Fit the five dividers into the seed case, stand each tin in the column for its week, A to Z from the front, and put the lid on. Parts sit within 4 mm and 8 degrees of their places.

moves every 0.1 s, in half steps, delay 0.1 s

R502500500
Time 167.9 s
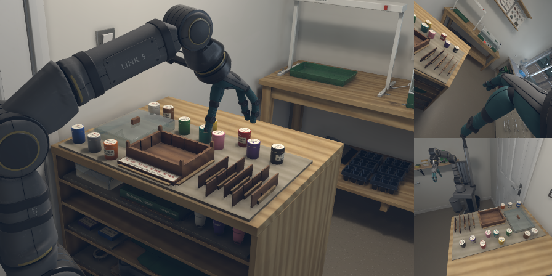C525 R514591453500600500581500558081t513490603i518589604m503590605e435574394

B502503502
B507509508
B515519515
B522529523
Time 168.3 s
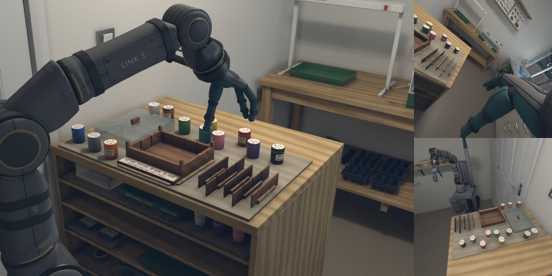C525 R512590458500600500580500560081t513490603i518589604m503590605e436574398

B529538530
B533545536
B537551540
B540555543
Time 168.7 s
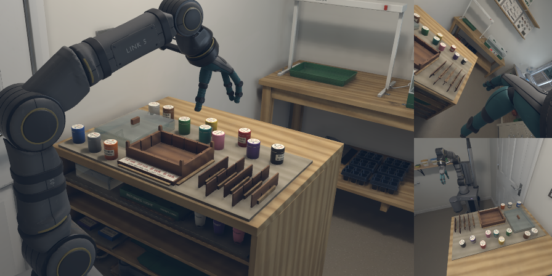C525 R505591488500600500574500567081t513490603i518589604m503590605e434574421

B542557545
B541557545
B539555543
B537550539
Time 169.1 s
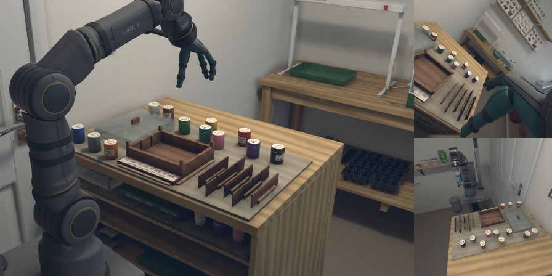C525 R492591526500600500565500576081t513490603i518589604m503590605e430574450

B533544535
B527537529
B521528522
B514518514
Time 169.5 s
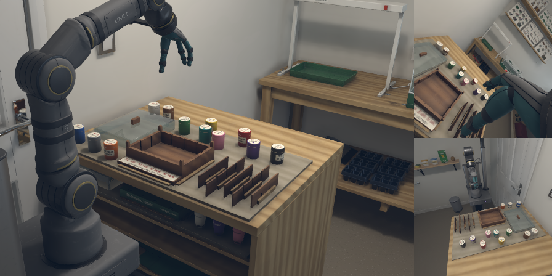C525 R479591551500600500558500581081t513490603i518589604m503590605e425574469

hold
hold
hold
hold
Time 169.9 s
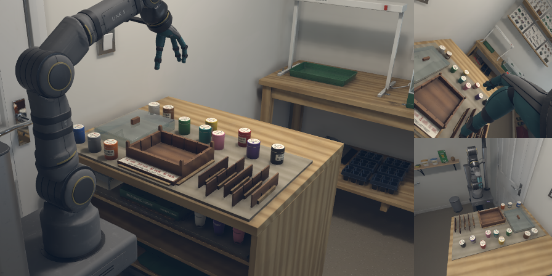C525 R478591553500600500557500582081t513490603i518589604m503590605e424574471

hold
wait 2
R502494500
R502482500e500482500
R502464500e500464500
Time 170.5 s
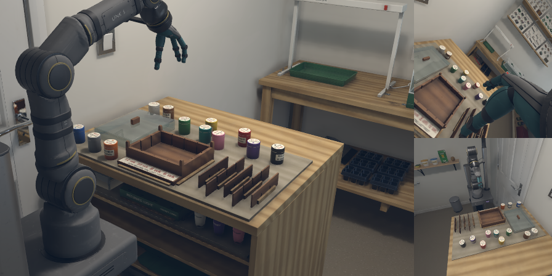C525 R478590553500600500557500582081t513490603i518589604m503590605e424574471

R502448500e500448500
R502440500e500442500
R502446500e500442500
R502462502e500456498
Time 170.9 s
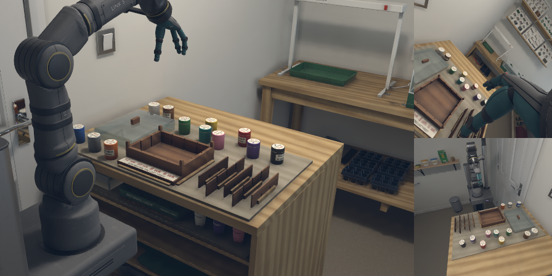C525 R478583553500600500557500582081t513490603i518589604m503590605e424566471

Re498474498
R502492500
hold
hold
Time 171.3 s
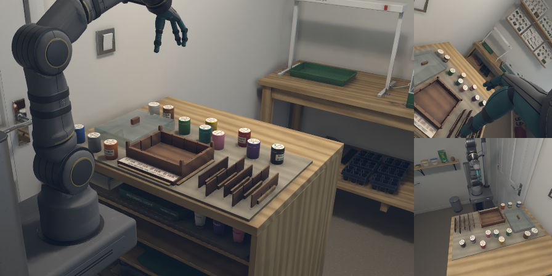C525 R478579553500600500557500582081t513490603i518589604m503590605e424563471

R512510497500508500500t500501500i500499500m500499500
R525524492500518500500t500506501i500494501m500493500
R541544485500532500500t500511501i500489501m500488500
R555558480500542500500t500515501i500486501m500488500
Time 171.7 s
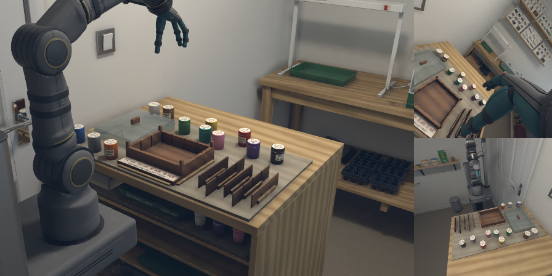C525 R480581552500600500561500579079t513493604i518585605m503585605e423563471

R564568474500548500500t500513500i500488500m500488500
R568574472500552500500t500511500i500489500m500488500
R570576472500554500500t500512500i500490500m500488500
R570576472500554500500t500513500i500488500m500488500
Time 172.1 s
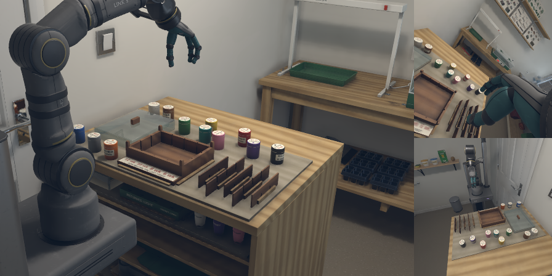C525 R489591548500600500579500561048t513509605i518569606m503570605e423563471

R570576472500554500500t500503500i500498500m500499500
R570576470500556500500t501516497i500490498m500495499
R570578470500556498500t500502500i500496500m500495500
R570578472500556498500t500502500m500495500
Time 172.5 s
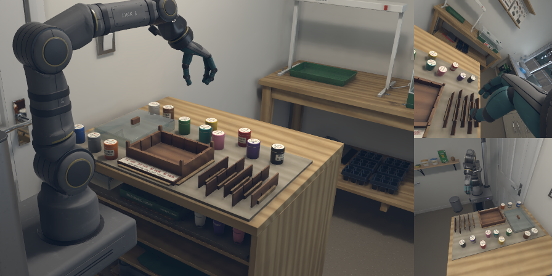C525 R500603544499600500593501536026t513522604i518559605m503562605e425563474

R570576472500554498500t500503500i500497500m500498500
R570576472500554500500t502520494i499487496m500494498
R570576472500554500500t500499500i500501500m500499500
R570578470500554500500i500504501
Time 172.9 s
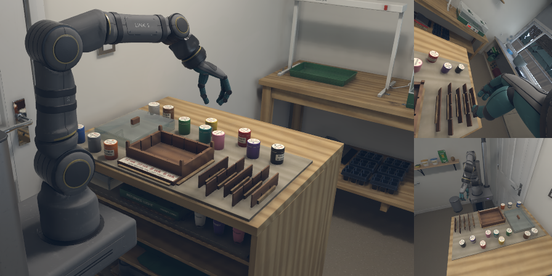C525 R510615540500600501600500508009t514532602i517550604m503556604e430563480

R570578470498556500500
R570576470498556498500
R570576472498556498500
R570576472500554498500
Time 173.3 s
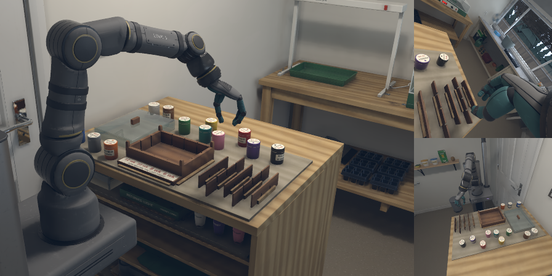C525 R521627535499600500598501478023t513522604i517557605m503558605e439565487

R566576472500554498500
R562576474500550498500
R549578479500540500500
R539582485500528500500
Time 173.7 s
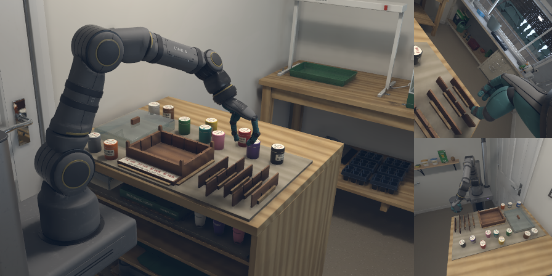C525 R530638531500600500588500452024t513521604i517557605m503558605e449569495

R525586490500516500500
R512590495
R504586498
R502576500
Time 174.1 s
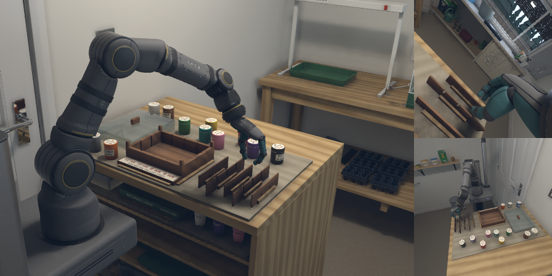C525 R534652530500600500583500444024t513521604i517557605m503558605e454573500

R500554500
hold
hold
hold
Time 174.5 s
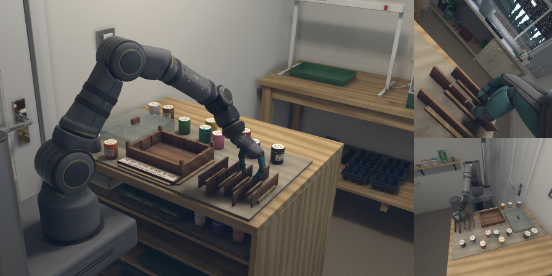C525 R534660530500600500583500444024t513521604i517557605m503558605e456575502

hold
hold
R500524498t500504500i500495500m500495500
R500544498
R500552496t500504500i500494500m500495500
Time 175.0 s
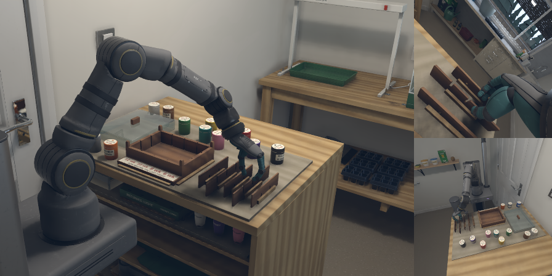C525 R534661530500600500583500444020t513523604i517555605m503555605e456576502

R502542498t500504500i500494500m500495500
Ri500494500m500495500
R500512500t500503500i500494500m500495500
R500504500t500504500i500494500m500495500
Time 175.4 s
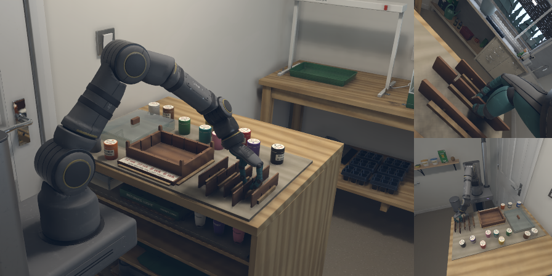C525 R534668529500600500583500444009t513527604i517548606m503549605e458577504

Ri500495500m500495500
Rt500504500i500496499m500495500
Rt499500500m500499500
Rt501515494i499488495m500496497
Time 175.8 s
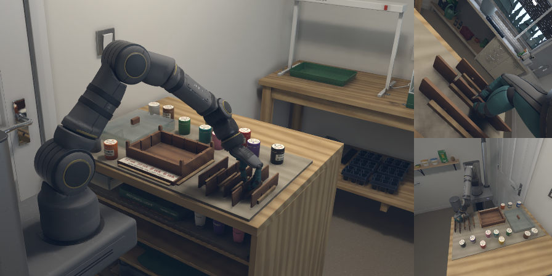C525 R534668529500600500583500444002t513529605i518543606m503544606e458577504

Rt504529485i498480490m501491494
Rt506537477i497475485m501488493
Rm500490494
Rt505536478i497473483m500488493
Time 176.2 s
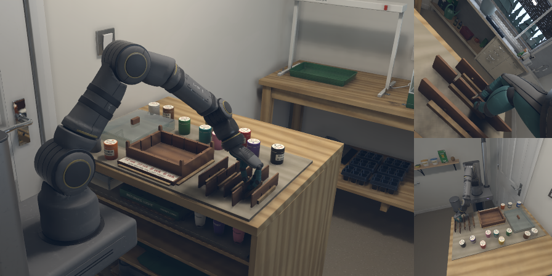C525 R535668529500600500583500444000t513532603i518542606m504543604e458578504

Rt505535478
hold
hold
hold
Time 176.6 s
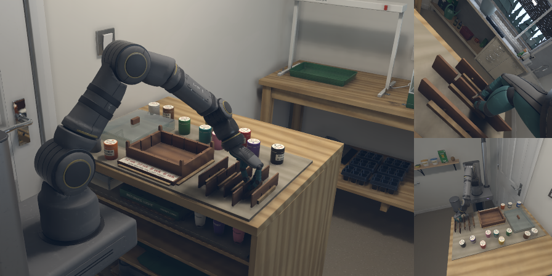C525 R535668529500600500583500444000t513532603i518542606m504543604e458577504

hold
hold
hold
hold
Rt507535478i497478488
hold
Rt506535478
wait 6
R500482502
R500462502500496498500
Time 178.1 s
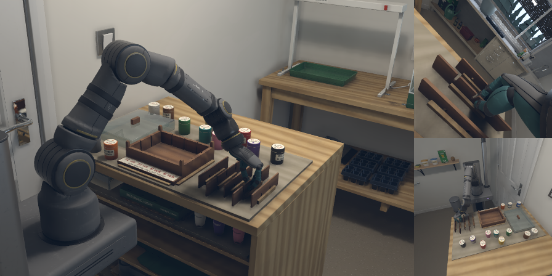C525 R534668529500600500583500444000t514533603i518543606m504543605e458577504

R500442500500486498500
R498432500500474498500
R498424500500464500500
R496420504500456500500
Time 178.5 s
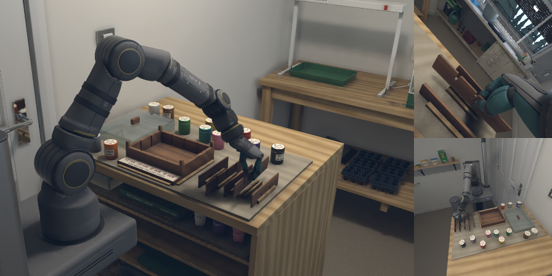C525 R534659530501600500588499453000t514533603i518543606m504543605e454573500

R487424513498452498500
R474436524498448498500
R459456539498448498500
R448474553500448498500
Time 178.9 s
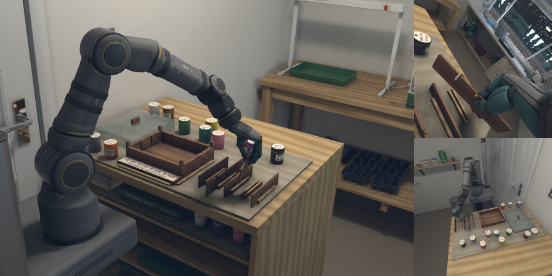C525 R531648532502600500597498477000t514533603i518543606m504543605e447568493

R440488562500448498500
R433494568500448498500
R431498570500448500500
R429498570500448500500
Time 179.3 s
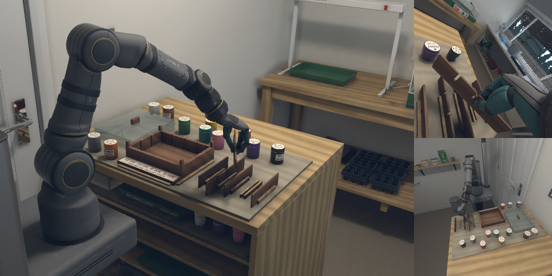C525 R522647542503600500600497505000t514533603i518543606m504543605e442566490

R431500570500448500500
R429500570502446498500
R431500570502446498500
R431498570502448498500
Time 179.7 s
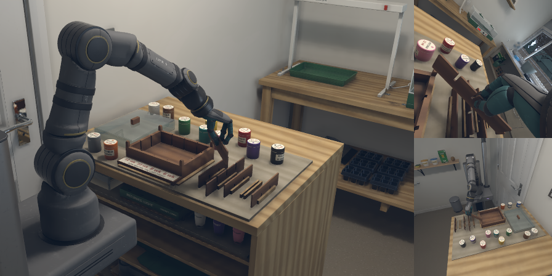C525 R511647553504600501595496532000t514533603i518543606m504543605e439565489

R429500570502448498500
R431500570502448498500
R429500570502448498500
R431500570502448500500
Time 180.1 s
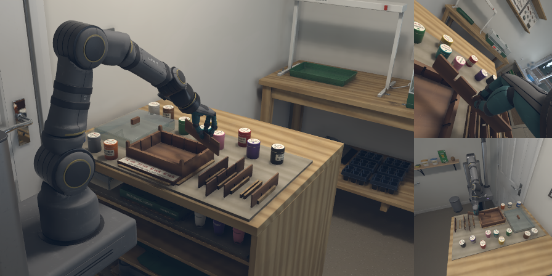C525 R500647564504600503582495557000t514533603i518543606m504543605e438565489

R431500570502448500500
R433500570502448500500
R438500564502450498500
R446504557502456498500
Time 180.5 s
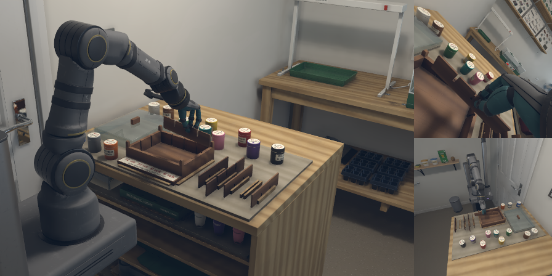C525 R490647574504600505564494577000t513540601i518541605m504539602e438565490

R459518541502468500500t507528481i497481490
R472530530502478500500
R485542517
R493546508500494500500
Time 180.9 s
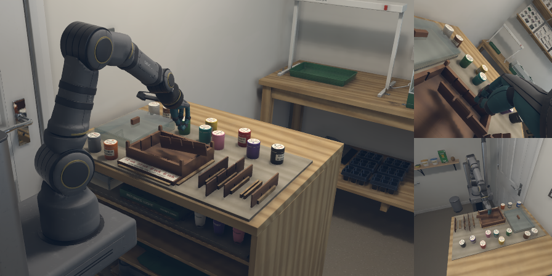C525 R484650580503600506551493585000t513541601i518541605m504539602e441566492

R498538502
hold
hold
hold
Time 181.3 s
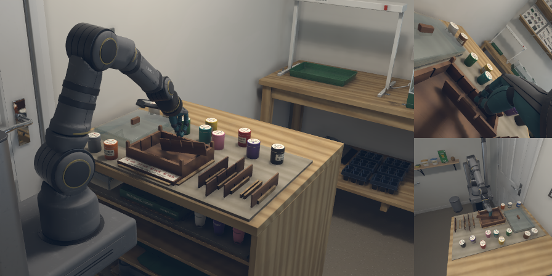C525 R484655580503600506551493586000t513541601i518541605m504539602e442567495

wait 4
R502498500
hold
hold
R504498494494506496500t501492503i499502499m499511503
R507496488491512489500t499482503i501511500m499514502
R509494485487518485500t499477503i501517502m499517503
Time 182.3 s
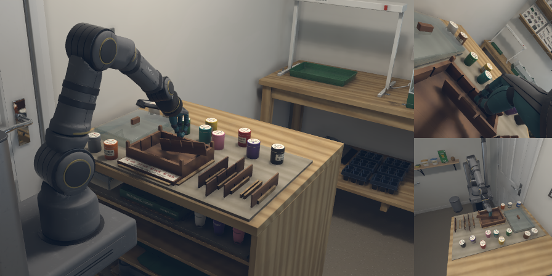C525 R484655580505600504552494585000t512536602i518545605m503546604e441567495

R509492483485520483500t500482501i500516501m500514501
R511492481483520483500t500491500
R511490481483520481500i499503499m500504500
R511492481483520481500
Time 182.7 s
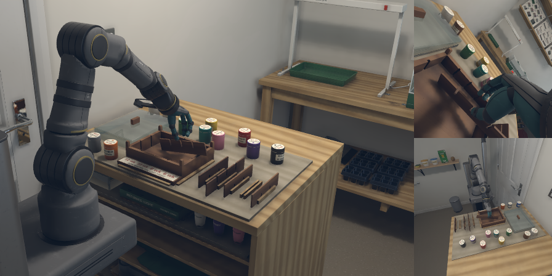C525 R486654576513599495560496580029t512519604i518560606m503560605e436567497

R511494483485520481500t501500501
R511502487489516487500i500500499
R511514491e505506508
R509524493
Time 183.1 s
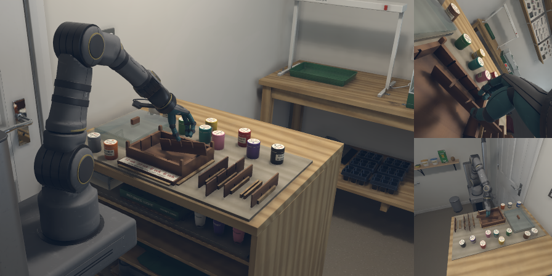C525 R487654574520597487567496574029t513518604i518560605m503560605e435567498

R509532493
R508532495
R506526496
R506518498
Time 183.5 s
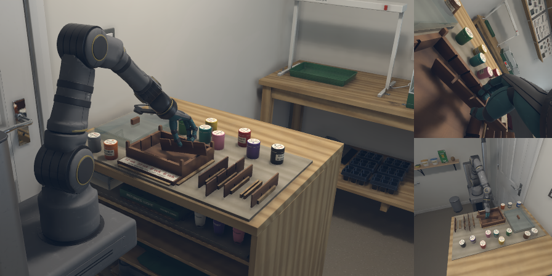C525 R488658573521597486568496574029t513519604i518560605m503560605e436568500

hold
R502504498
hold
hold
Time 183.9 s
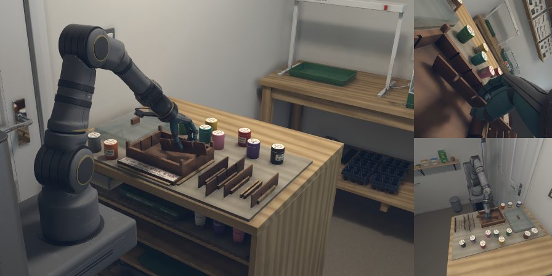C525 R489660573521597486567496574029t513519604i518560605m503560605e437568501

hold
Rt500503500i500498500m500497500
Rt500505500i500496500m500495500
Rt500505500
Rt500505500i500496500m500495500
Rt500504500i500496500m500495500
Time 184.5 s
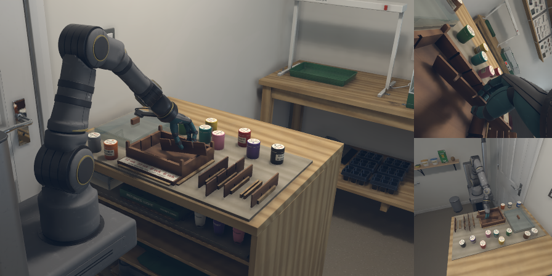C525 R489659573521597486567496574020t513523604i518556605m503555605e437568501

Rt500504500i500496500m500495500
Rt500504500i500496500m500495500
Rt500504500i500496500m500495500
Rt499504500i500496500m500495500
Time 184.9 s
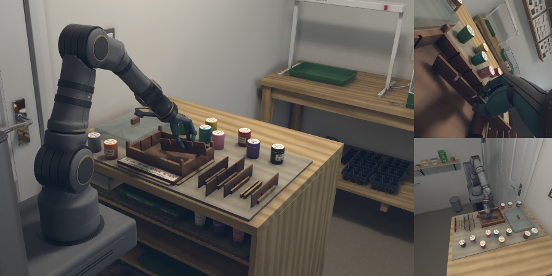C525 R489659573521597486567496574010t513528605i518552605m503549605e437568501

Rt499505500i500496500m500495500
Rt500505500i500496500m500495500
Rt500501500i500496500m500499500
Rt500500499i500495500
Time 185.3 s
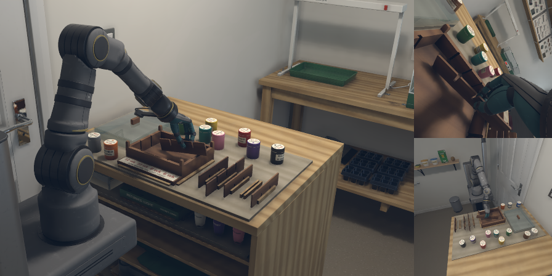C525 R489659573521597486567496574002t513531605i518547605m503545606e437568501

Rt500502499m501498499
Rt502518494i499492496m501493497
Rt504532485i498484491m501488494
Rt506540475i498477485m501485491
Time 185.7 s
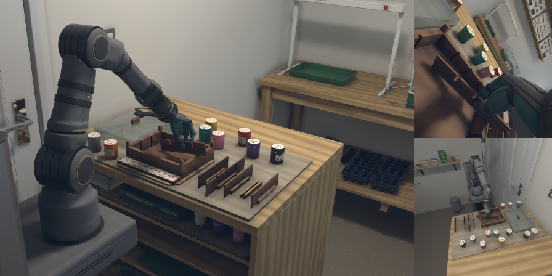C525 R489659573521597486567496574000t513533605i518544605m504544606e437568501

Rt506537476
Ri498476485m501484491
hold
hold
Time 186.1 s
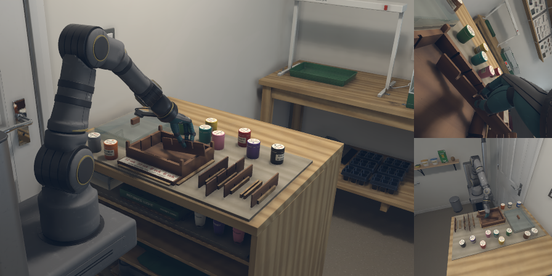C525 R489660573521597486567496574000t513535604i517545605m504544606e437568501

hold
hold
hold
Rt506536477
hold
hold
hold
Rt505536476
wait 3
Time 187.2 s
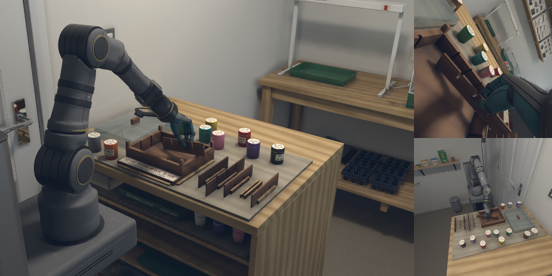C525 R489659573521597486567496574000t513535604i518545605m504544606e437568501

hold
R502492500
R502486500500498502500
R504476498505492508500
R504470498513482515500
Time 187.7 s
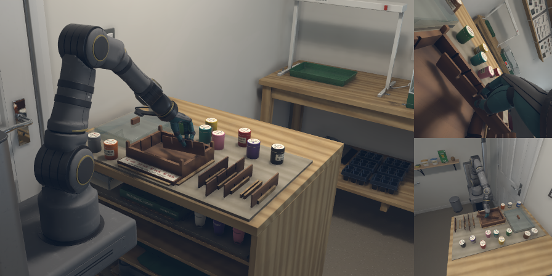C525 R489658573520597486567497574000t513535604i518545605m504544606e437568499

R502468502519476521500
R499468508523474524500
R493478520523474522500
R488488527521476519500
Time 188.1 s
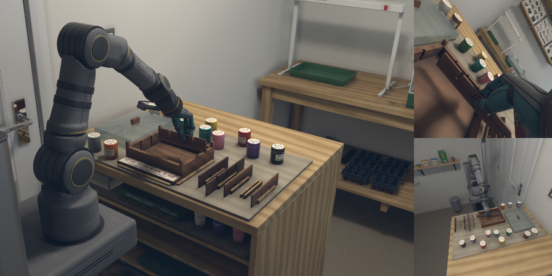C525 R488654574509600498557496582000t513535604i518545605m504544606e439566494

R482498533515482513500
R480504531509488509500
R482508525
R489508517
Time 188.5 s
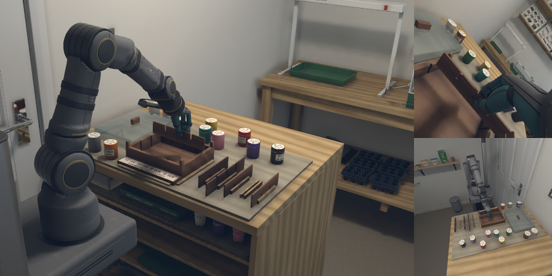C525 R485654579503600505551494586000t513535604i518545605m504544606e442567494

R493508510
hold
hold
hold
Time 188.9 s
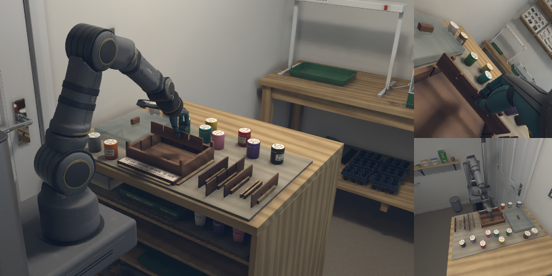C525 R484655580503600506550494586000t513535604i518545605m504544606e442567495

hold
R500502496502500496500
R498504494502498494500
R498506494502498494500
R498508498
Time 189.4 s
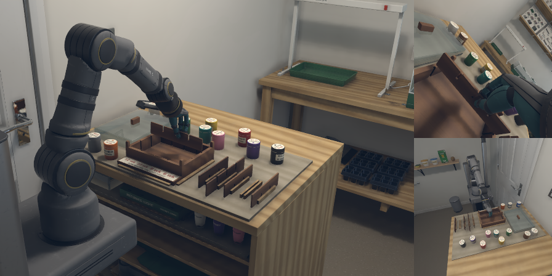C525 R484655580505600506550492586000t514535604i518545605m504544606e441567495

R500510498
R502510500
R502512500
R502510500
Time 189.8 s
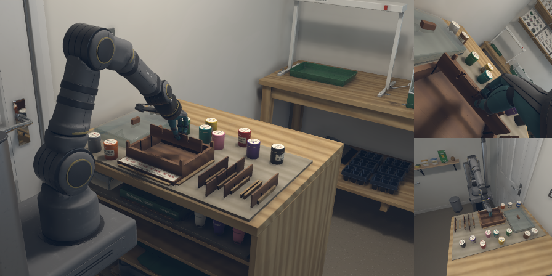C525 R484657580506600507550491586000t514535604i518545605m504544606e441567496

R502508500
hold
hold
hold
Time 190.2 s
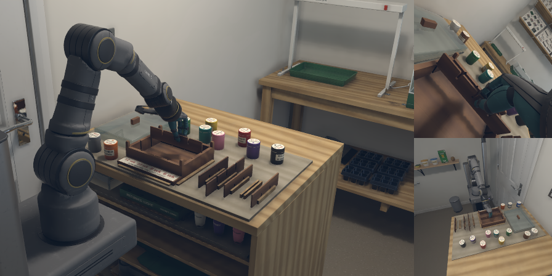C525 R484658580506600507550491586000t514535604i518545605m504544606e441568496

R500510500
R500522498502500498500
R500532498
R500538500
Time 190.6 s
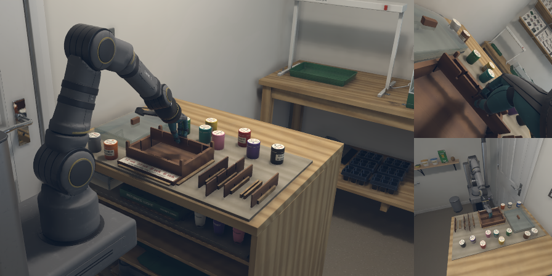C525 R484660580506600507549490586000t514535604i518545605m504544606e440568498

R500538500
R502536500
R502526500
hold
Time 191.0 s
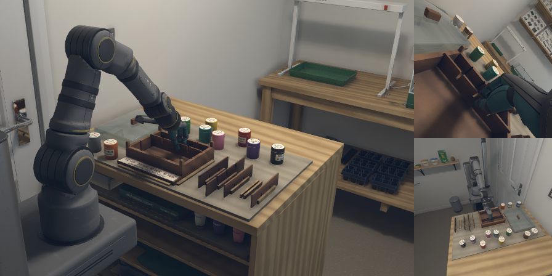C525 R484666580507599507549490586000t514535604i518545605m504544606e440570502

hold
hold
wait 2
R500502498t504528484i498481489m500488493
Rt501510496i499493497m500496498
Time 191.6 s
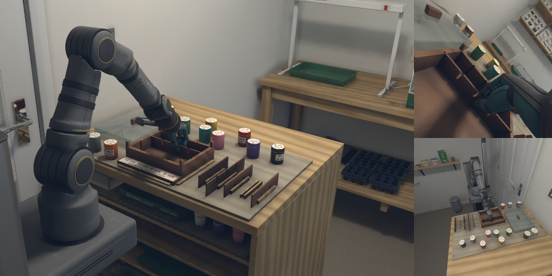C525 R484667580507599508549490586000t514535604i518545605m504544606e440570503

Rt500499500i500501500m499500500
Rm498501500
R502500500t500499500i500501500m500502500
R502498500t500498500i500502500
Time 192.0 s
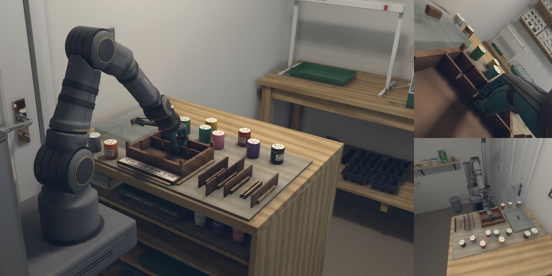C525 R483667580507599508549490586002t514532604i518547605m504546607e440570503

R502496500t500495500i500505500m500507499
R502492500t499488500i500512500m500511499
R502476500t499490500i500509500m499510499
R502460500i500505500
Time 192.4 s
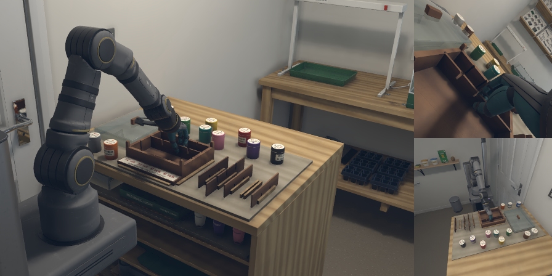C525 R483666580507599507549490586017t513525604i518555605m504554605e440569502

R502448500500504500500t500498500
R500446500500510500500
R500448498498522502500
R502452496498532502500
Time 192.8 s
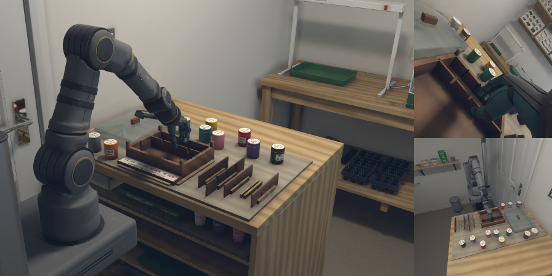C525 R484659580507599507552490585024t513521604i518557605m503558605e438567498

R513458487498542502500
R524468477498548502500
R532480468500552502500
R539490460498552502500
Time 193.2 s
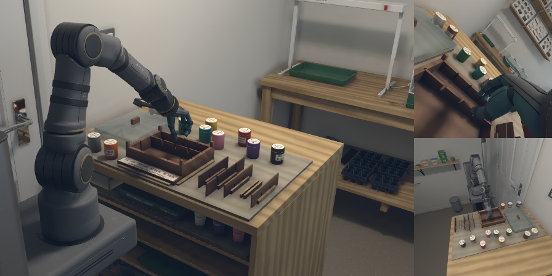C525 R485653577507600505569492572024t513521604i518557605m503558605e432566497

R541496455498554502500
R543498453498552502500
R543500453500554502500
R543500453500552502500
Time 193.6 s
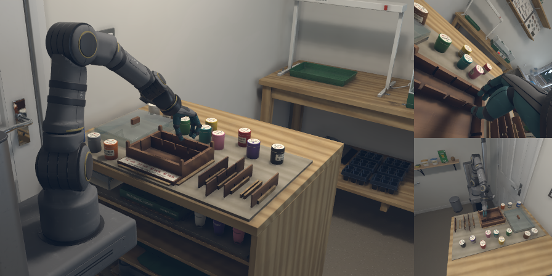C525 R491652571506600502586493551024t513521604i518557605m503558605e431567497

R543500453500554504500
R543498453498552504500
R543498453498552504500
R543500451500552502500
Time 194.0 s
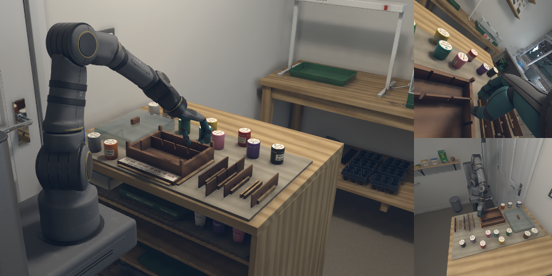C525 R497652563505600501597495525024t513521604i518557605m503558605e431567499

R543500451500552502500
R543500451500554502500
R545500451500554504500
R543500453500552504500
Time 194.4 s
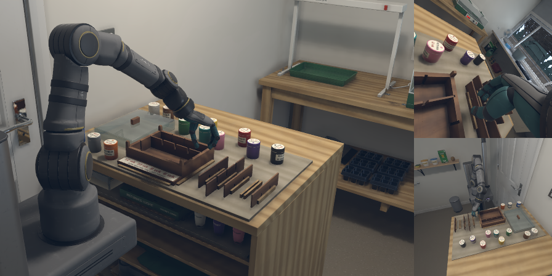C525 R504652556503600499600496497024t513521604i518557605m503558605e432568502

R543500453502552504500
R543500453502552502500
R543502453502552502500
R539506456502552502500
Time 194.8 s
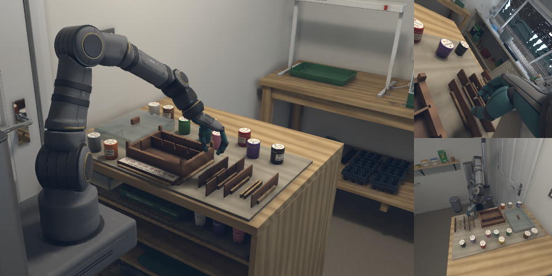C525 R510652549501600500595499469024t513521604i518557605m503558605e434570506

R535514462500546502500e524518528
R528524468500540502500
R522538475500526502500
R515546481
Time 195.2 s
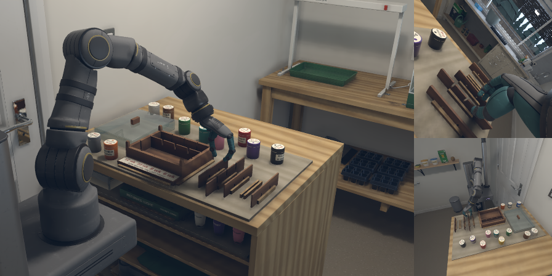C525 R515655543500600500585500447024t513521604i518557605m503558605e438573510

R511538489
hold
R502510498
hold
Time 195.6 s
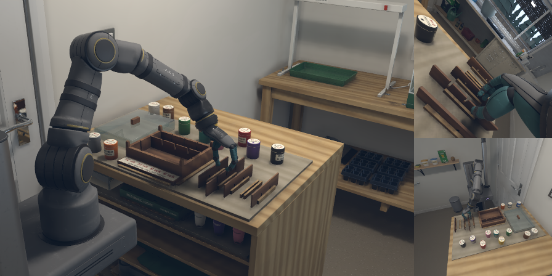C525 R517660541500600500583500444024t513521604i518557605m503558605e439575512

hold
hold
R502524500t500503500i500497500m500497500
R502544500500502498500t500506500i500495500m500495500
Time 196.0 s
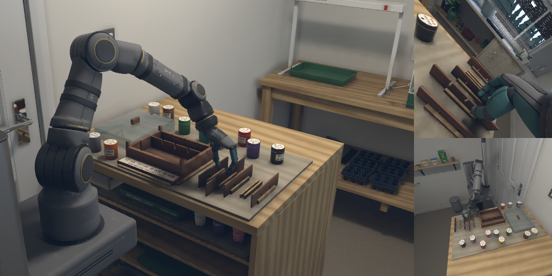C525 R517661541500600500583500444023t513522604i518557605m503558605e439575513

R502550500i500495500m500495500
R502540500t500505500i500495500m500495500
R502524500t500504500i500495500m500495500
Rt500504500i500495500m500495500
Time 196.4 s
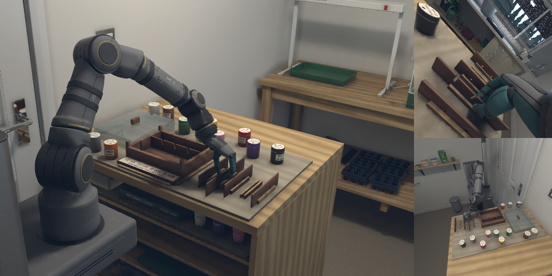C525 R517667541501600500582499443011t513528605i518551606m503551605e440578516

Rt500504500i500494500m500495500
Rt500504500i500494500m500495500
Rt500505500i500494500m500495500
Rt500501500i500497500m500499500
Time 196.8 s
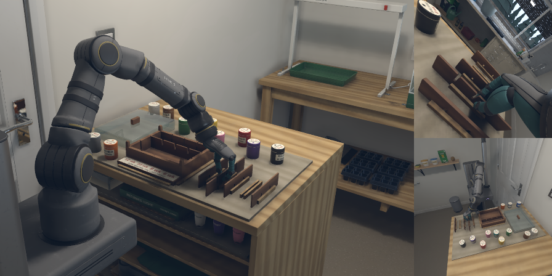C525 R517668541501600500582499443002t513531605i518545606m503546606e440578516

Rt501515494i499490495m500496497
Rt504529484i498481489m501491494
Rt506537475i497475483m501488492
Rt505535476i497475484
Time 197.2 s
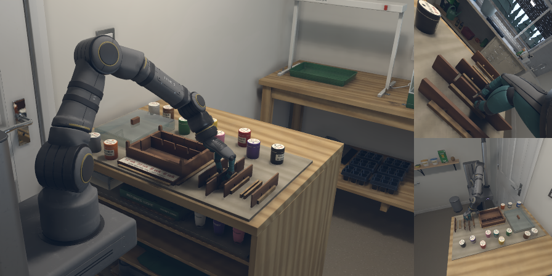C525 R517668541501600500582499443000t513534604i518544605m504545604e440578516

Rt505535477i497474484m501487493
Rt506534478
Rt506534478
hold
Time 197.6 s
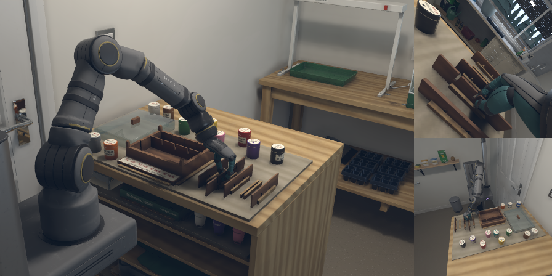C525 R517668541501600500582499443000t513534603i518544605m501545605e440578516

hold
hold
hold
R498500500
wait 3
Rt507534478i497474484
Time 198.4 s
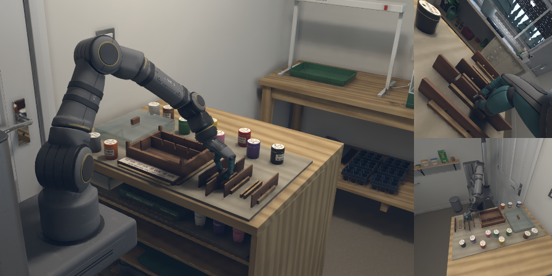C525 R517668541501600500582499443000t513534603i518544605m501545605e440578516

hold
hold
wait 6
R500482500500498502500
R500464500500496500500
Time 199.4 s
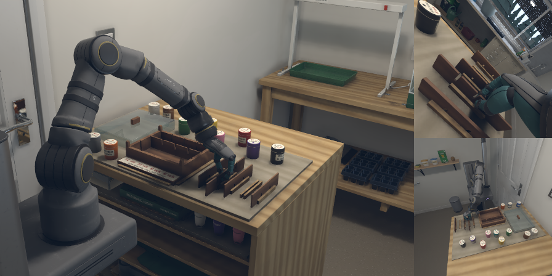C525 R517668541501600500583499444000t513534604i518544605m501545605e440578516

R500450500500486500500
R500444500500476500500
R500438500500464500500
R500434500500456498500
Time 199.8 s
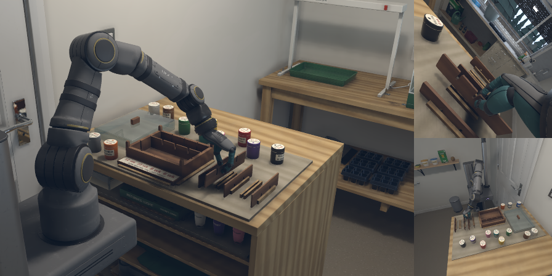C525 R517660541501600500588499452000t514534604i518544605m501543604e438574511

R496434504500450498500
R490440507500448498500
R481448513498448498500
R473458518498448498500
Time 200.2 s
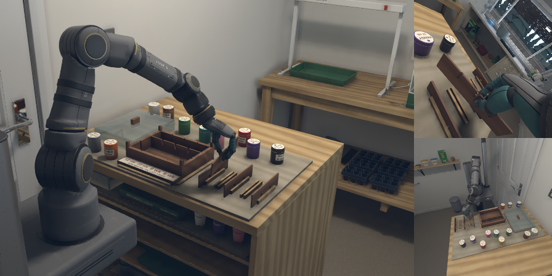C525 R516650542502600500597498477000t514534604i518544605m501543604e436568500

R462470526500448498500
R454482533500448498500
R447490539500448498500
R443496540500448498500
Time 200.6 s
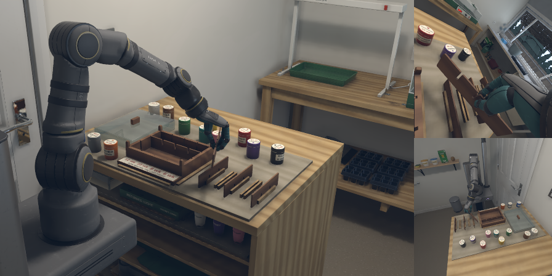C525 R509647547503600500600497505000t514534604i518544605m501543604e434565492

R441498542500448500500
R441500542500446500500
R441500542500448500500
R441500542502448498500
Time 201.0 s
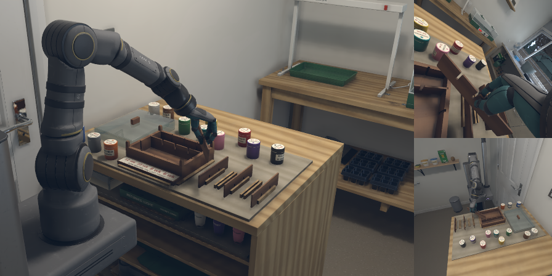C525 R500647553504600501595496532000t514534604i518544605m501543604e432564487

R441498544502448498500
R439500542502448498500
R441498542502446498500
R439500542502446498500
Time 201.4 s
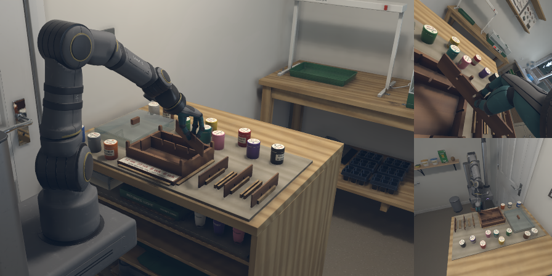C525 R491647560504600503582495557000t514534604i518544605m501543604e432563484

R441500542502448500500
R441500542502448500500
R447502539502452500500
R454506533502456500500
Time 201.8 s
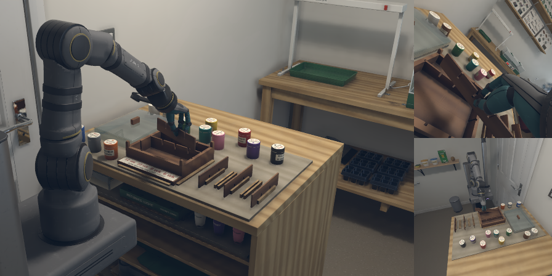C525 R482647566504600505563494577000t517534603i518545605m502542604e431563483

R466518524502468500500
R477530517500478500500
R487542511t502534478
R494546506t501534478
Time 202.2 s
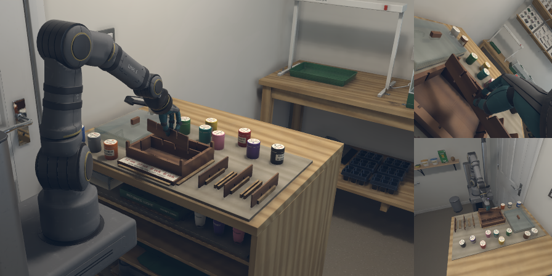C525 R477650570503600505552494585000t517534603i518545605m502541603e431564486

R498536502t500534478
Rt499534477
Rt498535477
hold
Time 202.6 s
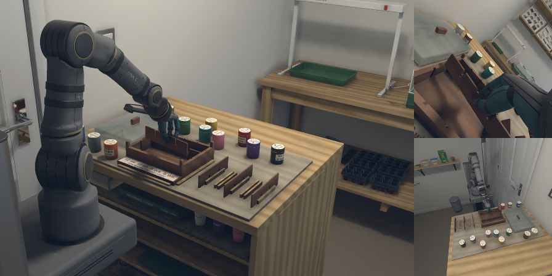C525 R477655570503600505551494586000t516535603i518545605m502541603e431564489

hold
R502500500
hold
hold
R500502500504494500500
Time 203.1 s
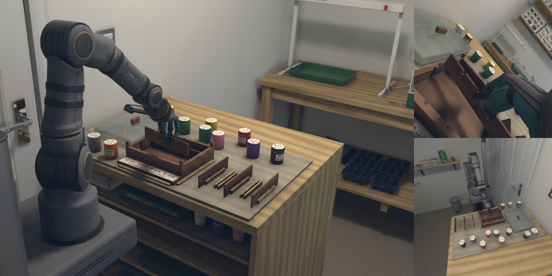C525 R477655570503600505551494586000t516535603i518545606m502542604e431564489

R500502498506488500500
R502504496508484501500
R502504496508482499500
R502504496508480499500
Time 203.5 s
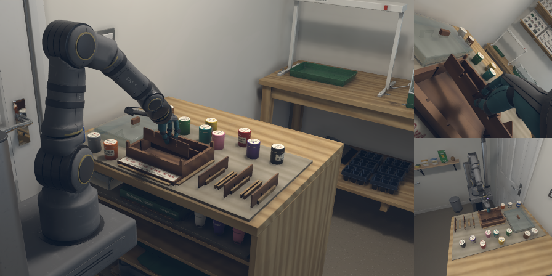C525 R476656569502600509545491589000t516535603i518545606m502542604e433564488

R502502498510480499500
R504502498510480499500
R504502500510482499500
R504504500508486499500
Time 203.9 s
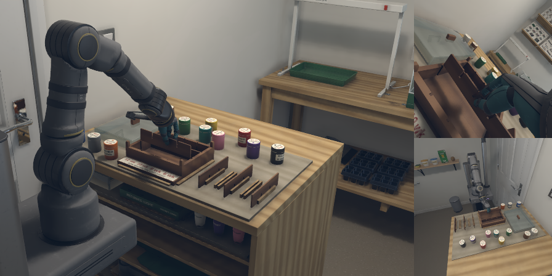C525 R477656569502599514536487592000t516535603i518545606m502542604e435564487

R502506500
R502508500
R502508500
R502508500
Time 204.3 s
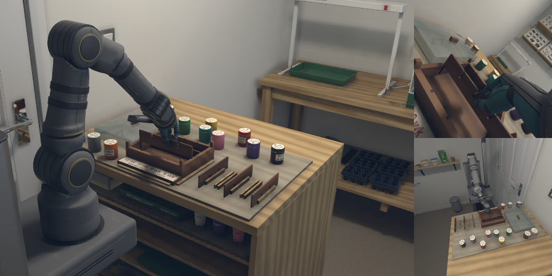C525 R477657569502599516532484593000t516535603i518545606m502542604e436564488

R502508500
hold
hold
hold
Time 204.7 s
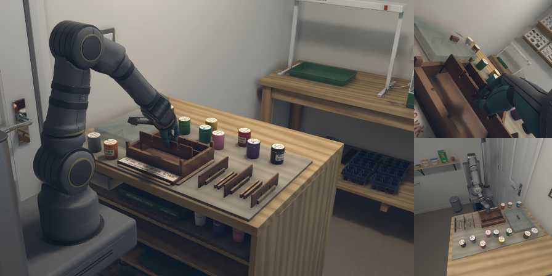C525 R477658569502599516532484593000t516535603i518545606m502542604e436565489

hold
R500512500
R500524500
R500534500
R502536500
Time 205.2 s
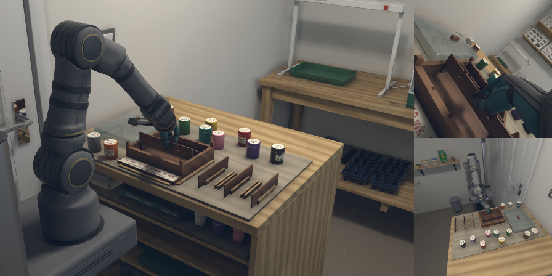C525 R477660569501599516532484593000t516535603i518545606m502542604e437565490

R502536500
R502534500
R500526500
hold
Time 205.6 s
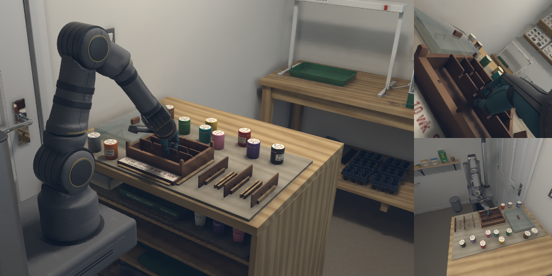C525 R477666569501599516532484593000t516535603i518545606m502542604e439566494

hold
hold
hold
hold
hold
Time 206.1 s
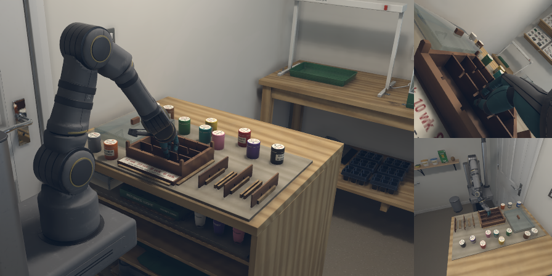C525 R476667569502599516532484593000t516535603i518545606m502542604e439567494

R502502500e491500509
Re483502515
Re477502519
Re473504520
Re470504522
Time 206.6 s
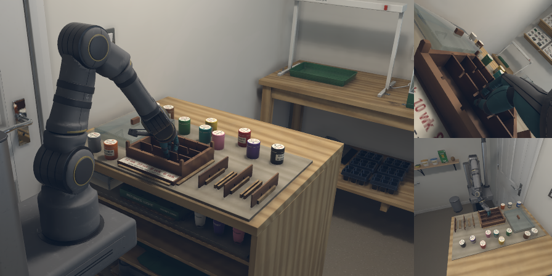C525 R477667569502599516532484593000t516535603i518545606m502542604e437567497

Re468504524
Re466506528
Re462508530
Re458510533
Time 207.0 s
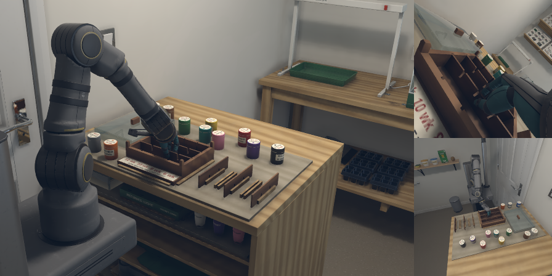C525 R477667569501599516532484593000t516535603i518545606m502542604e432567500

Re451516539
Re443520544
Rt501524488i498481491m502493497e441524546
R502502500t500506498i500495498m500498499
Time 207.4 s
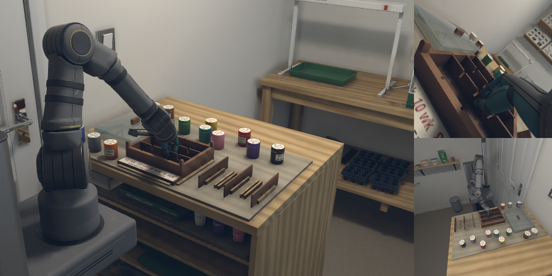C525 R477667569501599516532484593000t516535603i518545606m502542604e424570506

Rt500499500i500501500m500501500
Rt499499500m500501500
Rt499499500i499502500m500502500
R502498500t499498499i500502499m500502499
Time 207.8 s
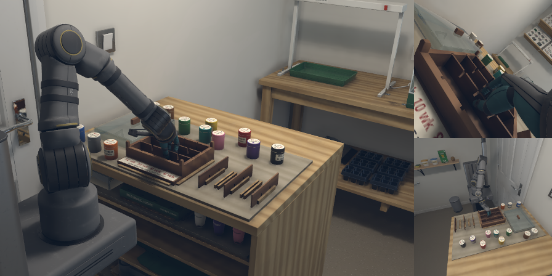C525 R477667569502599516532484593001t516532604i518547606m501543604e421571508

Rt499493500i500507499m499509500
R502496500t497487500i500511499m500513501
R500490500t498491501i500508500
R500474500t498495501m502506501
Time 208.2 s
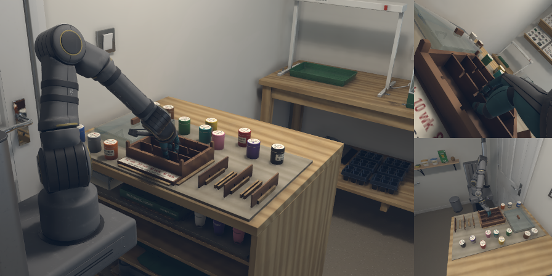C525 R477667569502599516532484593019t514524604i518555605m501554604e421571508

R500456500500502502500
R502448500500508502500t499500500m502501500
R502448498498514500500
R502454498498526500500
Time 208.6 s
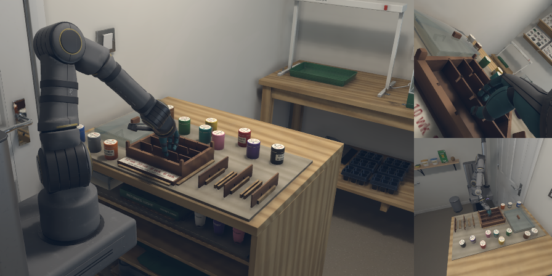C525 R476661570501599516534485593024t513521605i518557605m503557605e423567499

R502460498496536502500e519480429
R506466496496546502500e493490457
R514470495496550502500
R522476493498554500500
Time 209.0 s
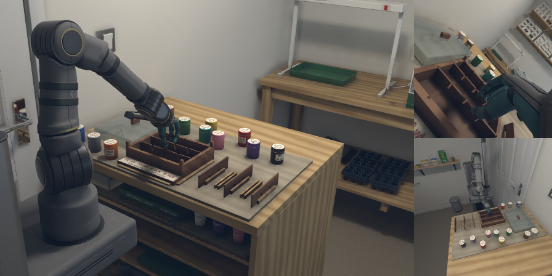C525 R477655569503599513551487585024t513521604i518557605m504558605e424565492

R531480488498554500500
R535486484498556500500
R539492481496554502500
R541498479496554502500
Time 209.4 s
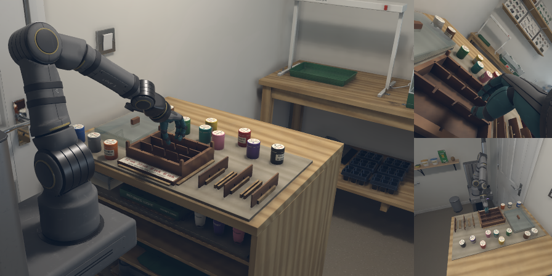C525 R481652567506599510572489568024t513521604i518557605m504558605e404573503

R543500479496554504500
R543500479498556504500
R543502479498556504500
R541502479498556504500
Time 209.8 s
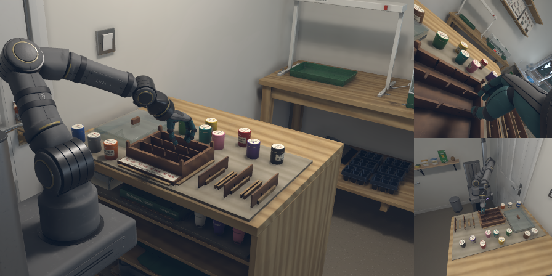C525 R487652564506600506589491545024t513521604i518557605m504558605e394586515

R544502477498554504500
R544500477498554504500
R544500477498554504500
R544500477498554504500
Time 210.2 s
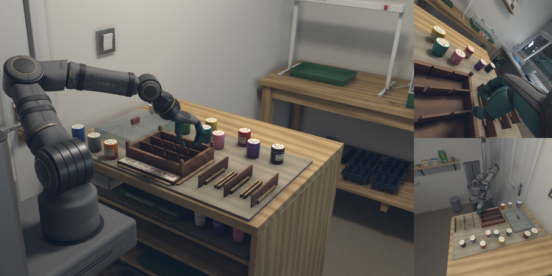C525 R494652560506600503598494518024t513521604i518557605m504558605e394598524

R544500477498554504500
R544500477498554504500
R544500477500554504500e541550543
R544500477500554504500e547546541
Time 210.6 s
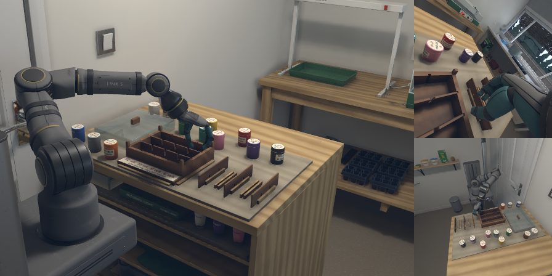C525 R500652557504600501599496489024t513521604i518557605m504558605e399606531

R542502477500554504500e552542537
R539504479500554506500e558534534
R535508480502552506500
R533514482502546504500
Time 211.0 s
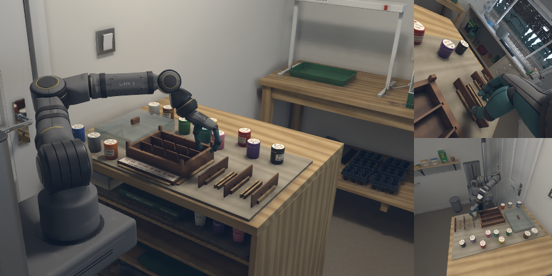C525 R506653553502600500592498462024t513521604i518557605m504558605e407612537

R529524484502538504500
R523538487500524502500
R517546491
R510536495
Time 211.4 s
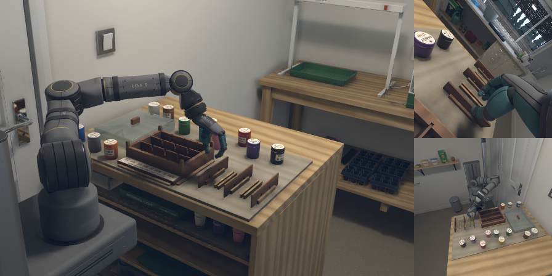C525 R510657551500600500583500444024t513521604i518557605m504558605e412615539

R506522496
hold
hold
hold
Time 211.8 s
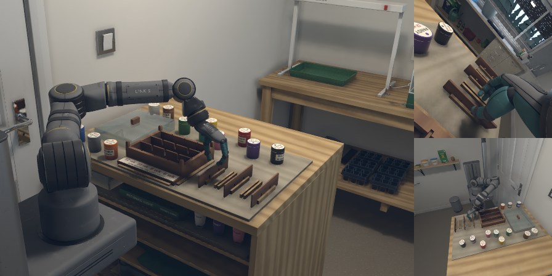C525 R511660551500600500583500444024t513521604i518557605m504558605e413616539

hold
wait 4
R502520500t500504500i500497500m500497500
R502540500t500505500i500496500m500496500
R502548498i500496500m500496500
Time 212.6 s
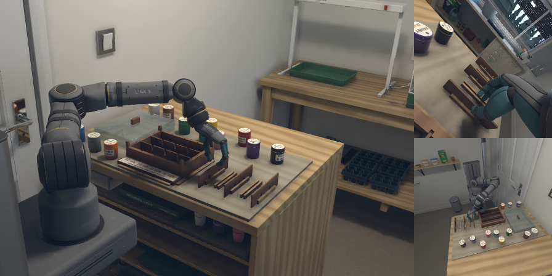C525 R511663551500600500583500444019t513524604i518555605m504555605e413617539

R502540498t500504500i500496500m500496500
R502524498t500504500i500496500m500496500
Rt500504500i500495500m500496500
Rt500504500i500495500m500496500
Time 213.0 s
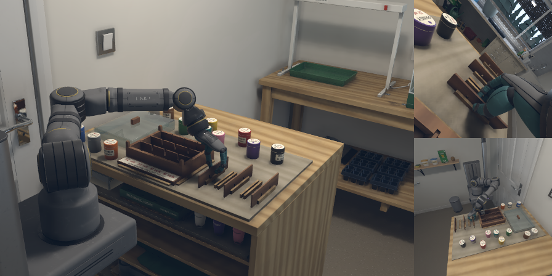C525 R511668551500600500583500444010t513528604i518550605m504551605e413619540

Rt500504500i500495500m500496500
Rt500504500i500495500m500495500
Rt500504500i500495500m500495500
Rt499500500i500499500m500495500
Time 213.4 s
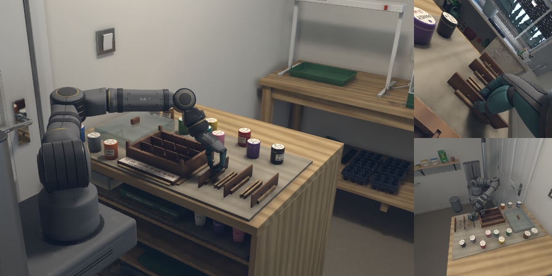C525 R511668551500600500583500444002t513531605i518546606m504546605e413619540

Rt500508497i499494498m500498499
Rt502524489i499485493m500494496
Rt505536479i498477487m501490493
Rt506537476i500475484m501488492
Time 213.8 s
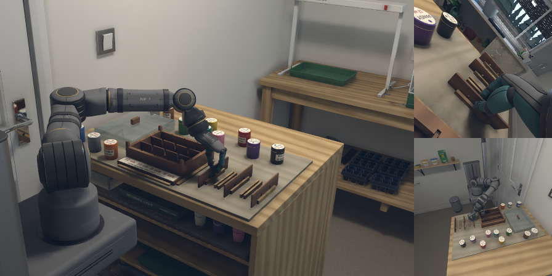C525 R511668551500600500583500444000t512533604i514544605m504544605e413619540

Ri501475485
Rm499488493
hold
Rt507535477
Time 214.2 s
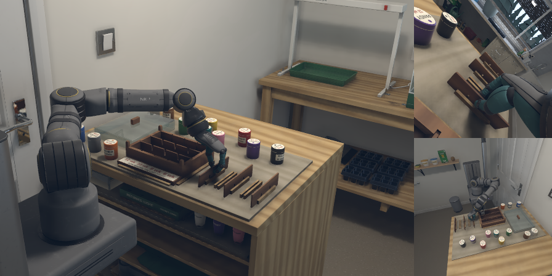C525 R511668550500600500583500444000t514534604i518544605m506545605e413619540

Rt506535477
hold
Rt504536477m497487493
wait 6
R502480500e500500500
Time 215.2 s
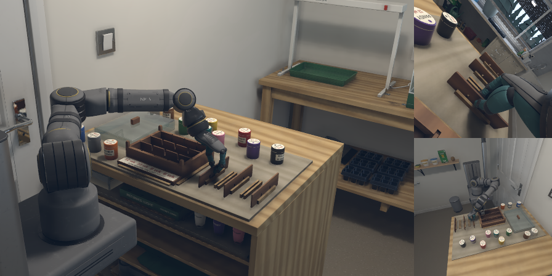C525 R511668551500600500583500444000t514534604i518544605m506545605e413619540

R500456500
R500424502500498498500
R494404506498496496500
R466406528496496496500
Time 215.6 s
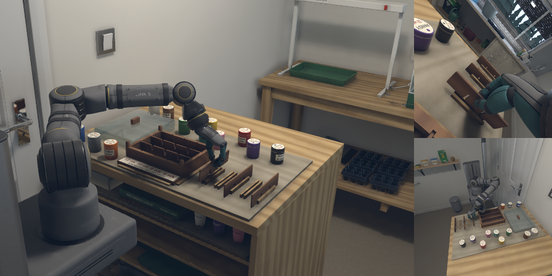C525 R511659551501600500583499444000t514534604i518544605m506545605e412616539

R436422552496494496500e457490485
R409450576496494494500
R396474587496494494500
R400494584496494496500
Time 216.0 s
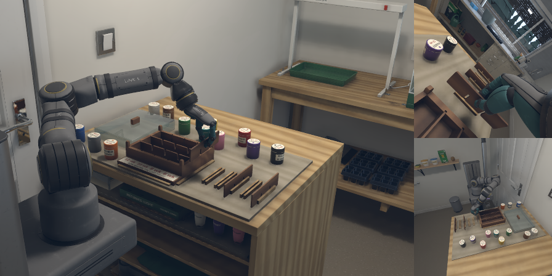C525 R500649560504600498585496447000t514534604i518544605m506545605e405615537

R415510571
R443526548498496498500
R468538528
R485534513
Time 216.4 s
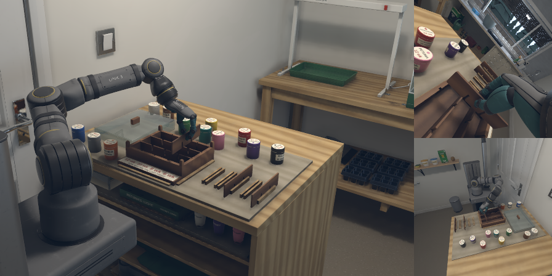C525 R489652569506600497586493449000t514534604i518544605m506545605e400618535

Re496518502
hold
hold
hold
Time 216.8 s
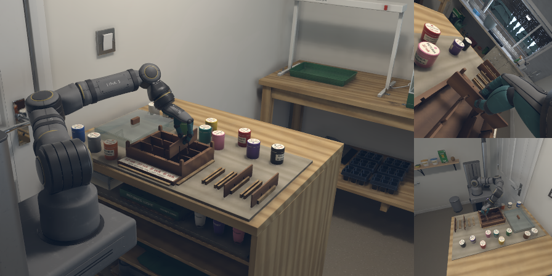C525 R488655570506600497586493449000t514534604i518544605m506545605e399620535

hold
R502500498498504500500
R502502498496508500500
R502502498494512500500
R502504498494514500500
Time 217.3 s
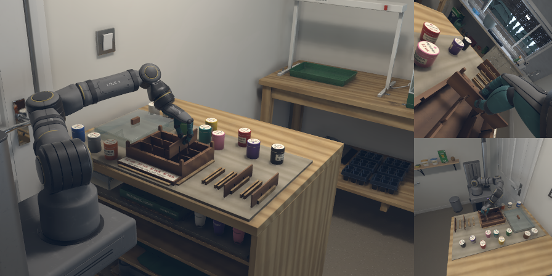C525 R488655570506600496585493447000t514534604i518544605m506545605e400621536

R500506500
R500508500
R502510500
R502510498
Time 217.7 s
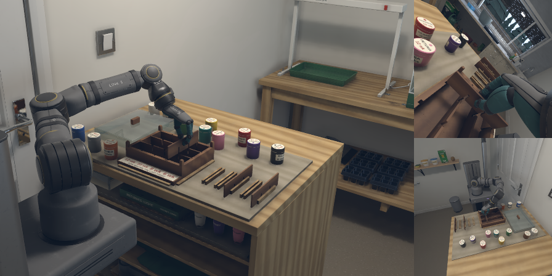C525 R488656570506600493582491443000t514534604i518544605m506545605e401622537

R502510498
R502510498
R502508500
hold
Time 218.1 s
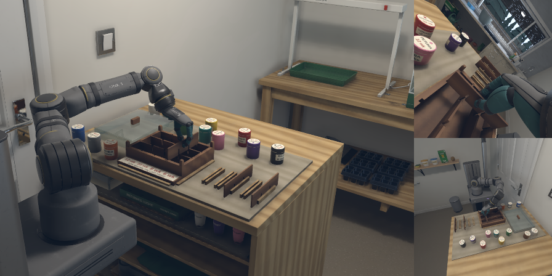C525 R488657570506600493582491443000t514534604i518544605m506545605e401622537

hold
hold
hold
R500510498
R500522498
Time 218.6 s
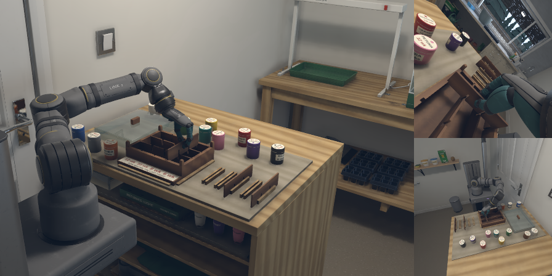C525 R488658570506600493582491443000t514534604i518544605m506545605e401623537

R500532498
R502534500498500498500
R502536500
R502534500
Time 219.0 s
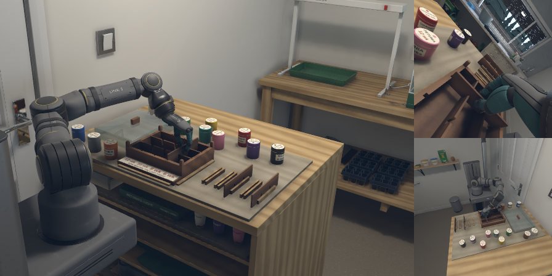C525 R488663570507600493582490443000t514534604i518544605m506545605e401625537

R500526498
hold
hold
hold
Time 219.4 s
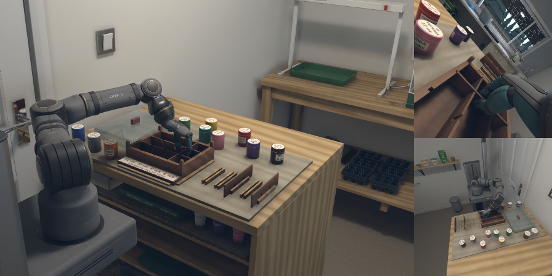C525 R487666570507599492582490443000t514534604i518544605m506545605e400626536

hold
Rt503520491i498487494m499493497
R502502500t499500500i500499500m500499500
Rt500499500i501501500m500501500
R502500500t500499500i503502500m501502500
Rt501499499i501502499m500502499
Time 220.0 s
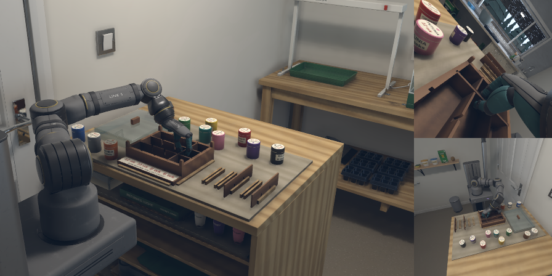C525 R487666570507599492582490443002t513532604i517546606m506546606e401626536

R502496500t500498500i501502500m500503500
Rt500492500i501510500m500508500
R502492498t499490500i500512500m499510500
R502478498i500509500m498508500
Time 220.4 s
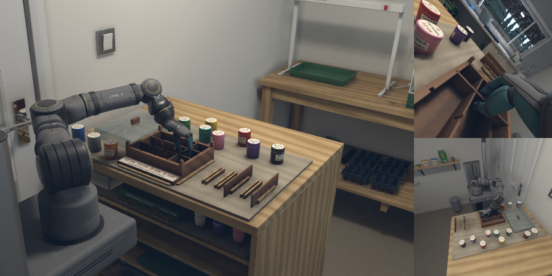C525 R487666570507599492582490443012t513527604i518552605m506552605e401626537

R502460498
R502442498m498501500e504478500
R506432496502500502500e504474498
R527436480504500502500
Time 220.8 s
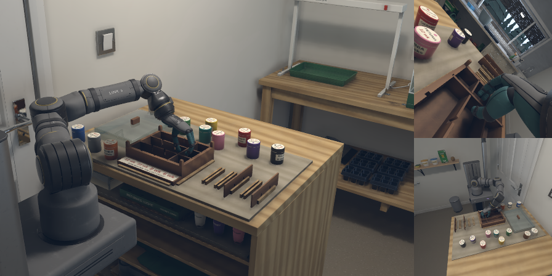C525 R487660570507599492582490443024t513521604i518558605m504558605e401623537

R553446459504500504500
R584466435506500504500
R603482421506498506500e549472513
R616492411506498504500
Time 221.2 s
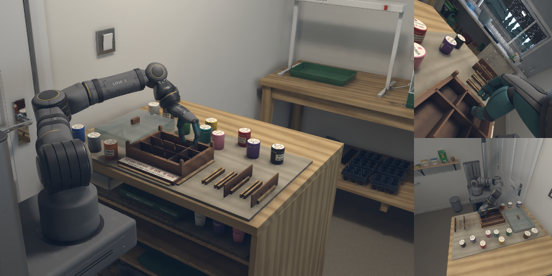C525 R495653564505600495582493443024t513521604i518558605m503558605e405618538

R620498408506498504500
R620498406506500504500
R620502408506500504500
R610512415506500504500e582478505
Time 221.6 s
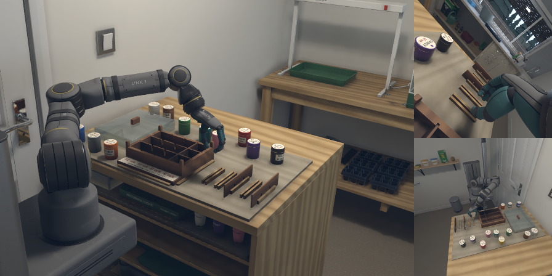C525 R513652551502600498582497444024t513521604i518558605m503558605e417613539

R593524428e574492505
R566540448e550504503
R540548469502498500500e532514504
R519540485
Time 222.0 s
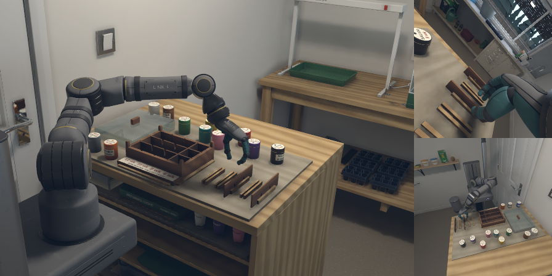C525 R527656540500600500583500444024t513521604i518558605m503558605e427613540

R509524493
R502510496500500500500
hold
hold
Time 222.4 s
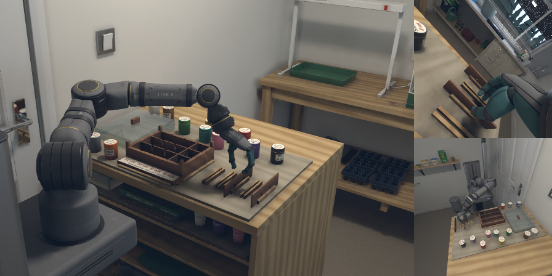C525 R528660539500600500583500444024t513521604i518558605m503558605e427614540

hold
R502524500t500504501i500495500m500495500
R502544500500502500500
R502552500t500504500i500495500m500495500
R500542500t500505500i500495500m500495500
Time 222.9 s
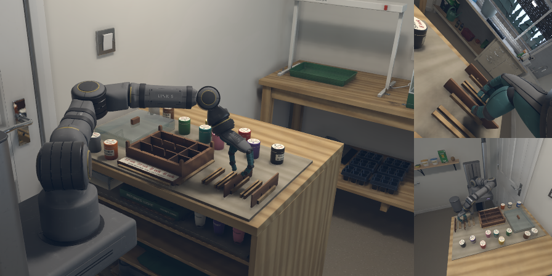C525 R528664539500600500583500444017t513524605i518554605m503553605e427616541

Rt500505500i500495500m500495500
Rt500505500i500494500m500495500
Rt500505500i500494500m500495500
R502502500t500505500i500494500m500495500
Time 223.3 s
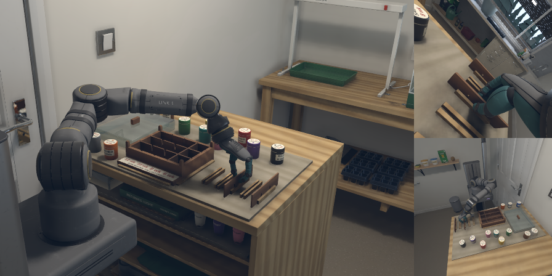C525 R528668539500600500582500443006t513529605i518548606m503548605e427617541

Rt500505500i500495500m500495500
Rt500507498i499495498m500497499
Rt502522490i498485493m501493496
Rt505534479i497478486m501489492
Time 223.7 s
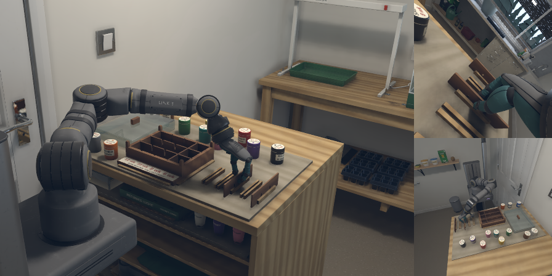C525 R528668539500600500582500443000t513532605i518544606m503545606e427617541

Rt506537475i498475484m501487491
Rt506537476i497474484m500486492
Rt506536477
hold
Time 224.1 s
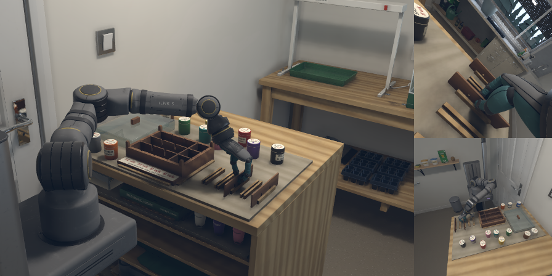C525 R528668539500600500582500443000t513534604i518544605m504545605e427617541

hold
Rt507535477
hold
hold
Rt506535477
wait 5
R500478500
R500456500
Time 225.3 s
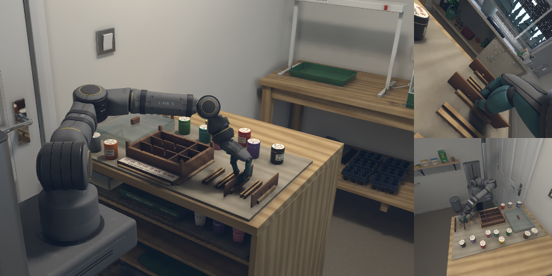C525 R528668539500600500582500443000t513534604i518544605m505545605e427617541

R500424500500498498500
R494406504e490470493
R469406522498496498500
R439418546498496498500
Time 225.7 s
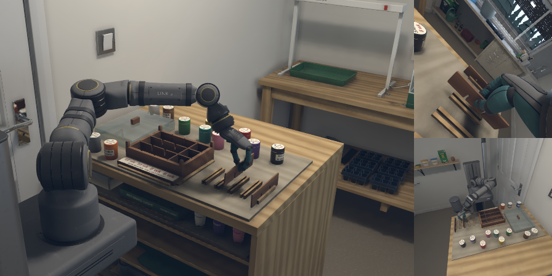C525 R527655540501600500583499444000t513534604i518544605m505544605e426612540

R409446568496496498500
R390470583496498496500
R380488588496498496500e409520488
R376496592498496498500e415528486
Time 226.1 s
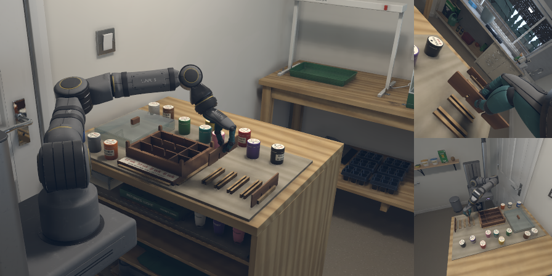C525 R512649551503600499584497446000t513534604i518544605m505544605e414612539

R376498592498496498500
R376500592498496498500
R378500592
R382502589498496498500
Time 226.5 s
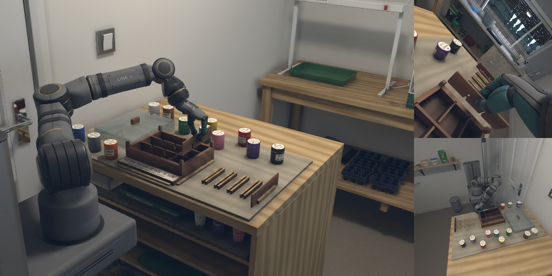C525 R493649565505600497585495448000t513534604i518544605m505544605e402616536

R399506576e463518486
R418516561
R447530539
R470540522
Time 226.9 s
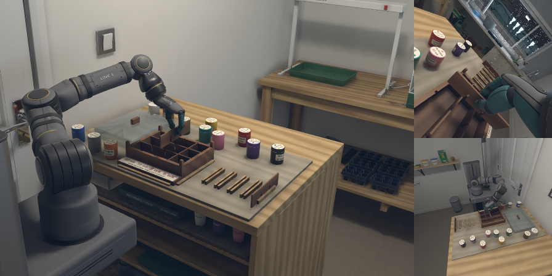C525 R479651576506600497586493449000t513534604i518544605m505544605e397619534

R489534509
hold
hold
hold
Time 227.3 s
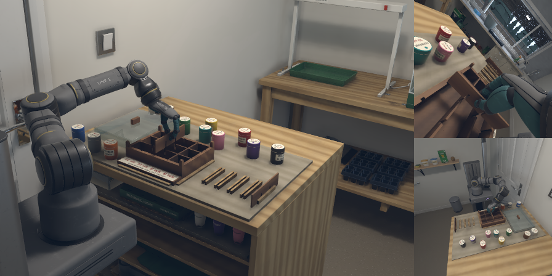C525 R477655577506600497586494449000t513534604i518544605m505544605e396621534

hold
R502502500498506498500
R500504500496510496500
R500506500
R500508498
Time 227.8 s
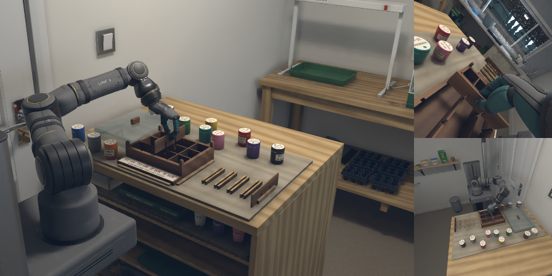C525 R477655577507600495584492446000t513534604i518544605m505544605e397622535

R502510498
R502512498
R502512498
R502512498
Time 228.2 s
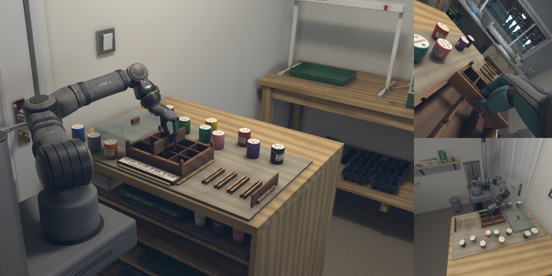C525 R477657577507600495583491445000t513534604i518544605m505544605e397623535

hold
hold
hold
hold
R502510500
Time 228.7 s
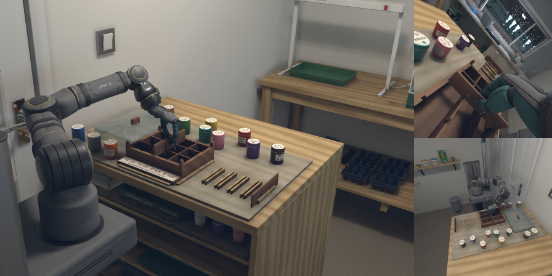C525 R477658577507600495583491445000t513534604i518544605m505544605e397623535

R502522500
R502532500500502502500
R502534498
R502536498
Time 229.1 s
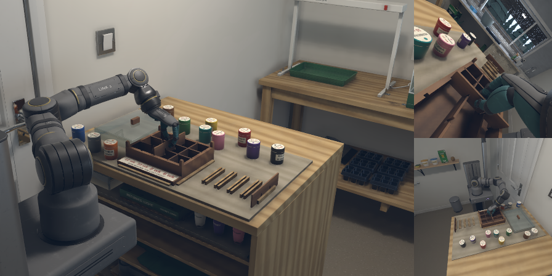C525 R477662577507600495583492445000t514534604i518544605m505544605e397624535

R502534498e498524500
R502526498e498520500
hold
hold
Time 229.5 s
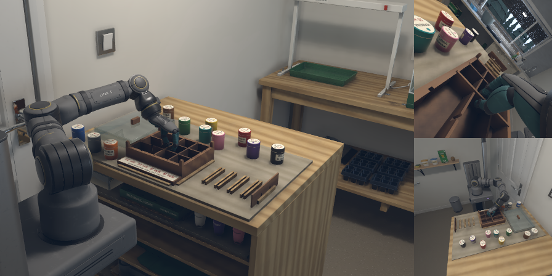C525 R477667577507600495583492444000t514534604i518544605m505544605e397627535

hold
R502500500
hold
Rt505528485i498479489m500489494
Rt502510496i499493497m500496498
R502502500t500499500i500501500m499500500
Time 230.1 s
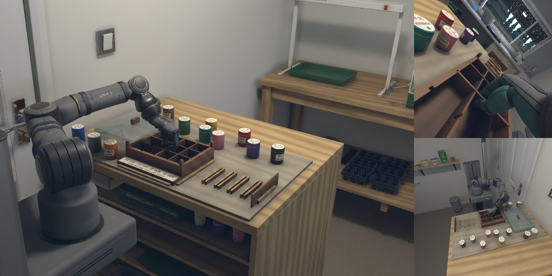C525 R477667577506600495583492444000t514534604i518544605m507544605e397627535

Rm498501500
R502500498t500499500i500502500m500502500
R502498498t500498500i500502500m500502500
Rt500495500i500506500m500506500
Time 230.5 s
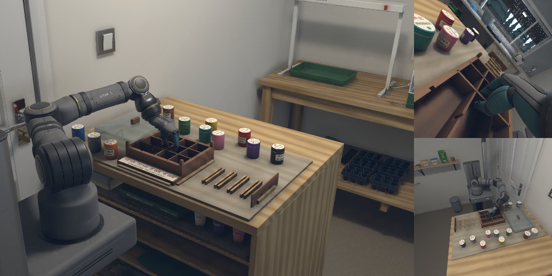C525 R477667577506600495583492444003t514532604i518547606m506547606e397627535

R502496500t499489500i500511500m499511500
R502492500t499491500
R502476500m498506500
R502460498
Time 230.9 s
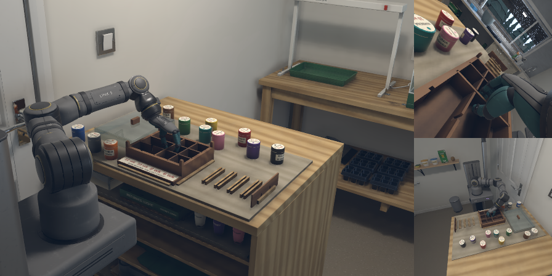C525 R477666577506600495583492444022t513522604i518557606m505557606e397627535

R502442498
R506434494
R525436482
R552444463502500502500
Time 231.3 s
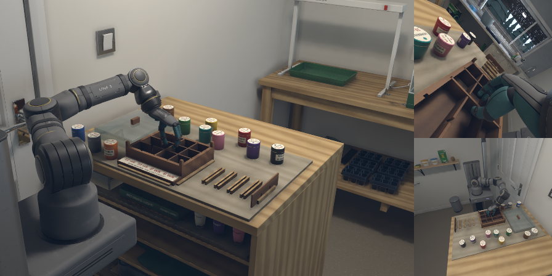C525 R477658577506600495583492445024t513521604i518558606m503558606e398622535

R582462441e524478508
R603480425504500504500e535480512
R616492415e543486515
R620498412e553484517
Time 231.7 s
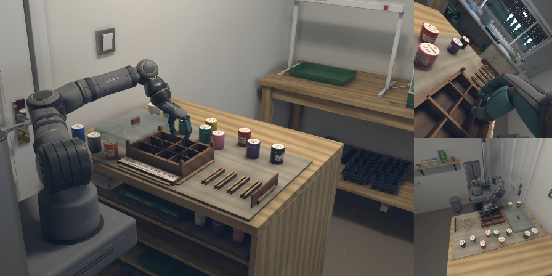C525 R489652569505600496583494444024t513521604i518558606m503558606e402619536

R622498410502502502500e561482518
R622500410502502502500e569480517
R622498410e577478515
R624500410502500502500e585478512
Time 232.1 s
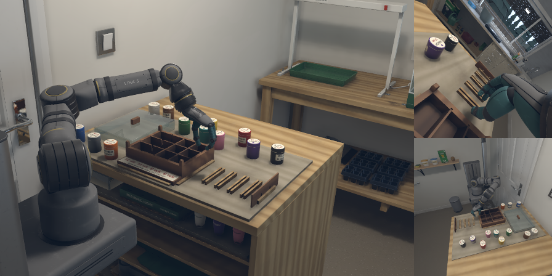C525 R507652555503600497583496444024t513521604i518558606m503558606e412616539

R624500410504500502500e592480508
R622500410
R622498408504500502500
R620500410
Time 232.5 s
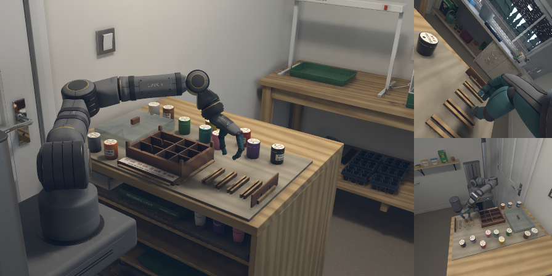C525 R526652542501600499583498444024t513521604i518558606m503558606e427612540

R610512419502500502500
R593524432
R565540452502500500500
R540548471e536520496
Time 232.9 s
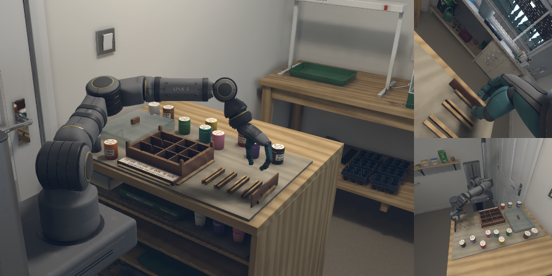C525 R542654530500600499583500444024t513521604i518558606m503558606e442610538

R519540485
hold
hold
hold
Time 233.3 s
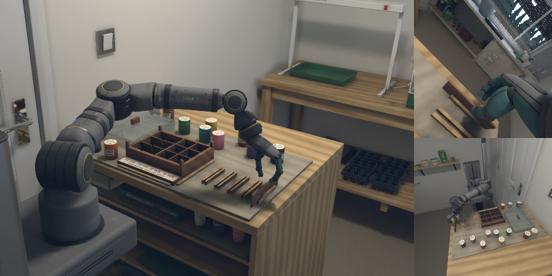C525 R546660527500600500583500444024t513521604i518558606m503558606e444613538

hold
hold
R500524500t500505500i500493499m500494499
R500546500
R500552500i500494500m500494500
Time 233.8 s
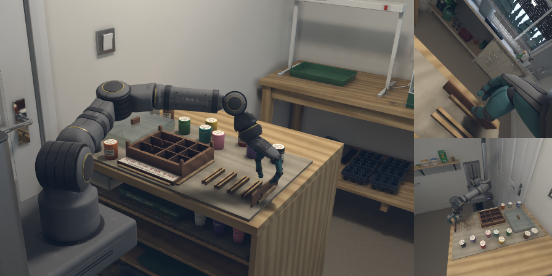C525 R546661527500600500583500444019t513523604i518555605m503555605e444614538

R500542500t500504500i500496500m500495500
R500526500i500496500m500495500
Rt500504500i500495500m500495500
Rt500504500i500495500m500495500
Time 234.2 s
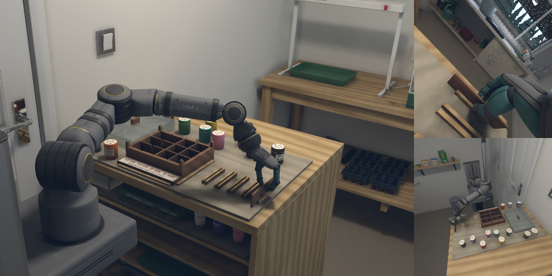C525 R545668527500600500583500444009t513528604i518549605m503549605e444616538

Rt500504500i500495500m500495500
Rt500504500i500495500m500495500
Rt500501500i500498500m500499500
Rt501515494i499490495m501495497
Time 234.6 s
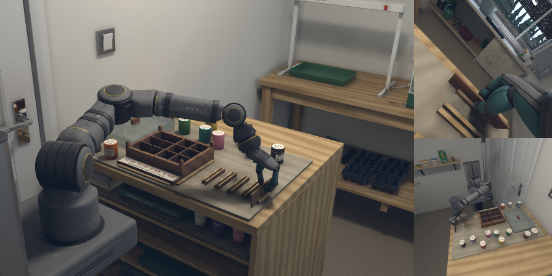C525 R545668527500600500583500444002t513531605i518545606m503544606e444616538

Rt504529485i498481489m501490494
Rt506537477i497476484m501487492
Rt505535478
Ri498475485m501486492
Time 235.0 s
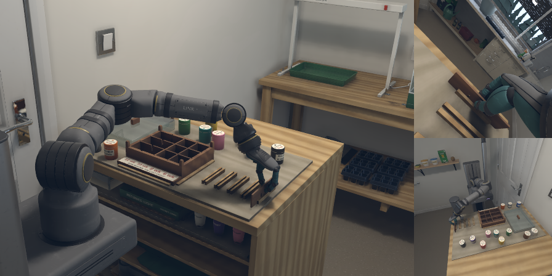C525 R546668527500600500583500444000t513533604i518543605m503544605e444616538

hold
hold
Rt507534478
hold
hold
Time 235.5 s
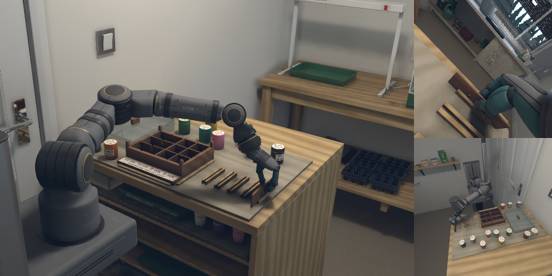C525 R546668527500600500583500444000t513534603i517544605m503544605e444616538

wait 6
R500478500
R500456500
R498426500
R494408504500500500500e492468493
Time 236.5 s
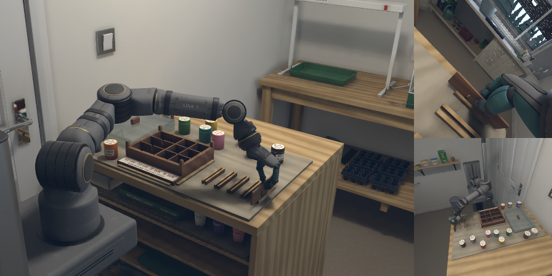C525 R545663527500600500583500444000t514534603i517544605m503543605e444614538

R471406520498498500500e468472500
R441416542498498498500
R412442564498496498500
R391468577498498498500
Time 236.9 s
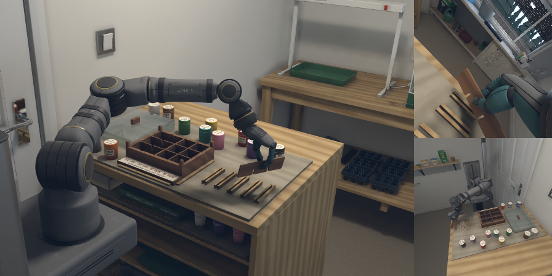C525 R539650532501600499583499445000t520536603i517545606m503538603e437610539

R380486586498498498500t497532479m501493496e391512509
R376496588t493531479m501496497e391524505
R374498590498498500500t493531480m500498499
R376500590498498500500t493530480
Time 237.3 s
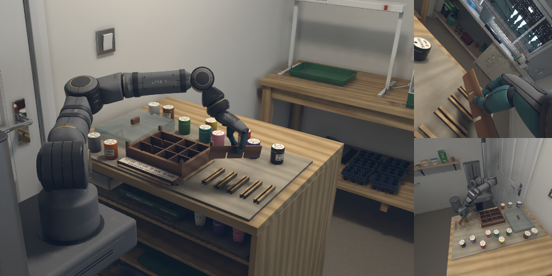C525 R520649545503600499584497446000t521537602i517545606m503537602e420612540

R376500590498498500500t493530480m501497498
R376500590498498498500
R374500590e427524483
R374500590498498498500e433526482
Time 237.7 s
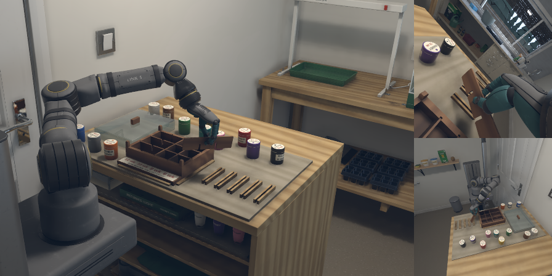C525 R501649559504600498584496447000t520537602i517545606m503537602e406615537

R376500590498496500500e445524482
R376500590
R380500588498496500500
R384502583
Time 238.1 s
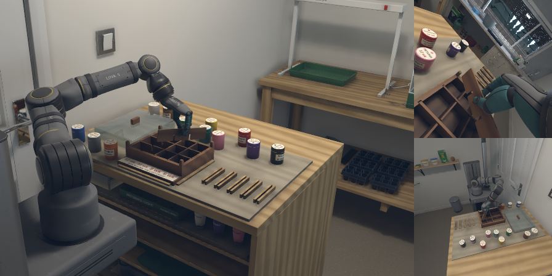C525 R482649573505600497585494448000t520537602i517546606m503537602e398618535

R401508572
R422516555
R450530537500500500500
R473540520e492522497
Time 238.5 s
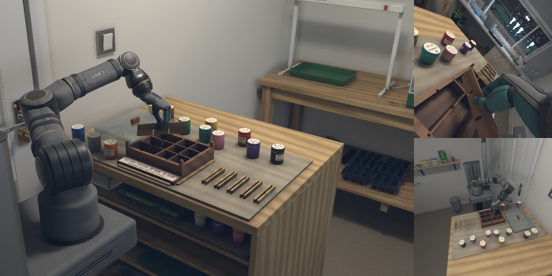C525 R468651583506600496586493449000t520537602i517546606m503537602e396619534

R490534507e494522500
hold
hold
R502502500
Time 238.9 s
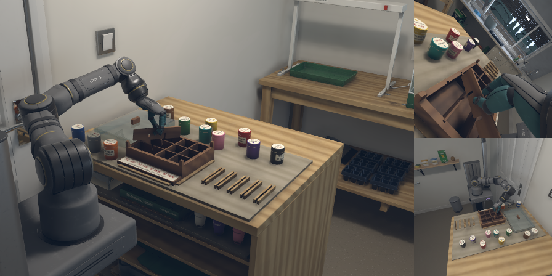C525 R467655584506600496586493449000t520537602i517546606m503537602e395622534

hold
hold
R502500498500490498500
R502500498498480496500
R500502498498472494500
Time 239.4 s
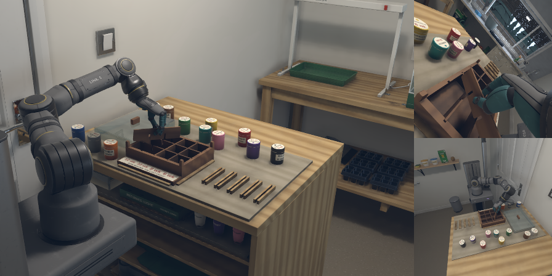C525 R467655584506600497587493452000t520537602i517546606m503537602e394622533

R500502498498470494500
R500502498498470494500
R502500498498470494500
R502500498499468492500
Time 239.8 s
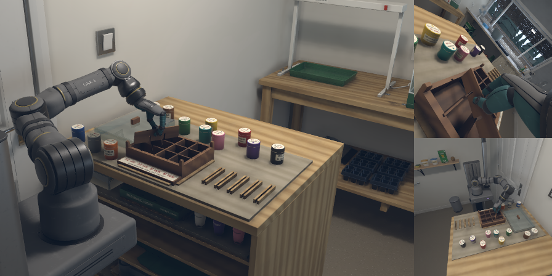C525 R467655584510599497594490466000t520537602i517546606m503537602e389623530

R502500498499468492500
R502502496497468492500
R500502498496470494500e473506478
R500502498496470494500
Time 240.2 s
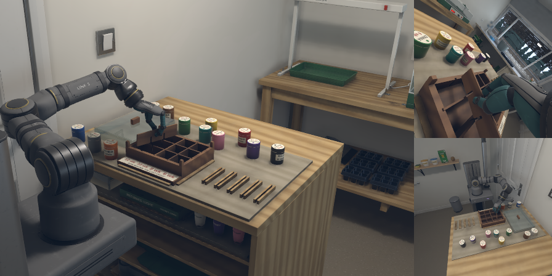C525 R467656584514599497597485483000t520537602i517546606m503538602e385623527

R500502498498470494500
R500502498498468494500
R500502498498470494500
R502504498498478496500
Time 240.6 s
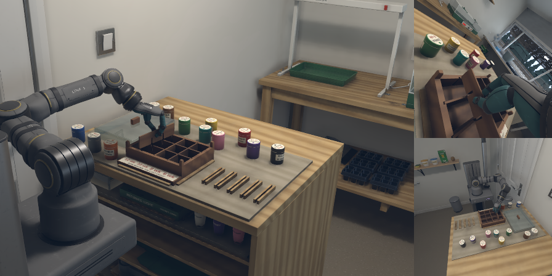C525 R467656584518598499598482499000t520537602i517546606m503538602e381623523

R502506498
R502508498
R502508498
R502510500
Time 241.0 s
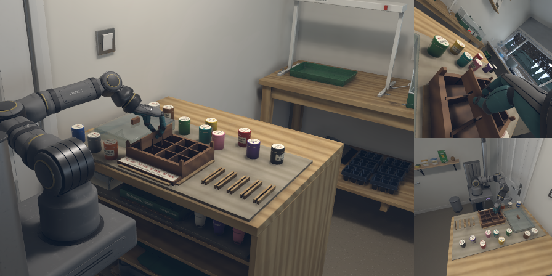C525 R467657584519598500598481504000t520537602i517546606m503538602e380623522

R502510500
hold
hold
hold
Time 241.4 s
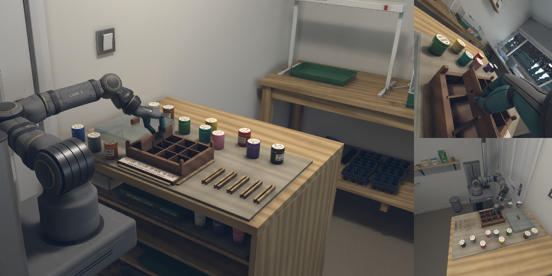C525 R467658584519598500598481504000t520537602i517546606m503538603e380623522

hold
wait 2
R502492500
R502484500
R502476500
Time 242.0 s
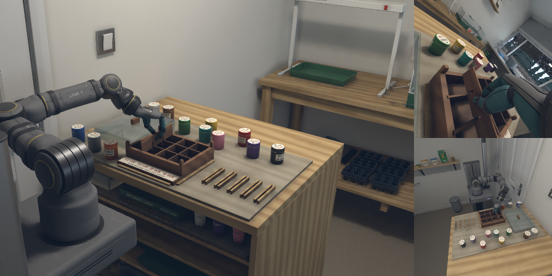C525 R467658584519598500598481504000t520537602i517546606m503538603e380623522

R502474498e502498502
R502480498
hold
hold
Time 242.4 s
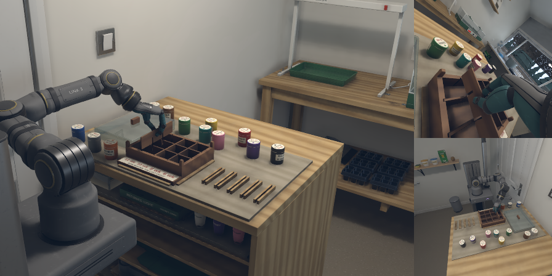C525 R467655584519598500598481504000t520537602i517546606m503538603e380623522

hold
hold
R504504500498502502500
R504508502
R504512502496502502500
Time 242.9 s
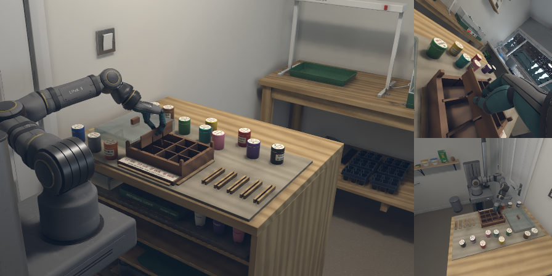C525 R467655584519598499598481504000t520537602i517546606m503538603e380623522

R504512500498502502500
R504512500
R504512498
R502512500
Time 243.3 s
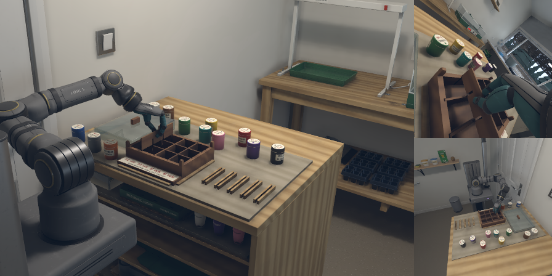C525 R467657584518598498598482503000t520537602i517546606m503538603e381623523

R502510498
R502508500
hold
R502502500
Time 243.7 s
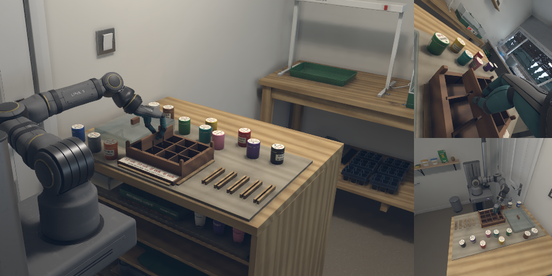C525 R467658584518598498598482503000t520537602i517546606m503538603e381624523

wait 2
R502510498
R502522498
R500532498
R500536500
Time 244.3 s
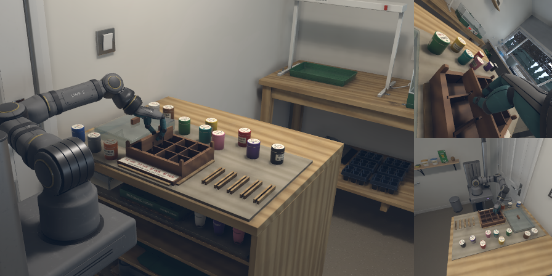C525 R467660584518598498598482503000t520537602i517546606m503538603e381625523

R500536500
R502534498
R502526498
hold
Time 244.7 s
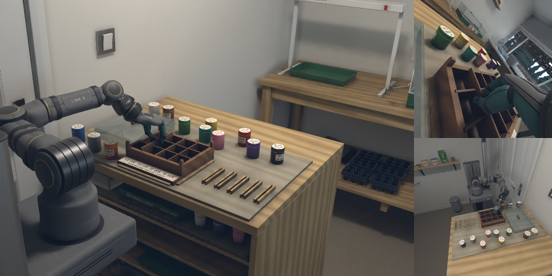C525 R467666584518598498598482503000t520537602i517546606m503538603e380627523

hold
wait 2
Rt498523486i499479489m501497498
R502502500t499508496i500492497m500499499
Rt500499500i500501500m500501500
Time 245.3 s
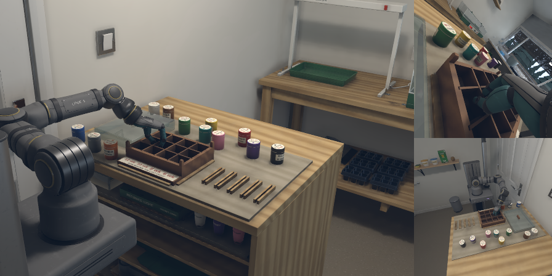C525 R467667584518598498598482503000t521536602i517546606m503538602e380627523

R502500500t499499500
R502498500t499499500i500501500m500502500
Rt499498500i500502500m499503500
R502496500t497494500i500505499m499508500
R502492498t494485501i500511498m499515501
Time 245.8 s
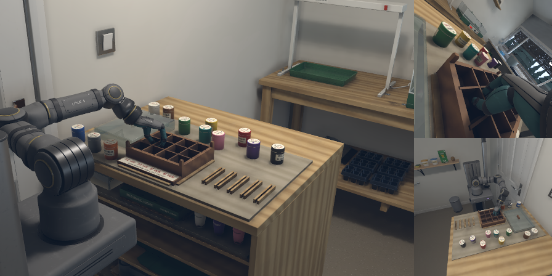C525 R467667584518598498598482503000t521533603i517549606m502541603e380627523

R502476498500498500500t493481502i500515499m499519502
R502458498500494500500t495480501i500516500m501518502
R506434500500484502500t497481501i501520500m501519502
R516420499500474504500t498478500i501522499m502520501e502442494
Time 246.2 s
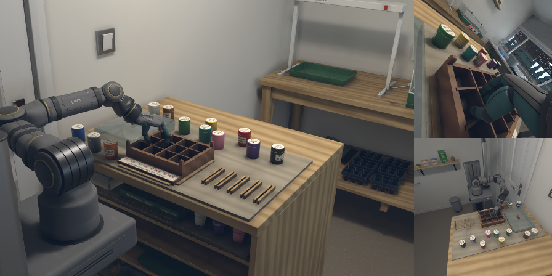C525 R467663584518598498598482505037t515514604i517564605m502562605e380624522

R546426495499464508500t498480499i501518499m501517500e516426501
R581444491499458508500t499488499i500507500e539410513
R615468487499454508500t500499500i500500501e567396524
R635484487499454508500i500497501e594388530
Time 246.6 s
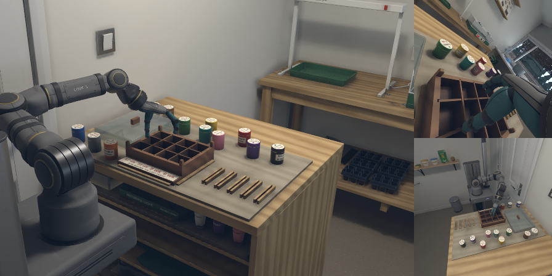C525 R474653583514599500596486523077t513493604i518584605m503581605e385611524

R643494487499452508500t500504500e620386528
R647498486499454508500t500502500
R647500486500452506500
R649498486500454506500
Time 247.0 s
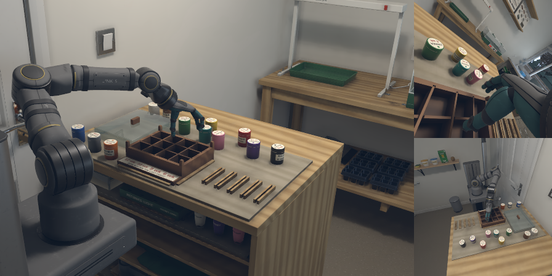C525 R494652581509600502588491546072t513497604i518582605m503582605e404595528

R649496488500452506500e672448503
R649494488498452506500
R649494488498452506500
R647494490498452506500
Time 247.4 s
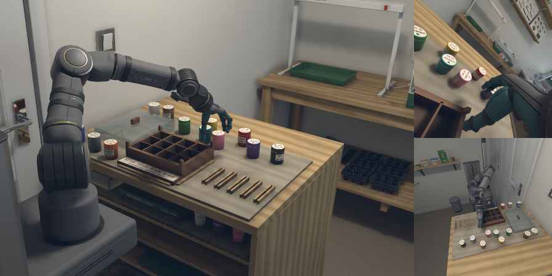C525 R517652580505600502575495567073t513497604i518582605m503582605e430589529

R641496489498454506500
R631498488498458506500
R607504489498466504500
R581510489500474504500
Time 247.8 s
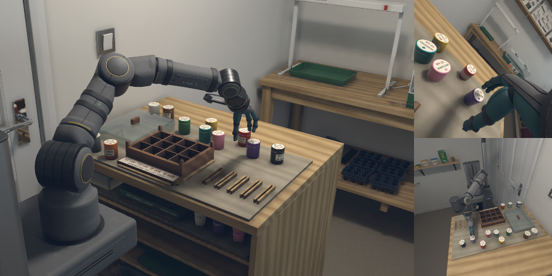C525 R538651578502600500557499582073t513497604i518582605m503582605e454596527

R549510493
hold
R508504499500496500500
R502502500
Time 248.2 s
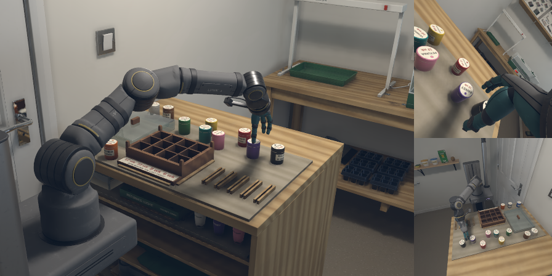C525 R546652577500600500550500587073t513497604i518582605m503582605e463601524

hold
hold
hold
B501501500
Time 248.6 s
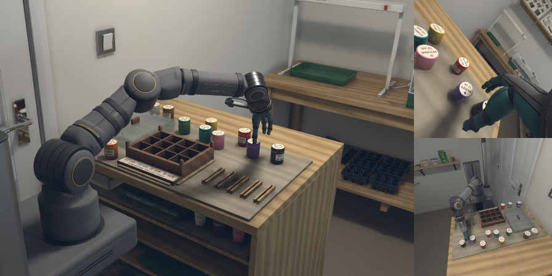C525 R546653577500600500549500587073t513497604i518582605m503582605e463601524

B506507501
B515519502
B525532502
B532540503
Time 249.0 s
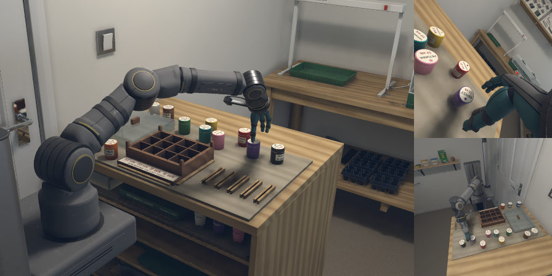C525 R543652585500600500549500587073t513497604i518582605m503582605e460601532

B534543503
B532541503
B526534503
B517521502
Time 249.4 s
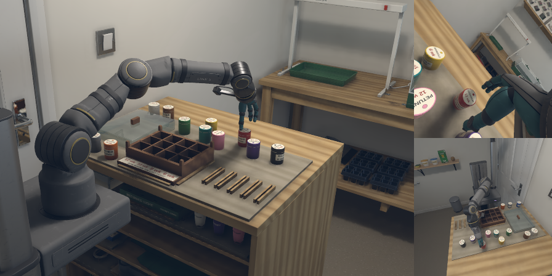C525 R536653607501600499548500588073t513497604i518582605m503582605e454601552

hold
hold
hold
hold
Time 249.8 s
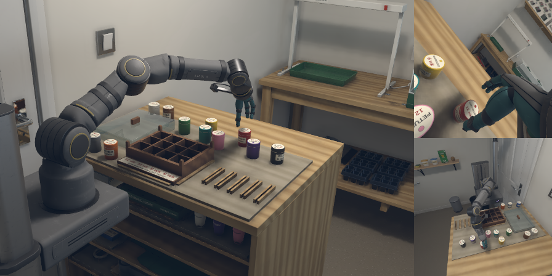C525 R535653609500600500548500588073t513497604i518582605m503582605e453601555

hold
hold
hold
R505514492500502500500t500505500i500496500m501495500
R509528489t500511500i500490500m501490500
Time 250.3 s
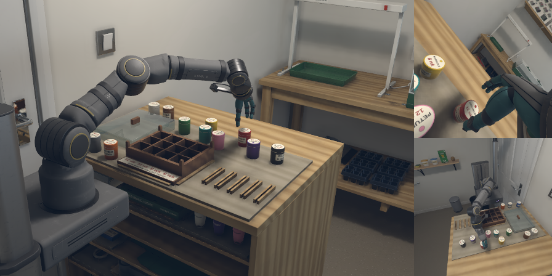C525 R535653609501600500548500588070t513498604i518581605m503581605e453601555

R511544487502504502500t500512500i500489500m500488500
R509548491t500512500i500489500m500488500
R504544494t500501500i500500499m500499500
R500536498500500500500t500511499i500494499m500497499
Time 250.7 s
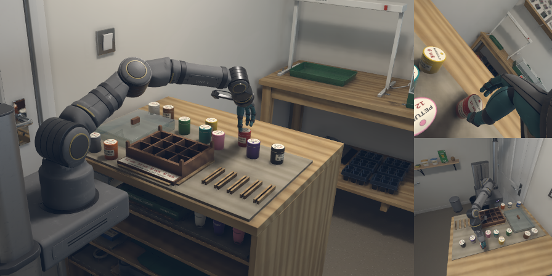C525 R536660608500600500549500587046t513510605i518569605m504568605e454603555

Rt500501500i500498500m500498500
Rt500504500i500495500m500495500
Ri500496500m500496500
Rt501516497i500490499m500496499
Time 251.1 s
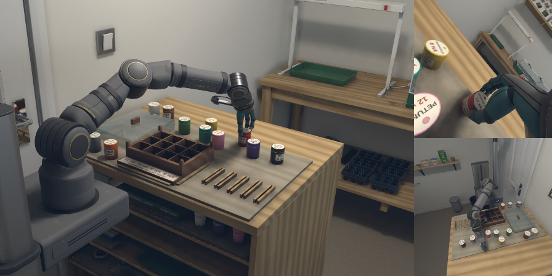C525 R536662608500600500549500587039t513514605i518565605m504565605e454603555

Rt502531491i500482496m500492498
Rt503537486i499477494m500489497
Rt503530490i499481495m500491498
Rt502525492i499483496
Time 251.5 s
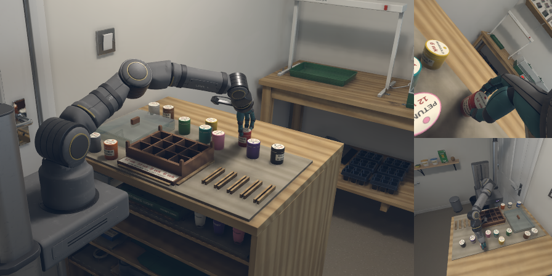C525 R536662608500600500549500587034t513518604i518564605m503565605e454603555

R502496500t502517496i500487498m501494499
R502476500500494500500t501511498i500492499m501496499
R500448498500486500500t501508499i499494500m500497500
R490414495500474500500t500505499i499495499
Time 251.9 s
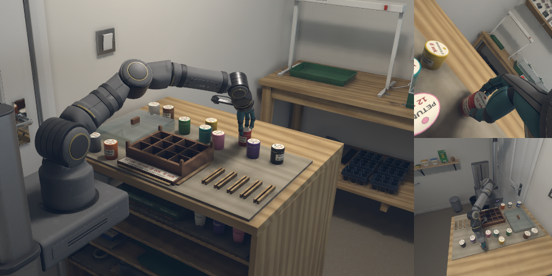C525 R536660608500600500547500588036t513516604i518564605m504565605e454603555

R475394488500466500500t501504500i499496500m500498500
R439406476500460500500t501504500i500497500m500499500e469438484
R404430464500456500500
R377460454500456500500t500505499
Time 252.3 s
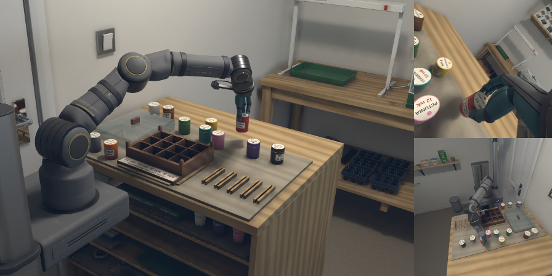C525 R530646605500600500529500596037t513515605i518565606m503565605e451595552

R361482447500456500500t500504499
R353494444500458502500t500503499i500498499
R349500444498458502500i500497499e409416448
R349502444498458502500t500507499i500495499m500497499e416422436
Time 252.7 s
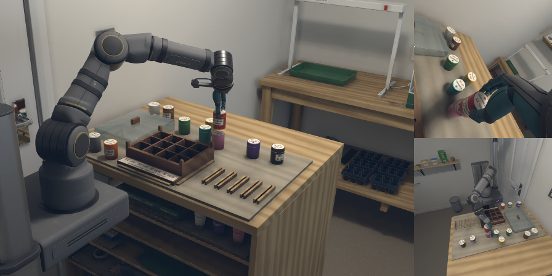C525 R509643597501600501508499600038t513515604i518565605m503565605e437580546

R351502442498458502500t501512498i499493499m500496499e423430425
R351502442498458502500t501517496i499489498m500494498
R351502442498458502500t501516497
R351502442498458502500i500490499m501495499
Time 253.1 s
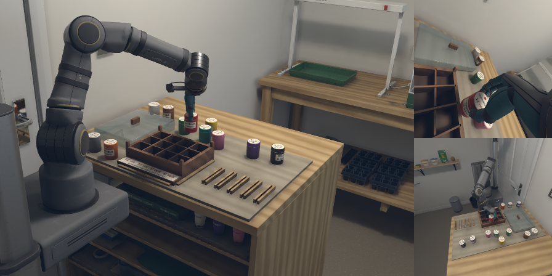C525 R486643589501600501486499599035t513516604i517564605m503564605e425569533

R353502442498458502500t501513498i500491499
R357504445498460504500t501512498i500492499m501496499
R369504449498462502500t500510499i500494499m500497500
R394514461498470502500t500508499i499495499m500498500
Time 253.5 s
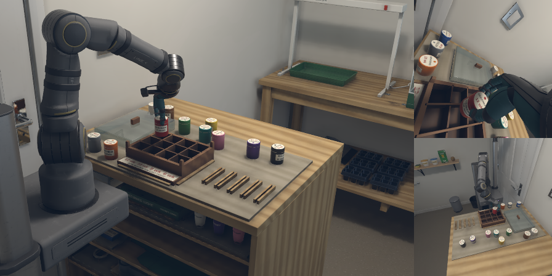C525 R464644580500600500466500594036t513516604i518564605m504565605e425563508

R424520471500478500500t500507499i499496499
R455520483t500505499i499497499m500499499
Rt500504499m500498499
Rt501506499
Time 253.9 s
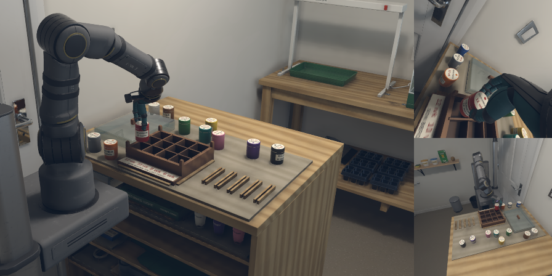C525 R454646577501600501457500590037t513515604i517564605m503565605e427564498

R498502500498498502500t501510498i500493499m500496499
Rt501516497i500490499m500495499
Rt501519496i500488498m500494499
Rt501518496
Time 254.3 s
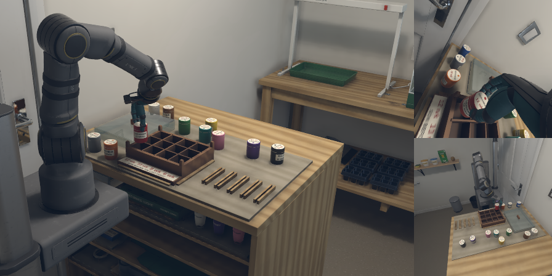C525 R454647577500600500456500590035t513516604i518564605m503565605e426564499

R502502500t501515497i500490498
R500512500502500500500t501513498i500491499m501495499
R500524500504500500500t501511498i499493499m501496499
R500542500t501510498i499494499m500497499
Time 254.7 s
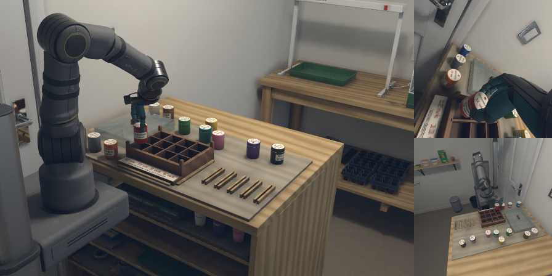C525 R454648577500600500456500590036t513516604i518564605m504564605e427564499

R500554500t501508499i499495499m500498500
R502560502t500507499
R502560500
R502548500t500509499m500497499
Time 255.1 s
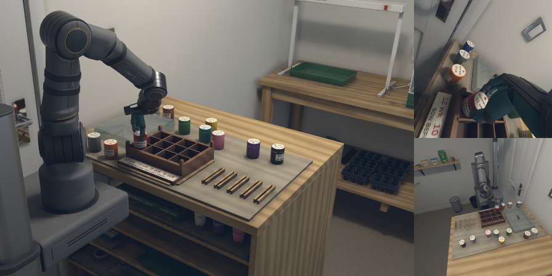C525 R454656577500600501456499590037t513516604i517564605m503565605e425563508

R504536500
R504522500t501509499
hold
R502504500
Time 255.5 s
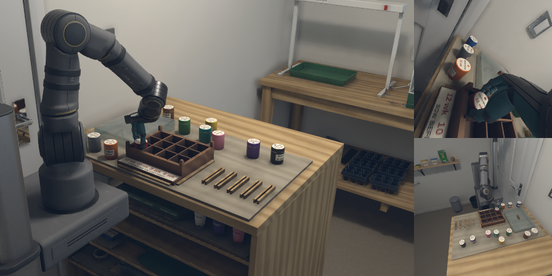C525 R454661577500600501456499590036t513516605i517564605m503565605e423564515

hold
hold
R500502500t500504500i500497500m500498500
Rt499500500i500499500m500499500
R500500500t500499500i500501500m500501500
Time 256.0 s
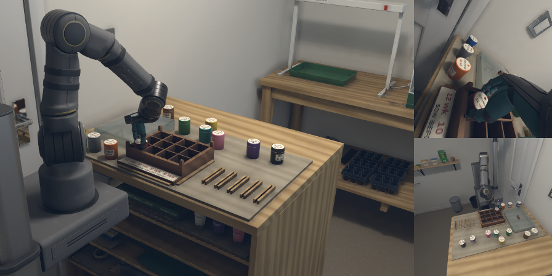C525 R454661577500600501457499590037t513515605i517565605m503565605e423564515

R500496500t500498500i500502500m500502500
R500482500500498500500t500498500i500502500m500503500
R498464500500494500500t500497500i500503500m500503500
R484450501500486500500t500491500i500508500m500508500
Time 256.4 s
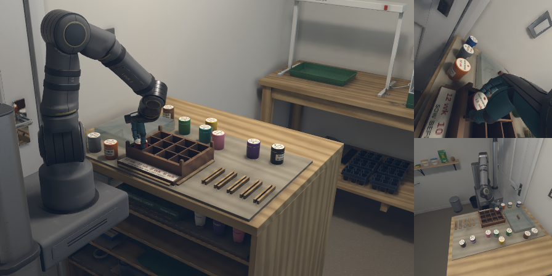C525 R454659577500600501456499590042t513513605i517567605m503568605e424563512

R466448502500476500500t500487500i500512500m500512500
R434462504498466500500i500509500m500509500
R405478506498460500500
R391494505498458500500
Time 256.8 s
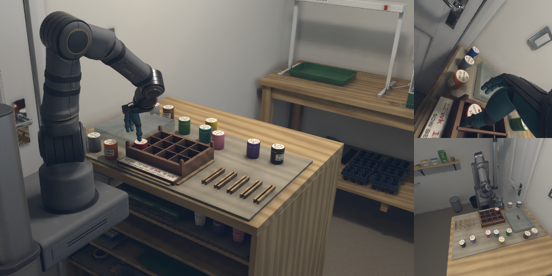C525 R446652577500600501443499582065t513501605i517578605m503578605e427564502

R395506505498460500500
R422520503498470500500
R450530503
R474528500
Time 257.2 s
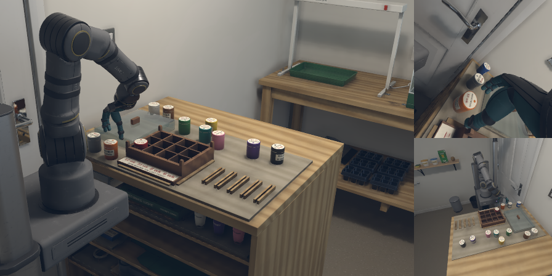C525 R432654578501600500429501571066t513500605i517578605m503579605e427564502

hold
hold
hold
hold
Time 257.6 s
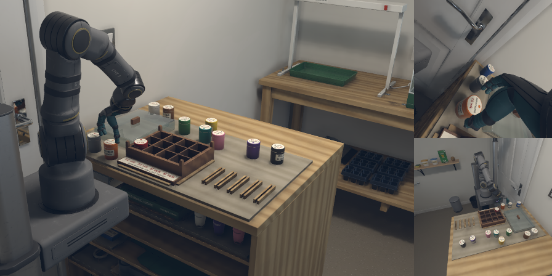C525 R430657578501600500429501570066t513500605i517578605m503579605e426564504

R502518502500500502500t500502500i500498500m500497500
R502532502t500508500i500492500m500492500
R502538502t500511500i500488500m500488500
R502530502502500500500t500511500i500489500m500488500
R504518500t500509500i500495500m500495500
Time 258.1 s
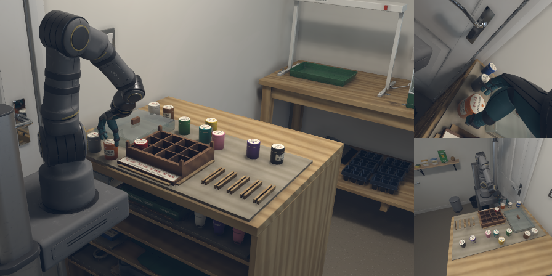C525 R430661578500600500429500570049t513508605i517569605m503569605e424563510

Rt500503500i500496500m500496500
Rt500503500
Rt500506499i500495499m500497499
Rt501522495i500486497m501493498
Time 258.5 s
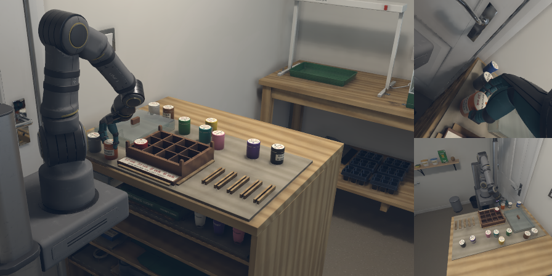C525 R430662578500600501429500570039t513513605i517564605m503564605e423563511

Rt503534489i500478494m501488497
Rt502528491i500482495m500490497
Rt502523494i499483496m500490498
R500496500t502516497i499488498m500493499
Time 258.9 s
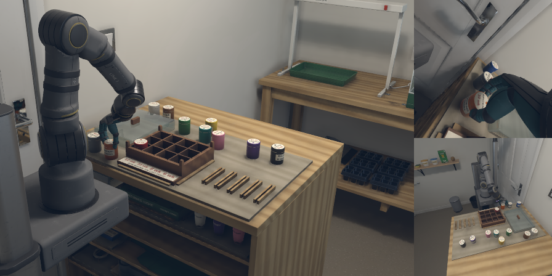C525 R431663578500600501429500570035t513516604i519563605m503563605e423563511

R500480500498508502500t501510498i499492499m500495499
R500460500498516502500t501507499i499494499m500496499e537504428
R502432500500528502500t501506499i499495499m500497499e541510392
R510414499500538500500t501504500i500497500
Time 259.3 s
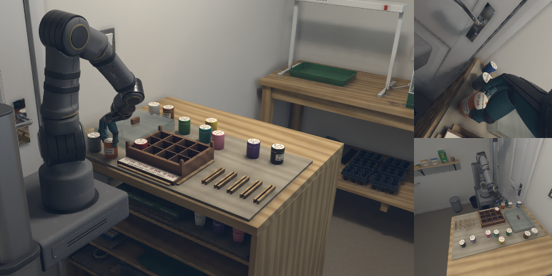C525 R430659578499600500432500573036t513514604i518562605m503563605e427564503

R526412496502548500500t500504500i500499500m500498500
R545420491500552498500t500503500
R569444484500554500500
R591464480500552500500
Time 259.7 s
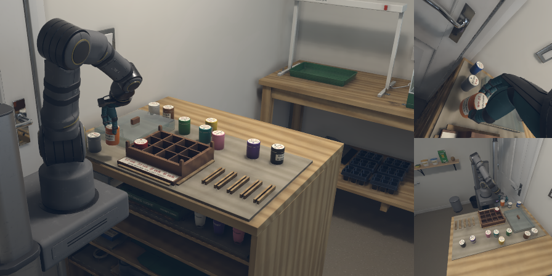C525 R434647577500600500451500587037t514513605i518563605m503563606e427566488

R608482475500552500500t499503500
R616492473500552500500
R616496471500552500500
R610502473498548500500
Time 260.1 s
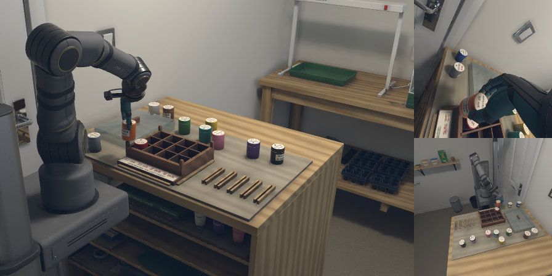C525 R450644573499600501477499597037t513513605i518562605m503563606e424567485

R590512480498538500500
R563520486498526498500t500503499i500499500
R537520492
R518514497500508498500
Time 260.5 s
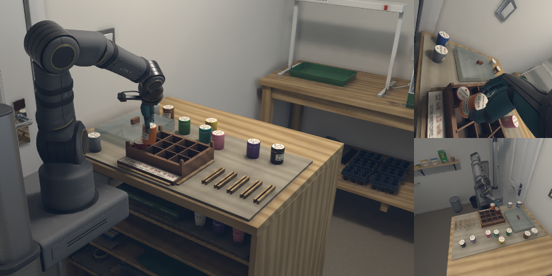C525 R463645570499600500496500600037t513513605i518563605m503563606e424566488

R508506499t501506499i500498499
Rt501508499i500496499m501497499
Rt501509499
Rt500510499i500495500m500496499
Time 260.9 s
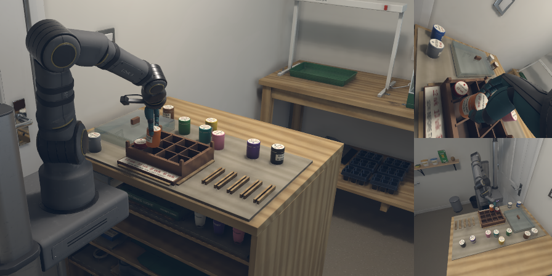C525 R464646570500600500499500600036t513514604i518562605m503563605e424566489

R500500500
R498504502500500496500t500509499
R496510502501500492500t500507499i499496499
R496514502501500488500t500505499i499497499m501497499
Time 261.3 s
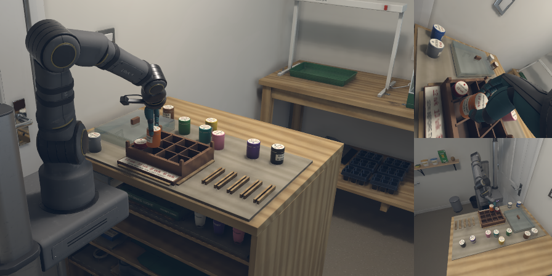C525 R464647570501600500499500600036t513514604i518562606m503563605e423566488

R496518502501500486500t500504500i499498500
R496532502501500488500t500503500i500499500
R498546502t500504500i500498500
R500558502m500498500
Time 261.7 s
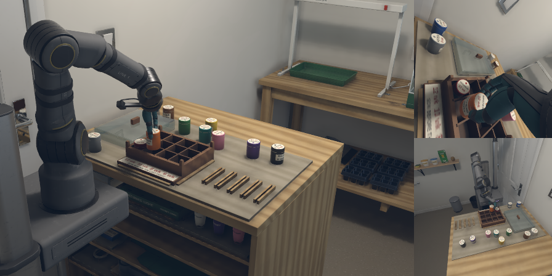C525 R463650570507600501499499600037t513513605i517562605m504563605e424566488

R502560502
R502552500
R502540498
R500526498t500503499
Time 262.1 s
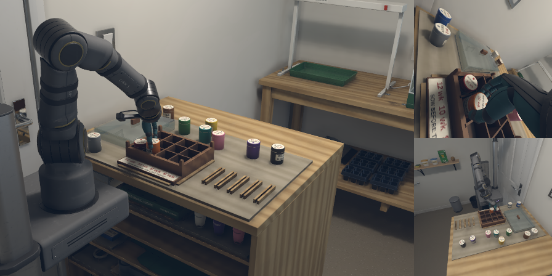C525 R463659570508600501499499600037t513513605i517562605m504563606e428565492

Rt500503500i500499500
hold
R502504500t500505500i500498500
Rt500506499
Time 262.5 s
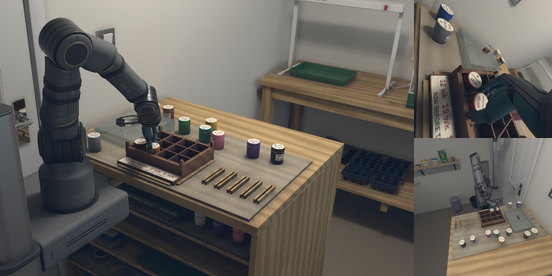C525 R463661570508600501499499600037t513513605i517562605m504563606e429565492

hold
Rt500504500i500499500
Rt500501500m500499500
R500502500t500499500i500501500m500501500
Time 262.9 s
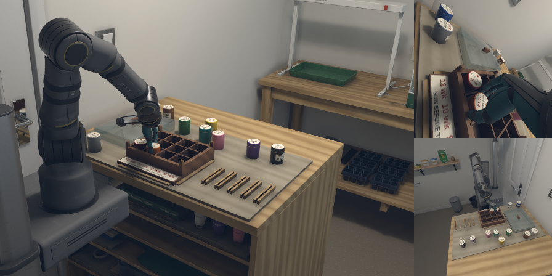C525 R463661570508600501499499600037t513513605i517562605m504563606e429566492

R500500500t500498500i500502500m500502500
R500496500t500497500i500503500m500502500
R502478502t500497500i500503500m500503500
R501458508t500494500i500508500m500507500
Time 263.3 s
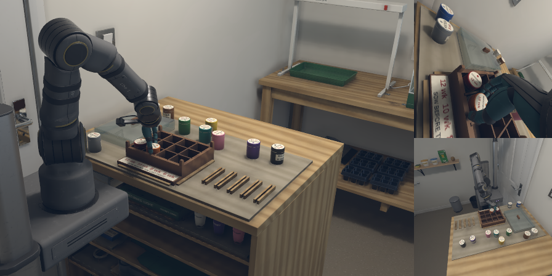C525 R463661570508600501499499600041t513511604i518564605m504565606e429566492

R500448532500504502500t500490500i500512500m500511500
R496452566500508502500t500490500i500513500m500511499
R491468604500510504500t500494500i500508500
R489484634500512504500
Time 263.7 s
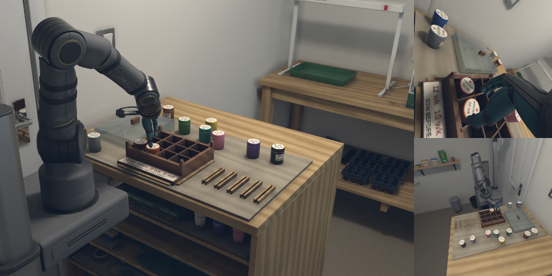C525 R463653575508600501501499600063t513501605i518577605m503576605e425564496

R488494650502512504500
R488498658502512504500
R486498659502512502500
R486498659502512502500
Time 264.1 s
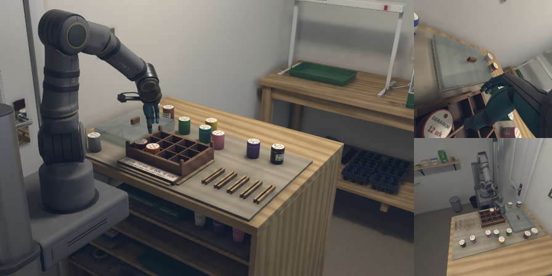C525 R461652597505600499507500600066t513500605i518578605m503578605e420564520

R486500659502512504500
R486500659504512504500
R486500659504512504500
R486500659504512504500
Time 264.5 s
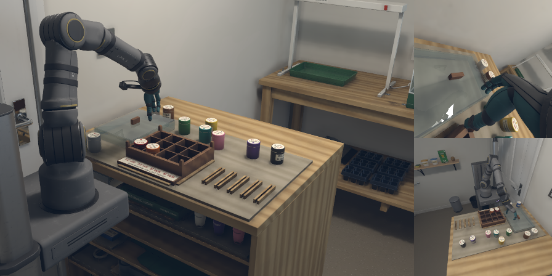C525 R459652621503600499514500599066t513500605i518578605m503578605e414573541

R486500657502512504500
R488502658502512504500
R488502652502510502500
R489506640504510502500
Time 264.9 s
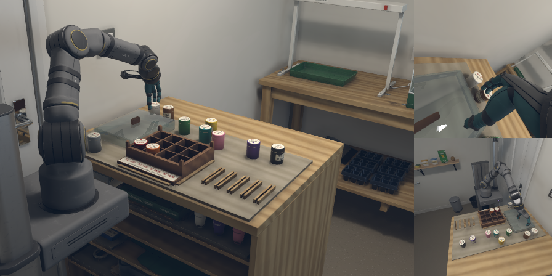C525 R457652646501600499520501598066t513500605i518578605m503578605e413587558

R491522608504508502500
R493534572
R498532538
R501520518
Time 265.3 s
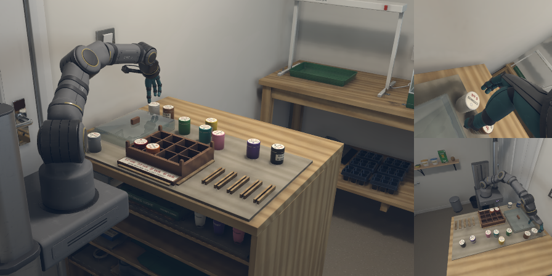C525 R455655662500600500524500597066t513500605i518578605m503578605e418601566

hold
hold
hold
hold
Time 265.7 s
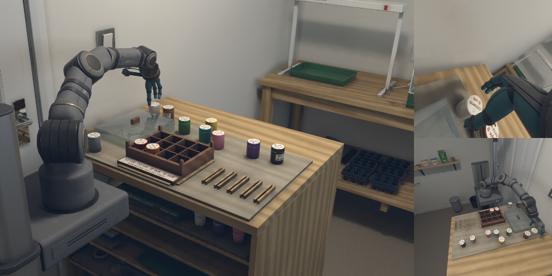C525 R455657664500600500524499597066t513500605i518578605m503578605e418602567

hold
hold
hold
R502496498
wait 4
R502516498t500505500i500495500m500494500
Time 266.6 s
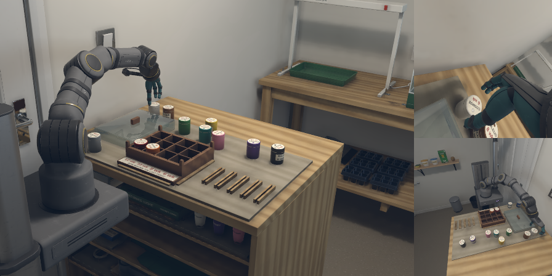C525 R455657664500600501524499597066t513500605i518578605m503578605e418602567

R504530498498502500500t500511500i500489500m500488500e495516508
R504536498t500512500i500489500m500488500e495518508
R502530498t500511500i500490500m500493500e496514506
Rt500503500i500495500m500495500e498508504
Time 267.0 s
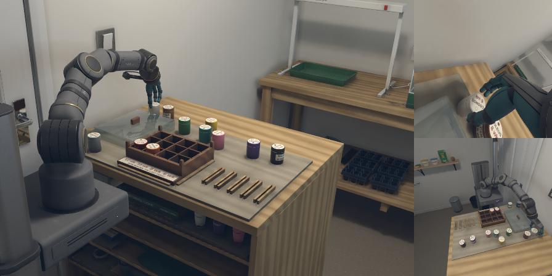C525 R456661664500600500525500597043t513512605i518567606m504566605e418604568

Rt500503500i500496500
Rt500504499i500495499m500499500
R502500500t501521496i500486497m500494499
Rt503534489i499478493m500490497
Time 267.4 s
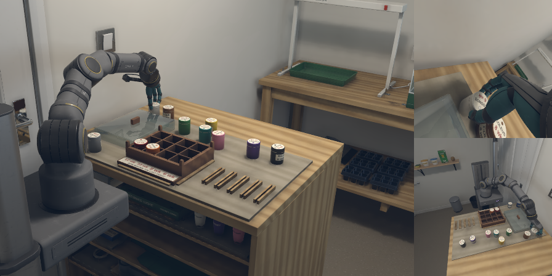C525 R455662664500600500525500597036t513515604i518563605m503564605e417604568

Rt503531490i499480494
Rt502526493i499481496
Rt502518496i500485497m501493499
R502496498t501511498i500490499m501495500
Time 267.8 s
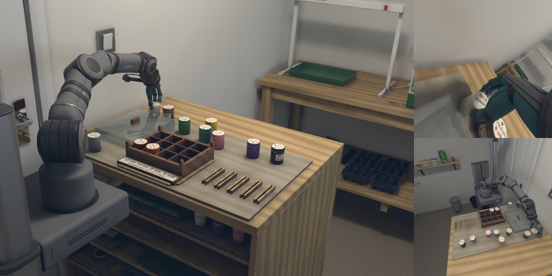C525 R456662664500600500525500597035t513516605i518562605m503563605e417605568

R502474498t501508499i500493499m501497500
R502448496t500506499i499494499
R505414486t500505499i499495499m500498499
R510394471t500504499i499496499
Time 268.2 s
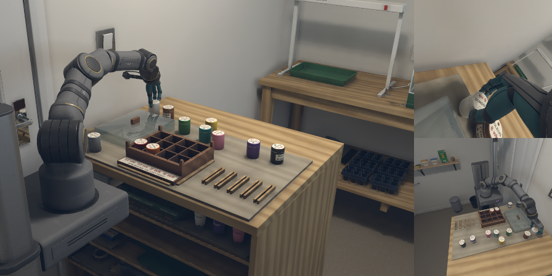C525 R456657663500600500525500597037t513514605i518562605m504563605e418602567

R518404435t500504500i500497500m500499500
R529428400t501504500i500498500e472402438
R537460370t501508499i500496499m500498499e469392422
R540482354500500502500t501507499m500498499e480396412
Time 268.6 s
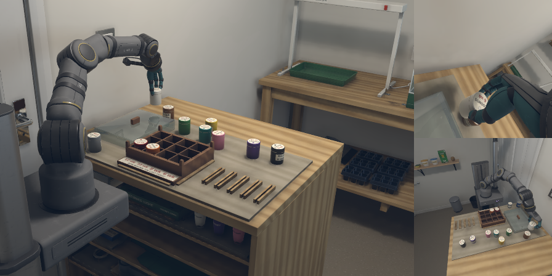C525 R459644652501600500525500597037t513513605i518562606m503563605e414589559

R542494348t500505499i500496499e492404405
R542500346t500506500e504414402
R542502346t501510499i499494500m500497500e513424399
R540502346t501512498i499492499m500496499e521434395
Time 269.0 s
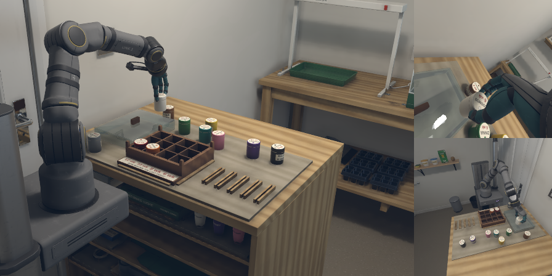C525 R465643629500600501525499597037t513514605i518562605m503563605e414575544

R542502346i499493499e527442392
R542502346t500508499i500494499m500497499e531450386
R544502347t500506499i500496499m501498499
R542502346t500504500m501499500
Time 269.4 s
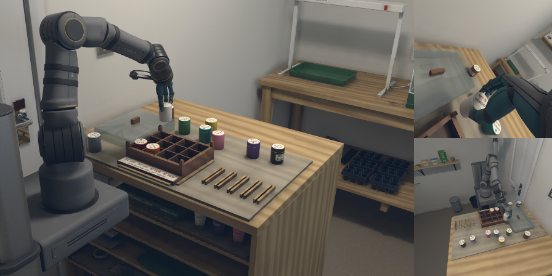C525 R471643606500600501525499597036t513514604i518562606m503563605e418566527

R542502346t500504500i500497500
R542502348
R542502348t500507499i500496499
R544502351t500506499
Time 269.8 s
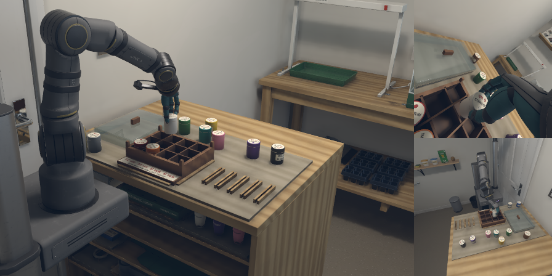C525 R478643583499600501525499597037t513513605i518562606m504563605e426564504

R542500354t500505499i499497499
R539502364
R531510390t501508499i499495499m500497499
R523520419t501511499i500493499m500496499
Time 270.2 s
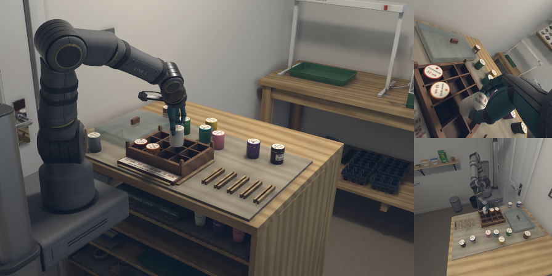C525 R483644561499600501525499597037t513513604i517562605m504563605e427567487

R515520453t501512499
Ri500493499
Rt501509499
Rt501507499i499495499m500497499
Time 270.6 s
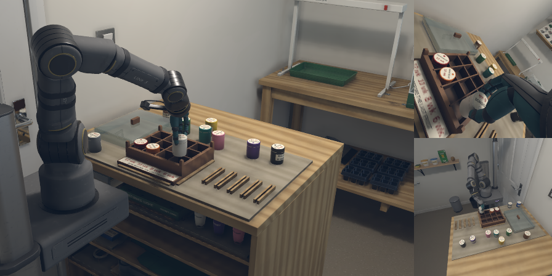C525 R485646556500600500525500597036t513514605i518562605m504563605e426568484

Rt500505499i499496499m500498499
Rt500504500i500497500
Rm500499500
R502500502500498500500t500509499i500495500m500498500
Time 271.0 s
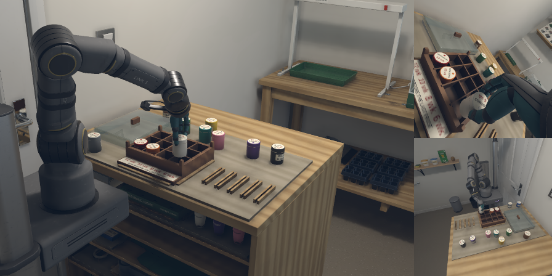C525 R485646555500600500525500597037t513513605i518562605m503563605e426568484

R502502502t500510498i499494499
R502508504498500502500t500507499i499495499
R502512506496500504500t500505499i500496499
R503516508t500504500i500497500m500498500
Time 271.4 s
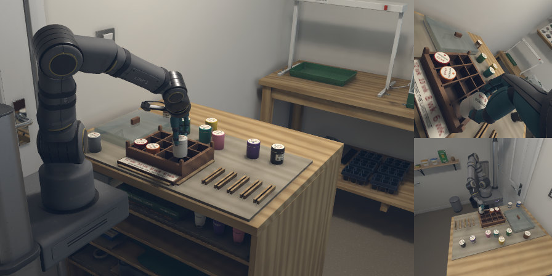C525 R485647556499600499525501597037t513514605i518562605m503563605e427567485

R504522506496500504500t500504500
R502534504
R500546502
R500558502t501503499i500498499m500499499
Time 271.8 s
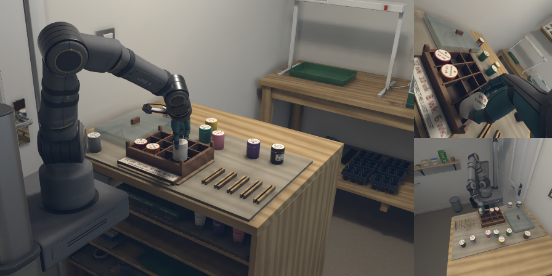C525 R485652556497600498524503597037t513513605i518562606m503563605e430567488

R502560502
R502552502
R500536500t500505500i500497500
R500520500t500510499i499494499m501497500
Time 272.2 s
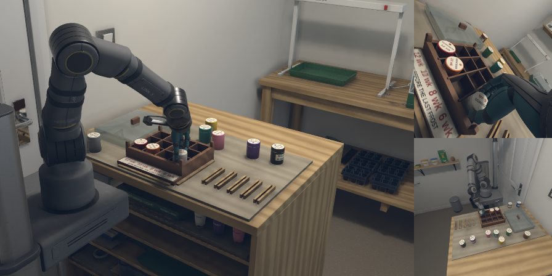C525 R485660557497600498524503597038t513513604i518563605m503563605e435568489

Rt500516497i499490498m501495499
Rt501517497i499490498
Rt501513498i500491498m500496499
Rt501511499i500493499
Rt500509499i500494499m500497500
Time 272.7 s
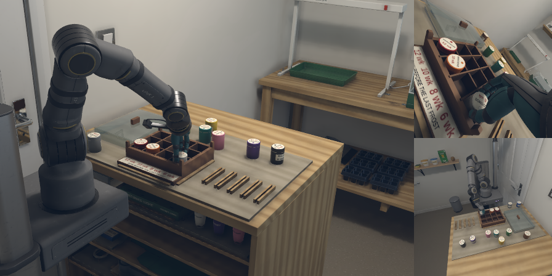C525 R485661557498600498525503597036t513514604i518562605m503563605e436568489

Rt500505500i500497500m500499500
R502502500t500501500i499500500m501500500
R502500500t500499500i500501500m500501500
Ri500502500m500502500
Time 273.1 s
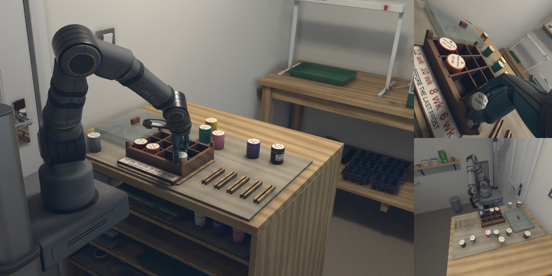C525 R485661557498600498525502597038t513512605i518562605m504563605e436568489

R500488500498498500500t500499500i500503500m500503500
R500468500498496500500t500498500i500503500m500503500
R488452507500488500500t500492499i500510500m500509500
R465448518500478500500t500488499i500514500m500513500
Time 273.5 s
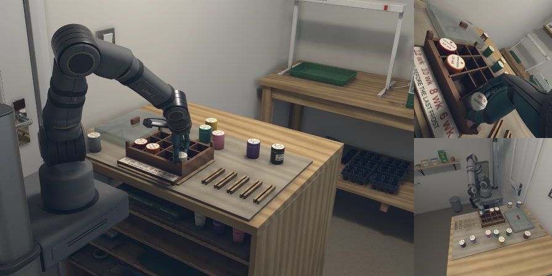C525 R485658557498600497523503597043t513511605i518566605m504566605e433567489

R432458534500468500500t500491500
R401474548500460500500m500506500
R380488558502456500500
R368496564502454500500
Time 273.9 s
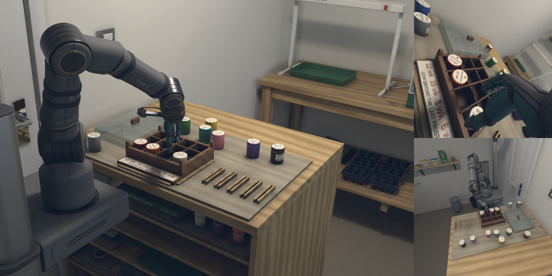C525 R475652562499600497507503600066t513500604i518578605m503578605e430567486

R363498565502454500500
R361500565502454500500
R361500565502454500500
R361500565502454500500
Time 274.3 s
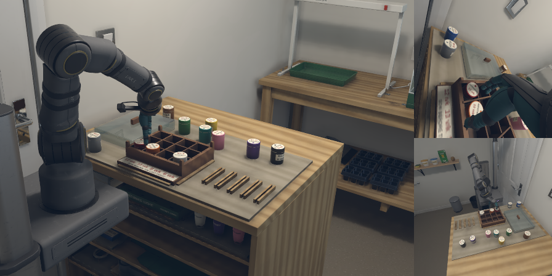C525 R454652571500600498483502599066t513500605i518579605m503578605e430567487

R361500565502452500500
R361500565502452500500
R366500563502454502500
R372502562504456502500
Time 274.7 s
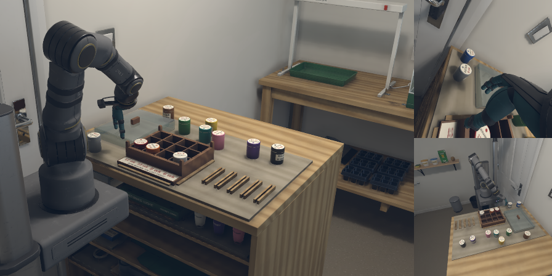C525 R433652581501600498460502591066t513500605i518579605m503578605e432566494

R390512551504462502500
R421526537502474502500
R454532523502484502500
hold
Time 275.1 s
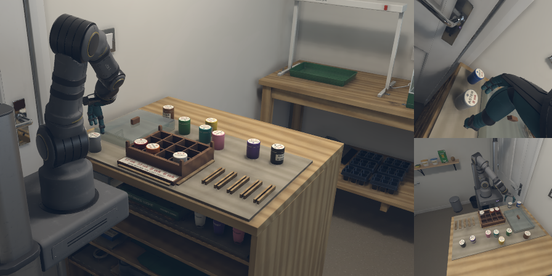C525 R417654589501600499443501582066t513500605i518579605m503578605e430564505

R494512506502498500500
hold
hold
R502500500
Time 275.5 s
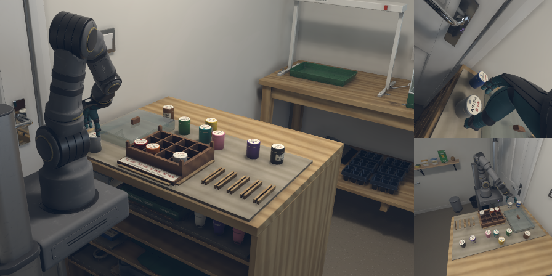C525 R415657590500600500442501581066t513500605i518579605m503578605e430564507

hold
hold
R502500500
hold
R502502502
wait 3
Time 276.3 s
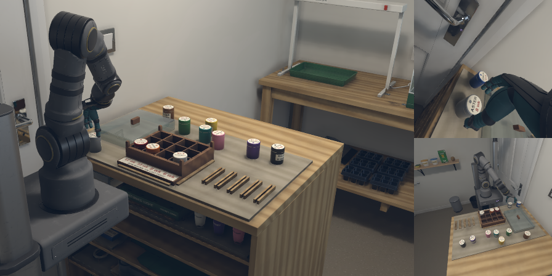C525 R415657590501600500442501581066t513500605i518579605m503578605e429564508

hold
R500516498t500505500i500494500m500494500
R500530498500500502500t500511500i500488500m500488500
R500534498t500512500i500488500m500488500
R502528500t500511500i500493500m500493500
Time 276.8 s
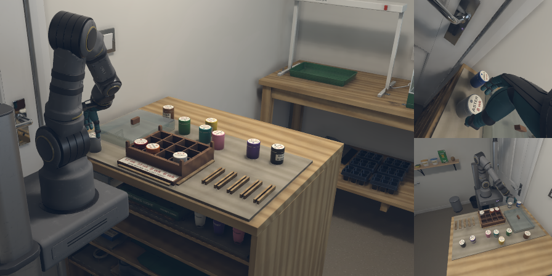C525 R415660590500600500442500581051t513507605i518570605m504570605e427564510

Rt500509500i500494500
Rt500499500i500498500m500498500
Rt500502500i500497500
Rt501518496i499488498m500494499
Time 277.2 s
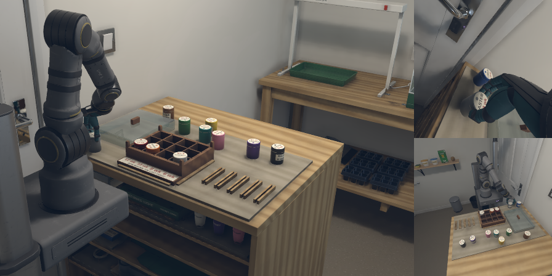C525 R415662590500600500442500581040t513513605i518565605m504565605e425564512

Rt503533489i499479494m500489497
R502500500t503532489i499479494m500489497
Rt502527492i499481495
Rt501519495i500486497m501492498
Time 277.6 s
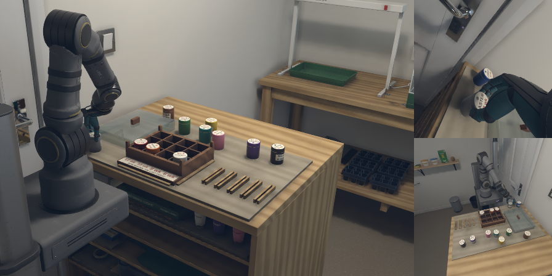C525 R415662590500600500442500581034t513517604i518563605m503564605e425564513

R502496500t500512497i500490498m501494499
R500476500500506500500t500508498i500493499m501496499
R502448498500512500500t500506499i499495500m500497500
R512414495500522500500t500505500i499496500
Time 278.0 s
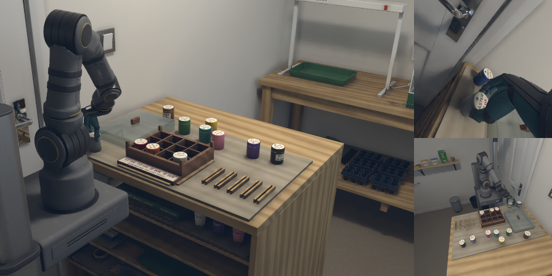C525 R415661590500600499443500582036t513515604i518563605m503564605e428564509

R533392490502532500500t500505500i499497500
R568404474502540498500m500498500
R601430456502544498500t500504500i500498500
R628462444500542498500
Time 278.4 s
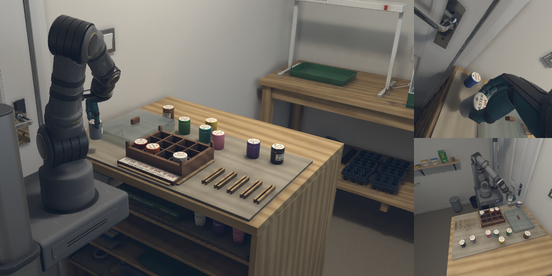C525 R420647588499600500456499590037t513514605i518563606m503564606e431566493

R640484437498540500500t500503499
R645494435498538500500i500498499m501499499
R645500433498538500500i500499499
R645502433498538500500t500504500i500498500
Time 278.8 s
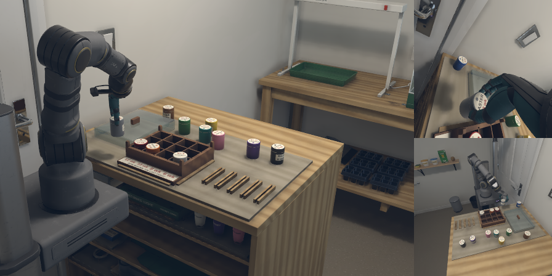C525 R441643579500600501476499597038t513513604i518563605m503564605e429569483

R645502433498538500500t500508500i500496500m500497500
R640502437498538500500t501514498i499492499m500495499
R632504440500534498500t501518496i499489497m500493498
R607514451500528498500t501513497i499491498m500495498
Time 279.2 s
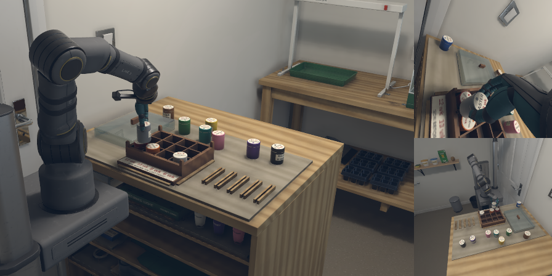C525 R462643569500600501496499600036t513515605i518563606m503564605e428569480

R578522465498520500500t500509498i500494499m500496499
R547520479498512500500t500507499i500496500m500497500
hold
R510506497t500507499
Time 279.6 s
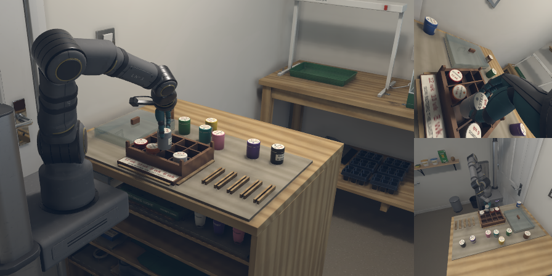C525 R474646563500600500506500600037t513514604i518563606m503564605e429569482

Rt500506499i500496499m501497499
Rt500504500i500497499m501498499
Ri500498500
Rt500506500i499497500
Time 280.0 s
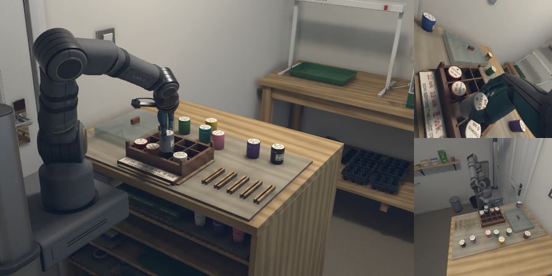C525 R475646563500600500507500600037t513514604i518563605m504564605e429569482

Rt501510498i499495499m500497499
Rt501508499i499496499m500497500
R500500502t500506499
hold
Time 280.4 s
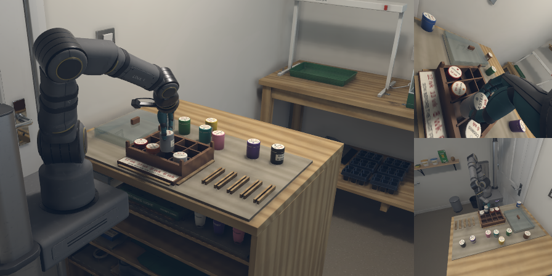C525 R475646563500600500507500600037t513514604i518563605m504564605e429569482

hold
R500512502502500498500
R498526502
R498544502
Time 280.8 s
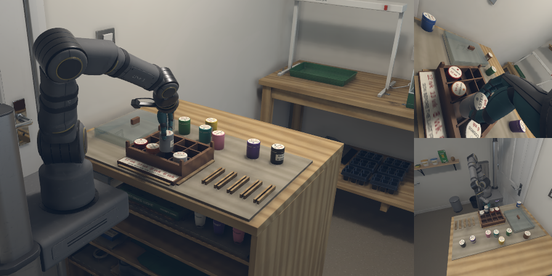C525 R474647563501600500507499600037t513514604i518563605m504564606e429569482

R498556502
R500560502i500497500
R500558502
R502546500t500507499i500496499m500497499
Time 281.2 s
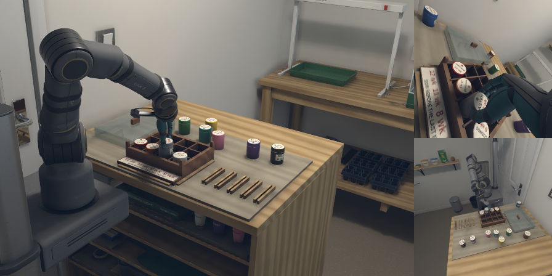C525 R474655563501600501507499600037t513514604i518563605m504564606e434569483

R502536500
hold
Rt500506500i500497500
R500504500t500507499i500496500
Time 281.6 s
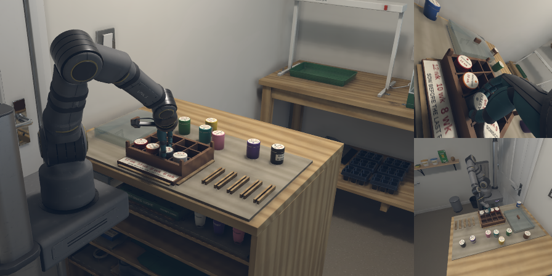C525 R474661563501600501507499600037t513514604i518563605m503564605e437570484

Rt500508499
Rt501509499i499495499
Rm500496499
Rt501506499i500496499m500497499
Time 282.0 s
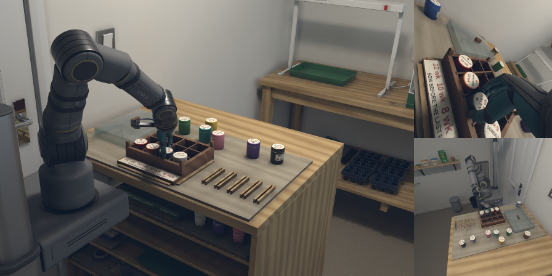C525 R474661563501600501507499600036t513514604i518563605m503564605e437570484

Rt500502500i500499500m500499500
R502500502t500499500i500501500m500501500
Rt500498500i500501500m500502500
R502494500t500498500i500502500m500502500
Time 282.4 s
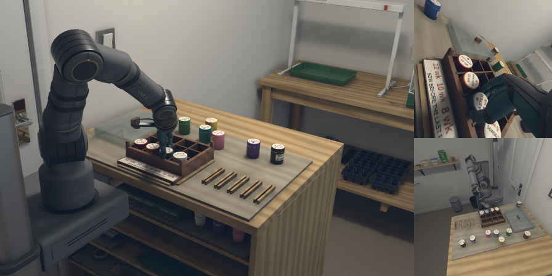C525 R474661563501600501507499600038t513514604i518564605m503565605e437570485

R500480500t500497500i500502500m500502500
R504462500502502500500t500494500i500506500m500505500
R521450509500504500500t500489500i500511500m500510500
R547450517500506500500t500489500i500512500m500511500
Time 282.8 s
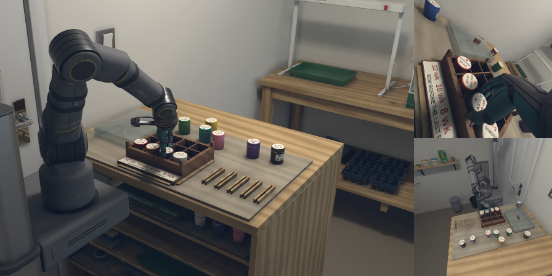C525 R474658563501600501508499600047t513509604i518569605m503569605e434569484

R580464529500508502500
R608480539500508502500
R627490544500510500500
R635496547500510498500
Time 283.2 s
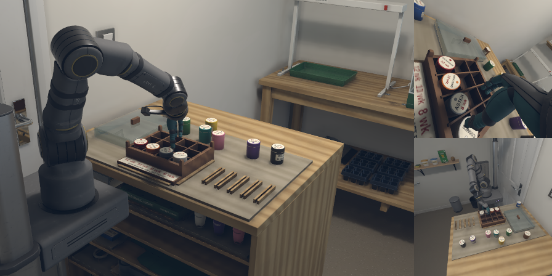C525 R486652567500600501511499599066t513500604i518579605m503578605e441569491

R637498547500510498500
R637502547500510500500
R637504547498510500500
R637504547498510500500
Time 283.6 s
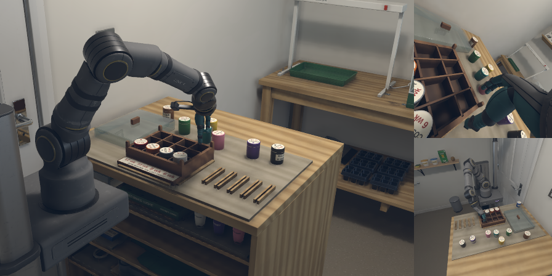C525 R506651574500600502516498599066t513500604i518579605m503578605e456576498

R637504547498510498500
R635504547500510498500e589590552
R629506545500510498500e583598553
R618510540500510498500e573602555
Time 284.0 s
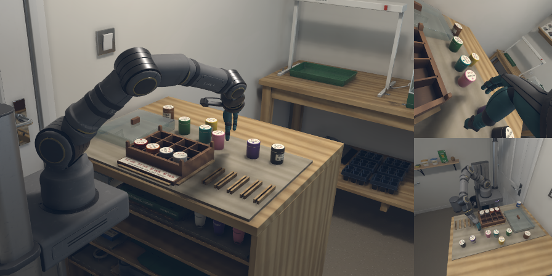C525 R527651582500600501520499598066t513500604i518579605m503578605e469588506

R590524530e555588546
R559536518500506500500e536568532
R532534508500504500500e521542517
Re510522507
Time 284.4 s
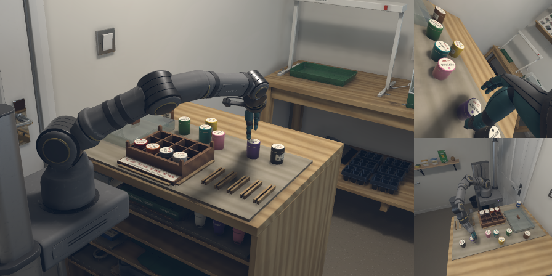C525 R541655586500600501524500597066t513500604i518579605m503578605e477600512

hold
hold
hold
hold
hold
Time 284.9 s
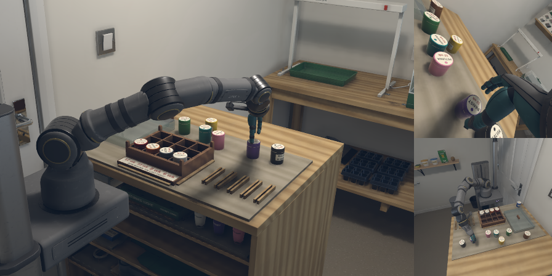C525 R542657586500600501525499597066t513500604i518579605m503578605e477601512

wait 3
R500516500t500506500i500494500m500494500
R500530502498500498500t500512500i500489500m500489500
R500536502t500513500i500488500m500488500
R500530502t500503500i500497500m500496500
Rt501511499i500494499m500497499
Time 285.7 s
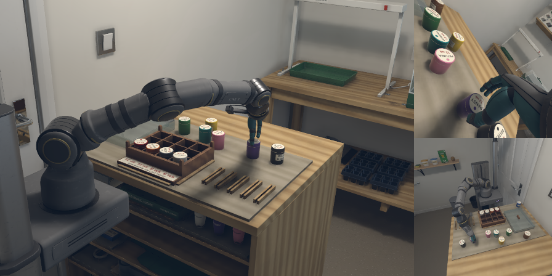C525 R542661587500600500525500597045t513511604i518568605m503568605e478603512

Rt500501500i500498500m500498500
Rt500504500i500496500m500496500
Rt500510499i499493500m500496500
Rt502526493i499483496m501492498
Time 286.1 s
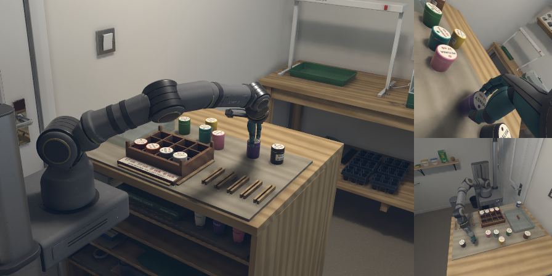C525 R542662587501600500525500597039t513514604i518565605m503565605e478603512

Rt503535487i499477493m501489496
R500500500t503528491i500481495m500491497
Rt502524493i500483496m500491498
R500496500t501517496i500488498m500493499
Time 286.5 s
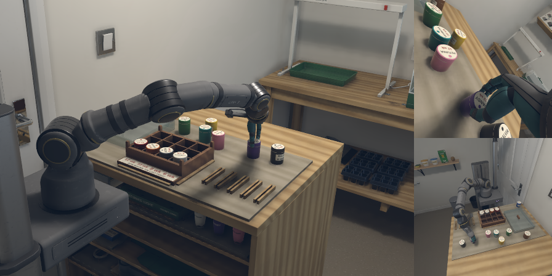C525 R542662587501600500525500597035t513517604i518563605m503564605e478603512

R500478500500496500500t501510498i499492499m500495500
R498452500500494500500t501507499i499494499m500496500
R492420499500488500500t501505499i499495499m500497499
R478400501500486500500t500505499i500496499
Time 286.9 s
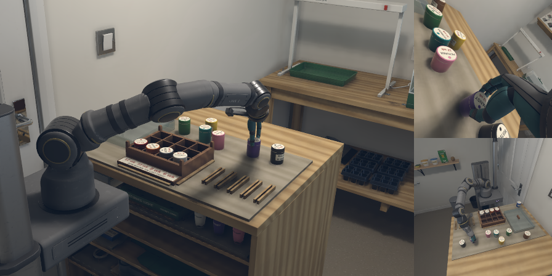C525 R542659587501600500523500597036t513515604i518564605m503564606e477602512

R446408500500482502500t500504500i500497500m501498500
R410426500500480502500t500506500
R380456500500478502500t500511498i500494499m500497499
R362478499500480500500e446420444
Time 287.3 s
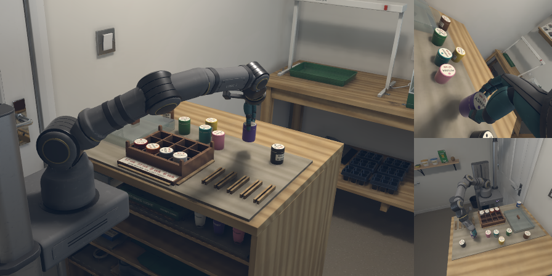C525 R533645587500600500514500599037t513515605i518564605m504564606e473593508

R354492500500480500500t500508499i499495499m500497499e441426448
R352500500500480502500t501506499e439432456
R352502500498480502500t501509499
R352502500498482502500i500494499
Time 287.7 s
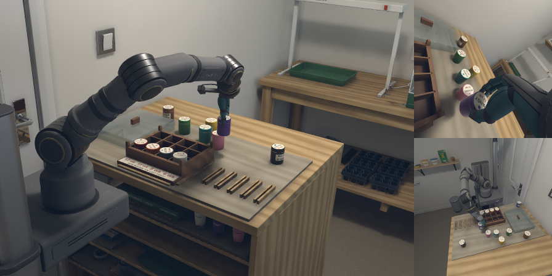C525 R512643587501600501504499600037t513515604i518564605m503564605e463582500

R352502500498482502500t501511498
R352502500500482502500m500496499
R352502500500480502500t501509498
R354502500500480502500t500509499
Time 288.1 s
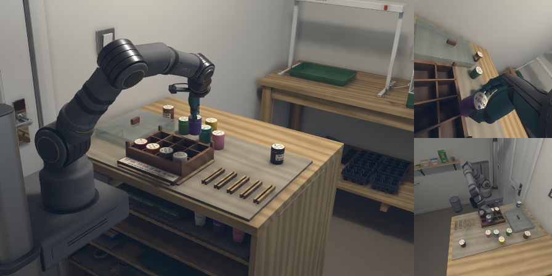C525 R489643587501600500494500600036t513515604i518564605m503564605e454575496

R360502501500482502500m500497499
R372504500500484502500
R398512499500488502500t501510498
R428522499500490502500
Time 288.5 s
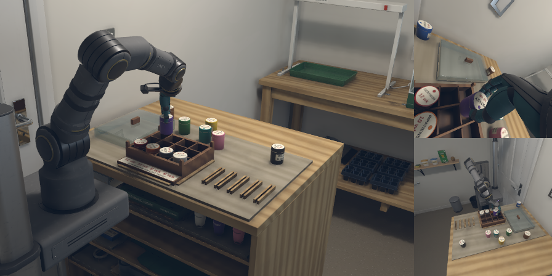C525 R468644587501600500485500599036t513515605i518563605m503564605e446571493

R458520499t501509499
R480514501
R494504502500498502500t500511498i500493499m500496499
hold
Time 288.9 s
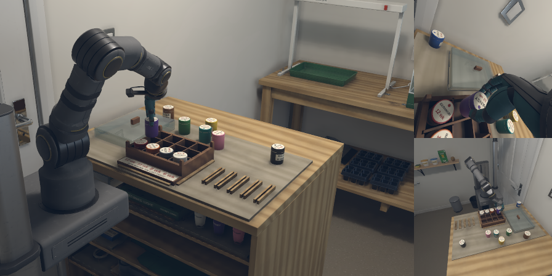C525 R461646587500600500482500598036t513515605i518563605m503564605e446571493

R500500500t500510498i500494499
hold
R500502500t501509499m501497500
R502512500500500498500t501510499
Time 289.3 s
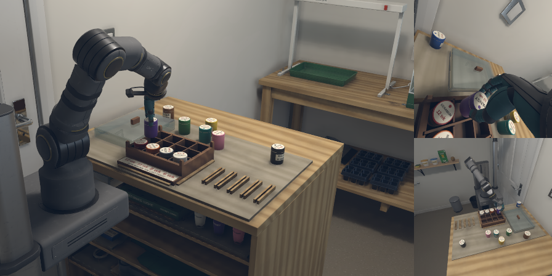C525 R461646587500600500481500598036t513515604i518563605m503564605e446571493

R502524500498500498500
R502542500
R502554500t501508499i499495500
R502560500t501507499i499496500m500497499
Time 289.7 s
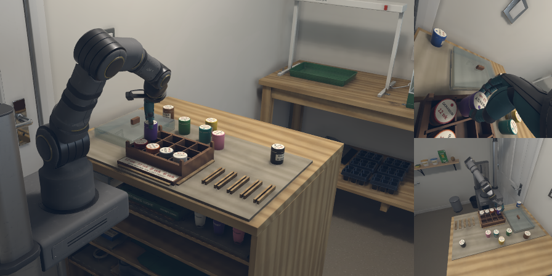C525 R461650587500600499481501598036t513515605i518563605m504564605e447571495

R502558500t500506499m500498499
R500548500t500504499i500497499
R500534500
R500520500t500506500m500498500
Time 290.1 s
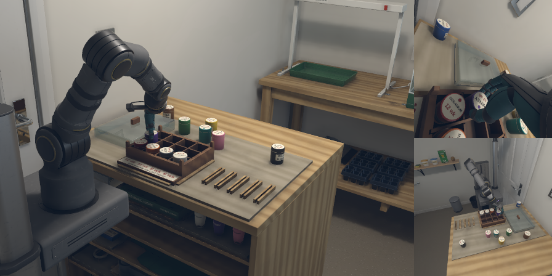C525 R461659587500600499481501598037t513514604i518564605m504564605e451573497

Rt501510499i500495500m500497500
Rt501515497i499491499m500495499
Rt501515497
Rt501511498i499492499m500496499
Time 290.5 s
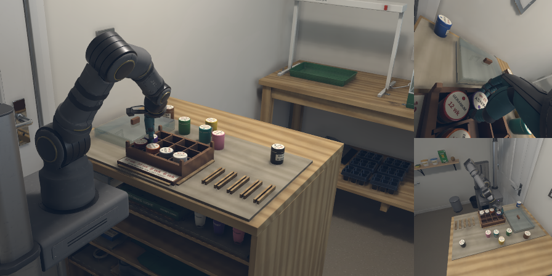C525 R461661587500600499481501598036t513516604i518564605m503564605e452573497

Rt500508499i500494499m500497499
Rt500505499i500496499m500498499
Rt500502500i500499500m500499500
R502500502t500501500i500501500m500501500
R502498502t500499500
R502494502t500499500i500502500m500502500
R500478500t500498500i500503500m500503500
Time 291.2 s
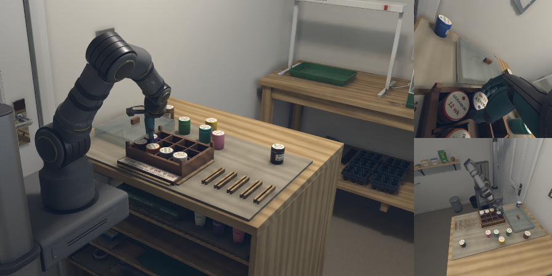C525 R461661587500600499481501598039t513514605i518565605m503566605e451573497

R496458502500502500500t500494500i500506500m500506500
R473448508500504500500t500489500i500510500m500510500
R447450519500508500500t500488500i500511500m500510500
R410466528500510500500
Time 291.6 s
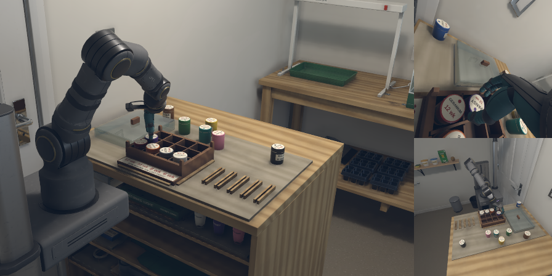C525 R459655587501600499482501598055t513506605i518573605m503574605e446570496

R383482536500510500500
R367494541500510500500
R359500543502510500500
R357502543502510502500
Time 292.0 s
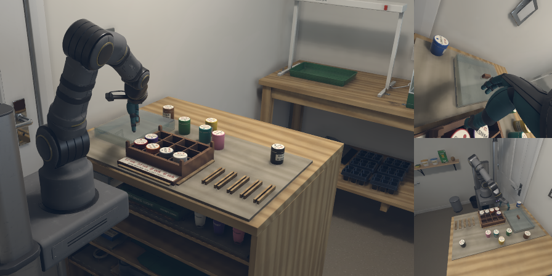C525 R442651593501600499488501599066t513500605i518579605m503578605e435565501

R357502541502510502500
R355502541500510502500
R355502541500510502500
R359504539500510502500
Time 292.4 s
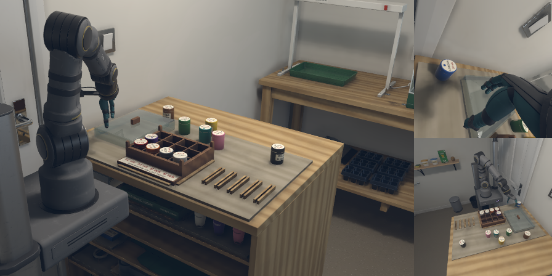C525 R421652600501600500494500600066t513500605i518579605m503578605e423563508

R371508538502510502500
R400520528
R433532520
R463530510
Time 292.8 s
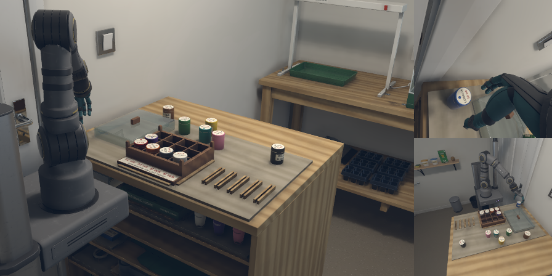C525 R402653605502600500498500600066t513500605i518579605m503578605e416563515

hold
hold
hold
hold
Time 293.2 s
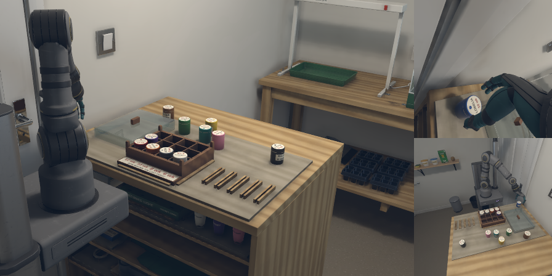C525 R398657606501600500499500600066t513500605i518579605m503578605e414564518

hold
hold
hold
R506498500
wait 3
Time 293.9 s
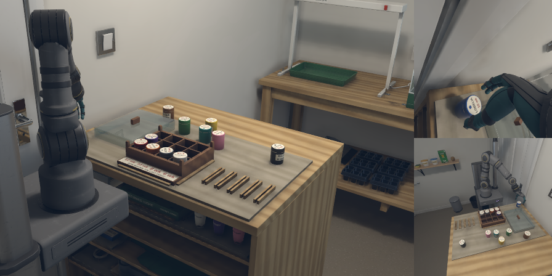C525 R399657606501600500499500600066t513500605i518579605m503578605e414564517

hold
R502516500500502502500t500505500i500494500m500494500
R502532500t500510500i500489500m500489500
R502538500t500511500i500488500m500488500
R502532500t500511500i500490500m500493500
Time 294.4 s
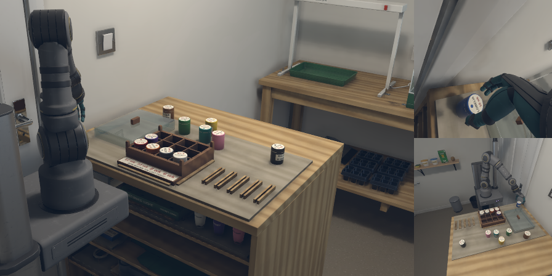C525 R399660606500600500499500600049t513508605i518569605m503569605e413564520

Rt500503500i500495500m500495500
Rt500503500i500497500m500497500
Rt500503500
Rt499500500
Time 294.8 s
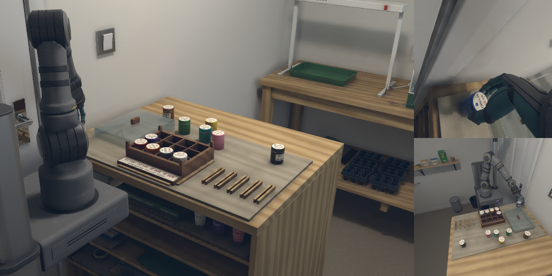C525 R399662606500600500500500600039t513513605i518564605m503564605e412564521

Rt500514498i499490498m500495499
R502500500t502528492i499481495m500491497
Rt503531490i499480494m501490497
R502500500t502523494i499484496m501493498
R502496500t501514497i499489498m500496499
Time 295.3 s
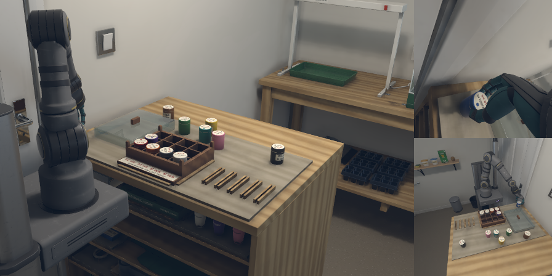C525 R399662606500600500500500600035t513515604i518562605m503563605e412565521

R502474500t501506499i500495499m500498500
R504448500500498500500t501502500i500497500m500499500
R514414497t501501500i500498500m501500500
R531394490500496500500i500499500
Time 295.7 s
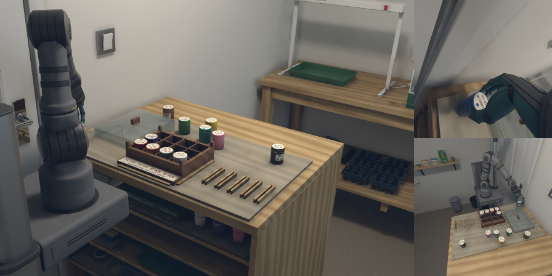C525 R399658606500600500499500600038t513513605i518563605m503563605e415564517

R564406476498494500500
R601430462498494502500t500506499i500496499
R627462454498494502500t500510499i500493499m499497499e559504428
R642482449t501514498i499491499m499496499
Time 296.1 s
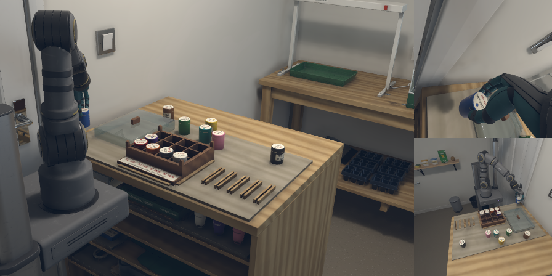C525 R409645603500600500497500600038t513513604i518563605m504564605e422563506

R646494447500494500500t501514498m500495499
R650500446t501515497i499489498m500494499
R650502446500494498500t501512498i500490498
R650502448t501509499i500492499m500496500
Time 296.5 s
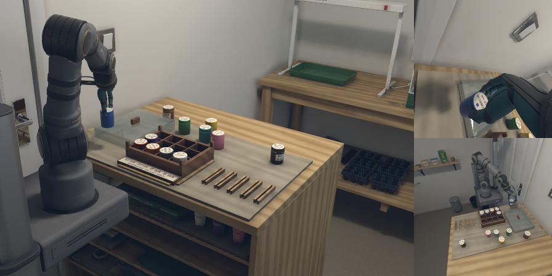C525 R431643595499600500494500600036t513514604i518562605m503563605e431565496

R650502448498496500500t501507499i500494499m500497499
R650500448498496500500t500505499i500496499e557528462
R646500449498496500500t500504500i500497500m500498500
R635502453498496498500t500504500i500498500m500499500
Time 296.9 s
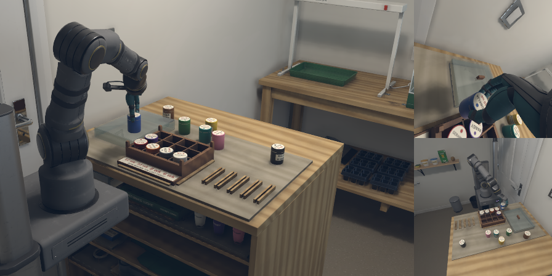C525 R453643587499600500492500600037t513512604i518562605m503562605e440569490

R609512461t500507500i500497500
R580522471498498498500t500506499
R547520483t500504499i500497499
hold
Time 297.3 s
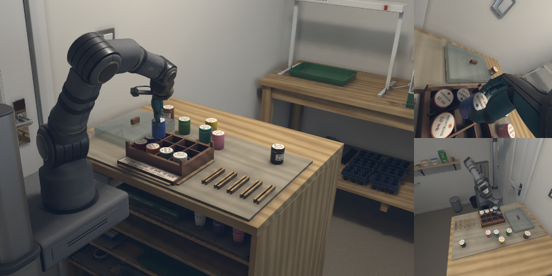C525 R470645581499600500490500600037t513513605i518562606m503563605e446573488

Rt500503500i500498500
R502502500t500506500i500497500
Rt501509499i499495499m500498499
Rt501508499
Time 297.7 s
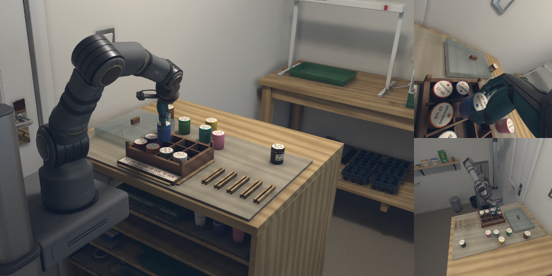C525 R471646580500600499490501599037t513513605i518562606m503563605e446573488

Rt500506499i500496499
Rt500505500i500497500
hold
R500498502t500507499i500496499
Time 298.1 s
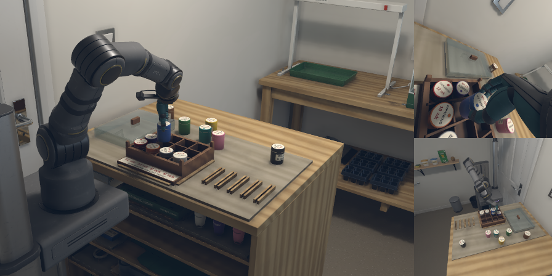C525 R471647580500600499490501600037t513513605i518562606m503562605e446573488

Rt500506499
Rt500505499i500497499m501498500
Rt501506500
Rt501508500i499495500
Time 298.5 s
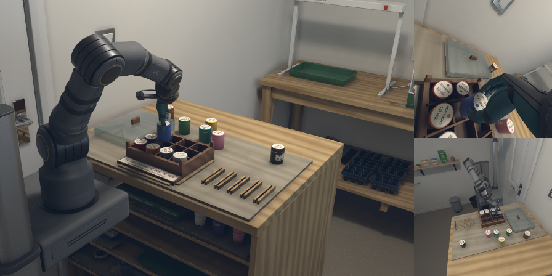C525 R471646580500600499490501600037t513513604i518562605m503563605e446573488

Rt501509499i499494499m500497499
hold
R500506502502500498500t500505499i500496499
R500518502502500496500i500497500m500499500
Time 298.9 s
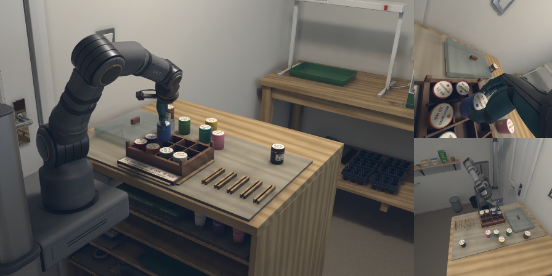C525 R471646580500600499490501600037t513513605i518562605m503562605e446573488

R500534502
R500550502502500496500t500507500m500498500
R500558500i500496499
R500560500t500505499
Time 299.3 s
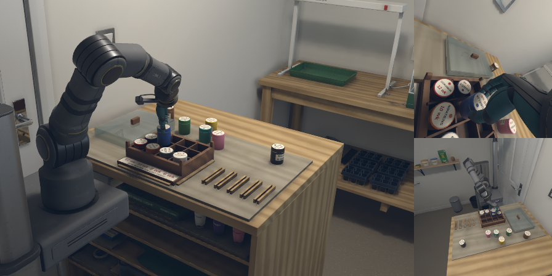C525 R471652581502600501490500600037t513513605i518562606m503563605e448573489

R500554500i500497499
R500542500m500498500
R500528500
Rt501508499i500495499m500498499
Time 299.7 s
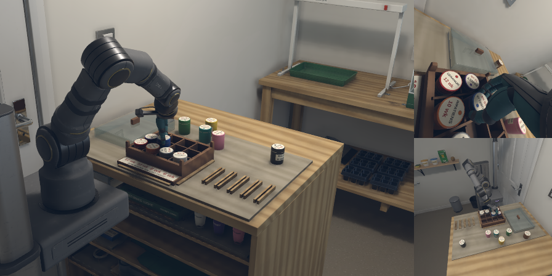C525 R471660580502600501490499600037t513513604i518562605m503562606e451575491

Rm500497499
hold
R502502502t501509499
hold
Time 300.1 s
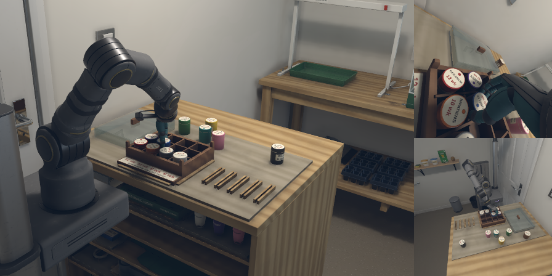C525 R471661580502600501490499600037t513513604i518562605m503562605e452575491

hold
Rt501510499i499494499m500497499
Rt501511499i499493499m500496499
Rt501512499
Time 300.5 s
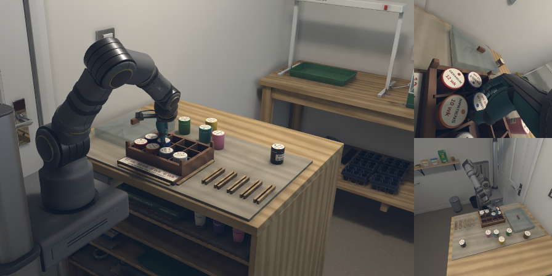C525 R471661581502600501490499600036t513513604i518562605m503562605e452575491

hold
R500502500t501508499i500495499m500497499
R500500500t500503500i500498500m500499500
Rt500499500i500501500m500501500
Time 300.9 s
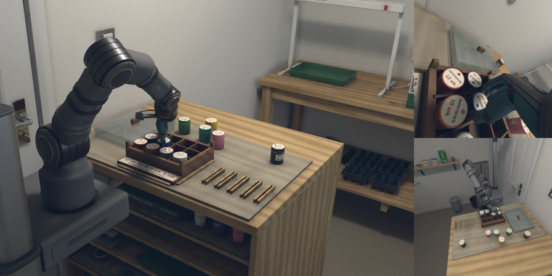C525 R471661580502600501490500600036t513513604i518562605m503562605e452575491

R500498500t500499500m500502500
R502494500t500498500i500502500m500502500
R502478500t500497500i500502500m500502500
R502460506500502500500t500495500i500506500m500507500
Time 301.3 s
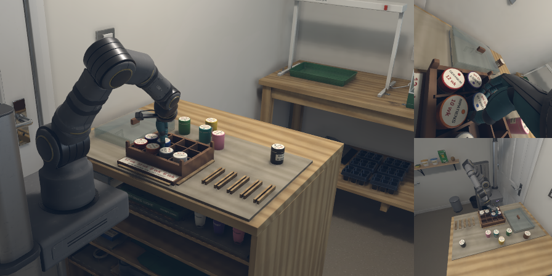C525 R471660580502600501490499600041t513511605i518564605m503564605e451575491

R500450528500508500500t500490500i500512500m500512500
R498450558500514502500t500490500i500513500m501512500
R498464594500520502500t500493500
R498480622500522502500
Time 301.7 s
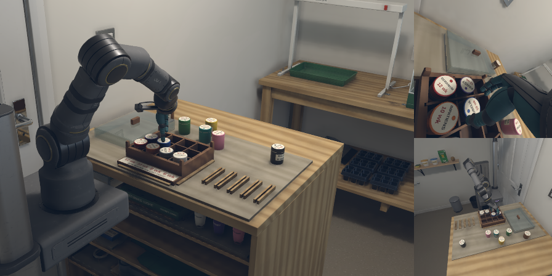C525 R471653585502600501494500600062t513501605i518576605m503576605e448572495

R497492642500522500500
R496496650500522500500m500501500
R496496652502522500500
R496496652502524500500e516532621
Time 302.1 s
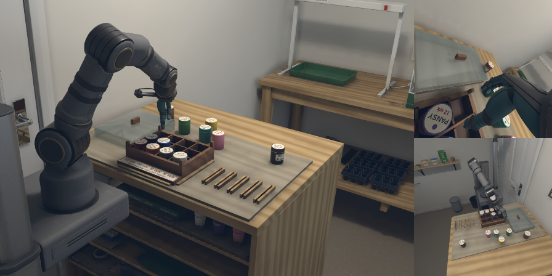C525 R471652605501600499506501600067t513499605i518578605m504578605e449572515

R496498652502524500500e523546616
R496500652500524500500e527560616
R496502652500524498500e525574616
R498504650500524498500e520588618
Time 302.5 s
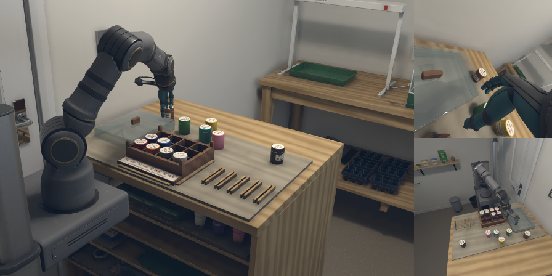C525 R470651629500600499518501598067t513499605i518578605m504579605e453580533

R497506640502522498500e519602609
R496508628502520500500e530628600
R500520598502516500500e533634578
R506534567502514500500e532624556
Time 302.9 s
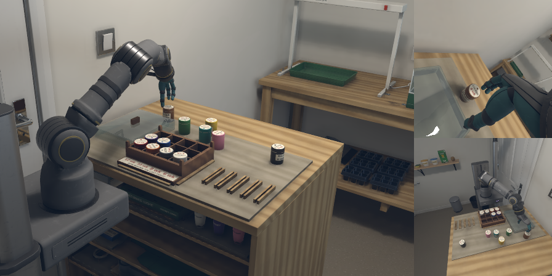C525 R468652650500600499527501596067t513499605i518578605m504579605e457597549

R514536535e524592532
R511526517e515556515
hold
hold
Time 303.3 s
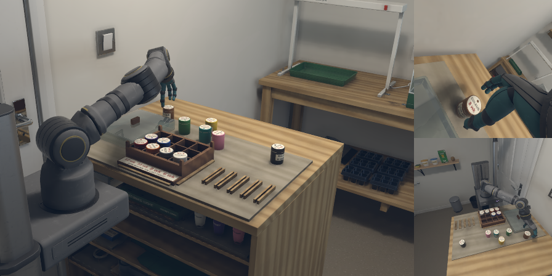C525 R469656657500600500532501595067t513499605i518578605m504579605e460608553

hold
R502500498
Rt500501500i500499500m500499500
R502512498500502500500t500506500i500493500m500493500
R502528498t500512500i500488500m500488500
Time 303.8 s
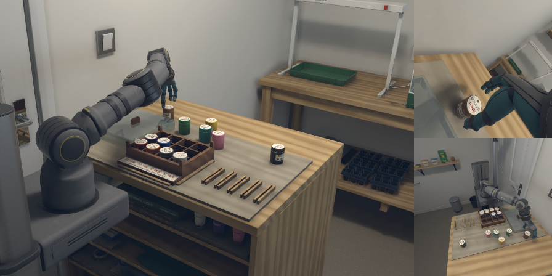C525 R469657657500600500532500595066t513500605i518578605m504578605e460609553

R502536498t500512500i500488500m500488500
R502532498t500511500i500495500m500495500
R500520498t500503500i500495500m500495500
R500510500t500503500
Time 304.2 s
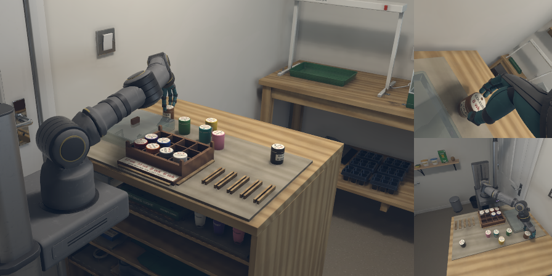C525 R470662657500600500533500594041t513513605i518566605m504566605e461610553

Rt500508499i500493499m500496499
Rt501524494i499485497m500493498
Rt503534489i499478494m500489497
Rt503529491i499482495m500491497
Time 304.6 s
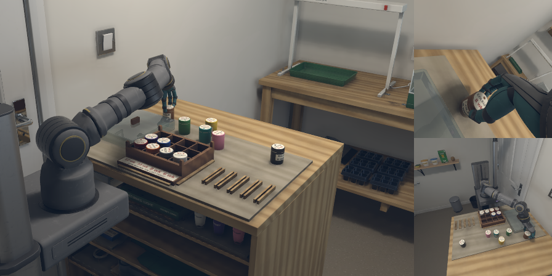C525 R469662657500600500533500594035t513516604i518563605m503563605e461611553

Rt502524493i499483496m500491498
Rt501517496i500487498m500493499
Rt501512498i500491499m501495500
Rt501508499i500493499m501496499
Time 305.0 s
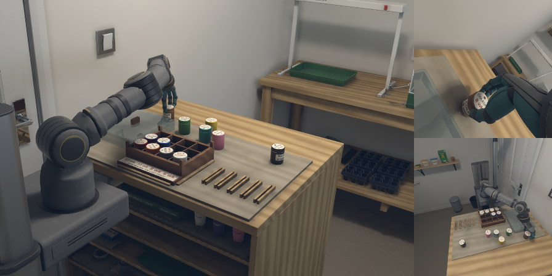C525 R469662657500600500533500594035t513515604i518563605m503563605e461611553

R500494498500502500500t500505499i499496499m501497499
R500472498500508500500t500504499i499497499m500498499
R500444496500516500500t500504500e494484500
R503410488500526500500i500498500m500499500e490468495
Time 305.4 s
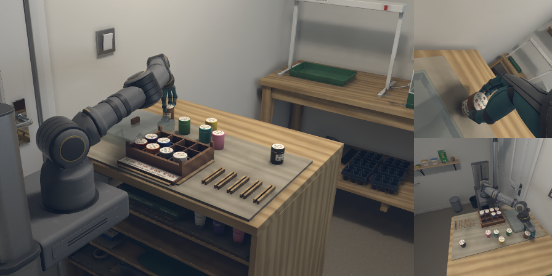C525 R469660657500600500536500593037t513513604i518563605m503563605e460609553

R506396468500534500500t501509499i500495500m500497500e495452480
R512408435500542500500t501513498i500493499
R517432399500544500500t501510498m500496499
R520462371500544500500t501508499i500495499
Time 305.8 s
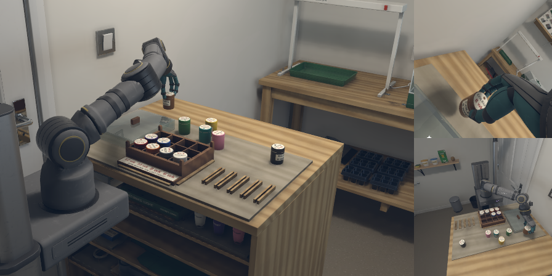C525 R471646650500600500554500584036t513515604i518563605m503563606e461601547

R521484355500542500500t500506499i500496499m500497499
R522496347498542500500t500505500i500497500m500498500
R522502345498542500500t500504500
R524502345496542500500t500505500
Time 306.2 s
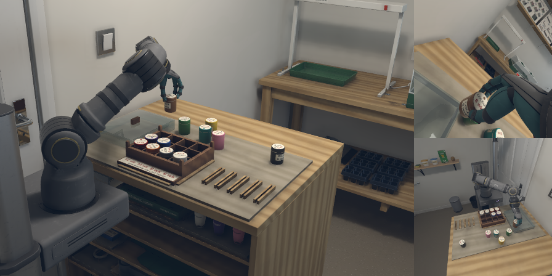C525 R474643628501600501571499571037t513514605i518563606m503563606e464588529

R524504347498542502500e481440387
R524502347498542502500t500504499i499498499e473448388
R522502347498540502500m501499499e465454388
R522502347498540502500t500503500e459462389
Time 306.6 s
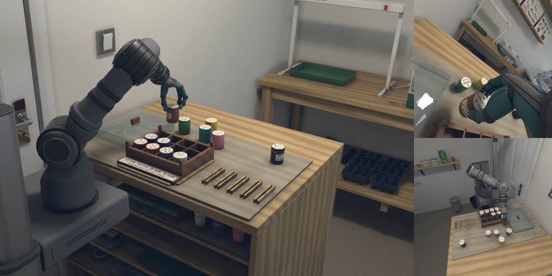C525 R477643605500600501585499553037t513513605i518563605m503563606e461579511

R522502349496540500500t500505500i500497500e457472391
R521502355498540500500t500510499i500495500m500497500e461484395
R521506369498536500500t501514497i500492499m500495499e468496406
R517514397498528502500t501512498
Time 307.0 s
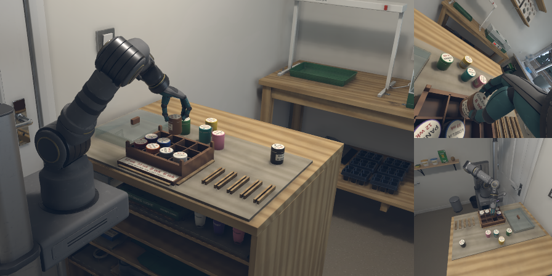C525 R481644582501600501594499535036t513515605i518563605m503563605e455576495

R511522429498520502500t501509499i499494499m500496499
R507518460t500506499i499495499m500497499
R503512482t500505499i500496499
Rt500504500i500497500m500498500
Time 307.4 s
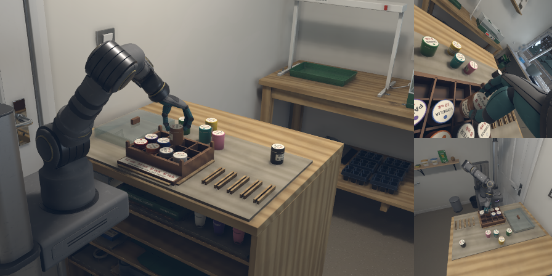C525 R482646573500600500596500527037t513514604i518562605m503563605e453576489

hold
Rt501508499i500496499
Rt500507499i500496499
R500502500t500505499i500498499
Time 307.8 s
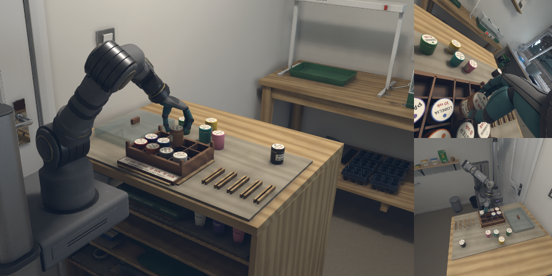C525 R482647573500600500596500527037t513514605i518563605m503563606e453576489

R502514502t500504500
R502528502502500500500
R502544502t500507499i499496500
R502556502t501508499m501497499e509498523
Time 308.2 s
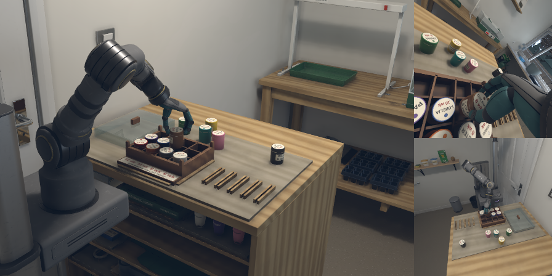C525 R482650573500600500596500527037t513514605i518563605m503563606e452576490

R502560502t500507499
R502556502t500505499
R502544500t500504499i500497499m500498499
R500532500
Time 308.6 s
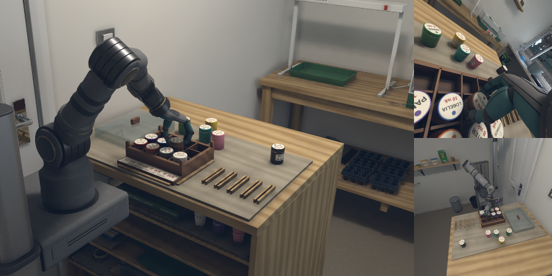C525 R482659574500600501596500527037t513513604i517563605m504563605e454575494

Rt500506500
Rt501510499i500495500m500497500
Rt501515498i500492499m500495499
Rt501514498
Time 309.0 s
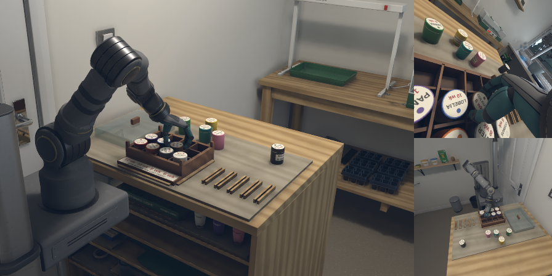C525 R482661574500600501596499527036t513514605i518563605m503563605e454575495

Rt500511498i499493499m500496499
Rt500508499i499495499
Rt500505499i499496499m501498499
Rt500503500i500498500m500499500
Rt500501500i501500500m500500501
R502498500t501500500i500501500m500501500
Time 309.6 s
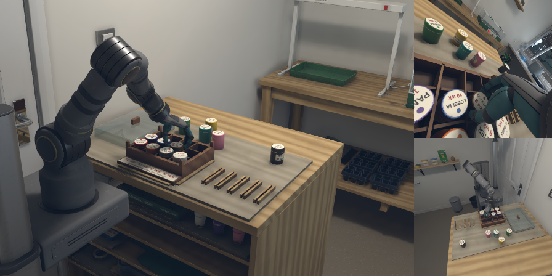C525 R482661574500600501596499527037t513513605i518563605m503563605e454575495

R502498500t500499500i500502500m500502500
R502486500t500498500i500502500m500503500
R502468502t500497500i500503500m500504500
R507452514t500492500i500509500m500509500
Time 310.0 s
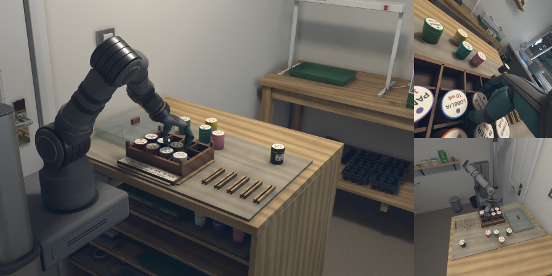C525 R482660573500600501596500527041t513512605i518565605m503566605e454575495

R518448535t500488500i500513500m500512500e503502510
R532458564t500491500m500510500e519506543
R546474593e539518575
R555486614e552530596
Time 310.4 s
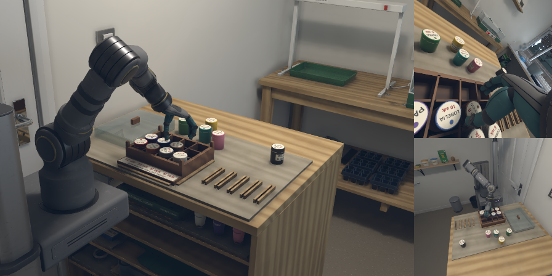C525 R485653579500600501596500527064t513501605i518578605m503577605e456576499

R562494624
R564498628
R564502630
R564502630500498500500
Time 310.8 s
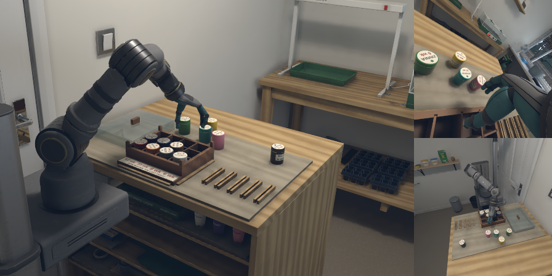C525 R494651597499600500596500527066t513500605i518578605m503579605e464583515

R564502630
R562504624
R558508618500500498500
R548518595
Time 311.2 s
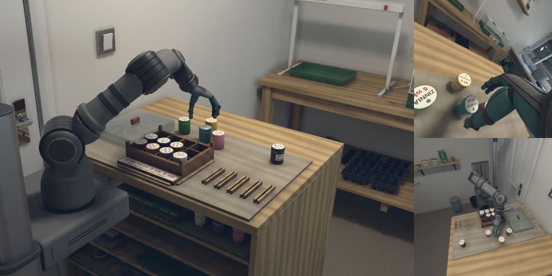C525 R503651617499600500596501527066t513500605i518578605m503579605e467595533

R534532566
R520534537
hold
R506512506
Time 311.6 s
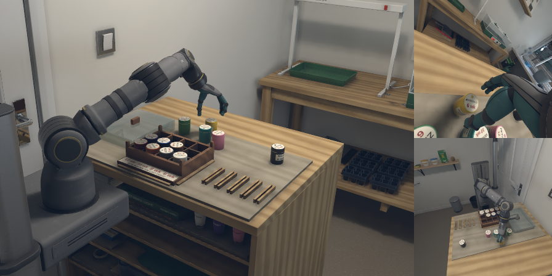C525 R509656628499600500596501527066t513500605i518578605m503579605e466602542

R502504502
hold
R500500500500500500500
hold
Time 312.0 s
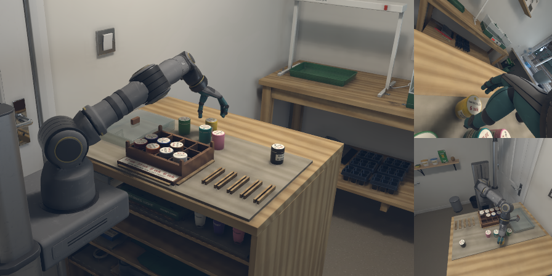C525 R509657628500600500596500527066t513500605i518578605m503579605e466603542

Ri500499500
R502510500t500505500i500494500m500494500
R502526498t500511500i500488500m500488500
R502534498t500511500i500488500m500488500
R502532498t500510500i500494500m500493500
R502522498t500503500i500495500m500495500
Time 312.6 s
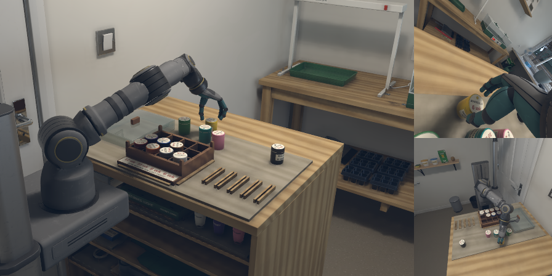C525 R509660628500600500596500527045t513510605i518567605m503567606e467604542

Rt499503500
R500506500t499503500
Rt500510498i499493499m500496499
Rt502523495i499485497m500492498
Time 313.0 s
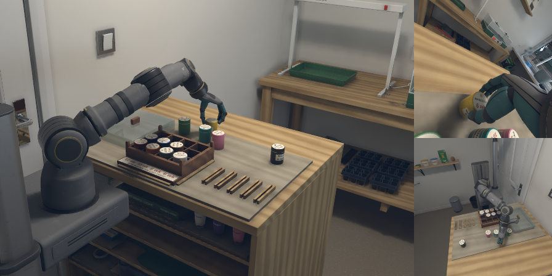C525 R509662628500600500596500527037t513514605i518563605m503564605e467605542

Rt503528492i499481495m501490497
Rt502521495i500486497m501492498
Rt501517496i500488497
Rt501512498i499491498m500494499
Rt501509499i499493499m500495499
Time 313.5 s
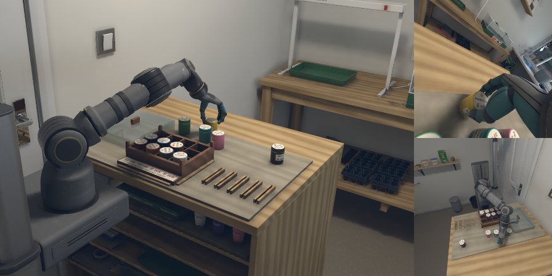C525 R509662628500600500596500527035t513515604i518562605m504563605e467605542

Rt501507499i499495499m500496499
R500500498t500506500i500496500m500497500
Rt500505500i500497500m500498500
Rt500504500i500498500
R500500498t500503499
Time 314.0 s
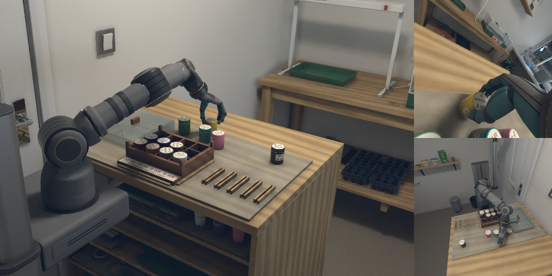C525 R509662628500600500596500527037t513513604i518563606m503563606e467605542

hold
Rm500498500
hold
R500494500t500507499i500496499m500498499
R500474500500502500500
R500446496
R497412486500504500500t501508499m501497499
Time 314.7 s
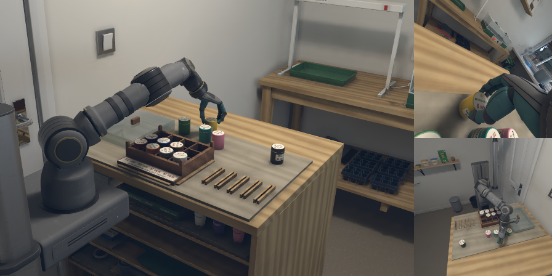C525 R509660628500600500596500527037t513513604i518562605m503563605e467604542

R492394467t501510499i499494499m501496499
R482406433500504500500t501511499
R475432398500506500500
R466462370t501509499
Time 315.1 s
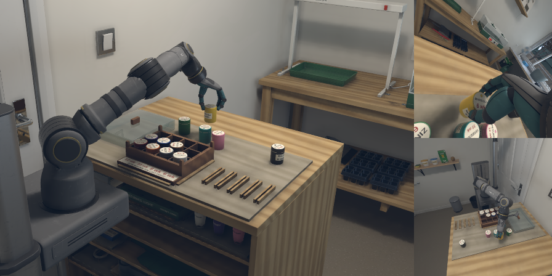C525 R507646620500600500597500525036t513514604i518562605m504563605e466594534

R461482355498506500500t500508499i500495499
R460494349498506500500t500507499m500497499
R458500347t500506500i500496500m500497500
R458504347498506502500e440436372
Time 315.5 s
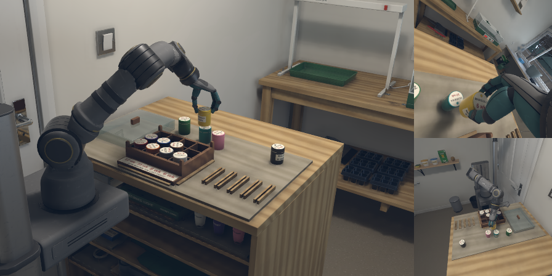C525 R501643599501600501598499522037t513513604i518562605m503563605e463581514

R458504347e432448375
R459504353498506502500t500506499i500497499m500498499e432464379
R463506365t500505499i500498499e437480386
R471516394498504502500t500504499e454492411
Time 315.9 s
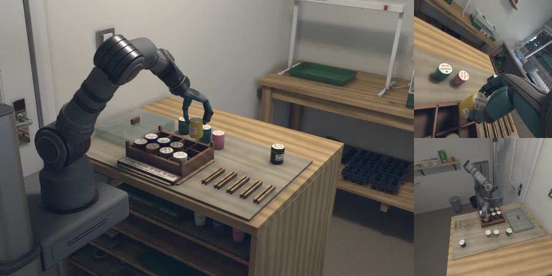C525 R495643576501600501598499520037t513513605i518562605m503563605e453574495

R479522424t500503500e472500438
R489520457t500508500i499496500m500497500e486502467
Rt501512498i499493499m500496499e495502484
R499506492t501513498
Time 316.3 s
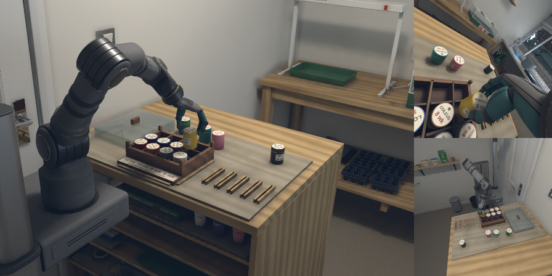C525 R492646566500600500598500519036t513514605i518562605m503563605e449574487

Rt501510498i500494499
Rt500507499i500495499m500497499
Rt500505499i500497499
R502502500t500504500i500498500m500498500
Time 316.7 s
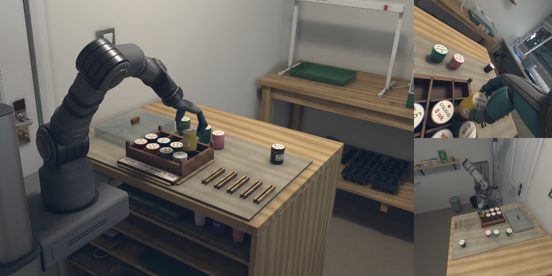C525 R492647566500600500598500519037t513513605i518562605m503562605e449574486

R502512502t500504500
R504526502502500502500t500507500i500496500
R502544504t500508499
R502556502t500506499i499497499e511500521
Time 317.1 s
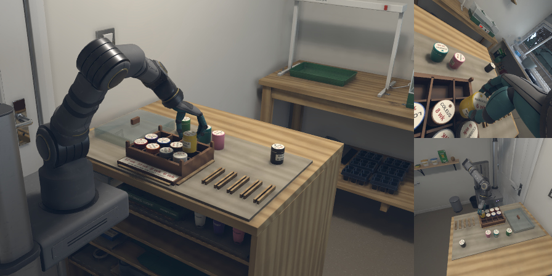C525 R492650566499600500598501519037t513513605i518562606m503563606e449574488

R502560502t500504499e512500525
R502556500e515502523
R500546500t500503500i500498500
R500534500t500507499i500497500
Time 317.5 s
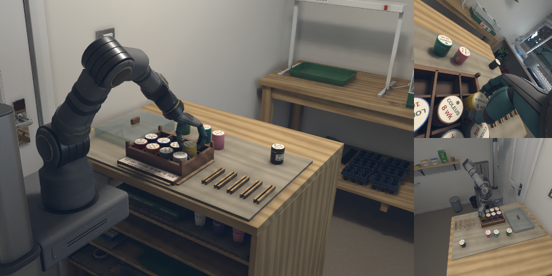C525 R493658566499600501598501519037t513513604i517562605m503563606e451574491

R500520500t500509499i500495500m501497499
hold
Rt500507499i500496499
Rt500505499i500497499
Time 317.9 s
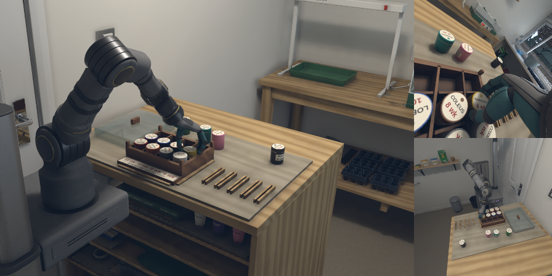C525 R492661566499600501598501519037t513513604i518562606m503563605e452574492

Rt500504500m500498500
Ri500498500
Rt500505500
Rt500502500i500499500m500499500
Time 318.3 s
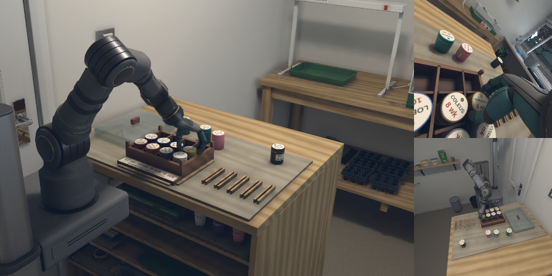C525 R492661566499600501598500519037t513513605i518562605m503563605e452574492

R502500502t500499500i500501500m500501500
Rm500502500
R502494500t500498500i500502500m500503500
R500476500t500497500i500503500m500503500
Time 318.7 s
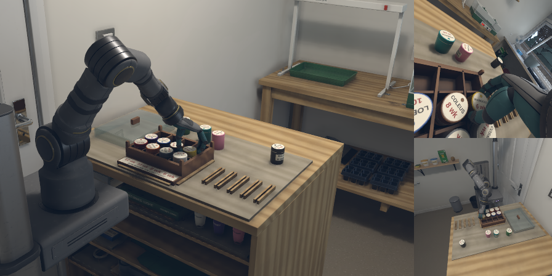C525 R492661567499600501598501519040t513511605i518563605m503564605e452574493

R504458504t500494500i500508500m500508500
R516448525500498500500t500489500i500513500m500512500
R533452550500496500500i500512500m500512500e519508523
R551466581500492500500e545520553
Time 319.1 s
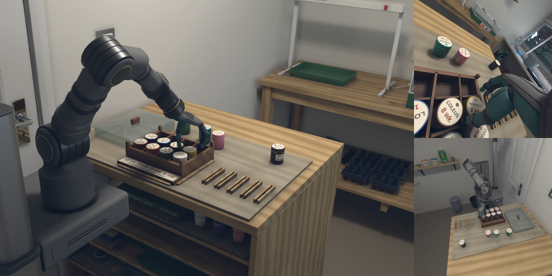C525 R494654569499600501598501519062t513502605i518576606m503576605e451574492

R565482604500492500500t500498500e565534574
R574492619500492500500e576548589
R578500623498492498500e576558597
R574504619498492498500
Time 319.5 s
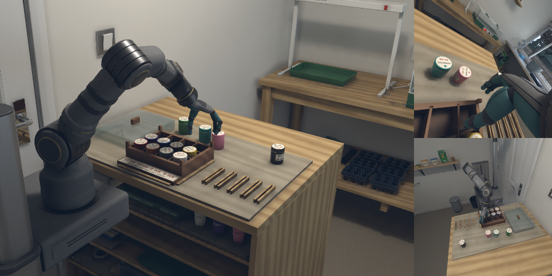C525 R505651586499600500597501523067t513500605i518578605m503579605e462580504

R567512607
R551524581500494498500
R535536554
R518530529
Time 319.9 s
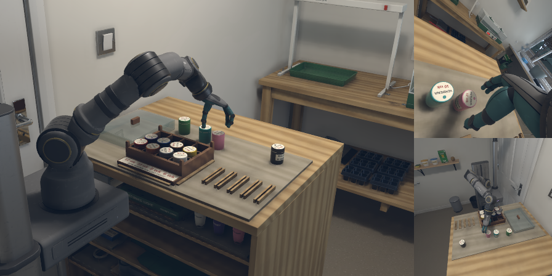C525 R513654600499600499596501527067t513500605i518578605m503579605e469589516

R509520513
hold
hold
R500500500
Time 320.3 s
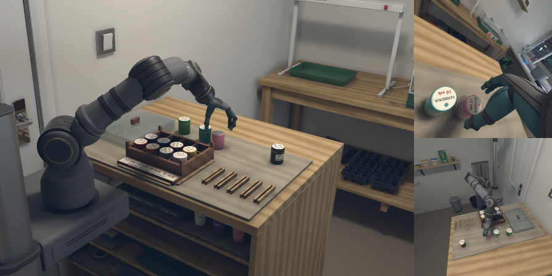C525 R514657601500600500596500527067t513500605i518578605m503579605e470591518

hold
R500502500t500502500i500497500m500497500
R500518500t500507500i500492500m500491500
R500532498500500498500t500510500i500489500m500488500
R500536498t500510500i500489500m500488500
R502528498t500509500i500495500m500495500
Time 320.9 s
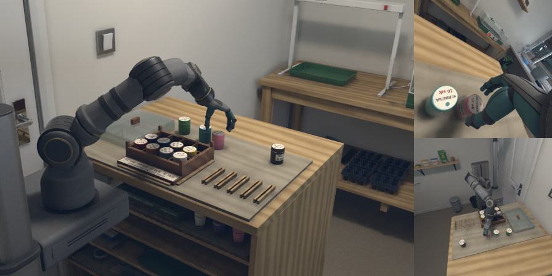C525 R514659601500600500596500527050t513507605i518569606m503569605e471592518

Rt500499500
R502508500t501509499i499492499m500496499
Rt500501500i500497500m500497500
Rt500504500i500499500
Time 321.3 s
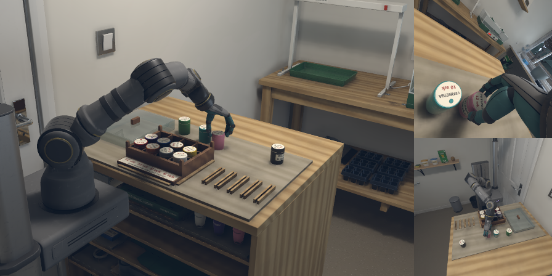C525 R515662601501600500596500527038t513513605i518563605m503564605e471592519

R500500500t500512498i500492498m500497499
Rt502524494i499484496m500493498
Rt502525493i499483496m501492498
Rt502519495i499487497m501494498
R500494500t501510498i500492499m501497499
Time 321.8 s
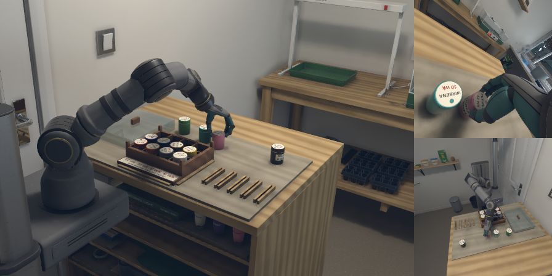C525 R515662601501600500596500527035t513515604i518563605m503563605e471593519

R500474500t500506499i500494499m500498499
R498450500t500504500i500496500m500499500
R492418499t500503500i499497500
R478402497m500499500
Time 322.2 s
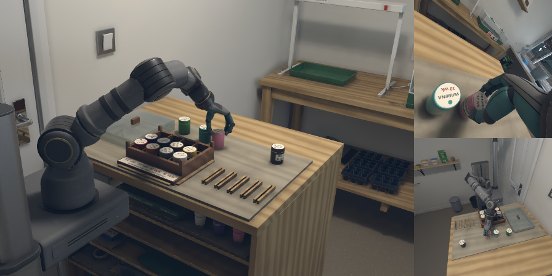C525 R514658601501600500596499527037t513513604i518563605m503563605e470590518

R444406496
R410428492
R380456492t501506499i500496499
R366478489
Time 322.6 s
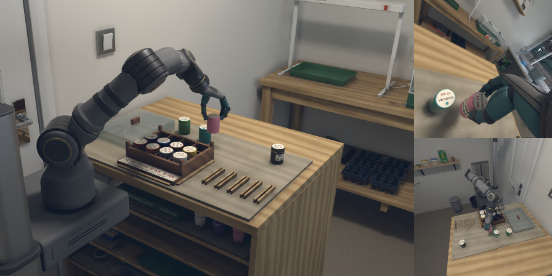C525 R506645601501600500596499527037t513513605i518563606m503563605e464583515

R358492491500500502500t501508499i500494499m500497500
R358500489t501510499i500492499m500496500
R362502489t501512498i499491498m500495499
R374504490i499492499m500496499e462474502
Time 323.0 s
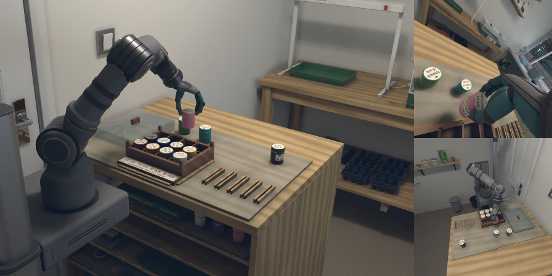C525 R485643599501600501596499527036t513514604i518562605m503562605e456576513

R402512492t500509499i499494499m501498499
R432522494t500507499i500495499
R462520498t500505500i500496500m501499500
Rt500504500i500497500m500499500
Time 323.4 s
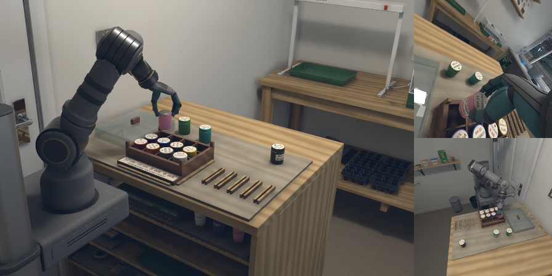C525 R470645598500600500596499527036t513513604i518562605m504562605e453574514

hold
hold
Rt500503499
Rt500503500
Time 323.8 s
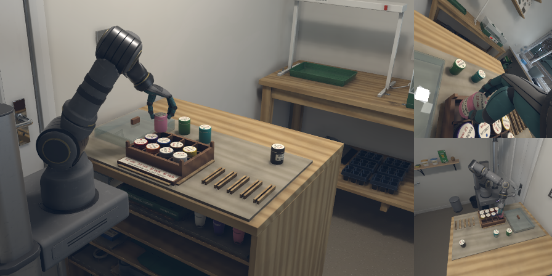C525 R468646598500600500596500527037t513513605i518563606m503563605e453574514

R502502500t500502500i500498500
R502512500t500505500i500497500
R504526500502500500500i500497499
R504544500
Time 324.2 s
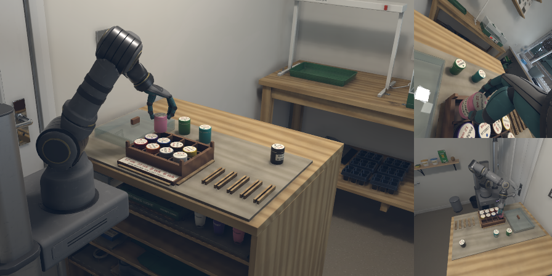C525 R468647598500600500596500527037t513513605i518562606m503563605e453574515

R502556500t500504499
R502560500t500503500i499498500
R500558500t501505499i499497499
R502548498t501508499i499495499m500498499
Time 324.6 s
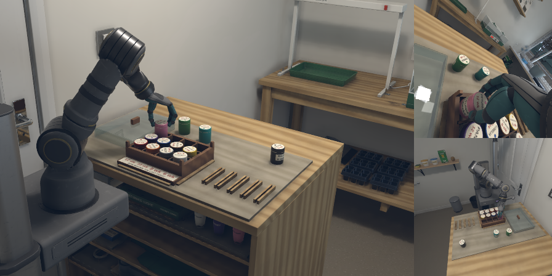C525 R468655598500600501596500527038t513512605i518562605m503563605e455576518

R500536498t501509499i500494499
Rt500510499m500497499
R500510500i500493499
hold
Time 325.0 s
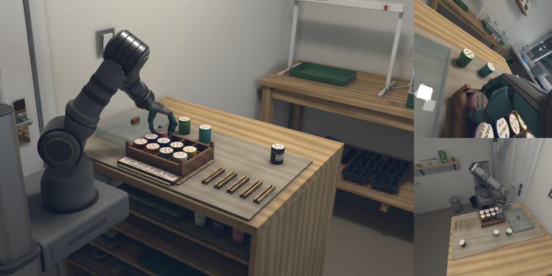C525 R468661598500600501596500527036t513514604i518562605m503562605e456577519

Rt500509499i500494499
Rt501507499
Rt501506499i500495499
Rt500504500i500497500m500499500
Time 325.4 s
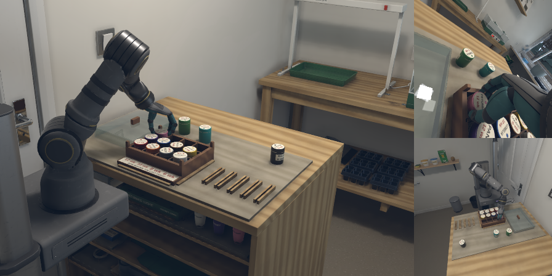C525 R468661598500600501596499527037t513513604i518562605m503562605e456577520

R502500500t500502500i500499500
Rt499500500i500501500m500501500
R502498500t500499500i500502500m500502500
R500494500t500498500i500502500m500503500
R500476500t500497500i500503500m500503500
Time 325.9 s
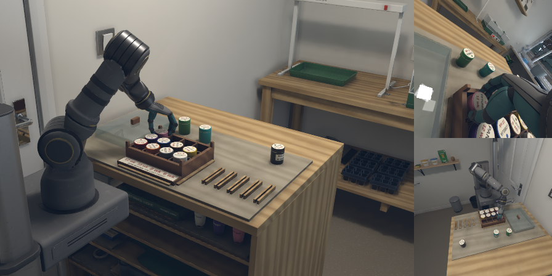C525 R469661598500600501596500527040t513512605i518564605m503564605e456577519

R506460502t500493500i500507500m500507500
R523448510t500489500i500512500m500511500
R549450519498500500500i500512500m500512500
R580464533
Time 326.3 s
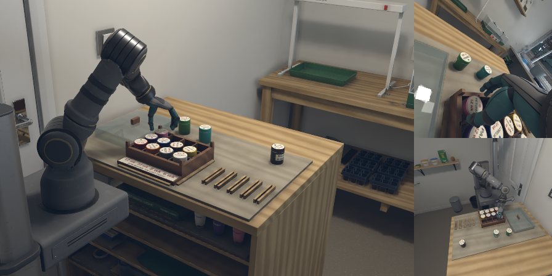C525 R471654599500600501596500527060t513502605i518575605m503575605e455576517

R605480543
R623492550
R629498550
R625504548
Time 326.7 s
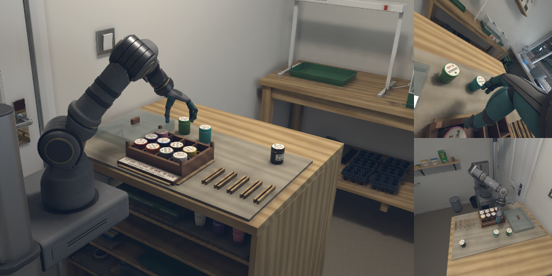C525 R488652606499600500596500527066t513500605i518579605m503579605e461582521

R611510543500500498500
R584524534
R555532522
R529528512500500498500
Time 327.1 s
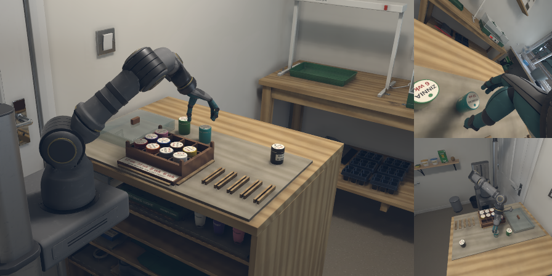C525 R502654612500600500596500527066t513500605i518579605m503579605e466589527

hold
hold
R502502500
hold
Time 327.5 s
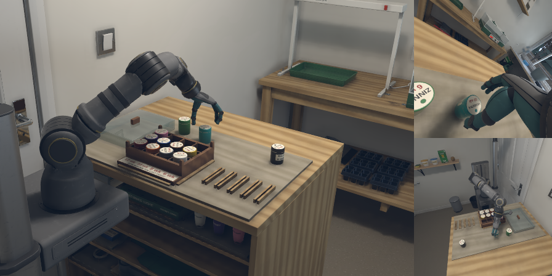C525 R504657612500600500596500527066t513500605i518579605m503579605e467591528

hold
R500516500t500503500i499496500m501496500
R500532498t500509500i499491500m501491500
R500538498t500512500i500488500m500488500
R502532500t500511500i500489500m500488500
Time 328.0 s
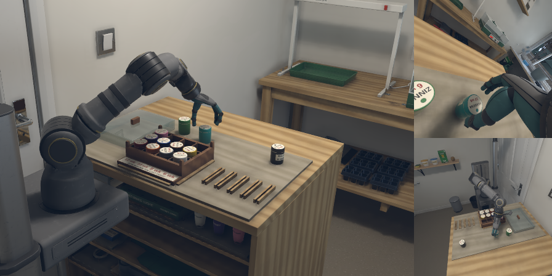C525 R504659612501600500596500527055t513505605i517572605m504573605e468592528

R502520500t500503500i500497500m500499500
Rt501516497i500489498m500495499
Rt500502500i500498500m500498500
Rt500502500i500498500m500499500
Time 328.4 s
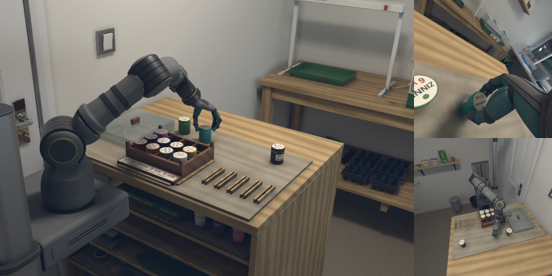C525 R504662612500600500596500527037t513515604i518564605m504565605e468593528

Rt501516497i499488498m500496499
Rt502530491i499479495m500491498
Rt502530491
Rt502526492i500481495m500491498
R500496498t502519496i500486497m501493499
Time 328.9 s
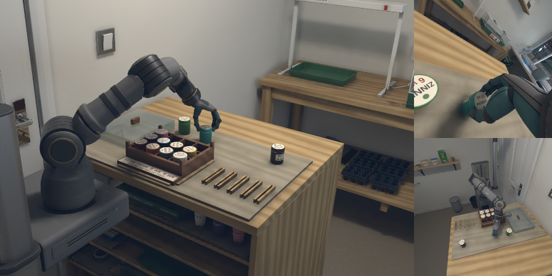C525 R504663612500600500596500527035t513516604i518563605m503564605e468593528

R500478498t501510498i499491498m501496499
R498454498502500502500t501505499i499494499m500498500
R496424496t501504500i499496500
R489404489t501504500m500499500
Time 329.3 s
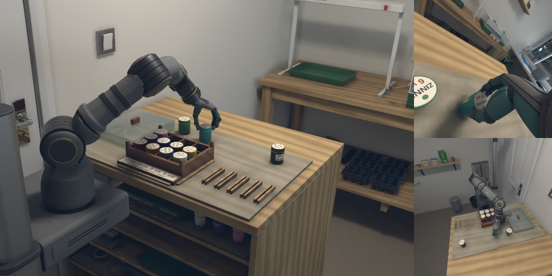C525 R504659612500600500596500527037t513514604i518563605m503564605e467591527

R464406470
R439422448
R414450428t500504499i500497499
R403474418
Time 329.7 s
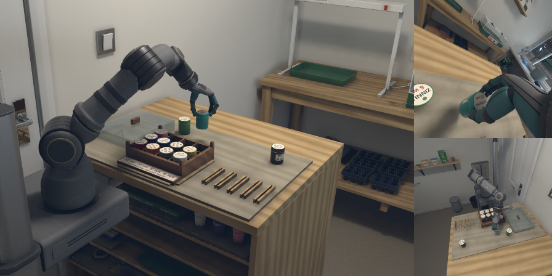C525 R498645608500600501596500527037t513514605i518563606m503564605e462582520

R401490415m501500500e441440426
R407502420t500508499i500495499m500499499e444450432
R428514435t501512498i500493499m500497499
R449524453t501517497i499489498m500495499
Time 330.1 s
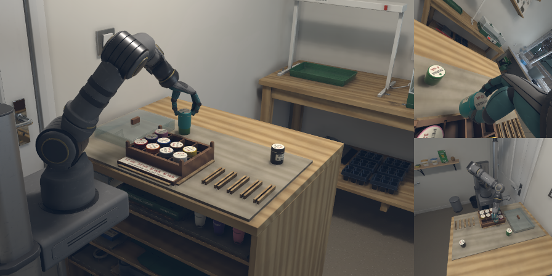C525 R484643595500600501596499527037t513514604i518563605m504564605e453573509

R472522472498500502500
R487514487t501512498i499491498m500497499
R494506496t501508499i500494499m500498500
Rt501507500
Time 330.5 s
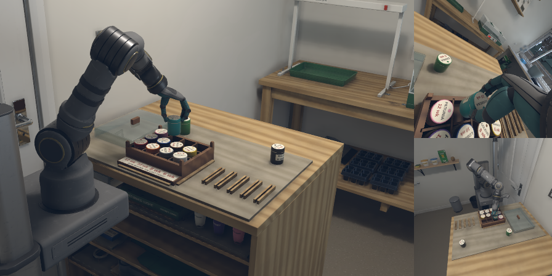C525 R479646591500600501596500527036t513515604i518563605m503563605e451572507

Ri500495500
Rt500506499
R502502500t500505499i499496499m500499499
R502512502496500500500t500504499i499496499
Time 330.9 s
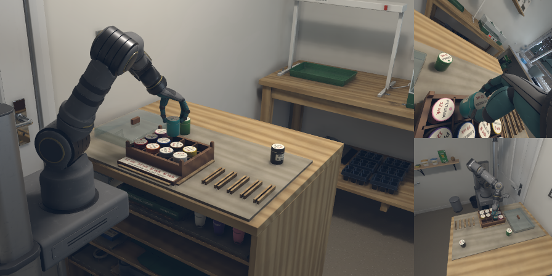C525 R478646591500600500596500527037t513514605i518563606m503564605e451572507

R504524502494500498500
R504542504t500507499
R502554502t500511499i500494499m501498500
R502560502t501512498i500493499
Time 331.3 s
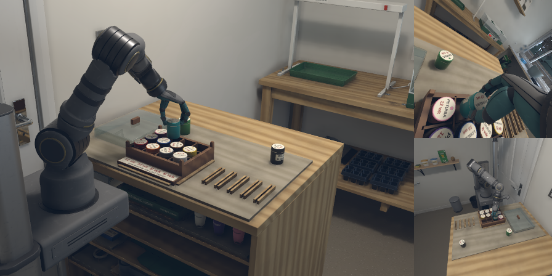C525 R479650591500600498596500527037t513514604i517563605m503564605e453573510

R500558500
R500548500t501509499
R500536500t501508499i500494499
R500522500t500507499
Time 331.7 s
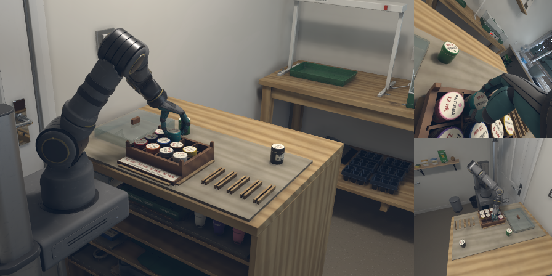C525 R479659591501600498596500527036t513515604i518563605m504564605e455575513

Rt500506499i500495499
hold
Rm500498500
Rt501509499i499494499
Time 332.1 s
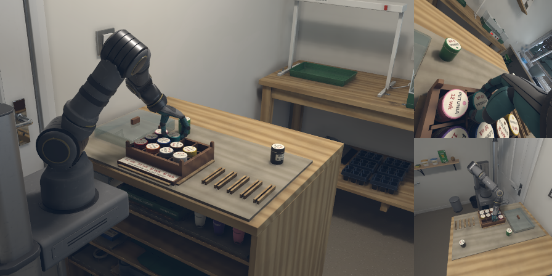C525 R479661591501600498596500527037t513514604i518563605m504564605e456575514

Rt501511498i499492499m500497499
Rt501509499i499494499
Rt500503500i500498500m500499500
R502500498t500499500i500501500m500501500
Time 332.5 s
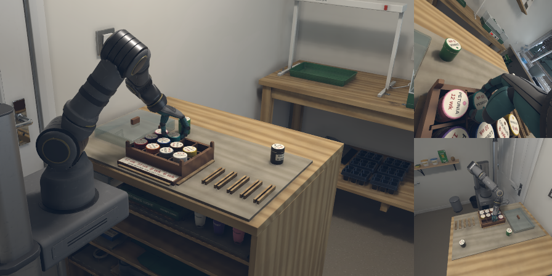C525 R479661591501600498596500527036t513515604i518563605m504564605e456575514

Rt500498500i500502500m500502500
R502494500t500498500i500502500m500503500
R502478500t500498500i500503500m500503500
R502460504t500495500i500506500m500506500
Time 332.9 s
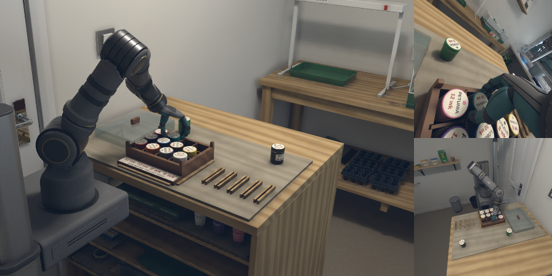C525 R479661591501600498596500527041t513512604i518565605m504566605e455575513

R505450522t500490500i500511500m500510500
R509450549t500489500i500512500m500510500
R514464585502500502500i500508500m500507500
R521478612
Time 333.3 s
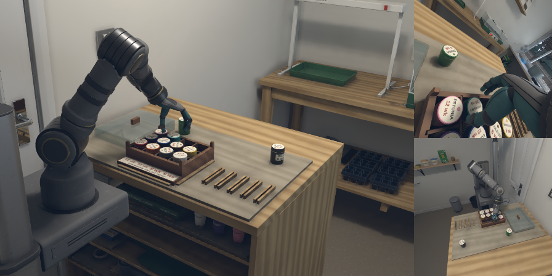C525 R479654595501600498596500527062t513502605i518577605m504576605e456576515

R524492630t500499500
R525498636502500500500
R523504632
R522510622
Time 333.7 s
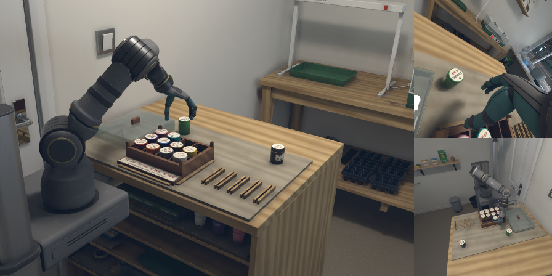C525 R483651614499600498596501527066t513500605i518578605m504578605e461585531

R516524591
R510534561
R506532530
hold
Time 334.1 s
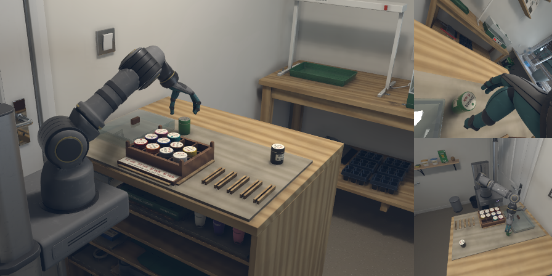C525 R485655628499600498596501527066t513500605i518578605m504578605e461594542

hold
hold
hold
R502516500502498500500t500502500i500497500m500497500
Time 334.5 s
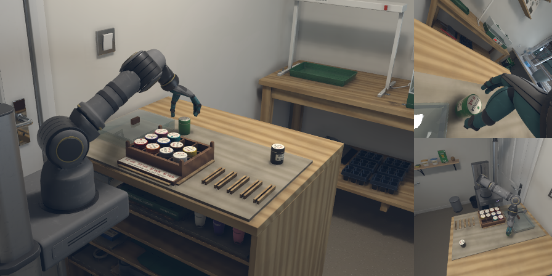C525 R485657629500600499596500527066t513500605i518578605m504578605e461594543

R504530500t500508500i500491500m500492500
R504536500t500512500i500487500m500488500
R504530500502500500500t500511500i500488500m500488500e512518501
R502518500t500509500i500495500m500495500e510514499
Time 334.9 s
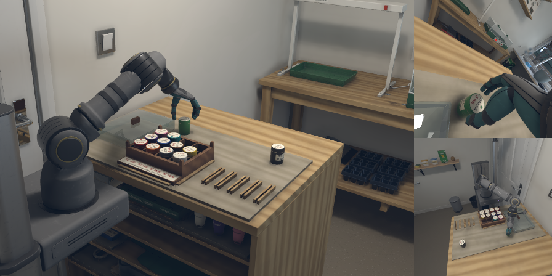C525 R486661629500600500596500528047t513509605i518568605m504569605e462596543

Rt500503500i500497500m500496500
Rt500498500
Rt501512498i499490499m500495499
Rt502528493i499482496m500491498
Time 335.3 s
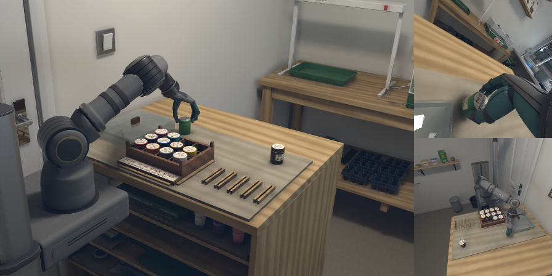C525 R486662629500600500596500528039t513512605i518564605m504564605e463597543

Rt502530491i499481495m500491497
Rt502525493i500483495m500490497
Rt501518496i500486497m500492498
R500496498t501511498i500491498m500495499
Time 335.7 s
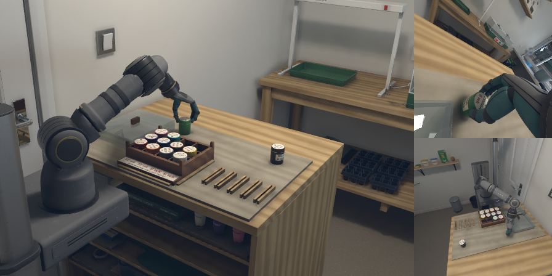C525 R486662629500600500596500528035t513515604i518562605m503563605e463597543

R500478498500506500500t501509499i499493499m500496500
R500454498500514500500t500507499i500495499
R502424494500526500500t500506500i500496500m501497500
R505406484500534500500t500505499i500497499m501498499
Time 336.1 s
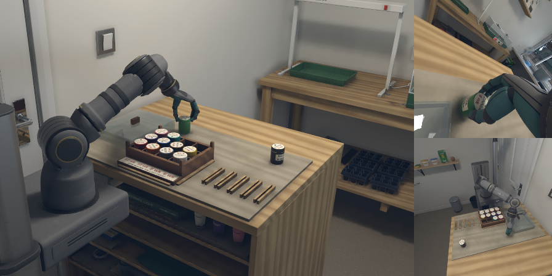C525 R486659629500600500597500524036t513513605i518562605m503562606e461596543

R511408459500542500500t500504500i500498500
R519424431500546500500
R527450400500548500500
R532474378498546500500
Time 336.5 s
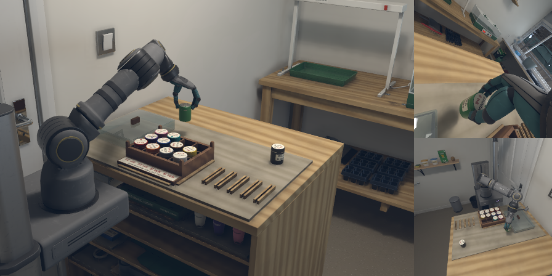C525 R487646623500600501600500503037t512512605i518562606m504562605e460590540

R535490366498546500500
R537496360498544500500t501504500m500499500
R537498358498546500500
R537500358498544500500t501503500
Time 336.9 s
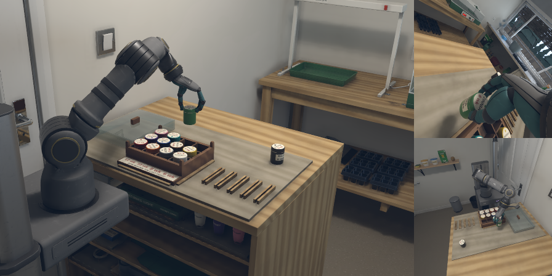C525 R493644603500600501598500479038t513512605i518562606m504563605e460583527

R535500364498544500500i499499500
R532504376498540502500
R524512403498532502500
R519522431498522502500
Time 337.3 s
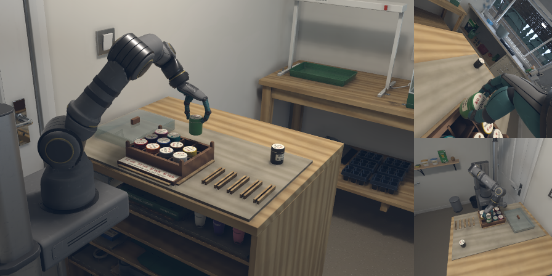C525 R498644583501600501591500458038t513512605i517562606m504563605e457577516

R511520461
Rt499502500
hold
R502502498500502500500
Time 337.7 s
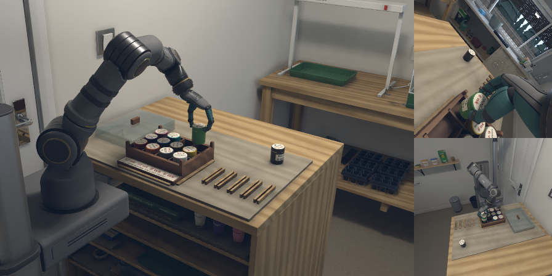C525 R499646577500600500587500452038t513512605i517562606m504563605e457577514

hold
hold
R502504500
R504510500502500500500
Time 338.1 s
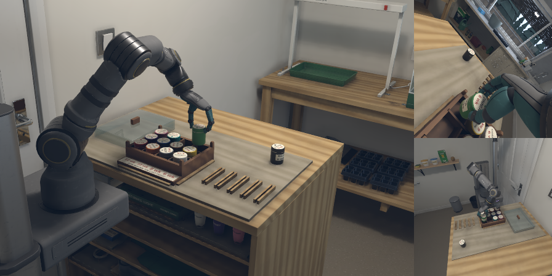C525 R500647577500600500587500451038t512512605i517562606m504563605e457577514

R504514502504500500500
R506520502
R504530500
R504542500
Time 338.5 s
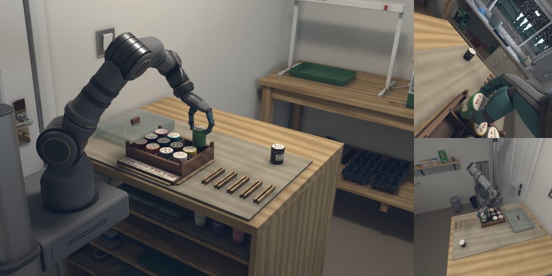C525 R500649577500600501587501451038t512512605i517562606m504563605e458578514

R502554500
R500558500
R500552500
R500540500
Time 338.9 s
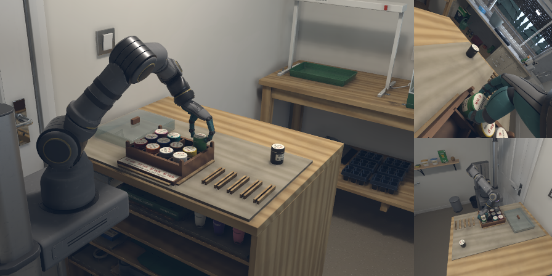C525 R500657577500600502587501451038t512512605i517562606m504563605e461580516

R500524500
hold
R500504500
hold
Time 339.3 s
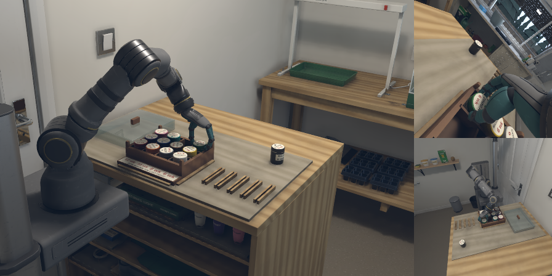C525 R500661577500600502587501451038t512512605i517562606m504563605e462581516

hold
Rt501502500i500499500
R502500500t500501500m500499500
Rt500499500i500501500m500501500
R502494500t500498500i500502500m500502500
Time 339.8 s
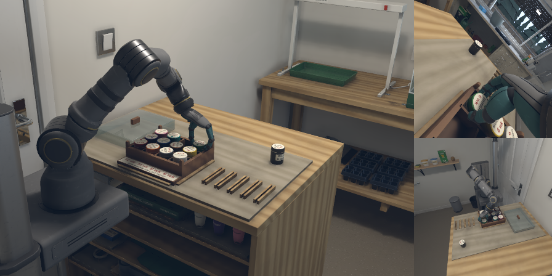C525 R500661577500600502587501451039t513511605i517562606m504563605e462581516

R500478500500496500500t500498500i500503500m500503500
R504460500500492500500t500497500i500503500m500503500
R520450499500482500500t500495500i500507500m500506500
R544452501500472500500t500491500i500512500m500511500
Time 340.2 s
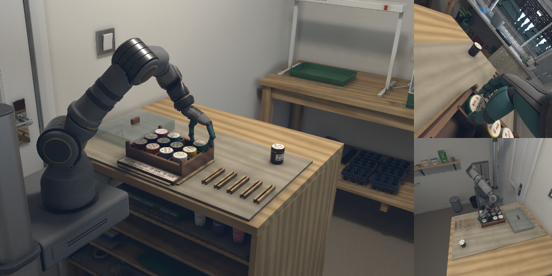C525 R501656577500600502589501454046t512508605i517566606m504567605e461580515

R582466501500464500500t500491500i500513500m500512500
R612480503500456500500t500494499i500508499
R634492503500452500500t500498499
R642496501500450500500
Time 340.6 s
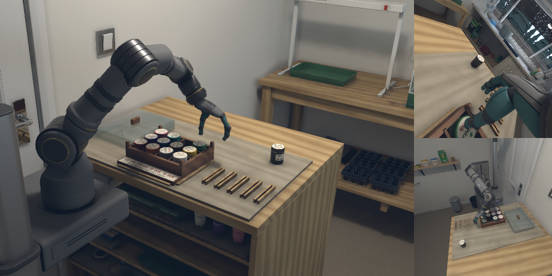C525 R515652577499600501596501473066t512500605i517578605m504578605e463581511

R646498502500450498500
R646500502500450498500
R648500502500450498500
R646502502500450498500
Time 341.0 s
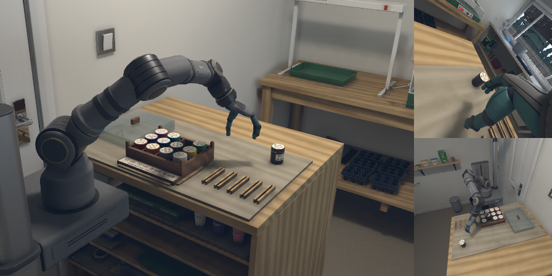C525 R537652578498600501600502499066t512500604i517579605m504579605e471590509

R638504501500452496500
R622510500500456496500
R592524500500468496500
R560534500500480498500
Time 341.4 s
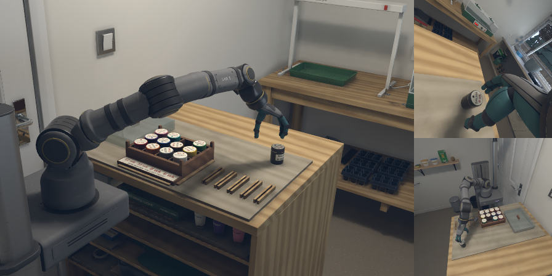C525 R556653578499600500597501523066t512500604i517579605m504579605e478603512

R532532500500490498500
hold
hold
hold
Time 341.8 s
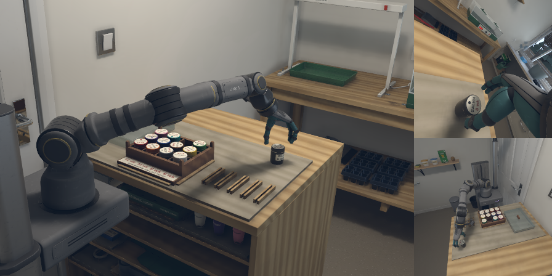C525 R560657578499600500596500527066t512500604i517579605m504579605e479607514

hold
R500516500t500504500i500496500m500497500
R500532502t500509500i500490500m500492500
R500538502t500513500i500486500m500488500
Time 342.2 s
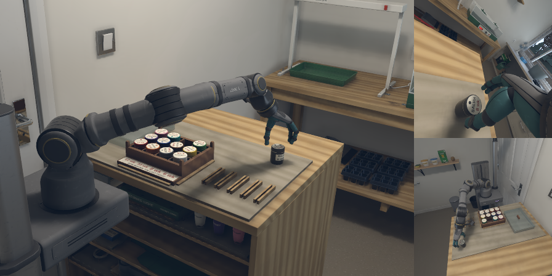C525 R560658578500600500596500527059t513504604i517574605m504575605e479607514

R500532502t500512500i500489500m500488500
Rt500504500i500495500m500495500
Rt500503500i500497500m500496500
R500504500498500498500t500505500i500496500
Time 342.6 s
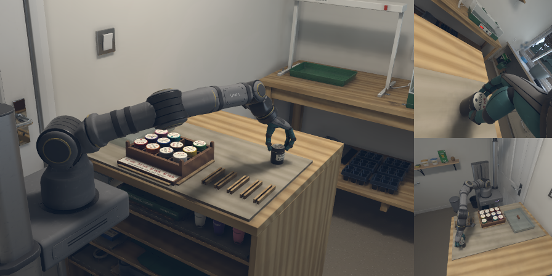C525 R560662578500600501596500527040t513513604i517564605m504565606e480609514

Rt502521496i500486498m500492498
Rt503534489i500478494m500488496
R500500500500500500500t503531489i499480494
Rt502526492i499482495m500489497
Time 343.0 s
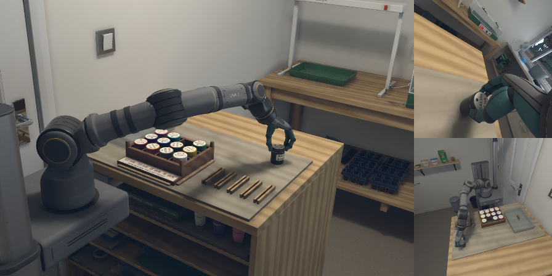C525 R560663578501600500596500527034t513516604i518562605m504563605e480608514

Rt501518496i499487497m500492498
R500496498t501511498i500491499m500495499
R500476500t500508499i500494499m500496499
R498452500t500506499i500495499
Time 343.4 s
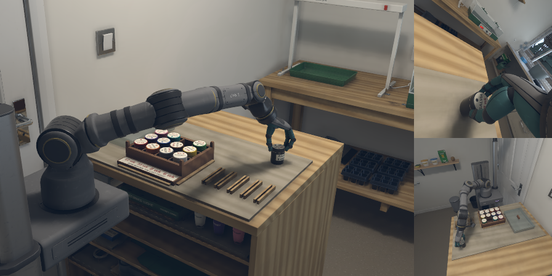C525 R560662578500600500596500527036t513514604i518562605m503563605e480608514

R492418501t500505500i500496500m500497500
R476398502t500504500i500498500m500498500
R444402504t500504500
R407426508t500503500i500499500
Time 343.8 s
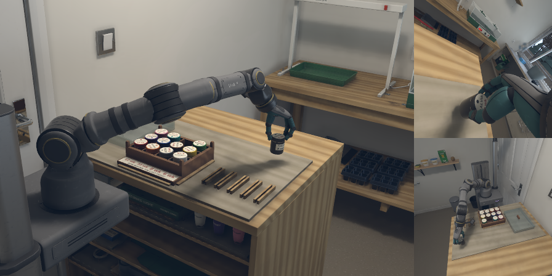C525 R557649578501600500596499527037t513513605i518562606m503563605e477602513

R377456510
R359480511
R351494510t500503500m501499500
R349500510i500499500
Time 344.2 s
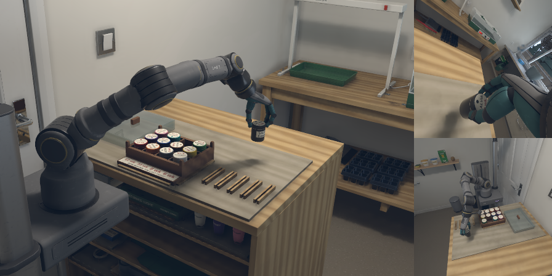C525 R538643580501600500596499527037t512513605i518562606m503563606e470590505

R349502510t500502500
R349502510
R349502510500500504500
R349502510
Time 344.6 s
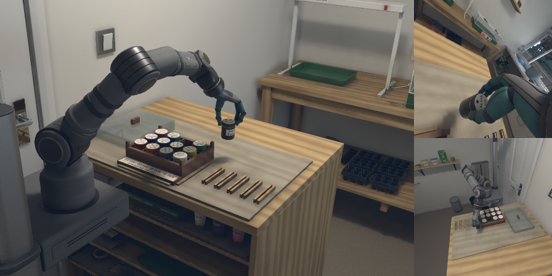C525 R515643582501600500596499527038t512513605i518562606m504563606e461579501

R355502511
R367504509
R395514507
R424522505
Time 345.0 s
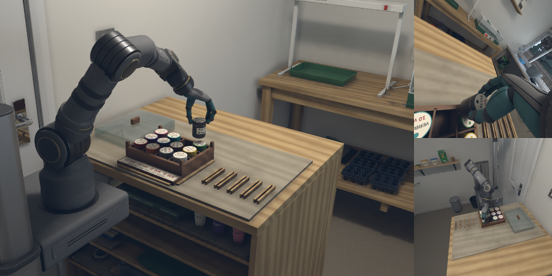C525 R494644583500600501596500527038t512513605i518562606m504563606e451572501

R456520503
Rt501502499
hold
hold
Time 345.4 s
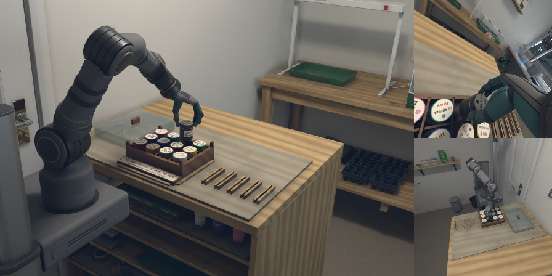C525 R489646583500600500596500527038t513513604i518562606m504563606e449571502

Rt500504500
Rt500507499i499497499m500497499
R502502502t500508499
R502506504496500498500t500506499
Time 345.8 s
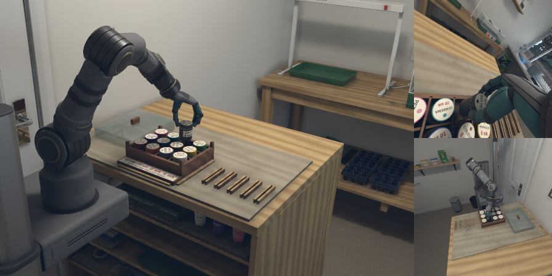C525 R489646584500600500596500527036t513514604i517562605m504563606e449571502

R502510506494500496500
R501514508493500491500
R501516508493500491500t500507499i500496499
R502530506t500508499
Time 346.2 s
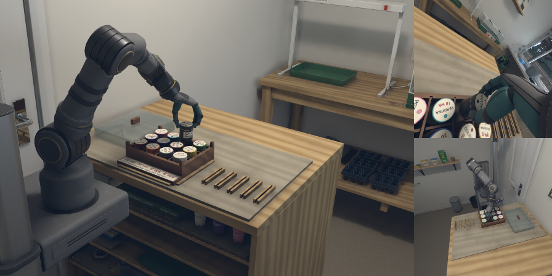C525 R489648584503600497596498527036t513514604i517562605m504563605e450571505

R500542504m500497499
R500556502t500509499
R500560500i500495499m500496499
R500554500
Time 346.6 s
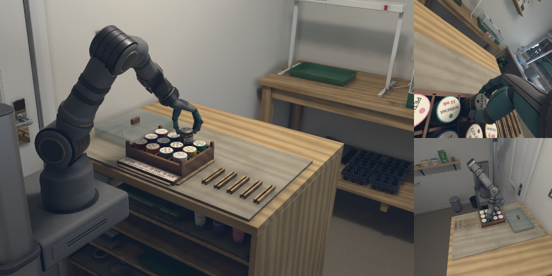C525 R489656585504600496596497527036t513514604i518562605m504563605e452573509

R502542500
R502526500
Rt500508499
Ri500496500
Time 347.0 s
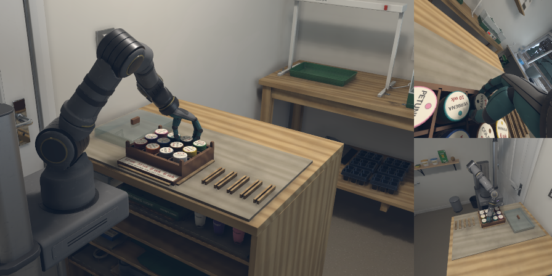C525 R489661585504600496596497527036t513514604i518562605m504563605e455574510

hold
Rt500507500m500497500
hold
Rt500504500i500498500m500498500
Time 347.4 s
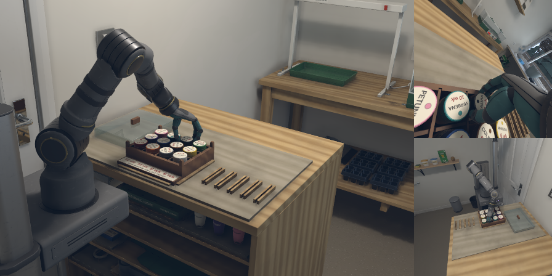C525 R489661585504600496596497527036t513514604i518562605m504564606e455574510

R500502500t500501500i500499500m500499500
Rt500499500i500501500m500500499
R500500500t500498500m500501500
R500496500t500498500i500502500m500502500
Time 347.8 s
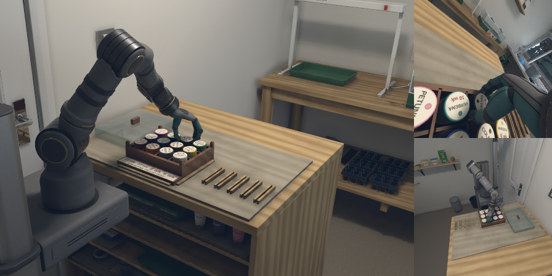C525 R489661585504600496596498527038t513514604i518563606m504565606e455574510

R500484498500498498500t500497500i500502500m500502500
R500470498500492498500t500493500i500507500m500505500
R500458500500482500500t500495500
R500456502500470500500t500497500e483490461
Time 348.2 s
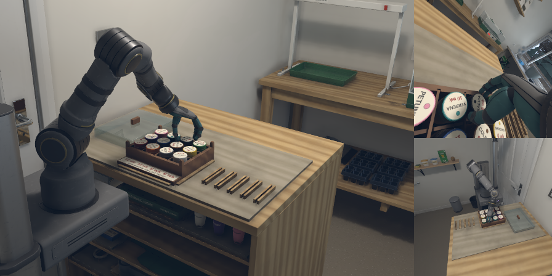C525 R489657585505600496595497530048t513508605i518569606m504569606e452573508

R494460506500458500500e491496455
R487466511500452500500
R477476521500448502500
R470486528502448502500
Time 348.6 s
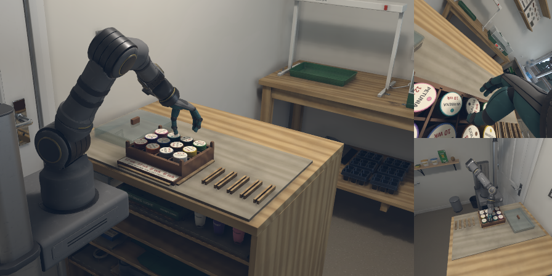C525 R487652586505600497586497551050t513508604i518571606m504570606e452573502

R464494534502446502500
R462498536502446502500
R462500536500446502500
R459500537500446502500
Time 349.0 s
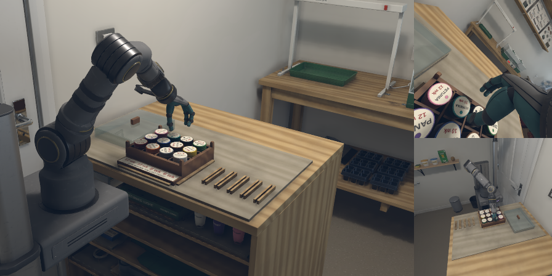C525 R481651591505600499568498573050t513508604i518571606m504570606e455575499

R459500537500448502500
R459500537502448502500e545540493
R460498535502448502500
R459498537502446502500
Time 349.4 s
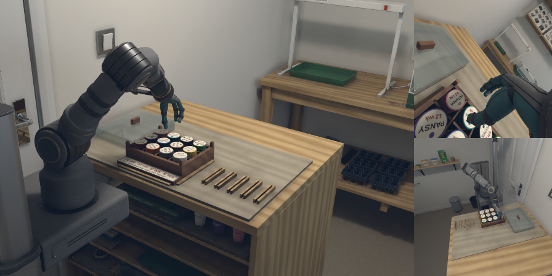C525 R475651597504600500545498589050t513508604i518571606m504570606e461581498

R459498537500446502500
R459500537500446502500
R461500538500446502500
R460502535500446502500
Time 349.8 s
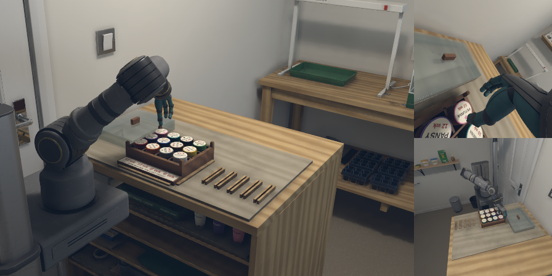C525 R469651603503600501518499598050t513508604i518571606m504570606e469588500

R459500537500446502500
R459500537500448500500
R459500537500448500500e537562541
R460500535500446500500e533562544
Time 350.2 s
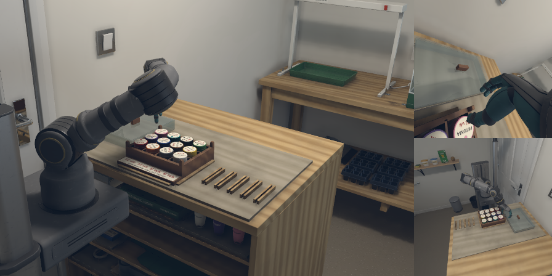C525 R463651609503600501490499600050t513508604i518571606m504570606e475596505

R460500535500446502500
R459500537500446502500e518544555
R459500537500446502500e508530561
R457500537500446502500e500518562
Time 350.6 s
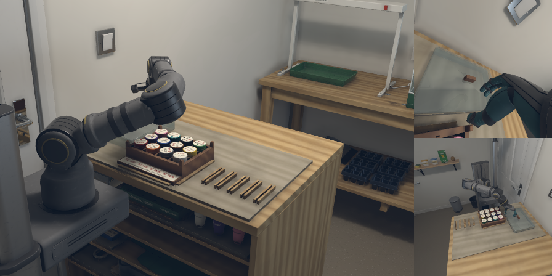C525 R456651614501600501462499593050t513508604i518571606m504570606e478604513

R459502537498448502500e492508566
R459500537498448502500e486500567
R459500537500448500500
R460500535500446500500e483512571
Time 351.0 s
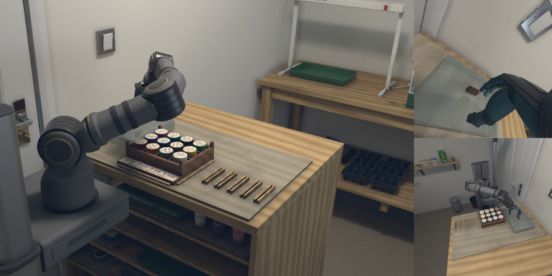C525 R450651620500600501438500579050t513508604i518571606m504570606e477605523

R462504532500448500500e481514569
R468510528500452500500e478508565
R474522522500466500500e481504549
R481532517500478500500e486506535
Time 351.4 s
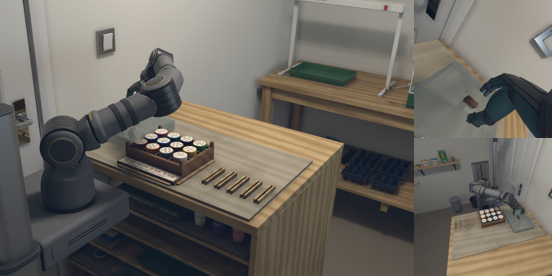C525 R445653624500600501420500560050t513508604i518571606m504570606e474607533

R487528509
hold
hold
hold
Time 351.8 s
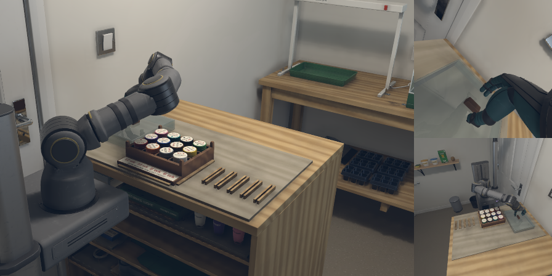C525 R443656626500600500417500556050t513508604i518571606m504570606e473608535

hold
R502508500t500504500i500498500m500496500
R502516502498500502500t500506500i500496500m500494500
R502524502i500496500m500494499
R502526500t500505500i500495500m500494499
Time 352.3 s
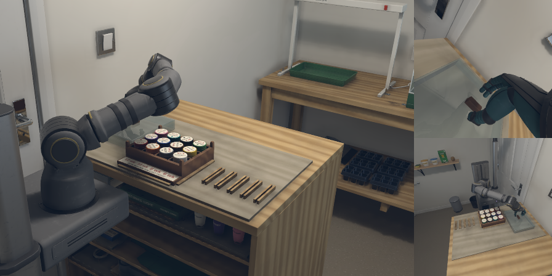C525 R443658626500600500417500556042t513512605i518568606m504565606e473609536

R502526500500500500500t500504500i500495500m500494500
R502524498t500504500i500495500m500495500e500500500
R500520500t500504500i500494500m500495500e498496502
R500514500t500504500i500494500m500495500e496490502
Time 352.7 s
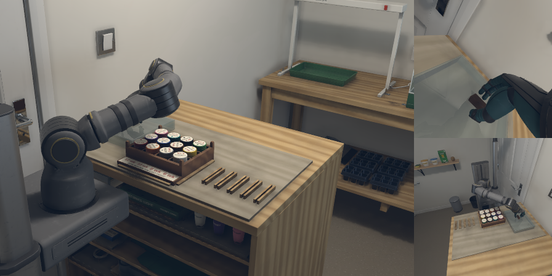C525 R443662626500600500417500556031t513517605i518561606m504559605e473609536

Rt500504500i500494500m500495500e496492502
R502504498t500504500i500494500m500495500
Rt500505500i500493500m500495500
Rt500505500i500493500m500495500
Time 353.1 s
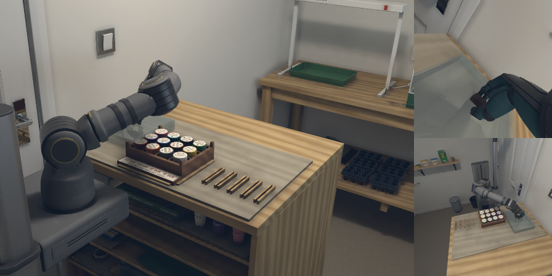C525 R443663626500600500417500556020t513521605i518555606m504552605e473608536

Rt500505500i500493500m500495500
Rt500505500i500492499m500495500
Rt500505500i500492499m500500499
Rt500505499i500497499
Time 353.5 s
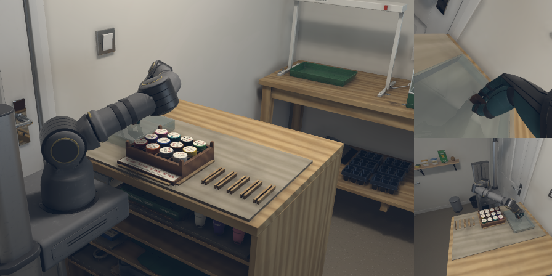C525 R443663626500600500417500556010t513526605i518548606m504549606e473608536

Rt500506498i499495498m500497499
Rt501512496i499491496m500494498
Rt501516494i499487495m500492498
R502502500
hold
Ri498488495
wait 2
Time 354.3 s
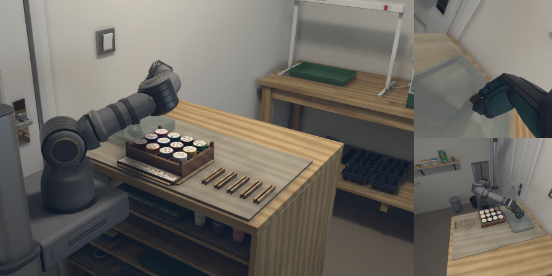C525 R443663626500600500417500556007t513528604i518547605m503547605e473608536

Rt502516494i499493497
hold
hold
hold
Rt501516495m501495498
Ri500493498
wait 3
R500496500
R500488500
R500476500
R500464500
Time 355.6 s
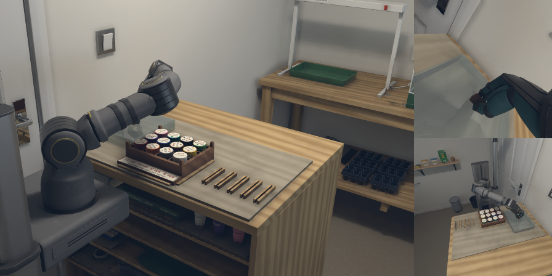C525 R443662626500600500417500556007t513528604i518548606m504548606e472608536

R500446498
R502432498
R502420500t502515495
R502416500
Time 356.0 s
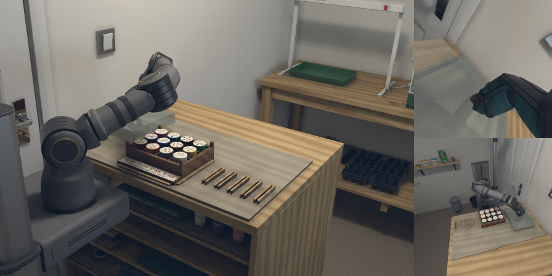C525 R443653626500600500417500557007t513529604i518548606m504548606e471604536

R500424500t501515495m500495498
R500438498
R500460498t500515495
hold
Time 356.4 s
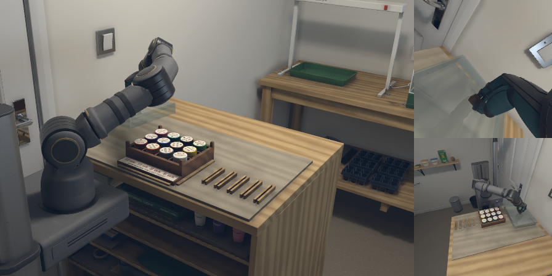C525 R443643626500600500417500556007t513529604i518549606m504549606e470601536

hold
hold
hold
R500490496506500500500
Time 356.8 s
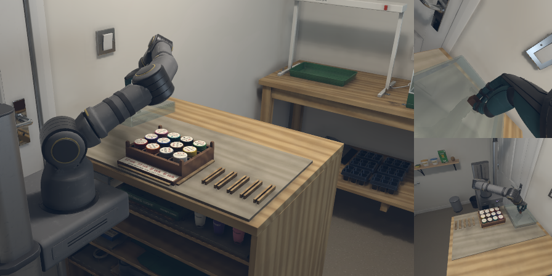C525 R443642626500600500417500556007t513529604i518549606m504549606e469601536

R501484492510500501500
R501478490514500501500
R503478486516502499500
R507484484512506499500
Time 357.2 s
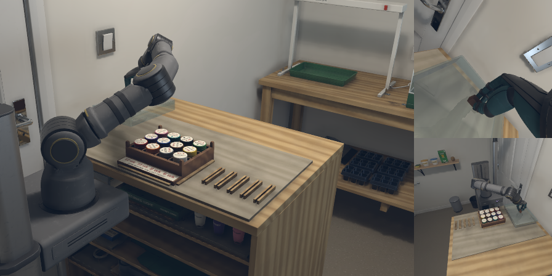C525 R443640625500600506418496556007t513529604i518549606m504549606e471600532

R511488479508514501500
R518494471502524500500
R524496464500532502500
R531496456500540500500
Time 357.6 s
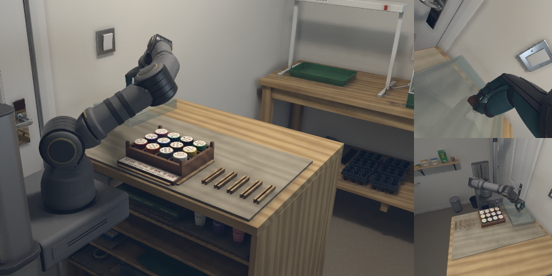C525 R445639622501600509424495564007t513529604i518549606m504549606e472597525

R535498448500546500500
R538498444500550500500
R538500442500552500500
R538498444500552500500
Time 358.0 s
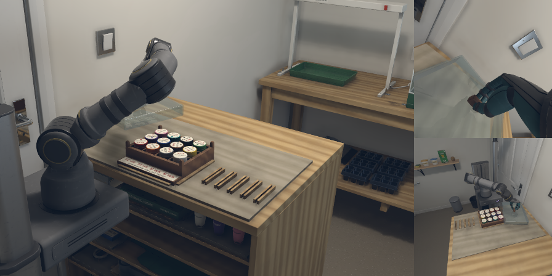C525 R451639614503600509442494581007t513529604i518549606m504549606e470590512

R540500444500552500500
R540500444498552500500
R540500442498552502500
R540498442498552500500
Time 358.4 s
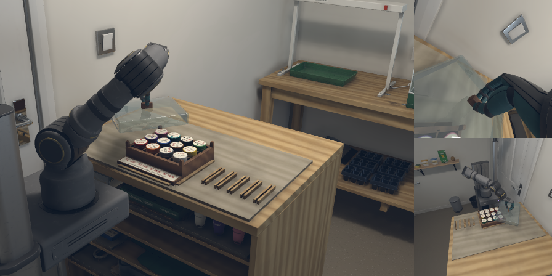C525 R457639605505600507467495594007t513529604i518549606m504549606e463582501

R540498444500554500500
R540498444500554500500
R538500444500552500500
R540500444500552500500
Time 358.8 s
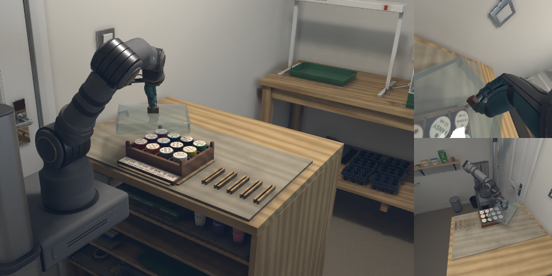C525 R463639596507600506494494600007t513529604i518549606m504549606e451574493

R540500444500552500500
R540500444498552500500
R540500444498552500500
R540500446498552500500
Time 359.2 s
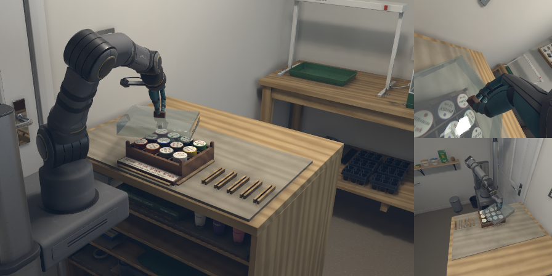C525 R469639588508600504522494597007t513529604i518549606m504549606e439569489

R540500446500552500500
R535500452500548500500
R531502458500542500500
R524508468498532500500
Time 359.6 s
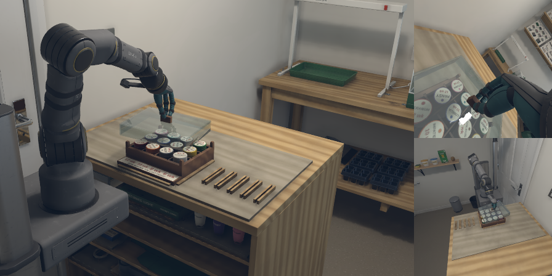C525 R474639580509600502546494588007t513529604i518549606m504549606e430567488

R518516477498522500500
R511514487
hold
hold
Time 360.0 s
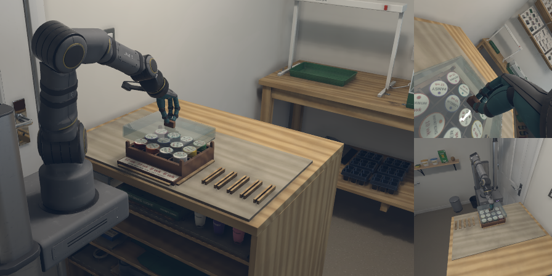C525 R476641577509600500555495584007t513529604i518549606m504549606e427566489

hold
R500500500
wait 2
R502502502502500498500
R500504502502502496500
R500508502
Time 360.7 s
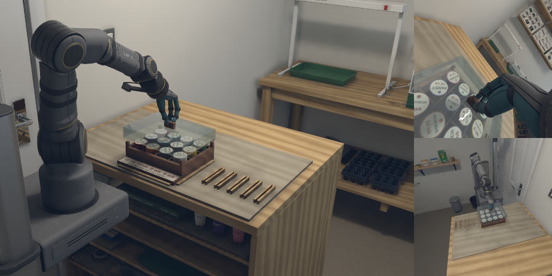C525 R476642577509600501555494584007t513529604i518549606m504549606e426566489

R500508502500502496500
R500512502500500496500
R502514500
R502516500500500498500
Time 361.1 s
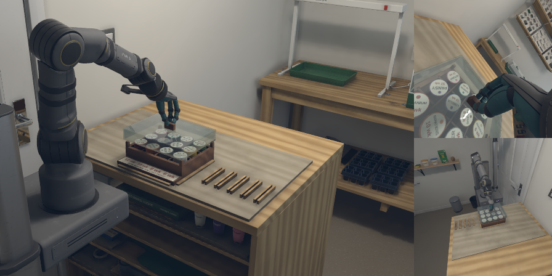C525 R476643577512599501555493583007t513529604i518549606m504549606e425565491

R502516500
R502512500
hold
hold
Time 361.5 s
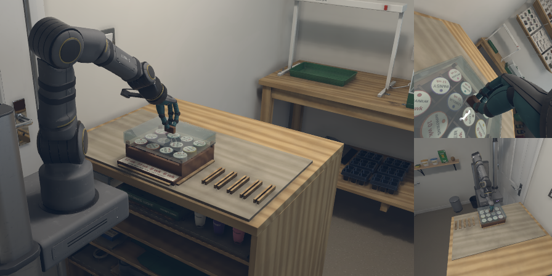C525 R476646577512599501555492583007t513529604i518549606m504549606e424565493

hold
hold
R500506500
R500516500
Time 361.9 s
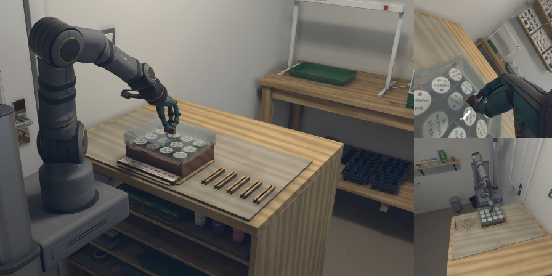C525 R476646577512599501555492583007t513529604i518549606m504549606e424565493

R500524500
R500528500
R500528500500500498500
R502526500
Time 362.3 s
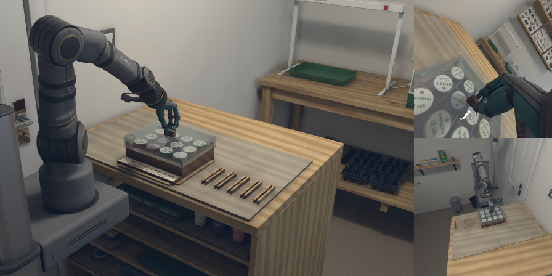C525 R476650577512599501555492583007t513529604i518549606m504549606e423564496

R502518502
hold
hold
hold
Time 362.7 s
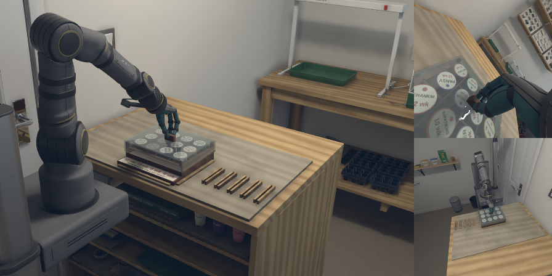C525 R476652577513599501555492583007t513529604i518549606m504549606e423564499

hold
R500504500t501507498i500496499m500497499
Rt501500500i500499500m500499500
Rt500499500i500501500m500501500
R502502500t500498500i500502500m500502500
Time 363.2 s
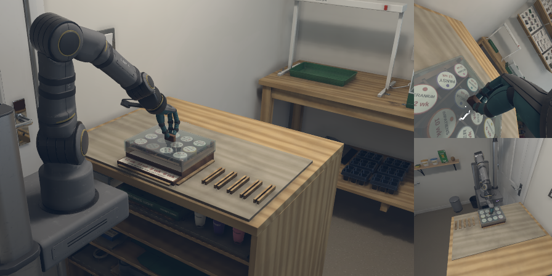C525 R476652577513599501555492583010t513528605i519550607m504550607e423564499

R502500500t500498500m500502500
R502498500t500497500i500503500m500503500
R502496500t500493500i499509499m500508499
R502492500t500488500i499513499m500512499
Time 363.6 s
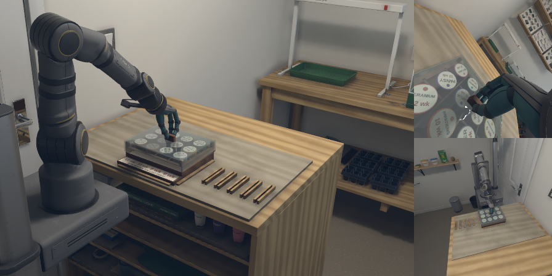C525 R476653577513599501555492583017t512524605i518554606m504554607e423564499

R502474500t500488500i499512499m500512499
R504452500t500493500
R508428495e518514433
R515412491e523518425
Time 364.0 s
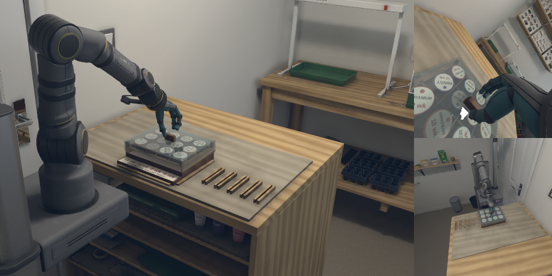C525 R477647577513599501555492583039t512514605i517565605m504565606e423565494

R523400483e525522423
R531396480e523524431
R531404480
R527422482
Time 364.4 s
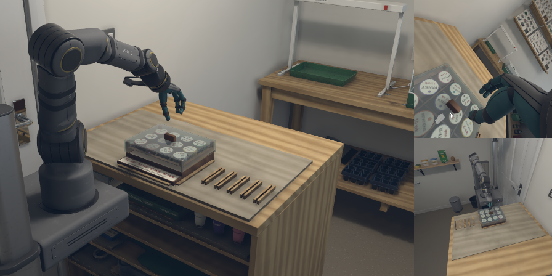C525 R480632574513599501555492583040t512513605i517566605m504566606e427568483

R517448489
hold
hold
hold
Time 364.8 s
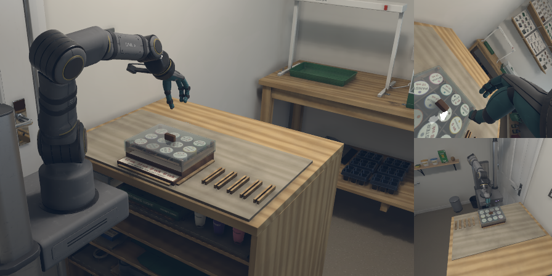C525 R482625573513599501555492583040t512513605i517566605m504566606e428569480

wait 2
R502500500
hold
R504500502
hold
R504500502
hold
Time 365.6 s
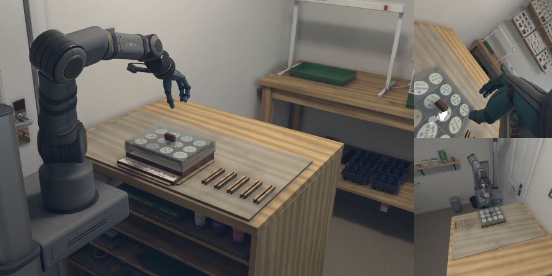C525 R483625573513599501555492583040t512513605i517566605m504566606e428569481

hold
hold
hold
hold
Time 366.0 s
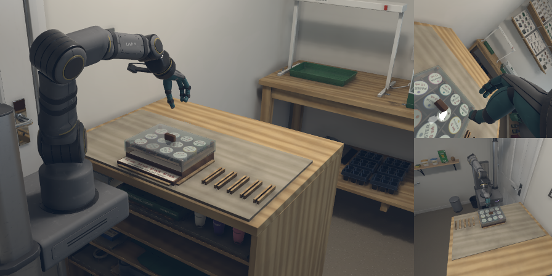C525 R483625573513599501555492583040t512513605i517566605m504566606e428569481

hold
hold
hold
hold
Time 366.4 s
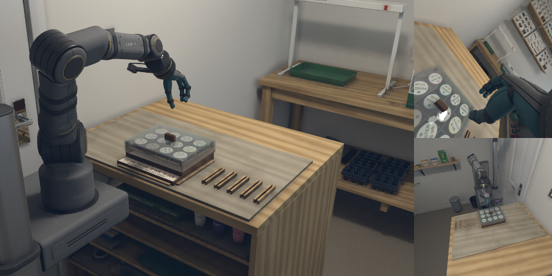C525 R483625573513599501555492583040t512513605i517566605m504566606e428569481

done
